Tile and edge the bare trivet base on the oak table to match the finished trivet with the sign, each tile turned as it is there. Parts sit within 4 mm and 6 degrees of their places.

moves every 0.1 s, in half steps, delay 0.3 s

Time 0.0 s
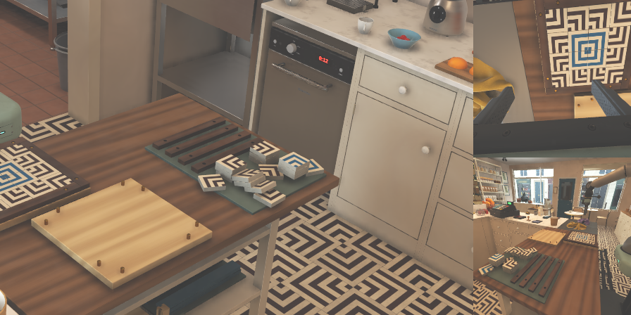C530 R376699610500600500569500572110e340618690

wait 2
R500502500e502492499
Re503484497
Re505478496
Re506474493
Re507468492
Re509466491
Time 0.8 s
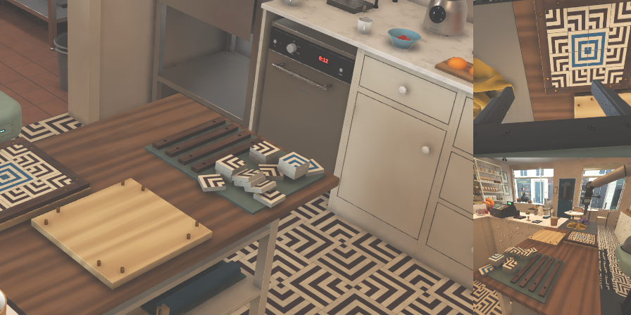C530 R376699610500600500569500573110e341615689

Re509464491
Re510464489
Re510466489
Re508470490
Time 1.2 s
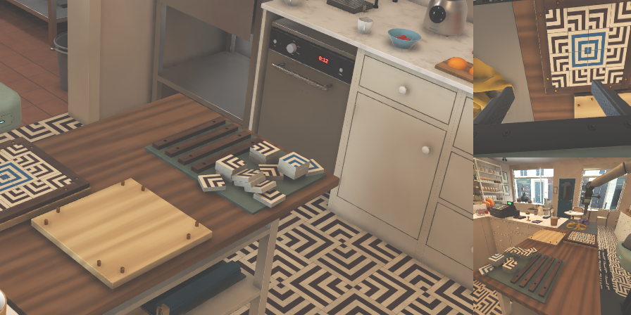C530 R376699610500600500569500572110e342608688

Re509472491
Re507478492
R500498500e505484496
Re501490497
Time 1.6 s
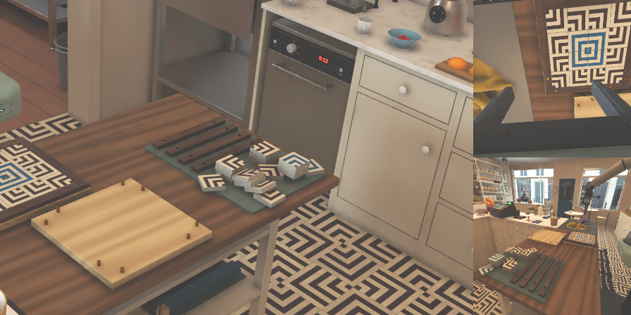C530 R376699610500600500569500573110e345601685

hold
hold
hold
hold
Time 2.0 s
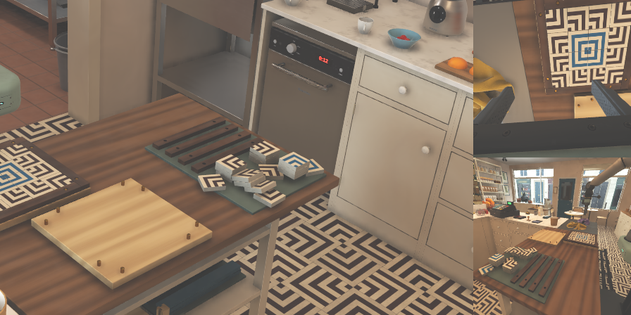C530 R376699610500600500569500573110e345598684

B500504499
B500513498
B500524495
B500535493
B500544491
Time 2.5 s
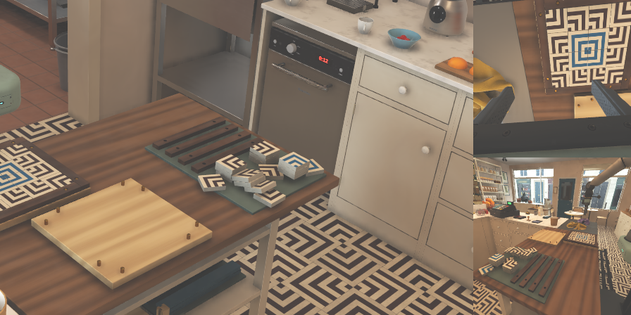C530 R377699611500600500569500572110e347598686

B499552490
B498558489
B498562488
B498563487
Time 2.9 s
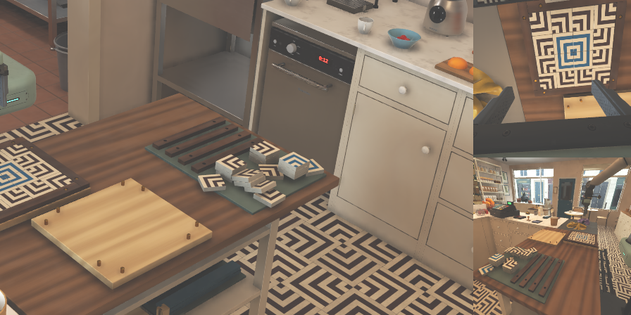C530 R386699622500600500571500571110e359598699

B497563488
R500500500 B496561488
B497557489
B497551490
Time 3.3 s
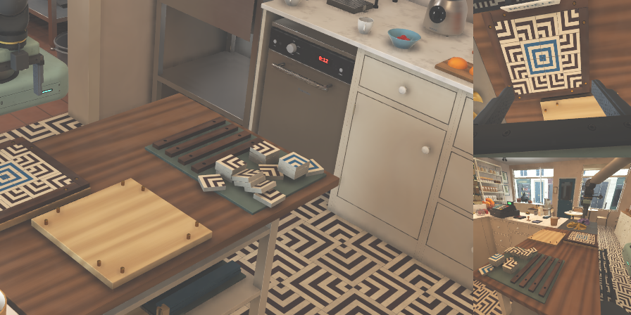C530 R401699640500600500573500568110e377598719

B496543491
B496534493
B497524495
B499513497
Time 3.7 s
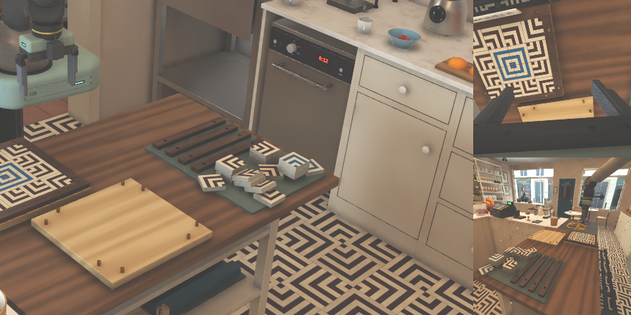C530 R415699657500600500576500566110e393598735

hold
hold
hold
hold
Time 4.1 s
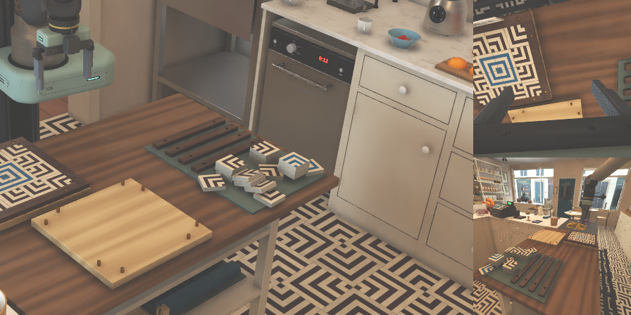C530 R420699663500600500576500564110e397598740

hold
hold
R520494495499498498500
R542488490498496496460
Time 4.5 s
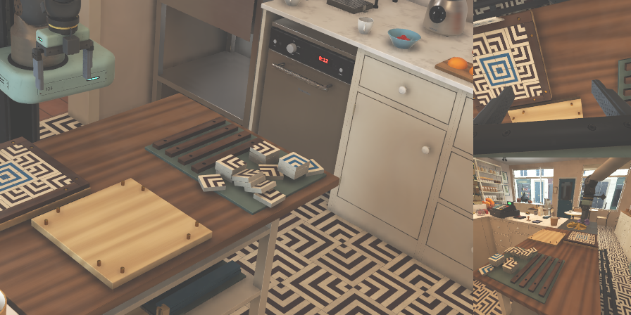C530 R420699663500600500576500564110e397598739

R567484483498496495460
R587480478498494495461
R598478475495492494500
R602480473494492492500
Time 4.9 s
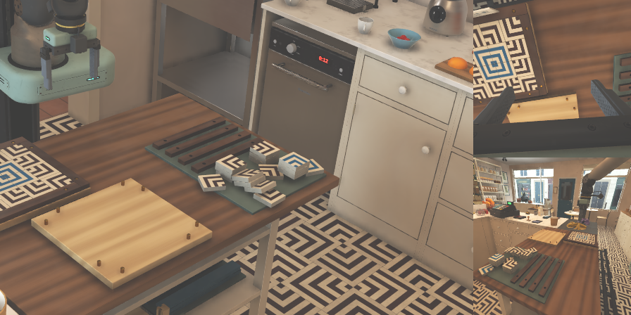C530 R428697660503600499575499566077e399599738

R600486474496492491500
R592494475497494493500
R569502482496496495500
R543506489496496495500
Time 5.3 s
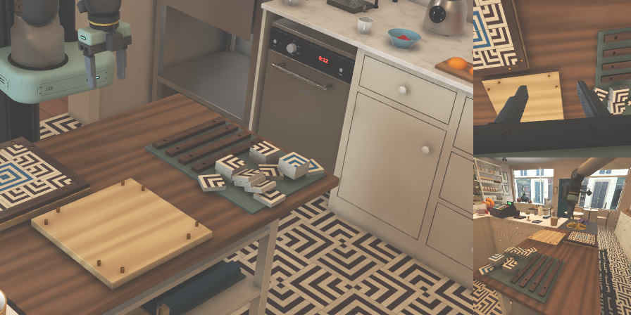C530 R451692655508600496571497571069e407603733

R520506495
R505502498
hold
hold
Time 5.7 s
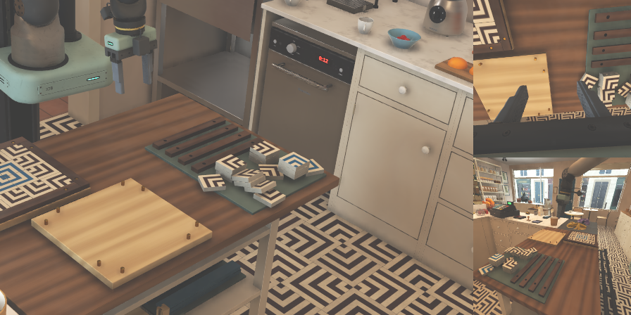C530 R462693652511599494569497573069e412605729

hold
hold
R497500499
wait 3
R514512483499498498460
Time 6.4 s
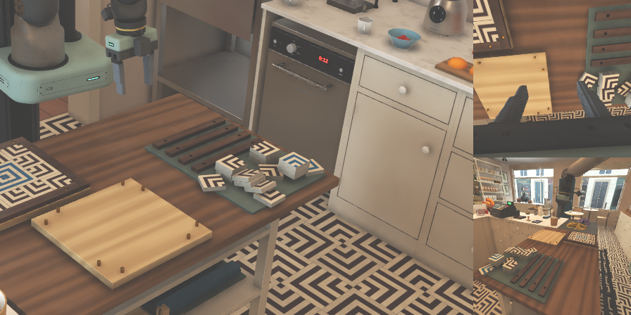C530 R461693652511599494569497573069e412605729

R530528464496494495460
R548546443494490492460
R561556430493490490490
R567562421491490489500
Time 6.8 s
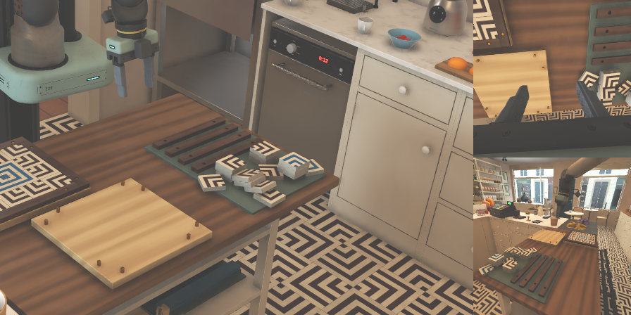C530 R465696648513599493567497574036e415608726

R569564420490488487500
R568564418490488487500
R570564417489488490500
R570564417488488488500
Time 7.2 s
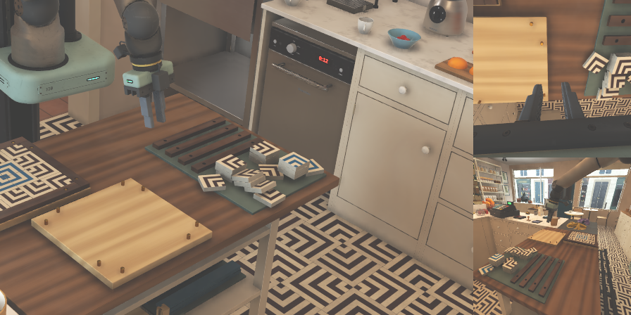C530 R479709631522597489560496580026e423621711

R569564420488488488500
R561570426489490490500
R555574437491490491500
R535564457492494493500
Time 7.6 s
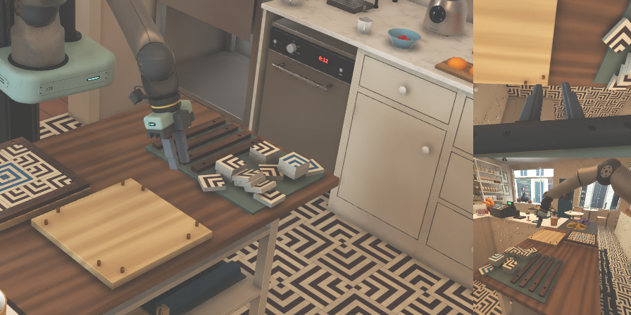C530 R494724613530594484552498585026e431641696

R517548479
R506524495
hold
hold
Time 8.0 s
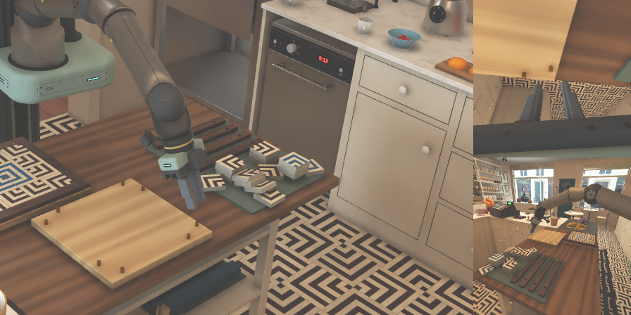C530 R502738604535592481548500588026e434659688

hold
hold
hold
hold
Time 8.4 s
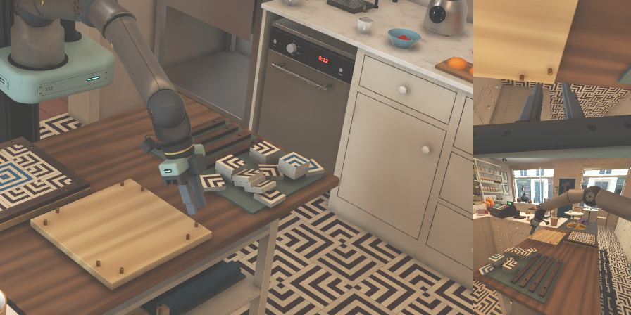C530 R502739604536591481548500588026e434660688

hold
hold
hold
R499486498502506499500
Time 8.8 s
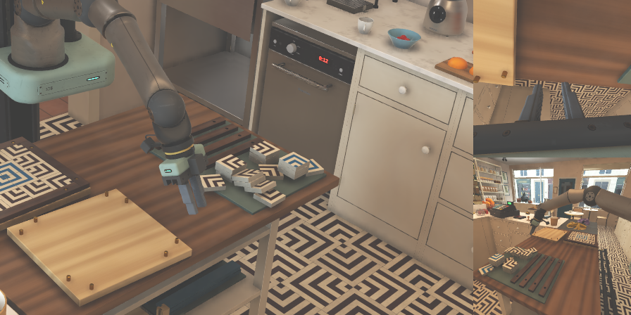C530 R502739604536591481548500588026e434660688

R498474496506516495500
R497478493513536490500
R492490488520554486500
R493496485523562483500
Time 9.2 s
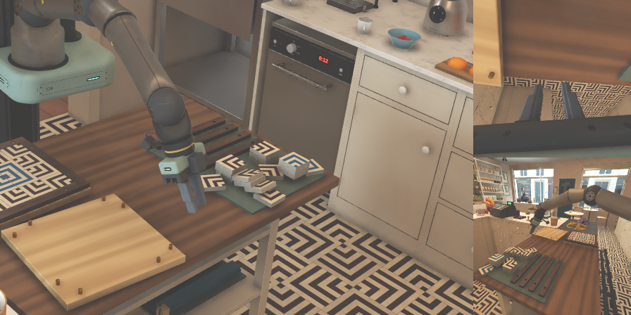C530 R502736603536591480553497585026e434659688

R493500485523564483500
R492500486525564482500
R492500486525564482500
R491500484525566482500
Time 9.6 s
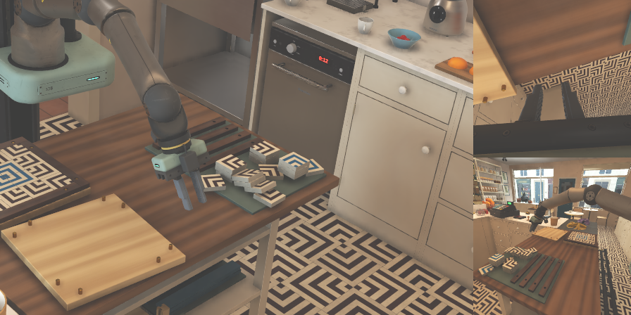C530 R501734600538590479583477551026e434659688

R493500485524566480500
R492500486526564479500
R492498486526562479500
R493500485527562481500
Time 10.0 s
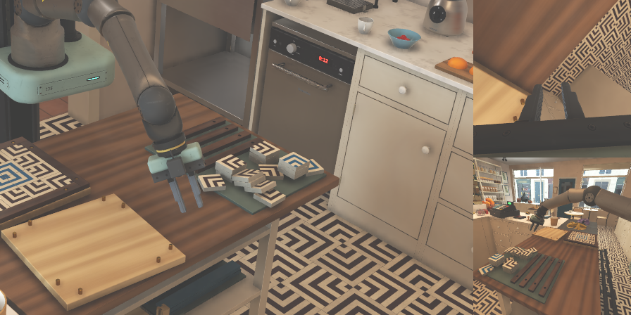C530 R499734597539589477591459499026e434660688

R493500485527564481500
R492500486526564479500
R492500486526562479500
R492500486528562479500
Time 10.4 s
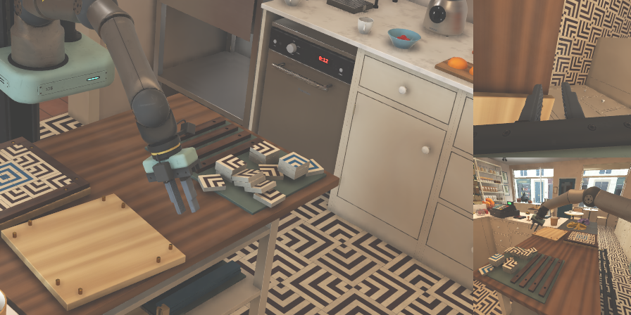C530 R497734594541588475571452448026e434662687

R492500486528562479500e504508500
R492500486528562479500
R494500487528562479500
R493500485529562476500
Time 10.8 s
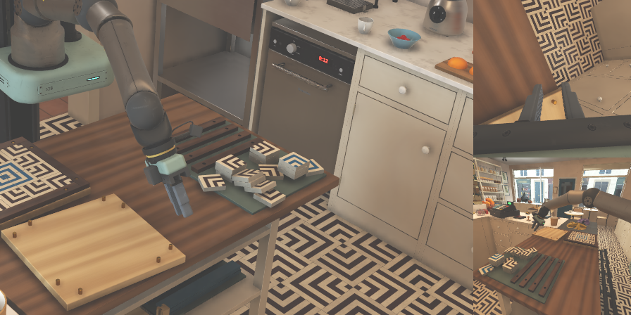C530 R495734591543586473529459413026e434663687

R493500485529560476500
R492504486528560479500
R492510486526556479500
R495518489521542484500
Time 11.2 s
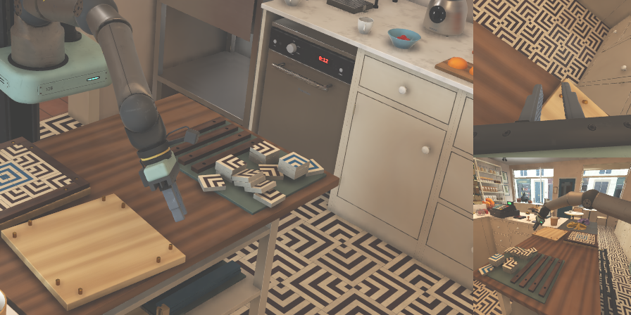C530 R494734588545585472479479404026e434665686

R497524493513528490500
R498516496506514495500
R500504500
hold
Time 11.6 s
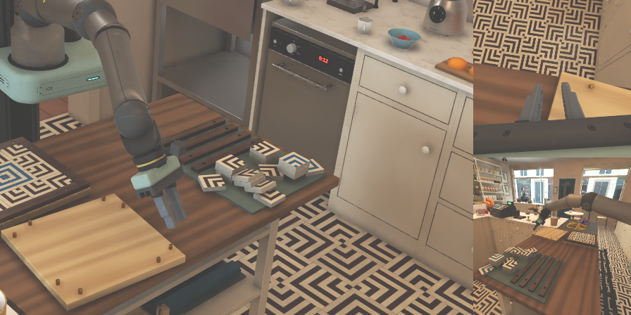C530 R492738585545584470447499415026e434668685

hold
hold
hold
R507500506 B500499499
R521500517500498500500 B501496495
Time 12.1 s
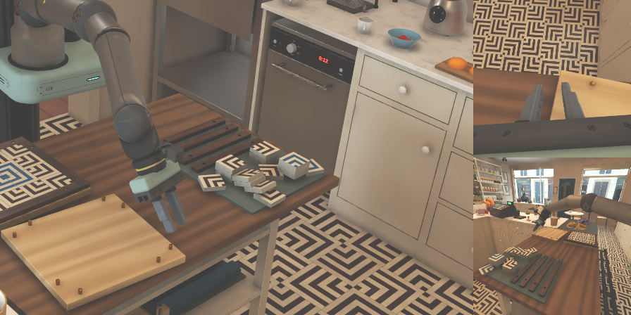C530 R492738585545584470445500416026e434668685

R537500527500496500500 B501493490
R549502535500494500500 B501490486
R553500544500492500500 B501488483
R556500545500492500500 B501488483
R546498538 B502490485
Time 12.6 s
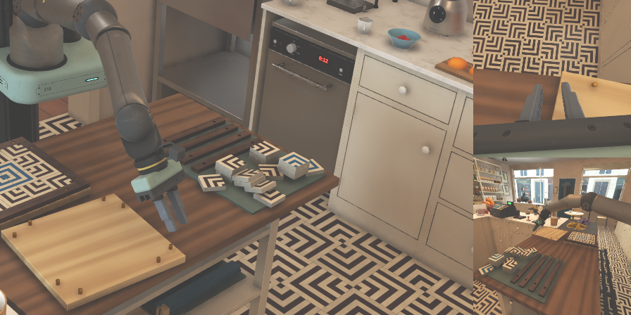C530 R493739586545584470445500416026e433667684

R539500528500496500500 B502493489
R521502517 B501496494
hold
hold
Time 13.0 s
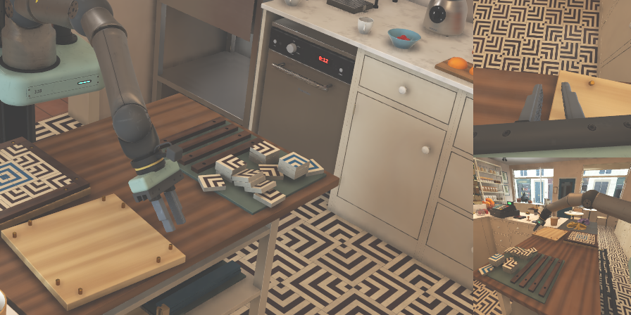C530 R492738585545584470445500417026e432664683

hold
hold
hold
R497488493500502500500
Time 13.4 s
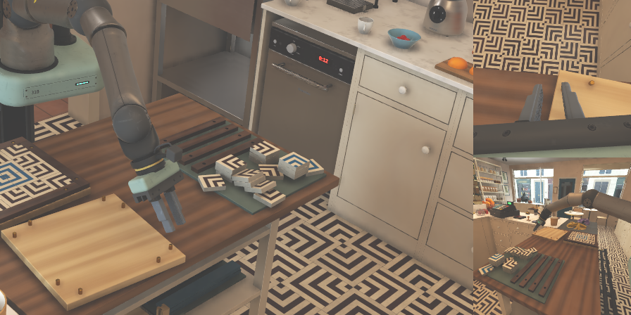C530 R492738585545584470445500416026e432664683

R493478485
R489494481500504500500
R489518481
R495518489500502500500
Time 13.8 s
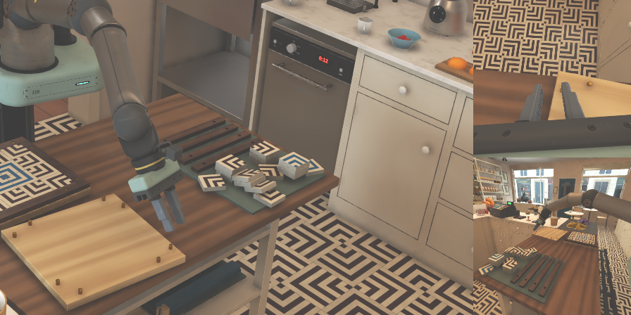C530 R491736583545584470445500417026e431664682

hold
R501500502
hold
hold
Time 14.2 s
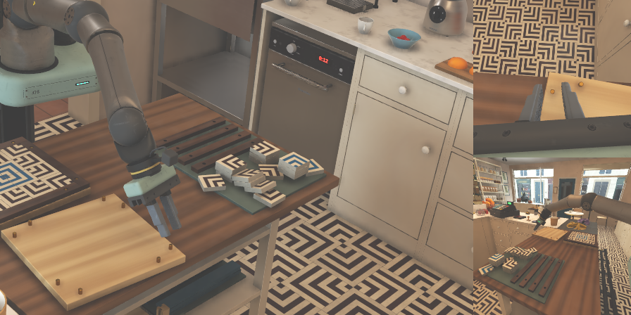C530 R490738581545584469443500418026e430667680

hold
hold
R503500501
hold
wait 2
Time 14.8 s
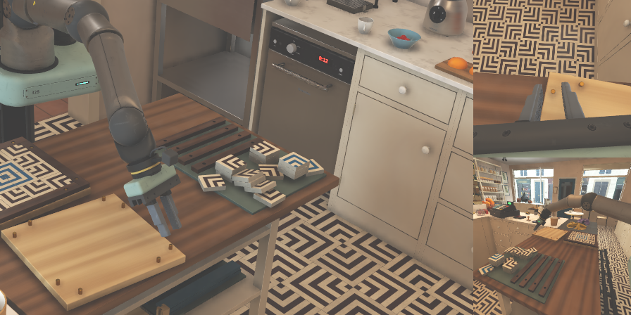C530 R490738581545584469443500418026e430667680

R499518498
R499536498502502499500
R500542500
R500534500
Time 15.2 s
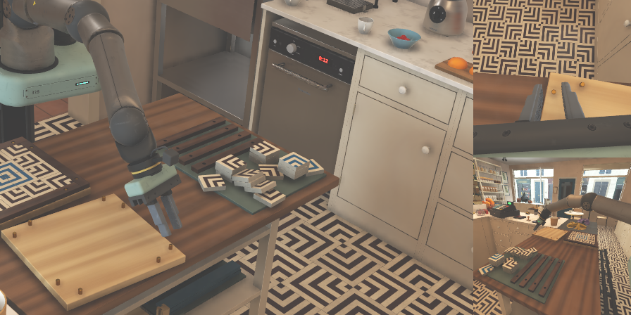C530 R490740581544584469443500418026e430668680

R500520500
hold
hold
R500500500500500500474
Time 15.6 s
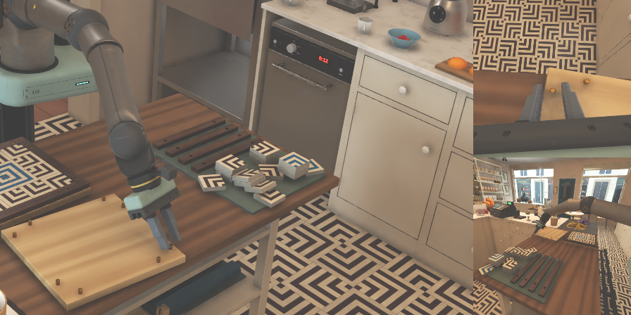C530 R490747581545584469442501418026e430673679

hold
hold
hold
hold
hold
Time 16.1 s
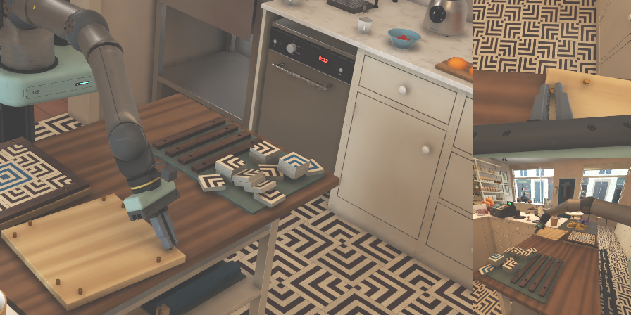C530 R490747581544584469442501419008e430673679

R503500516
R508500532
R513500547
R517500556
R519500562
R519500562
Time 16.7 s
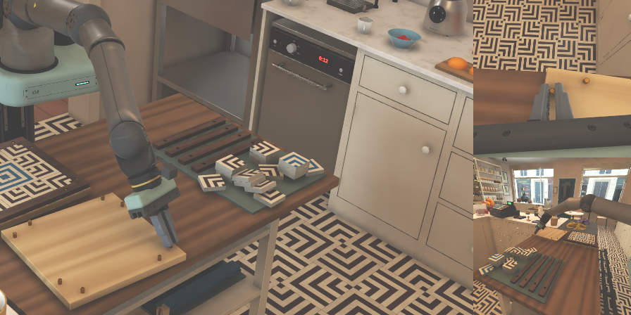C530 R491747584544584468442500419008e432666682

R519500560
R519500560
R519500560
R519500560
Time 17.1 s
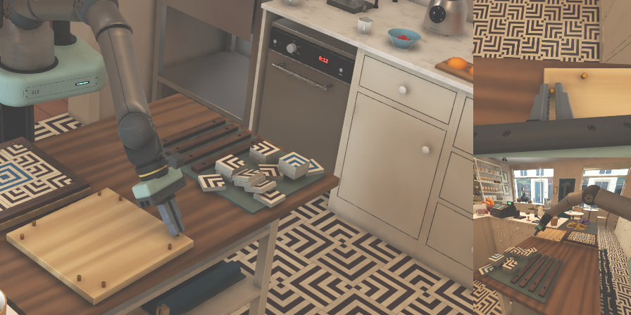C530 R494747596544584468442500419008e435656689

R521500561
R520500557
R519500551
R515500537
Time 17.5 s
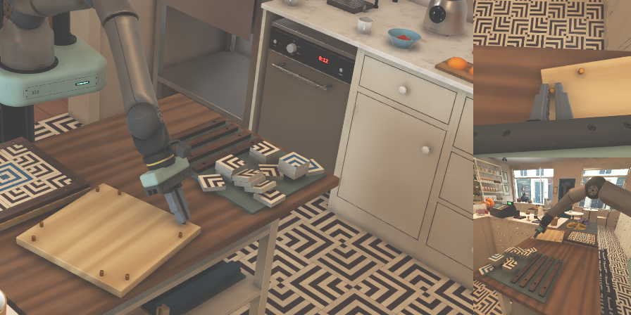C530 R497747607544584469442500419008e437648695

R510500522
hold
hold
hold
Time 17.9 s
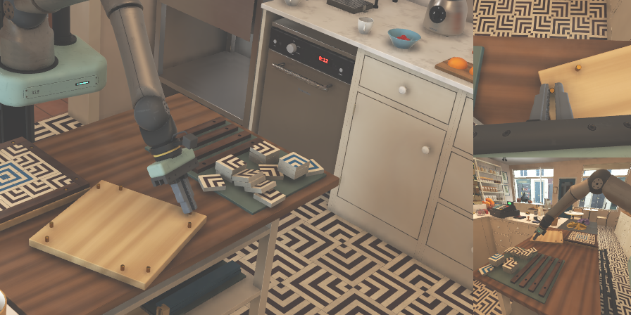C530 R499747615544584468442500419008e438645698

R512500517
R517500527
R525500539
R528500542
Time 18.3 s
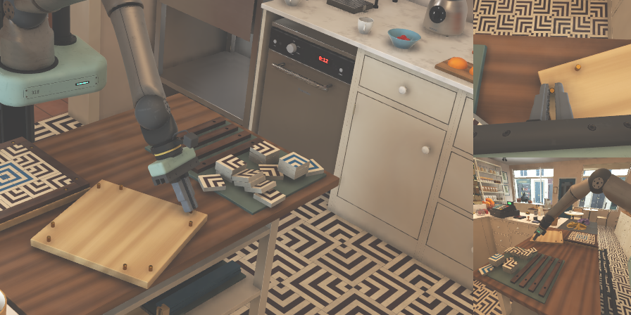C530 R499747616544584468442500419008e438644699

R531500543
R532500545
R526500537501498497500
R519500527
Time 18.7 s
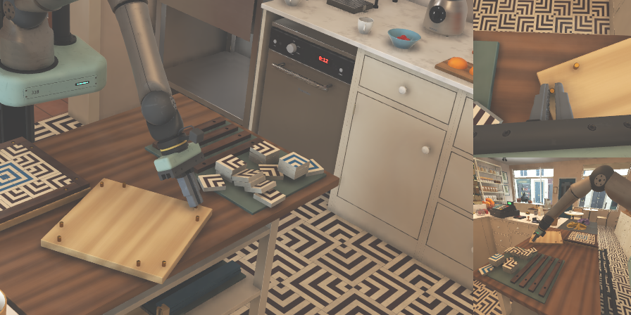C530 R503747623544584468442500419008e440642703

R513500518
hold
hold
hold
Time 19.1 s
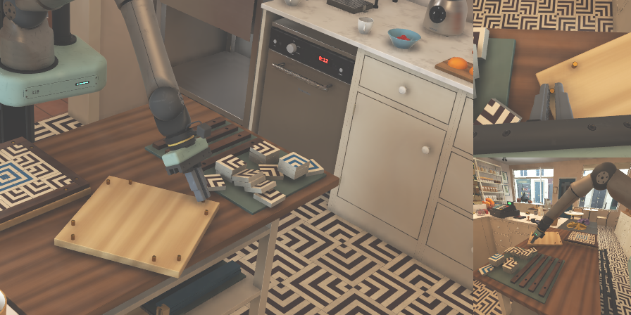C530 R506747628544584468442500419008e441641705

R507500506502498499516
hold
hold
hold
R499496498
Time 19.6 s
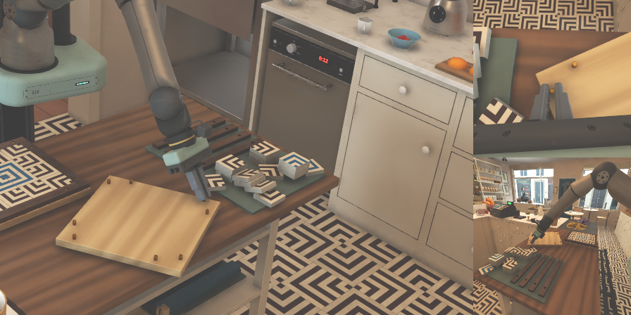C530 R507747629545584469442500418023e441641705

R500480500
R500460504500496500540
R498448521502478504540
R497446532502460505540
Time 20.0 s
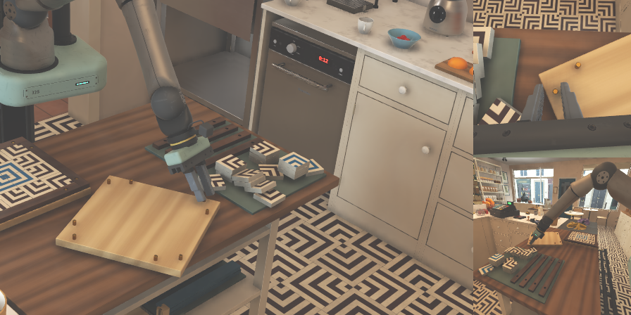C530 R507746629545584469443501418023e441640706

R497464541503450503512
R498484545504444500500
R499496547504442498500
R497500547502442495500
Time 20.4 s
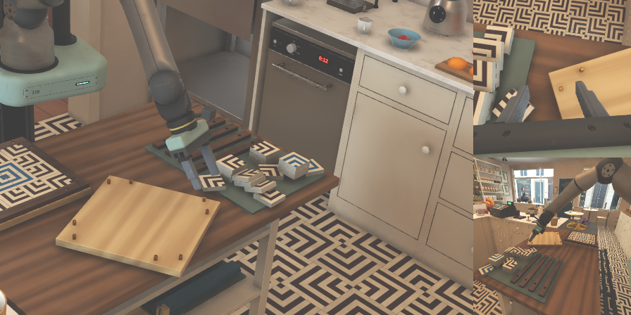C530 R507735634548585480461500408068e435633706

R497502546500444491500
R497506541501450488500e481510473
R497512532502462490500
R498514521501476493500
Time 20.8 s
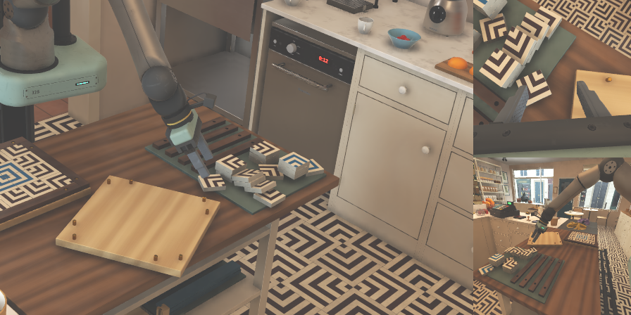C530 R506734645554584504504502400068e428633700

R500508509500488496500
hold
hold
R500516500
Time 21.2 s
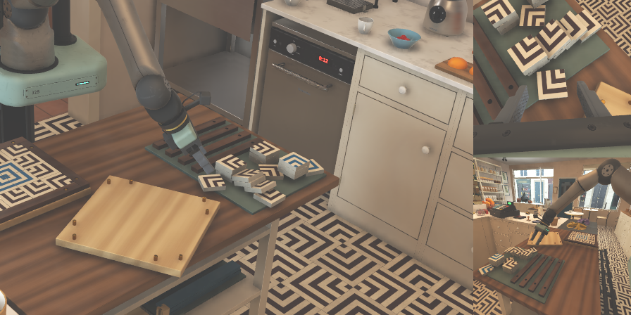C530 R505737651556581518529501404068e427635696

R500532500
R503546501499498503500
R503552501
R503546501
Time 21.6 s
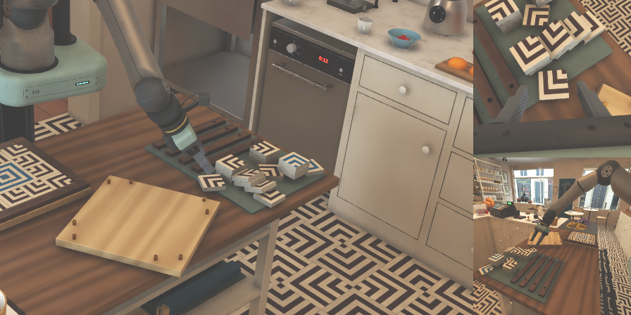C530 R505739651556580519530501405068e427637695

R500530500
R500514500
hold
hold
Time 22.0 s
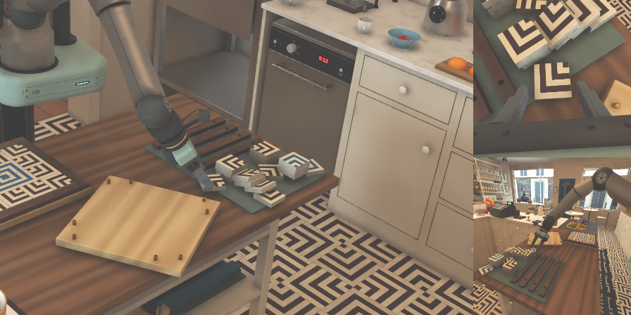C530 R506749651555581519531501405068e429643692

R500500500500500500478
hold
hold
hold
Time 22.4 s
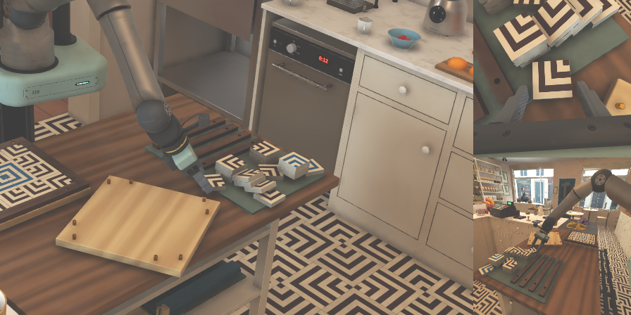C530 R506750651555581519531501405068e429643692

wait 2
R499478498500500500490
R497454493500502500500
R490434474500508500500
R483426448500512500500
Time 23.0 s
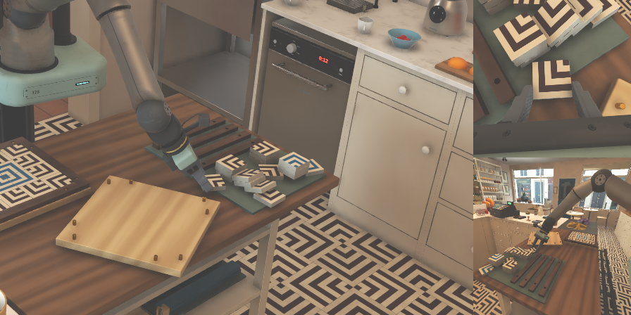C530 R506750651555581519531501405054e429642692

R474440419500518500500
R468464400502524499500
R465484391502526499500
R464496389499526498500
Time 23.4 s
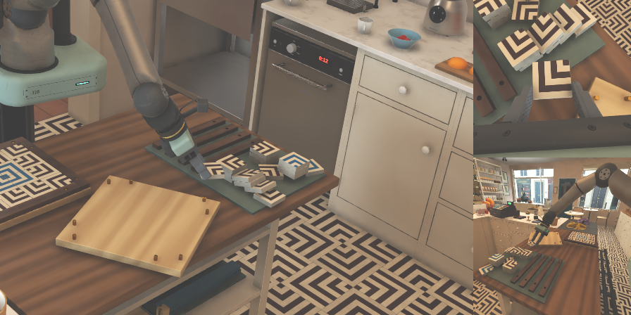C530 R503735642556581514524501403054e426637694

R464500389497528499500
R464500389500528500500
R464500389500528500500
R463506390500528500500
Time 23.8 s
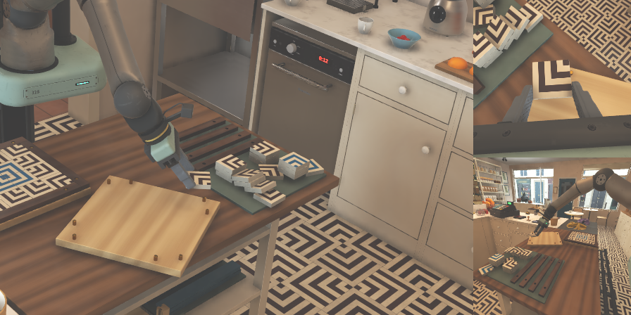C530 R495732618559581504504501400054e423645686

R465516395499526498500
R469528404497522499500
R479536435498516501500
R490536469500510500500
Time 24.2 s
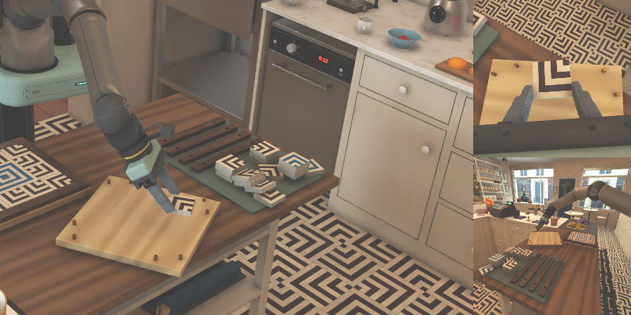C530 R487733594558581492483502401054e420660677

R497522488
hold
hold
hold
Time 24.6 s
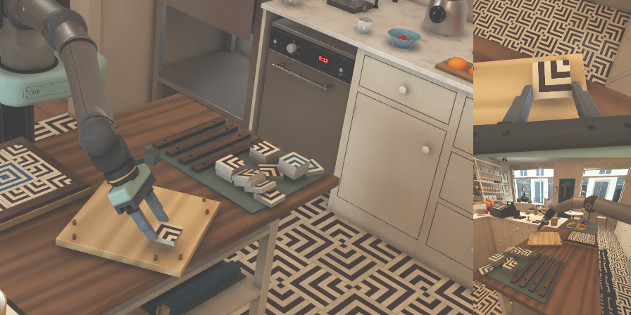C530 R483740582556581486473502404054e419673672

R500514500499498498500
R500528500
R500532500500498500500
R502524499
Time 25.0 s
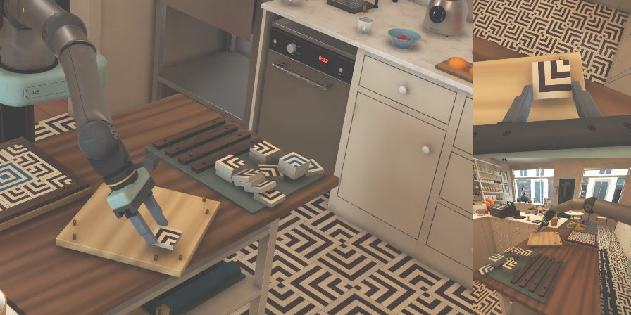C530 R483741581557581485473502404054e418674672

R500512500
hold
hold
R500502500502500499510
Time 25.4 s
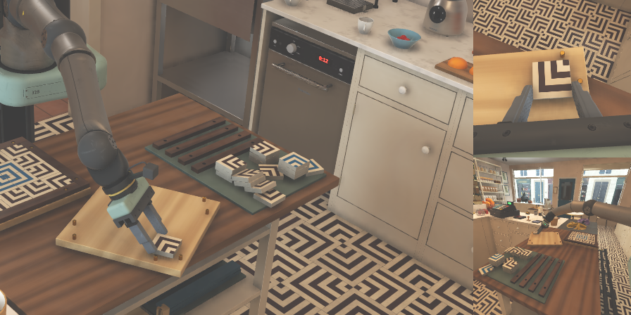C530 R483747581557581486474502403054e418677671

R500502500502500499504
hold
hold
R500494500
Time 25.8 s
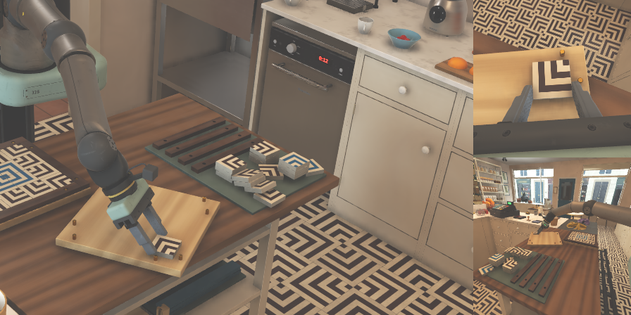C530 R483747581557581487474502403064e418678671

R503472501498498501500
R507448506495494502511
R522434523484478507500
R539434542469458514500
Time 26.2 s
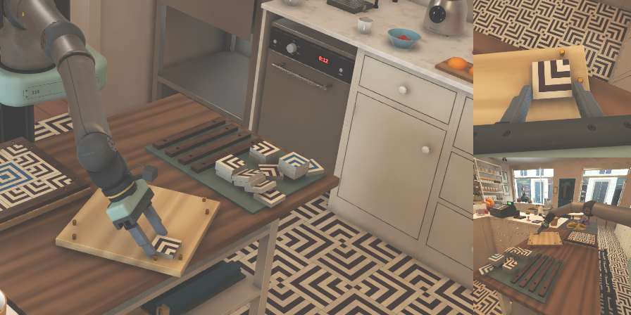C530 R483746581557581487474502403058e418676671

R553454553459446517500
R557482557458442519500
R557498557459440521500
R558500559459438521500
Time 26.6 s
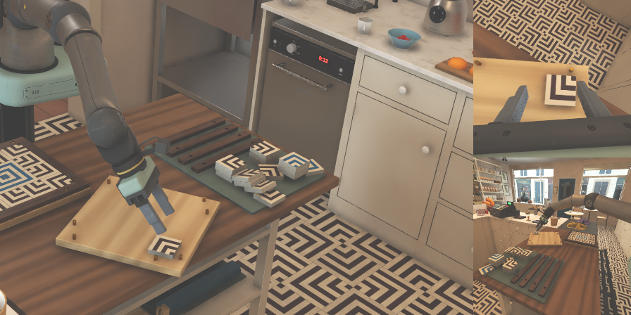C530 R490732588555582485497484401069e423661678

R558500559460438523500
R558500559460438523500
R558500559462438524500
R557500557462438524500
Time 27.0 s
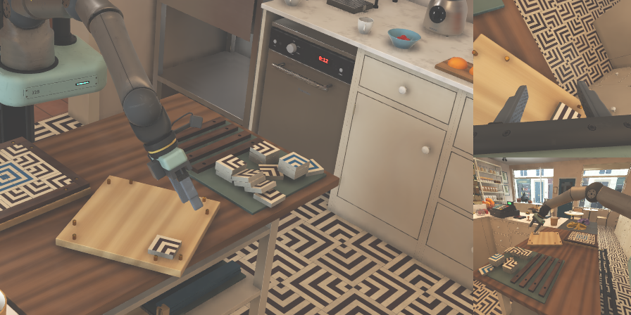C530 R503731601549585482545457422069e431653687

R557502557464436523500
R557502557465436525500
R557500557466436527500
R558500559468436526500
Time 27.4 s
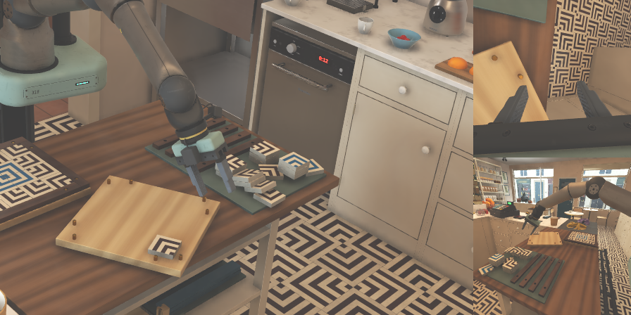C530 R516732614543588479582452468069e438650695

R558500559468436526500
R558502559470436527500
R557508557471436529500
R553514553472440526500
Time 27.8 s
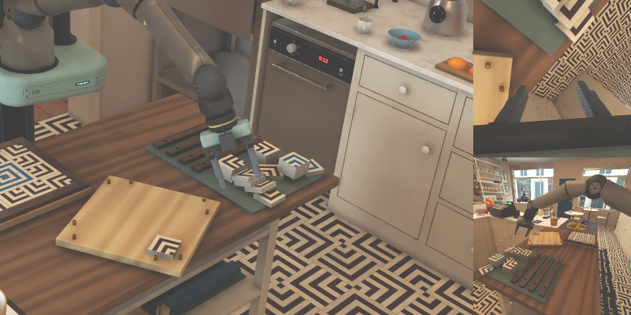C530 R528731627537590475592468524069e446651703

R541524541481454520500
R525528526488472512500
R511520510495488504500
hold
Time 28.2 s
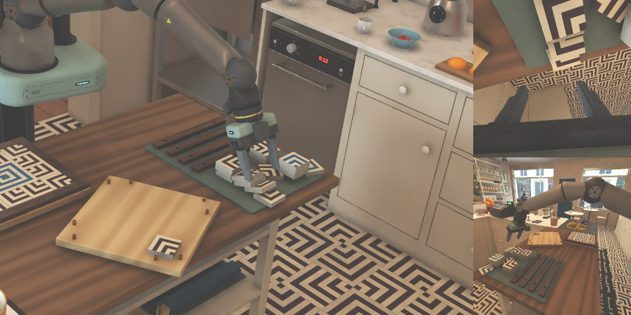C530 R541734640531591472573496569069e453658709

R500500500500500500500
hold
R497500503
R486494513
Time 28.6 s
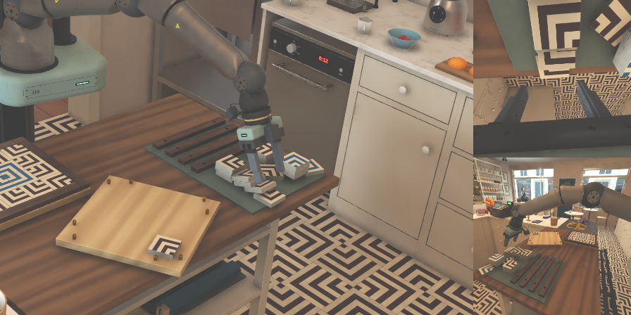C530 R543737642530591472566501575069e454659709

R472488530e488440527
R452482553502500499500e477410541
R436484571
R429492576502500499500
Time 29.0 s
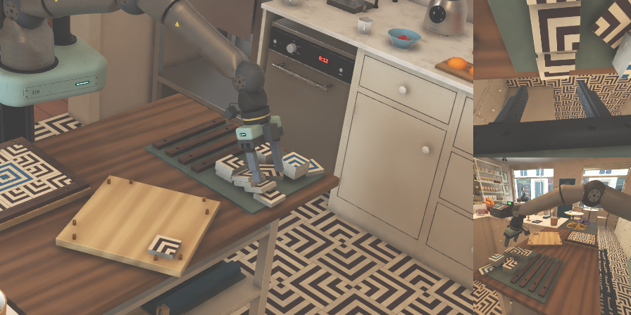C530 R541736644530591471566501575069e453652712

R435502574
R449506556503500501500
R467506537
R483506516
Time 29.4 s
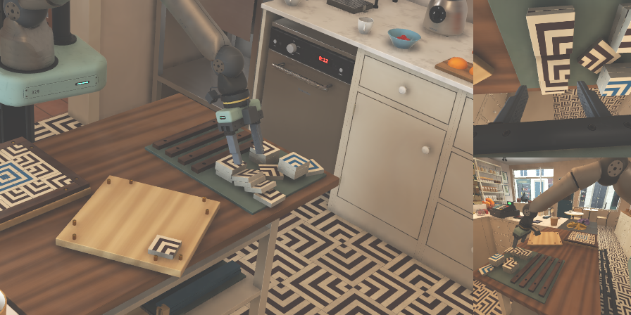C530 R527734659532591472566500575069e445632723

R495502504
hold
hold
R500520500
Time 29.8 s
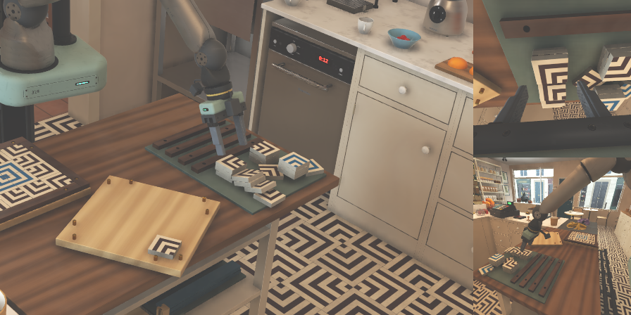C530 R521735666532591473566499575069e443628725

R501540497501502502500
R501546497
R500538500
R500522500
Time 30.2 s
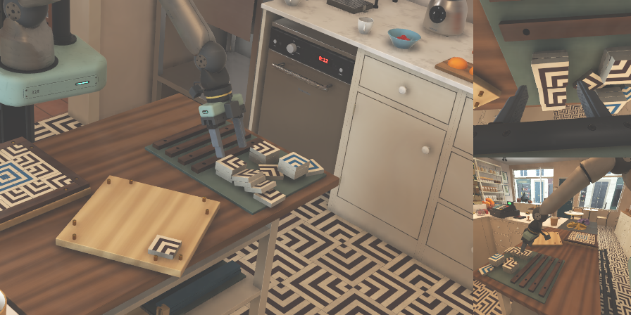C530 R521739666530591473567500574069e445631724

hold
hold
R500498500500500500478
hold
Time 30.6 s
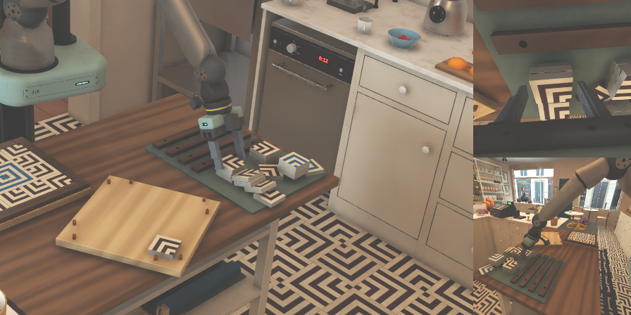C530 R521745666530591473567500574069e447634723

R500500500
hold
hold
hold
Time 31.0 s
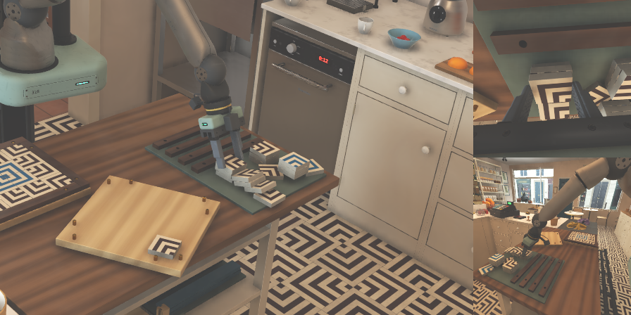C530 R521745666530591473567500574054e447634723

R498476496500500500490
R492452488500498500500
R474442457500494500500
R457448425500488500500
R446468406500484500500
R441486400500484500500
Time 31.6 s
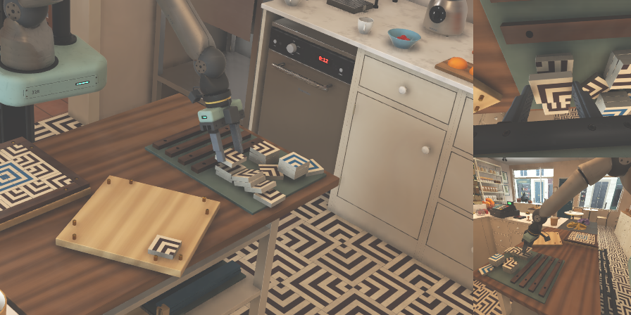C530 R518736662531591474565500576054e442629721

R439496396502484499500
R437498397502484499500
R437498397500484500500
R439500396500484500500
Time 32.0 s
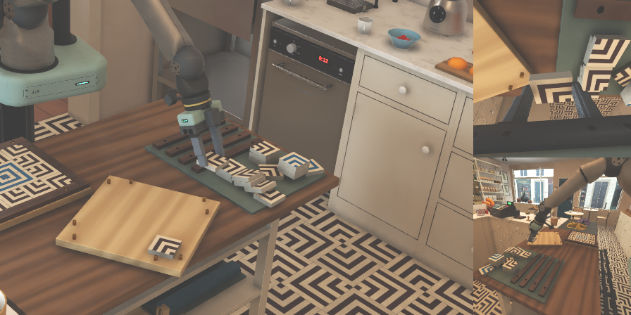C530 R505732640533592478555500583054e429630704

R439500396499484498500
R439500396499484498500
R439502396500482500500
R439506396500484500500
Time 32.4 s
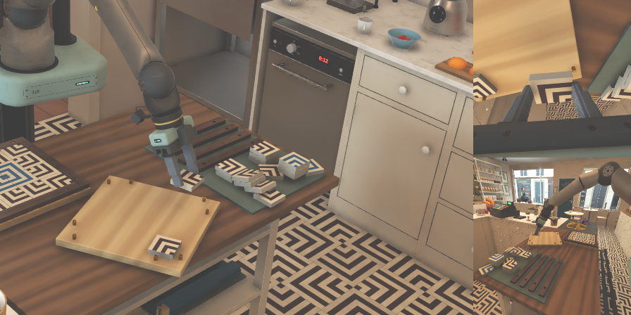C530 R491732616536592483544499590054e418637688

R441516400500486500500
R446528410500486500500
R464540440499490498500
R481540469497496499500
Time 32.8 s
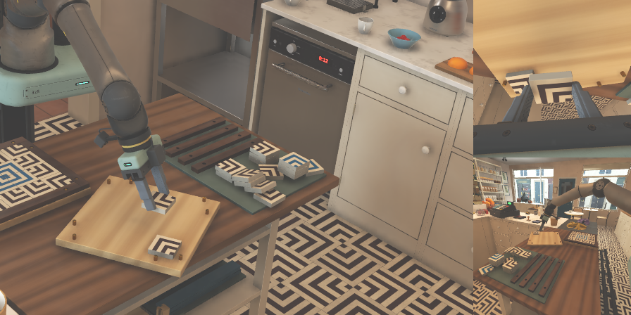C530 R478733593538592488533499595054e410654674

R495522489
hold
R500500500500500500500
hold
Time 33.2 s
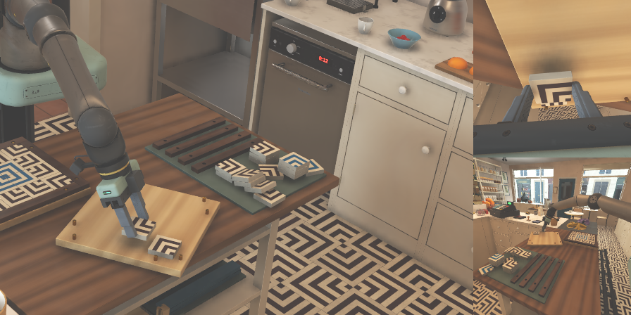C530 R473741584539592489528499596054e409668669

hold
R502514499
R504530498499498498500
R504532498
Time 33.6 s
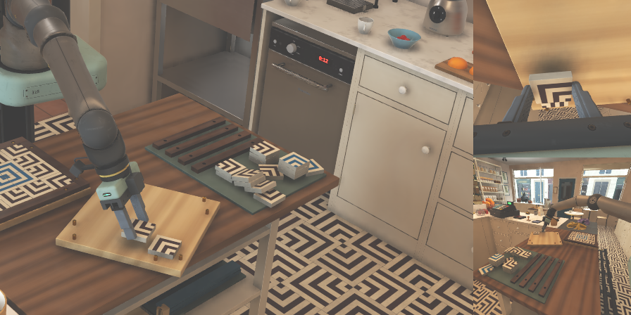C530 R473741584539592489528499596054e409668669

R504522498
R504512500
hold
hold
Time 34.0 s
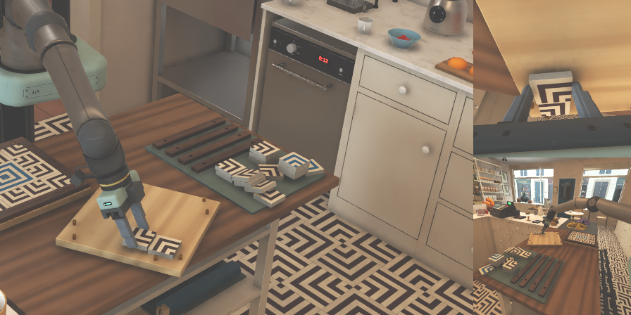C530 R473747584540591489527499596054e410673668

R499500503
R499500503500500500510
R498500501500500500504
hold
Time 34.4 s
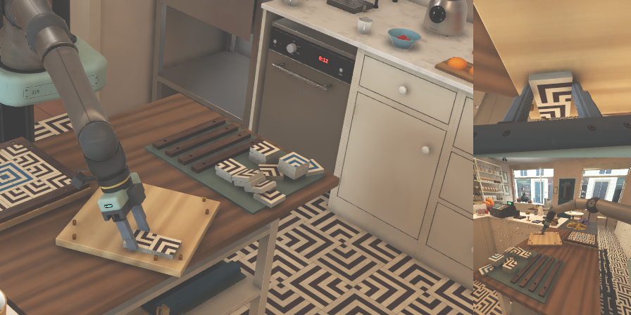C530 R473748584539591489527500596054e410672668

hold
R500500500
hold
R500496500
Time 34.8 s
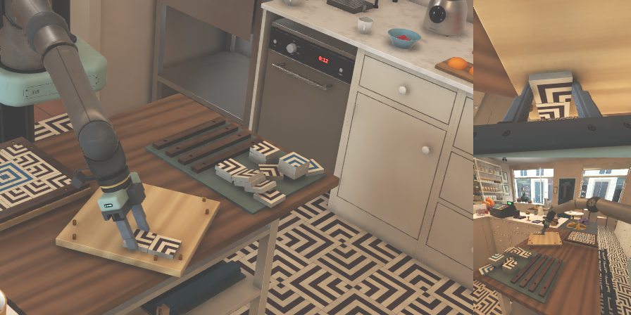C530 R473748584539591489527500596058e410672668

R501476502
R505452506500502500511
R524438529500506500500
R545436554499510498500
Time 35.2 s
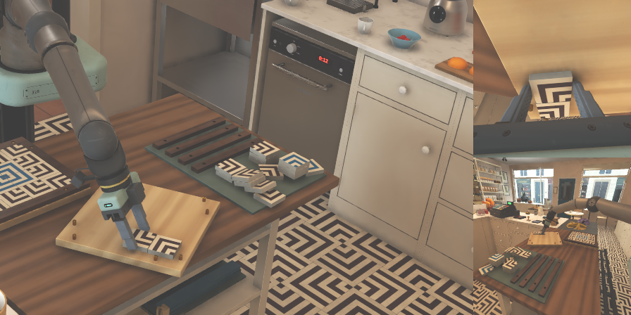C530 R473745584539591489527500596058e409670669

R562452577497514499500
R569476587497516499500
R573492592498516496500
R573498592498518495500
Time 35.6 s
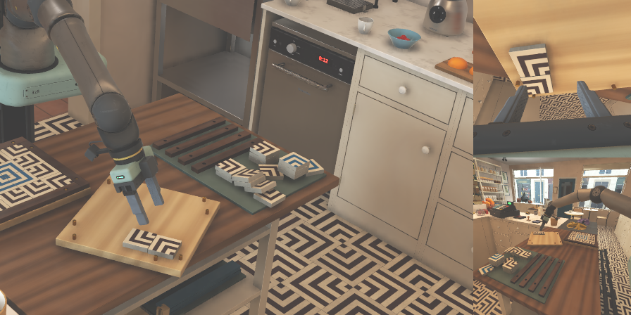C530 R482733596539591485534500594069e412652676

R573498592497518497500
R575500591497516497500
R573500592496516495500
R573500592498516495500
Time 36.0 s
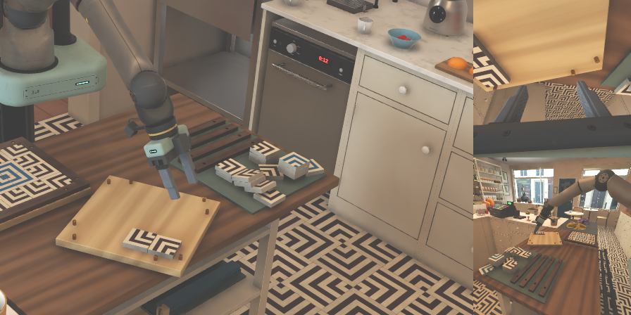C530 R499732616539589478547501588069e421639689

R576498593498516495500
R573500592498518495500
R570506591498516495500
R566514582496514495500
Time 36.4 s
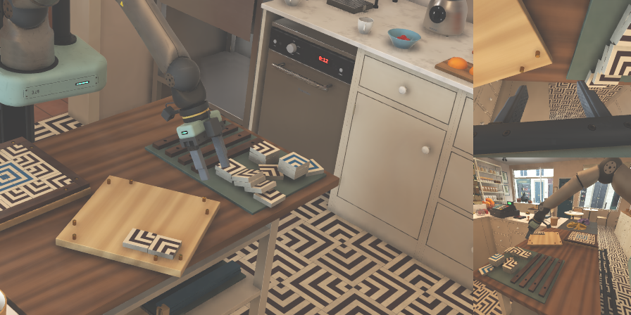C530 R515732637540587471558501582069e434633705

R549522559497512497500
R530524537499506498500
R512516517
hold
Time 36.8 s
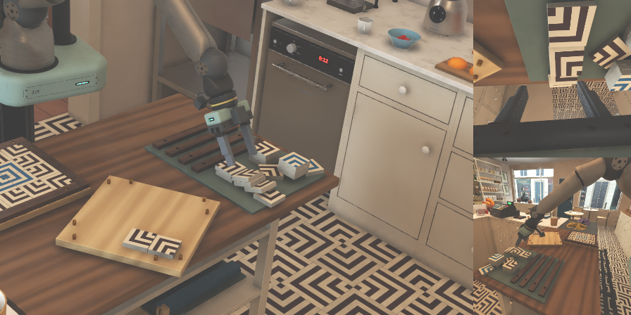C530 R529734655539585464566501575069e447634722

R501502502500500500500
hold
R500504500
R496520502
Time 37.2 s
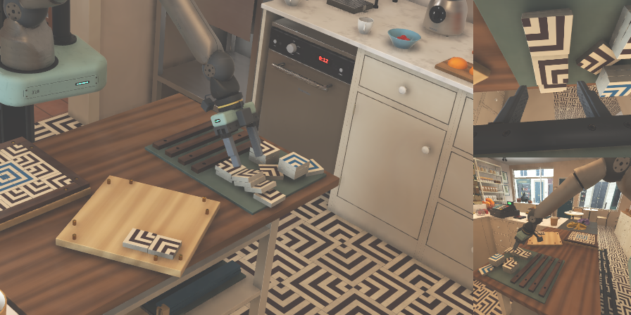C530 R531737657539585464567500574069e448636723

R495540504
R500544500
R505538496
R505522496
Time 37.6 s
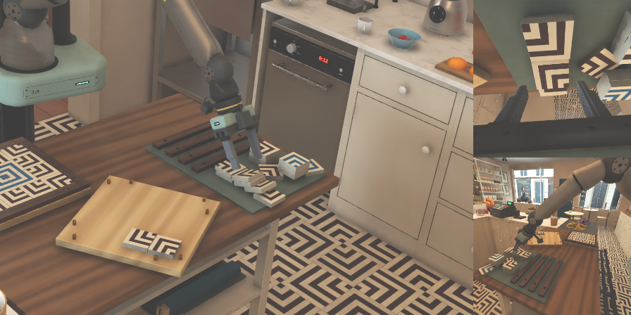C530 R530741657539585464567500574069e449638723

hold
hold
R500500500500500500478
R500500500
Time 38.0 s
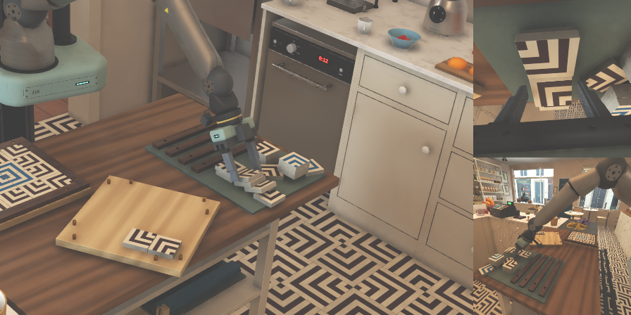C530 R531747656539585464567500574069e451641721

hold
hold
hold
hold
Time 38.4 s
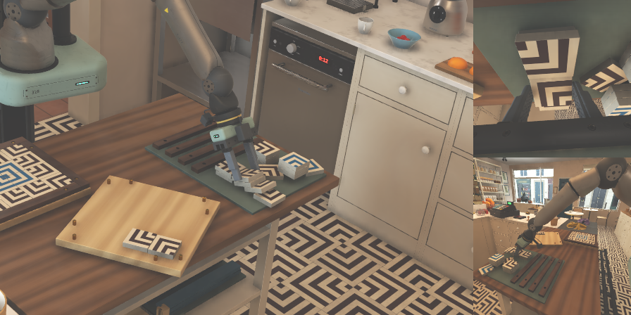C530 R531747656539585464567500574054e451641721

R497476497500500500490
R488452488501498502500
R461444463502494505500
R436452437504490509500e444466451
R420470422505486511500e439478433
R413488417506484513500e437492425
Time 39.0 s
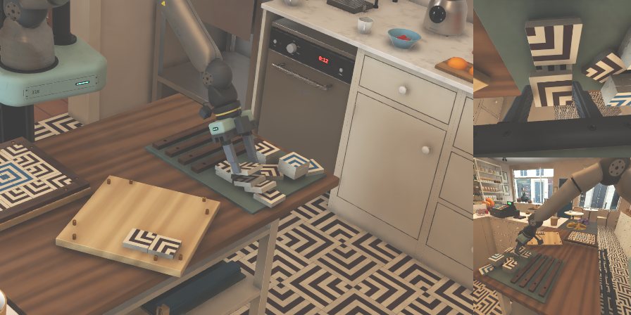C530 R527738653538586465566501576054e446636719

R410498414506484513500e439504425
R411502416507484510500e442510430
R411502416507484510500e445516433
R411502416508484512500
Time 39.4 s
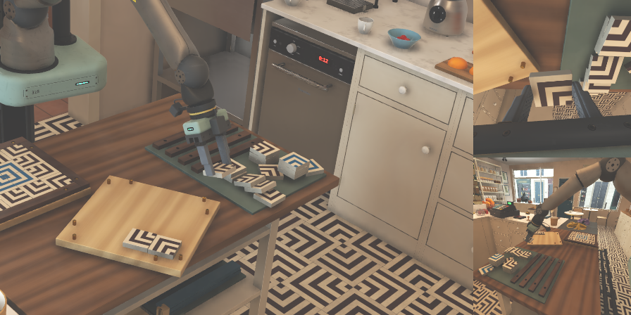C530 R508734634534590473556504583054e433633703

R411502416508484512500
R413500415507484510500
R412500413507484510500
R411504416507484510500
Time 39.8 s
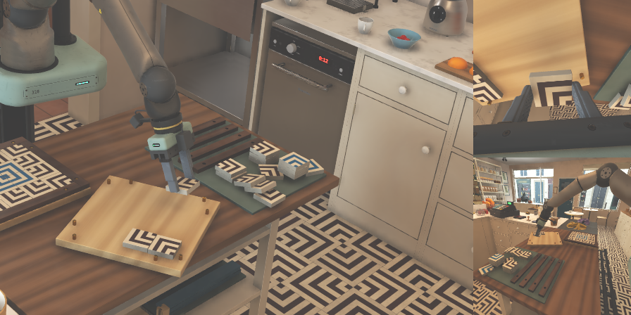C530 R488735615528594482545503589054e421638689

R414512418507484510500
R418520423506486508500
R442530445505490506500
R469534470502494504500
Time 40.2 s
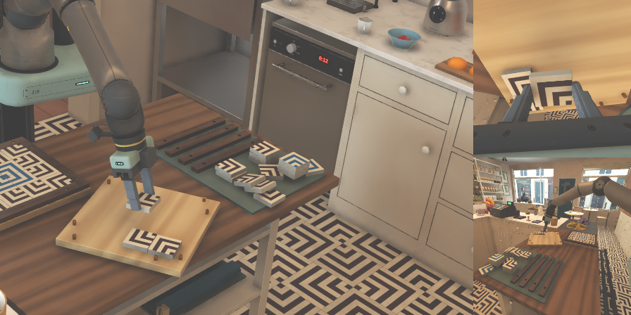C530 R468736596523597491533501595054e412651677

R490522487
hold
hold
hold
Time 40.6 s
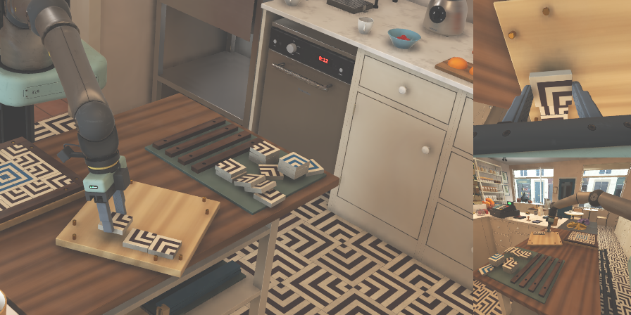C530 R460742588520598494527500596054e410663671

R500514500
R502528499501498502500
R504530498
R506522499
R502510499
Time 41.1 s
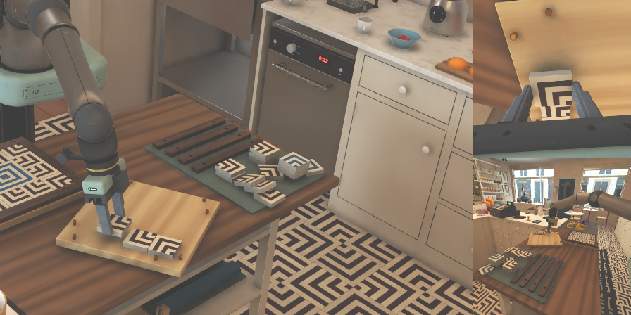C530 R460744588520598494527500596054e410666670

hold
R500502500
hold
R500502500500500500510
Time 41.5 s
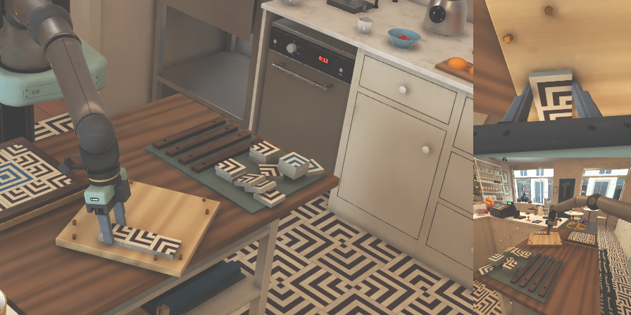C530 R460748588519598495527500596054e411668670

R500502500500500500504
R500498500
R503476501
R510450507499502498504
R534436531499506498500
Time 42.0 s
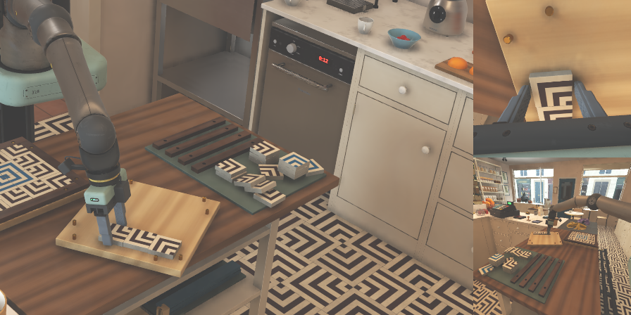C530 R460748588519598495527500596058e411668670

R558438555499510498500
R579458572497514497500
R586482582497516497500
R592494585498516496500
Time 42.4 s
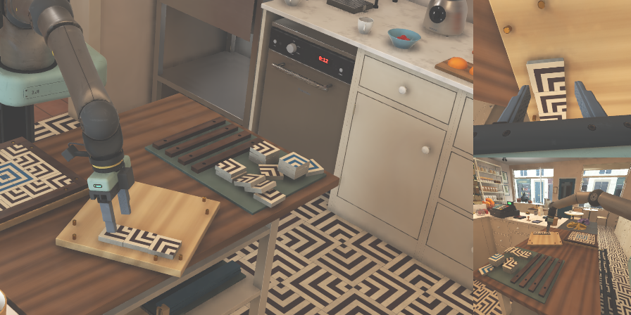C530 R466737592520598493530500595062e413655675

R591498584498516495500
R590498582498518495500
R591498584498518496500
R592500585498516496500
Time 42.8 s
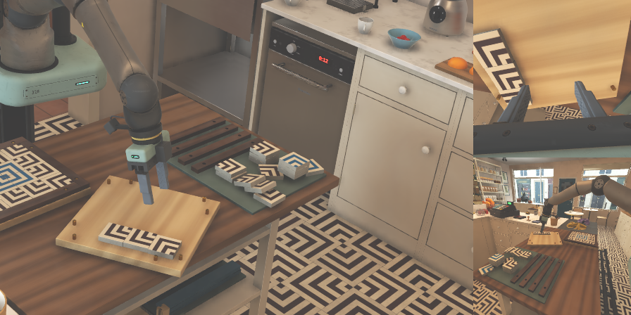C530 R485733611522597488541502591062e423643687

R590500586498516495500
R589500584498516495500
R591500584498516495500
R590504582498516495500
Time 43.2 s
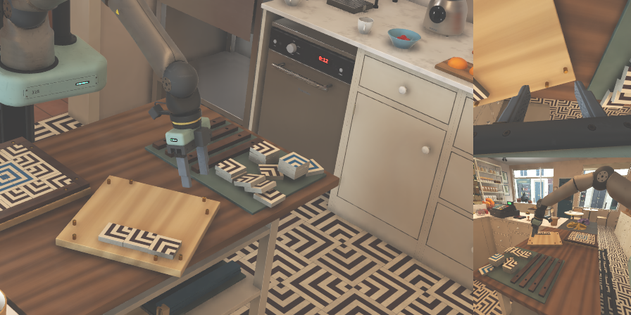C530 R505733630523596484553501585062e434639699

R583508576498514495500
R562516558498510496500
R539520537498506496500
R518512516499504498500
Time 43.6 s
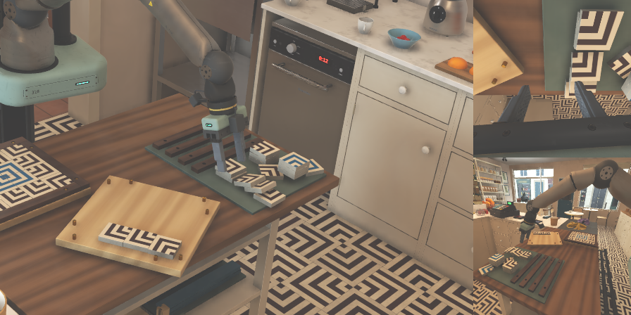C530 R525734648525594479563500577062e446641711

R505504506
hold
R500500500
R499502498
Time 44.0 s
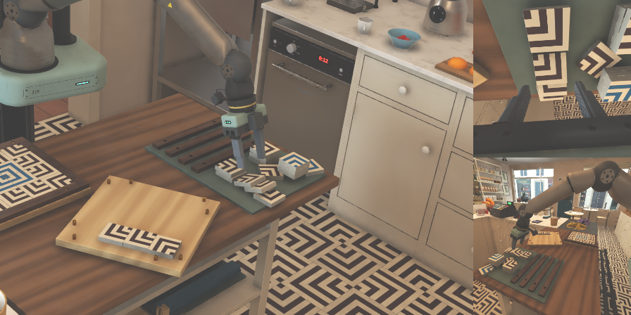C530 R533737655525594477567500574062e450644715

R497514499
R496528502
R498542501
R499550498499498498500
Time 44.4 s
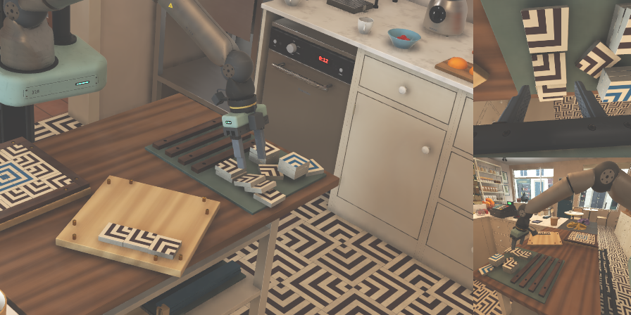C530 R532738655526594477567500574062e450644715

R500544496
R503528497
R504514498
hold
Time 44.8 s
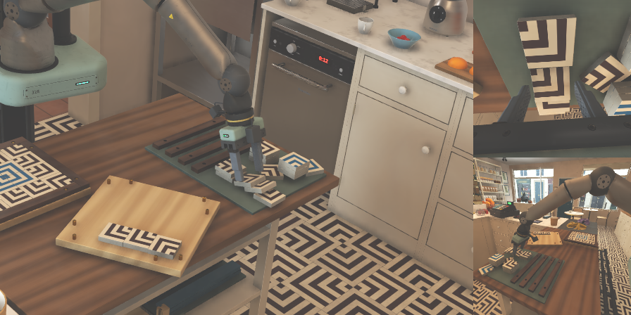C530 R532748655526594477567500575062e451649713

hold
R500500500500500500485
R500500500
hold
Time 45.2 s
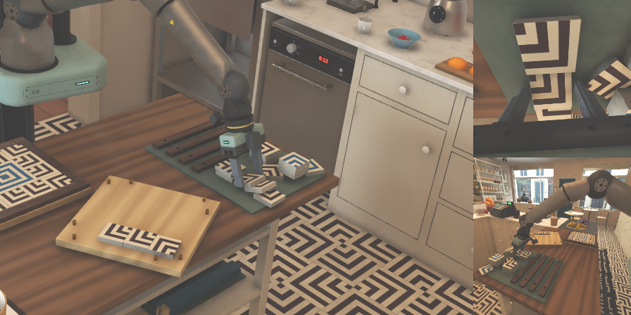C530 R533749655526594477566500575062e452650713

hold
hold
R500500500500500500490
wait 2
R497476497
R490454493501500502500
R464442475502496504500
R436446452503490507500
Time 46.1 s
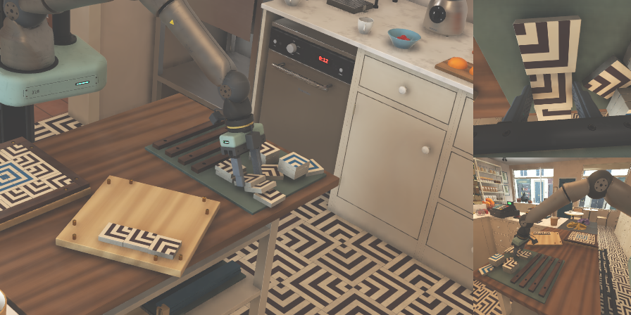C530 R533749655526594477566500575054e451649713

R416462437505488511500
R408484434505486511500
R405496431505486511500
R402498430505486511500
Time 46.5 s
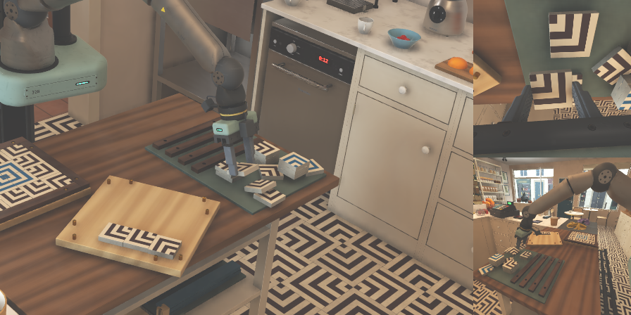C530 R522737647524595480563501578054e443641707

R404500430505486511500
R405502431505486511500
R405502431505486511500
R405500431507486510500
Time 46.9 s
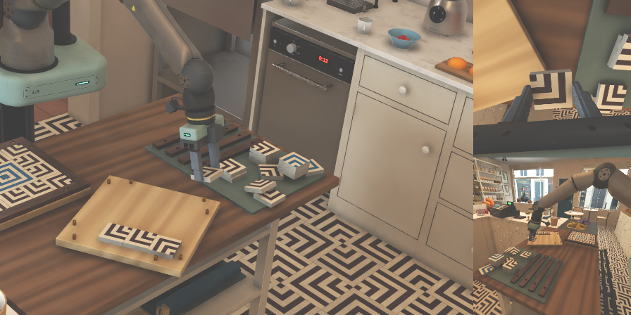C530 R501736632517597485553503584054e432640696

R404500430507486510500
R404500430506486508500
R405502431506486508500
R405502431507486510500
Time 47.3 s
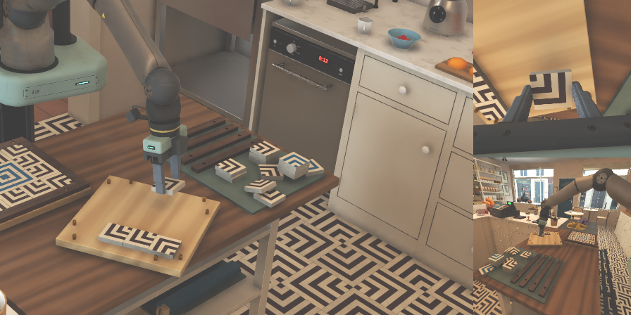C530 R480736616511599492543503590054e422643686

R407508432507486510500
R414516438506488508500
R438524456502492505500
R464528475502494504500
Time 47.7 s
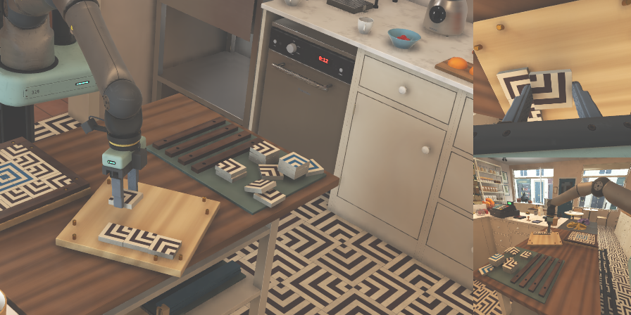C530 R458737600504600498533501594054e413653676

R486518489
hold
hold
R500500500
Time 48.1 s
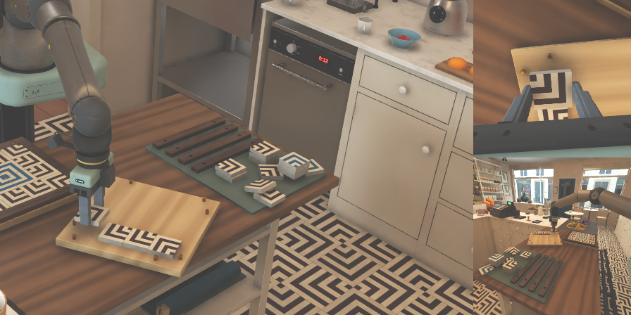C530 R446742592501600501527499596054e410662671

hold
hold
R500514500
R502528499
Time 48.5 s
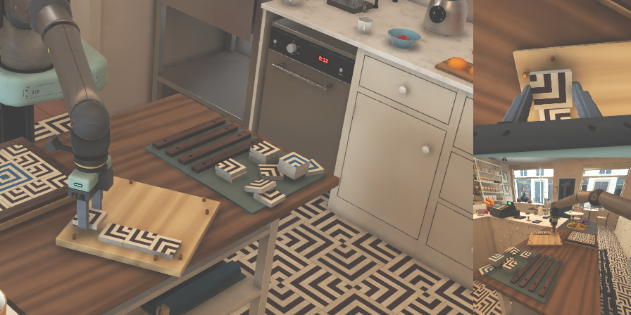C530 R446742592500600501527499596054e410662671

R503530501
R504522500
R504512498
hold
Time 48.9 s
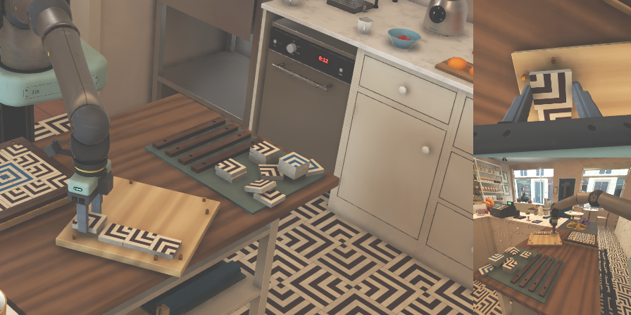C530 R446746592500600501527499596054e411664671

R500502500500498500500
hold
R500500500500500500500
R500502500500500500510
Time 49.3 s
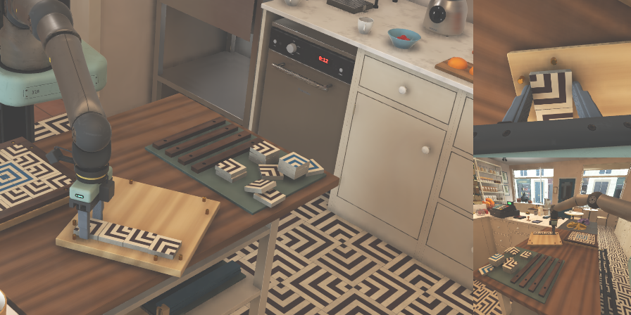C530 R447748591500600501527499596054e411665671

R500502500500500500504
hold
hold
R500494500
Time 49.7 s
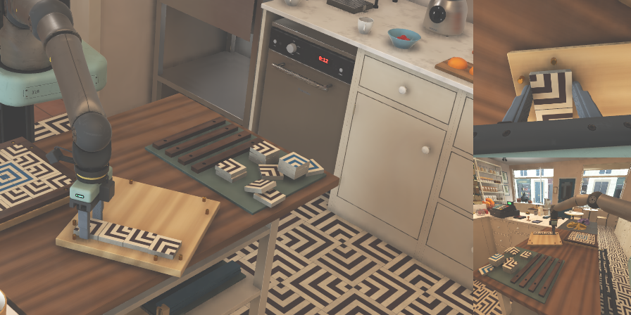C530 R447749592500600500526500596062e411665671

R503476501
R509454505499502498511
R534440522495506494500
R562438540491508489500
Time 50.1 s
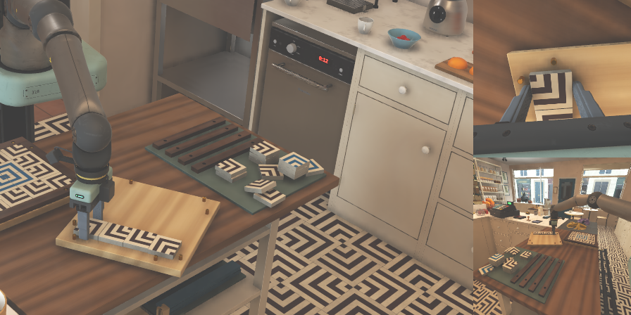C530 R447748591500600501526499596058e411664671

R586456553486512484500
R597480559485514481500
R602492563486514480500e533442553
R602496565486514480500
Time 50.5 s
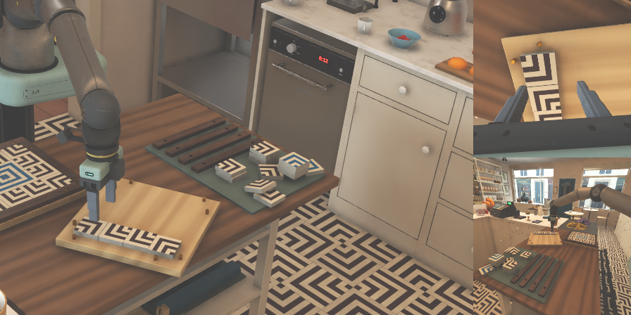C530 R457735598506600495531503595069e413648679

R603498563486514480500
R602498563488514479500
R602498563488514479500
R603496563487514477500
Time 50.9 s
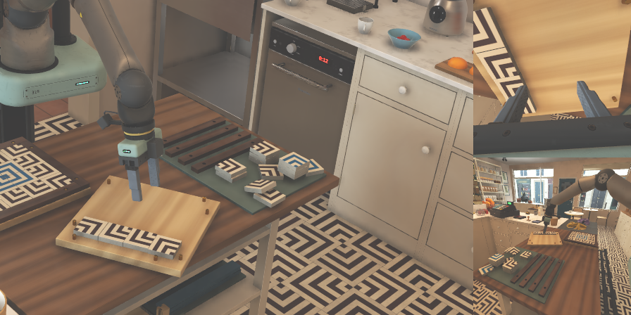C530 R480734612520596482543508590069e421637690

R603496563487514477500
R602496563489514476500
R602496563489512476500
R599498562489512476500
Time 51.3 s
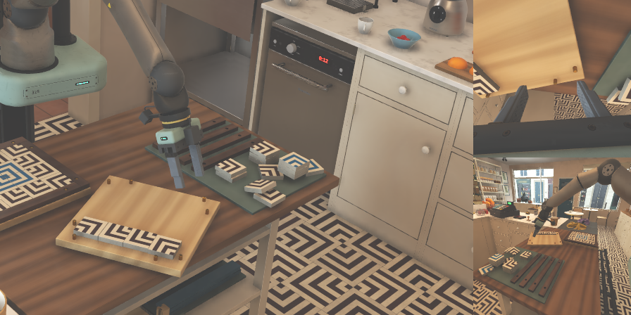C530 R503733626533589470554508584069e431634701

R600502564489512476500
R593506559490510478500
R568512543493506484500
R543516527495504489500
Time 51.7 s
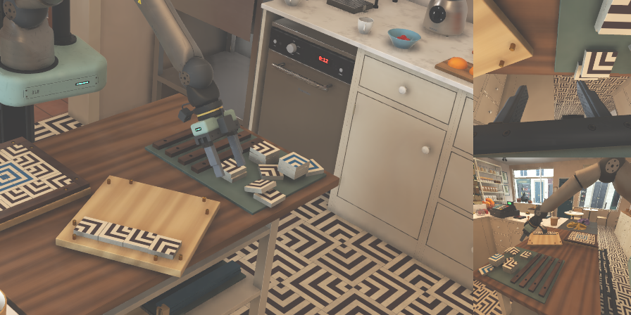C530 R525732640545579460563504578069e444636715

R521512512
hold
hold
hold
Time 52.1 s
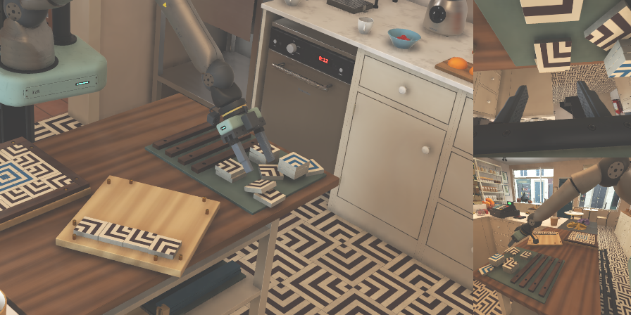C530 R539735649552572454567500575069e452641723

hold
R496514502501500497500
R495530502
R492546502499500498500
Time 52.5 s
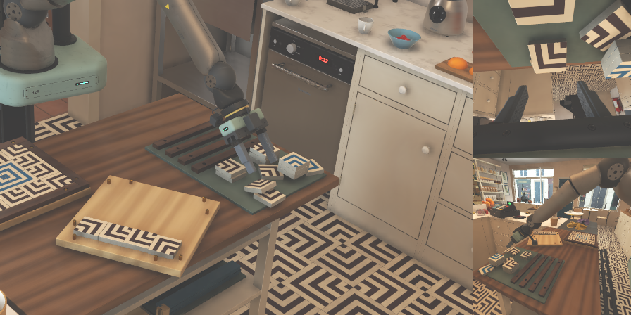C530 R539735649552572454567500575069e452641723

R494552501
R497544499
R505528496
R504514498
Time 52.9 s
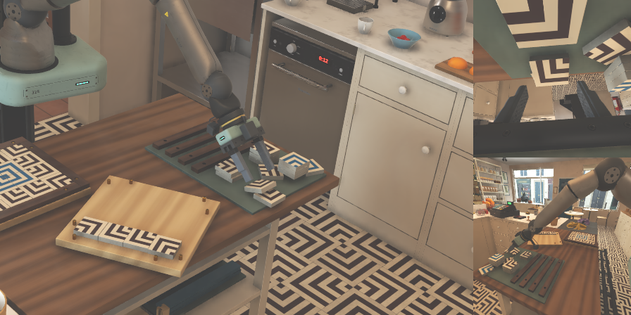C530 R538744650553571454567499574069e453645721

R502504499
hold
R500500500500500500478
hold
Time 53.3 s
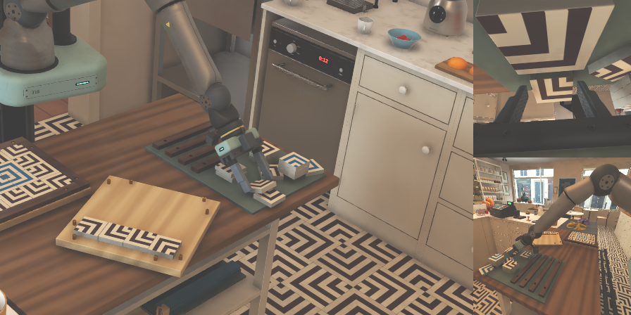C530 R538748649553571453567499574069e454648720

R500500500
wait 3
R499476498500500500490
R491450491501498502500
R469438466502492505500
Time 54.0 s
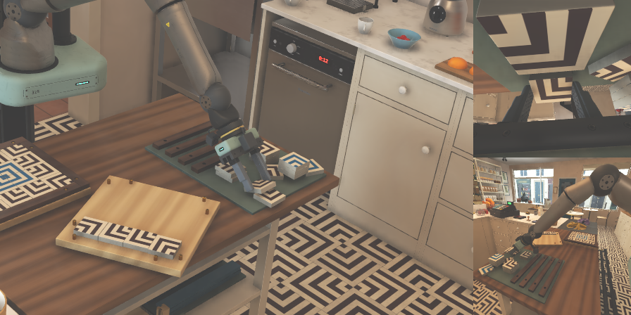C530 R538748649553571453567499574054e454648720

R445444437505486511500
R428464419507480516500
R421484413508478518500
R417496410507478516500
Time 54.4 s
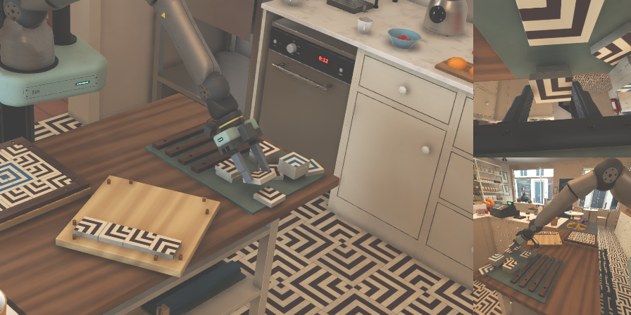C530 R534738644552573456564500577054e445639712

R416502409509476516500
R416502409511476515500
R417504410511478515500
R421508413509478516500
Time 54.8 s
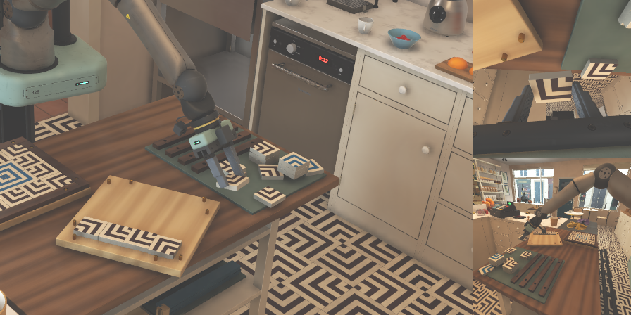C530 R516735625548582469550504587054e426642690

R426516420508480514500
R444526440509486509500
R466528465505490506500
R487518486
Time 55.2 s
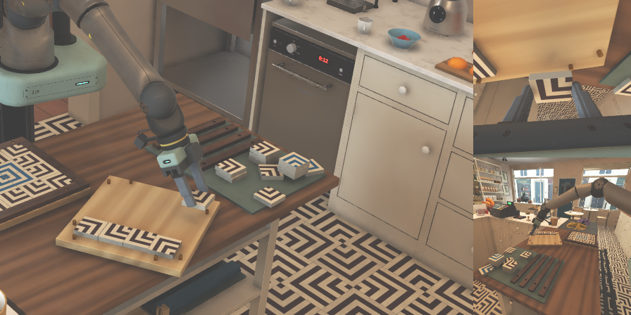C530 R498736605542589484533501594054e416656676

R497506497
hold
hold
R502514499
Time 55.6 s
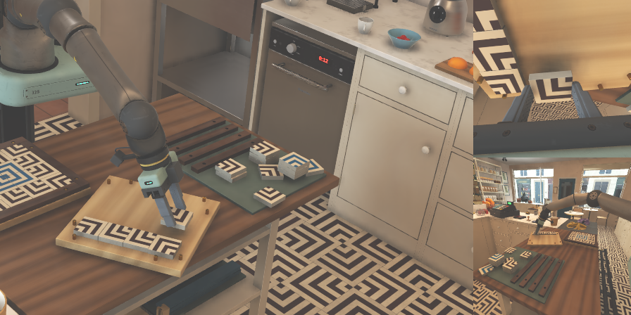C530 R491741598539592490527499596054e415663673

R501528497499500498500
R501532497
R500522500
R500510500
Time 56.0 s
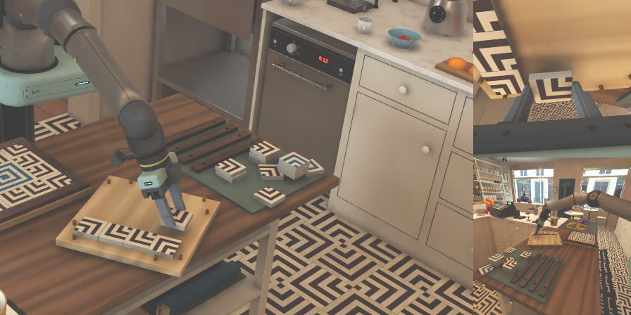C530 R492743598539591489527499596054e416665673

hold
hold
R500500500
R500500500500500500510
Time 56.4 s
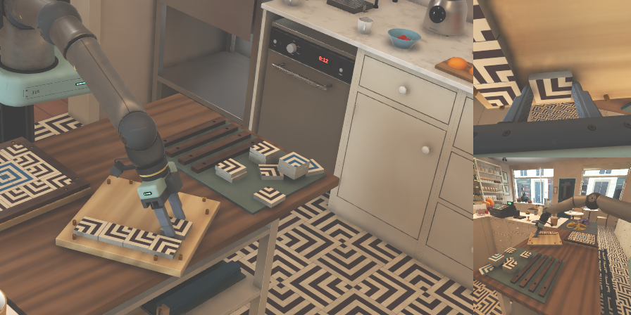C530 R492747597540591489527499596054e416667672

R500500500500500500504
hold
hold
hold
R500498500490504502500
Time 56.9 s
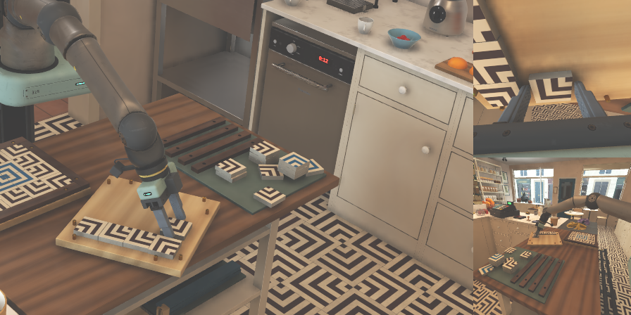C530 R492747597540591489527500596058e416667672

R498494501481508507500
R499490503478510506500
R497492499480510505500
R495496489486506504500
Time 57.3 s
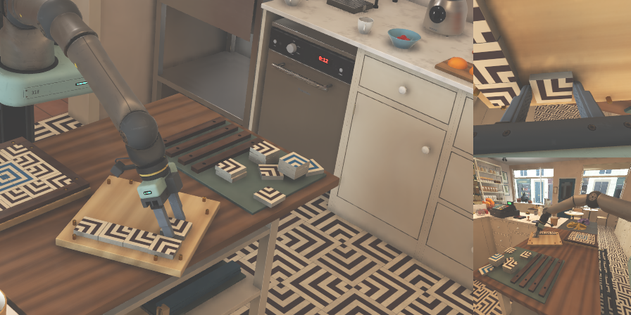C530 R491747597537591481530507595058e416662674

R493498481
R493502479
R495500485
hold
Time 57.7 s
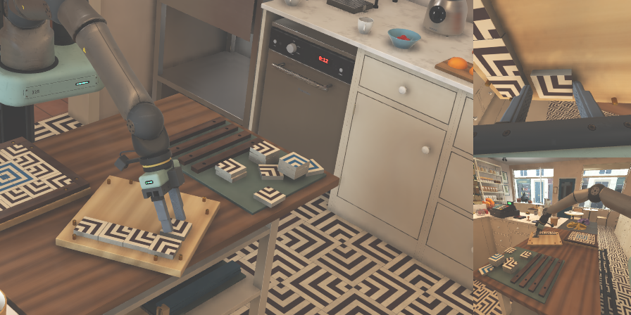C530 R490746595534589471534517592058e418657677

hold
hold
R503476503
R512450512502502499511
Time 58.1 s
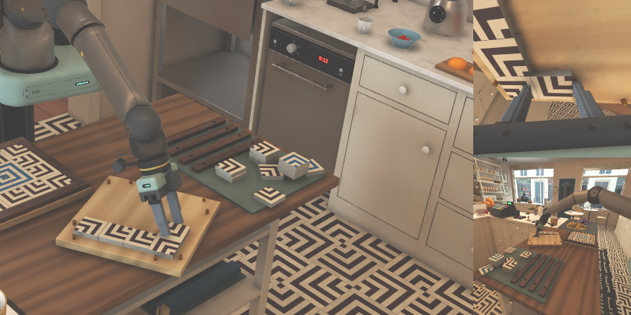C530 R490746593534589471534517592058e418659676

R538442535504508498500
R567450560505512498500
R587468575505516498500
R591486579507518497500
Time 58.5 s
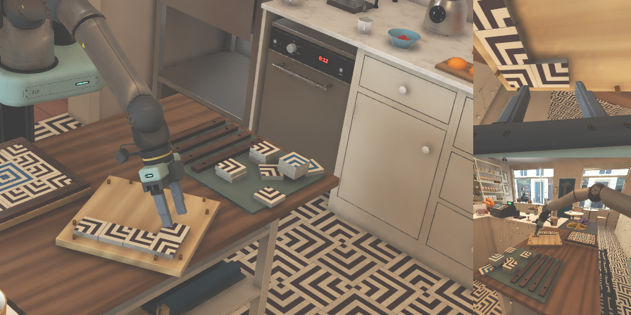C530 R494737597534590471537516592069e420653679

R597498581507518497500
R596500579507518497500
R595500582508516498500
R594502580507516497500
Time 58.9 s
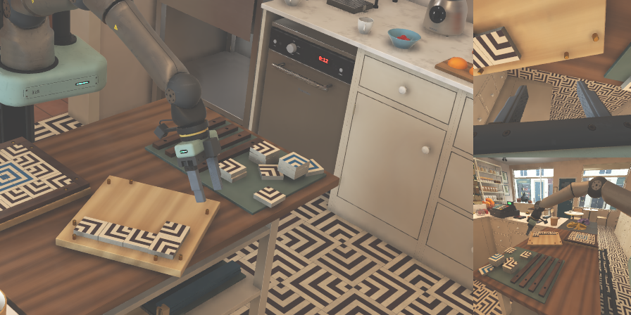C530 R514733614532590471549510587069e433650690

R593506578505518498500
R587510575505518498500
R568516557505512498500
R541520536504506498500
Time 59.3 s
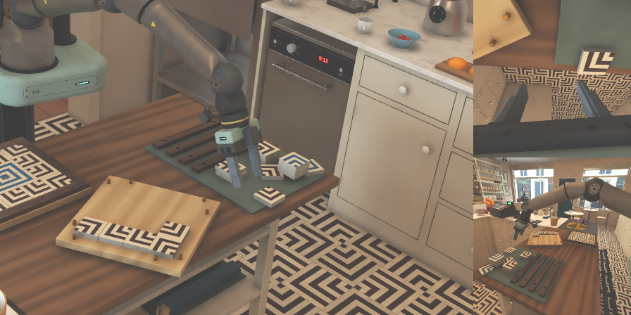C530 R535733632530591472561504579069e447656701

R518514516502504499500
R507504506
hold
hold
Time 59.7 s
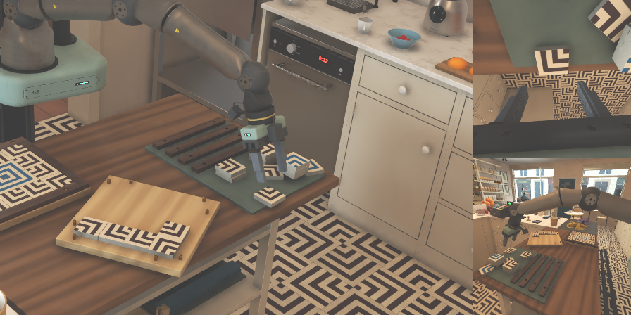C530 R545737642529592473566501575069e454664706

R497514499
R497532499499500498500
R496548500501500497500
R494556501501498497500
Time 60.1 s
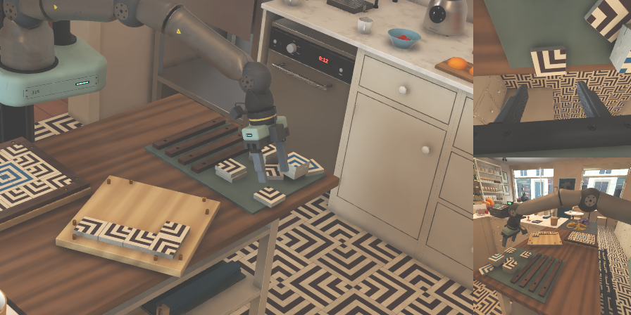C530 R545738642529592473566501575069e454665706

R496546500
R500530500
R500516500
hold
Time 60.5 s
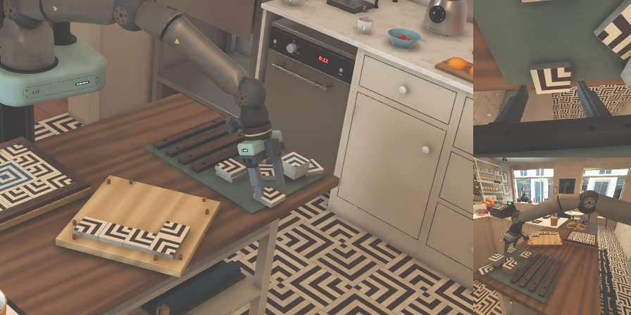C530 R544749642531591473565500576069e454667704

hold
R500498500500500500478
hold
R500500500
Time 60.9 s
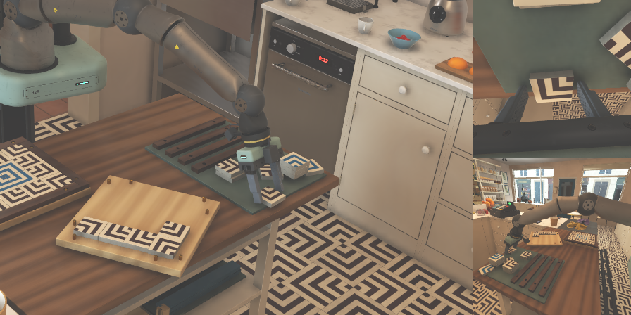C530 R544751642531591473565500576069e454669704

hold
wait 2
R497474499500500500490
R490448493500498500500
R460434474500490500500
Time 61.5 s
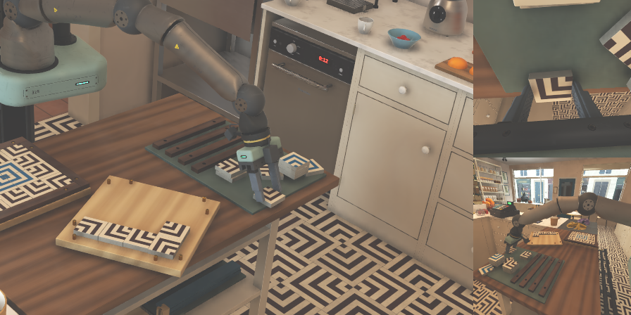C530 R544751642531591473565500576054e454669704

R428440454502482499500
R406458440502476499500
R398482435500472500500
R395496434500472500500
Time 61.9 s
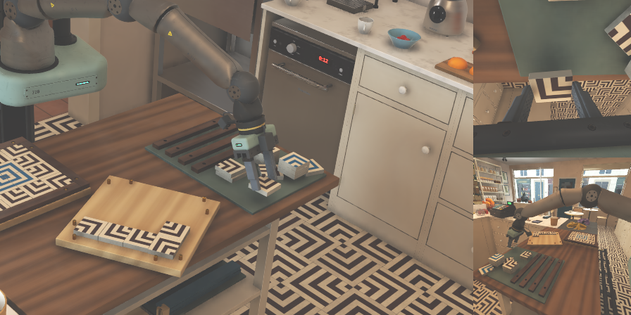C530 R536738636533591476560500580054e446656700

R395500434502472499500
R398504435502472499500
R404512439500474500500
R426522455500482500500
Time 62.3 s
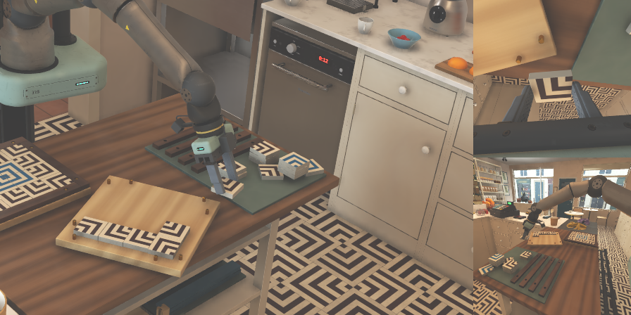C530 R512736621538591483541500591054e428649687

R454528472500490500500
R481520487
R496504495500498500500
R500498500
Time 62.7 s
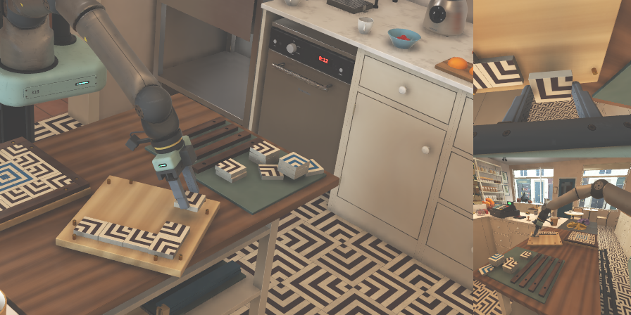C530 R496740611540591489527499596054e415652678

hold
R500502500
R501514502498500501500
R502528504499500503500
R502528504
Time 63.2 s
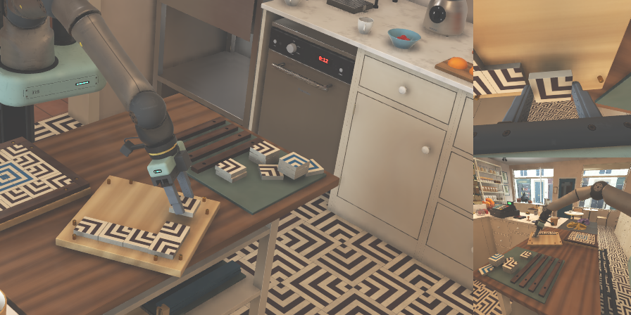C530 R495741610540591490526499596054e415652677

R500522500
R500510500
hold
R500500500
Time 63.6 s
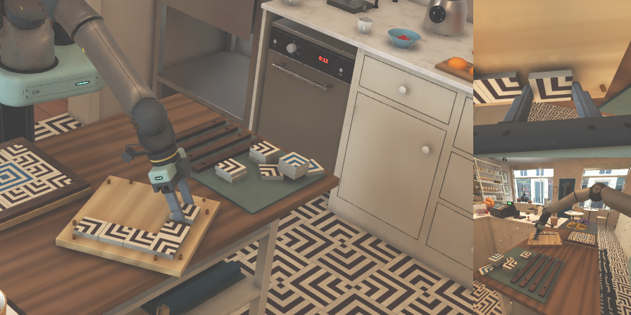C530 R496747611539591489526500596054e416655677

hold
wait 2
R500500500500500500510
R500500500500500500504
hold
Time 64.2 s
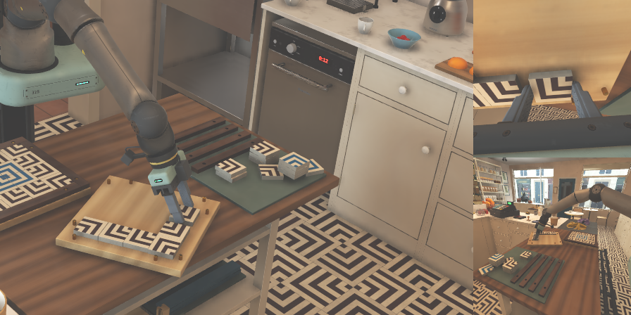C530 R496747611539591489526500596054e416655676

hold
R500498500494502501500
R498496501485506505500
R499492503479510507500
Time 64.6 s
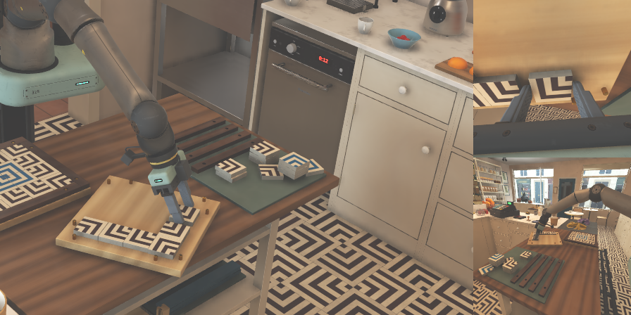C530 R496747611539591489526500596058e416655676

R499492503478510506500
R496494495482508504500
R493496481
R494500477
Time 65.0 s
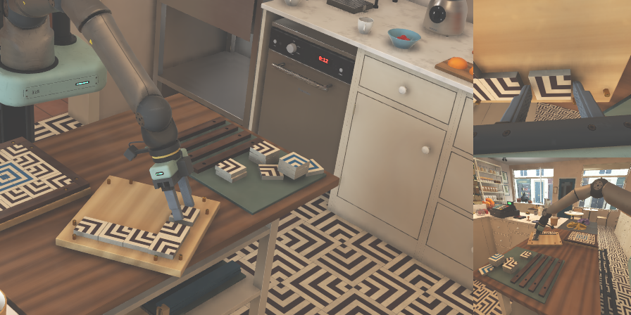C530 R495746611535590474532514594058e421648683

R493502481
R498500490
hold
hold
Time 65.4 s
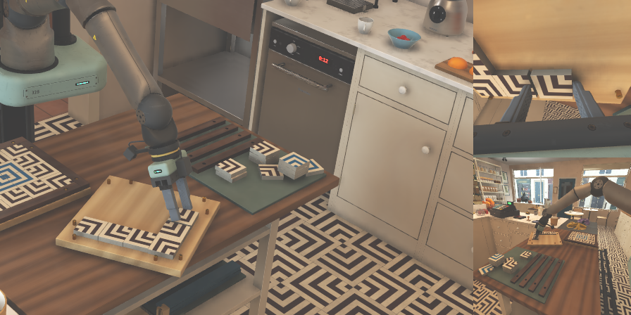C530 R494746607533590470533518592058e421649683

hold
R502474504
R507446515501496502511
R524432544502484508500
R545438574502472514500
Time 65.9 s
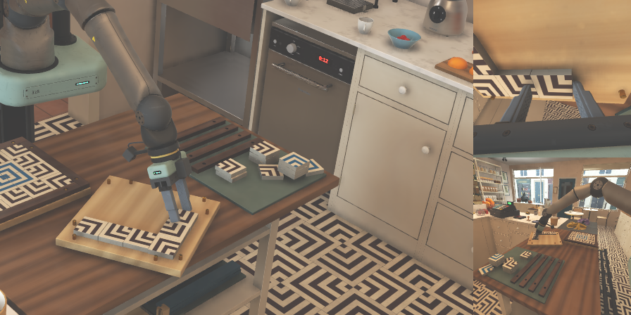C530 R494745607533590471533518593058e421648683

R560458598503462516500
R563482610506458517500
R567498612507456516500
R569500612507454515500
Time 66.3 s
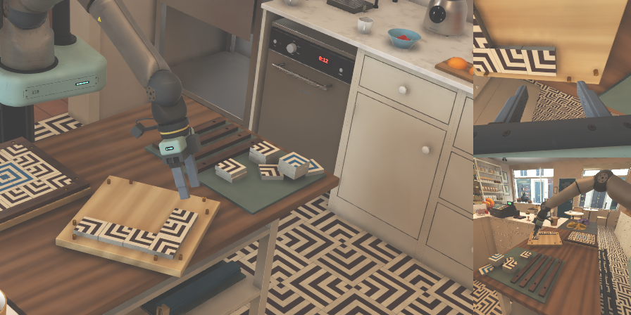C530 R501731619531592476517519597069e423639690

R568500614507452515500
R568502614508452512500
R568502614509452511500
R567502612510452508500
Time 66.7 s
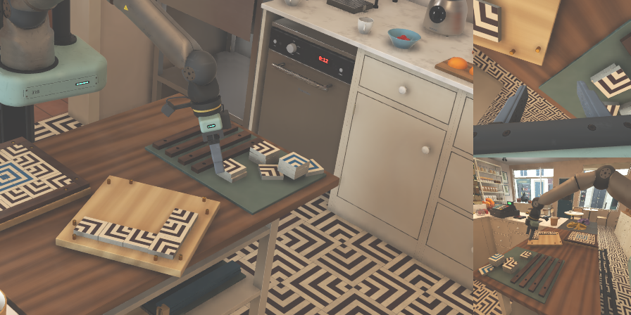C530 R516730644525596491481514597069e432641696

R566508611511454506500
R563512603511456504500
R547520578507468501500
R529528548504480500500
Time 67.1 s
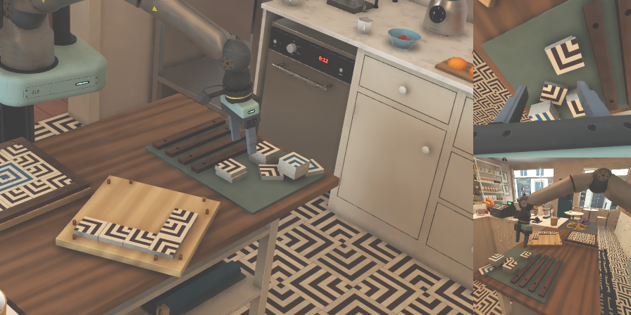C530 R531731670518598506445505584069e442648701

R512518521504490500500
hold
hold
hold
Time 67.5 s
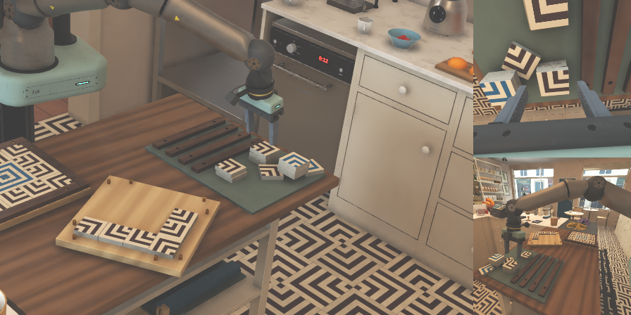C530 R540735685514598514428500570069e448655703

R502522499500502500500
R502542499
R500546500
R500538500
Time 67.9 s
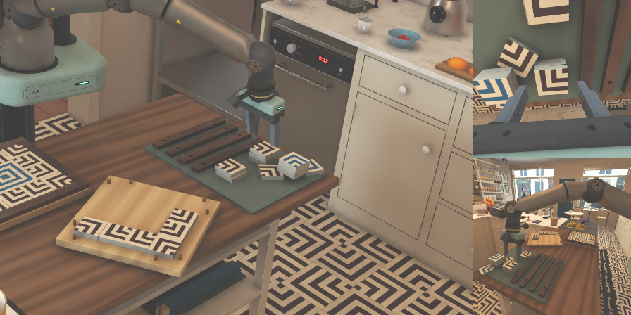C530 R540736685514598515428500570069e449656703

R500522500
hold
hold
R500500500499500498478
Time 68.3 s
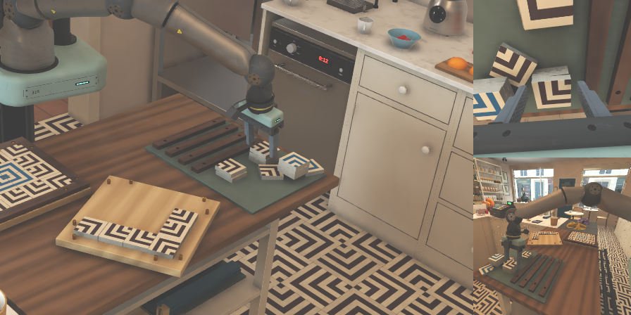C530 R540745685514598515429499570069e450660702

hold
hold
hold
hold
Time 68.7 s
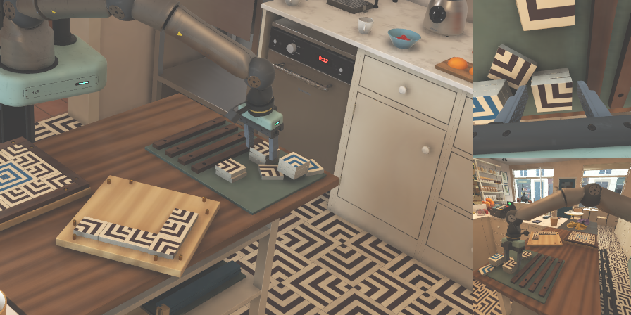C530 R540745685515598515429500570054e450659702

hold
R499474498500502500490
R495448494500508500500
R482434475500532500500
R472436453500556500500
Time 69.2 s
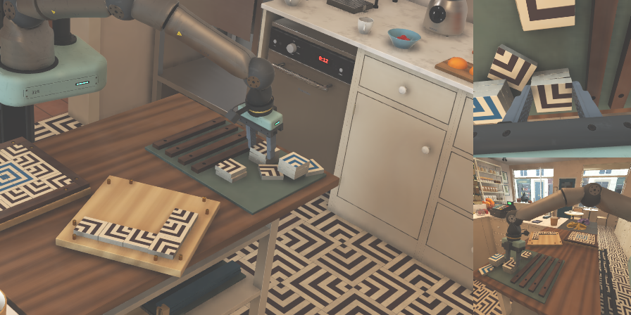C530 R540743685515598515429500570054e449658703

R465456443501568502500
R464482440501572502500
R464498440500574500500
R461500439500574500500
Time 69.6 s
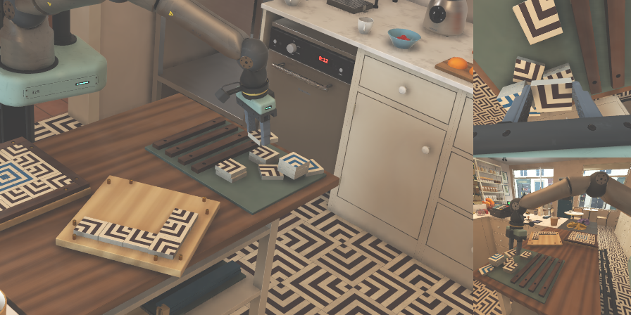C530 R534731676519598508460500592054e443646703

R461498439500574500500
R461500439498574501500
R461498439498574501500
R461500439500576500500
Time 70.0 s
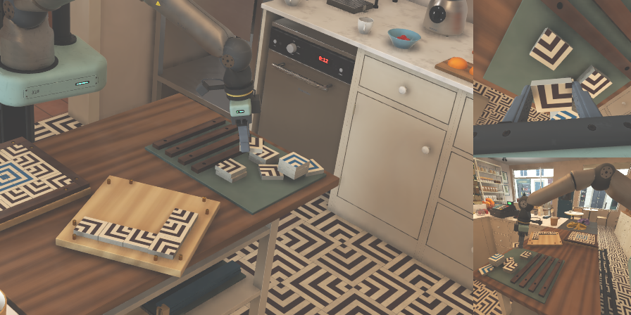C530 R526730662520598497517500599054e440640704

R459500440500576500500
R457500440498574501500
R457498440498574501500
R458500442500574500500
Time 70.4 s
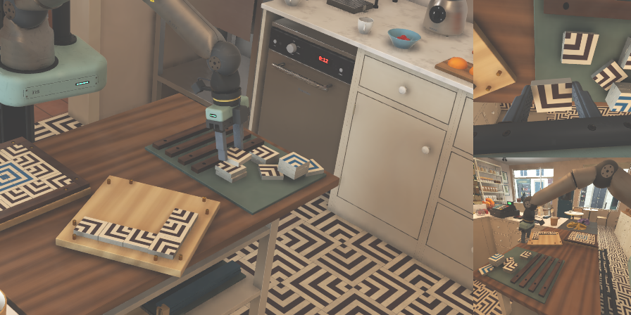C530 R517730648515598486569500573054e440639706

R458502442500574500500
R457506440498574501500
R459522444498574501500
R461538449500568500500
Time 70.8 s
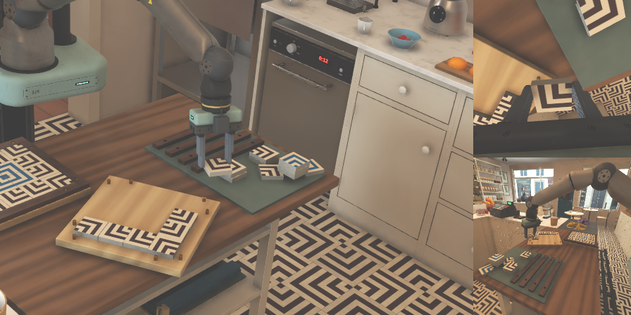C530 R507730635504598480597501523054e443643705

R475548465499544498500
R488548483497520499500
R496530495498508501500
hold
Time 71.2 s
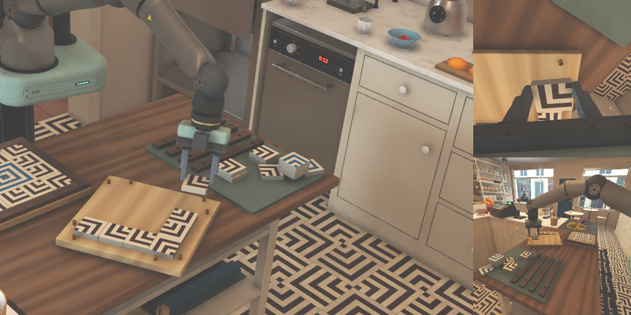C530 R500738624495598480597500476054e446654701

hold
hold
R500516500502500499500
R500528500
R499530498
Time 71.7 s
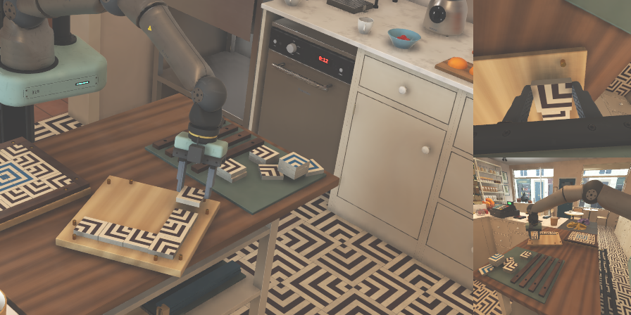C530 R499742624494598479596501472054e446656700

R499520498
R499510498
R501504497
hold
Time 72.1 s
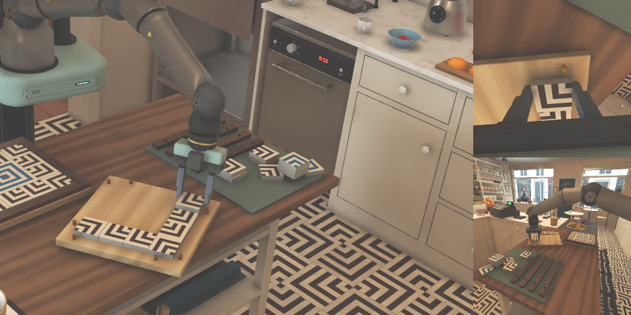C530 R499747623494598480596501472054e447659699

hold
R501500502
R501500502500500500510
R501500502500500500504
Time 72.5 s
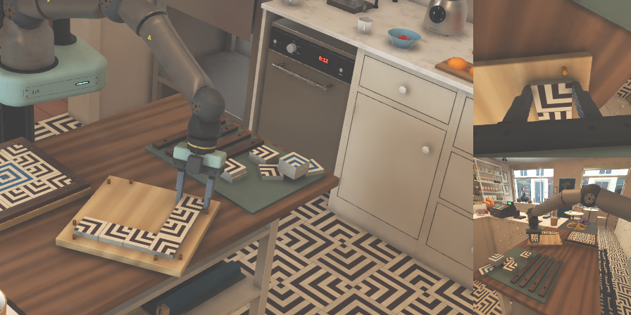C530 R499748623494598480596500472054e447660699

R500496500
R500476500500498500500
R503450503500494500505
R515428513499478503500
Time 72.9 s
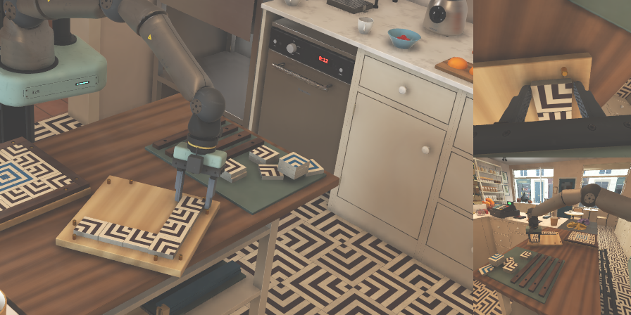C530 R499748623494598480596500472058e447659699

R529422524498456505500
R539444533494440507500
R542474534493434510500
R545492536492432510500
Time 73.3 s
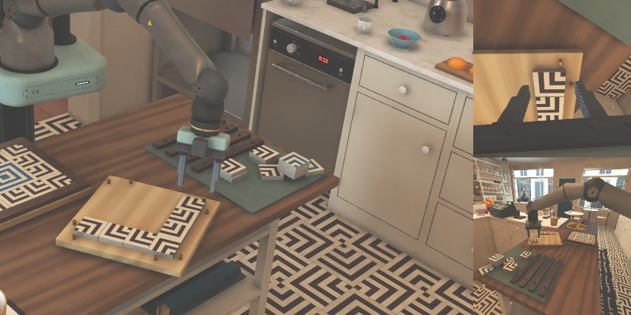C530 R503734626496598478600502491063e445651702

R545498536490430511500
R546498538489430514500
R546500538489432514500
R543500537488432517500
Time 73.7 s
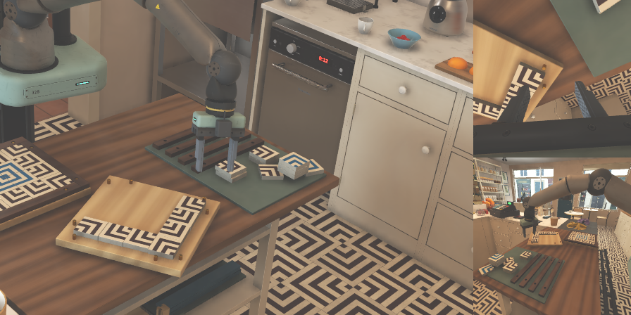C530 R512730634502596471590511542063e446646708

R545498536486432517500
R545500536486434517500
R543500537484436518500
R545498536482434519500
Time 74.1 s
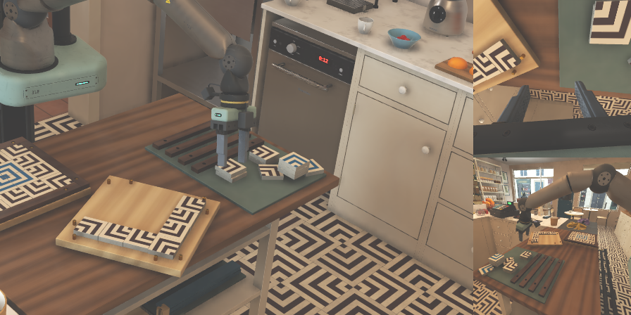C530 R523730642507593464554526580063e448645712

R545498536483434521500
R545498536482436524500
R545498536480438524500
R546500538478438523500
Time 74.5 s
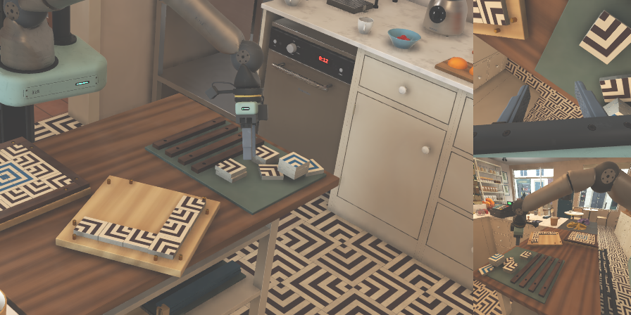C530 R533730651513590458503542591063e451645716

R546500538479438525500
R545498536478438528500
R544498535475440527500
R544498539475440527500
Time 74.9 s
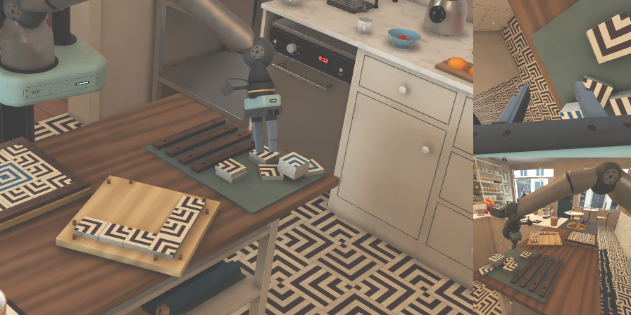C530 R543729659519585451453551572063e454647721

R544498539474442530500
R545498536473442532500
R545498536473444532500
R545500536473444532500
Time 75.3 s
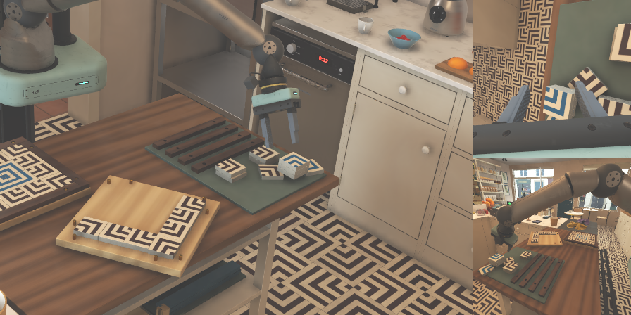C530 R553729668524580445417546531063e458650726

R545500536471446533500
R543504537469448534500
R540510534470450531500
R531522525478464523500
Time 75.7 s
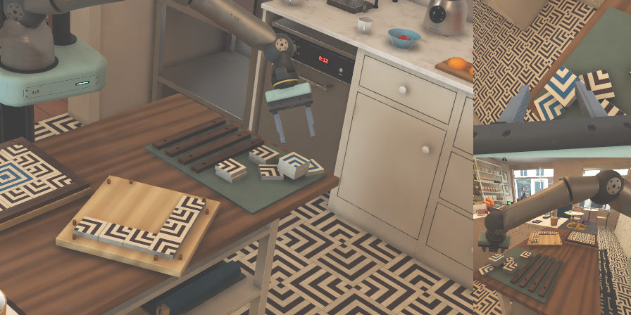C530 R563729676529575440404524483063e462656731

R520528515487478515500
R510520508493490508500
hold
hold
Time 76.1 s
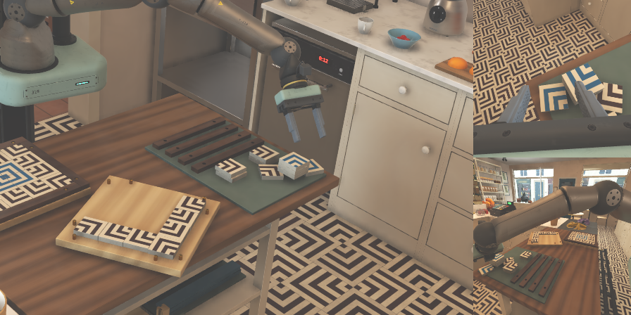C530 R570733682533570437411501454063e466663735

R499500498502500499500
hold
R499500498501498502506
R491500491507494506500
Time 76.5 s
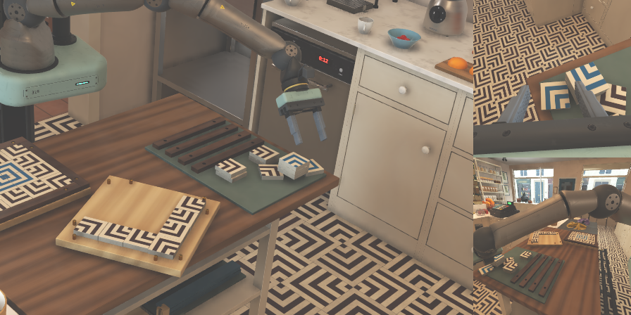C530 R570734682533570436412499453063e466664735

R482502480514488511500
R469504466524476520500
R462508460533468524500
R461514458534468522500
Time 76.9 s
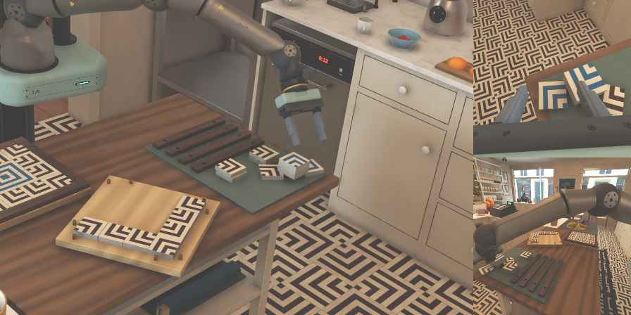C530 R568734680533574442414498449069e465662731

R467522467530470517500
R482532480519482509500
R494532492507494501478
R499522503
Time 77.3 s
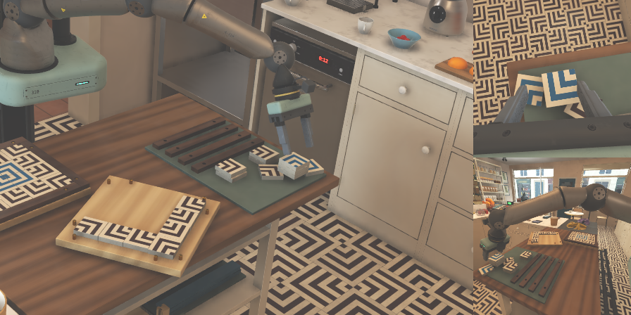C530 R560737672530590469429499430069e458663713

R500506500
hold
hold
hold
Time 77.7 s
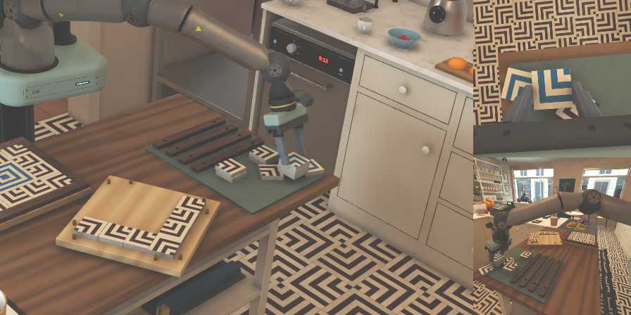C530 R560741671530591473431501428054e457666711

R492480497500506500490
R477460493500514500500
R440456484500534500500
R402468474500556500500
R382480468500568500500
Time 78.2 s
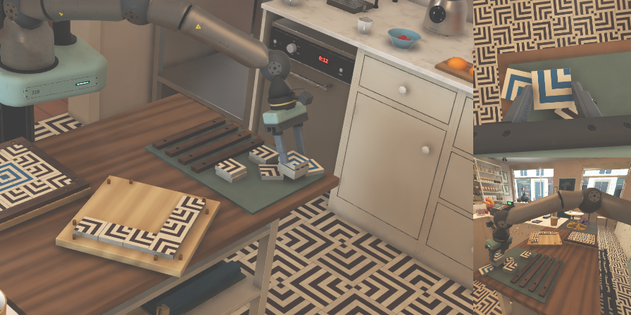C530 R557737670529591471427501431054e456661711

R376492469501572502500
R374500470501574502500
R374500470500574500500
R375500472501572502500
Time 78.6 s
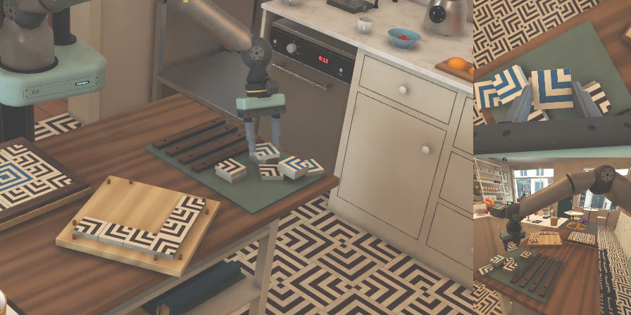C530 R533733664512591461404502473054e447642713

R378504474501570502500
R391516477501564502500
R405526480501556502500
R427540485500544500500
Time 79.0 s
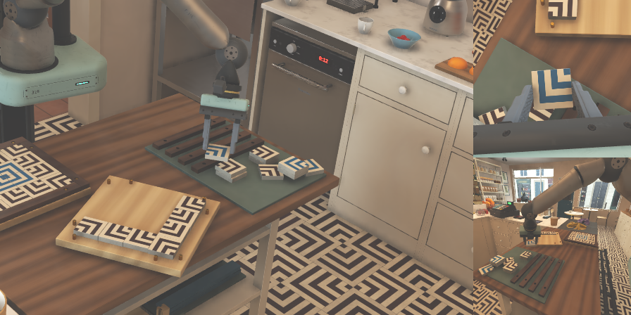C530 R505733657490591461404502528054e441633715

R449550490500530500500
R471554494499518503500
R486550498500508500500
R494542501500502500500
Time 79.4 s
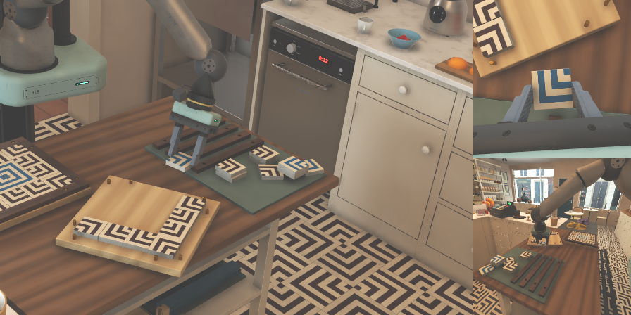C530 R488742654478591466419502559054e440634712

R497534499
R500522500500500500500
hold
hold
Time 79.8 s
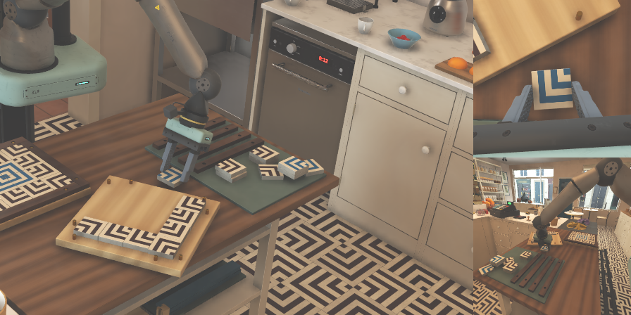C530 R486752653476591467421501562054e443639710

R502500499500500500510
R502500499500500500508
hold
hold
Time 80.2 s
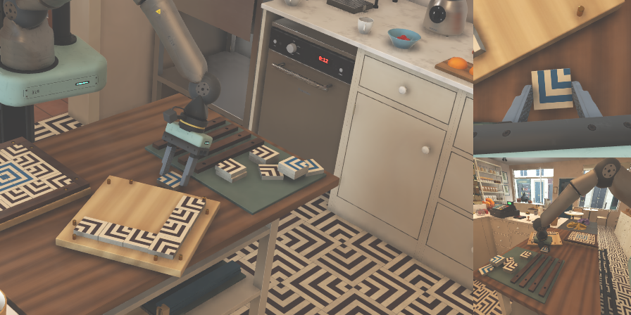C530 R486752653476591467421501562062e444639710

R500488500
R500464500502500499500
R498448501513500490507
R498444501532500474500
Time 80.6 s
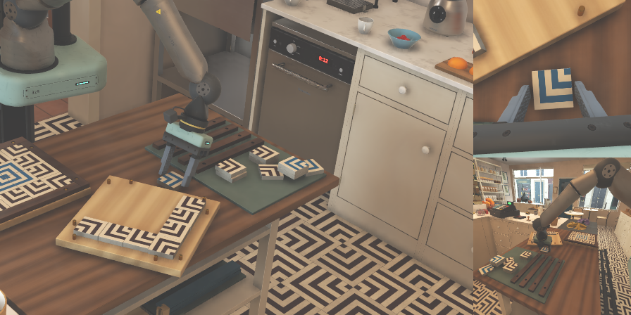C530 R486751653476591467421501562062e443639710

R497456499548500465500
R499480498554500460500
R502500499549500462500
R501508497535500471500
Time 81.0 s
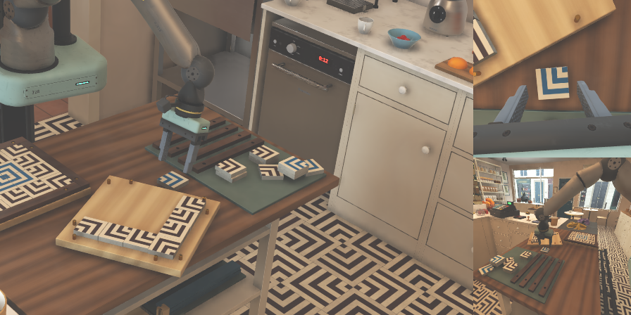C530 R486740653491599488421501562069e429631702

R502510499520500482500
R501506502510500493500
hold
R500500500
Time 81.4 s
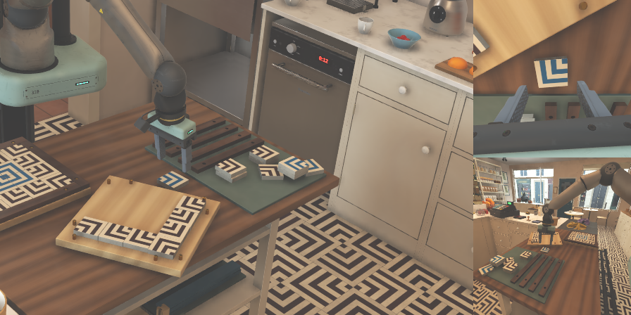C530 R486741653513598515421501562069e416635689

hold
R499506498
R500518500
R500534500
R500546500
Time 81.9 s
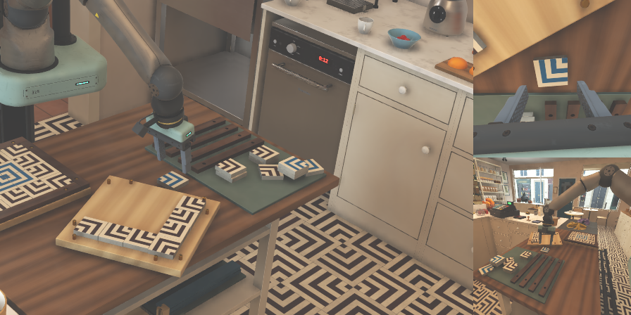C530 R486742653513598516421500562069e416636688

R500544500
R500532500
R500518500
R499508498
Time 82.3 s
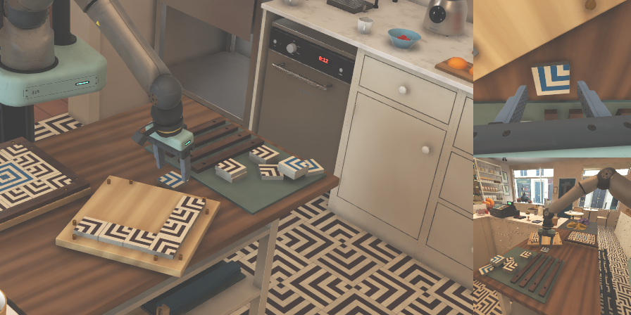C530 R486750653513598516421500562069e418641685

hold
hold
R500500500500500500478
hold
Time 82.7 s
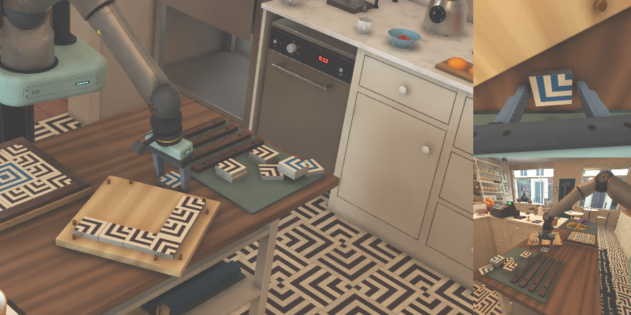C530 R486753653513598516421500562069e418642685

hold
hold
hold
hold
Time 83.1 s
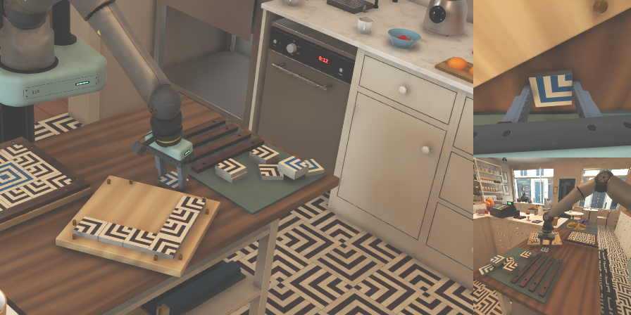C530 R486753653513598516421500562054e418642685

R499474498500502500490
R498448490500508500500
R493430461500526500500
R489430428500546500500
R484452404500562500500
R484478393500570500500
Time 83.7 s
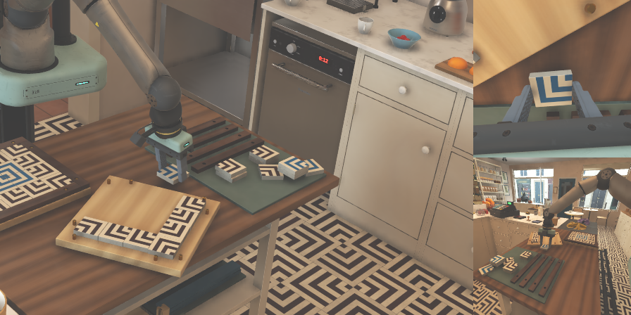C530 R486743649514598515428500569054e416638687

R481494388499572498500
R481498388499574498500
R480504390500574500500
R483512396498568501500
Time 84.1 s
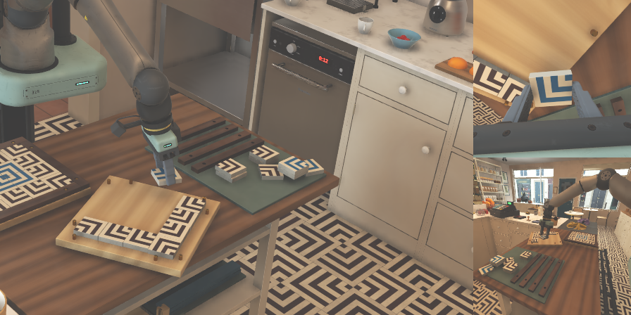C530 R482737626520598506472500596054e415641684

R487522423497550499500
R491526451497532499500
R495516476498516501500
R499504494
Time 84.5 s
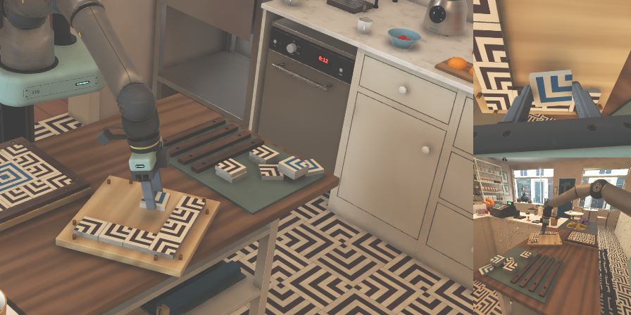C530 R478739604521598496521500598054e419653679

hold
hold
R500516500502498499500
R501532502
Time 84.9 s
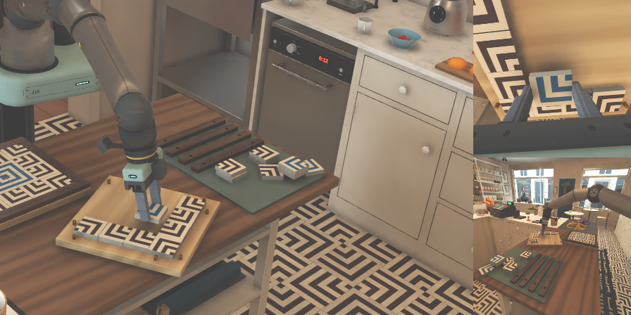C530 R478741601520598493528501596054e420656678

R503532501
R504522500
R502512499
hold
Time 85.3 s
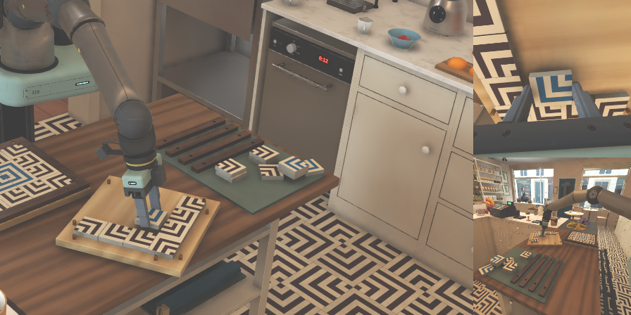C530 R478746601520598494527500596054e420659677

R500500500
hold
R500500500500500500510
R500500500500500500504
hold
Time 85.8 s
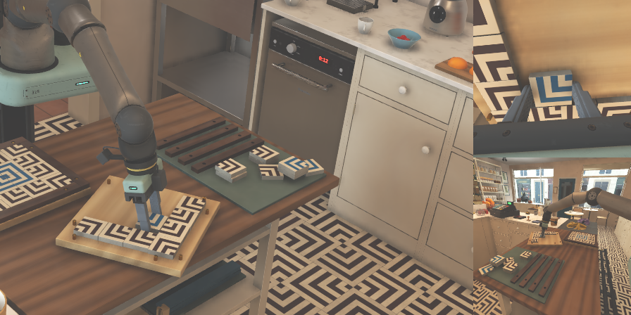C530 R478748601520598494527500596054e420661676

hold
hold
R500498500491502504500
R500494500481504507500
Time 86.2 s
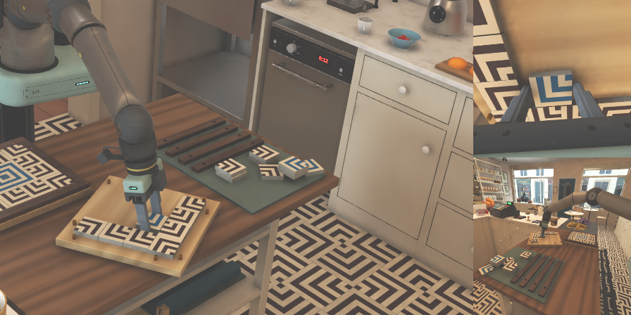C530 R478748601520598494527500596058e420661676

R502490504478504506500
R497492499478504506500
R495496489
R494498478496502502500
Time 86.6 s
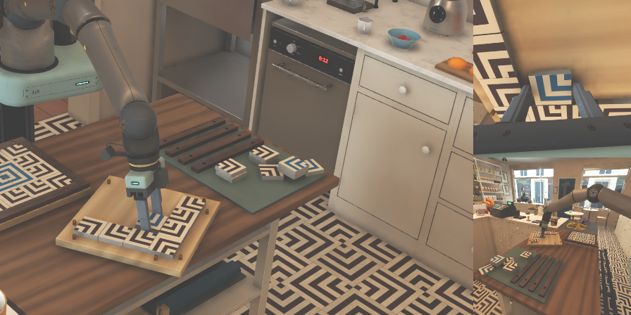C530 R478747601517597483529512595058e422654681

R494500477
R496500486
hold
hold
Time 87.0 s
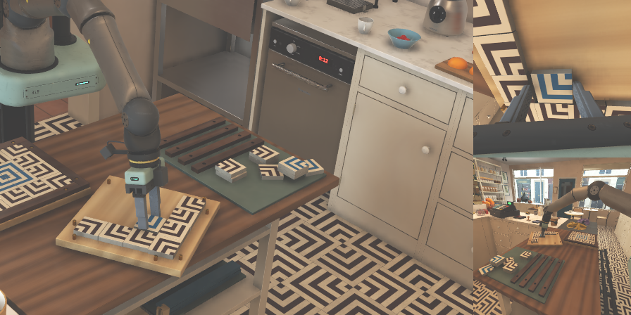C530 R477746598515596477530518594058e423654681

hold
R501476502
R508448507500500500511
R529430529499504498500
R553428548500508496500
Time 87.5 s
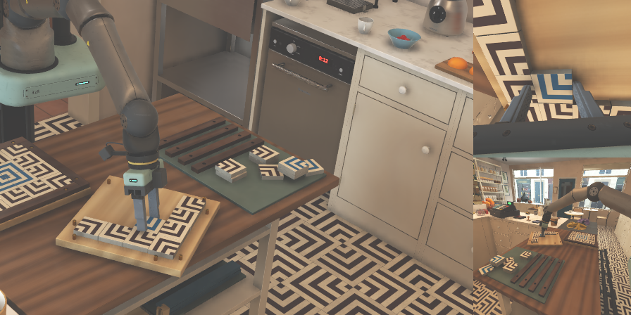C530 R477746597515596477530517594058e423653681

R574446565501510493500
R587472575501512493500
R594490580500514491500
R595498582500514491500
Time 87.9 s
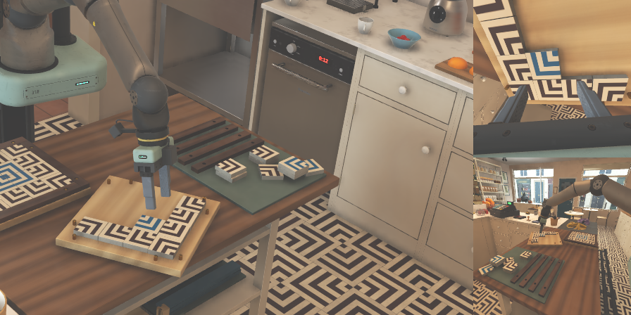C530 R485731605516596476535517592069e427644689

R592498581502514490500
R593500583503514492500
R593500583501514493500
R595500582500514491500
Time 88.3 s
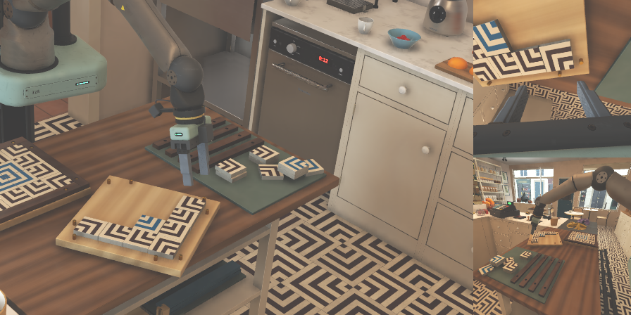C530 R506729623520595475545514588069e436641700

R594500580502514490500
R592500581502514490500
R592500581502514490500
R593500583502514490500
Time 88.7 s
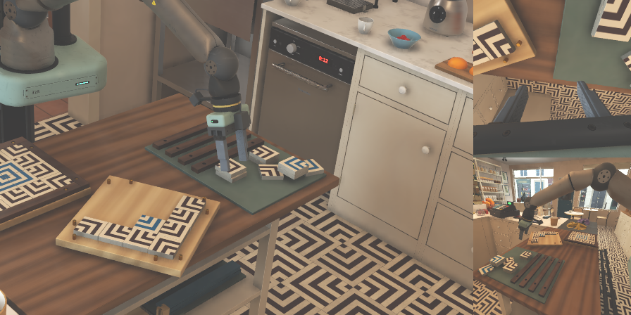C530 R527729641524594474556509582069e447644711

R591504579502514490500
R587510575500512491500
R565516556501508493500
R541520536502506495500
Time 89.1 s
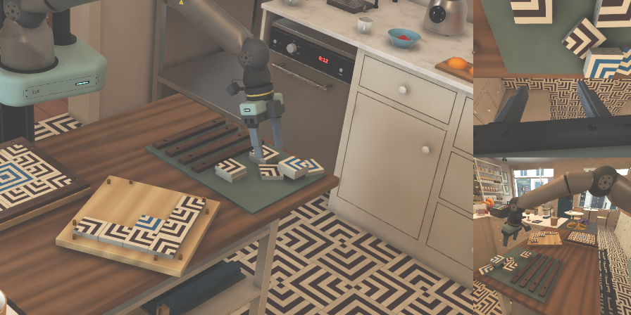C530 R547729660527592473565503576069e457652721

R518512516
hold
hold
hold
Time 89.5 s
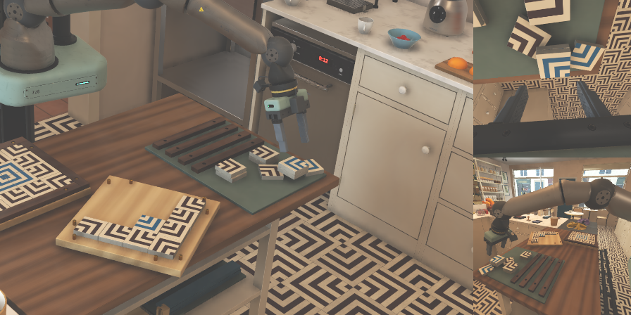C530 R560732671530591472570499571069e462660725

R499514498
R499530498
R499542498
R497548497
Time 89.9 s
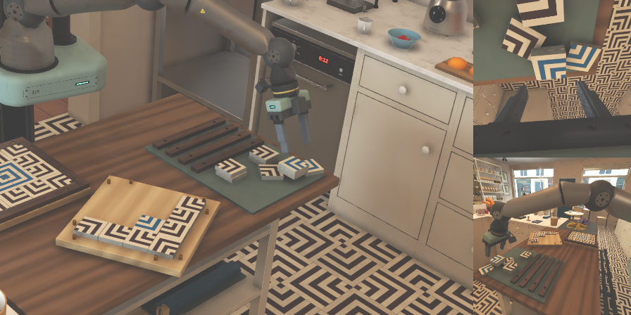C530 R560732671530591472570499572069e462661725

R497542497
R500528500
R501514502
hold
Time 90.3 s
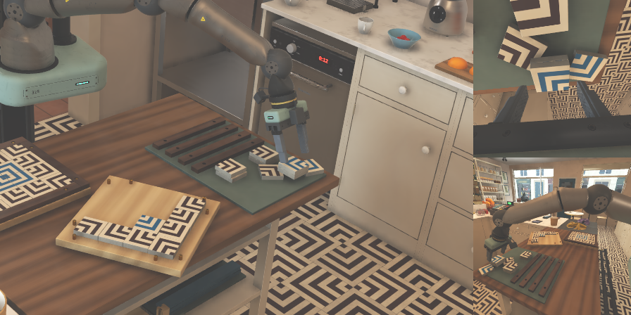C530 R559742671530591472570499572069e463665725

hold
R500500500499500503478
hold
hold
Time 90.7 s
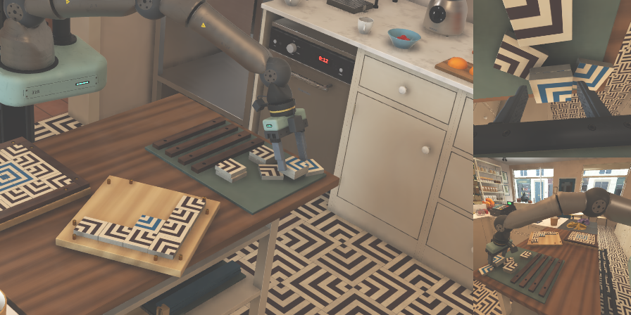C530 R560745671530591472570499572069e464666725

hold
hold
R500500500500500500490
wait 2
R493478494500498500500
R480458485500496500500
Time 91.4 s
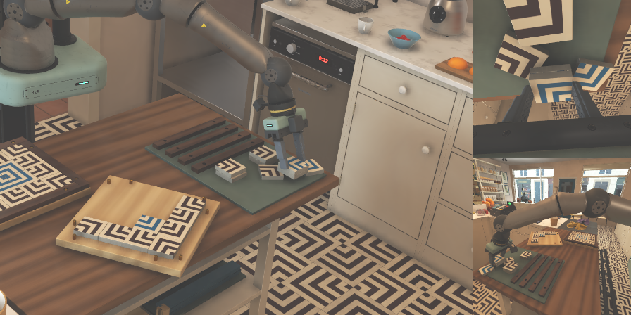C530 R560745671529591471570500571054e464666725

R448456464502492499500
R417470443502488499500
R401482433500486500500
R398492432501486502500
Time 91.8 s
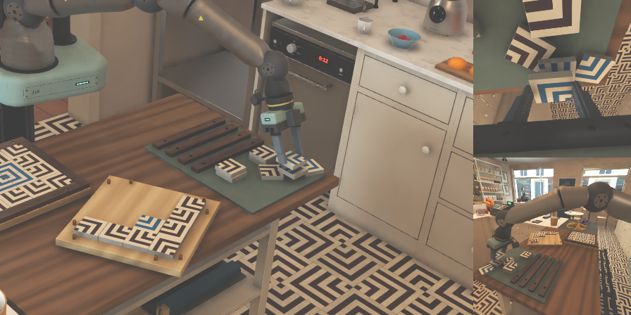C530 R554738667530591473567500574054e460657723

R400498431501484502500
R398500430500484500500
R398500430500486500500
R398500430500486500500
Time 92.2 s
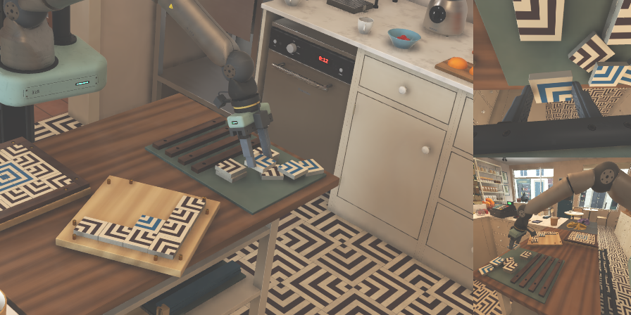C530 R532736651533591476558500581054e446641711

R398500430500484500500
R398498430502484499500
R398500430503486501500
R399500429500486500500
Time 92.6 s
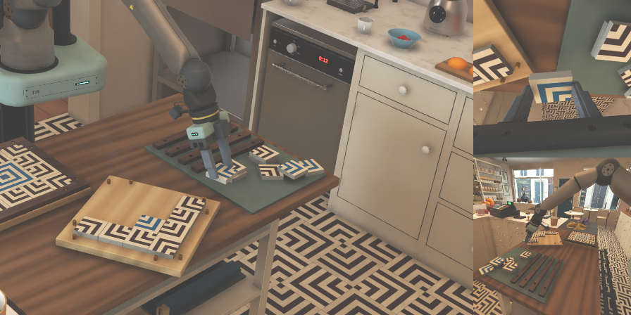C530 R509736636536591480548500588054e429635698

R398500432500484500500
R398502430500484500500
R400508431500486500500
R407512437500488500500
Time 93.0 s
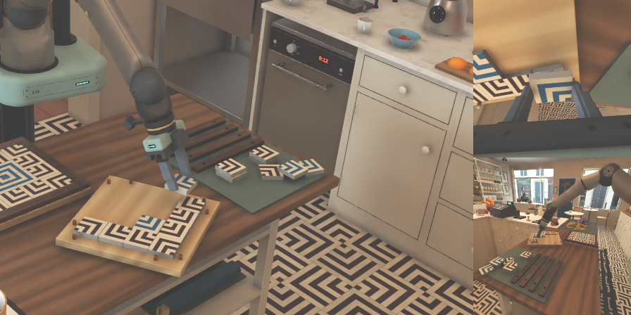C530 R486736620538591485538500593054e411635686

R431522455500490500500
R460528470500494500500
R483520488
hold
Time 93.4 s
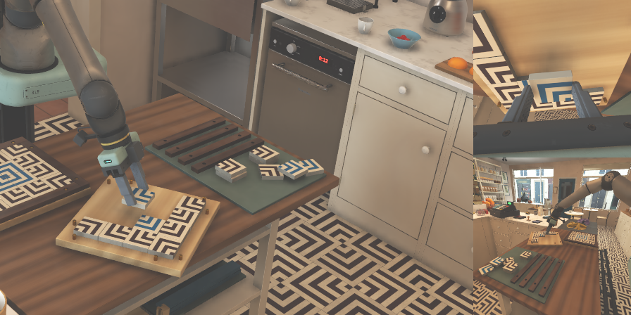C530 R466739606539591489528500596054e397641677

hold
hold
R502516499
R503528501499498498500
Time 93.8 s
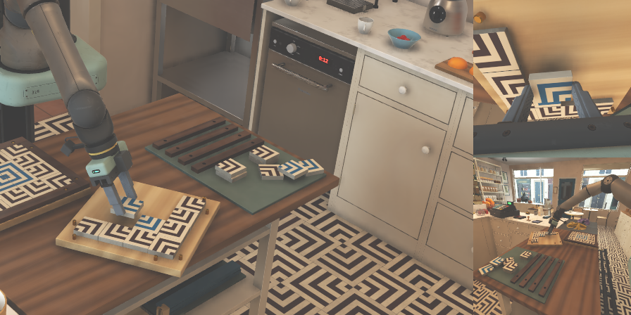C530 R464741605539591489527500596054e396643676

R504530500
R504520498
R503512501
hold
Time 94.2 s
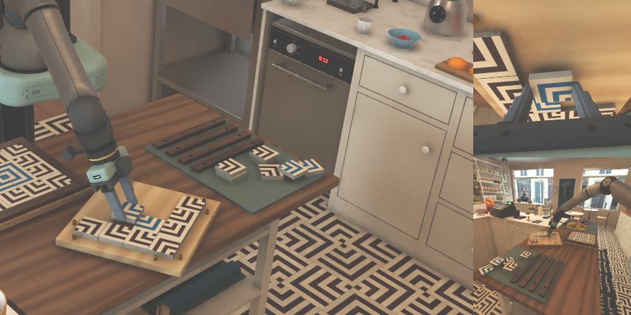C530 R465746605540591489527500596054e396645674

hold
hold
R500502500500500500510
R500502500500500500505
hold
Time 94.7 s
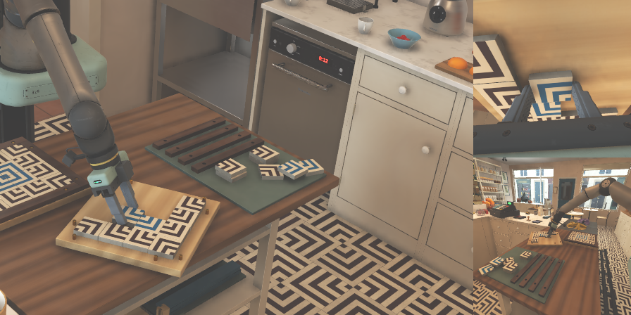C530 R465747605540591489527500596054e397646674

hold
R500498500
R500496500491504504500
R498494501481510507500
R499492503478512506500
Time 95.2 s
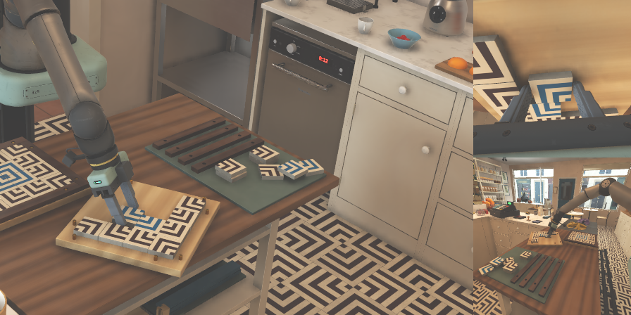C530 R465748605540591489527500596059e397646674

R497492499480510505500
R494494487486506504500
R493498479
R493500479
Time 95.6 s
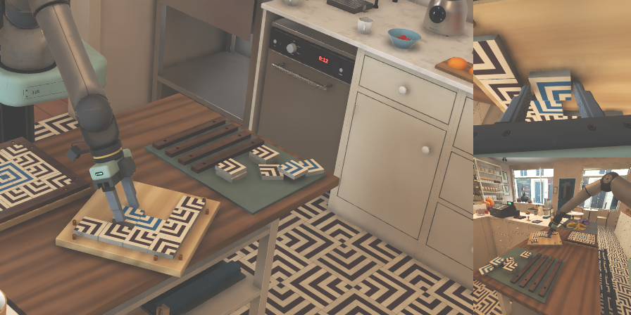C530 R465746605535590473534515593059e402639680

R498500486
R499500494
hold
hold
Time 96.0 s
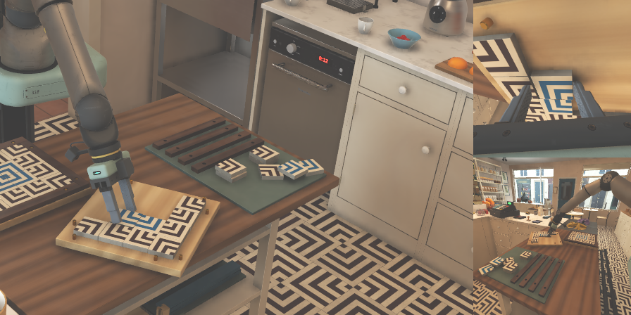C530 R464746601534589471534517592059e402640679

hold
R502478504
R509454509500500500510
R534440526502504499500
R559442543504506498500
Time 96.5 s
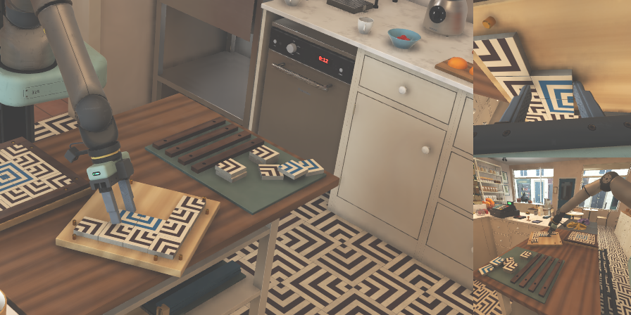C530 R463745601534589471534517592059e402639679

R579458558504508498500
R589480565504510498500
R597494568505512498500
R597498568505512498500
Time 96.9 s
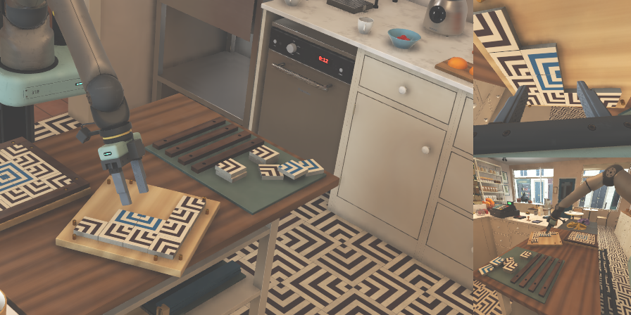C530 R473733608534589471538516591069e409631688

R595500569504512498500
R595502569504512498500
R595500569505510498500
R594500567505510498500
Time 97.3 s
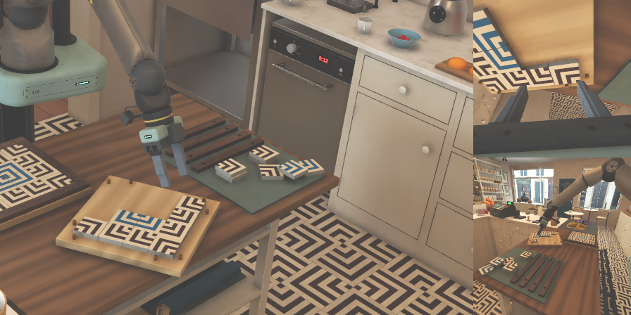C530 R494731623533590471546511588069e424631698

R595500569504512498500
R598500570504512498500e567528555
R595500569504512498500
R594500567504510498500
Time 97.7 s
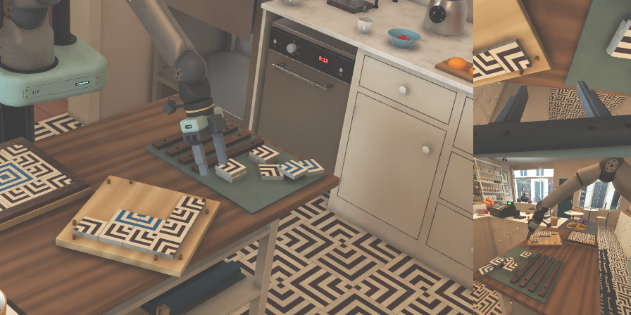C530 R515731639532591472554507584069e439635708

R594500567503510497500
R594502567505512496500
R593506568505512498500
R587510561504510498500
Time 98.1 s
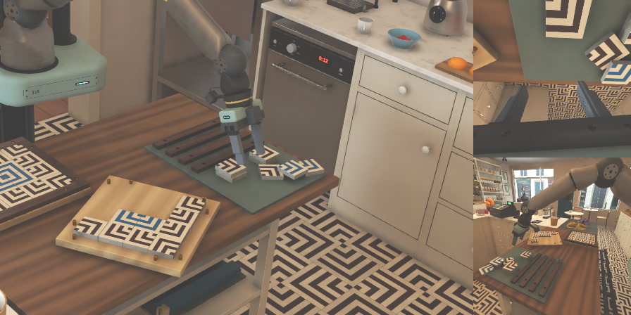C530 R537731654530591472561504579069e452644719

R566516547501506497500
R539520528501504497500
R518512510
hold
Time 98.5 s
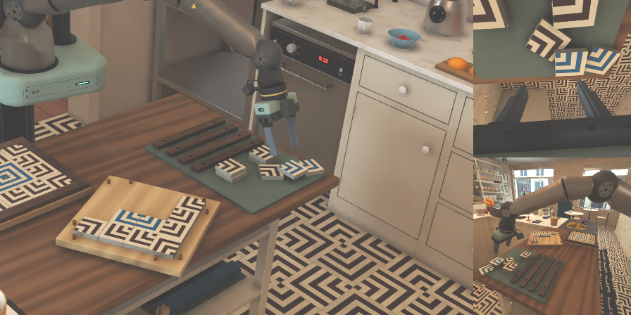C530 R557733669530591472567500574069e462659725

R500500500500500500500
hold
hold
R500514500
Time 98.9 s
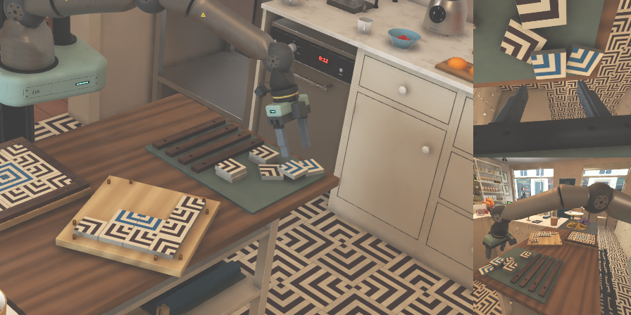C530 R560735671530591472569500573069e463662725

R498528501
R497544499
R497548499
R499542498
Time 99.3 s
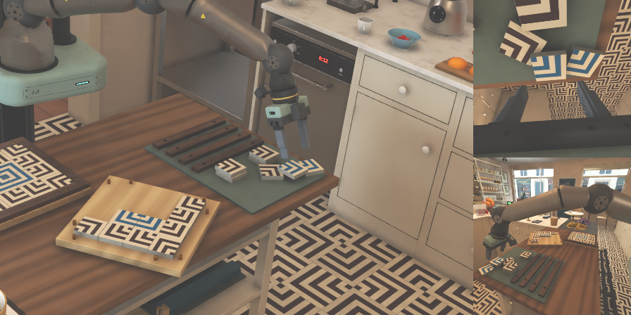C530 R560738671530591472569500573069e463663725

R500528500
R500512500
R500504500
hold
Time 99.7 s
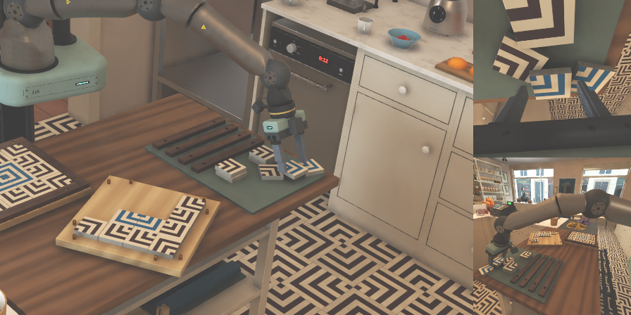C530 R560747671530591472569500573069e464667725

R500500500500500500478
hold
R500500500
hold
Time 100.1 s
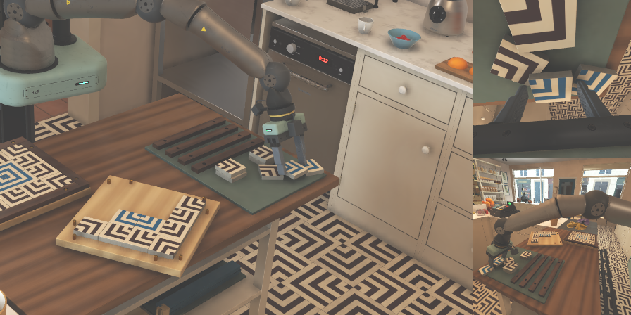C530 R560748671530591472569500573054e464668725

hold
R500500500500500500490
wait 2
R497476497
R487454491500498500500
R458444471500492500500
R428452449500488500500
R411468435500486500500
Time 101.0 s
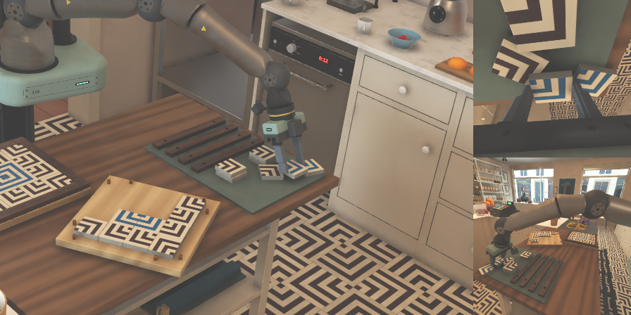C530 R559744670530591472568500573054e463663725

R406486433501484502500
R405496431503482501500
R402498430502482499500
R402500430500482500500
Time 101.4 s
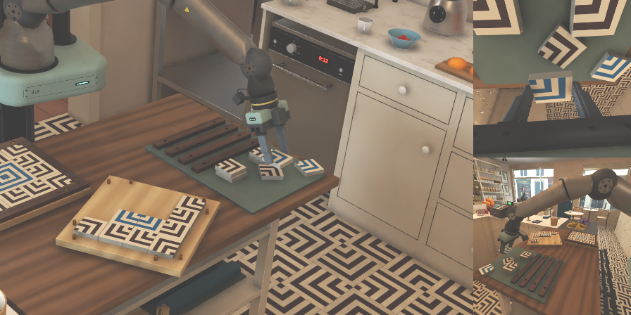C530 R543736659533591475561500579054e451646716

R402500430500482500500
R402500430500484500500
R402498430500484500500
R405500431500482500500
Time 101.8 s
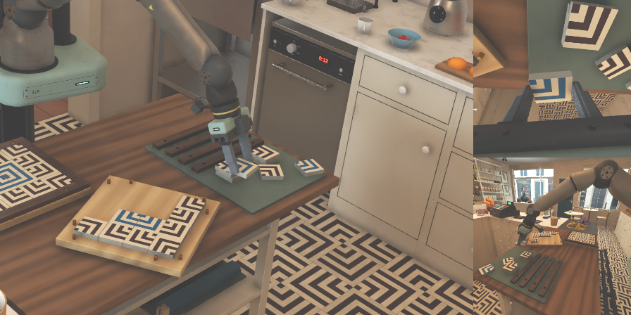C530 R521736643536591480549500587054e436638702

R404502430500482500500
R405506431500484500500
R412514437502486499500
R435524455502490499500
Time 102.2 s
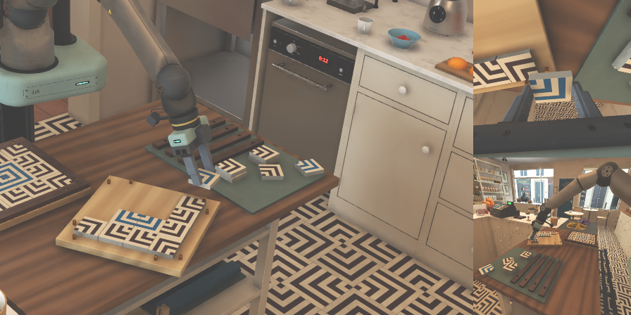C530 R499736627538591485537500593054e419637689

R462528474500494500500
R484518490
hold
hold
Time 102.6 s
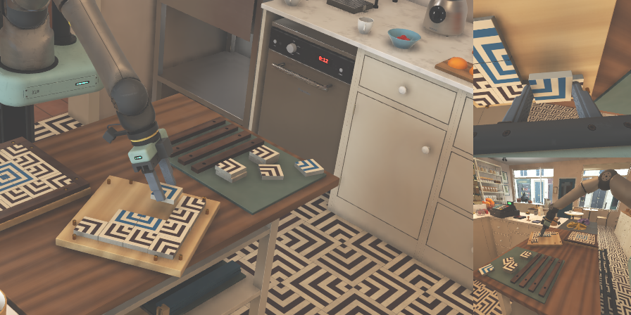C530 R482740615540591489528499596054e408641681

R500498500
R500502500
R500514500500498500500
R502528499
R504528498
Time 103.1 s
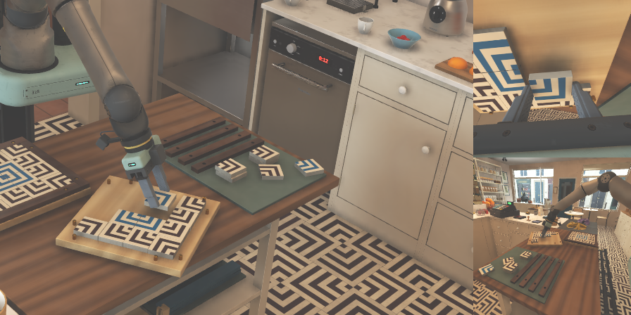C530 R481741615539591489527500596054e408641680

R504522500
R504510500
R502504499
hold
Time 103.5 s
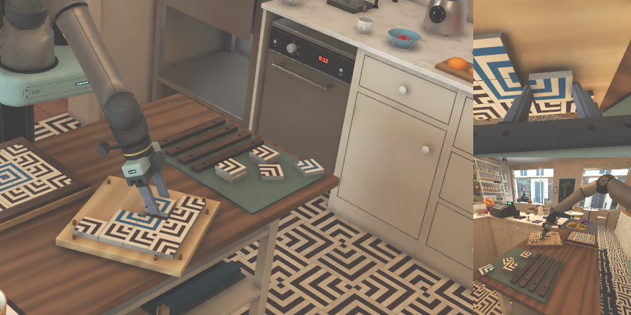C530 R482746614540591490527499596054e409645678

hold
R498500501
R498500501499500498510
R498500501499500498504
R500500500500500500500
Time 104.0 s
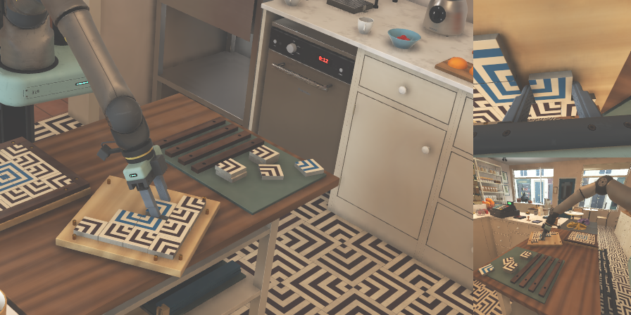C530 R482747614540591490527500596054e409645678

R500500500
R500500500498500501500
R498498501491504504500
R499494503483508506500
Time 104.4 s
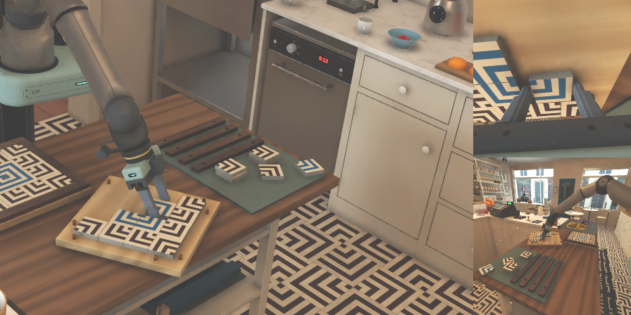C530 R482747614540591489527500596058e409645678

R499492503477510506500
R495492498478510506500
R495494489488506503500
R494498478496502502500
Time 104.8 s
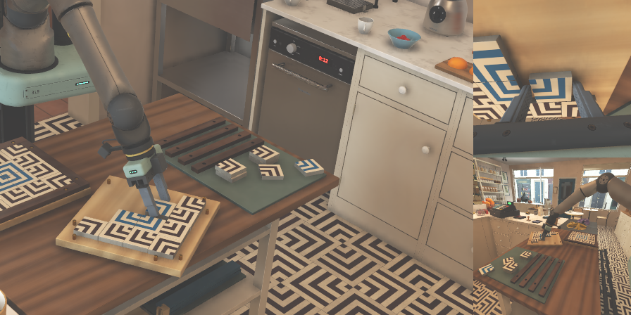C530 R482747615537591479530509595058e413640684

R492502477
R496500486
R498498495
hold
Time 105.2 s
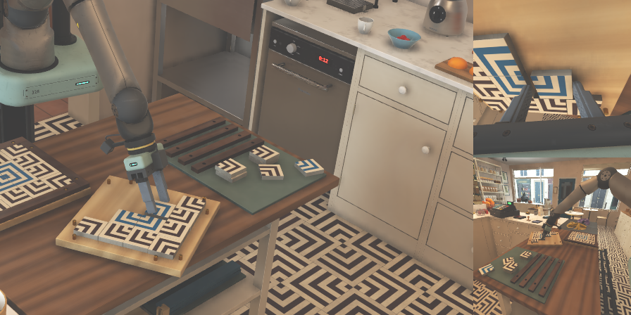C530 R481746612534589471534518593058e415639685

hold
hold
R504478505498498501500
R513456514495492504511
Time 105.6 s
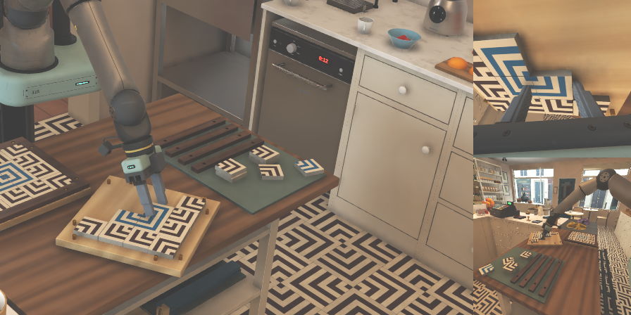C530 R480746610534589471533517593058e415640684

R539452537490472516500
R564464559485452525500
R578480570483440530500
R579492572482436532500
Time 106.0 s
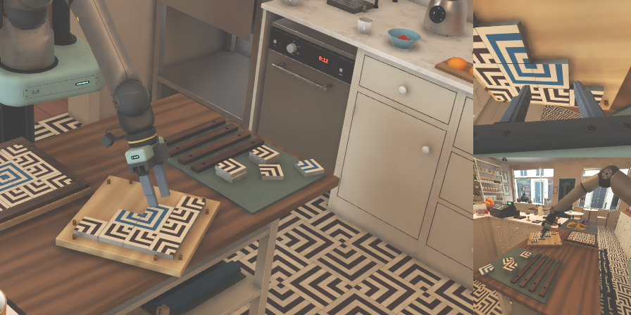C530 R484738614532590470523523595069e417635689

R582500573482436532500
R580502573484436532500
R579500572486436531500e555520534
R581502571487436530500
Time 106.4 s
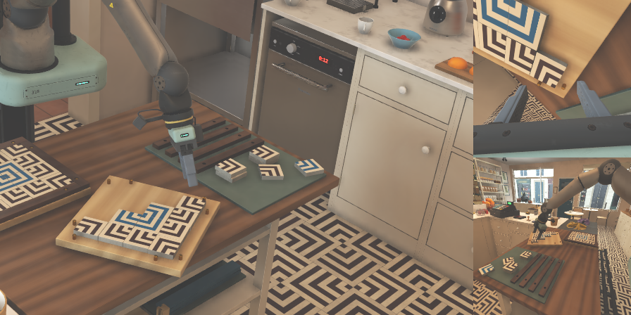C530 R502736630524593471470535589069e428635698

R582500573487434530500
R580502573490434531500
R582502573492434530500
R581502571494434529500
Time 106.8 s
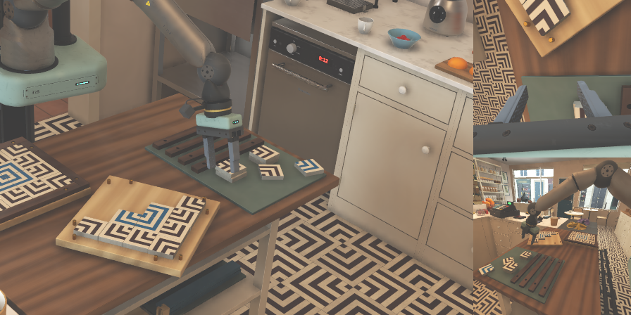C530 R520736647516595472424530557069e440641704

R578506570494436529500
R572514566495440527500
R556524549498454521500
R533526529499472512500
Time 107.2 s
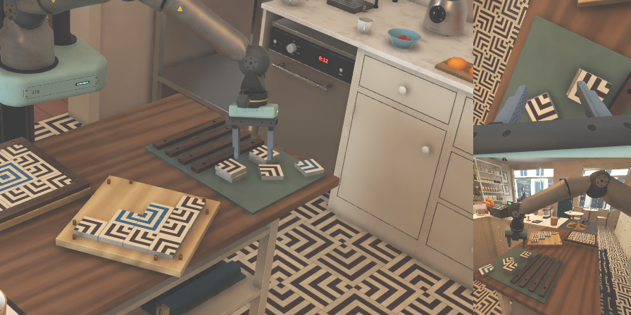C530 R537736663508596472401511510069e452654710

R515518513500486504500
hold
hold
hold
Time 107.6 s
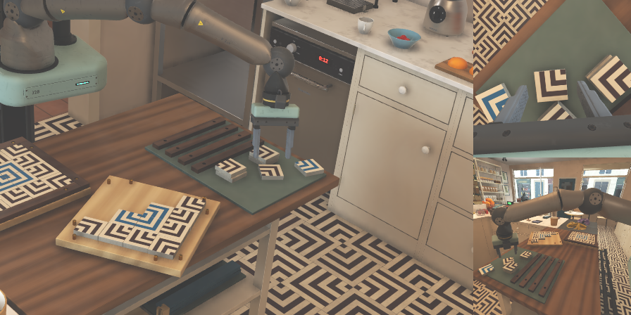C530 R546741671504596473401499485069e460666715

hold
R500520500
R500542500
R502548499500502500500
R502538499
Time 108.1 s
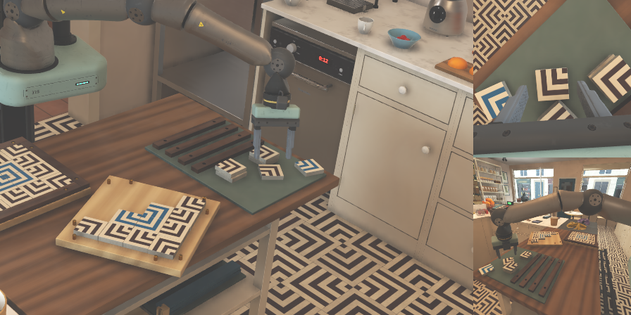C530 R546741671504596473401500485069e460667715

R500522500
hold
hold
R500498500500500500478
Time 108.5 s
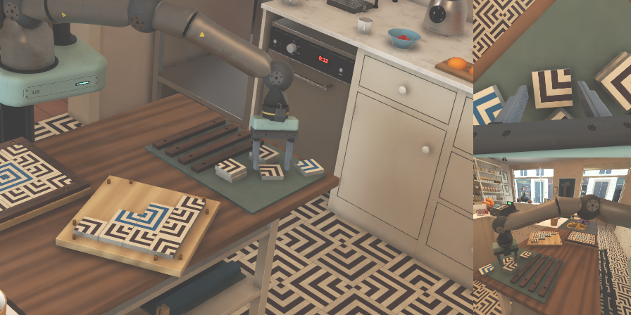C530 R546751671504596473401500486069e461672715

R500500500
hold
hold
hold
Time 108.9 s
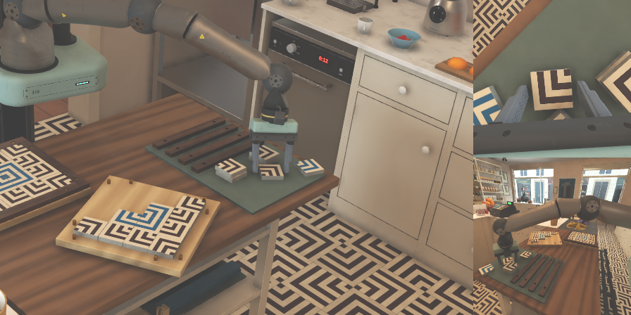C530 R546751671504596473401500485054e461672715

hold
R497478499500500500490
R491454495
R468436477500506500500
R441436459500512500500
R420454444500516500500
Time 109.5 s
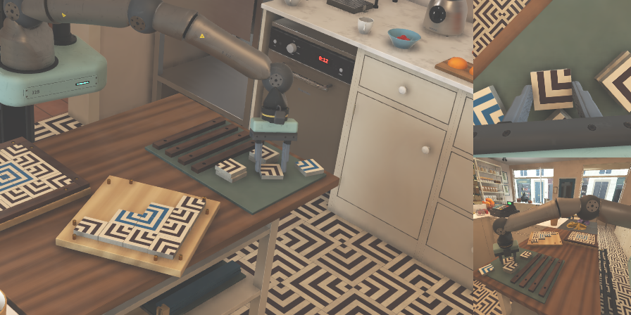C530 R546748670504596473401500485054e460668714

R408476439500518500500
R406492433501518502500
R403496432501518502500
R403500432500518500500
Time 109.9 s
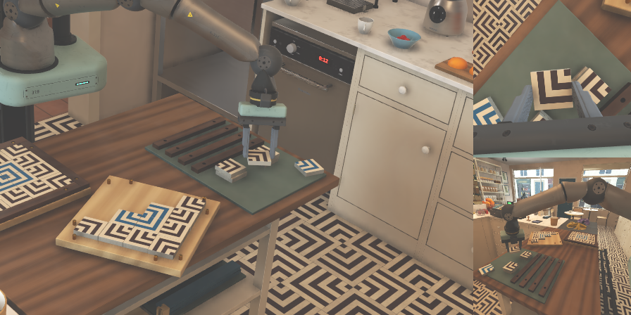C530 R531736660502596472400500495054e449650708

R404500434500518500500
R402500435500518500500
R403502432500518500500
R406506435501518502500
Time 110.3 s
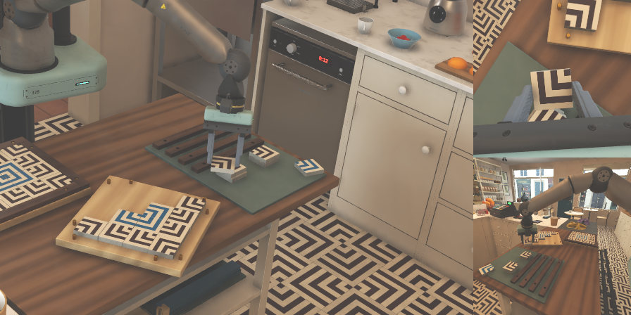C530 R510736645498596472400500509054e438642701

R413512441501516502500
R437520458500512500500
R462524475500508500500
R484518490
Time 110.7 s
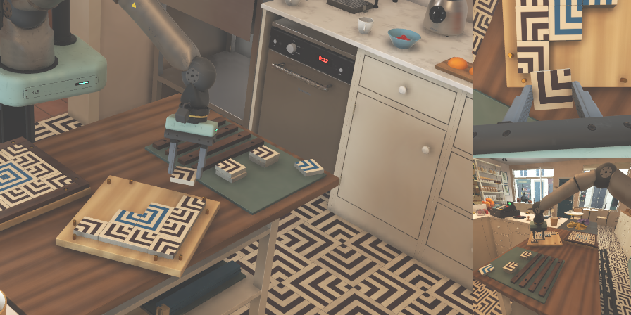C530 R489737631493596474403500523054e428638695

hold
hold
hold
R500516500497500499500
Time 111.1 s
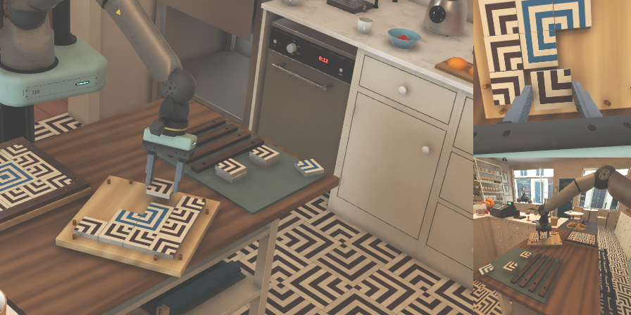C530 R481741626492596474404499528054e427639693

R499530498
R501530497
R500522496
R498512496
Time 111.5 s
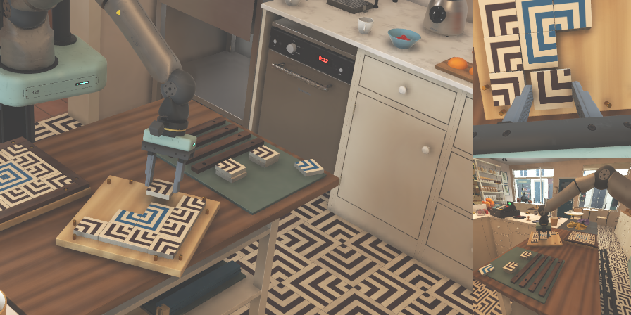C530 R481743626492596473404500528054e428641692

R499504498
hold
hold
R500500500500500500510
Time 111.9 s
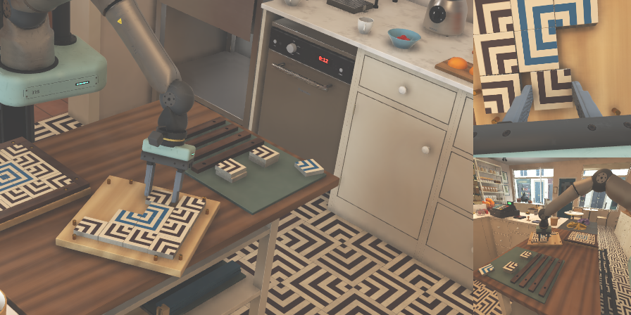C530 R481748625492596473404500528054e428643691

R500500500500500500504
hold
hold
R501498502498498495500
R501496502495496485500
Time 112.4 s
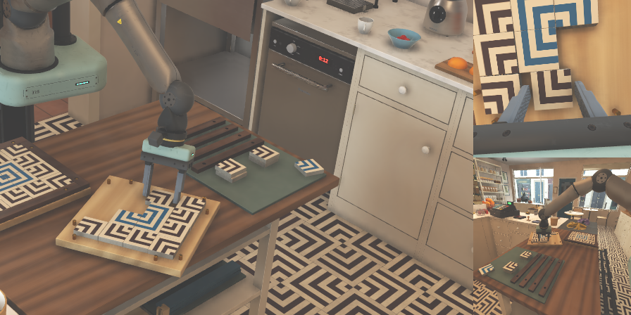C530 R481748625492596473404500528058e428643691

R498492501494494478500
R498492501494492478500
R507492501494494483500
R518496496
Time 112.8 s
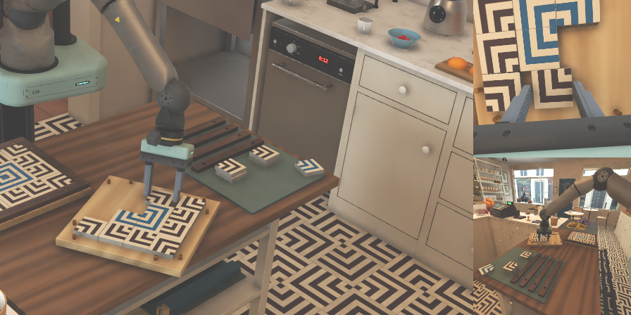C530 R481747625500596470404508525058e425638692

R523500494
R518502496
R510500498
hold
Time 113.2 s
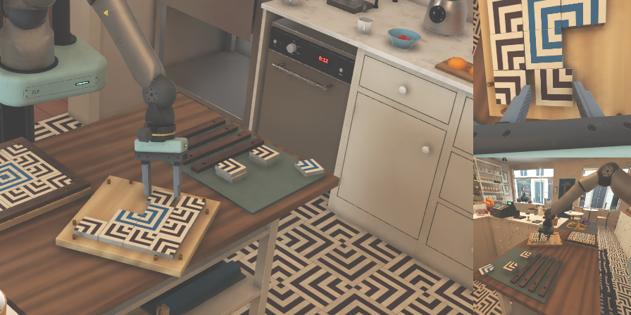C530 R484746624511594468404518522058e423637692

hold
hold
R499476503502502499500
R502454508503510497511
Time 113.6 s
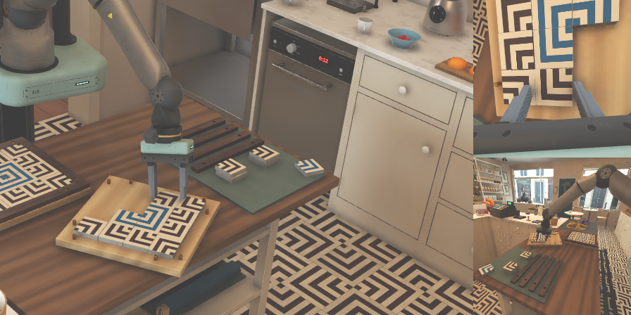C530 R486746624511594468404518522058e424638691

R515450524507532492500
R534462541514554487500
R542478549518566485500
R542490549518570485500
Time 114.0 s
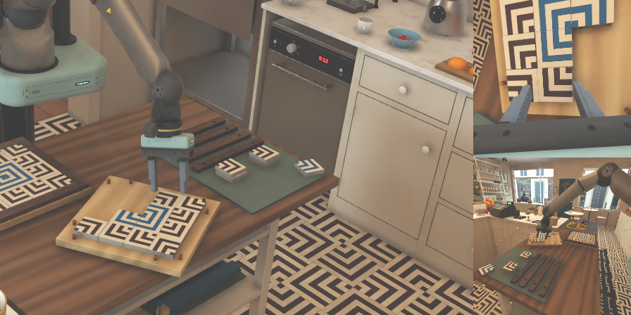C530 R486739625510594469406520529069e423634694

R543500551518570485500
R545502550517570488500
R544500548516570491500
R545502550516570491500
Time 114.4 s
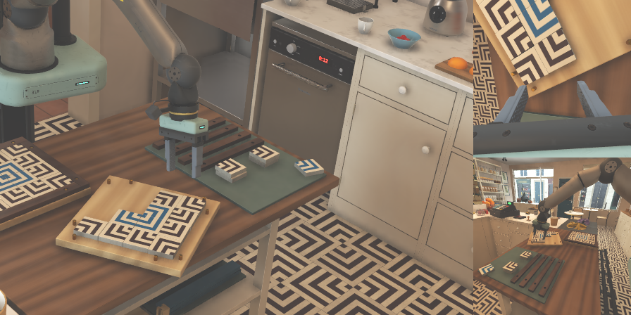C530 R495735636507597477436522573069e430634700

R543502551515570493500
R543500551513570494500
R543500551514572496500
R542502549514572498500
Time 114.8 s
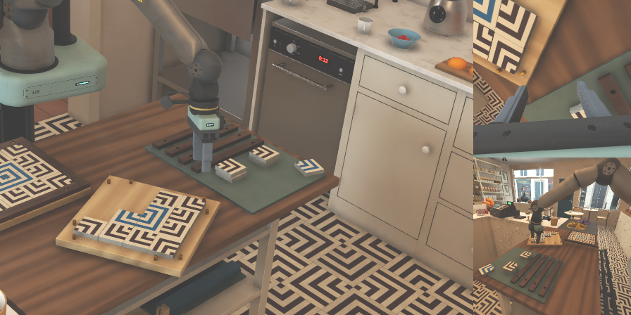C530 R505735648505599486485515598069e439638706

R544504548513570499500
R541508547511566499500
R530512537507550501500
R519518522505534502500
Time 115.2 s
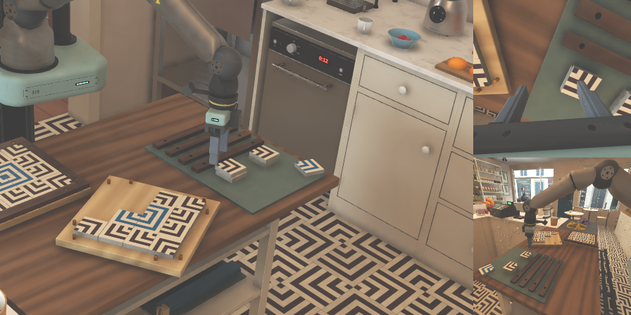C530 R515736659501600494540505592069e447643711

R509512511503516501500
R503504503502504499500
R500500500
hold
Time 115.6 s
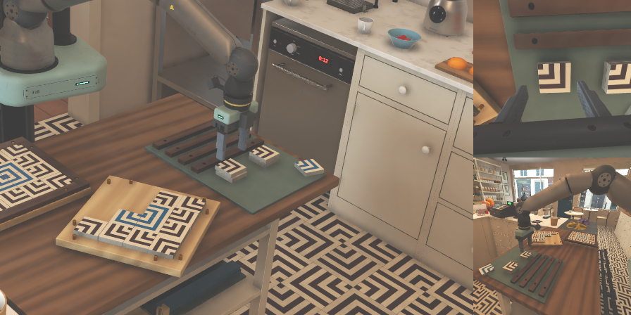C530 R521739666499600499568501573069e451647713

R500504500
R500520500
R500540500
R499546498
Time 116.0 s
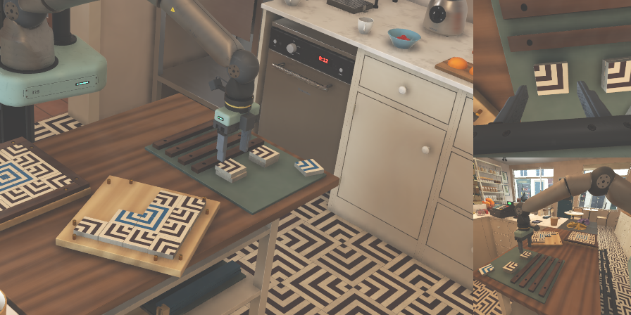C530 R521739666500600500569500573069e451647713

R499540498
R500522500
hold
hold
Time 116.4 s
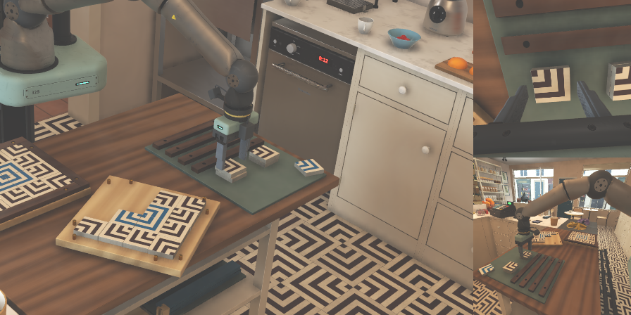C530 R521747666500600500569500573069e452652712

R500500500500500500478
hold
hold
hold
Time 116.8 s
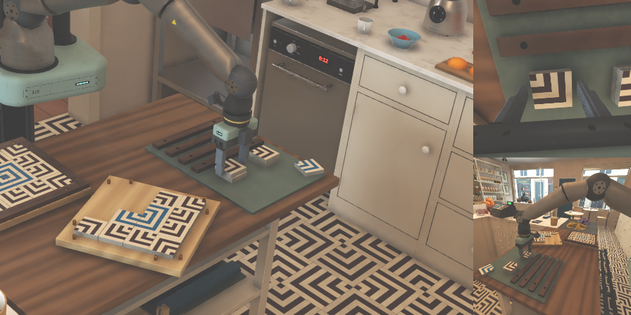C530 R521749666500600500569500573069e453652712

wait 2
R497476497500498500490
R487452491500490500500
R459444468500468500500
R433452445500446500500
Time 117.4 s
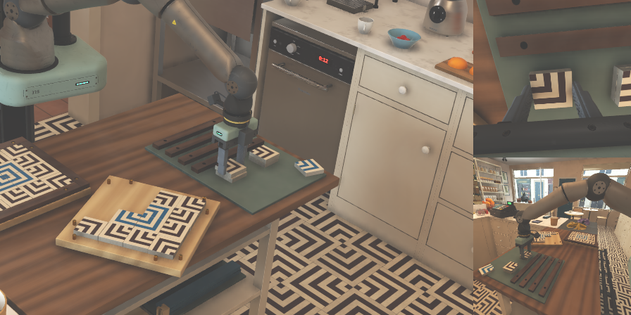C530 R521748666500600500569500573054e452651712

R416470433502434499500
R410486429500430500500
R409496427500428500500
R409498427501428502500
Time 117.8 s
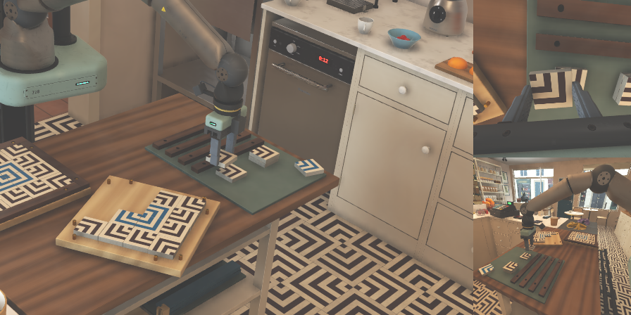C530 R510737657500600500544500590054e442641706

R409500427500428500500
R409500427500426500500
R408500428500426500500
R409500427500428500500
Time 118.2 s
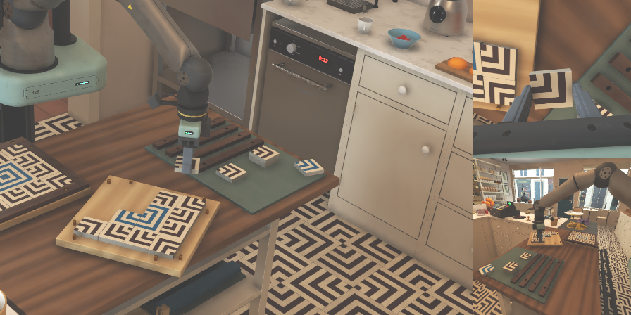C530 R489736641500600500489500599054e428638695

R409500427498428501500
R409500427498426501500
R410506429500428500500
R416516433500434500500
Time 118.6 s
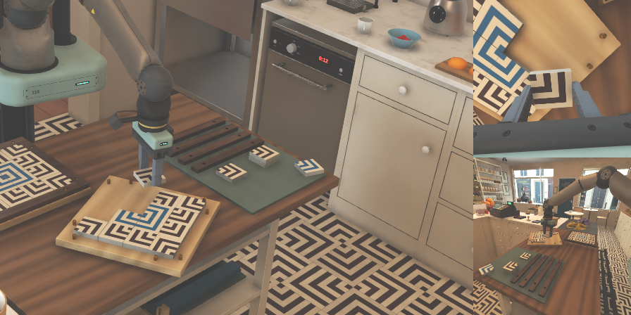C530 R469736624500600500437500578054e414639685

R440526451500450500500
R465528472500470500500
R486518489
R495506498500496500500
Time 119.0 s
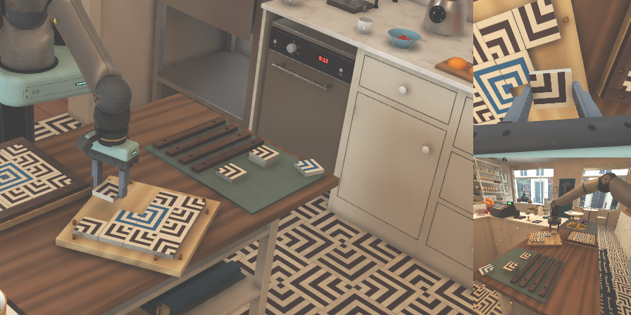C530 R450739609500600500407500536054e402645676

hold
hold
R500514500
R500528500499500498500
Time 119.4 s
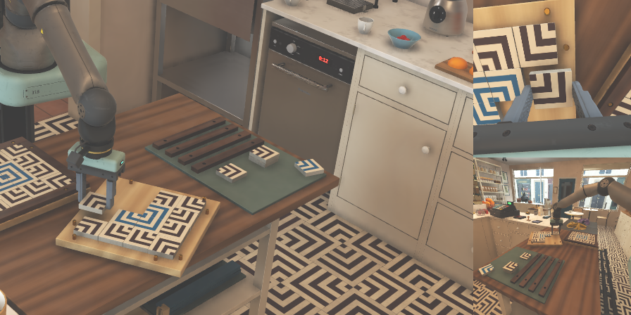C530 R447742607500600500404500527054e401646675

R501530497
R498524496
hold
hold
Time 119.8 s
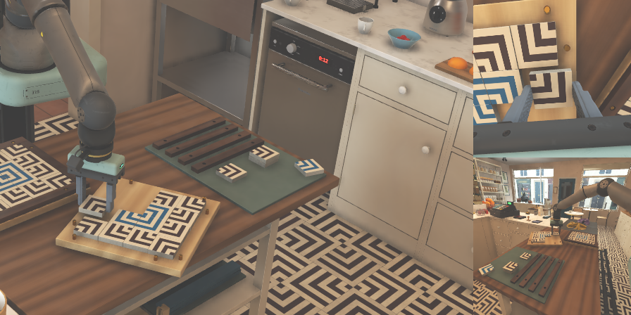C530 R447746607501600500404501527054e401648674

hold
R499500498
R498500496502500499510
R499500498502500499504
R500500500499500498500
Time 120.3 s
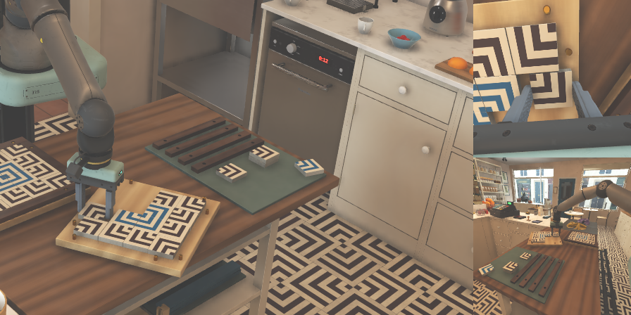C530 R447748606501600500404501527054e401650673

R500498500496500491500
R500494500494500483500
R497492499494500478500e465474505
R502492499494500478500e467480504
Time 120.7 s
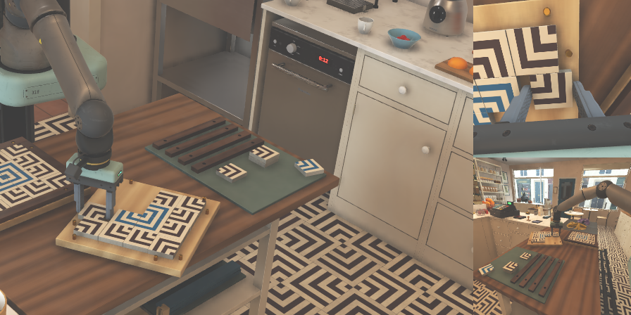C530 R447748606503600500404503527058e399649673

R512496497496500486500e482496499
R522498494
R523500494
R514500498
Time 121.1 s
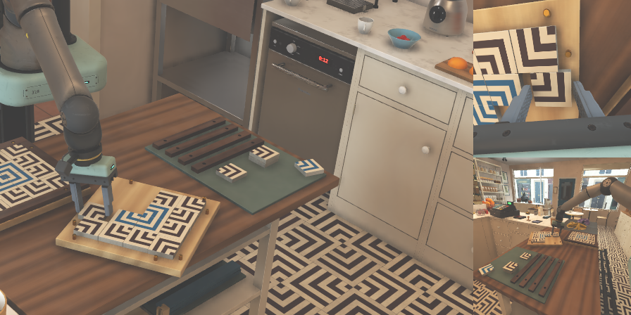C530 R447747606517598496405518526058e393645674

hold
R502500499
hold
hold
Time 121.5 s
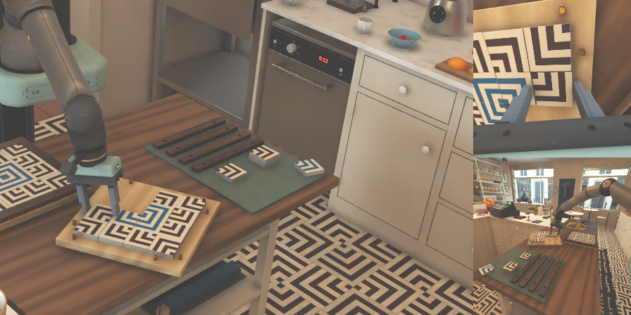C530 R451747605518598495405519526058e395647673

R502478504
R511454510497498499511
R544450528491492500500
R580462549486486498500
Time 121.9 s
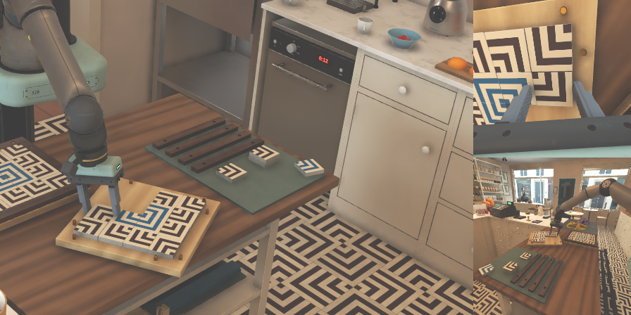C530 R451745605518598496405519526058e395646674

R599478562484484499500
R602490563482484499500
R606498564481482498500
R606498564481482498500
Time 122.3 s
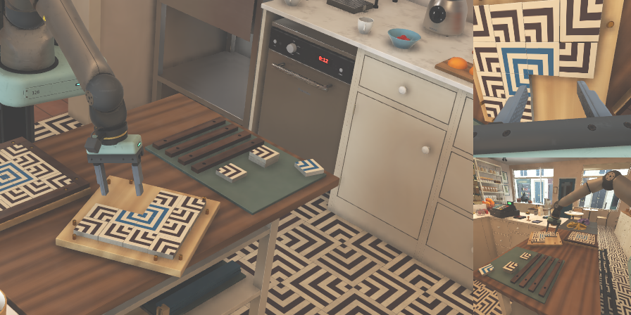C530 R466736615520597488404522516069e401637681

R604498564480484500500
R606498564480484500500
R607498565480484500500
R604500564481484502500
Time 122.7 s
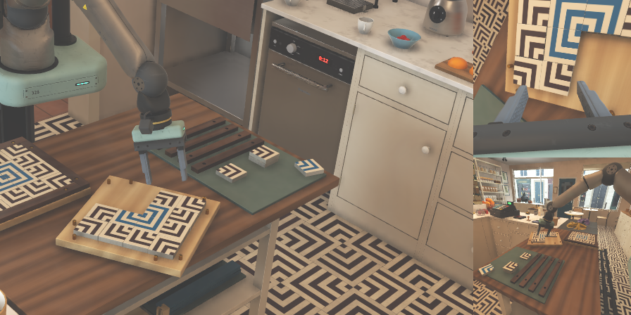C530 R490736629523594477403524499069e416633690

R605498566479484503500
R604498564479484503500
R604498564479484503500
R605498562479484503500
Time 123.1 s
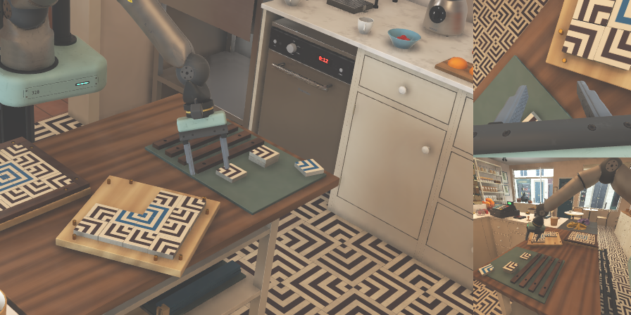C530 R514736644526590466404521484069e432634702

R606498564479486503500
R604498564479486503500e568544568
R605498566478484504500
R605498566478486506500
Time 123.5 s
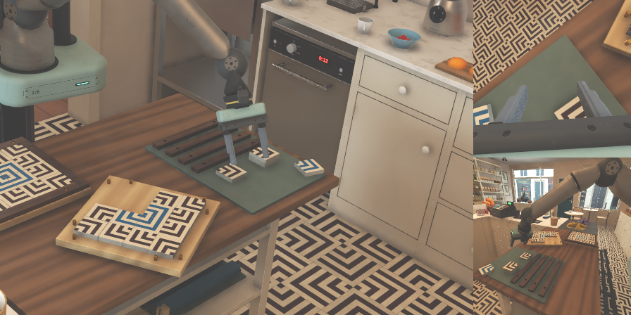C530 R537735658528585455406515469069e448641716

R603504563480488505500
R595512558480488505500
R568522543484490503500
R543528527492494502500
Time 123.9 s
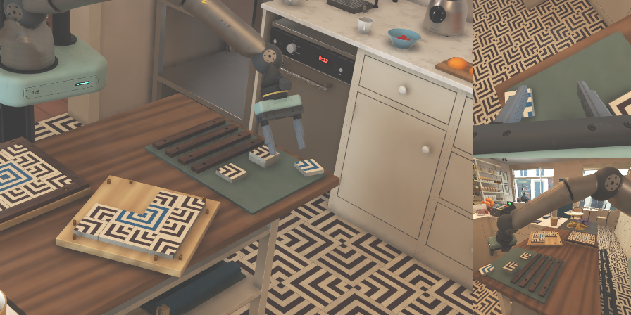C530 R561735673530578446410506458069e462656729

R519518509
R505508502498498501500
R500500500
hold
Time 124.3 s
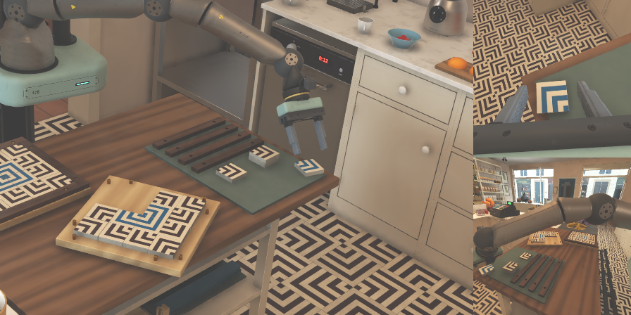C530 R571740679531575441412500453069e468671734

R500504500
R500520500
R500540500
R499546498501500497500
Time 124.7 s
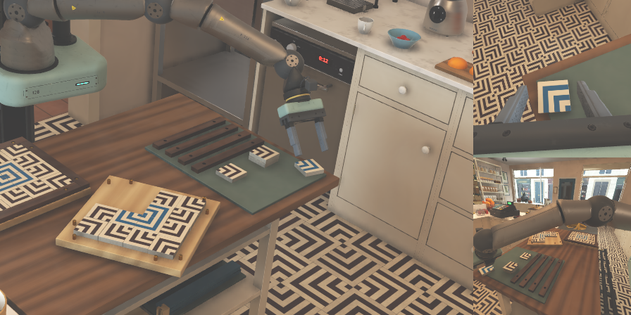C530 R571740680532574441412500453069e468672734

R499540498
R500522500500500500500
hold
hold
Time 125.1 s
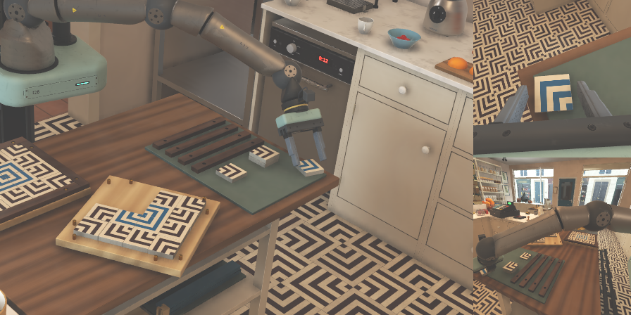C530 R571749679532574441412501453069e469677734

R500500500500500500478
hold
hold
hold
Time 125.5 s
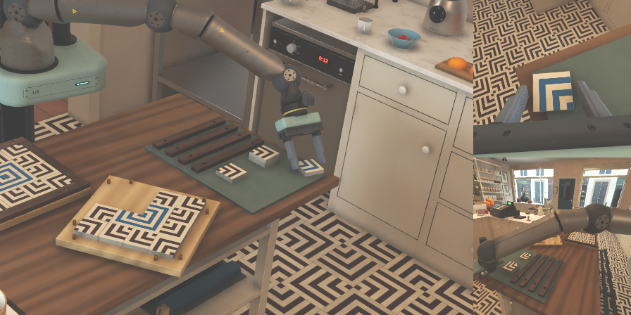C530 R571750680532574441412501453054e469678734

hold
R500500500500500500490
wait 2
R497476499
R489452496500506500500
R458434484500522500500
R423436471500540500500
R397450463500554500500
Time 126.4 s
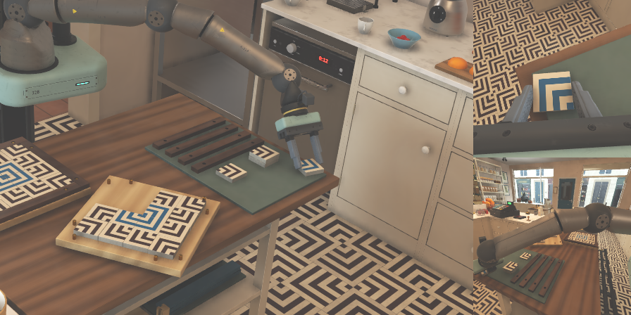C530 R571746679532574441412501453054e468673734

R381476460500562500500
R373492459501566502500
R373496459499566503500
R373500459498566501500
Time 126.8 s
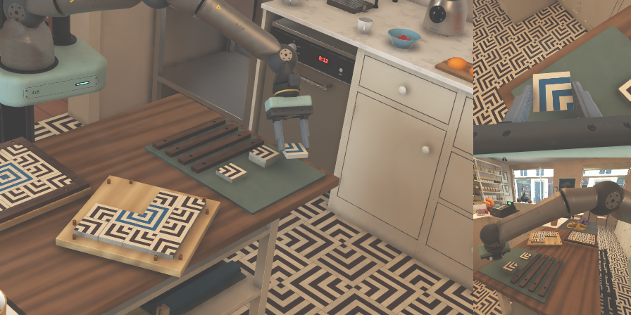C530 R553735673512574434401502484054e464657735

R372500462500568500500
R373500463501568502500
R378502464501566502500
R384510467500562500500
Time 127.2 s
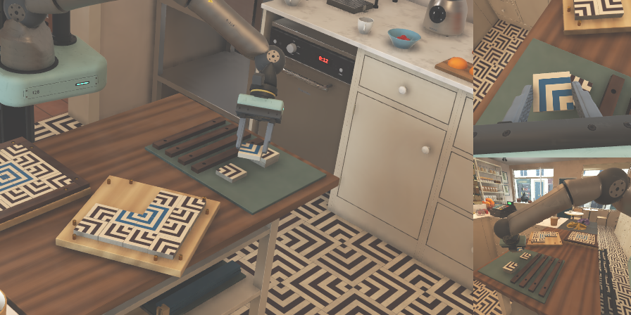C530 R525734664479574436406502533054e461652732

R397520472500556500500
R418534478501544502500
R438544484501534502500
R460548490500522500500
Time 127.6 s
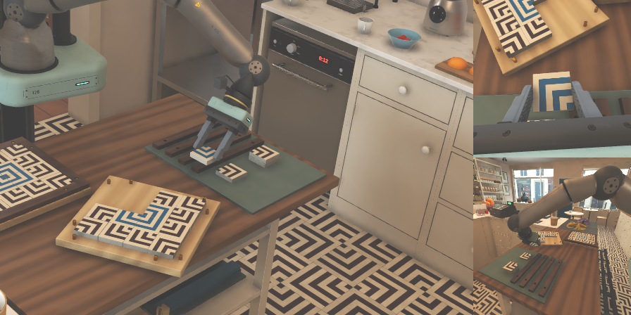C530 R498736656452574454432502573054e458651724

R480548494500510500500
R492546497500504500500
R498536501
R501520502
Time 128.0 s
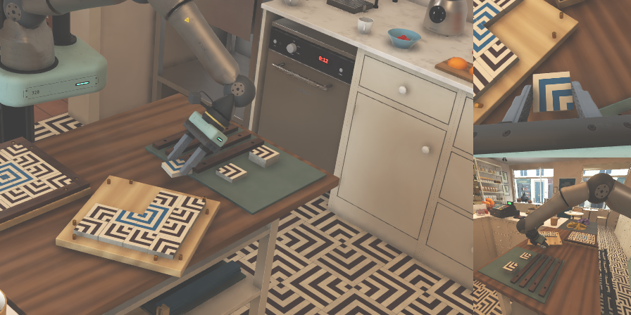C530 R486746653442574466450501587054e458656719

hold
hold
hold
R500500500500500500510
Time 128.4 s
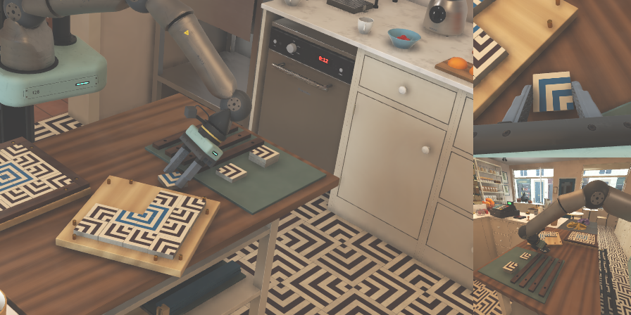C530 R486752653442574467451501587054e459660718

R500500500500500500508
hold
hold
R500490500
R500472500
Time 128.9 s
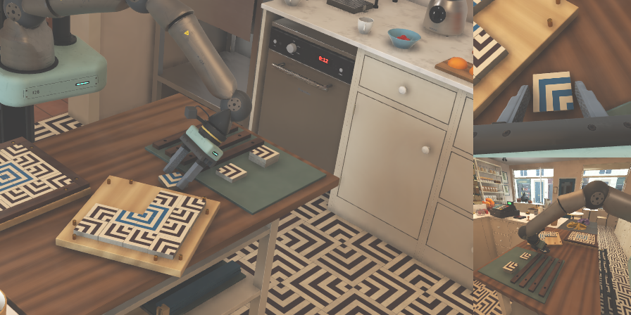C530 R486752653442574467451501587062e459659718

R500454500505500491500
R500442500514500474500
R497452499524500461507
R500476500528500452500
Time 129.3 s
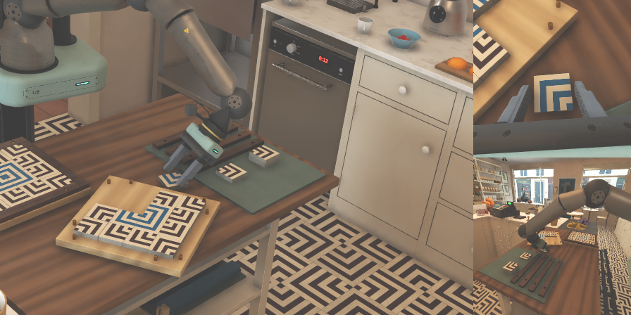C530 R486748653443575467451501587062e457654718

R503496501530500446500
R503502501529500447500
R503506501524500456500
R503512501519500469500
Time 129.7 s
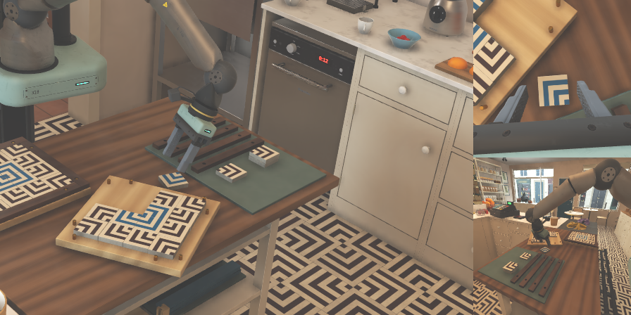C530 R486740653470594483451501587069e441636710

R503510501511500482500
hold
R500502500
hold
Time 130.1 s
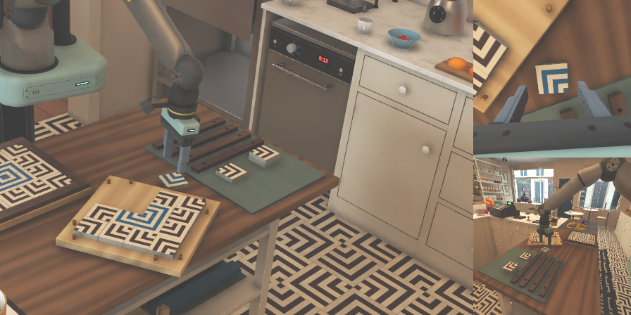C530 R486742653498600498452500587069e430632702

hold
hold
R498514501502500499500
R498528501
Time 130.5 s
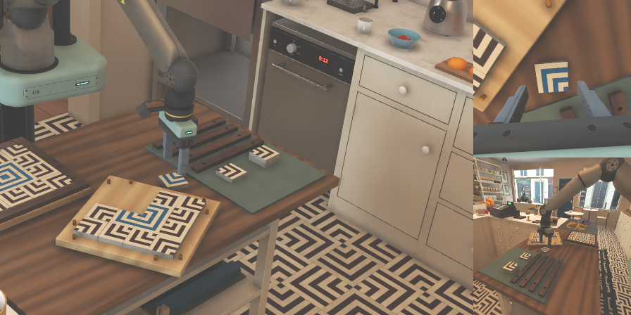C530 R487742653500600499451501587069e430632702

R500540500
R500546500
R500540500
R500528500
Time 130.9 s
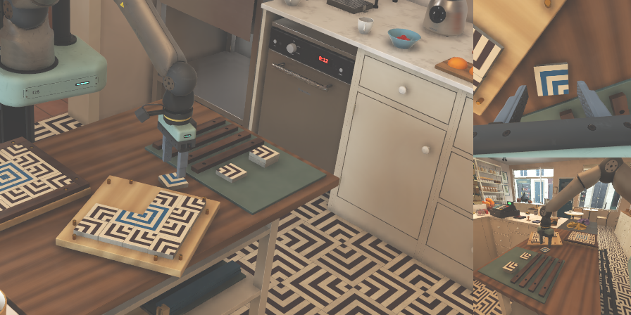C530 R486746653500600500451500587069e431635700

R500512500
hold
hold
R500500500500500500478
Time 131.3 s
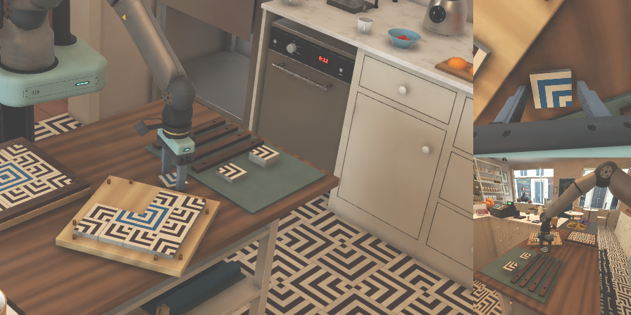C530 R486754653500600500452500587069e432638698

hold
hold
hold
hold
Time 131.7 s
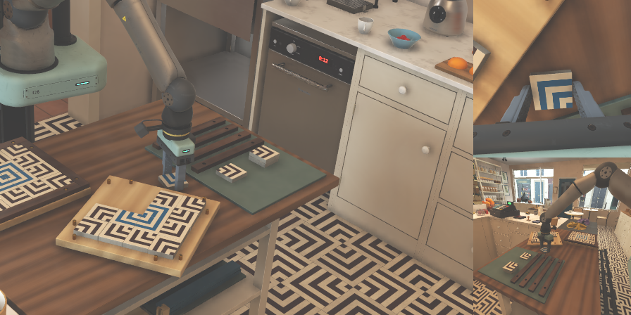C530 R486754653500600500452500587054e432638698

hold
R499476498500502500490
R498448496500508500500
R491430484500528500500
R483430473500550500500
R479452463500566500500
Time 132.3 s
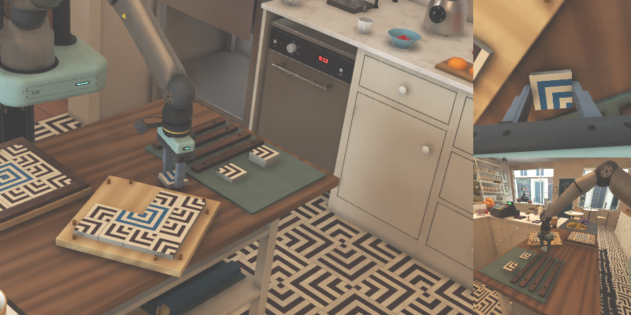C530 R486748653500600500454500589054e431635700

R476480462500572500500e505498506
R477496460500572500500e509506500
R475498461500572500500e507510497
R475498459500572500500
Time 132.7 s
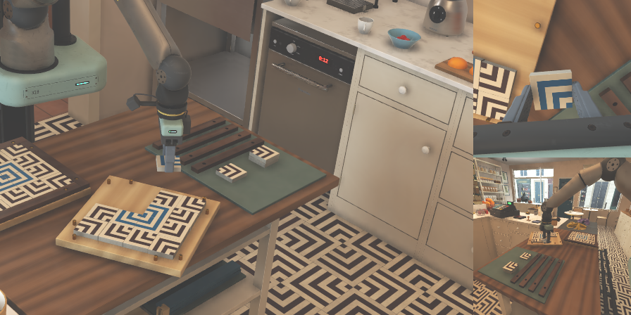C530 R482738645501600500500500600054e429631702

R477500460500572500500
R477502460500574500500
R475500461499574498500
R475500459497572499500
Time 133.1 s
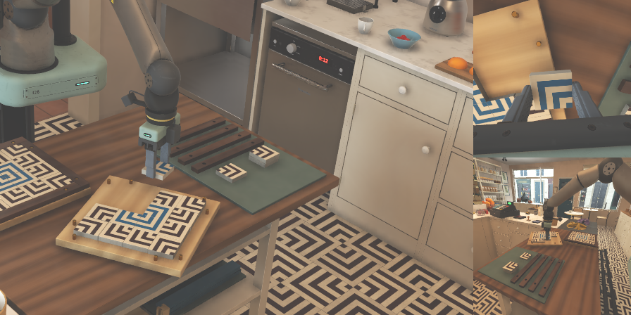C530 R476737636500600500553500585054e431634701

R475500459500572500500
R475500461500572500500
R475500461500572500500
R476504462500572500500
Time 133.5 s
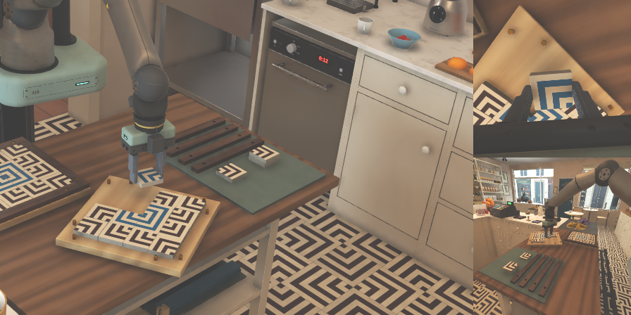C530 R471738627501600499591500542054e432638698

R479510463500568500500
R483518473500552500500
R487524482500534500500
R496516491498516501500
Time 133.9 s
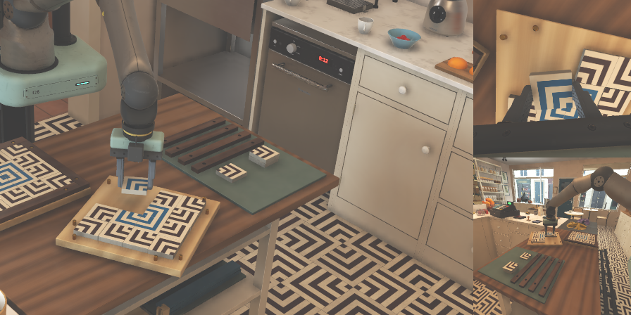C530 R466739619500600499599500488054e433643695

R499506498
hold
hold
R500514500501500497500
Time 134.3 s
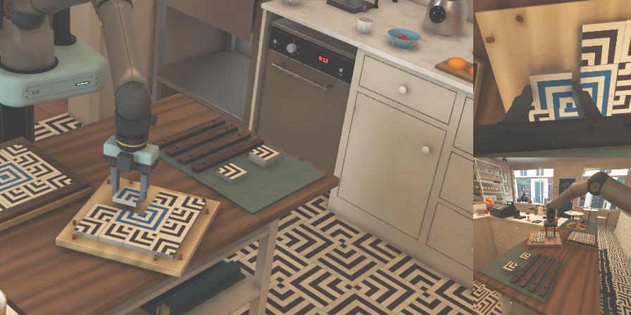C530 R464742616499600499596500473054e434646694

R500530500
R499532498
R499522498
R499510498
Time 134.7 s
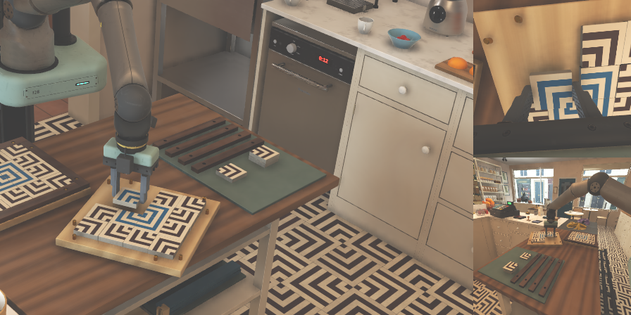C530 R464745616500600499596499473054e434648693

R499502498
hold
hold
R500502500500500500510
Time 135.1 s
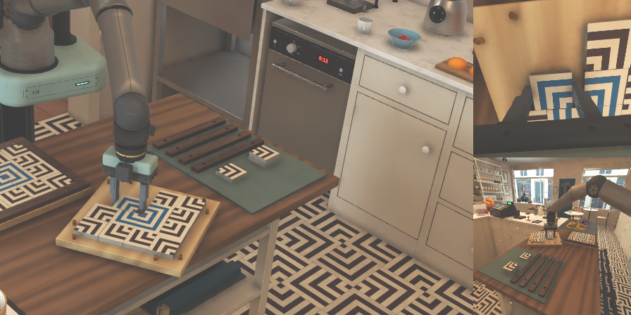C530 R464748616500600499596499473054e434650692

R500502500500500500504
hold
hold
R500498500498500495500
R500494500496498486500
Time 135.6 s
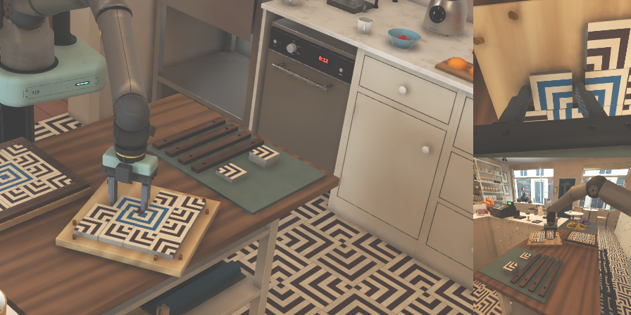C530 R464749616500600499596499473058e434650692

R497492499494500478500
R497492499494500477500
R506494499494500483500
R520496495
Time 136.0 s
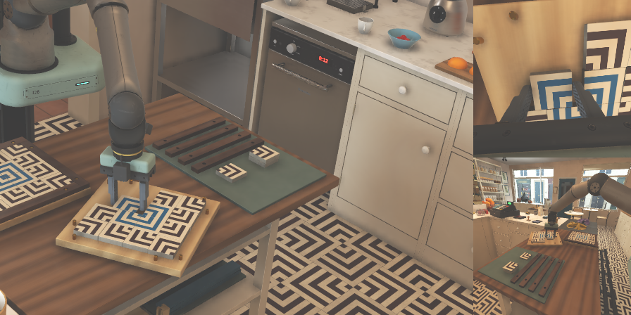C530 R464748616510599497596489473058e431645692

R523500494
R517500494
R510500498
hold
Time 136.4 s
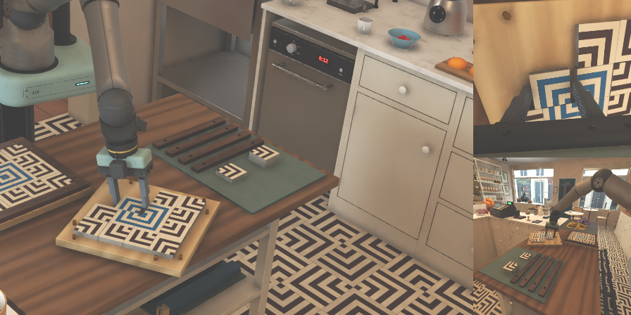C530 R467747615518598494595482474058e429643691

hold
hold
R501474502
R507450510500502500511
R535444539503506501500e521468541
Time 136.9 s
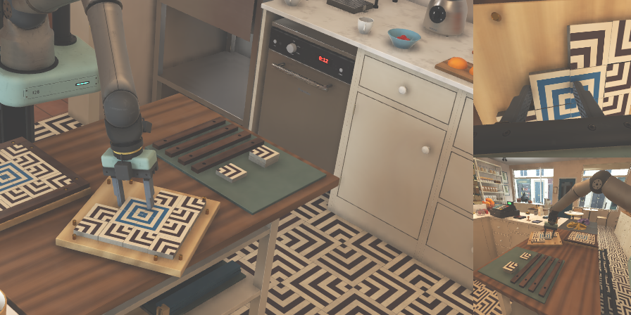C530 R468747615517598494595482474058e429644691

R566456567504512505500
R586474582504514505500
R590488586504516505500
R591498588505516506500
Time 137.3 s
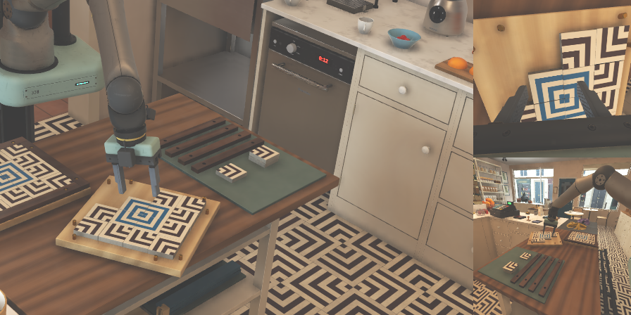C530 R474737620517598495594482470069e433638699

R594500589505516506500
R591500588502516505500
R591502588502516505500
R593500587504516505500
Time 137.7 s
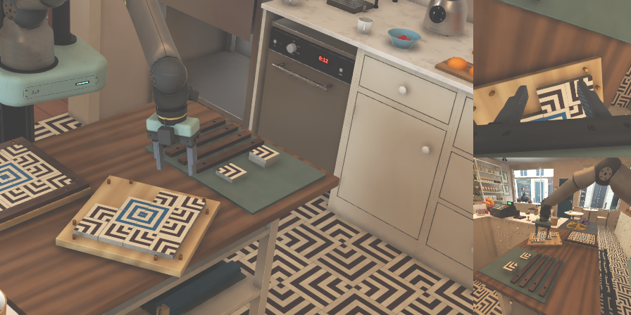C530 R494735640512599497590488458069e444638712

R593502587504516505500
R590500586502516505500
R590502586502516505500
R590504586502514505500
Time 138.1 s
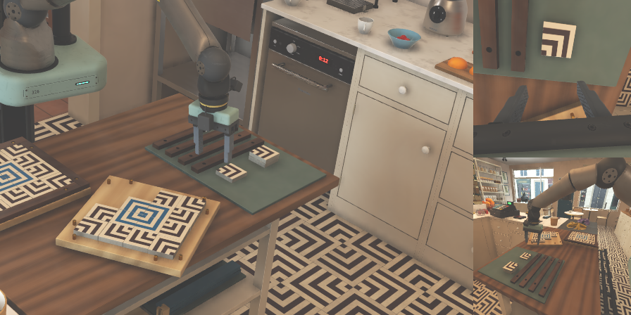C530 R514735660507600498584493447069e454643723

R586510582502514505500
R566516562502512504500
R540522539503508501500
R517514518
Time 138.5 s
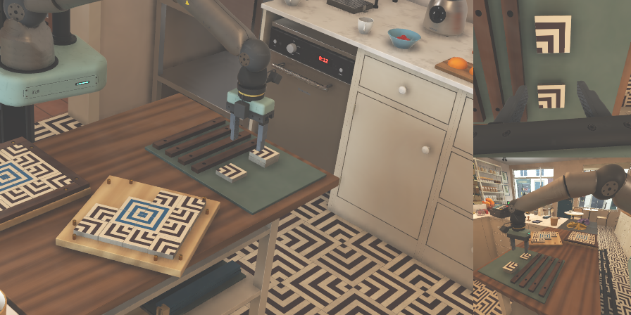C530 R534735679502600499578498437069e462656731

hold
hold
hold
hold
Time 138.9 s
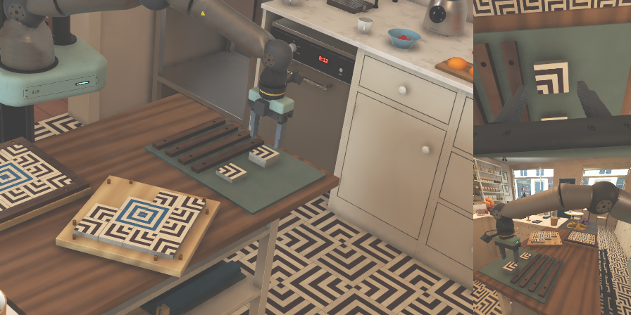C530 R542739687501600500574499433069e465662731

hold
R502522499501500502500
R502542499
R502548499
R500538500498498501500
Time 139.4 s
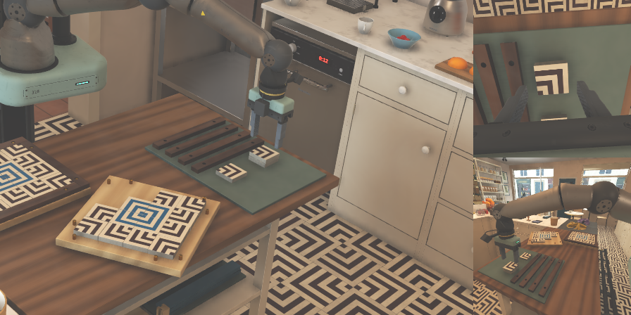C530 R542740687501600501574500433069e465663731

R499522498
R499508498500500500500
hold
R500500500500500500478
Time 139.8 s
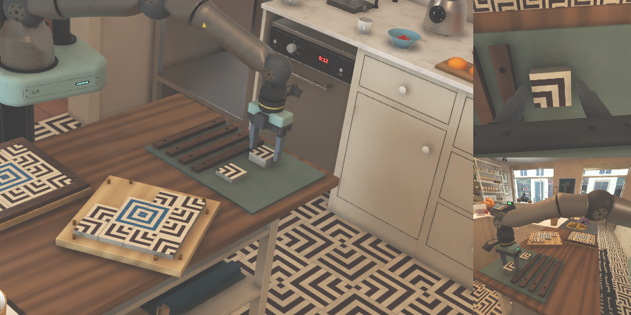C530 R542749687500600500575500434069e466668730

hold
hold
hold
hold
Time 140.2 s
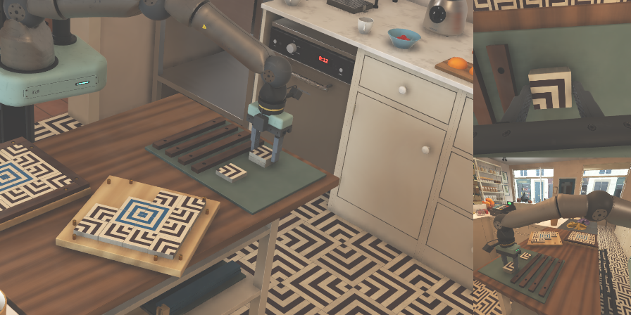C530 R542749687500600500575500434054e466668730

hold
R497478499500498500490
R490454492500492500500
R461444472500474500500e482440504
R431450450500456500500
R414466438500446500500
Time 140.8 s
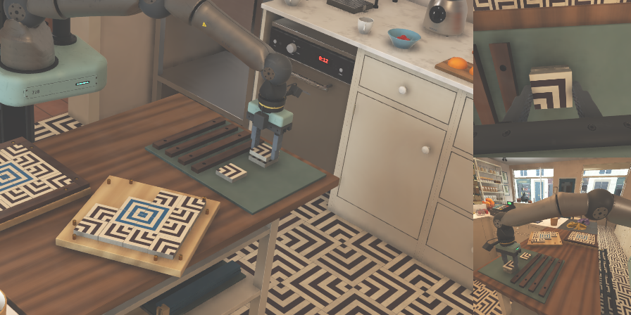C530 R541744686500600500577500436054e465664730

R407484431501438502500
R406496429501436502500
R404498430500436500500
R405498431500436500500
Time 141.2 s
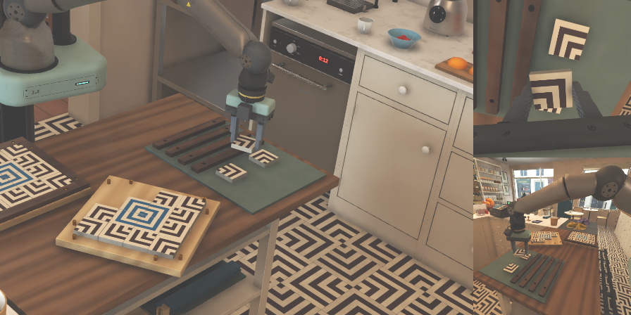C530 R523736673500600500596500471054e457648727

R404498430500436500500
R404500430501436502500
R404500430501436502500
R404500430500436500500
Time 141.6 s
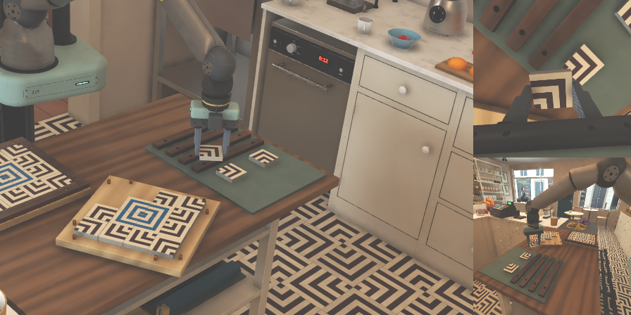C530 R502736657500600500598500521054e447638717

R404498430500436500500
R404500430498436501500e449490455
R406502429498436501500e449494455
R407506432500438500500e447500452
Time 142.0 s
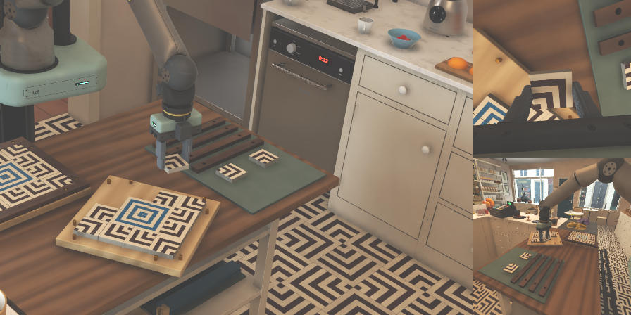C530 R480736641500600500576500565054e434634705

R414514436500442500500
R437524454500458500500
R466528474500476500500
R486518489
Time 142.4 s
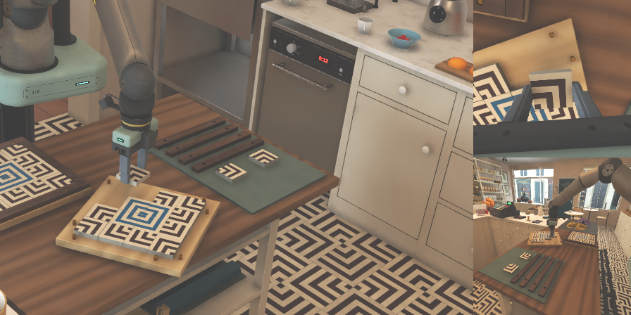C530 R460738626500600500538500593054e423634694

R497506497498498501500
hold
R501498502500500500500
R500502500
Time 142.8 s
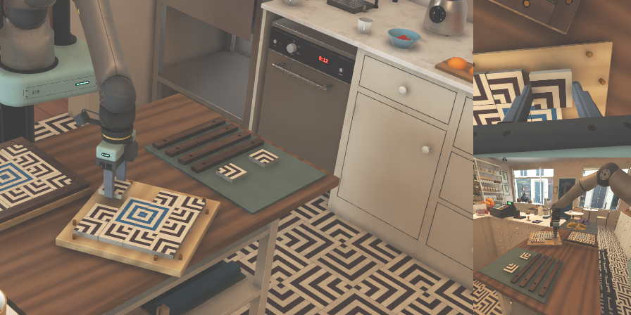C530 R455742622500600499527501596054e420636691

R500514500502498499500
R502528499503498501500
R501528497
R504522498
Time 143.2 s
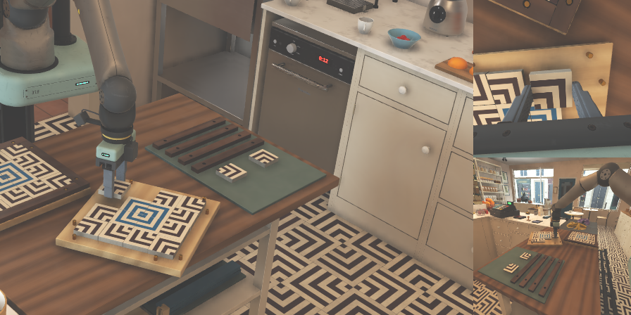C530 R455743622500600500527500596054e420636690

hold
hold
R500500500
hold
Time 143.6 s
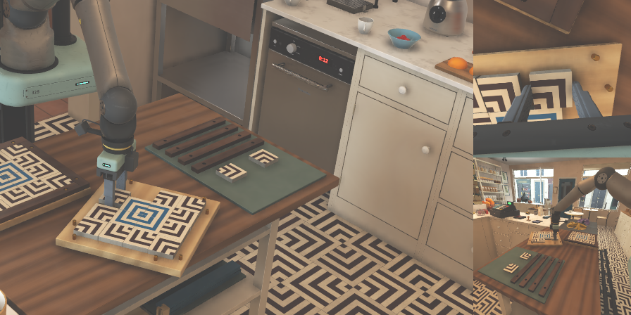C530 R456748622499600500526500596054e422640689

R500500500
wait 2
R498500501
R498500501500500500510
R500500500500500500504
hold
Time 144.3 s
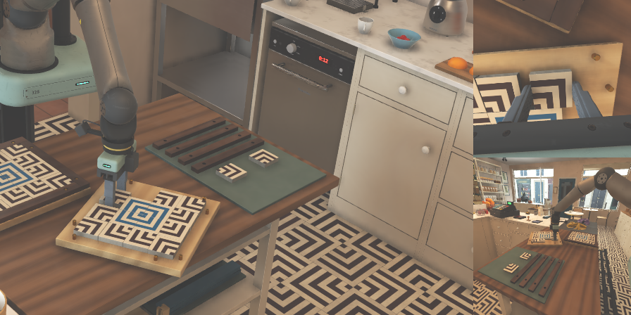C530 R456748622499600500527500596054e422640689

R500500500
R500498500494500501500
R500494500486500504500
R501492502481500507500
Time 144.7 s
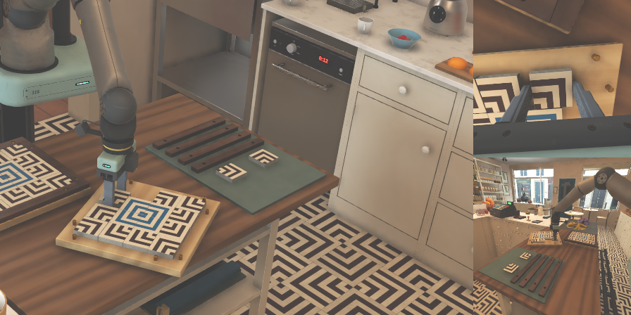C530 R456748622499600500527500596058e422640689

R501492502477500506500
R498494495482500504500
R494498483493500503500
R492502477
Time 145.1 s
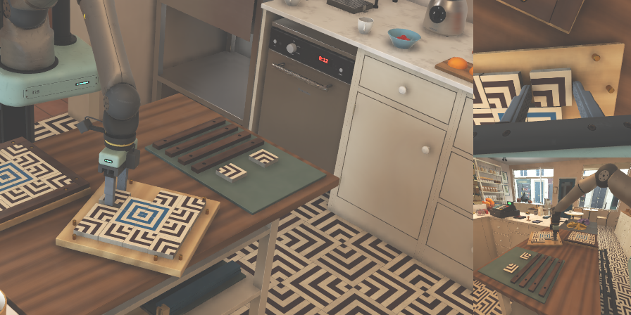C530 R456747622496599489526512596058e425635695

R493500481
R496500491
R500500496
hold
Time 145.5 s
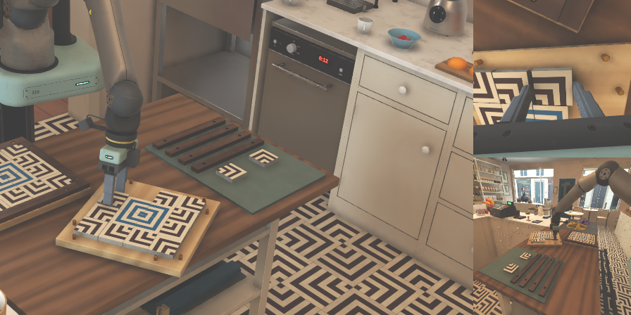C530 R455747619494598483526518595058e426636694

hold
hold
R502478504
R511456510499502498511
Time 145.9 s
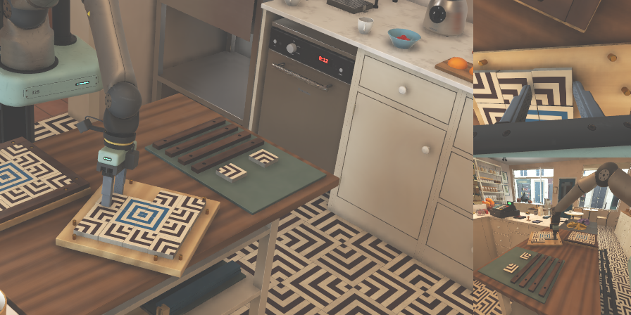C530 R454747618494598483526518595058e426637694

R540450530501508497500
R569458550505514498500
R588474563506516495500
R594488567506518495500
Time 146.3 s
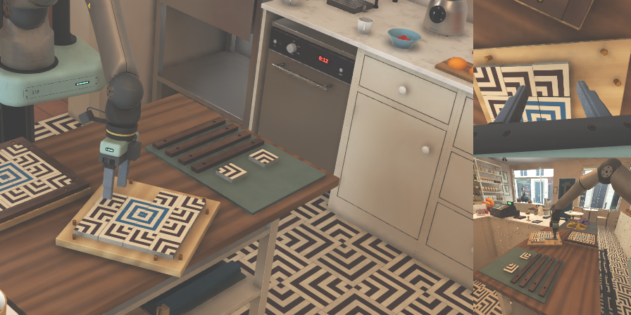C530 R458739621495599484529517594069e426632698

R597496568507520497500
R599500567506520495500
R598502570506520495500
R597502568507520497500e547526531
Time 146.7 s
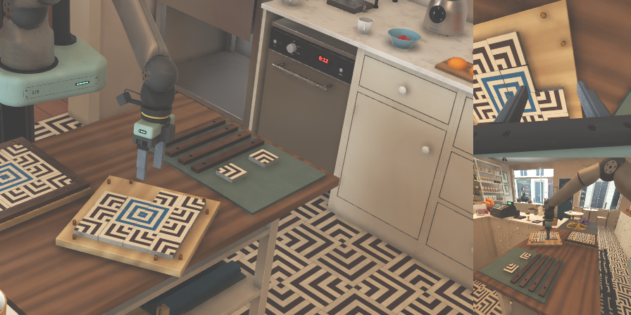C530 R479735635496599489542511590069e434633705

R597502568507518497500e546530529
R597502568507518497500e542534525
R594504565507520497500e540540521
R587510561507518497500e537542518
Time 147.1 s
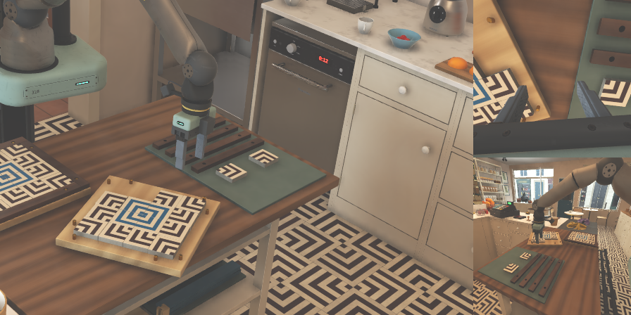C530 R501735651498600495556506583069e444638712

R566516547505512498500e530538513
R541518527503508497500
R518512511
hold
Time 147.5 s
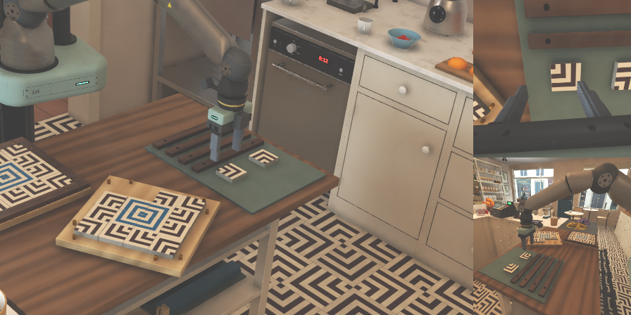C530 R519737664499600500566501575069e452647716

R500500500
hold
R500502500
R500514500
R499528498
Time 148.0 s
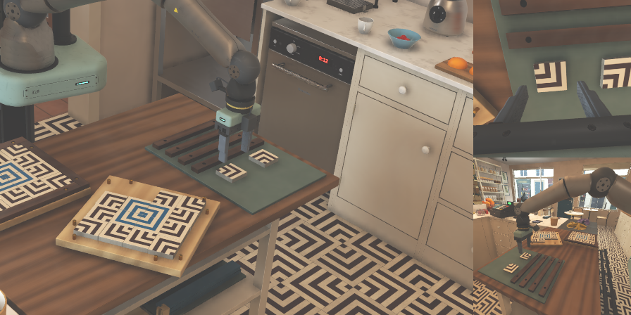C530 R522739666501600500567500574069e454649717

R499542498501498502500
R497550499
R499544498
R500528500
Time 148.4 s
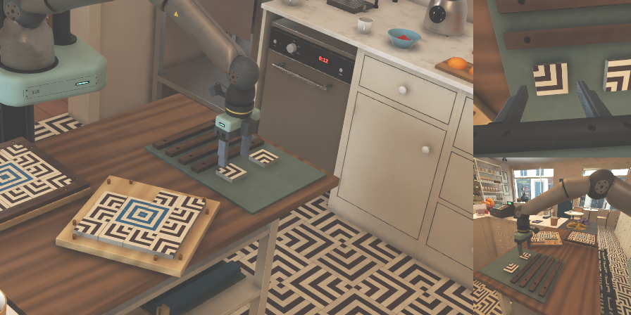C530 R522745665500600500567500574069e455652716

R500512500
R500504500
hold
R500500500500500500478
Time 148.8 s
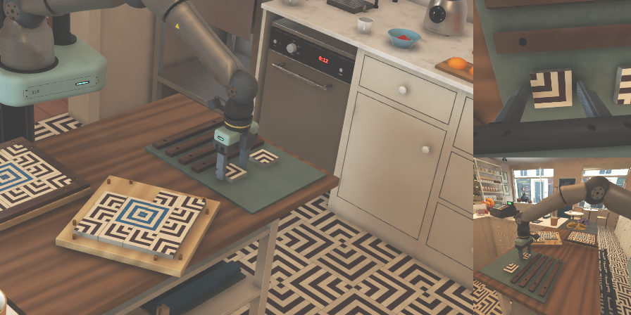C530 R522752665500600500567500574069e456656715

hold
hold
hold
hold
hold
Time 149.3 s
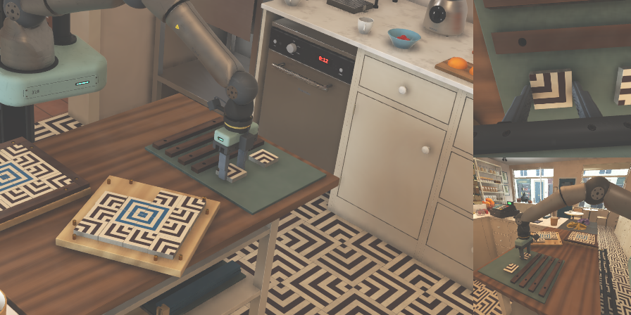C530 R522752665500600500567500574054e456656715

R497474499500502500490
R489448494500506500500
R460434479500520500500
R428436463500536500500
R404454449502548499500
R394478445502552499500
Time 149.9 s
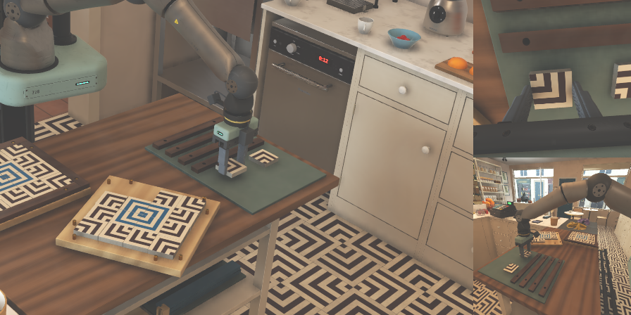C530 R519744664500600500570500572054e452648715

R389494441500556500500
R389498441501556502500
R390500443501556502500e471480485
R389502441500556500500e473484484
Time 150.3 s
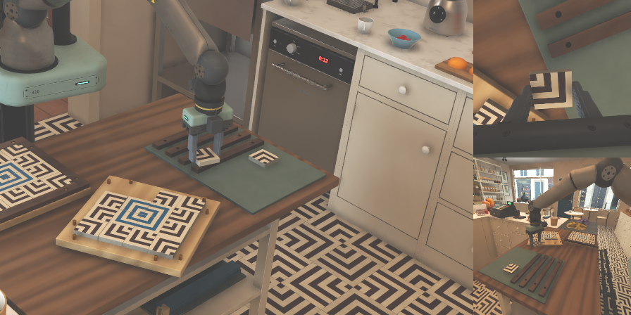C530 R498736653501600501591499541054e442636713

R390506443500554500500
R399514447501550502500
R427524461501538502500
R457528478498522501500
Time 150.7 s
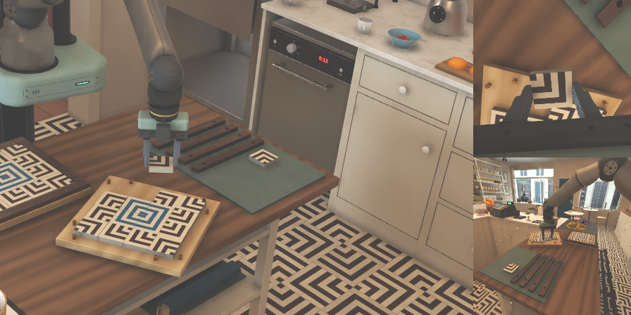C530 R473736640501600501600499498054e436632708

R480520489498510501500
hold
hold
hold
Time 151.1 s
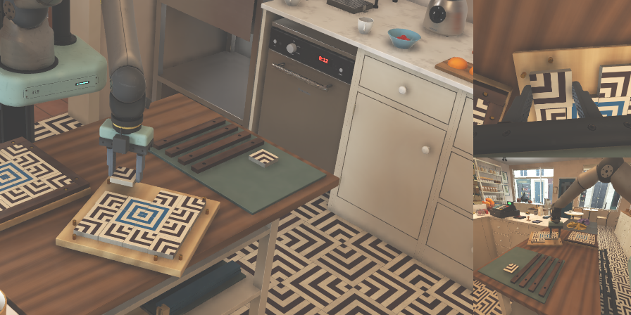C530 R459742632501600500596499473054e434634704

R500514500
R500530500
R499530498
R498522496
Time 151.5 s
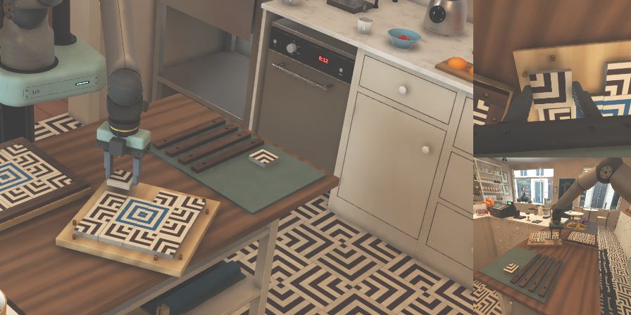C530 R458743632501600500596499473054e434635703

R498510496
R499504498
hold
R500500500
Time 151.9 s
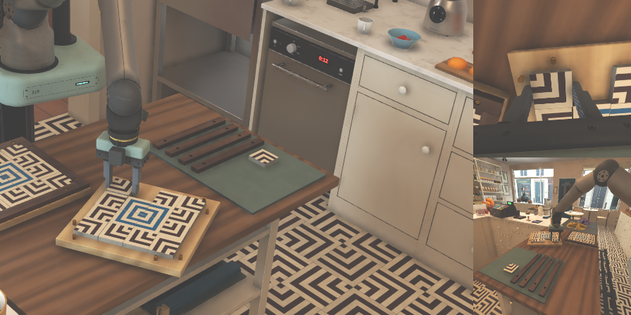C530 R458748631501600500596500473054e435637701

R500500500498500501510
R500500500498500501504
hold
hold
R500496500
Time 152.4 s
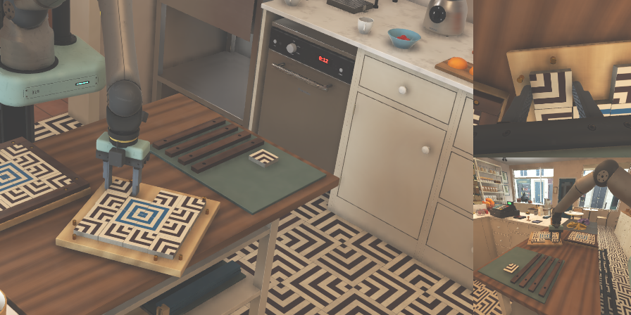C530 R458748631500600499596500473060e435637702

R503474503
R512454508500500500511
R544448528500506500500
R578454550502512499500
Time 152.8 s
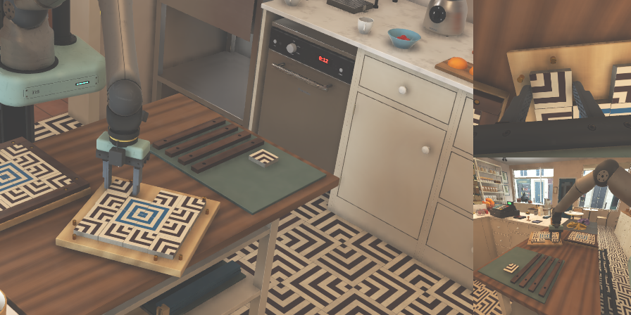C530 R458746631500600499596500473058e435636702

R595472564500514500500
R601488566500516500500
R604498569500516500500
R604500569500516500500
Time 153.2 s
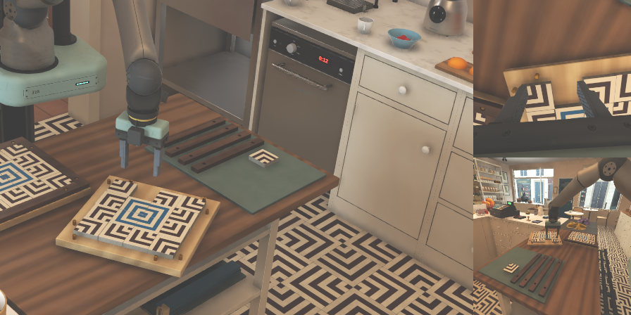C530 R473737641501600499594499466069e439632712

R604500569502516499500
R604500569502516499500e544532544
R604500569500516500500
R605500571500516500500
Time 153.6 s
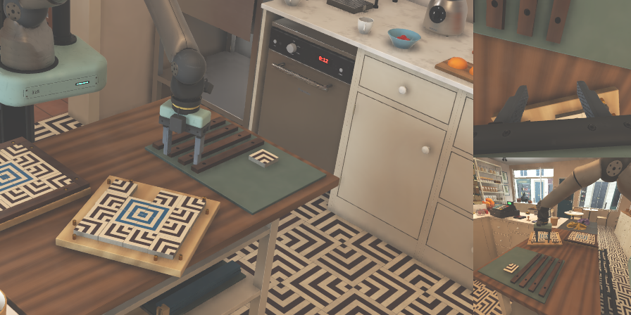C530 R497736657500600500589500454069e448637721

R603502567500516500500
R603502567499516498500
R602508568499516498500
R595514562500516500500
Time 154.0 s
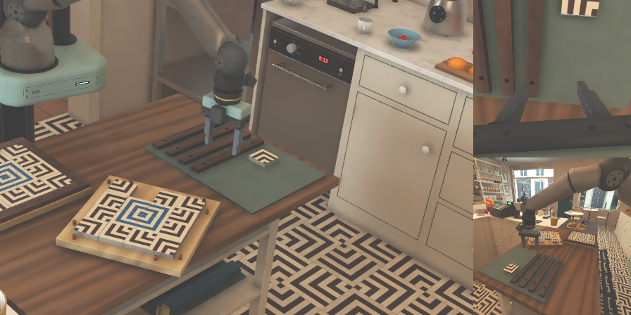C530 R520736672500600500582500443069e458646730

R569524545502512499500
R541528527
R518518511499502498500
hold
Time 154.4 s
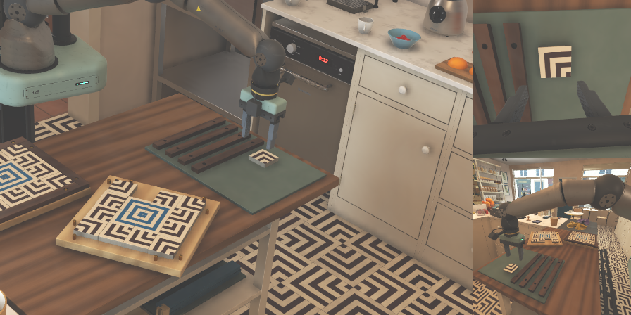C530 R540739686500600500575500434069e465661733

hold
hold
hold
hold
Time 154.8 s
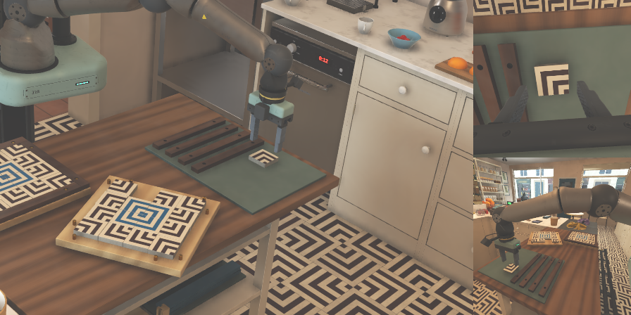C530 R542742687500600500575499434069e466664733

R499522498
R501542497503500501500
R501548497
R500538500
R501520502
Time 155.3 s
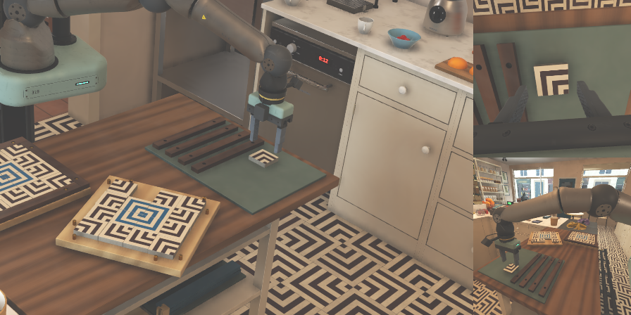C530 R542745687500600500575500434069e466667732

R501508502
R500502500
R500500500500500500478
hold
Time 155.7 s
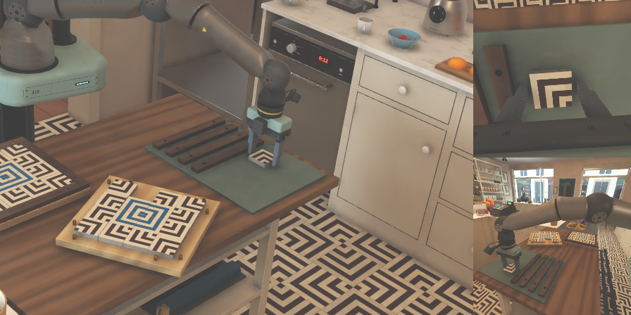C530 R542752687500600501575500434069e467670731

R500500500
hold
hold
hold
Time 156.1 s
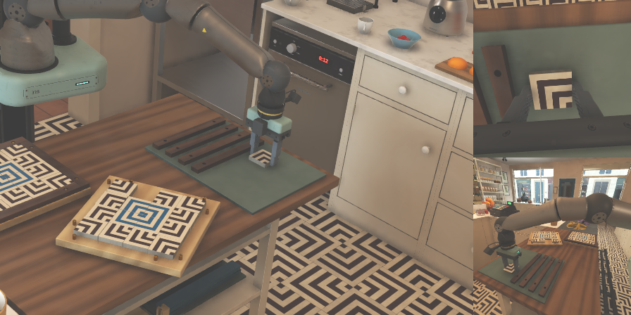C530 R542752687500600501575500433054e467670731

R497478499500502500490
R493454494500504500500
R472436478500512500500
R448434458500524500500
R428450443500534500500e477432502
R415474434500538500500
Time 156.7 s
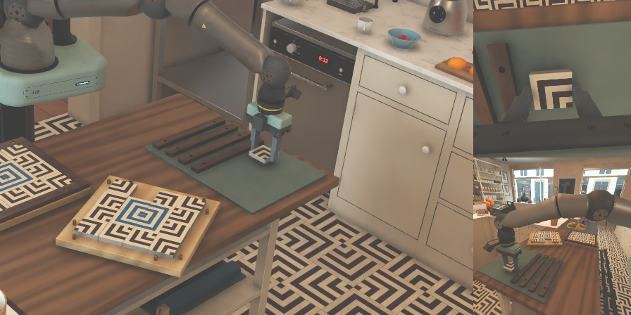C530 R541745686500600501573500432054e465663731

R411492431500540500500
R409496427500542500500
R409498427501542502500
R410500429501540502500
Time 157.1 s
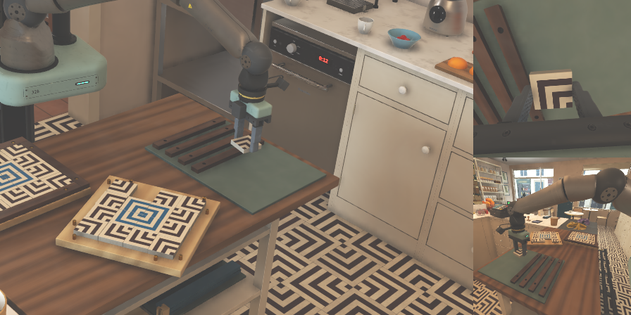C530 R524736673501600501552500415054e459649730

R409500427500540500500
R410498429500542500500
R410500429500542500500
R412502428498540501500e484502465
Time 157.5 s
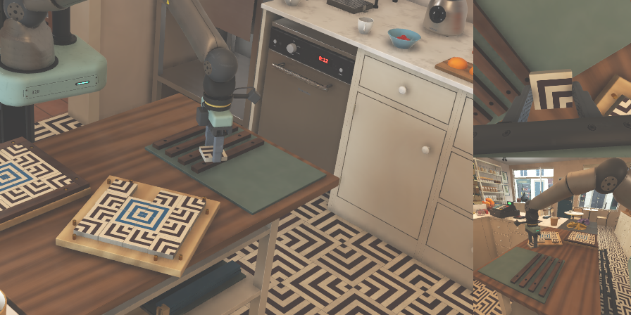C530 R504736656501600501523501403054e454644723

R414508432498538501500e486508465
R421516437500536500500
R442524454500526500500
R467528476500516500500
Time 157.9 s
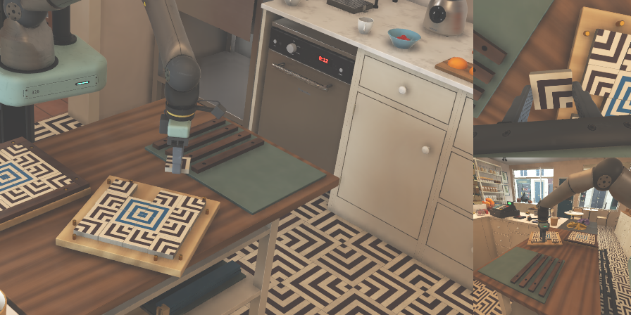C530 R484737640501600500491500400054e450643716

R490518492
R497506497
hold
hold
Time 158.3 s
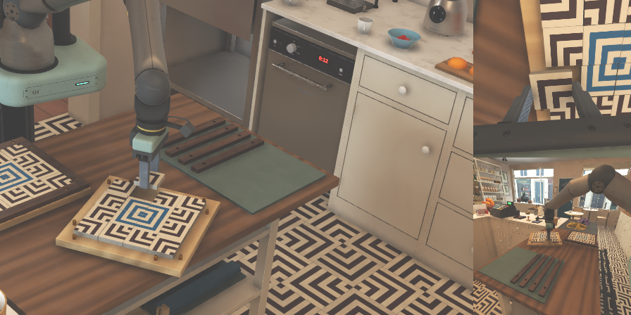C530 R473742632501600500473501404054e448646710

R500508500501500502500
R498518501502500504500
R500520500
R500516500
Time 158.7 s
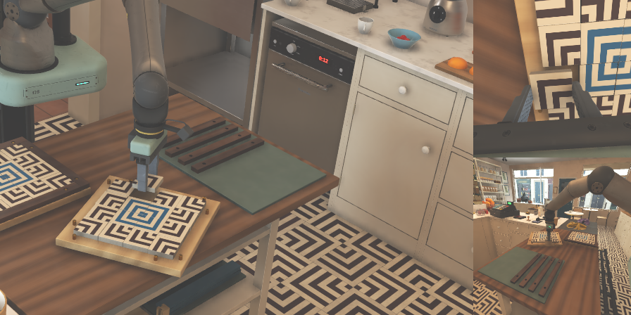C530 R473743631501600500473501404054e448647710

hold
hold
hold
R500508500
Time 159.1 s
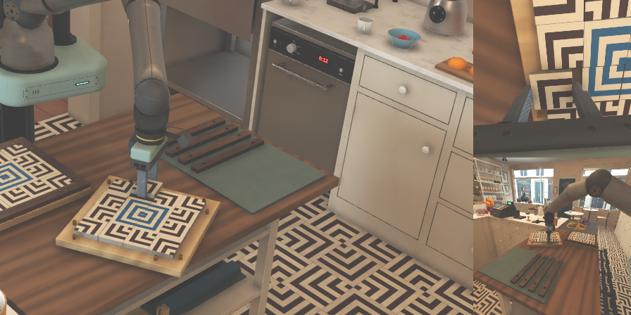C530 R473746631500600501473501404054e449649709

R500516500
hold
R500502500
hold
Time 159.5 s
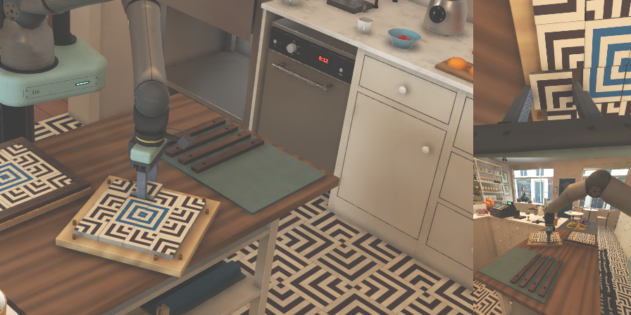C530 R473748631500600501473501404054e449650709

hold
R500500500500500500510
R500500500500500500504
hold
hold
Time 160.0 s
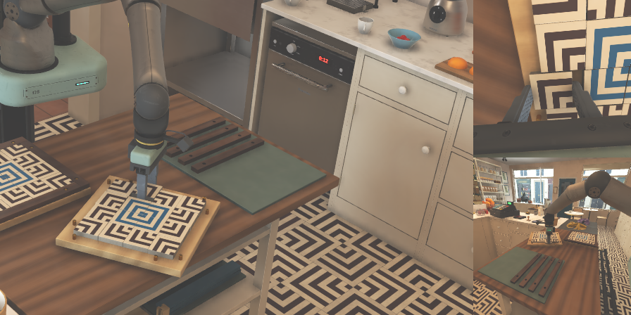C530 R473749631500600501473501404054e449650709

R500500500498500501500
R500496500490500502500
R501494502483500506500
R501492502478500506500
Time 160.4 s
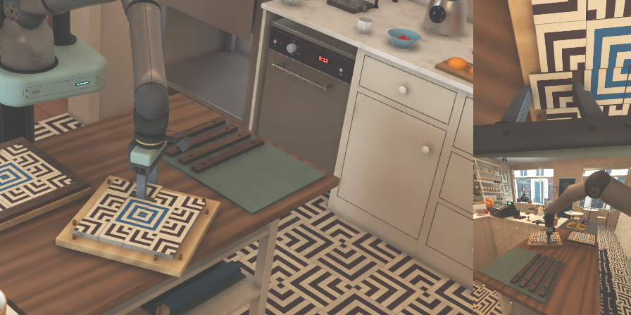C530 R473749631500600501473501404058e449650709

R499492498478498506500
R497494488486500504500
R495500480
R494502478
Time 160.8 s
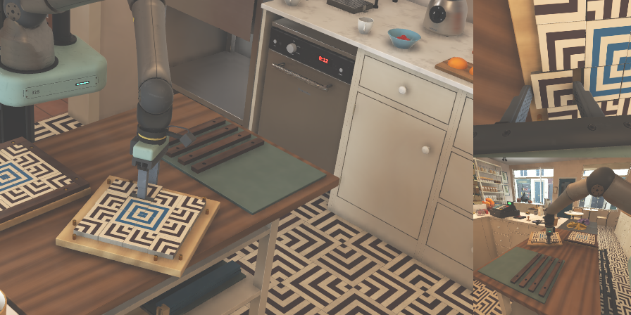C530 R473747632496599487473487404058e453647717

R496500486
R498500495
hold
hold
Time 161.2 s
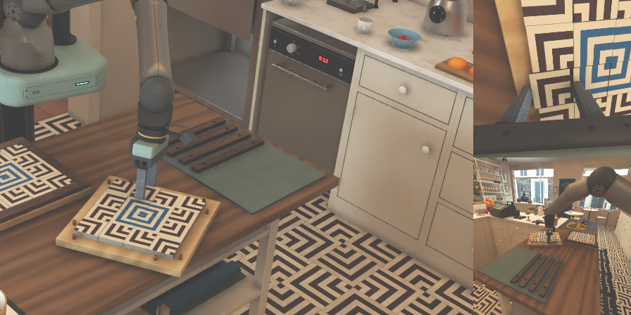C530 R472747628495599484473483405058e452649715

hold
R502474504500498500500
R507450515501494502479
R522440547503484503500
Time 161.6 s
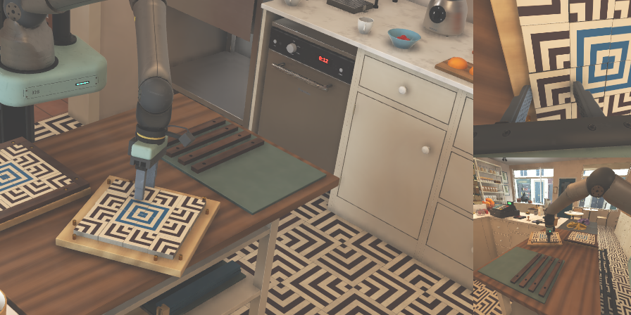C530 R471747627495599484473483405058e452649715

R537444580506472504500
R545462603508462503500
R549484612509456505500e498460567
R552496615509456505500e501470564
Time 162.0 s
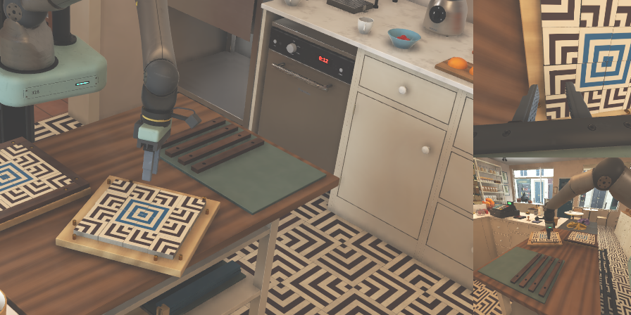C530 R476735637496599485486485402037e451639724

R553498616510456502500e496472559
R551500615510456502500
R551502615510456502500
R552500617510456502500
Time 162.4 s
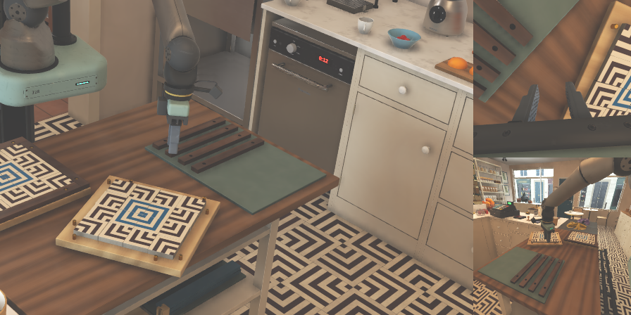C530 R487733663498600490520491402037e450631738

R551500615507454501500
R551504615508456498500
R547510608508460498500
R537516580506470499500
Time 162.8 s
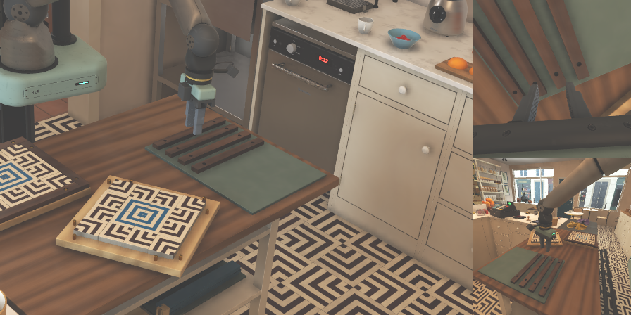C530 R499733689499600496553497415037e448626749

R523520551504480500500
R511512524502490499500
R503504507
R500500500
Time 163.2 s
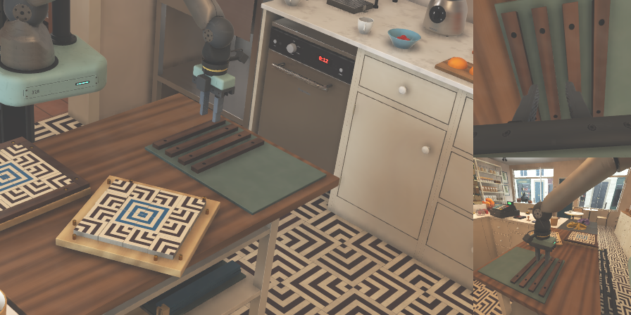C530 R507736708499600500572501430037e448626754

hold
hold
hold
R500514500
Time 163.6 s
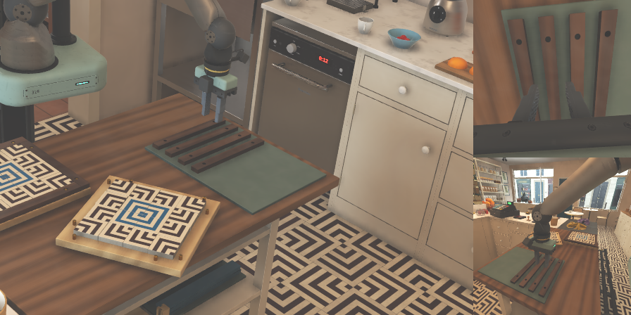C530 R507736709500600500573500431037e448626754

R500532500
R500548500
R498554501
R498546501
R501532502
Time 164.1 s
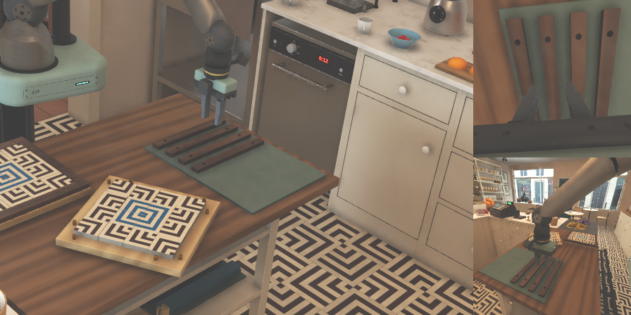C530 R507741709500600500572500431037e451629753

R500516500
hold
hold
R500500500500500500475
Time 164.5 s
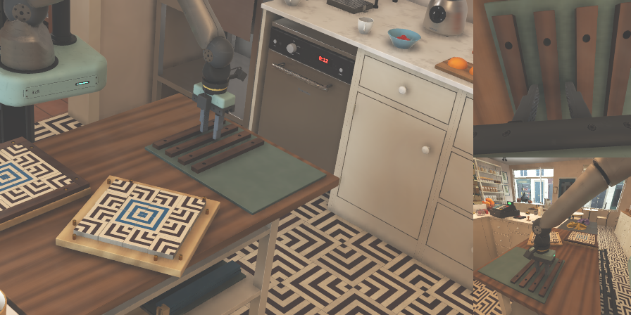C530 R507750709500600500572500431037e454633752

R500500500
hold
hold
hold
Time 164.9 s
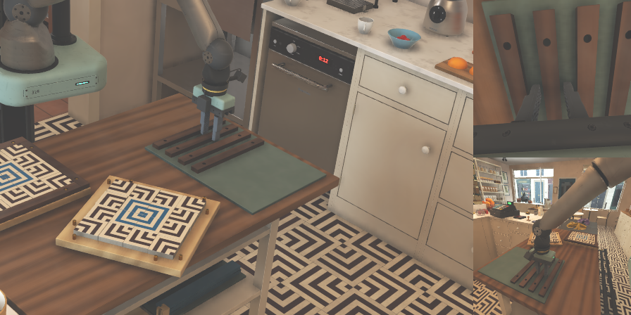C530 R507750709500600500572500431023e454633752

hold
R499476498
R495454494500498500500
R477442469500494500500
R457442440500490500500
R441460419500488500500
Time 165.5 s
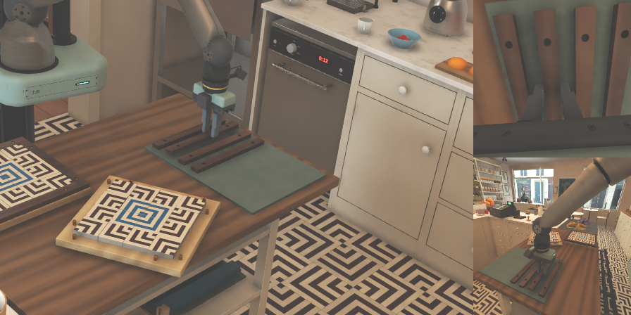C530 R506745708500600500573500432023e451630753

R434480409501486502500
R433494406501484502500e482492447
R432498404500484500500e482496447
R430500405500486500500
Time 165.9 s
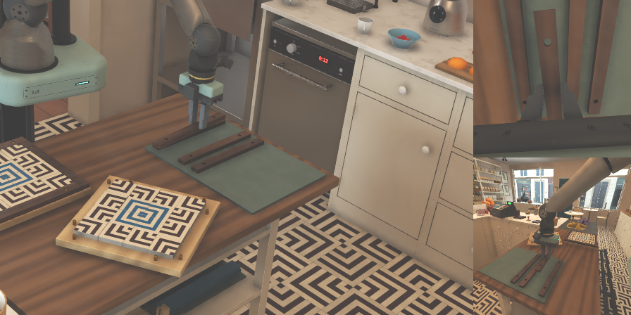C530 R494736691500600500579500439023e444623743

R430500405500486500500
R431500406500484500500
R431500406498484501500
R433500406498486501500
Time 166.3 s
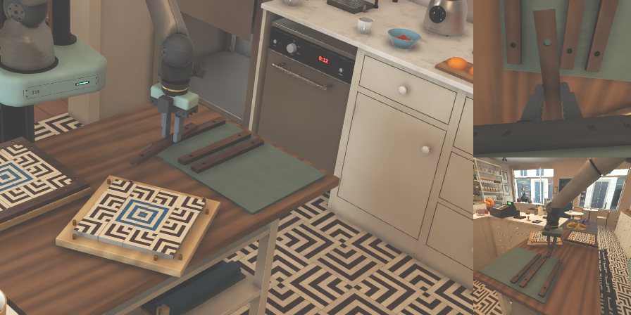C530 R479736670500600501586500448023e440623730

R433500406500486500500
R432500404500484500500
R431502406500484500500
R434506409500486500500
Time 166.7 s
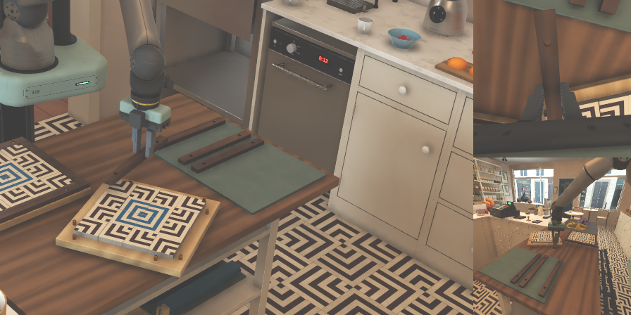C530 R464736649500600500591501459023e434625716

R439514416498486501500
R456524439498490501500
R473526464500496500500
R488516483499498498500
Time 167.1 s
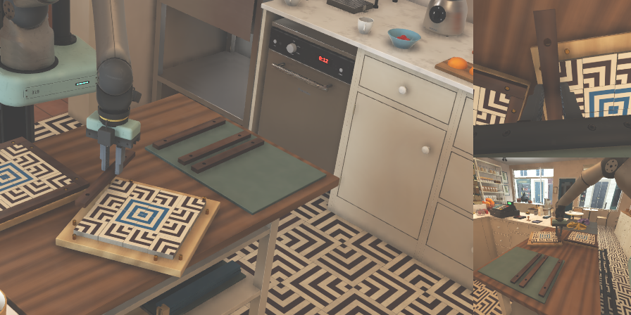C530 R449738628499600501595501470023e428631702

hold
hold
hold
R500508500
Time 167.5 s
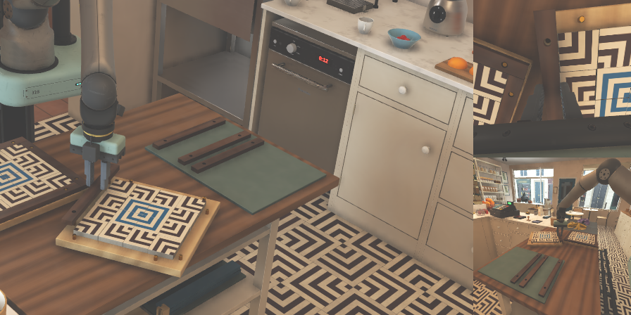C530 R445741623500600500596500472023e427634697

R501514502
R501514502
R500512500
R500510500
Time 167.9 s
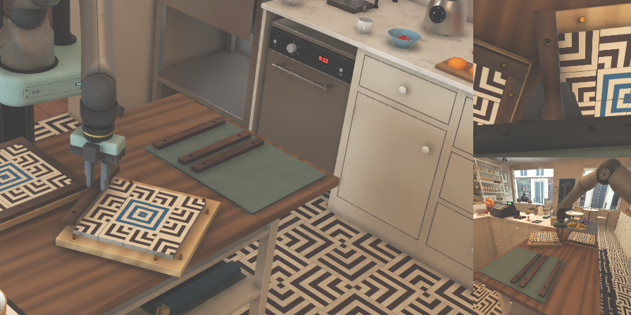C530 R445743623500600500596500472023e427635697

R500510500
hold
hold
hold
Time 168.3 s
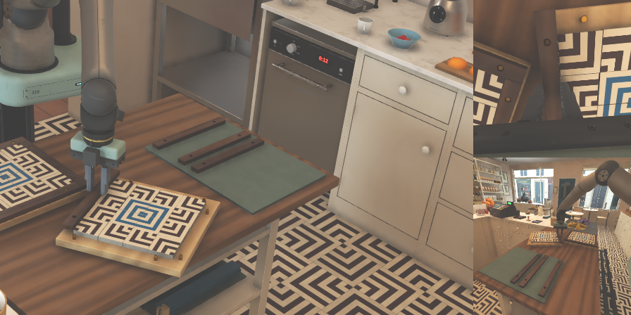C530 R445746623500600500596500472023e427636696

R500500500500498500510
R500500500500498500508
hold
hold
R501486502e506496508
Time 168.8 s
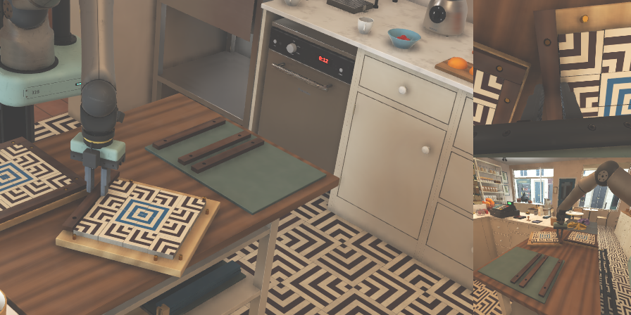C530 R445746623500600500596500473033e427636696

R503462503500498500500
R520448519497482503506
R541446547495456509500
R563460570494436511500
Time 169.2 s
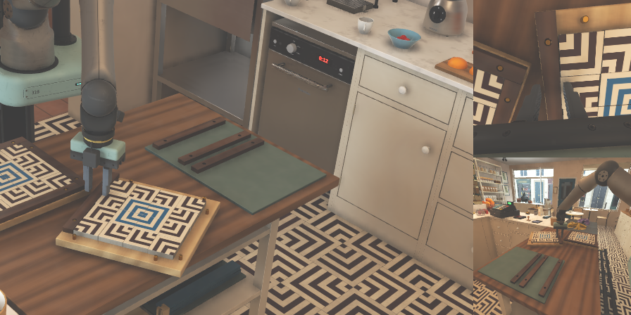C530 R446743624500600500596500474031e428634698

R571480578493430514500
R573494577493428514500
R573498579496428515500
R571500578498428519500
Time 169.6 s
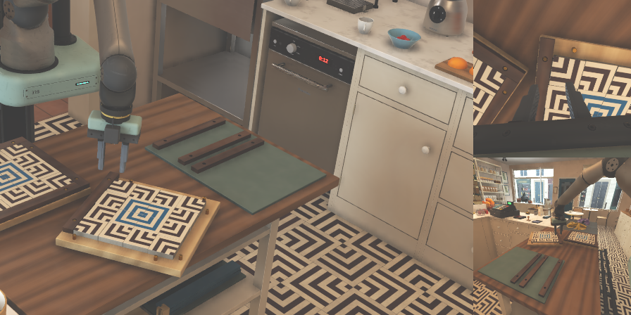C530 R456733635494600495599506510037e431626711

R571500578498428521500
R573500577501430522500
R573498579503430521500
R573500579504430522500
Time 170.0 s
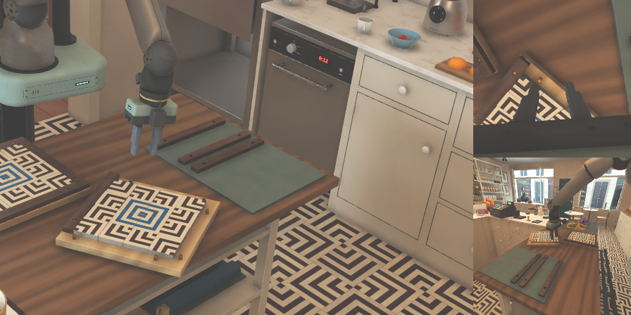C530 R472733653487598486577519561037e437624722

R572500579503430525500
R573500577505430526500
R571500578508432527500
R571498578509434529500
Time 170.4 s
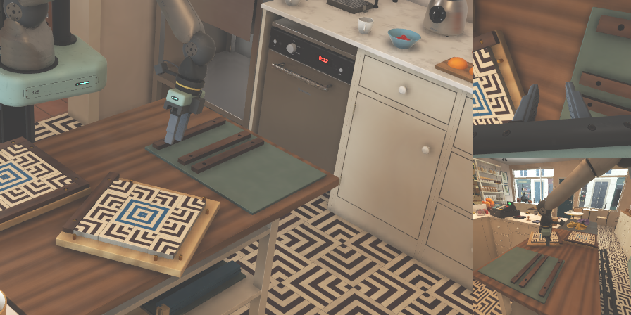C530 R488733670479595478529527592037e443626731

R573498579510434531500e543540535
R573502579510434531500
R571506578511436533500
R558512564511448528500
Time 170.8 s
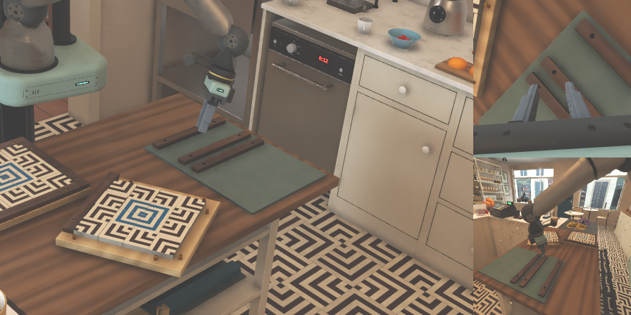C530 R504732688472592471473521594037e451633738

R541520545507464519500
R523518527505478511500
R509508509
hold
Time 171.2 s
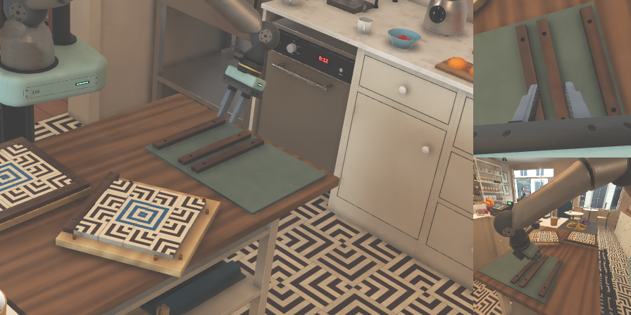C530 R518734703466587464432504573037e460644743

R499500498500500500500
R500500500
R500508500
R500522500
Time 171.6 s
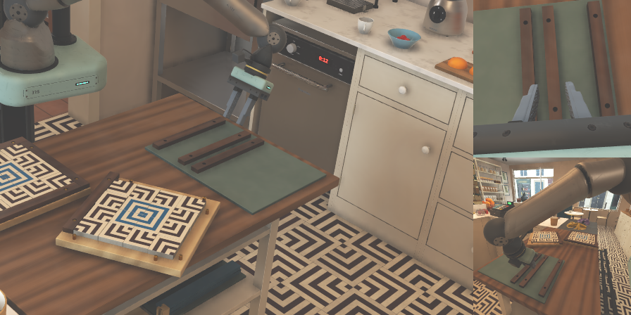C530 R520736706466587463427500569037e461646743

R500540500
R500552500
R498550501
R500538500
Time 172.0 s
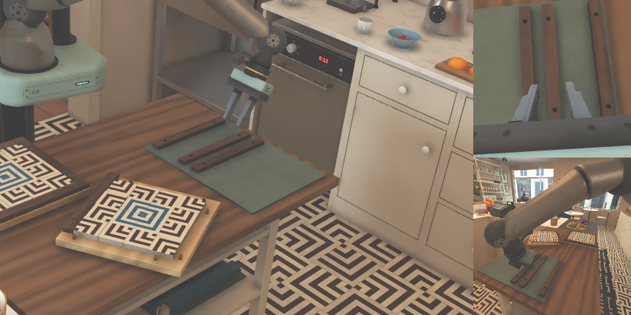C530 R520739706466586463427500569037e462648743

R500524500
hold
R500502500
R500500500500500500475
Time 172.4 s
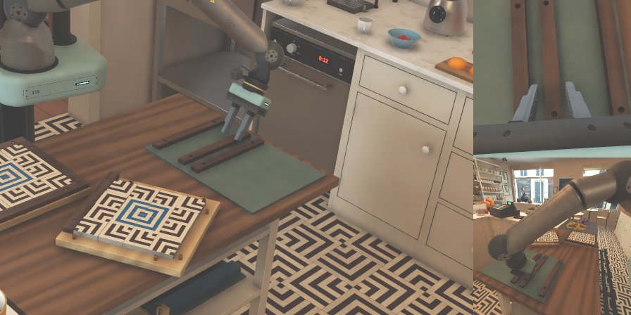C530 R520749706465586463427500569037e464653743

hold
hold
hold
hold
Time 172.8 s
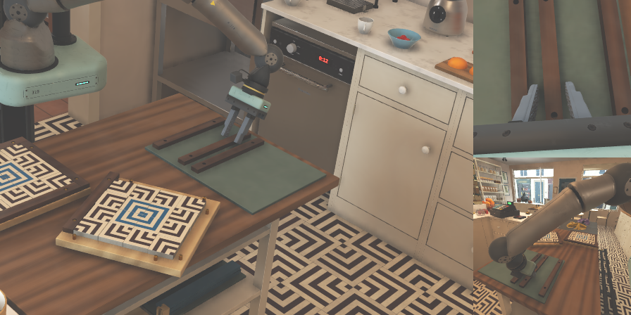C530 R520750706465586463427500569023e464653743

hold
R499476498
R498450490
R493436455500494500500
R487440418500488500500
R484460393500484500500
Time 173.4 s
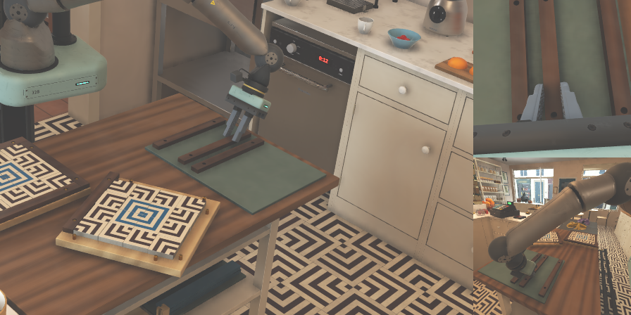C530 R520746705466586463427500569023e463650743

R481480381500484500500
R481494377500482500500
R483498376500482500500
R483500376497482499500
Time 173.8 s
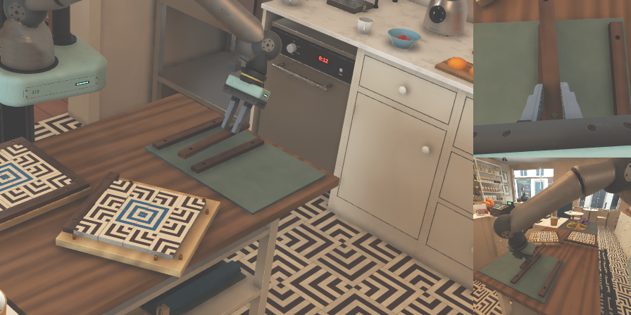C530 R517735686469587461421500561023e458645733

R480502375497482499500
R479498378500482500500
R481498377500482500500
R483502376497482499500
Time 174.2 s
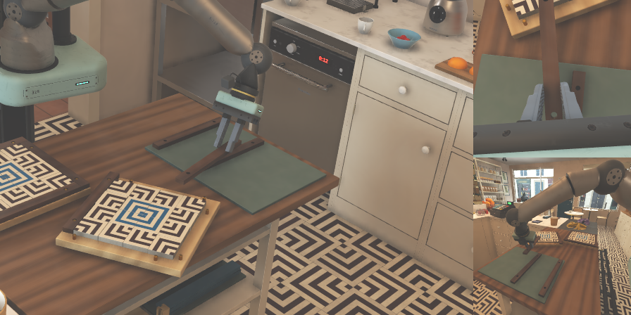C530 R513735658475587457413500550023e454647720

R482502379497482499500
R483508380500482500500
R484514388500484500500
R487524418497488499500
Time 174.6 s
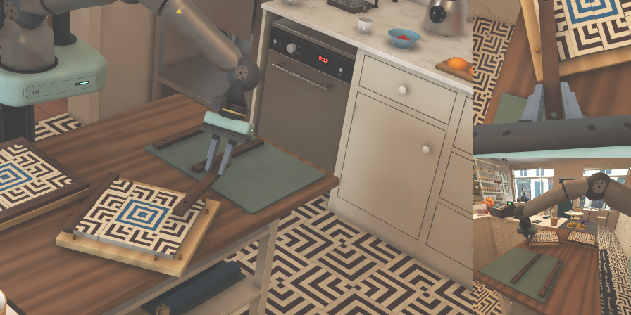C530 R509735630481586453407500537023e450655705

R492530453497492499500
R500520480
hold
hold
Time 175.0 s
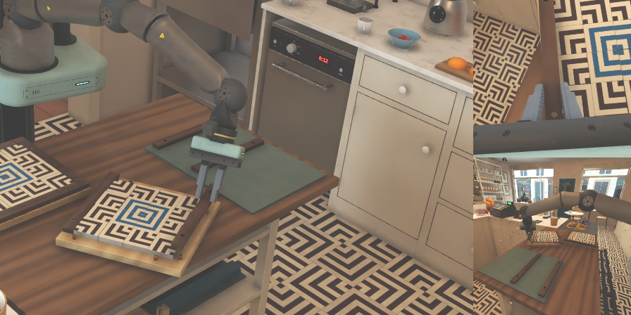C530 R505739609486586451404500527023e447669695

hold
R500508500
R497516499
R499516498
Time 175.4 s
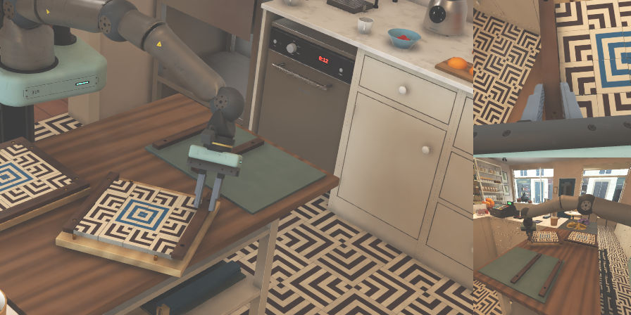C530 R506741608487586451404500526023e447670695

R500510500
R500508500
R500506500
hold
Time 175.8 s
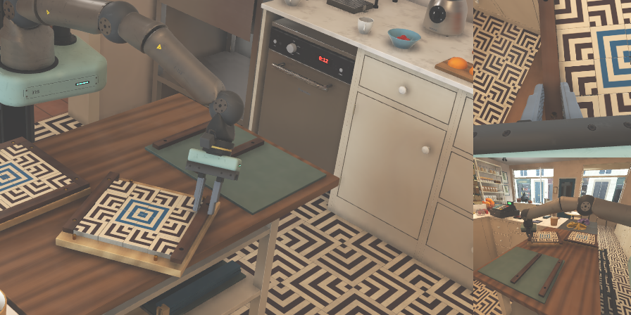C530 R505744607487586451404500527023e447672694

hold
hold
R500500500502500499510
R500500500502500499508
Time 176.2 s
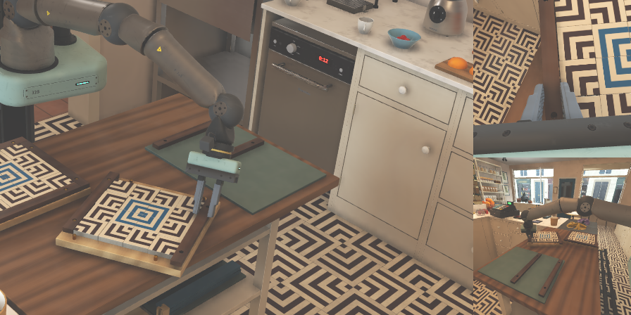C530 R505745608487586451404500526023e447672694

R500500500500500500500
hold
R501486502
R500464504
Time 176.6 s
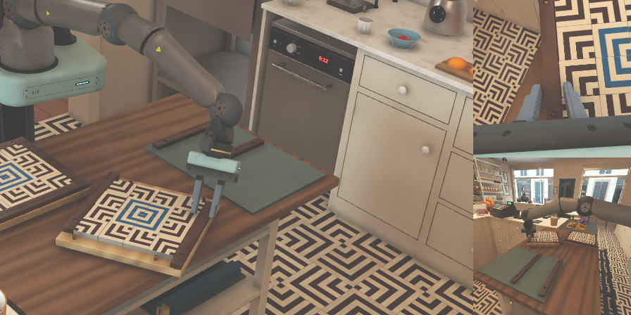C530 R505745608487587452404500527031e447672694

R505448531505506496506
R512448574513514490500
R513460606518518487500
R514480621522520486500
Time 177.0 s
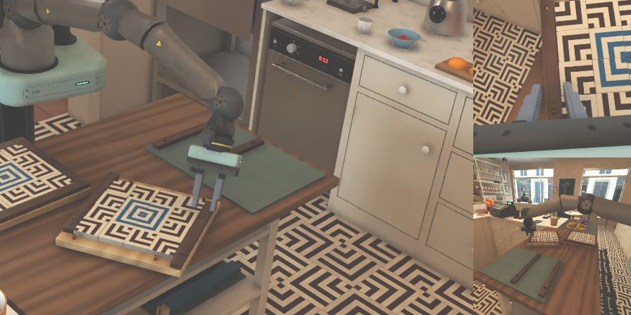C530 R506738610487587453404501528036e446666696

R517496629524522485500
R518502630524524485500
R518502630525524487500
R516502631525524488500
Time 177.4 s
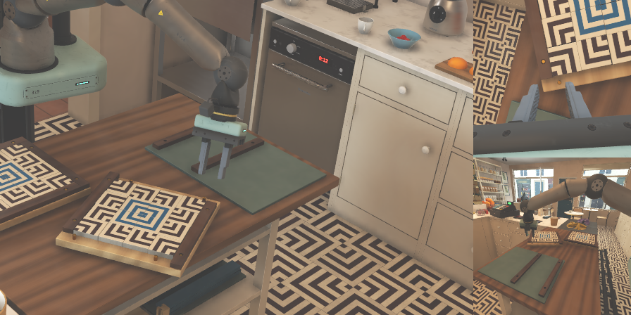C530 R509732636492595468410506543037e444647704

R517506629526524490500
R518508626526524490500
R514514608523520492500
R508520575515514495500
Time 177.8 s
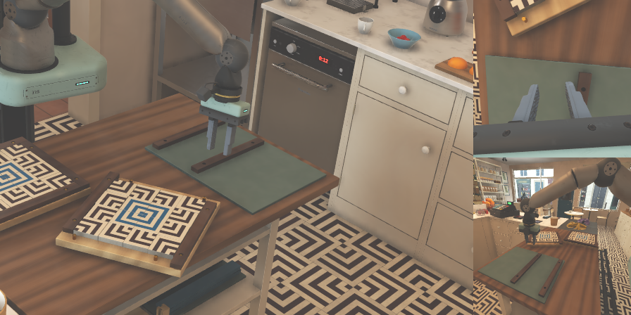C530 R513733665497599487420505560037e442637711

R506518541510508498500
R503510516
hold
hold
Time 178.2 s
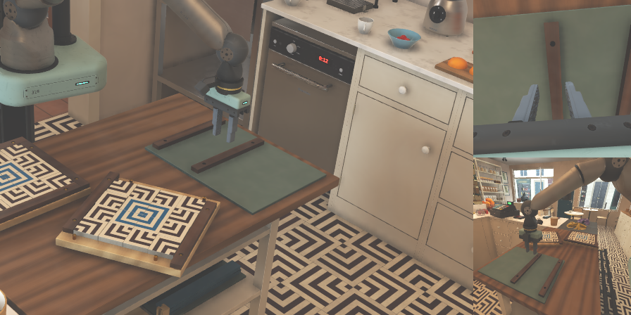C530 R515736683501600499427501569037e442634714

hold
R502514499
R502530499
R500548500
R498554501501500502500
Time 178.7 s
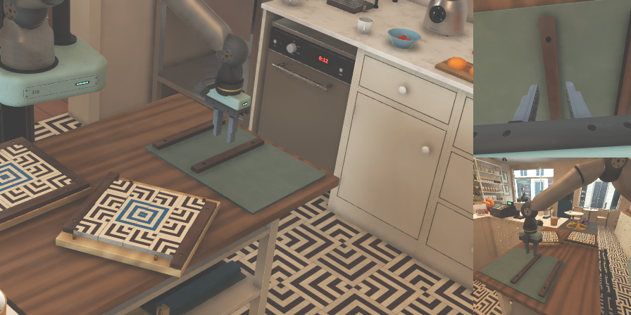C530 R515737683501600500427501569037e442635713

R500546500
R500532500
R500514500
hold
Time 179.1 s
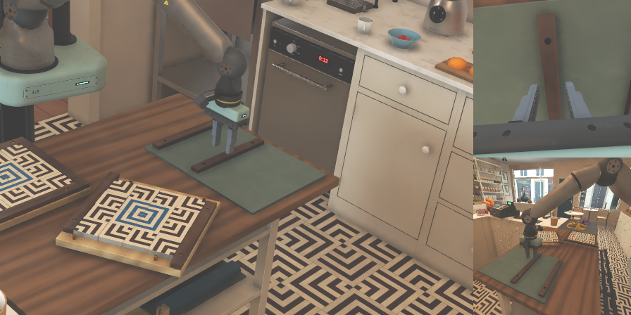C530 R515747683500600501427499569037e445640711

R500500500
R500500500500500500475
hold
hold
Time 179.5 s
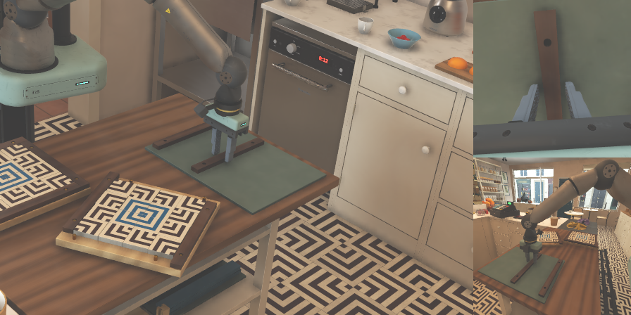C530 R515750683500600500427500569037e446641711

hold
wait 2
R499474498500502500500
R493448490500508500500
R469438461500526500500e471460504
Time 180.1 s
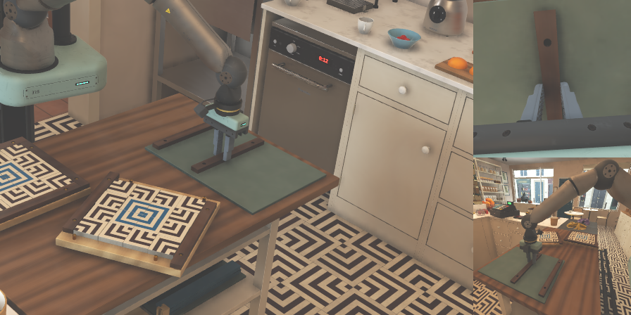C530 R515750683500600500427500569023e446641711

R444444431500546500500
R427462412502558499500
R421484404500564500500
R419498401500568500500
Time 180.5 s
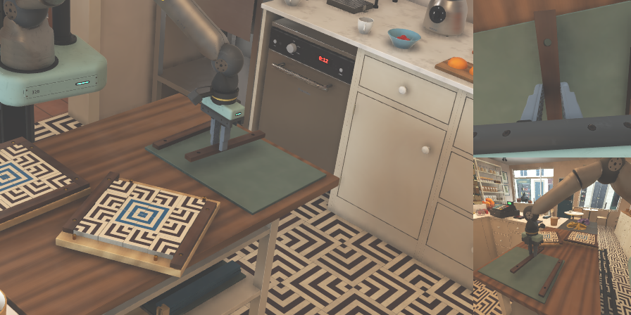C530 R509738675500600500443500582023e440634711

R419500401500568500500
R419506401501566502500
R425514409501560502500
R445522433500544500500
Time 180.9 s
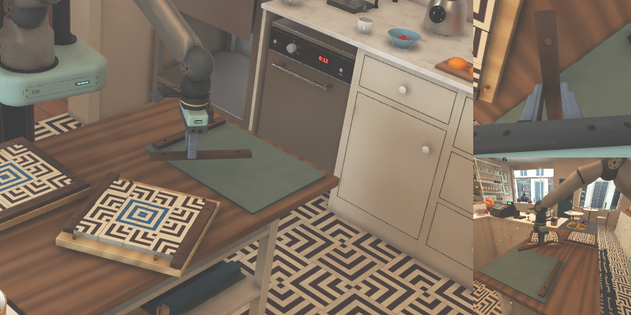C530 R491736653501600500491500600023e432632705

R466526460499528498500
R485518481
R498506495498502501500
R502500499
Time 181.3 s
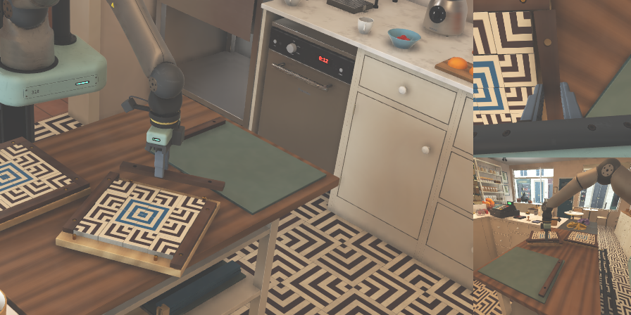C530 R478741637501600501526499597023e429636698

R500500500500500500500
R500500500
R501506502
R503514501
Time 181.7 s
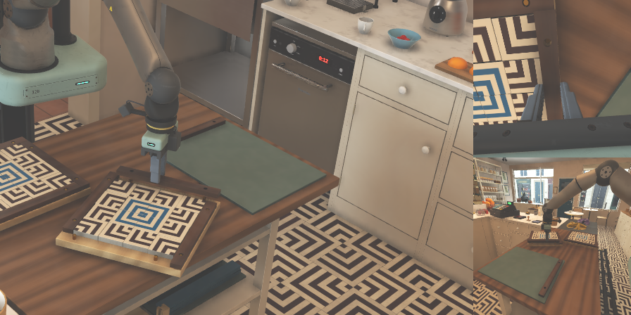C530 R478742637500600500527500596023e430636697

R502514499
R500510500
R500510500
R500510500
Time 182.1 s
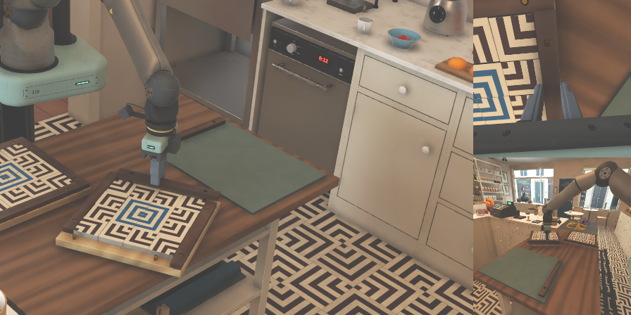C530 R478744637501600500527500596023e430637697

R500508500
hold
hold
hold
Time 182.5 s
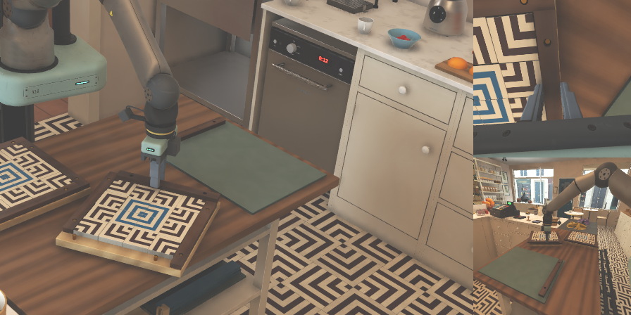C530 R478745637501600500527500596023e430638696

R502500499500500500510
R502500499500500500508
hold
hold
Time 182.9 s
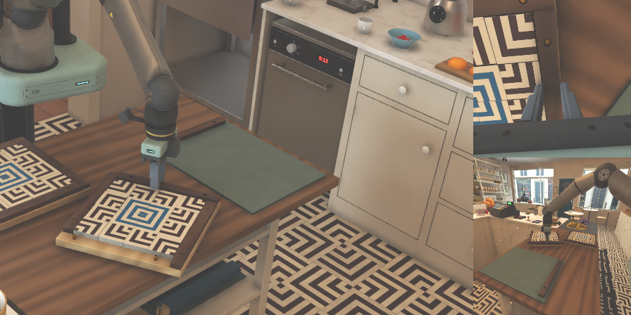C530 R478746637500600500527500596028e430638696

R499486503500502500500
R500462504
R505446526505518498506
R514446560510546493500
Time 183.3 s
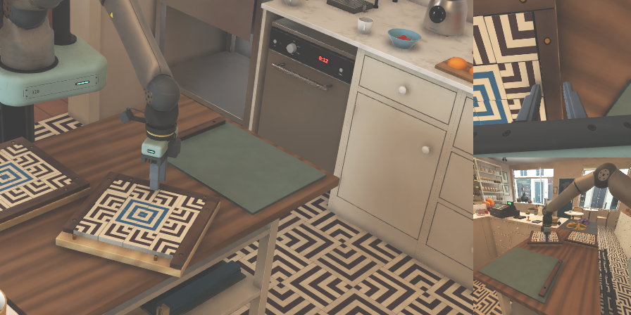C530 R478745637500600500528500596031e430638697

R520460583516562491500
R523478593518568492500
R521494594522570494500
R522498596524572495500e501472541
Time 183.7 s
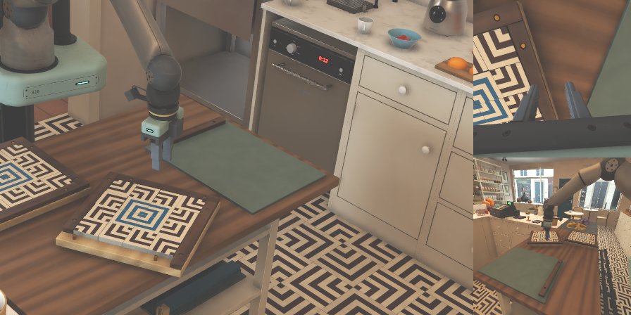C530 R481734648506600506555491583037e428628704

R522498596525570497500e501476541
R523500593528568498500e499478536
R521500594529570500500e497478532
R521498594530568504500
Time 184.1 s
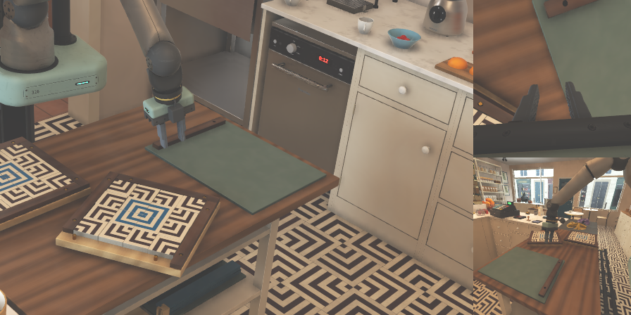C530 R486733670516597517589478540037e428621713

R522498596533566505500
R523498593534566507500
R521500594536564508500
R520502592537562509500
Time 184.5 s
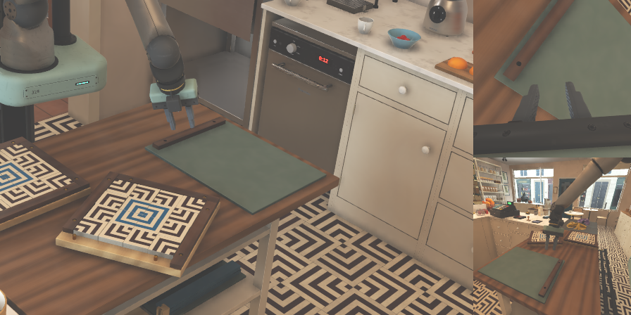C530 R491732691527592528596477483037e427617721

R518508578533550509500
R514516555523536507500
R508518532513520505500
R501510513505508502500
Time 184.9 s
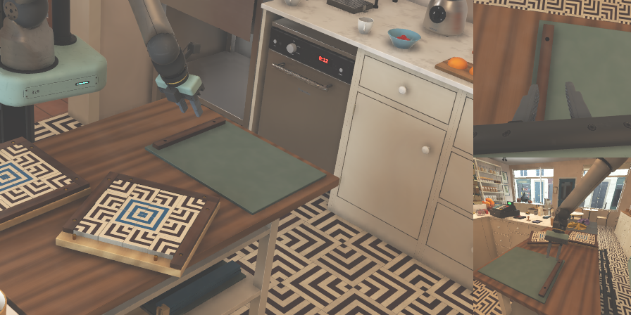C530 R495733711536586537578494438037e427615725

R498502501502502499500
hold
hold
R501514502
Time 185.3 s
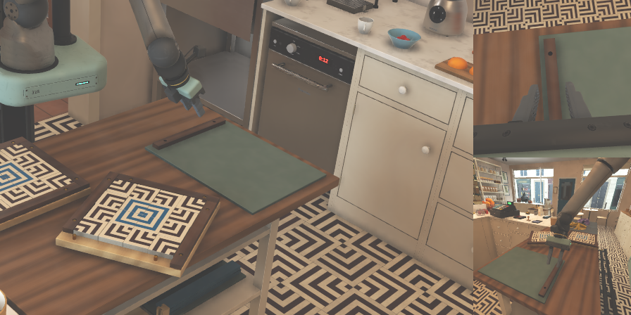C530 R496736715538584539572500431037e428615725

R500532500
R501548497
R500552500500498500500
R500544500
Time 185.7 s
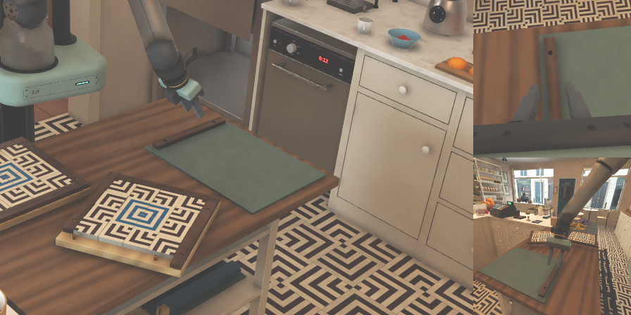C530 R496739715538584539572500431037e430617724

R500532500
R498516501
hold
hold
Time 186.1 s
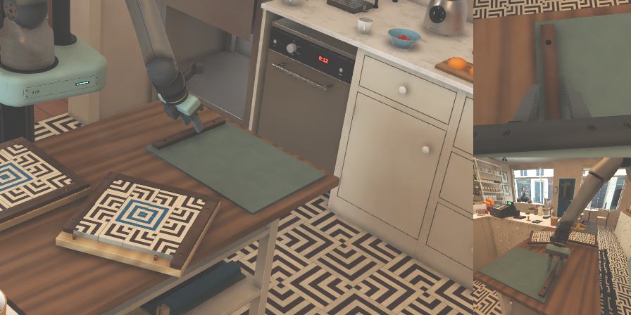C530 R496749715537584540573500431037e434623719

R500500500500500500475
hold
hold
hold
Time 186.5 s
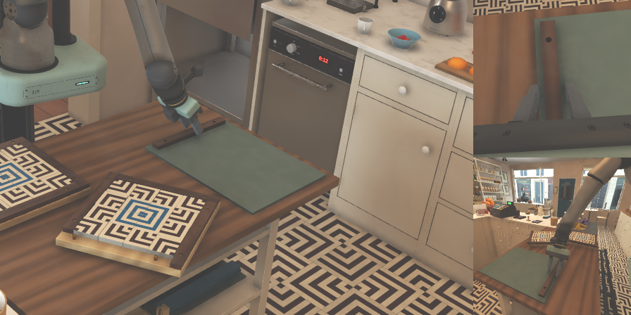C530 R496749715537584540573500431023e434623719

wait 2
R501476497
R499450489500502500500
R489438457500510500500
R481442421500518500500
R478460394502524499500
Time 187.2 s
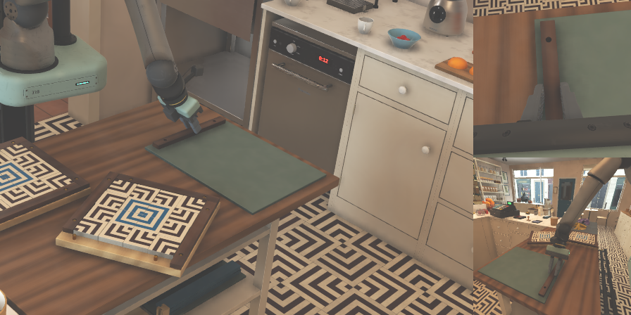C530 R496745714538584539572500431023e432620721

R475482384500526500500
R475496377500528500500e494514468
R475498377500528500500
R475500377500528500500
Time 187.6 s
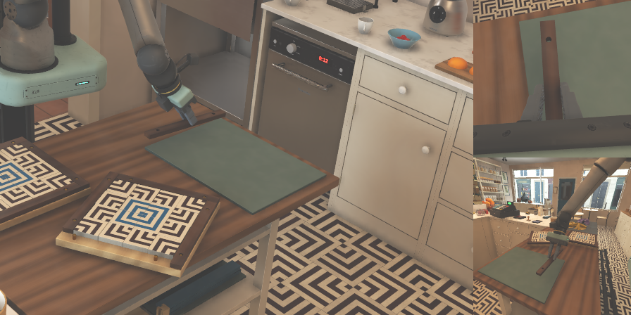C530 R492735695543584534561500421023e425617717

R472502376498528501500
R472500376500528500500
R473500378499528498500
R473500378497528499500
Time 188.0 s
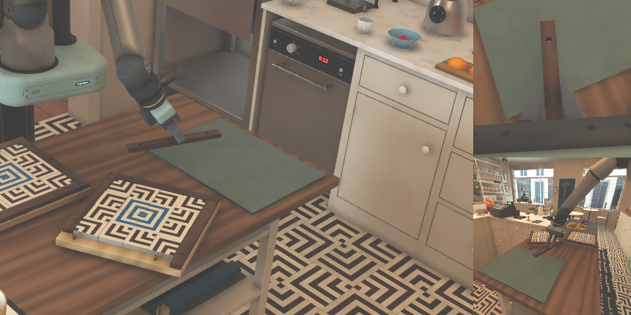C530 R486735668549584524543501410023e425623708

R472500376498528501500
R472500376500528500500
R473500378499528498500
R472500376499528498500
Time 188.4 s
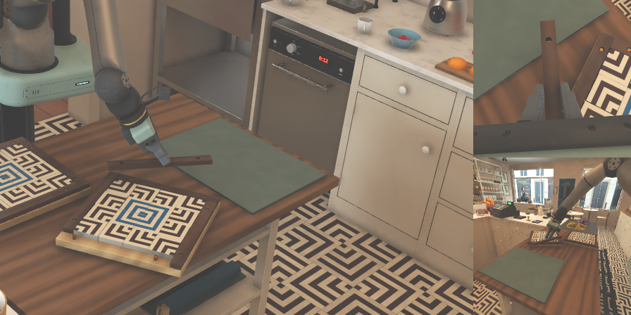C530 R480735640553584512523500403023e423631698

R470500377500528500500
R470500377498528501500
R473500378497528499500
R474508380497528499500
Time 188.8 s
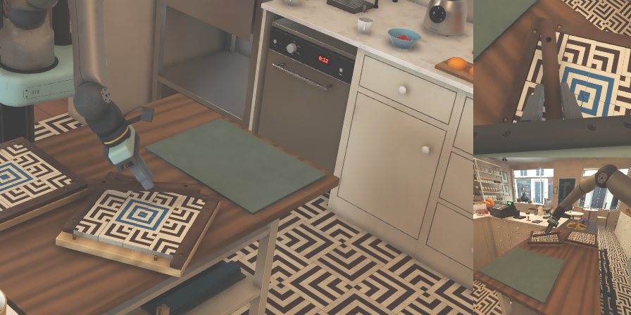C530 R473735612554584502502501400023e421643686

R474514386499526498500
R481522416499518498500
R488528450497512499500
R496518478
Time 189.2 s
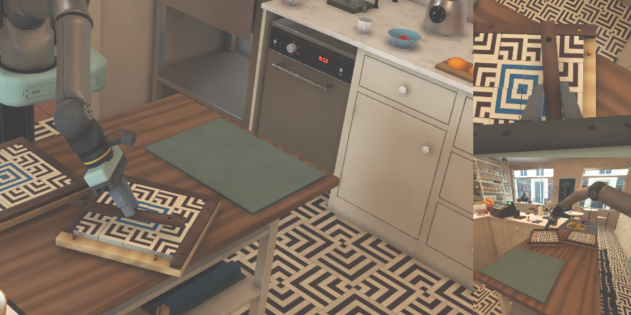C530 R467736585553584490481500402023e417662674

hold
hold
hold
R498510501
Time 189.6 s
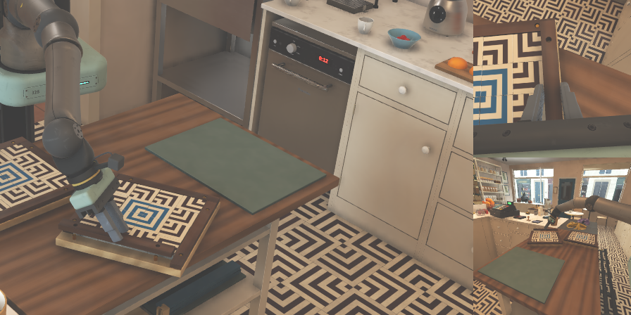C530 R465740576553584485473500404023e414671670

R498518501
R498518501
R500512500
R500508500
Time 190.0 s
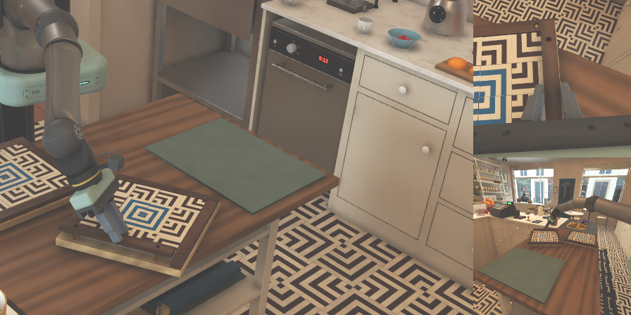C530 R465742576553584485473500404023e414672670

R500512500503500501500
R500514500
hold
hold
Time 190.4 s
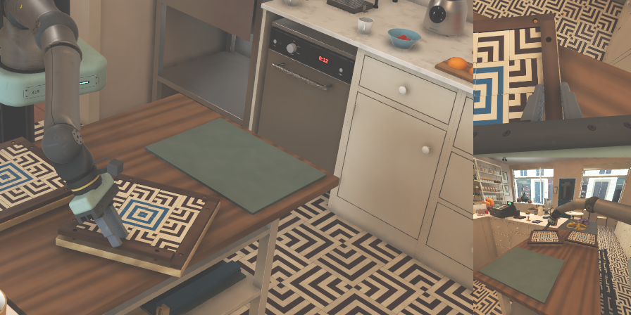C530 R465743576553584485474500404023e414673670

R500506500
R500498500
R500492500
R500488500
R500490500
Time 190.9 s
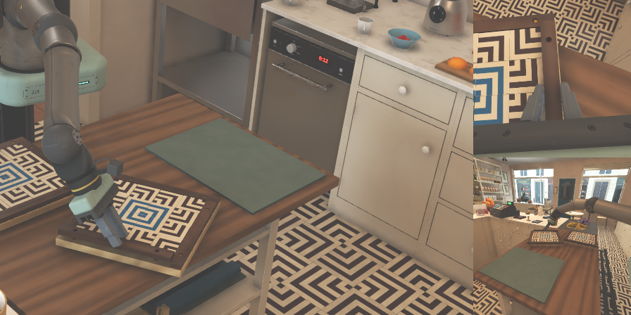C530 R465743576553584486473501404023e414673670

hold
hold
hold
R500506500
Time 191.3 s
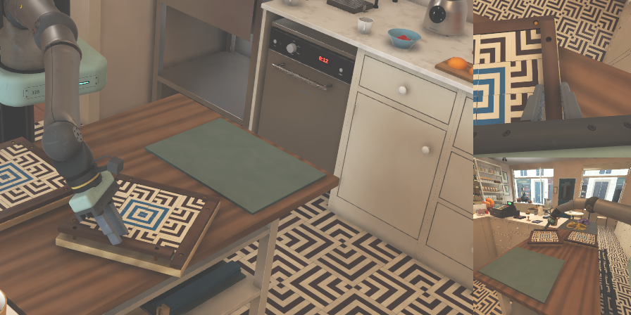C530 R465741576552584486474501404023e414672670

R498510501500502500500
R498510501
R500508500
R500510500
R500510500
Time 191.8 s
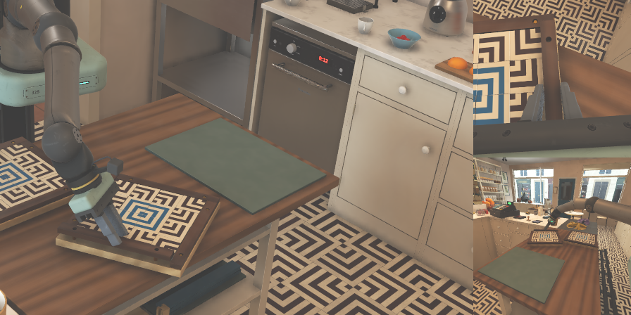C530 R464743576552584486473501404023e414672670

R500508500
R500502500
hold
hold
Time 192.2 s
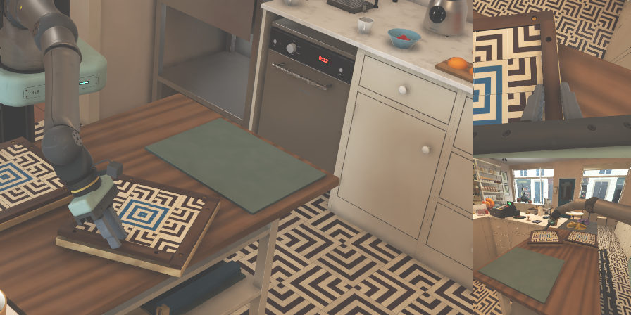C530 R464745576552584486473501404023e414673670

R500500500500500500510
R500500500500500500508
hold
hold
R500488500
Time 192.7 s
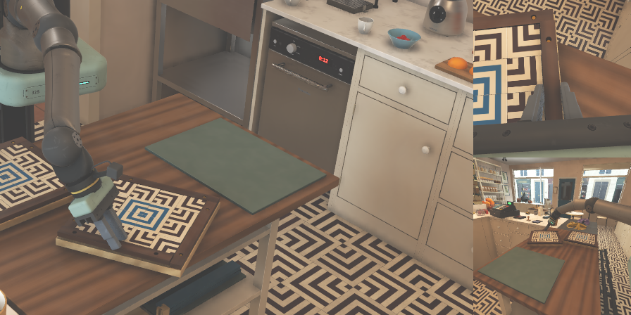C530 R464745576552584486473501404031e414673670

R500464500
R500432500500500500540
R499404503500500500540
R498386505500500500540e503446516
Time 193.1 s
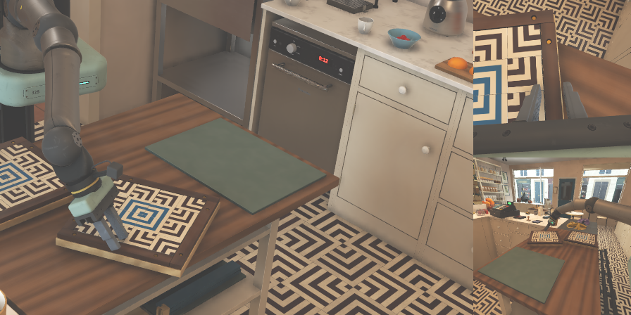C530 R464743576552584486473501404031e414671670

R497380508500500500539e501448517
R498382510
R493382514
R491382524
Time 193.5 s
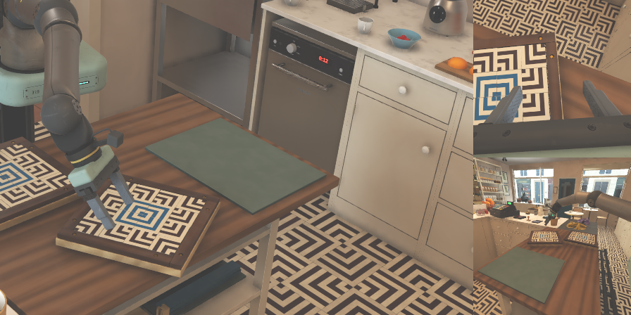C530 R464720577552584485472500404106e414660674

R489384534
R483398550
R471420571
R467448590
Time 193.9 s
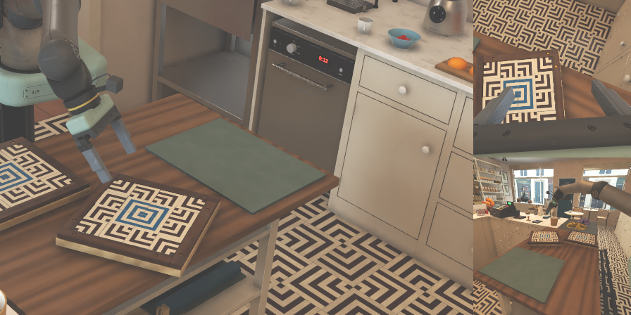C530 R462694581553584485472500404110e412646679

R461482602e496396601
R466506593e492422587
R474514567e488452560
R484514538
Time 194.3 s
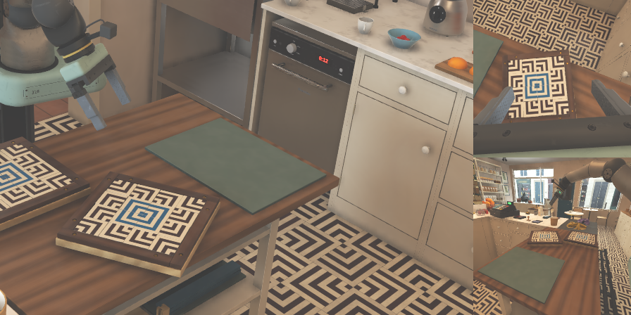C530 R456679598553584485472500404110e411621699

R496508515
R499502503
hold
hold
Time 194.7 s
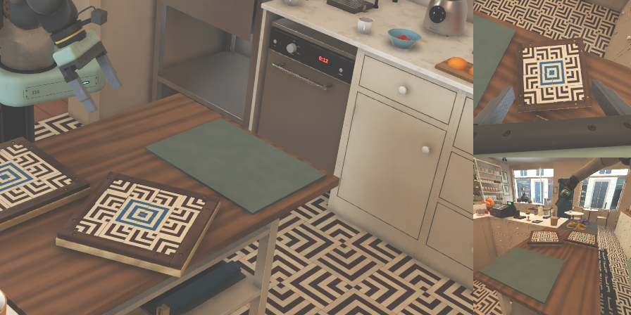C530 R451681611553584485473500404110e409614708

hold
hold
hold
hold
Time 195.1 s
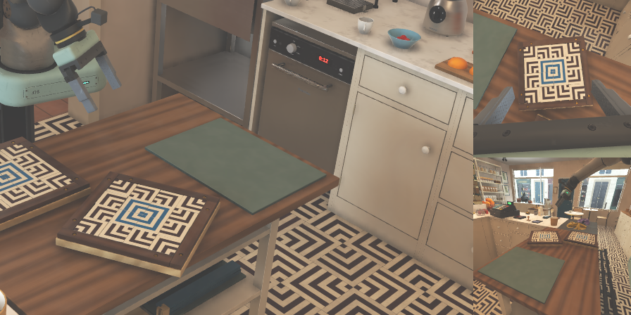C530 R451681611553584485473500404110e409614708

hold
hold
hold
hold
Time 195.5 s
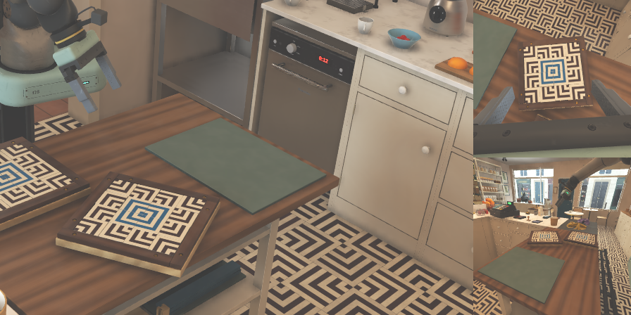C530 R451681611552584485473500404110e409614708

hold
hold
hold
hold
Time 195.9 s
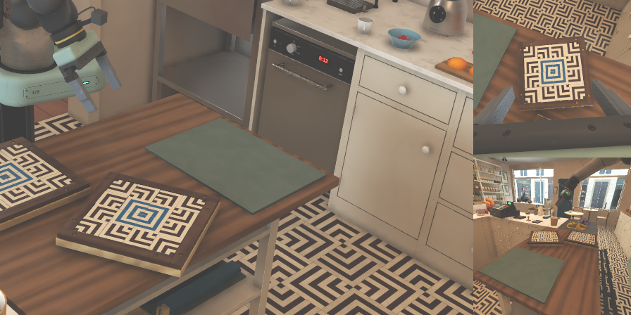C530 R451681611552584485473500404110e409614708

done
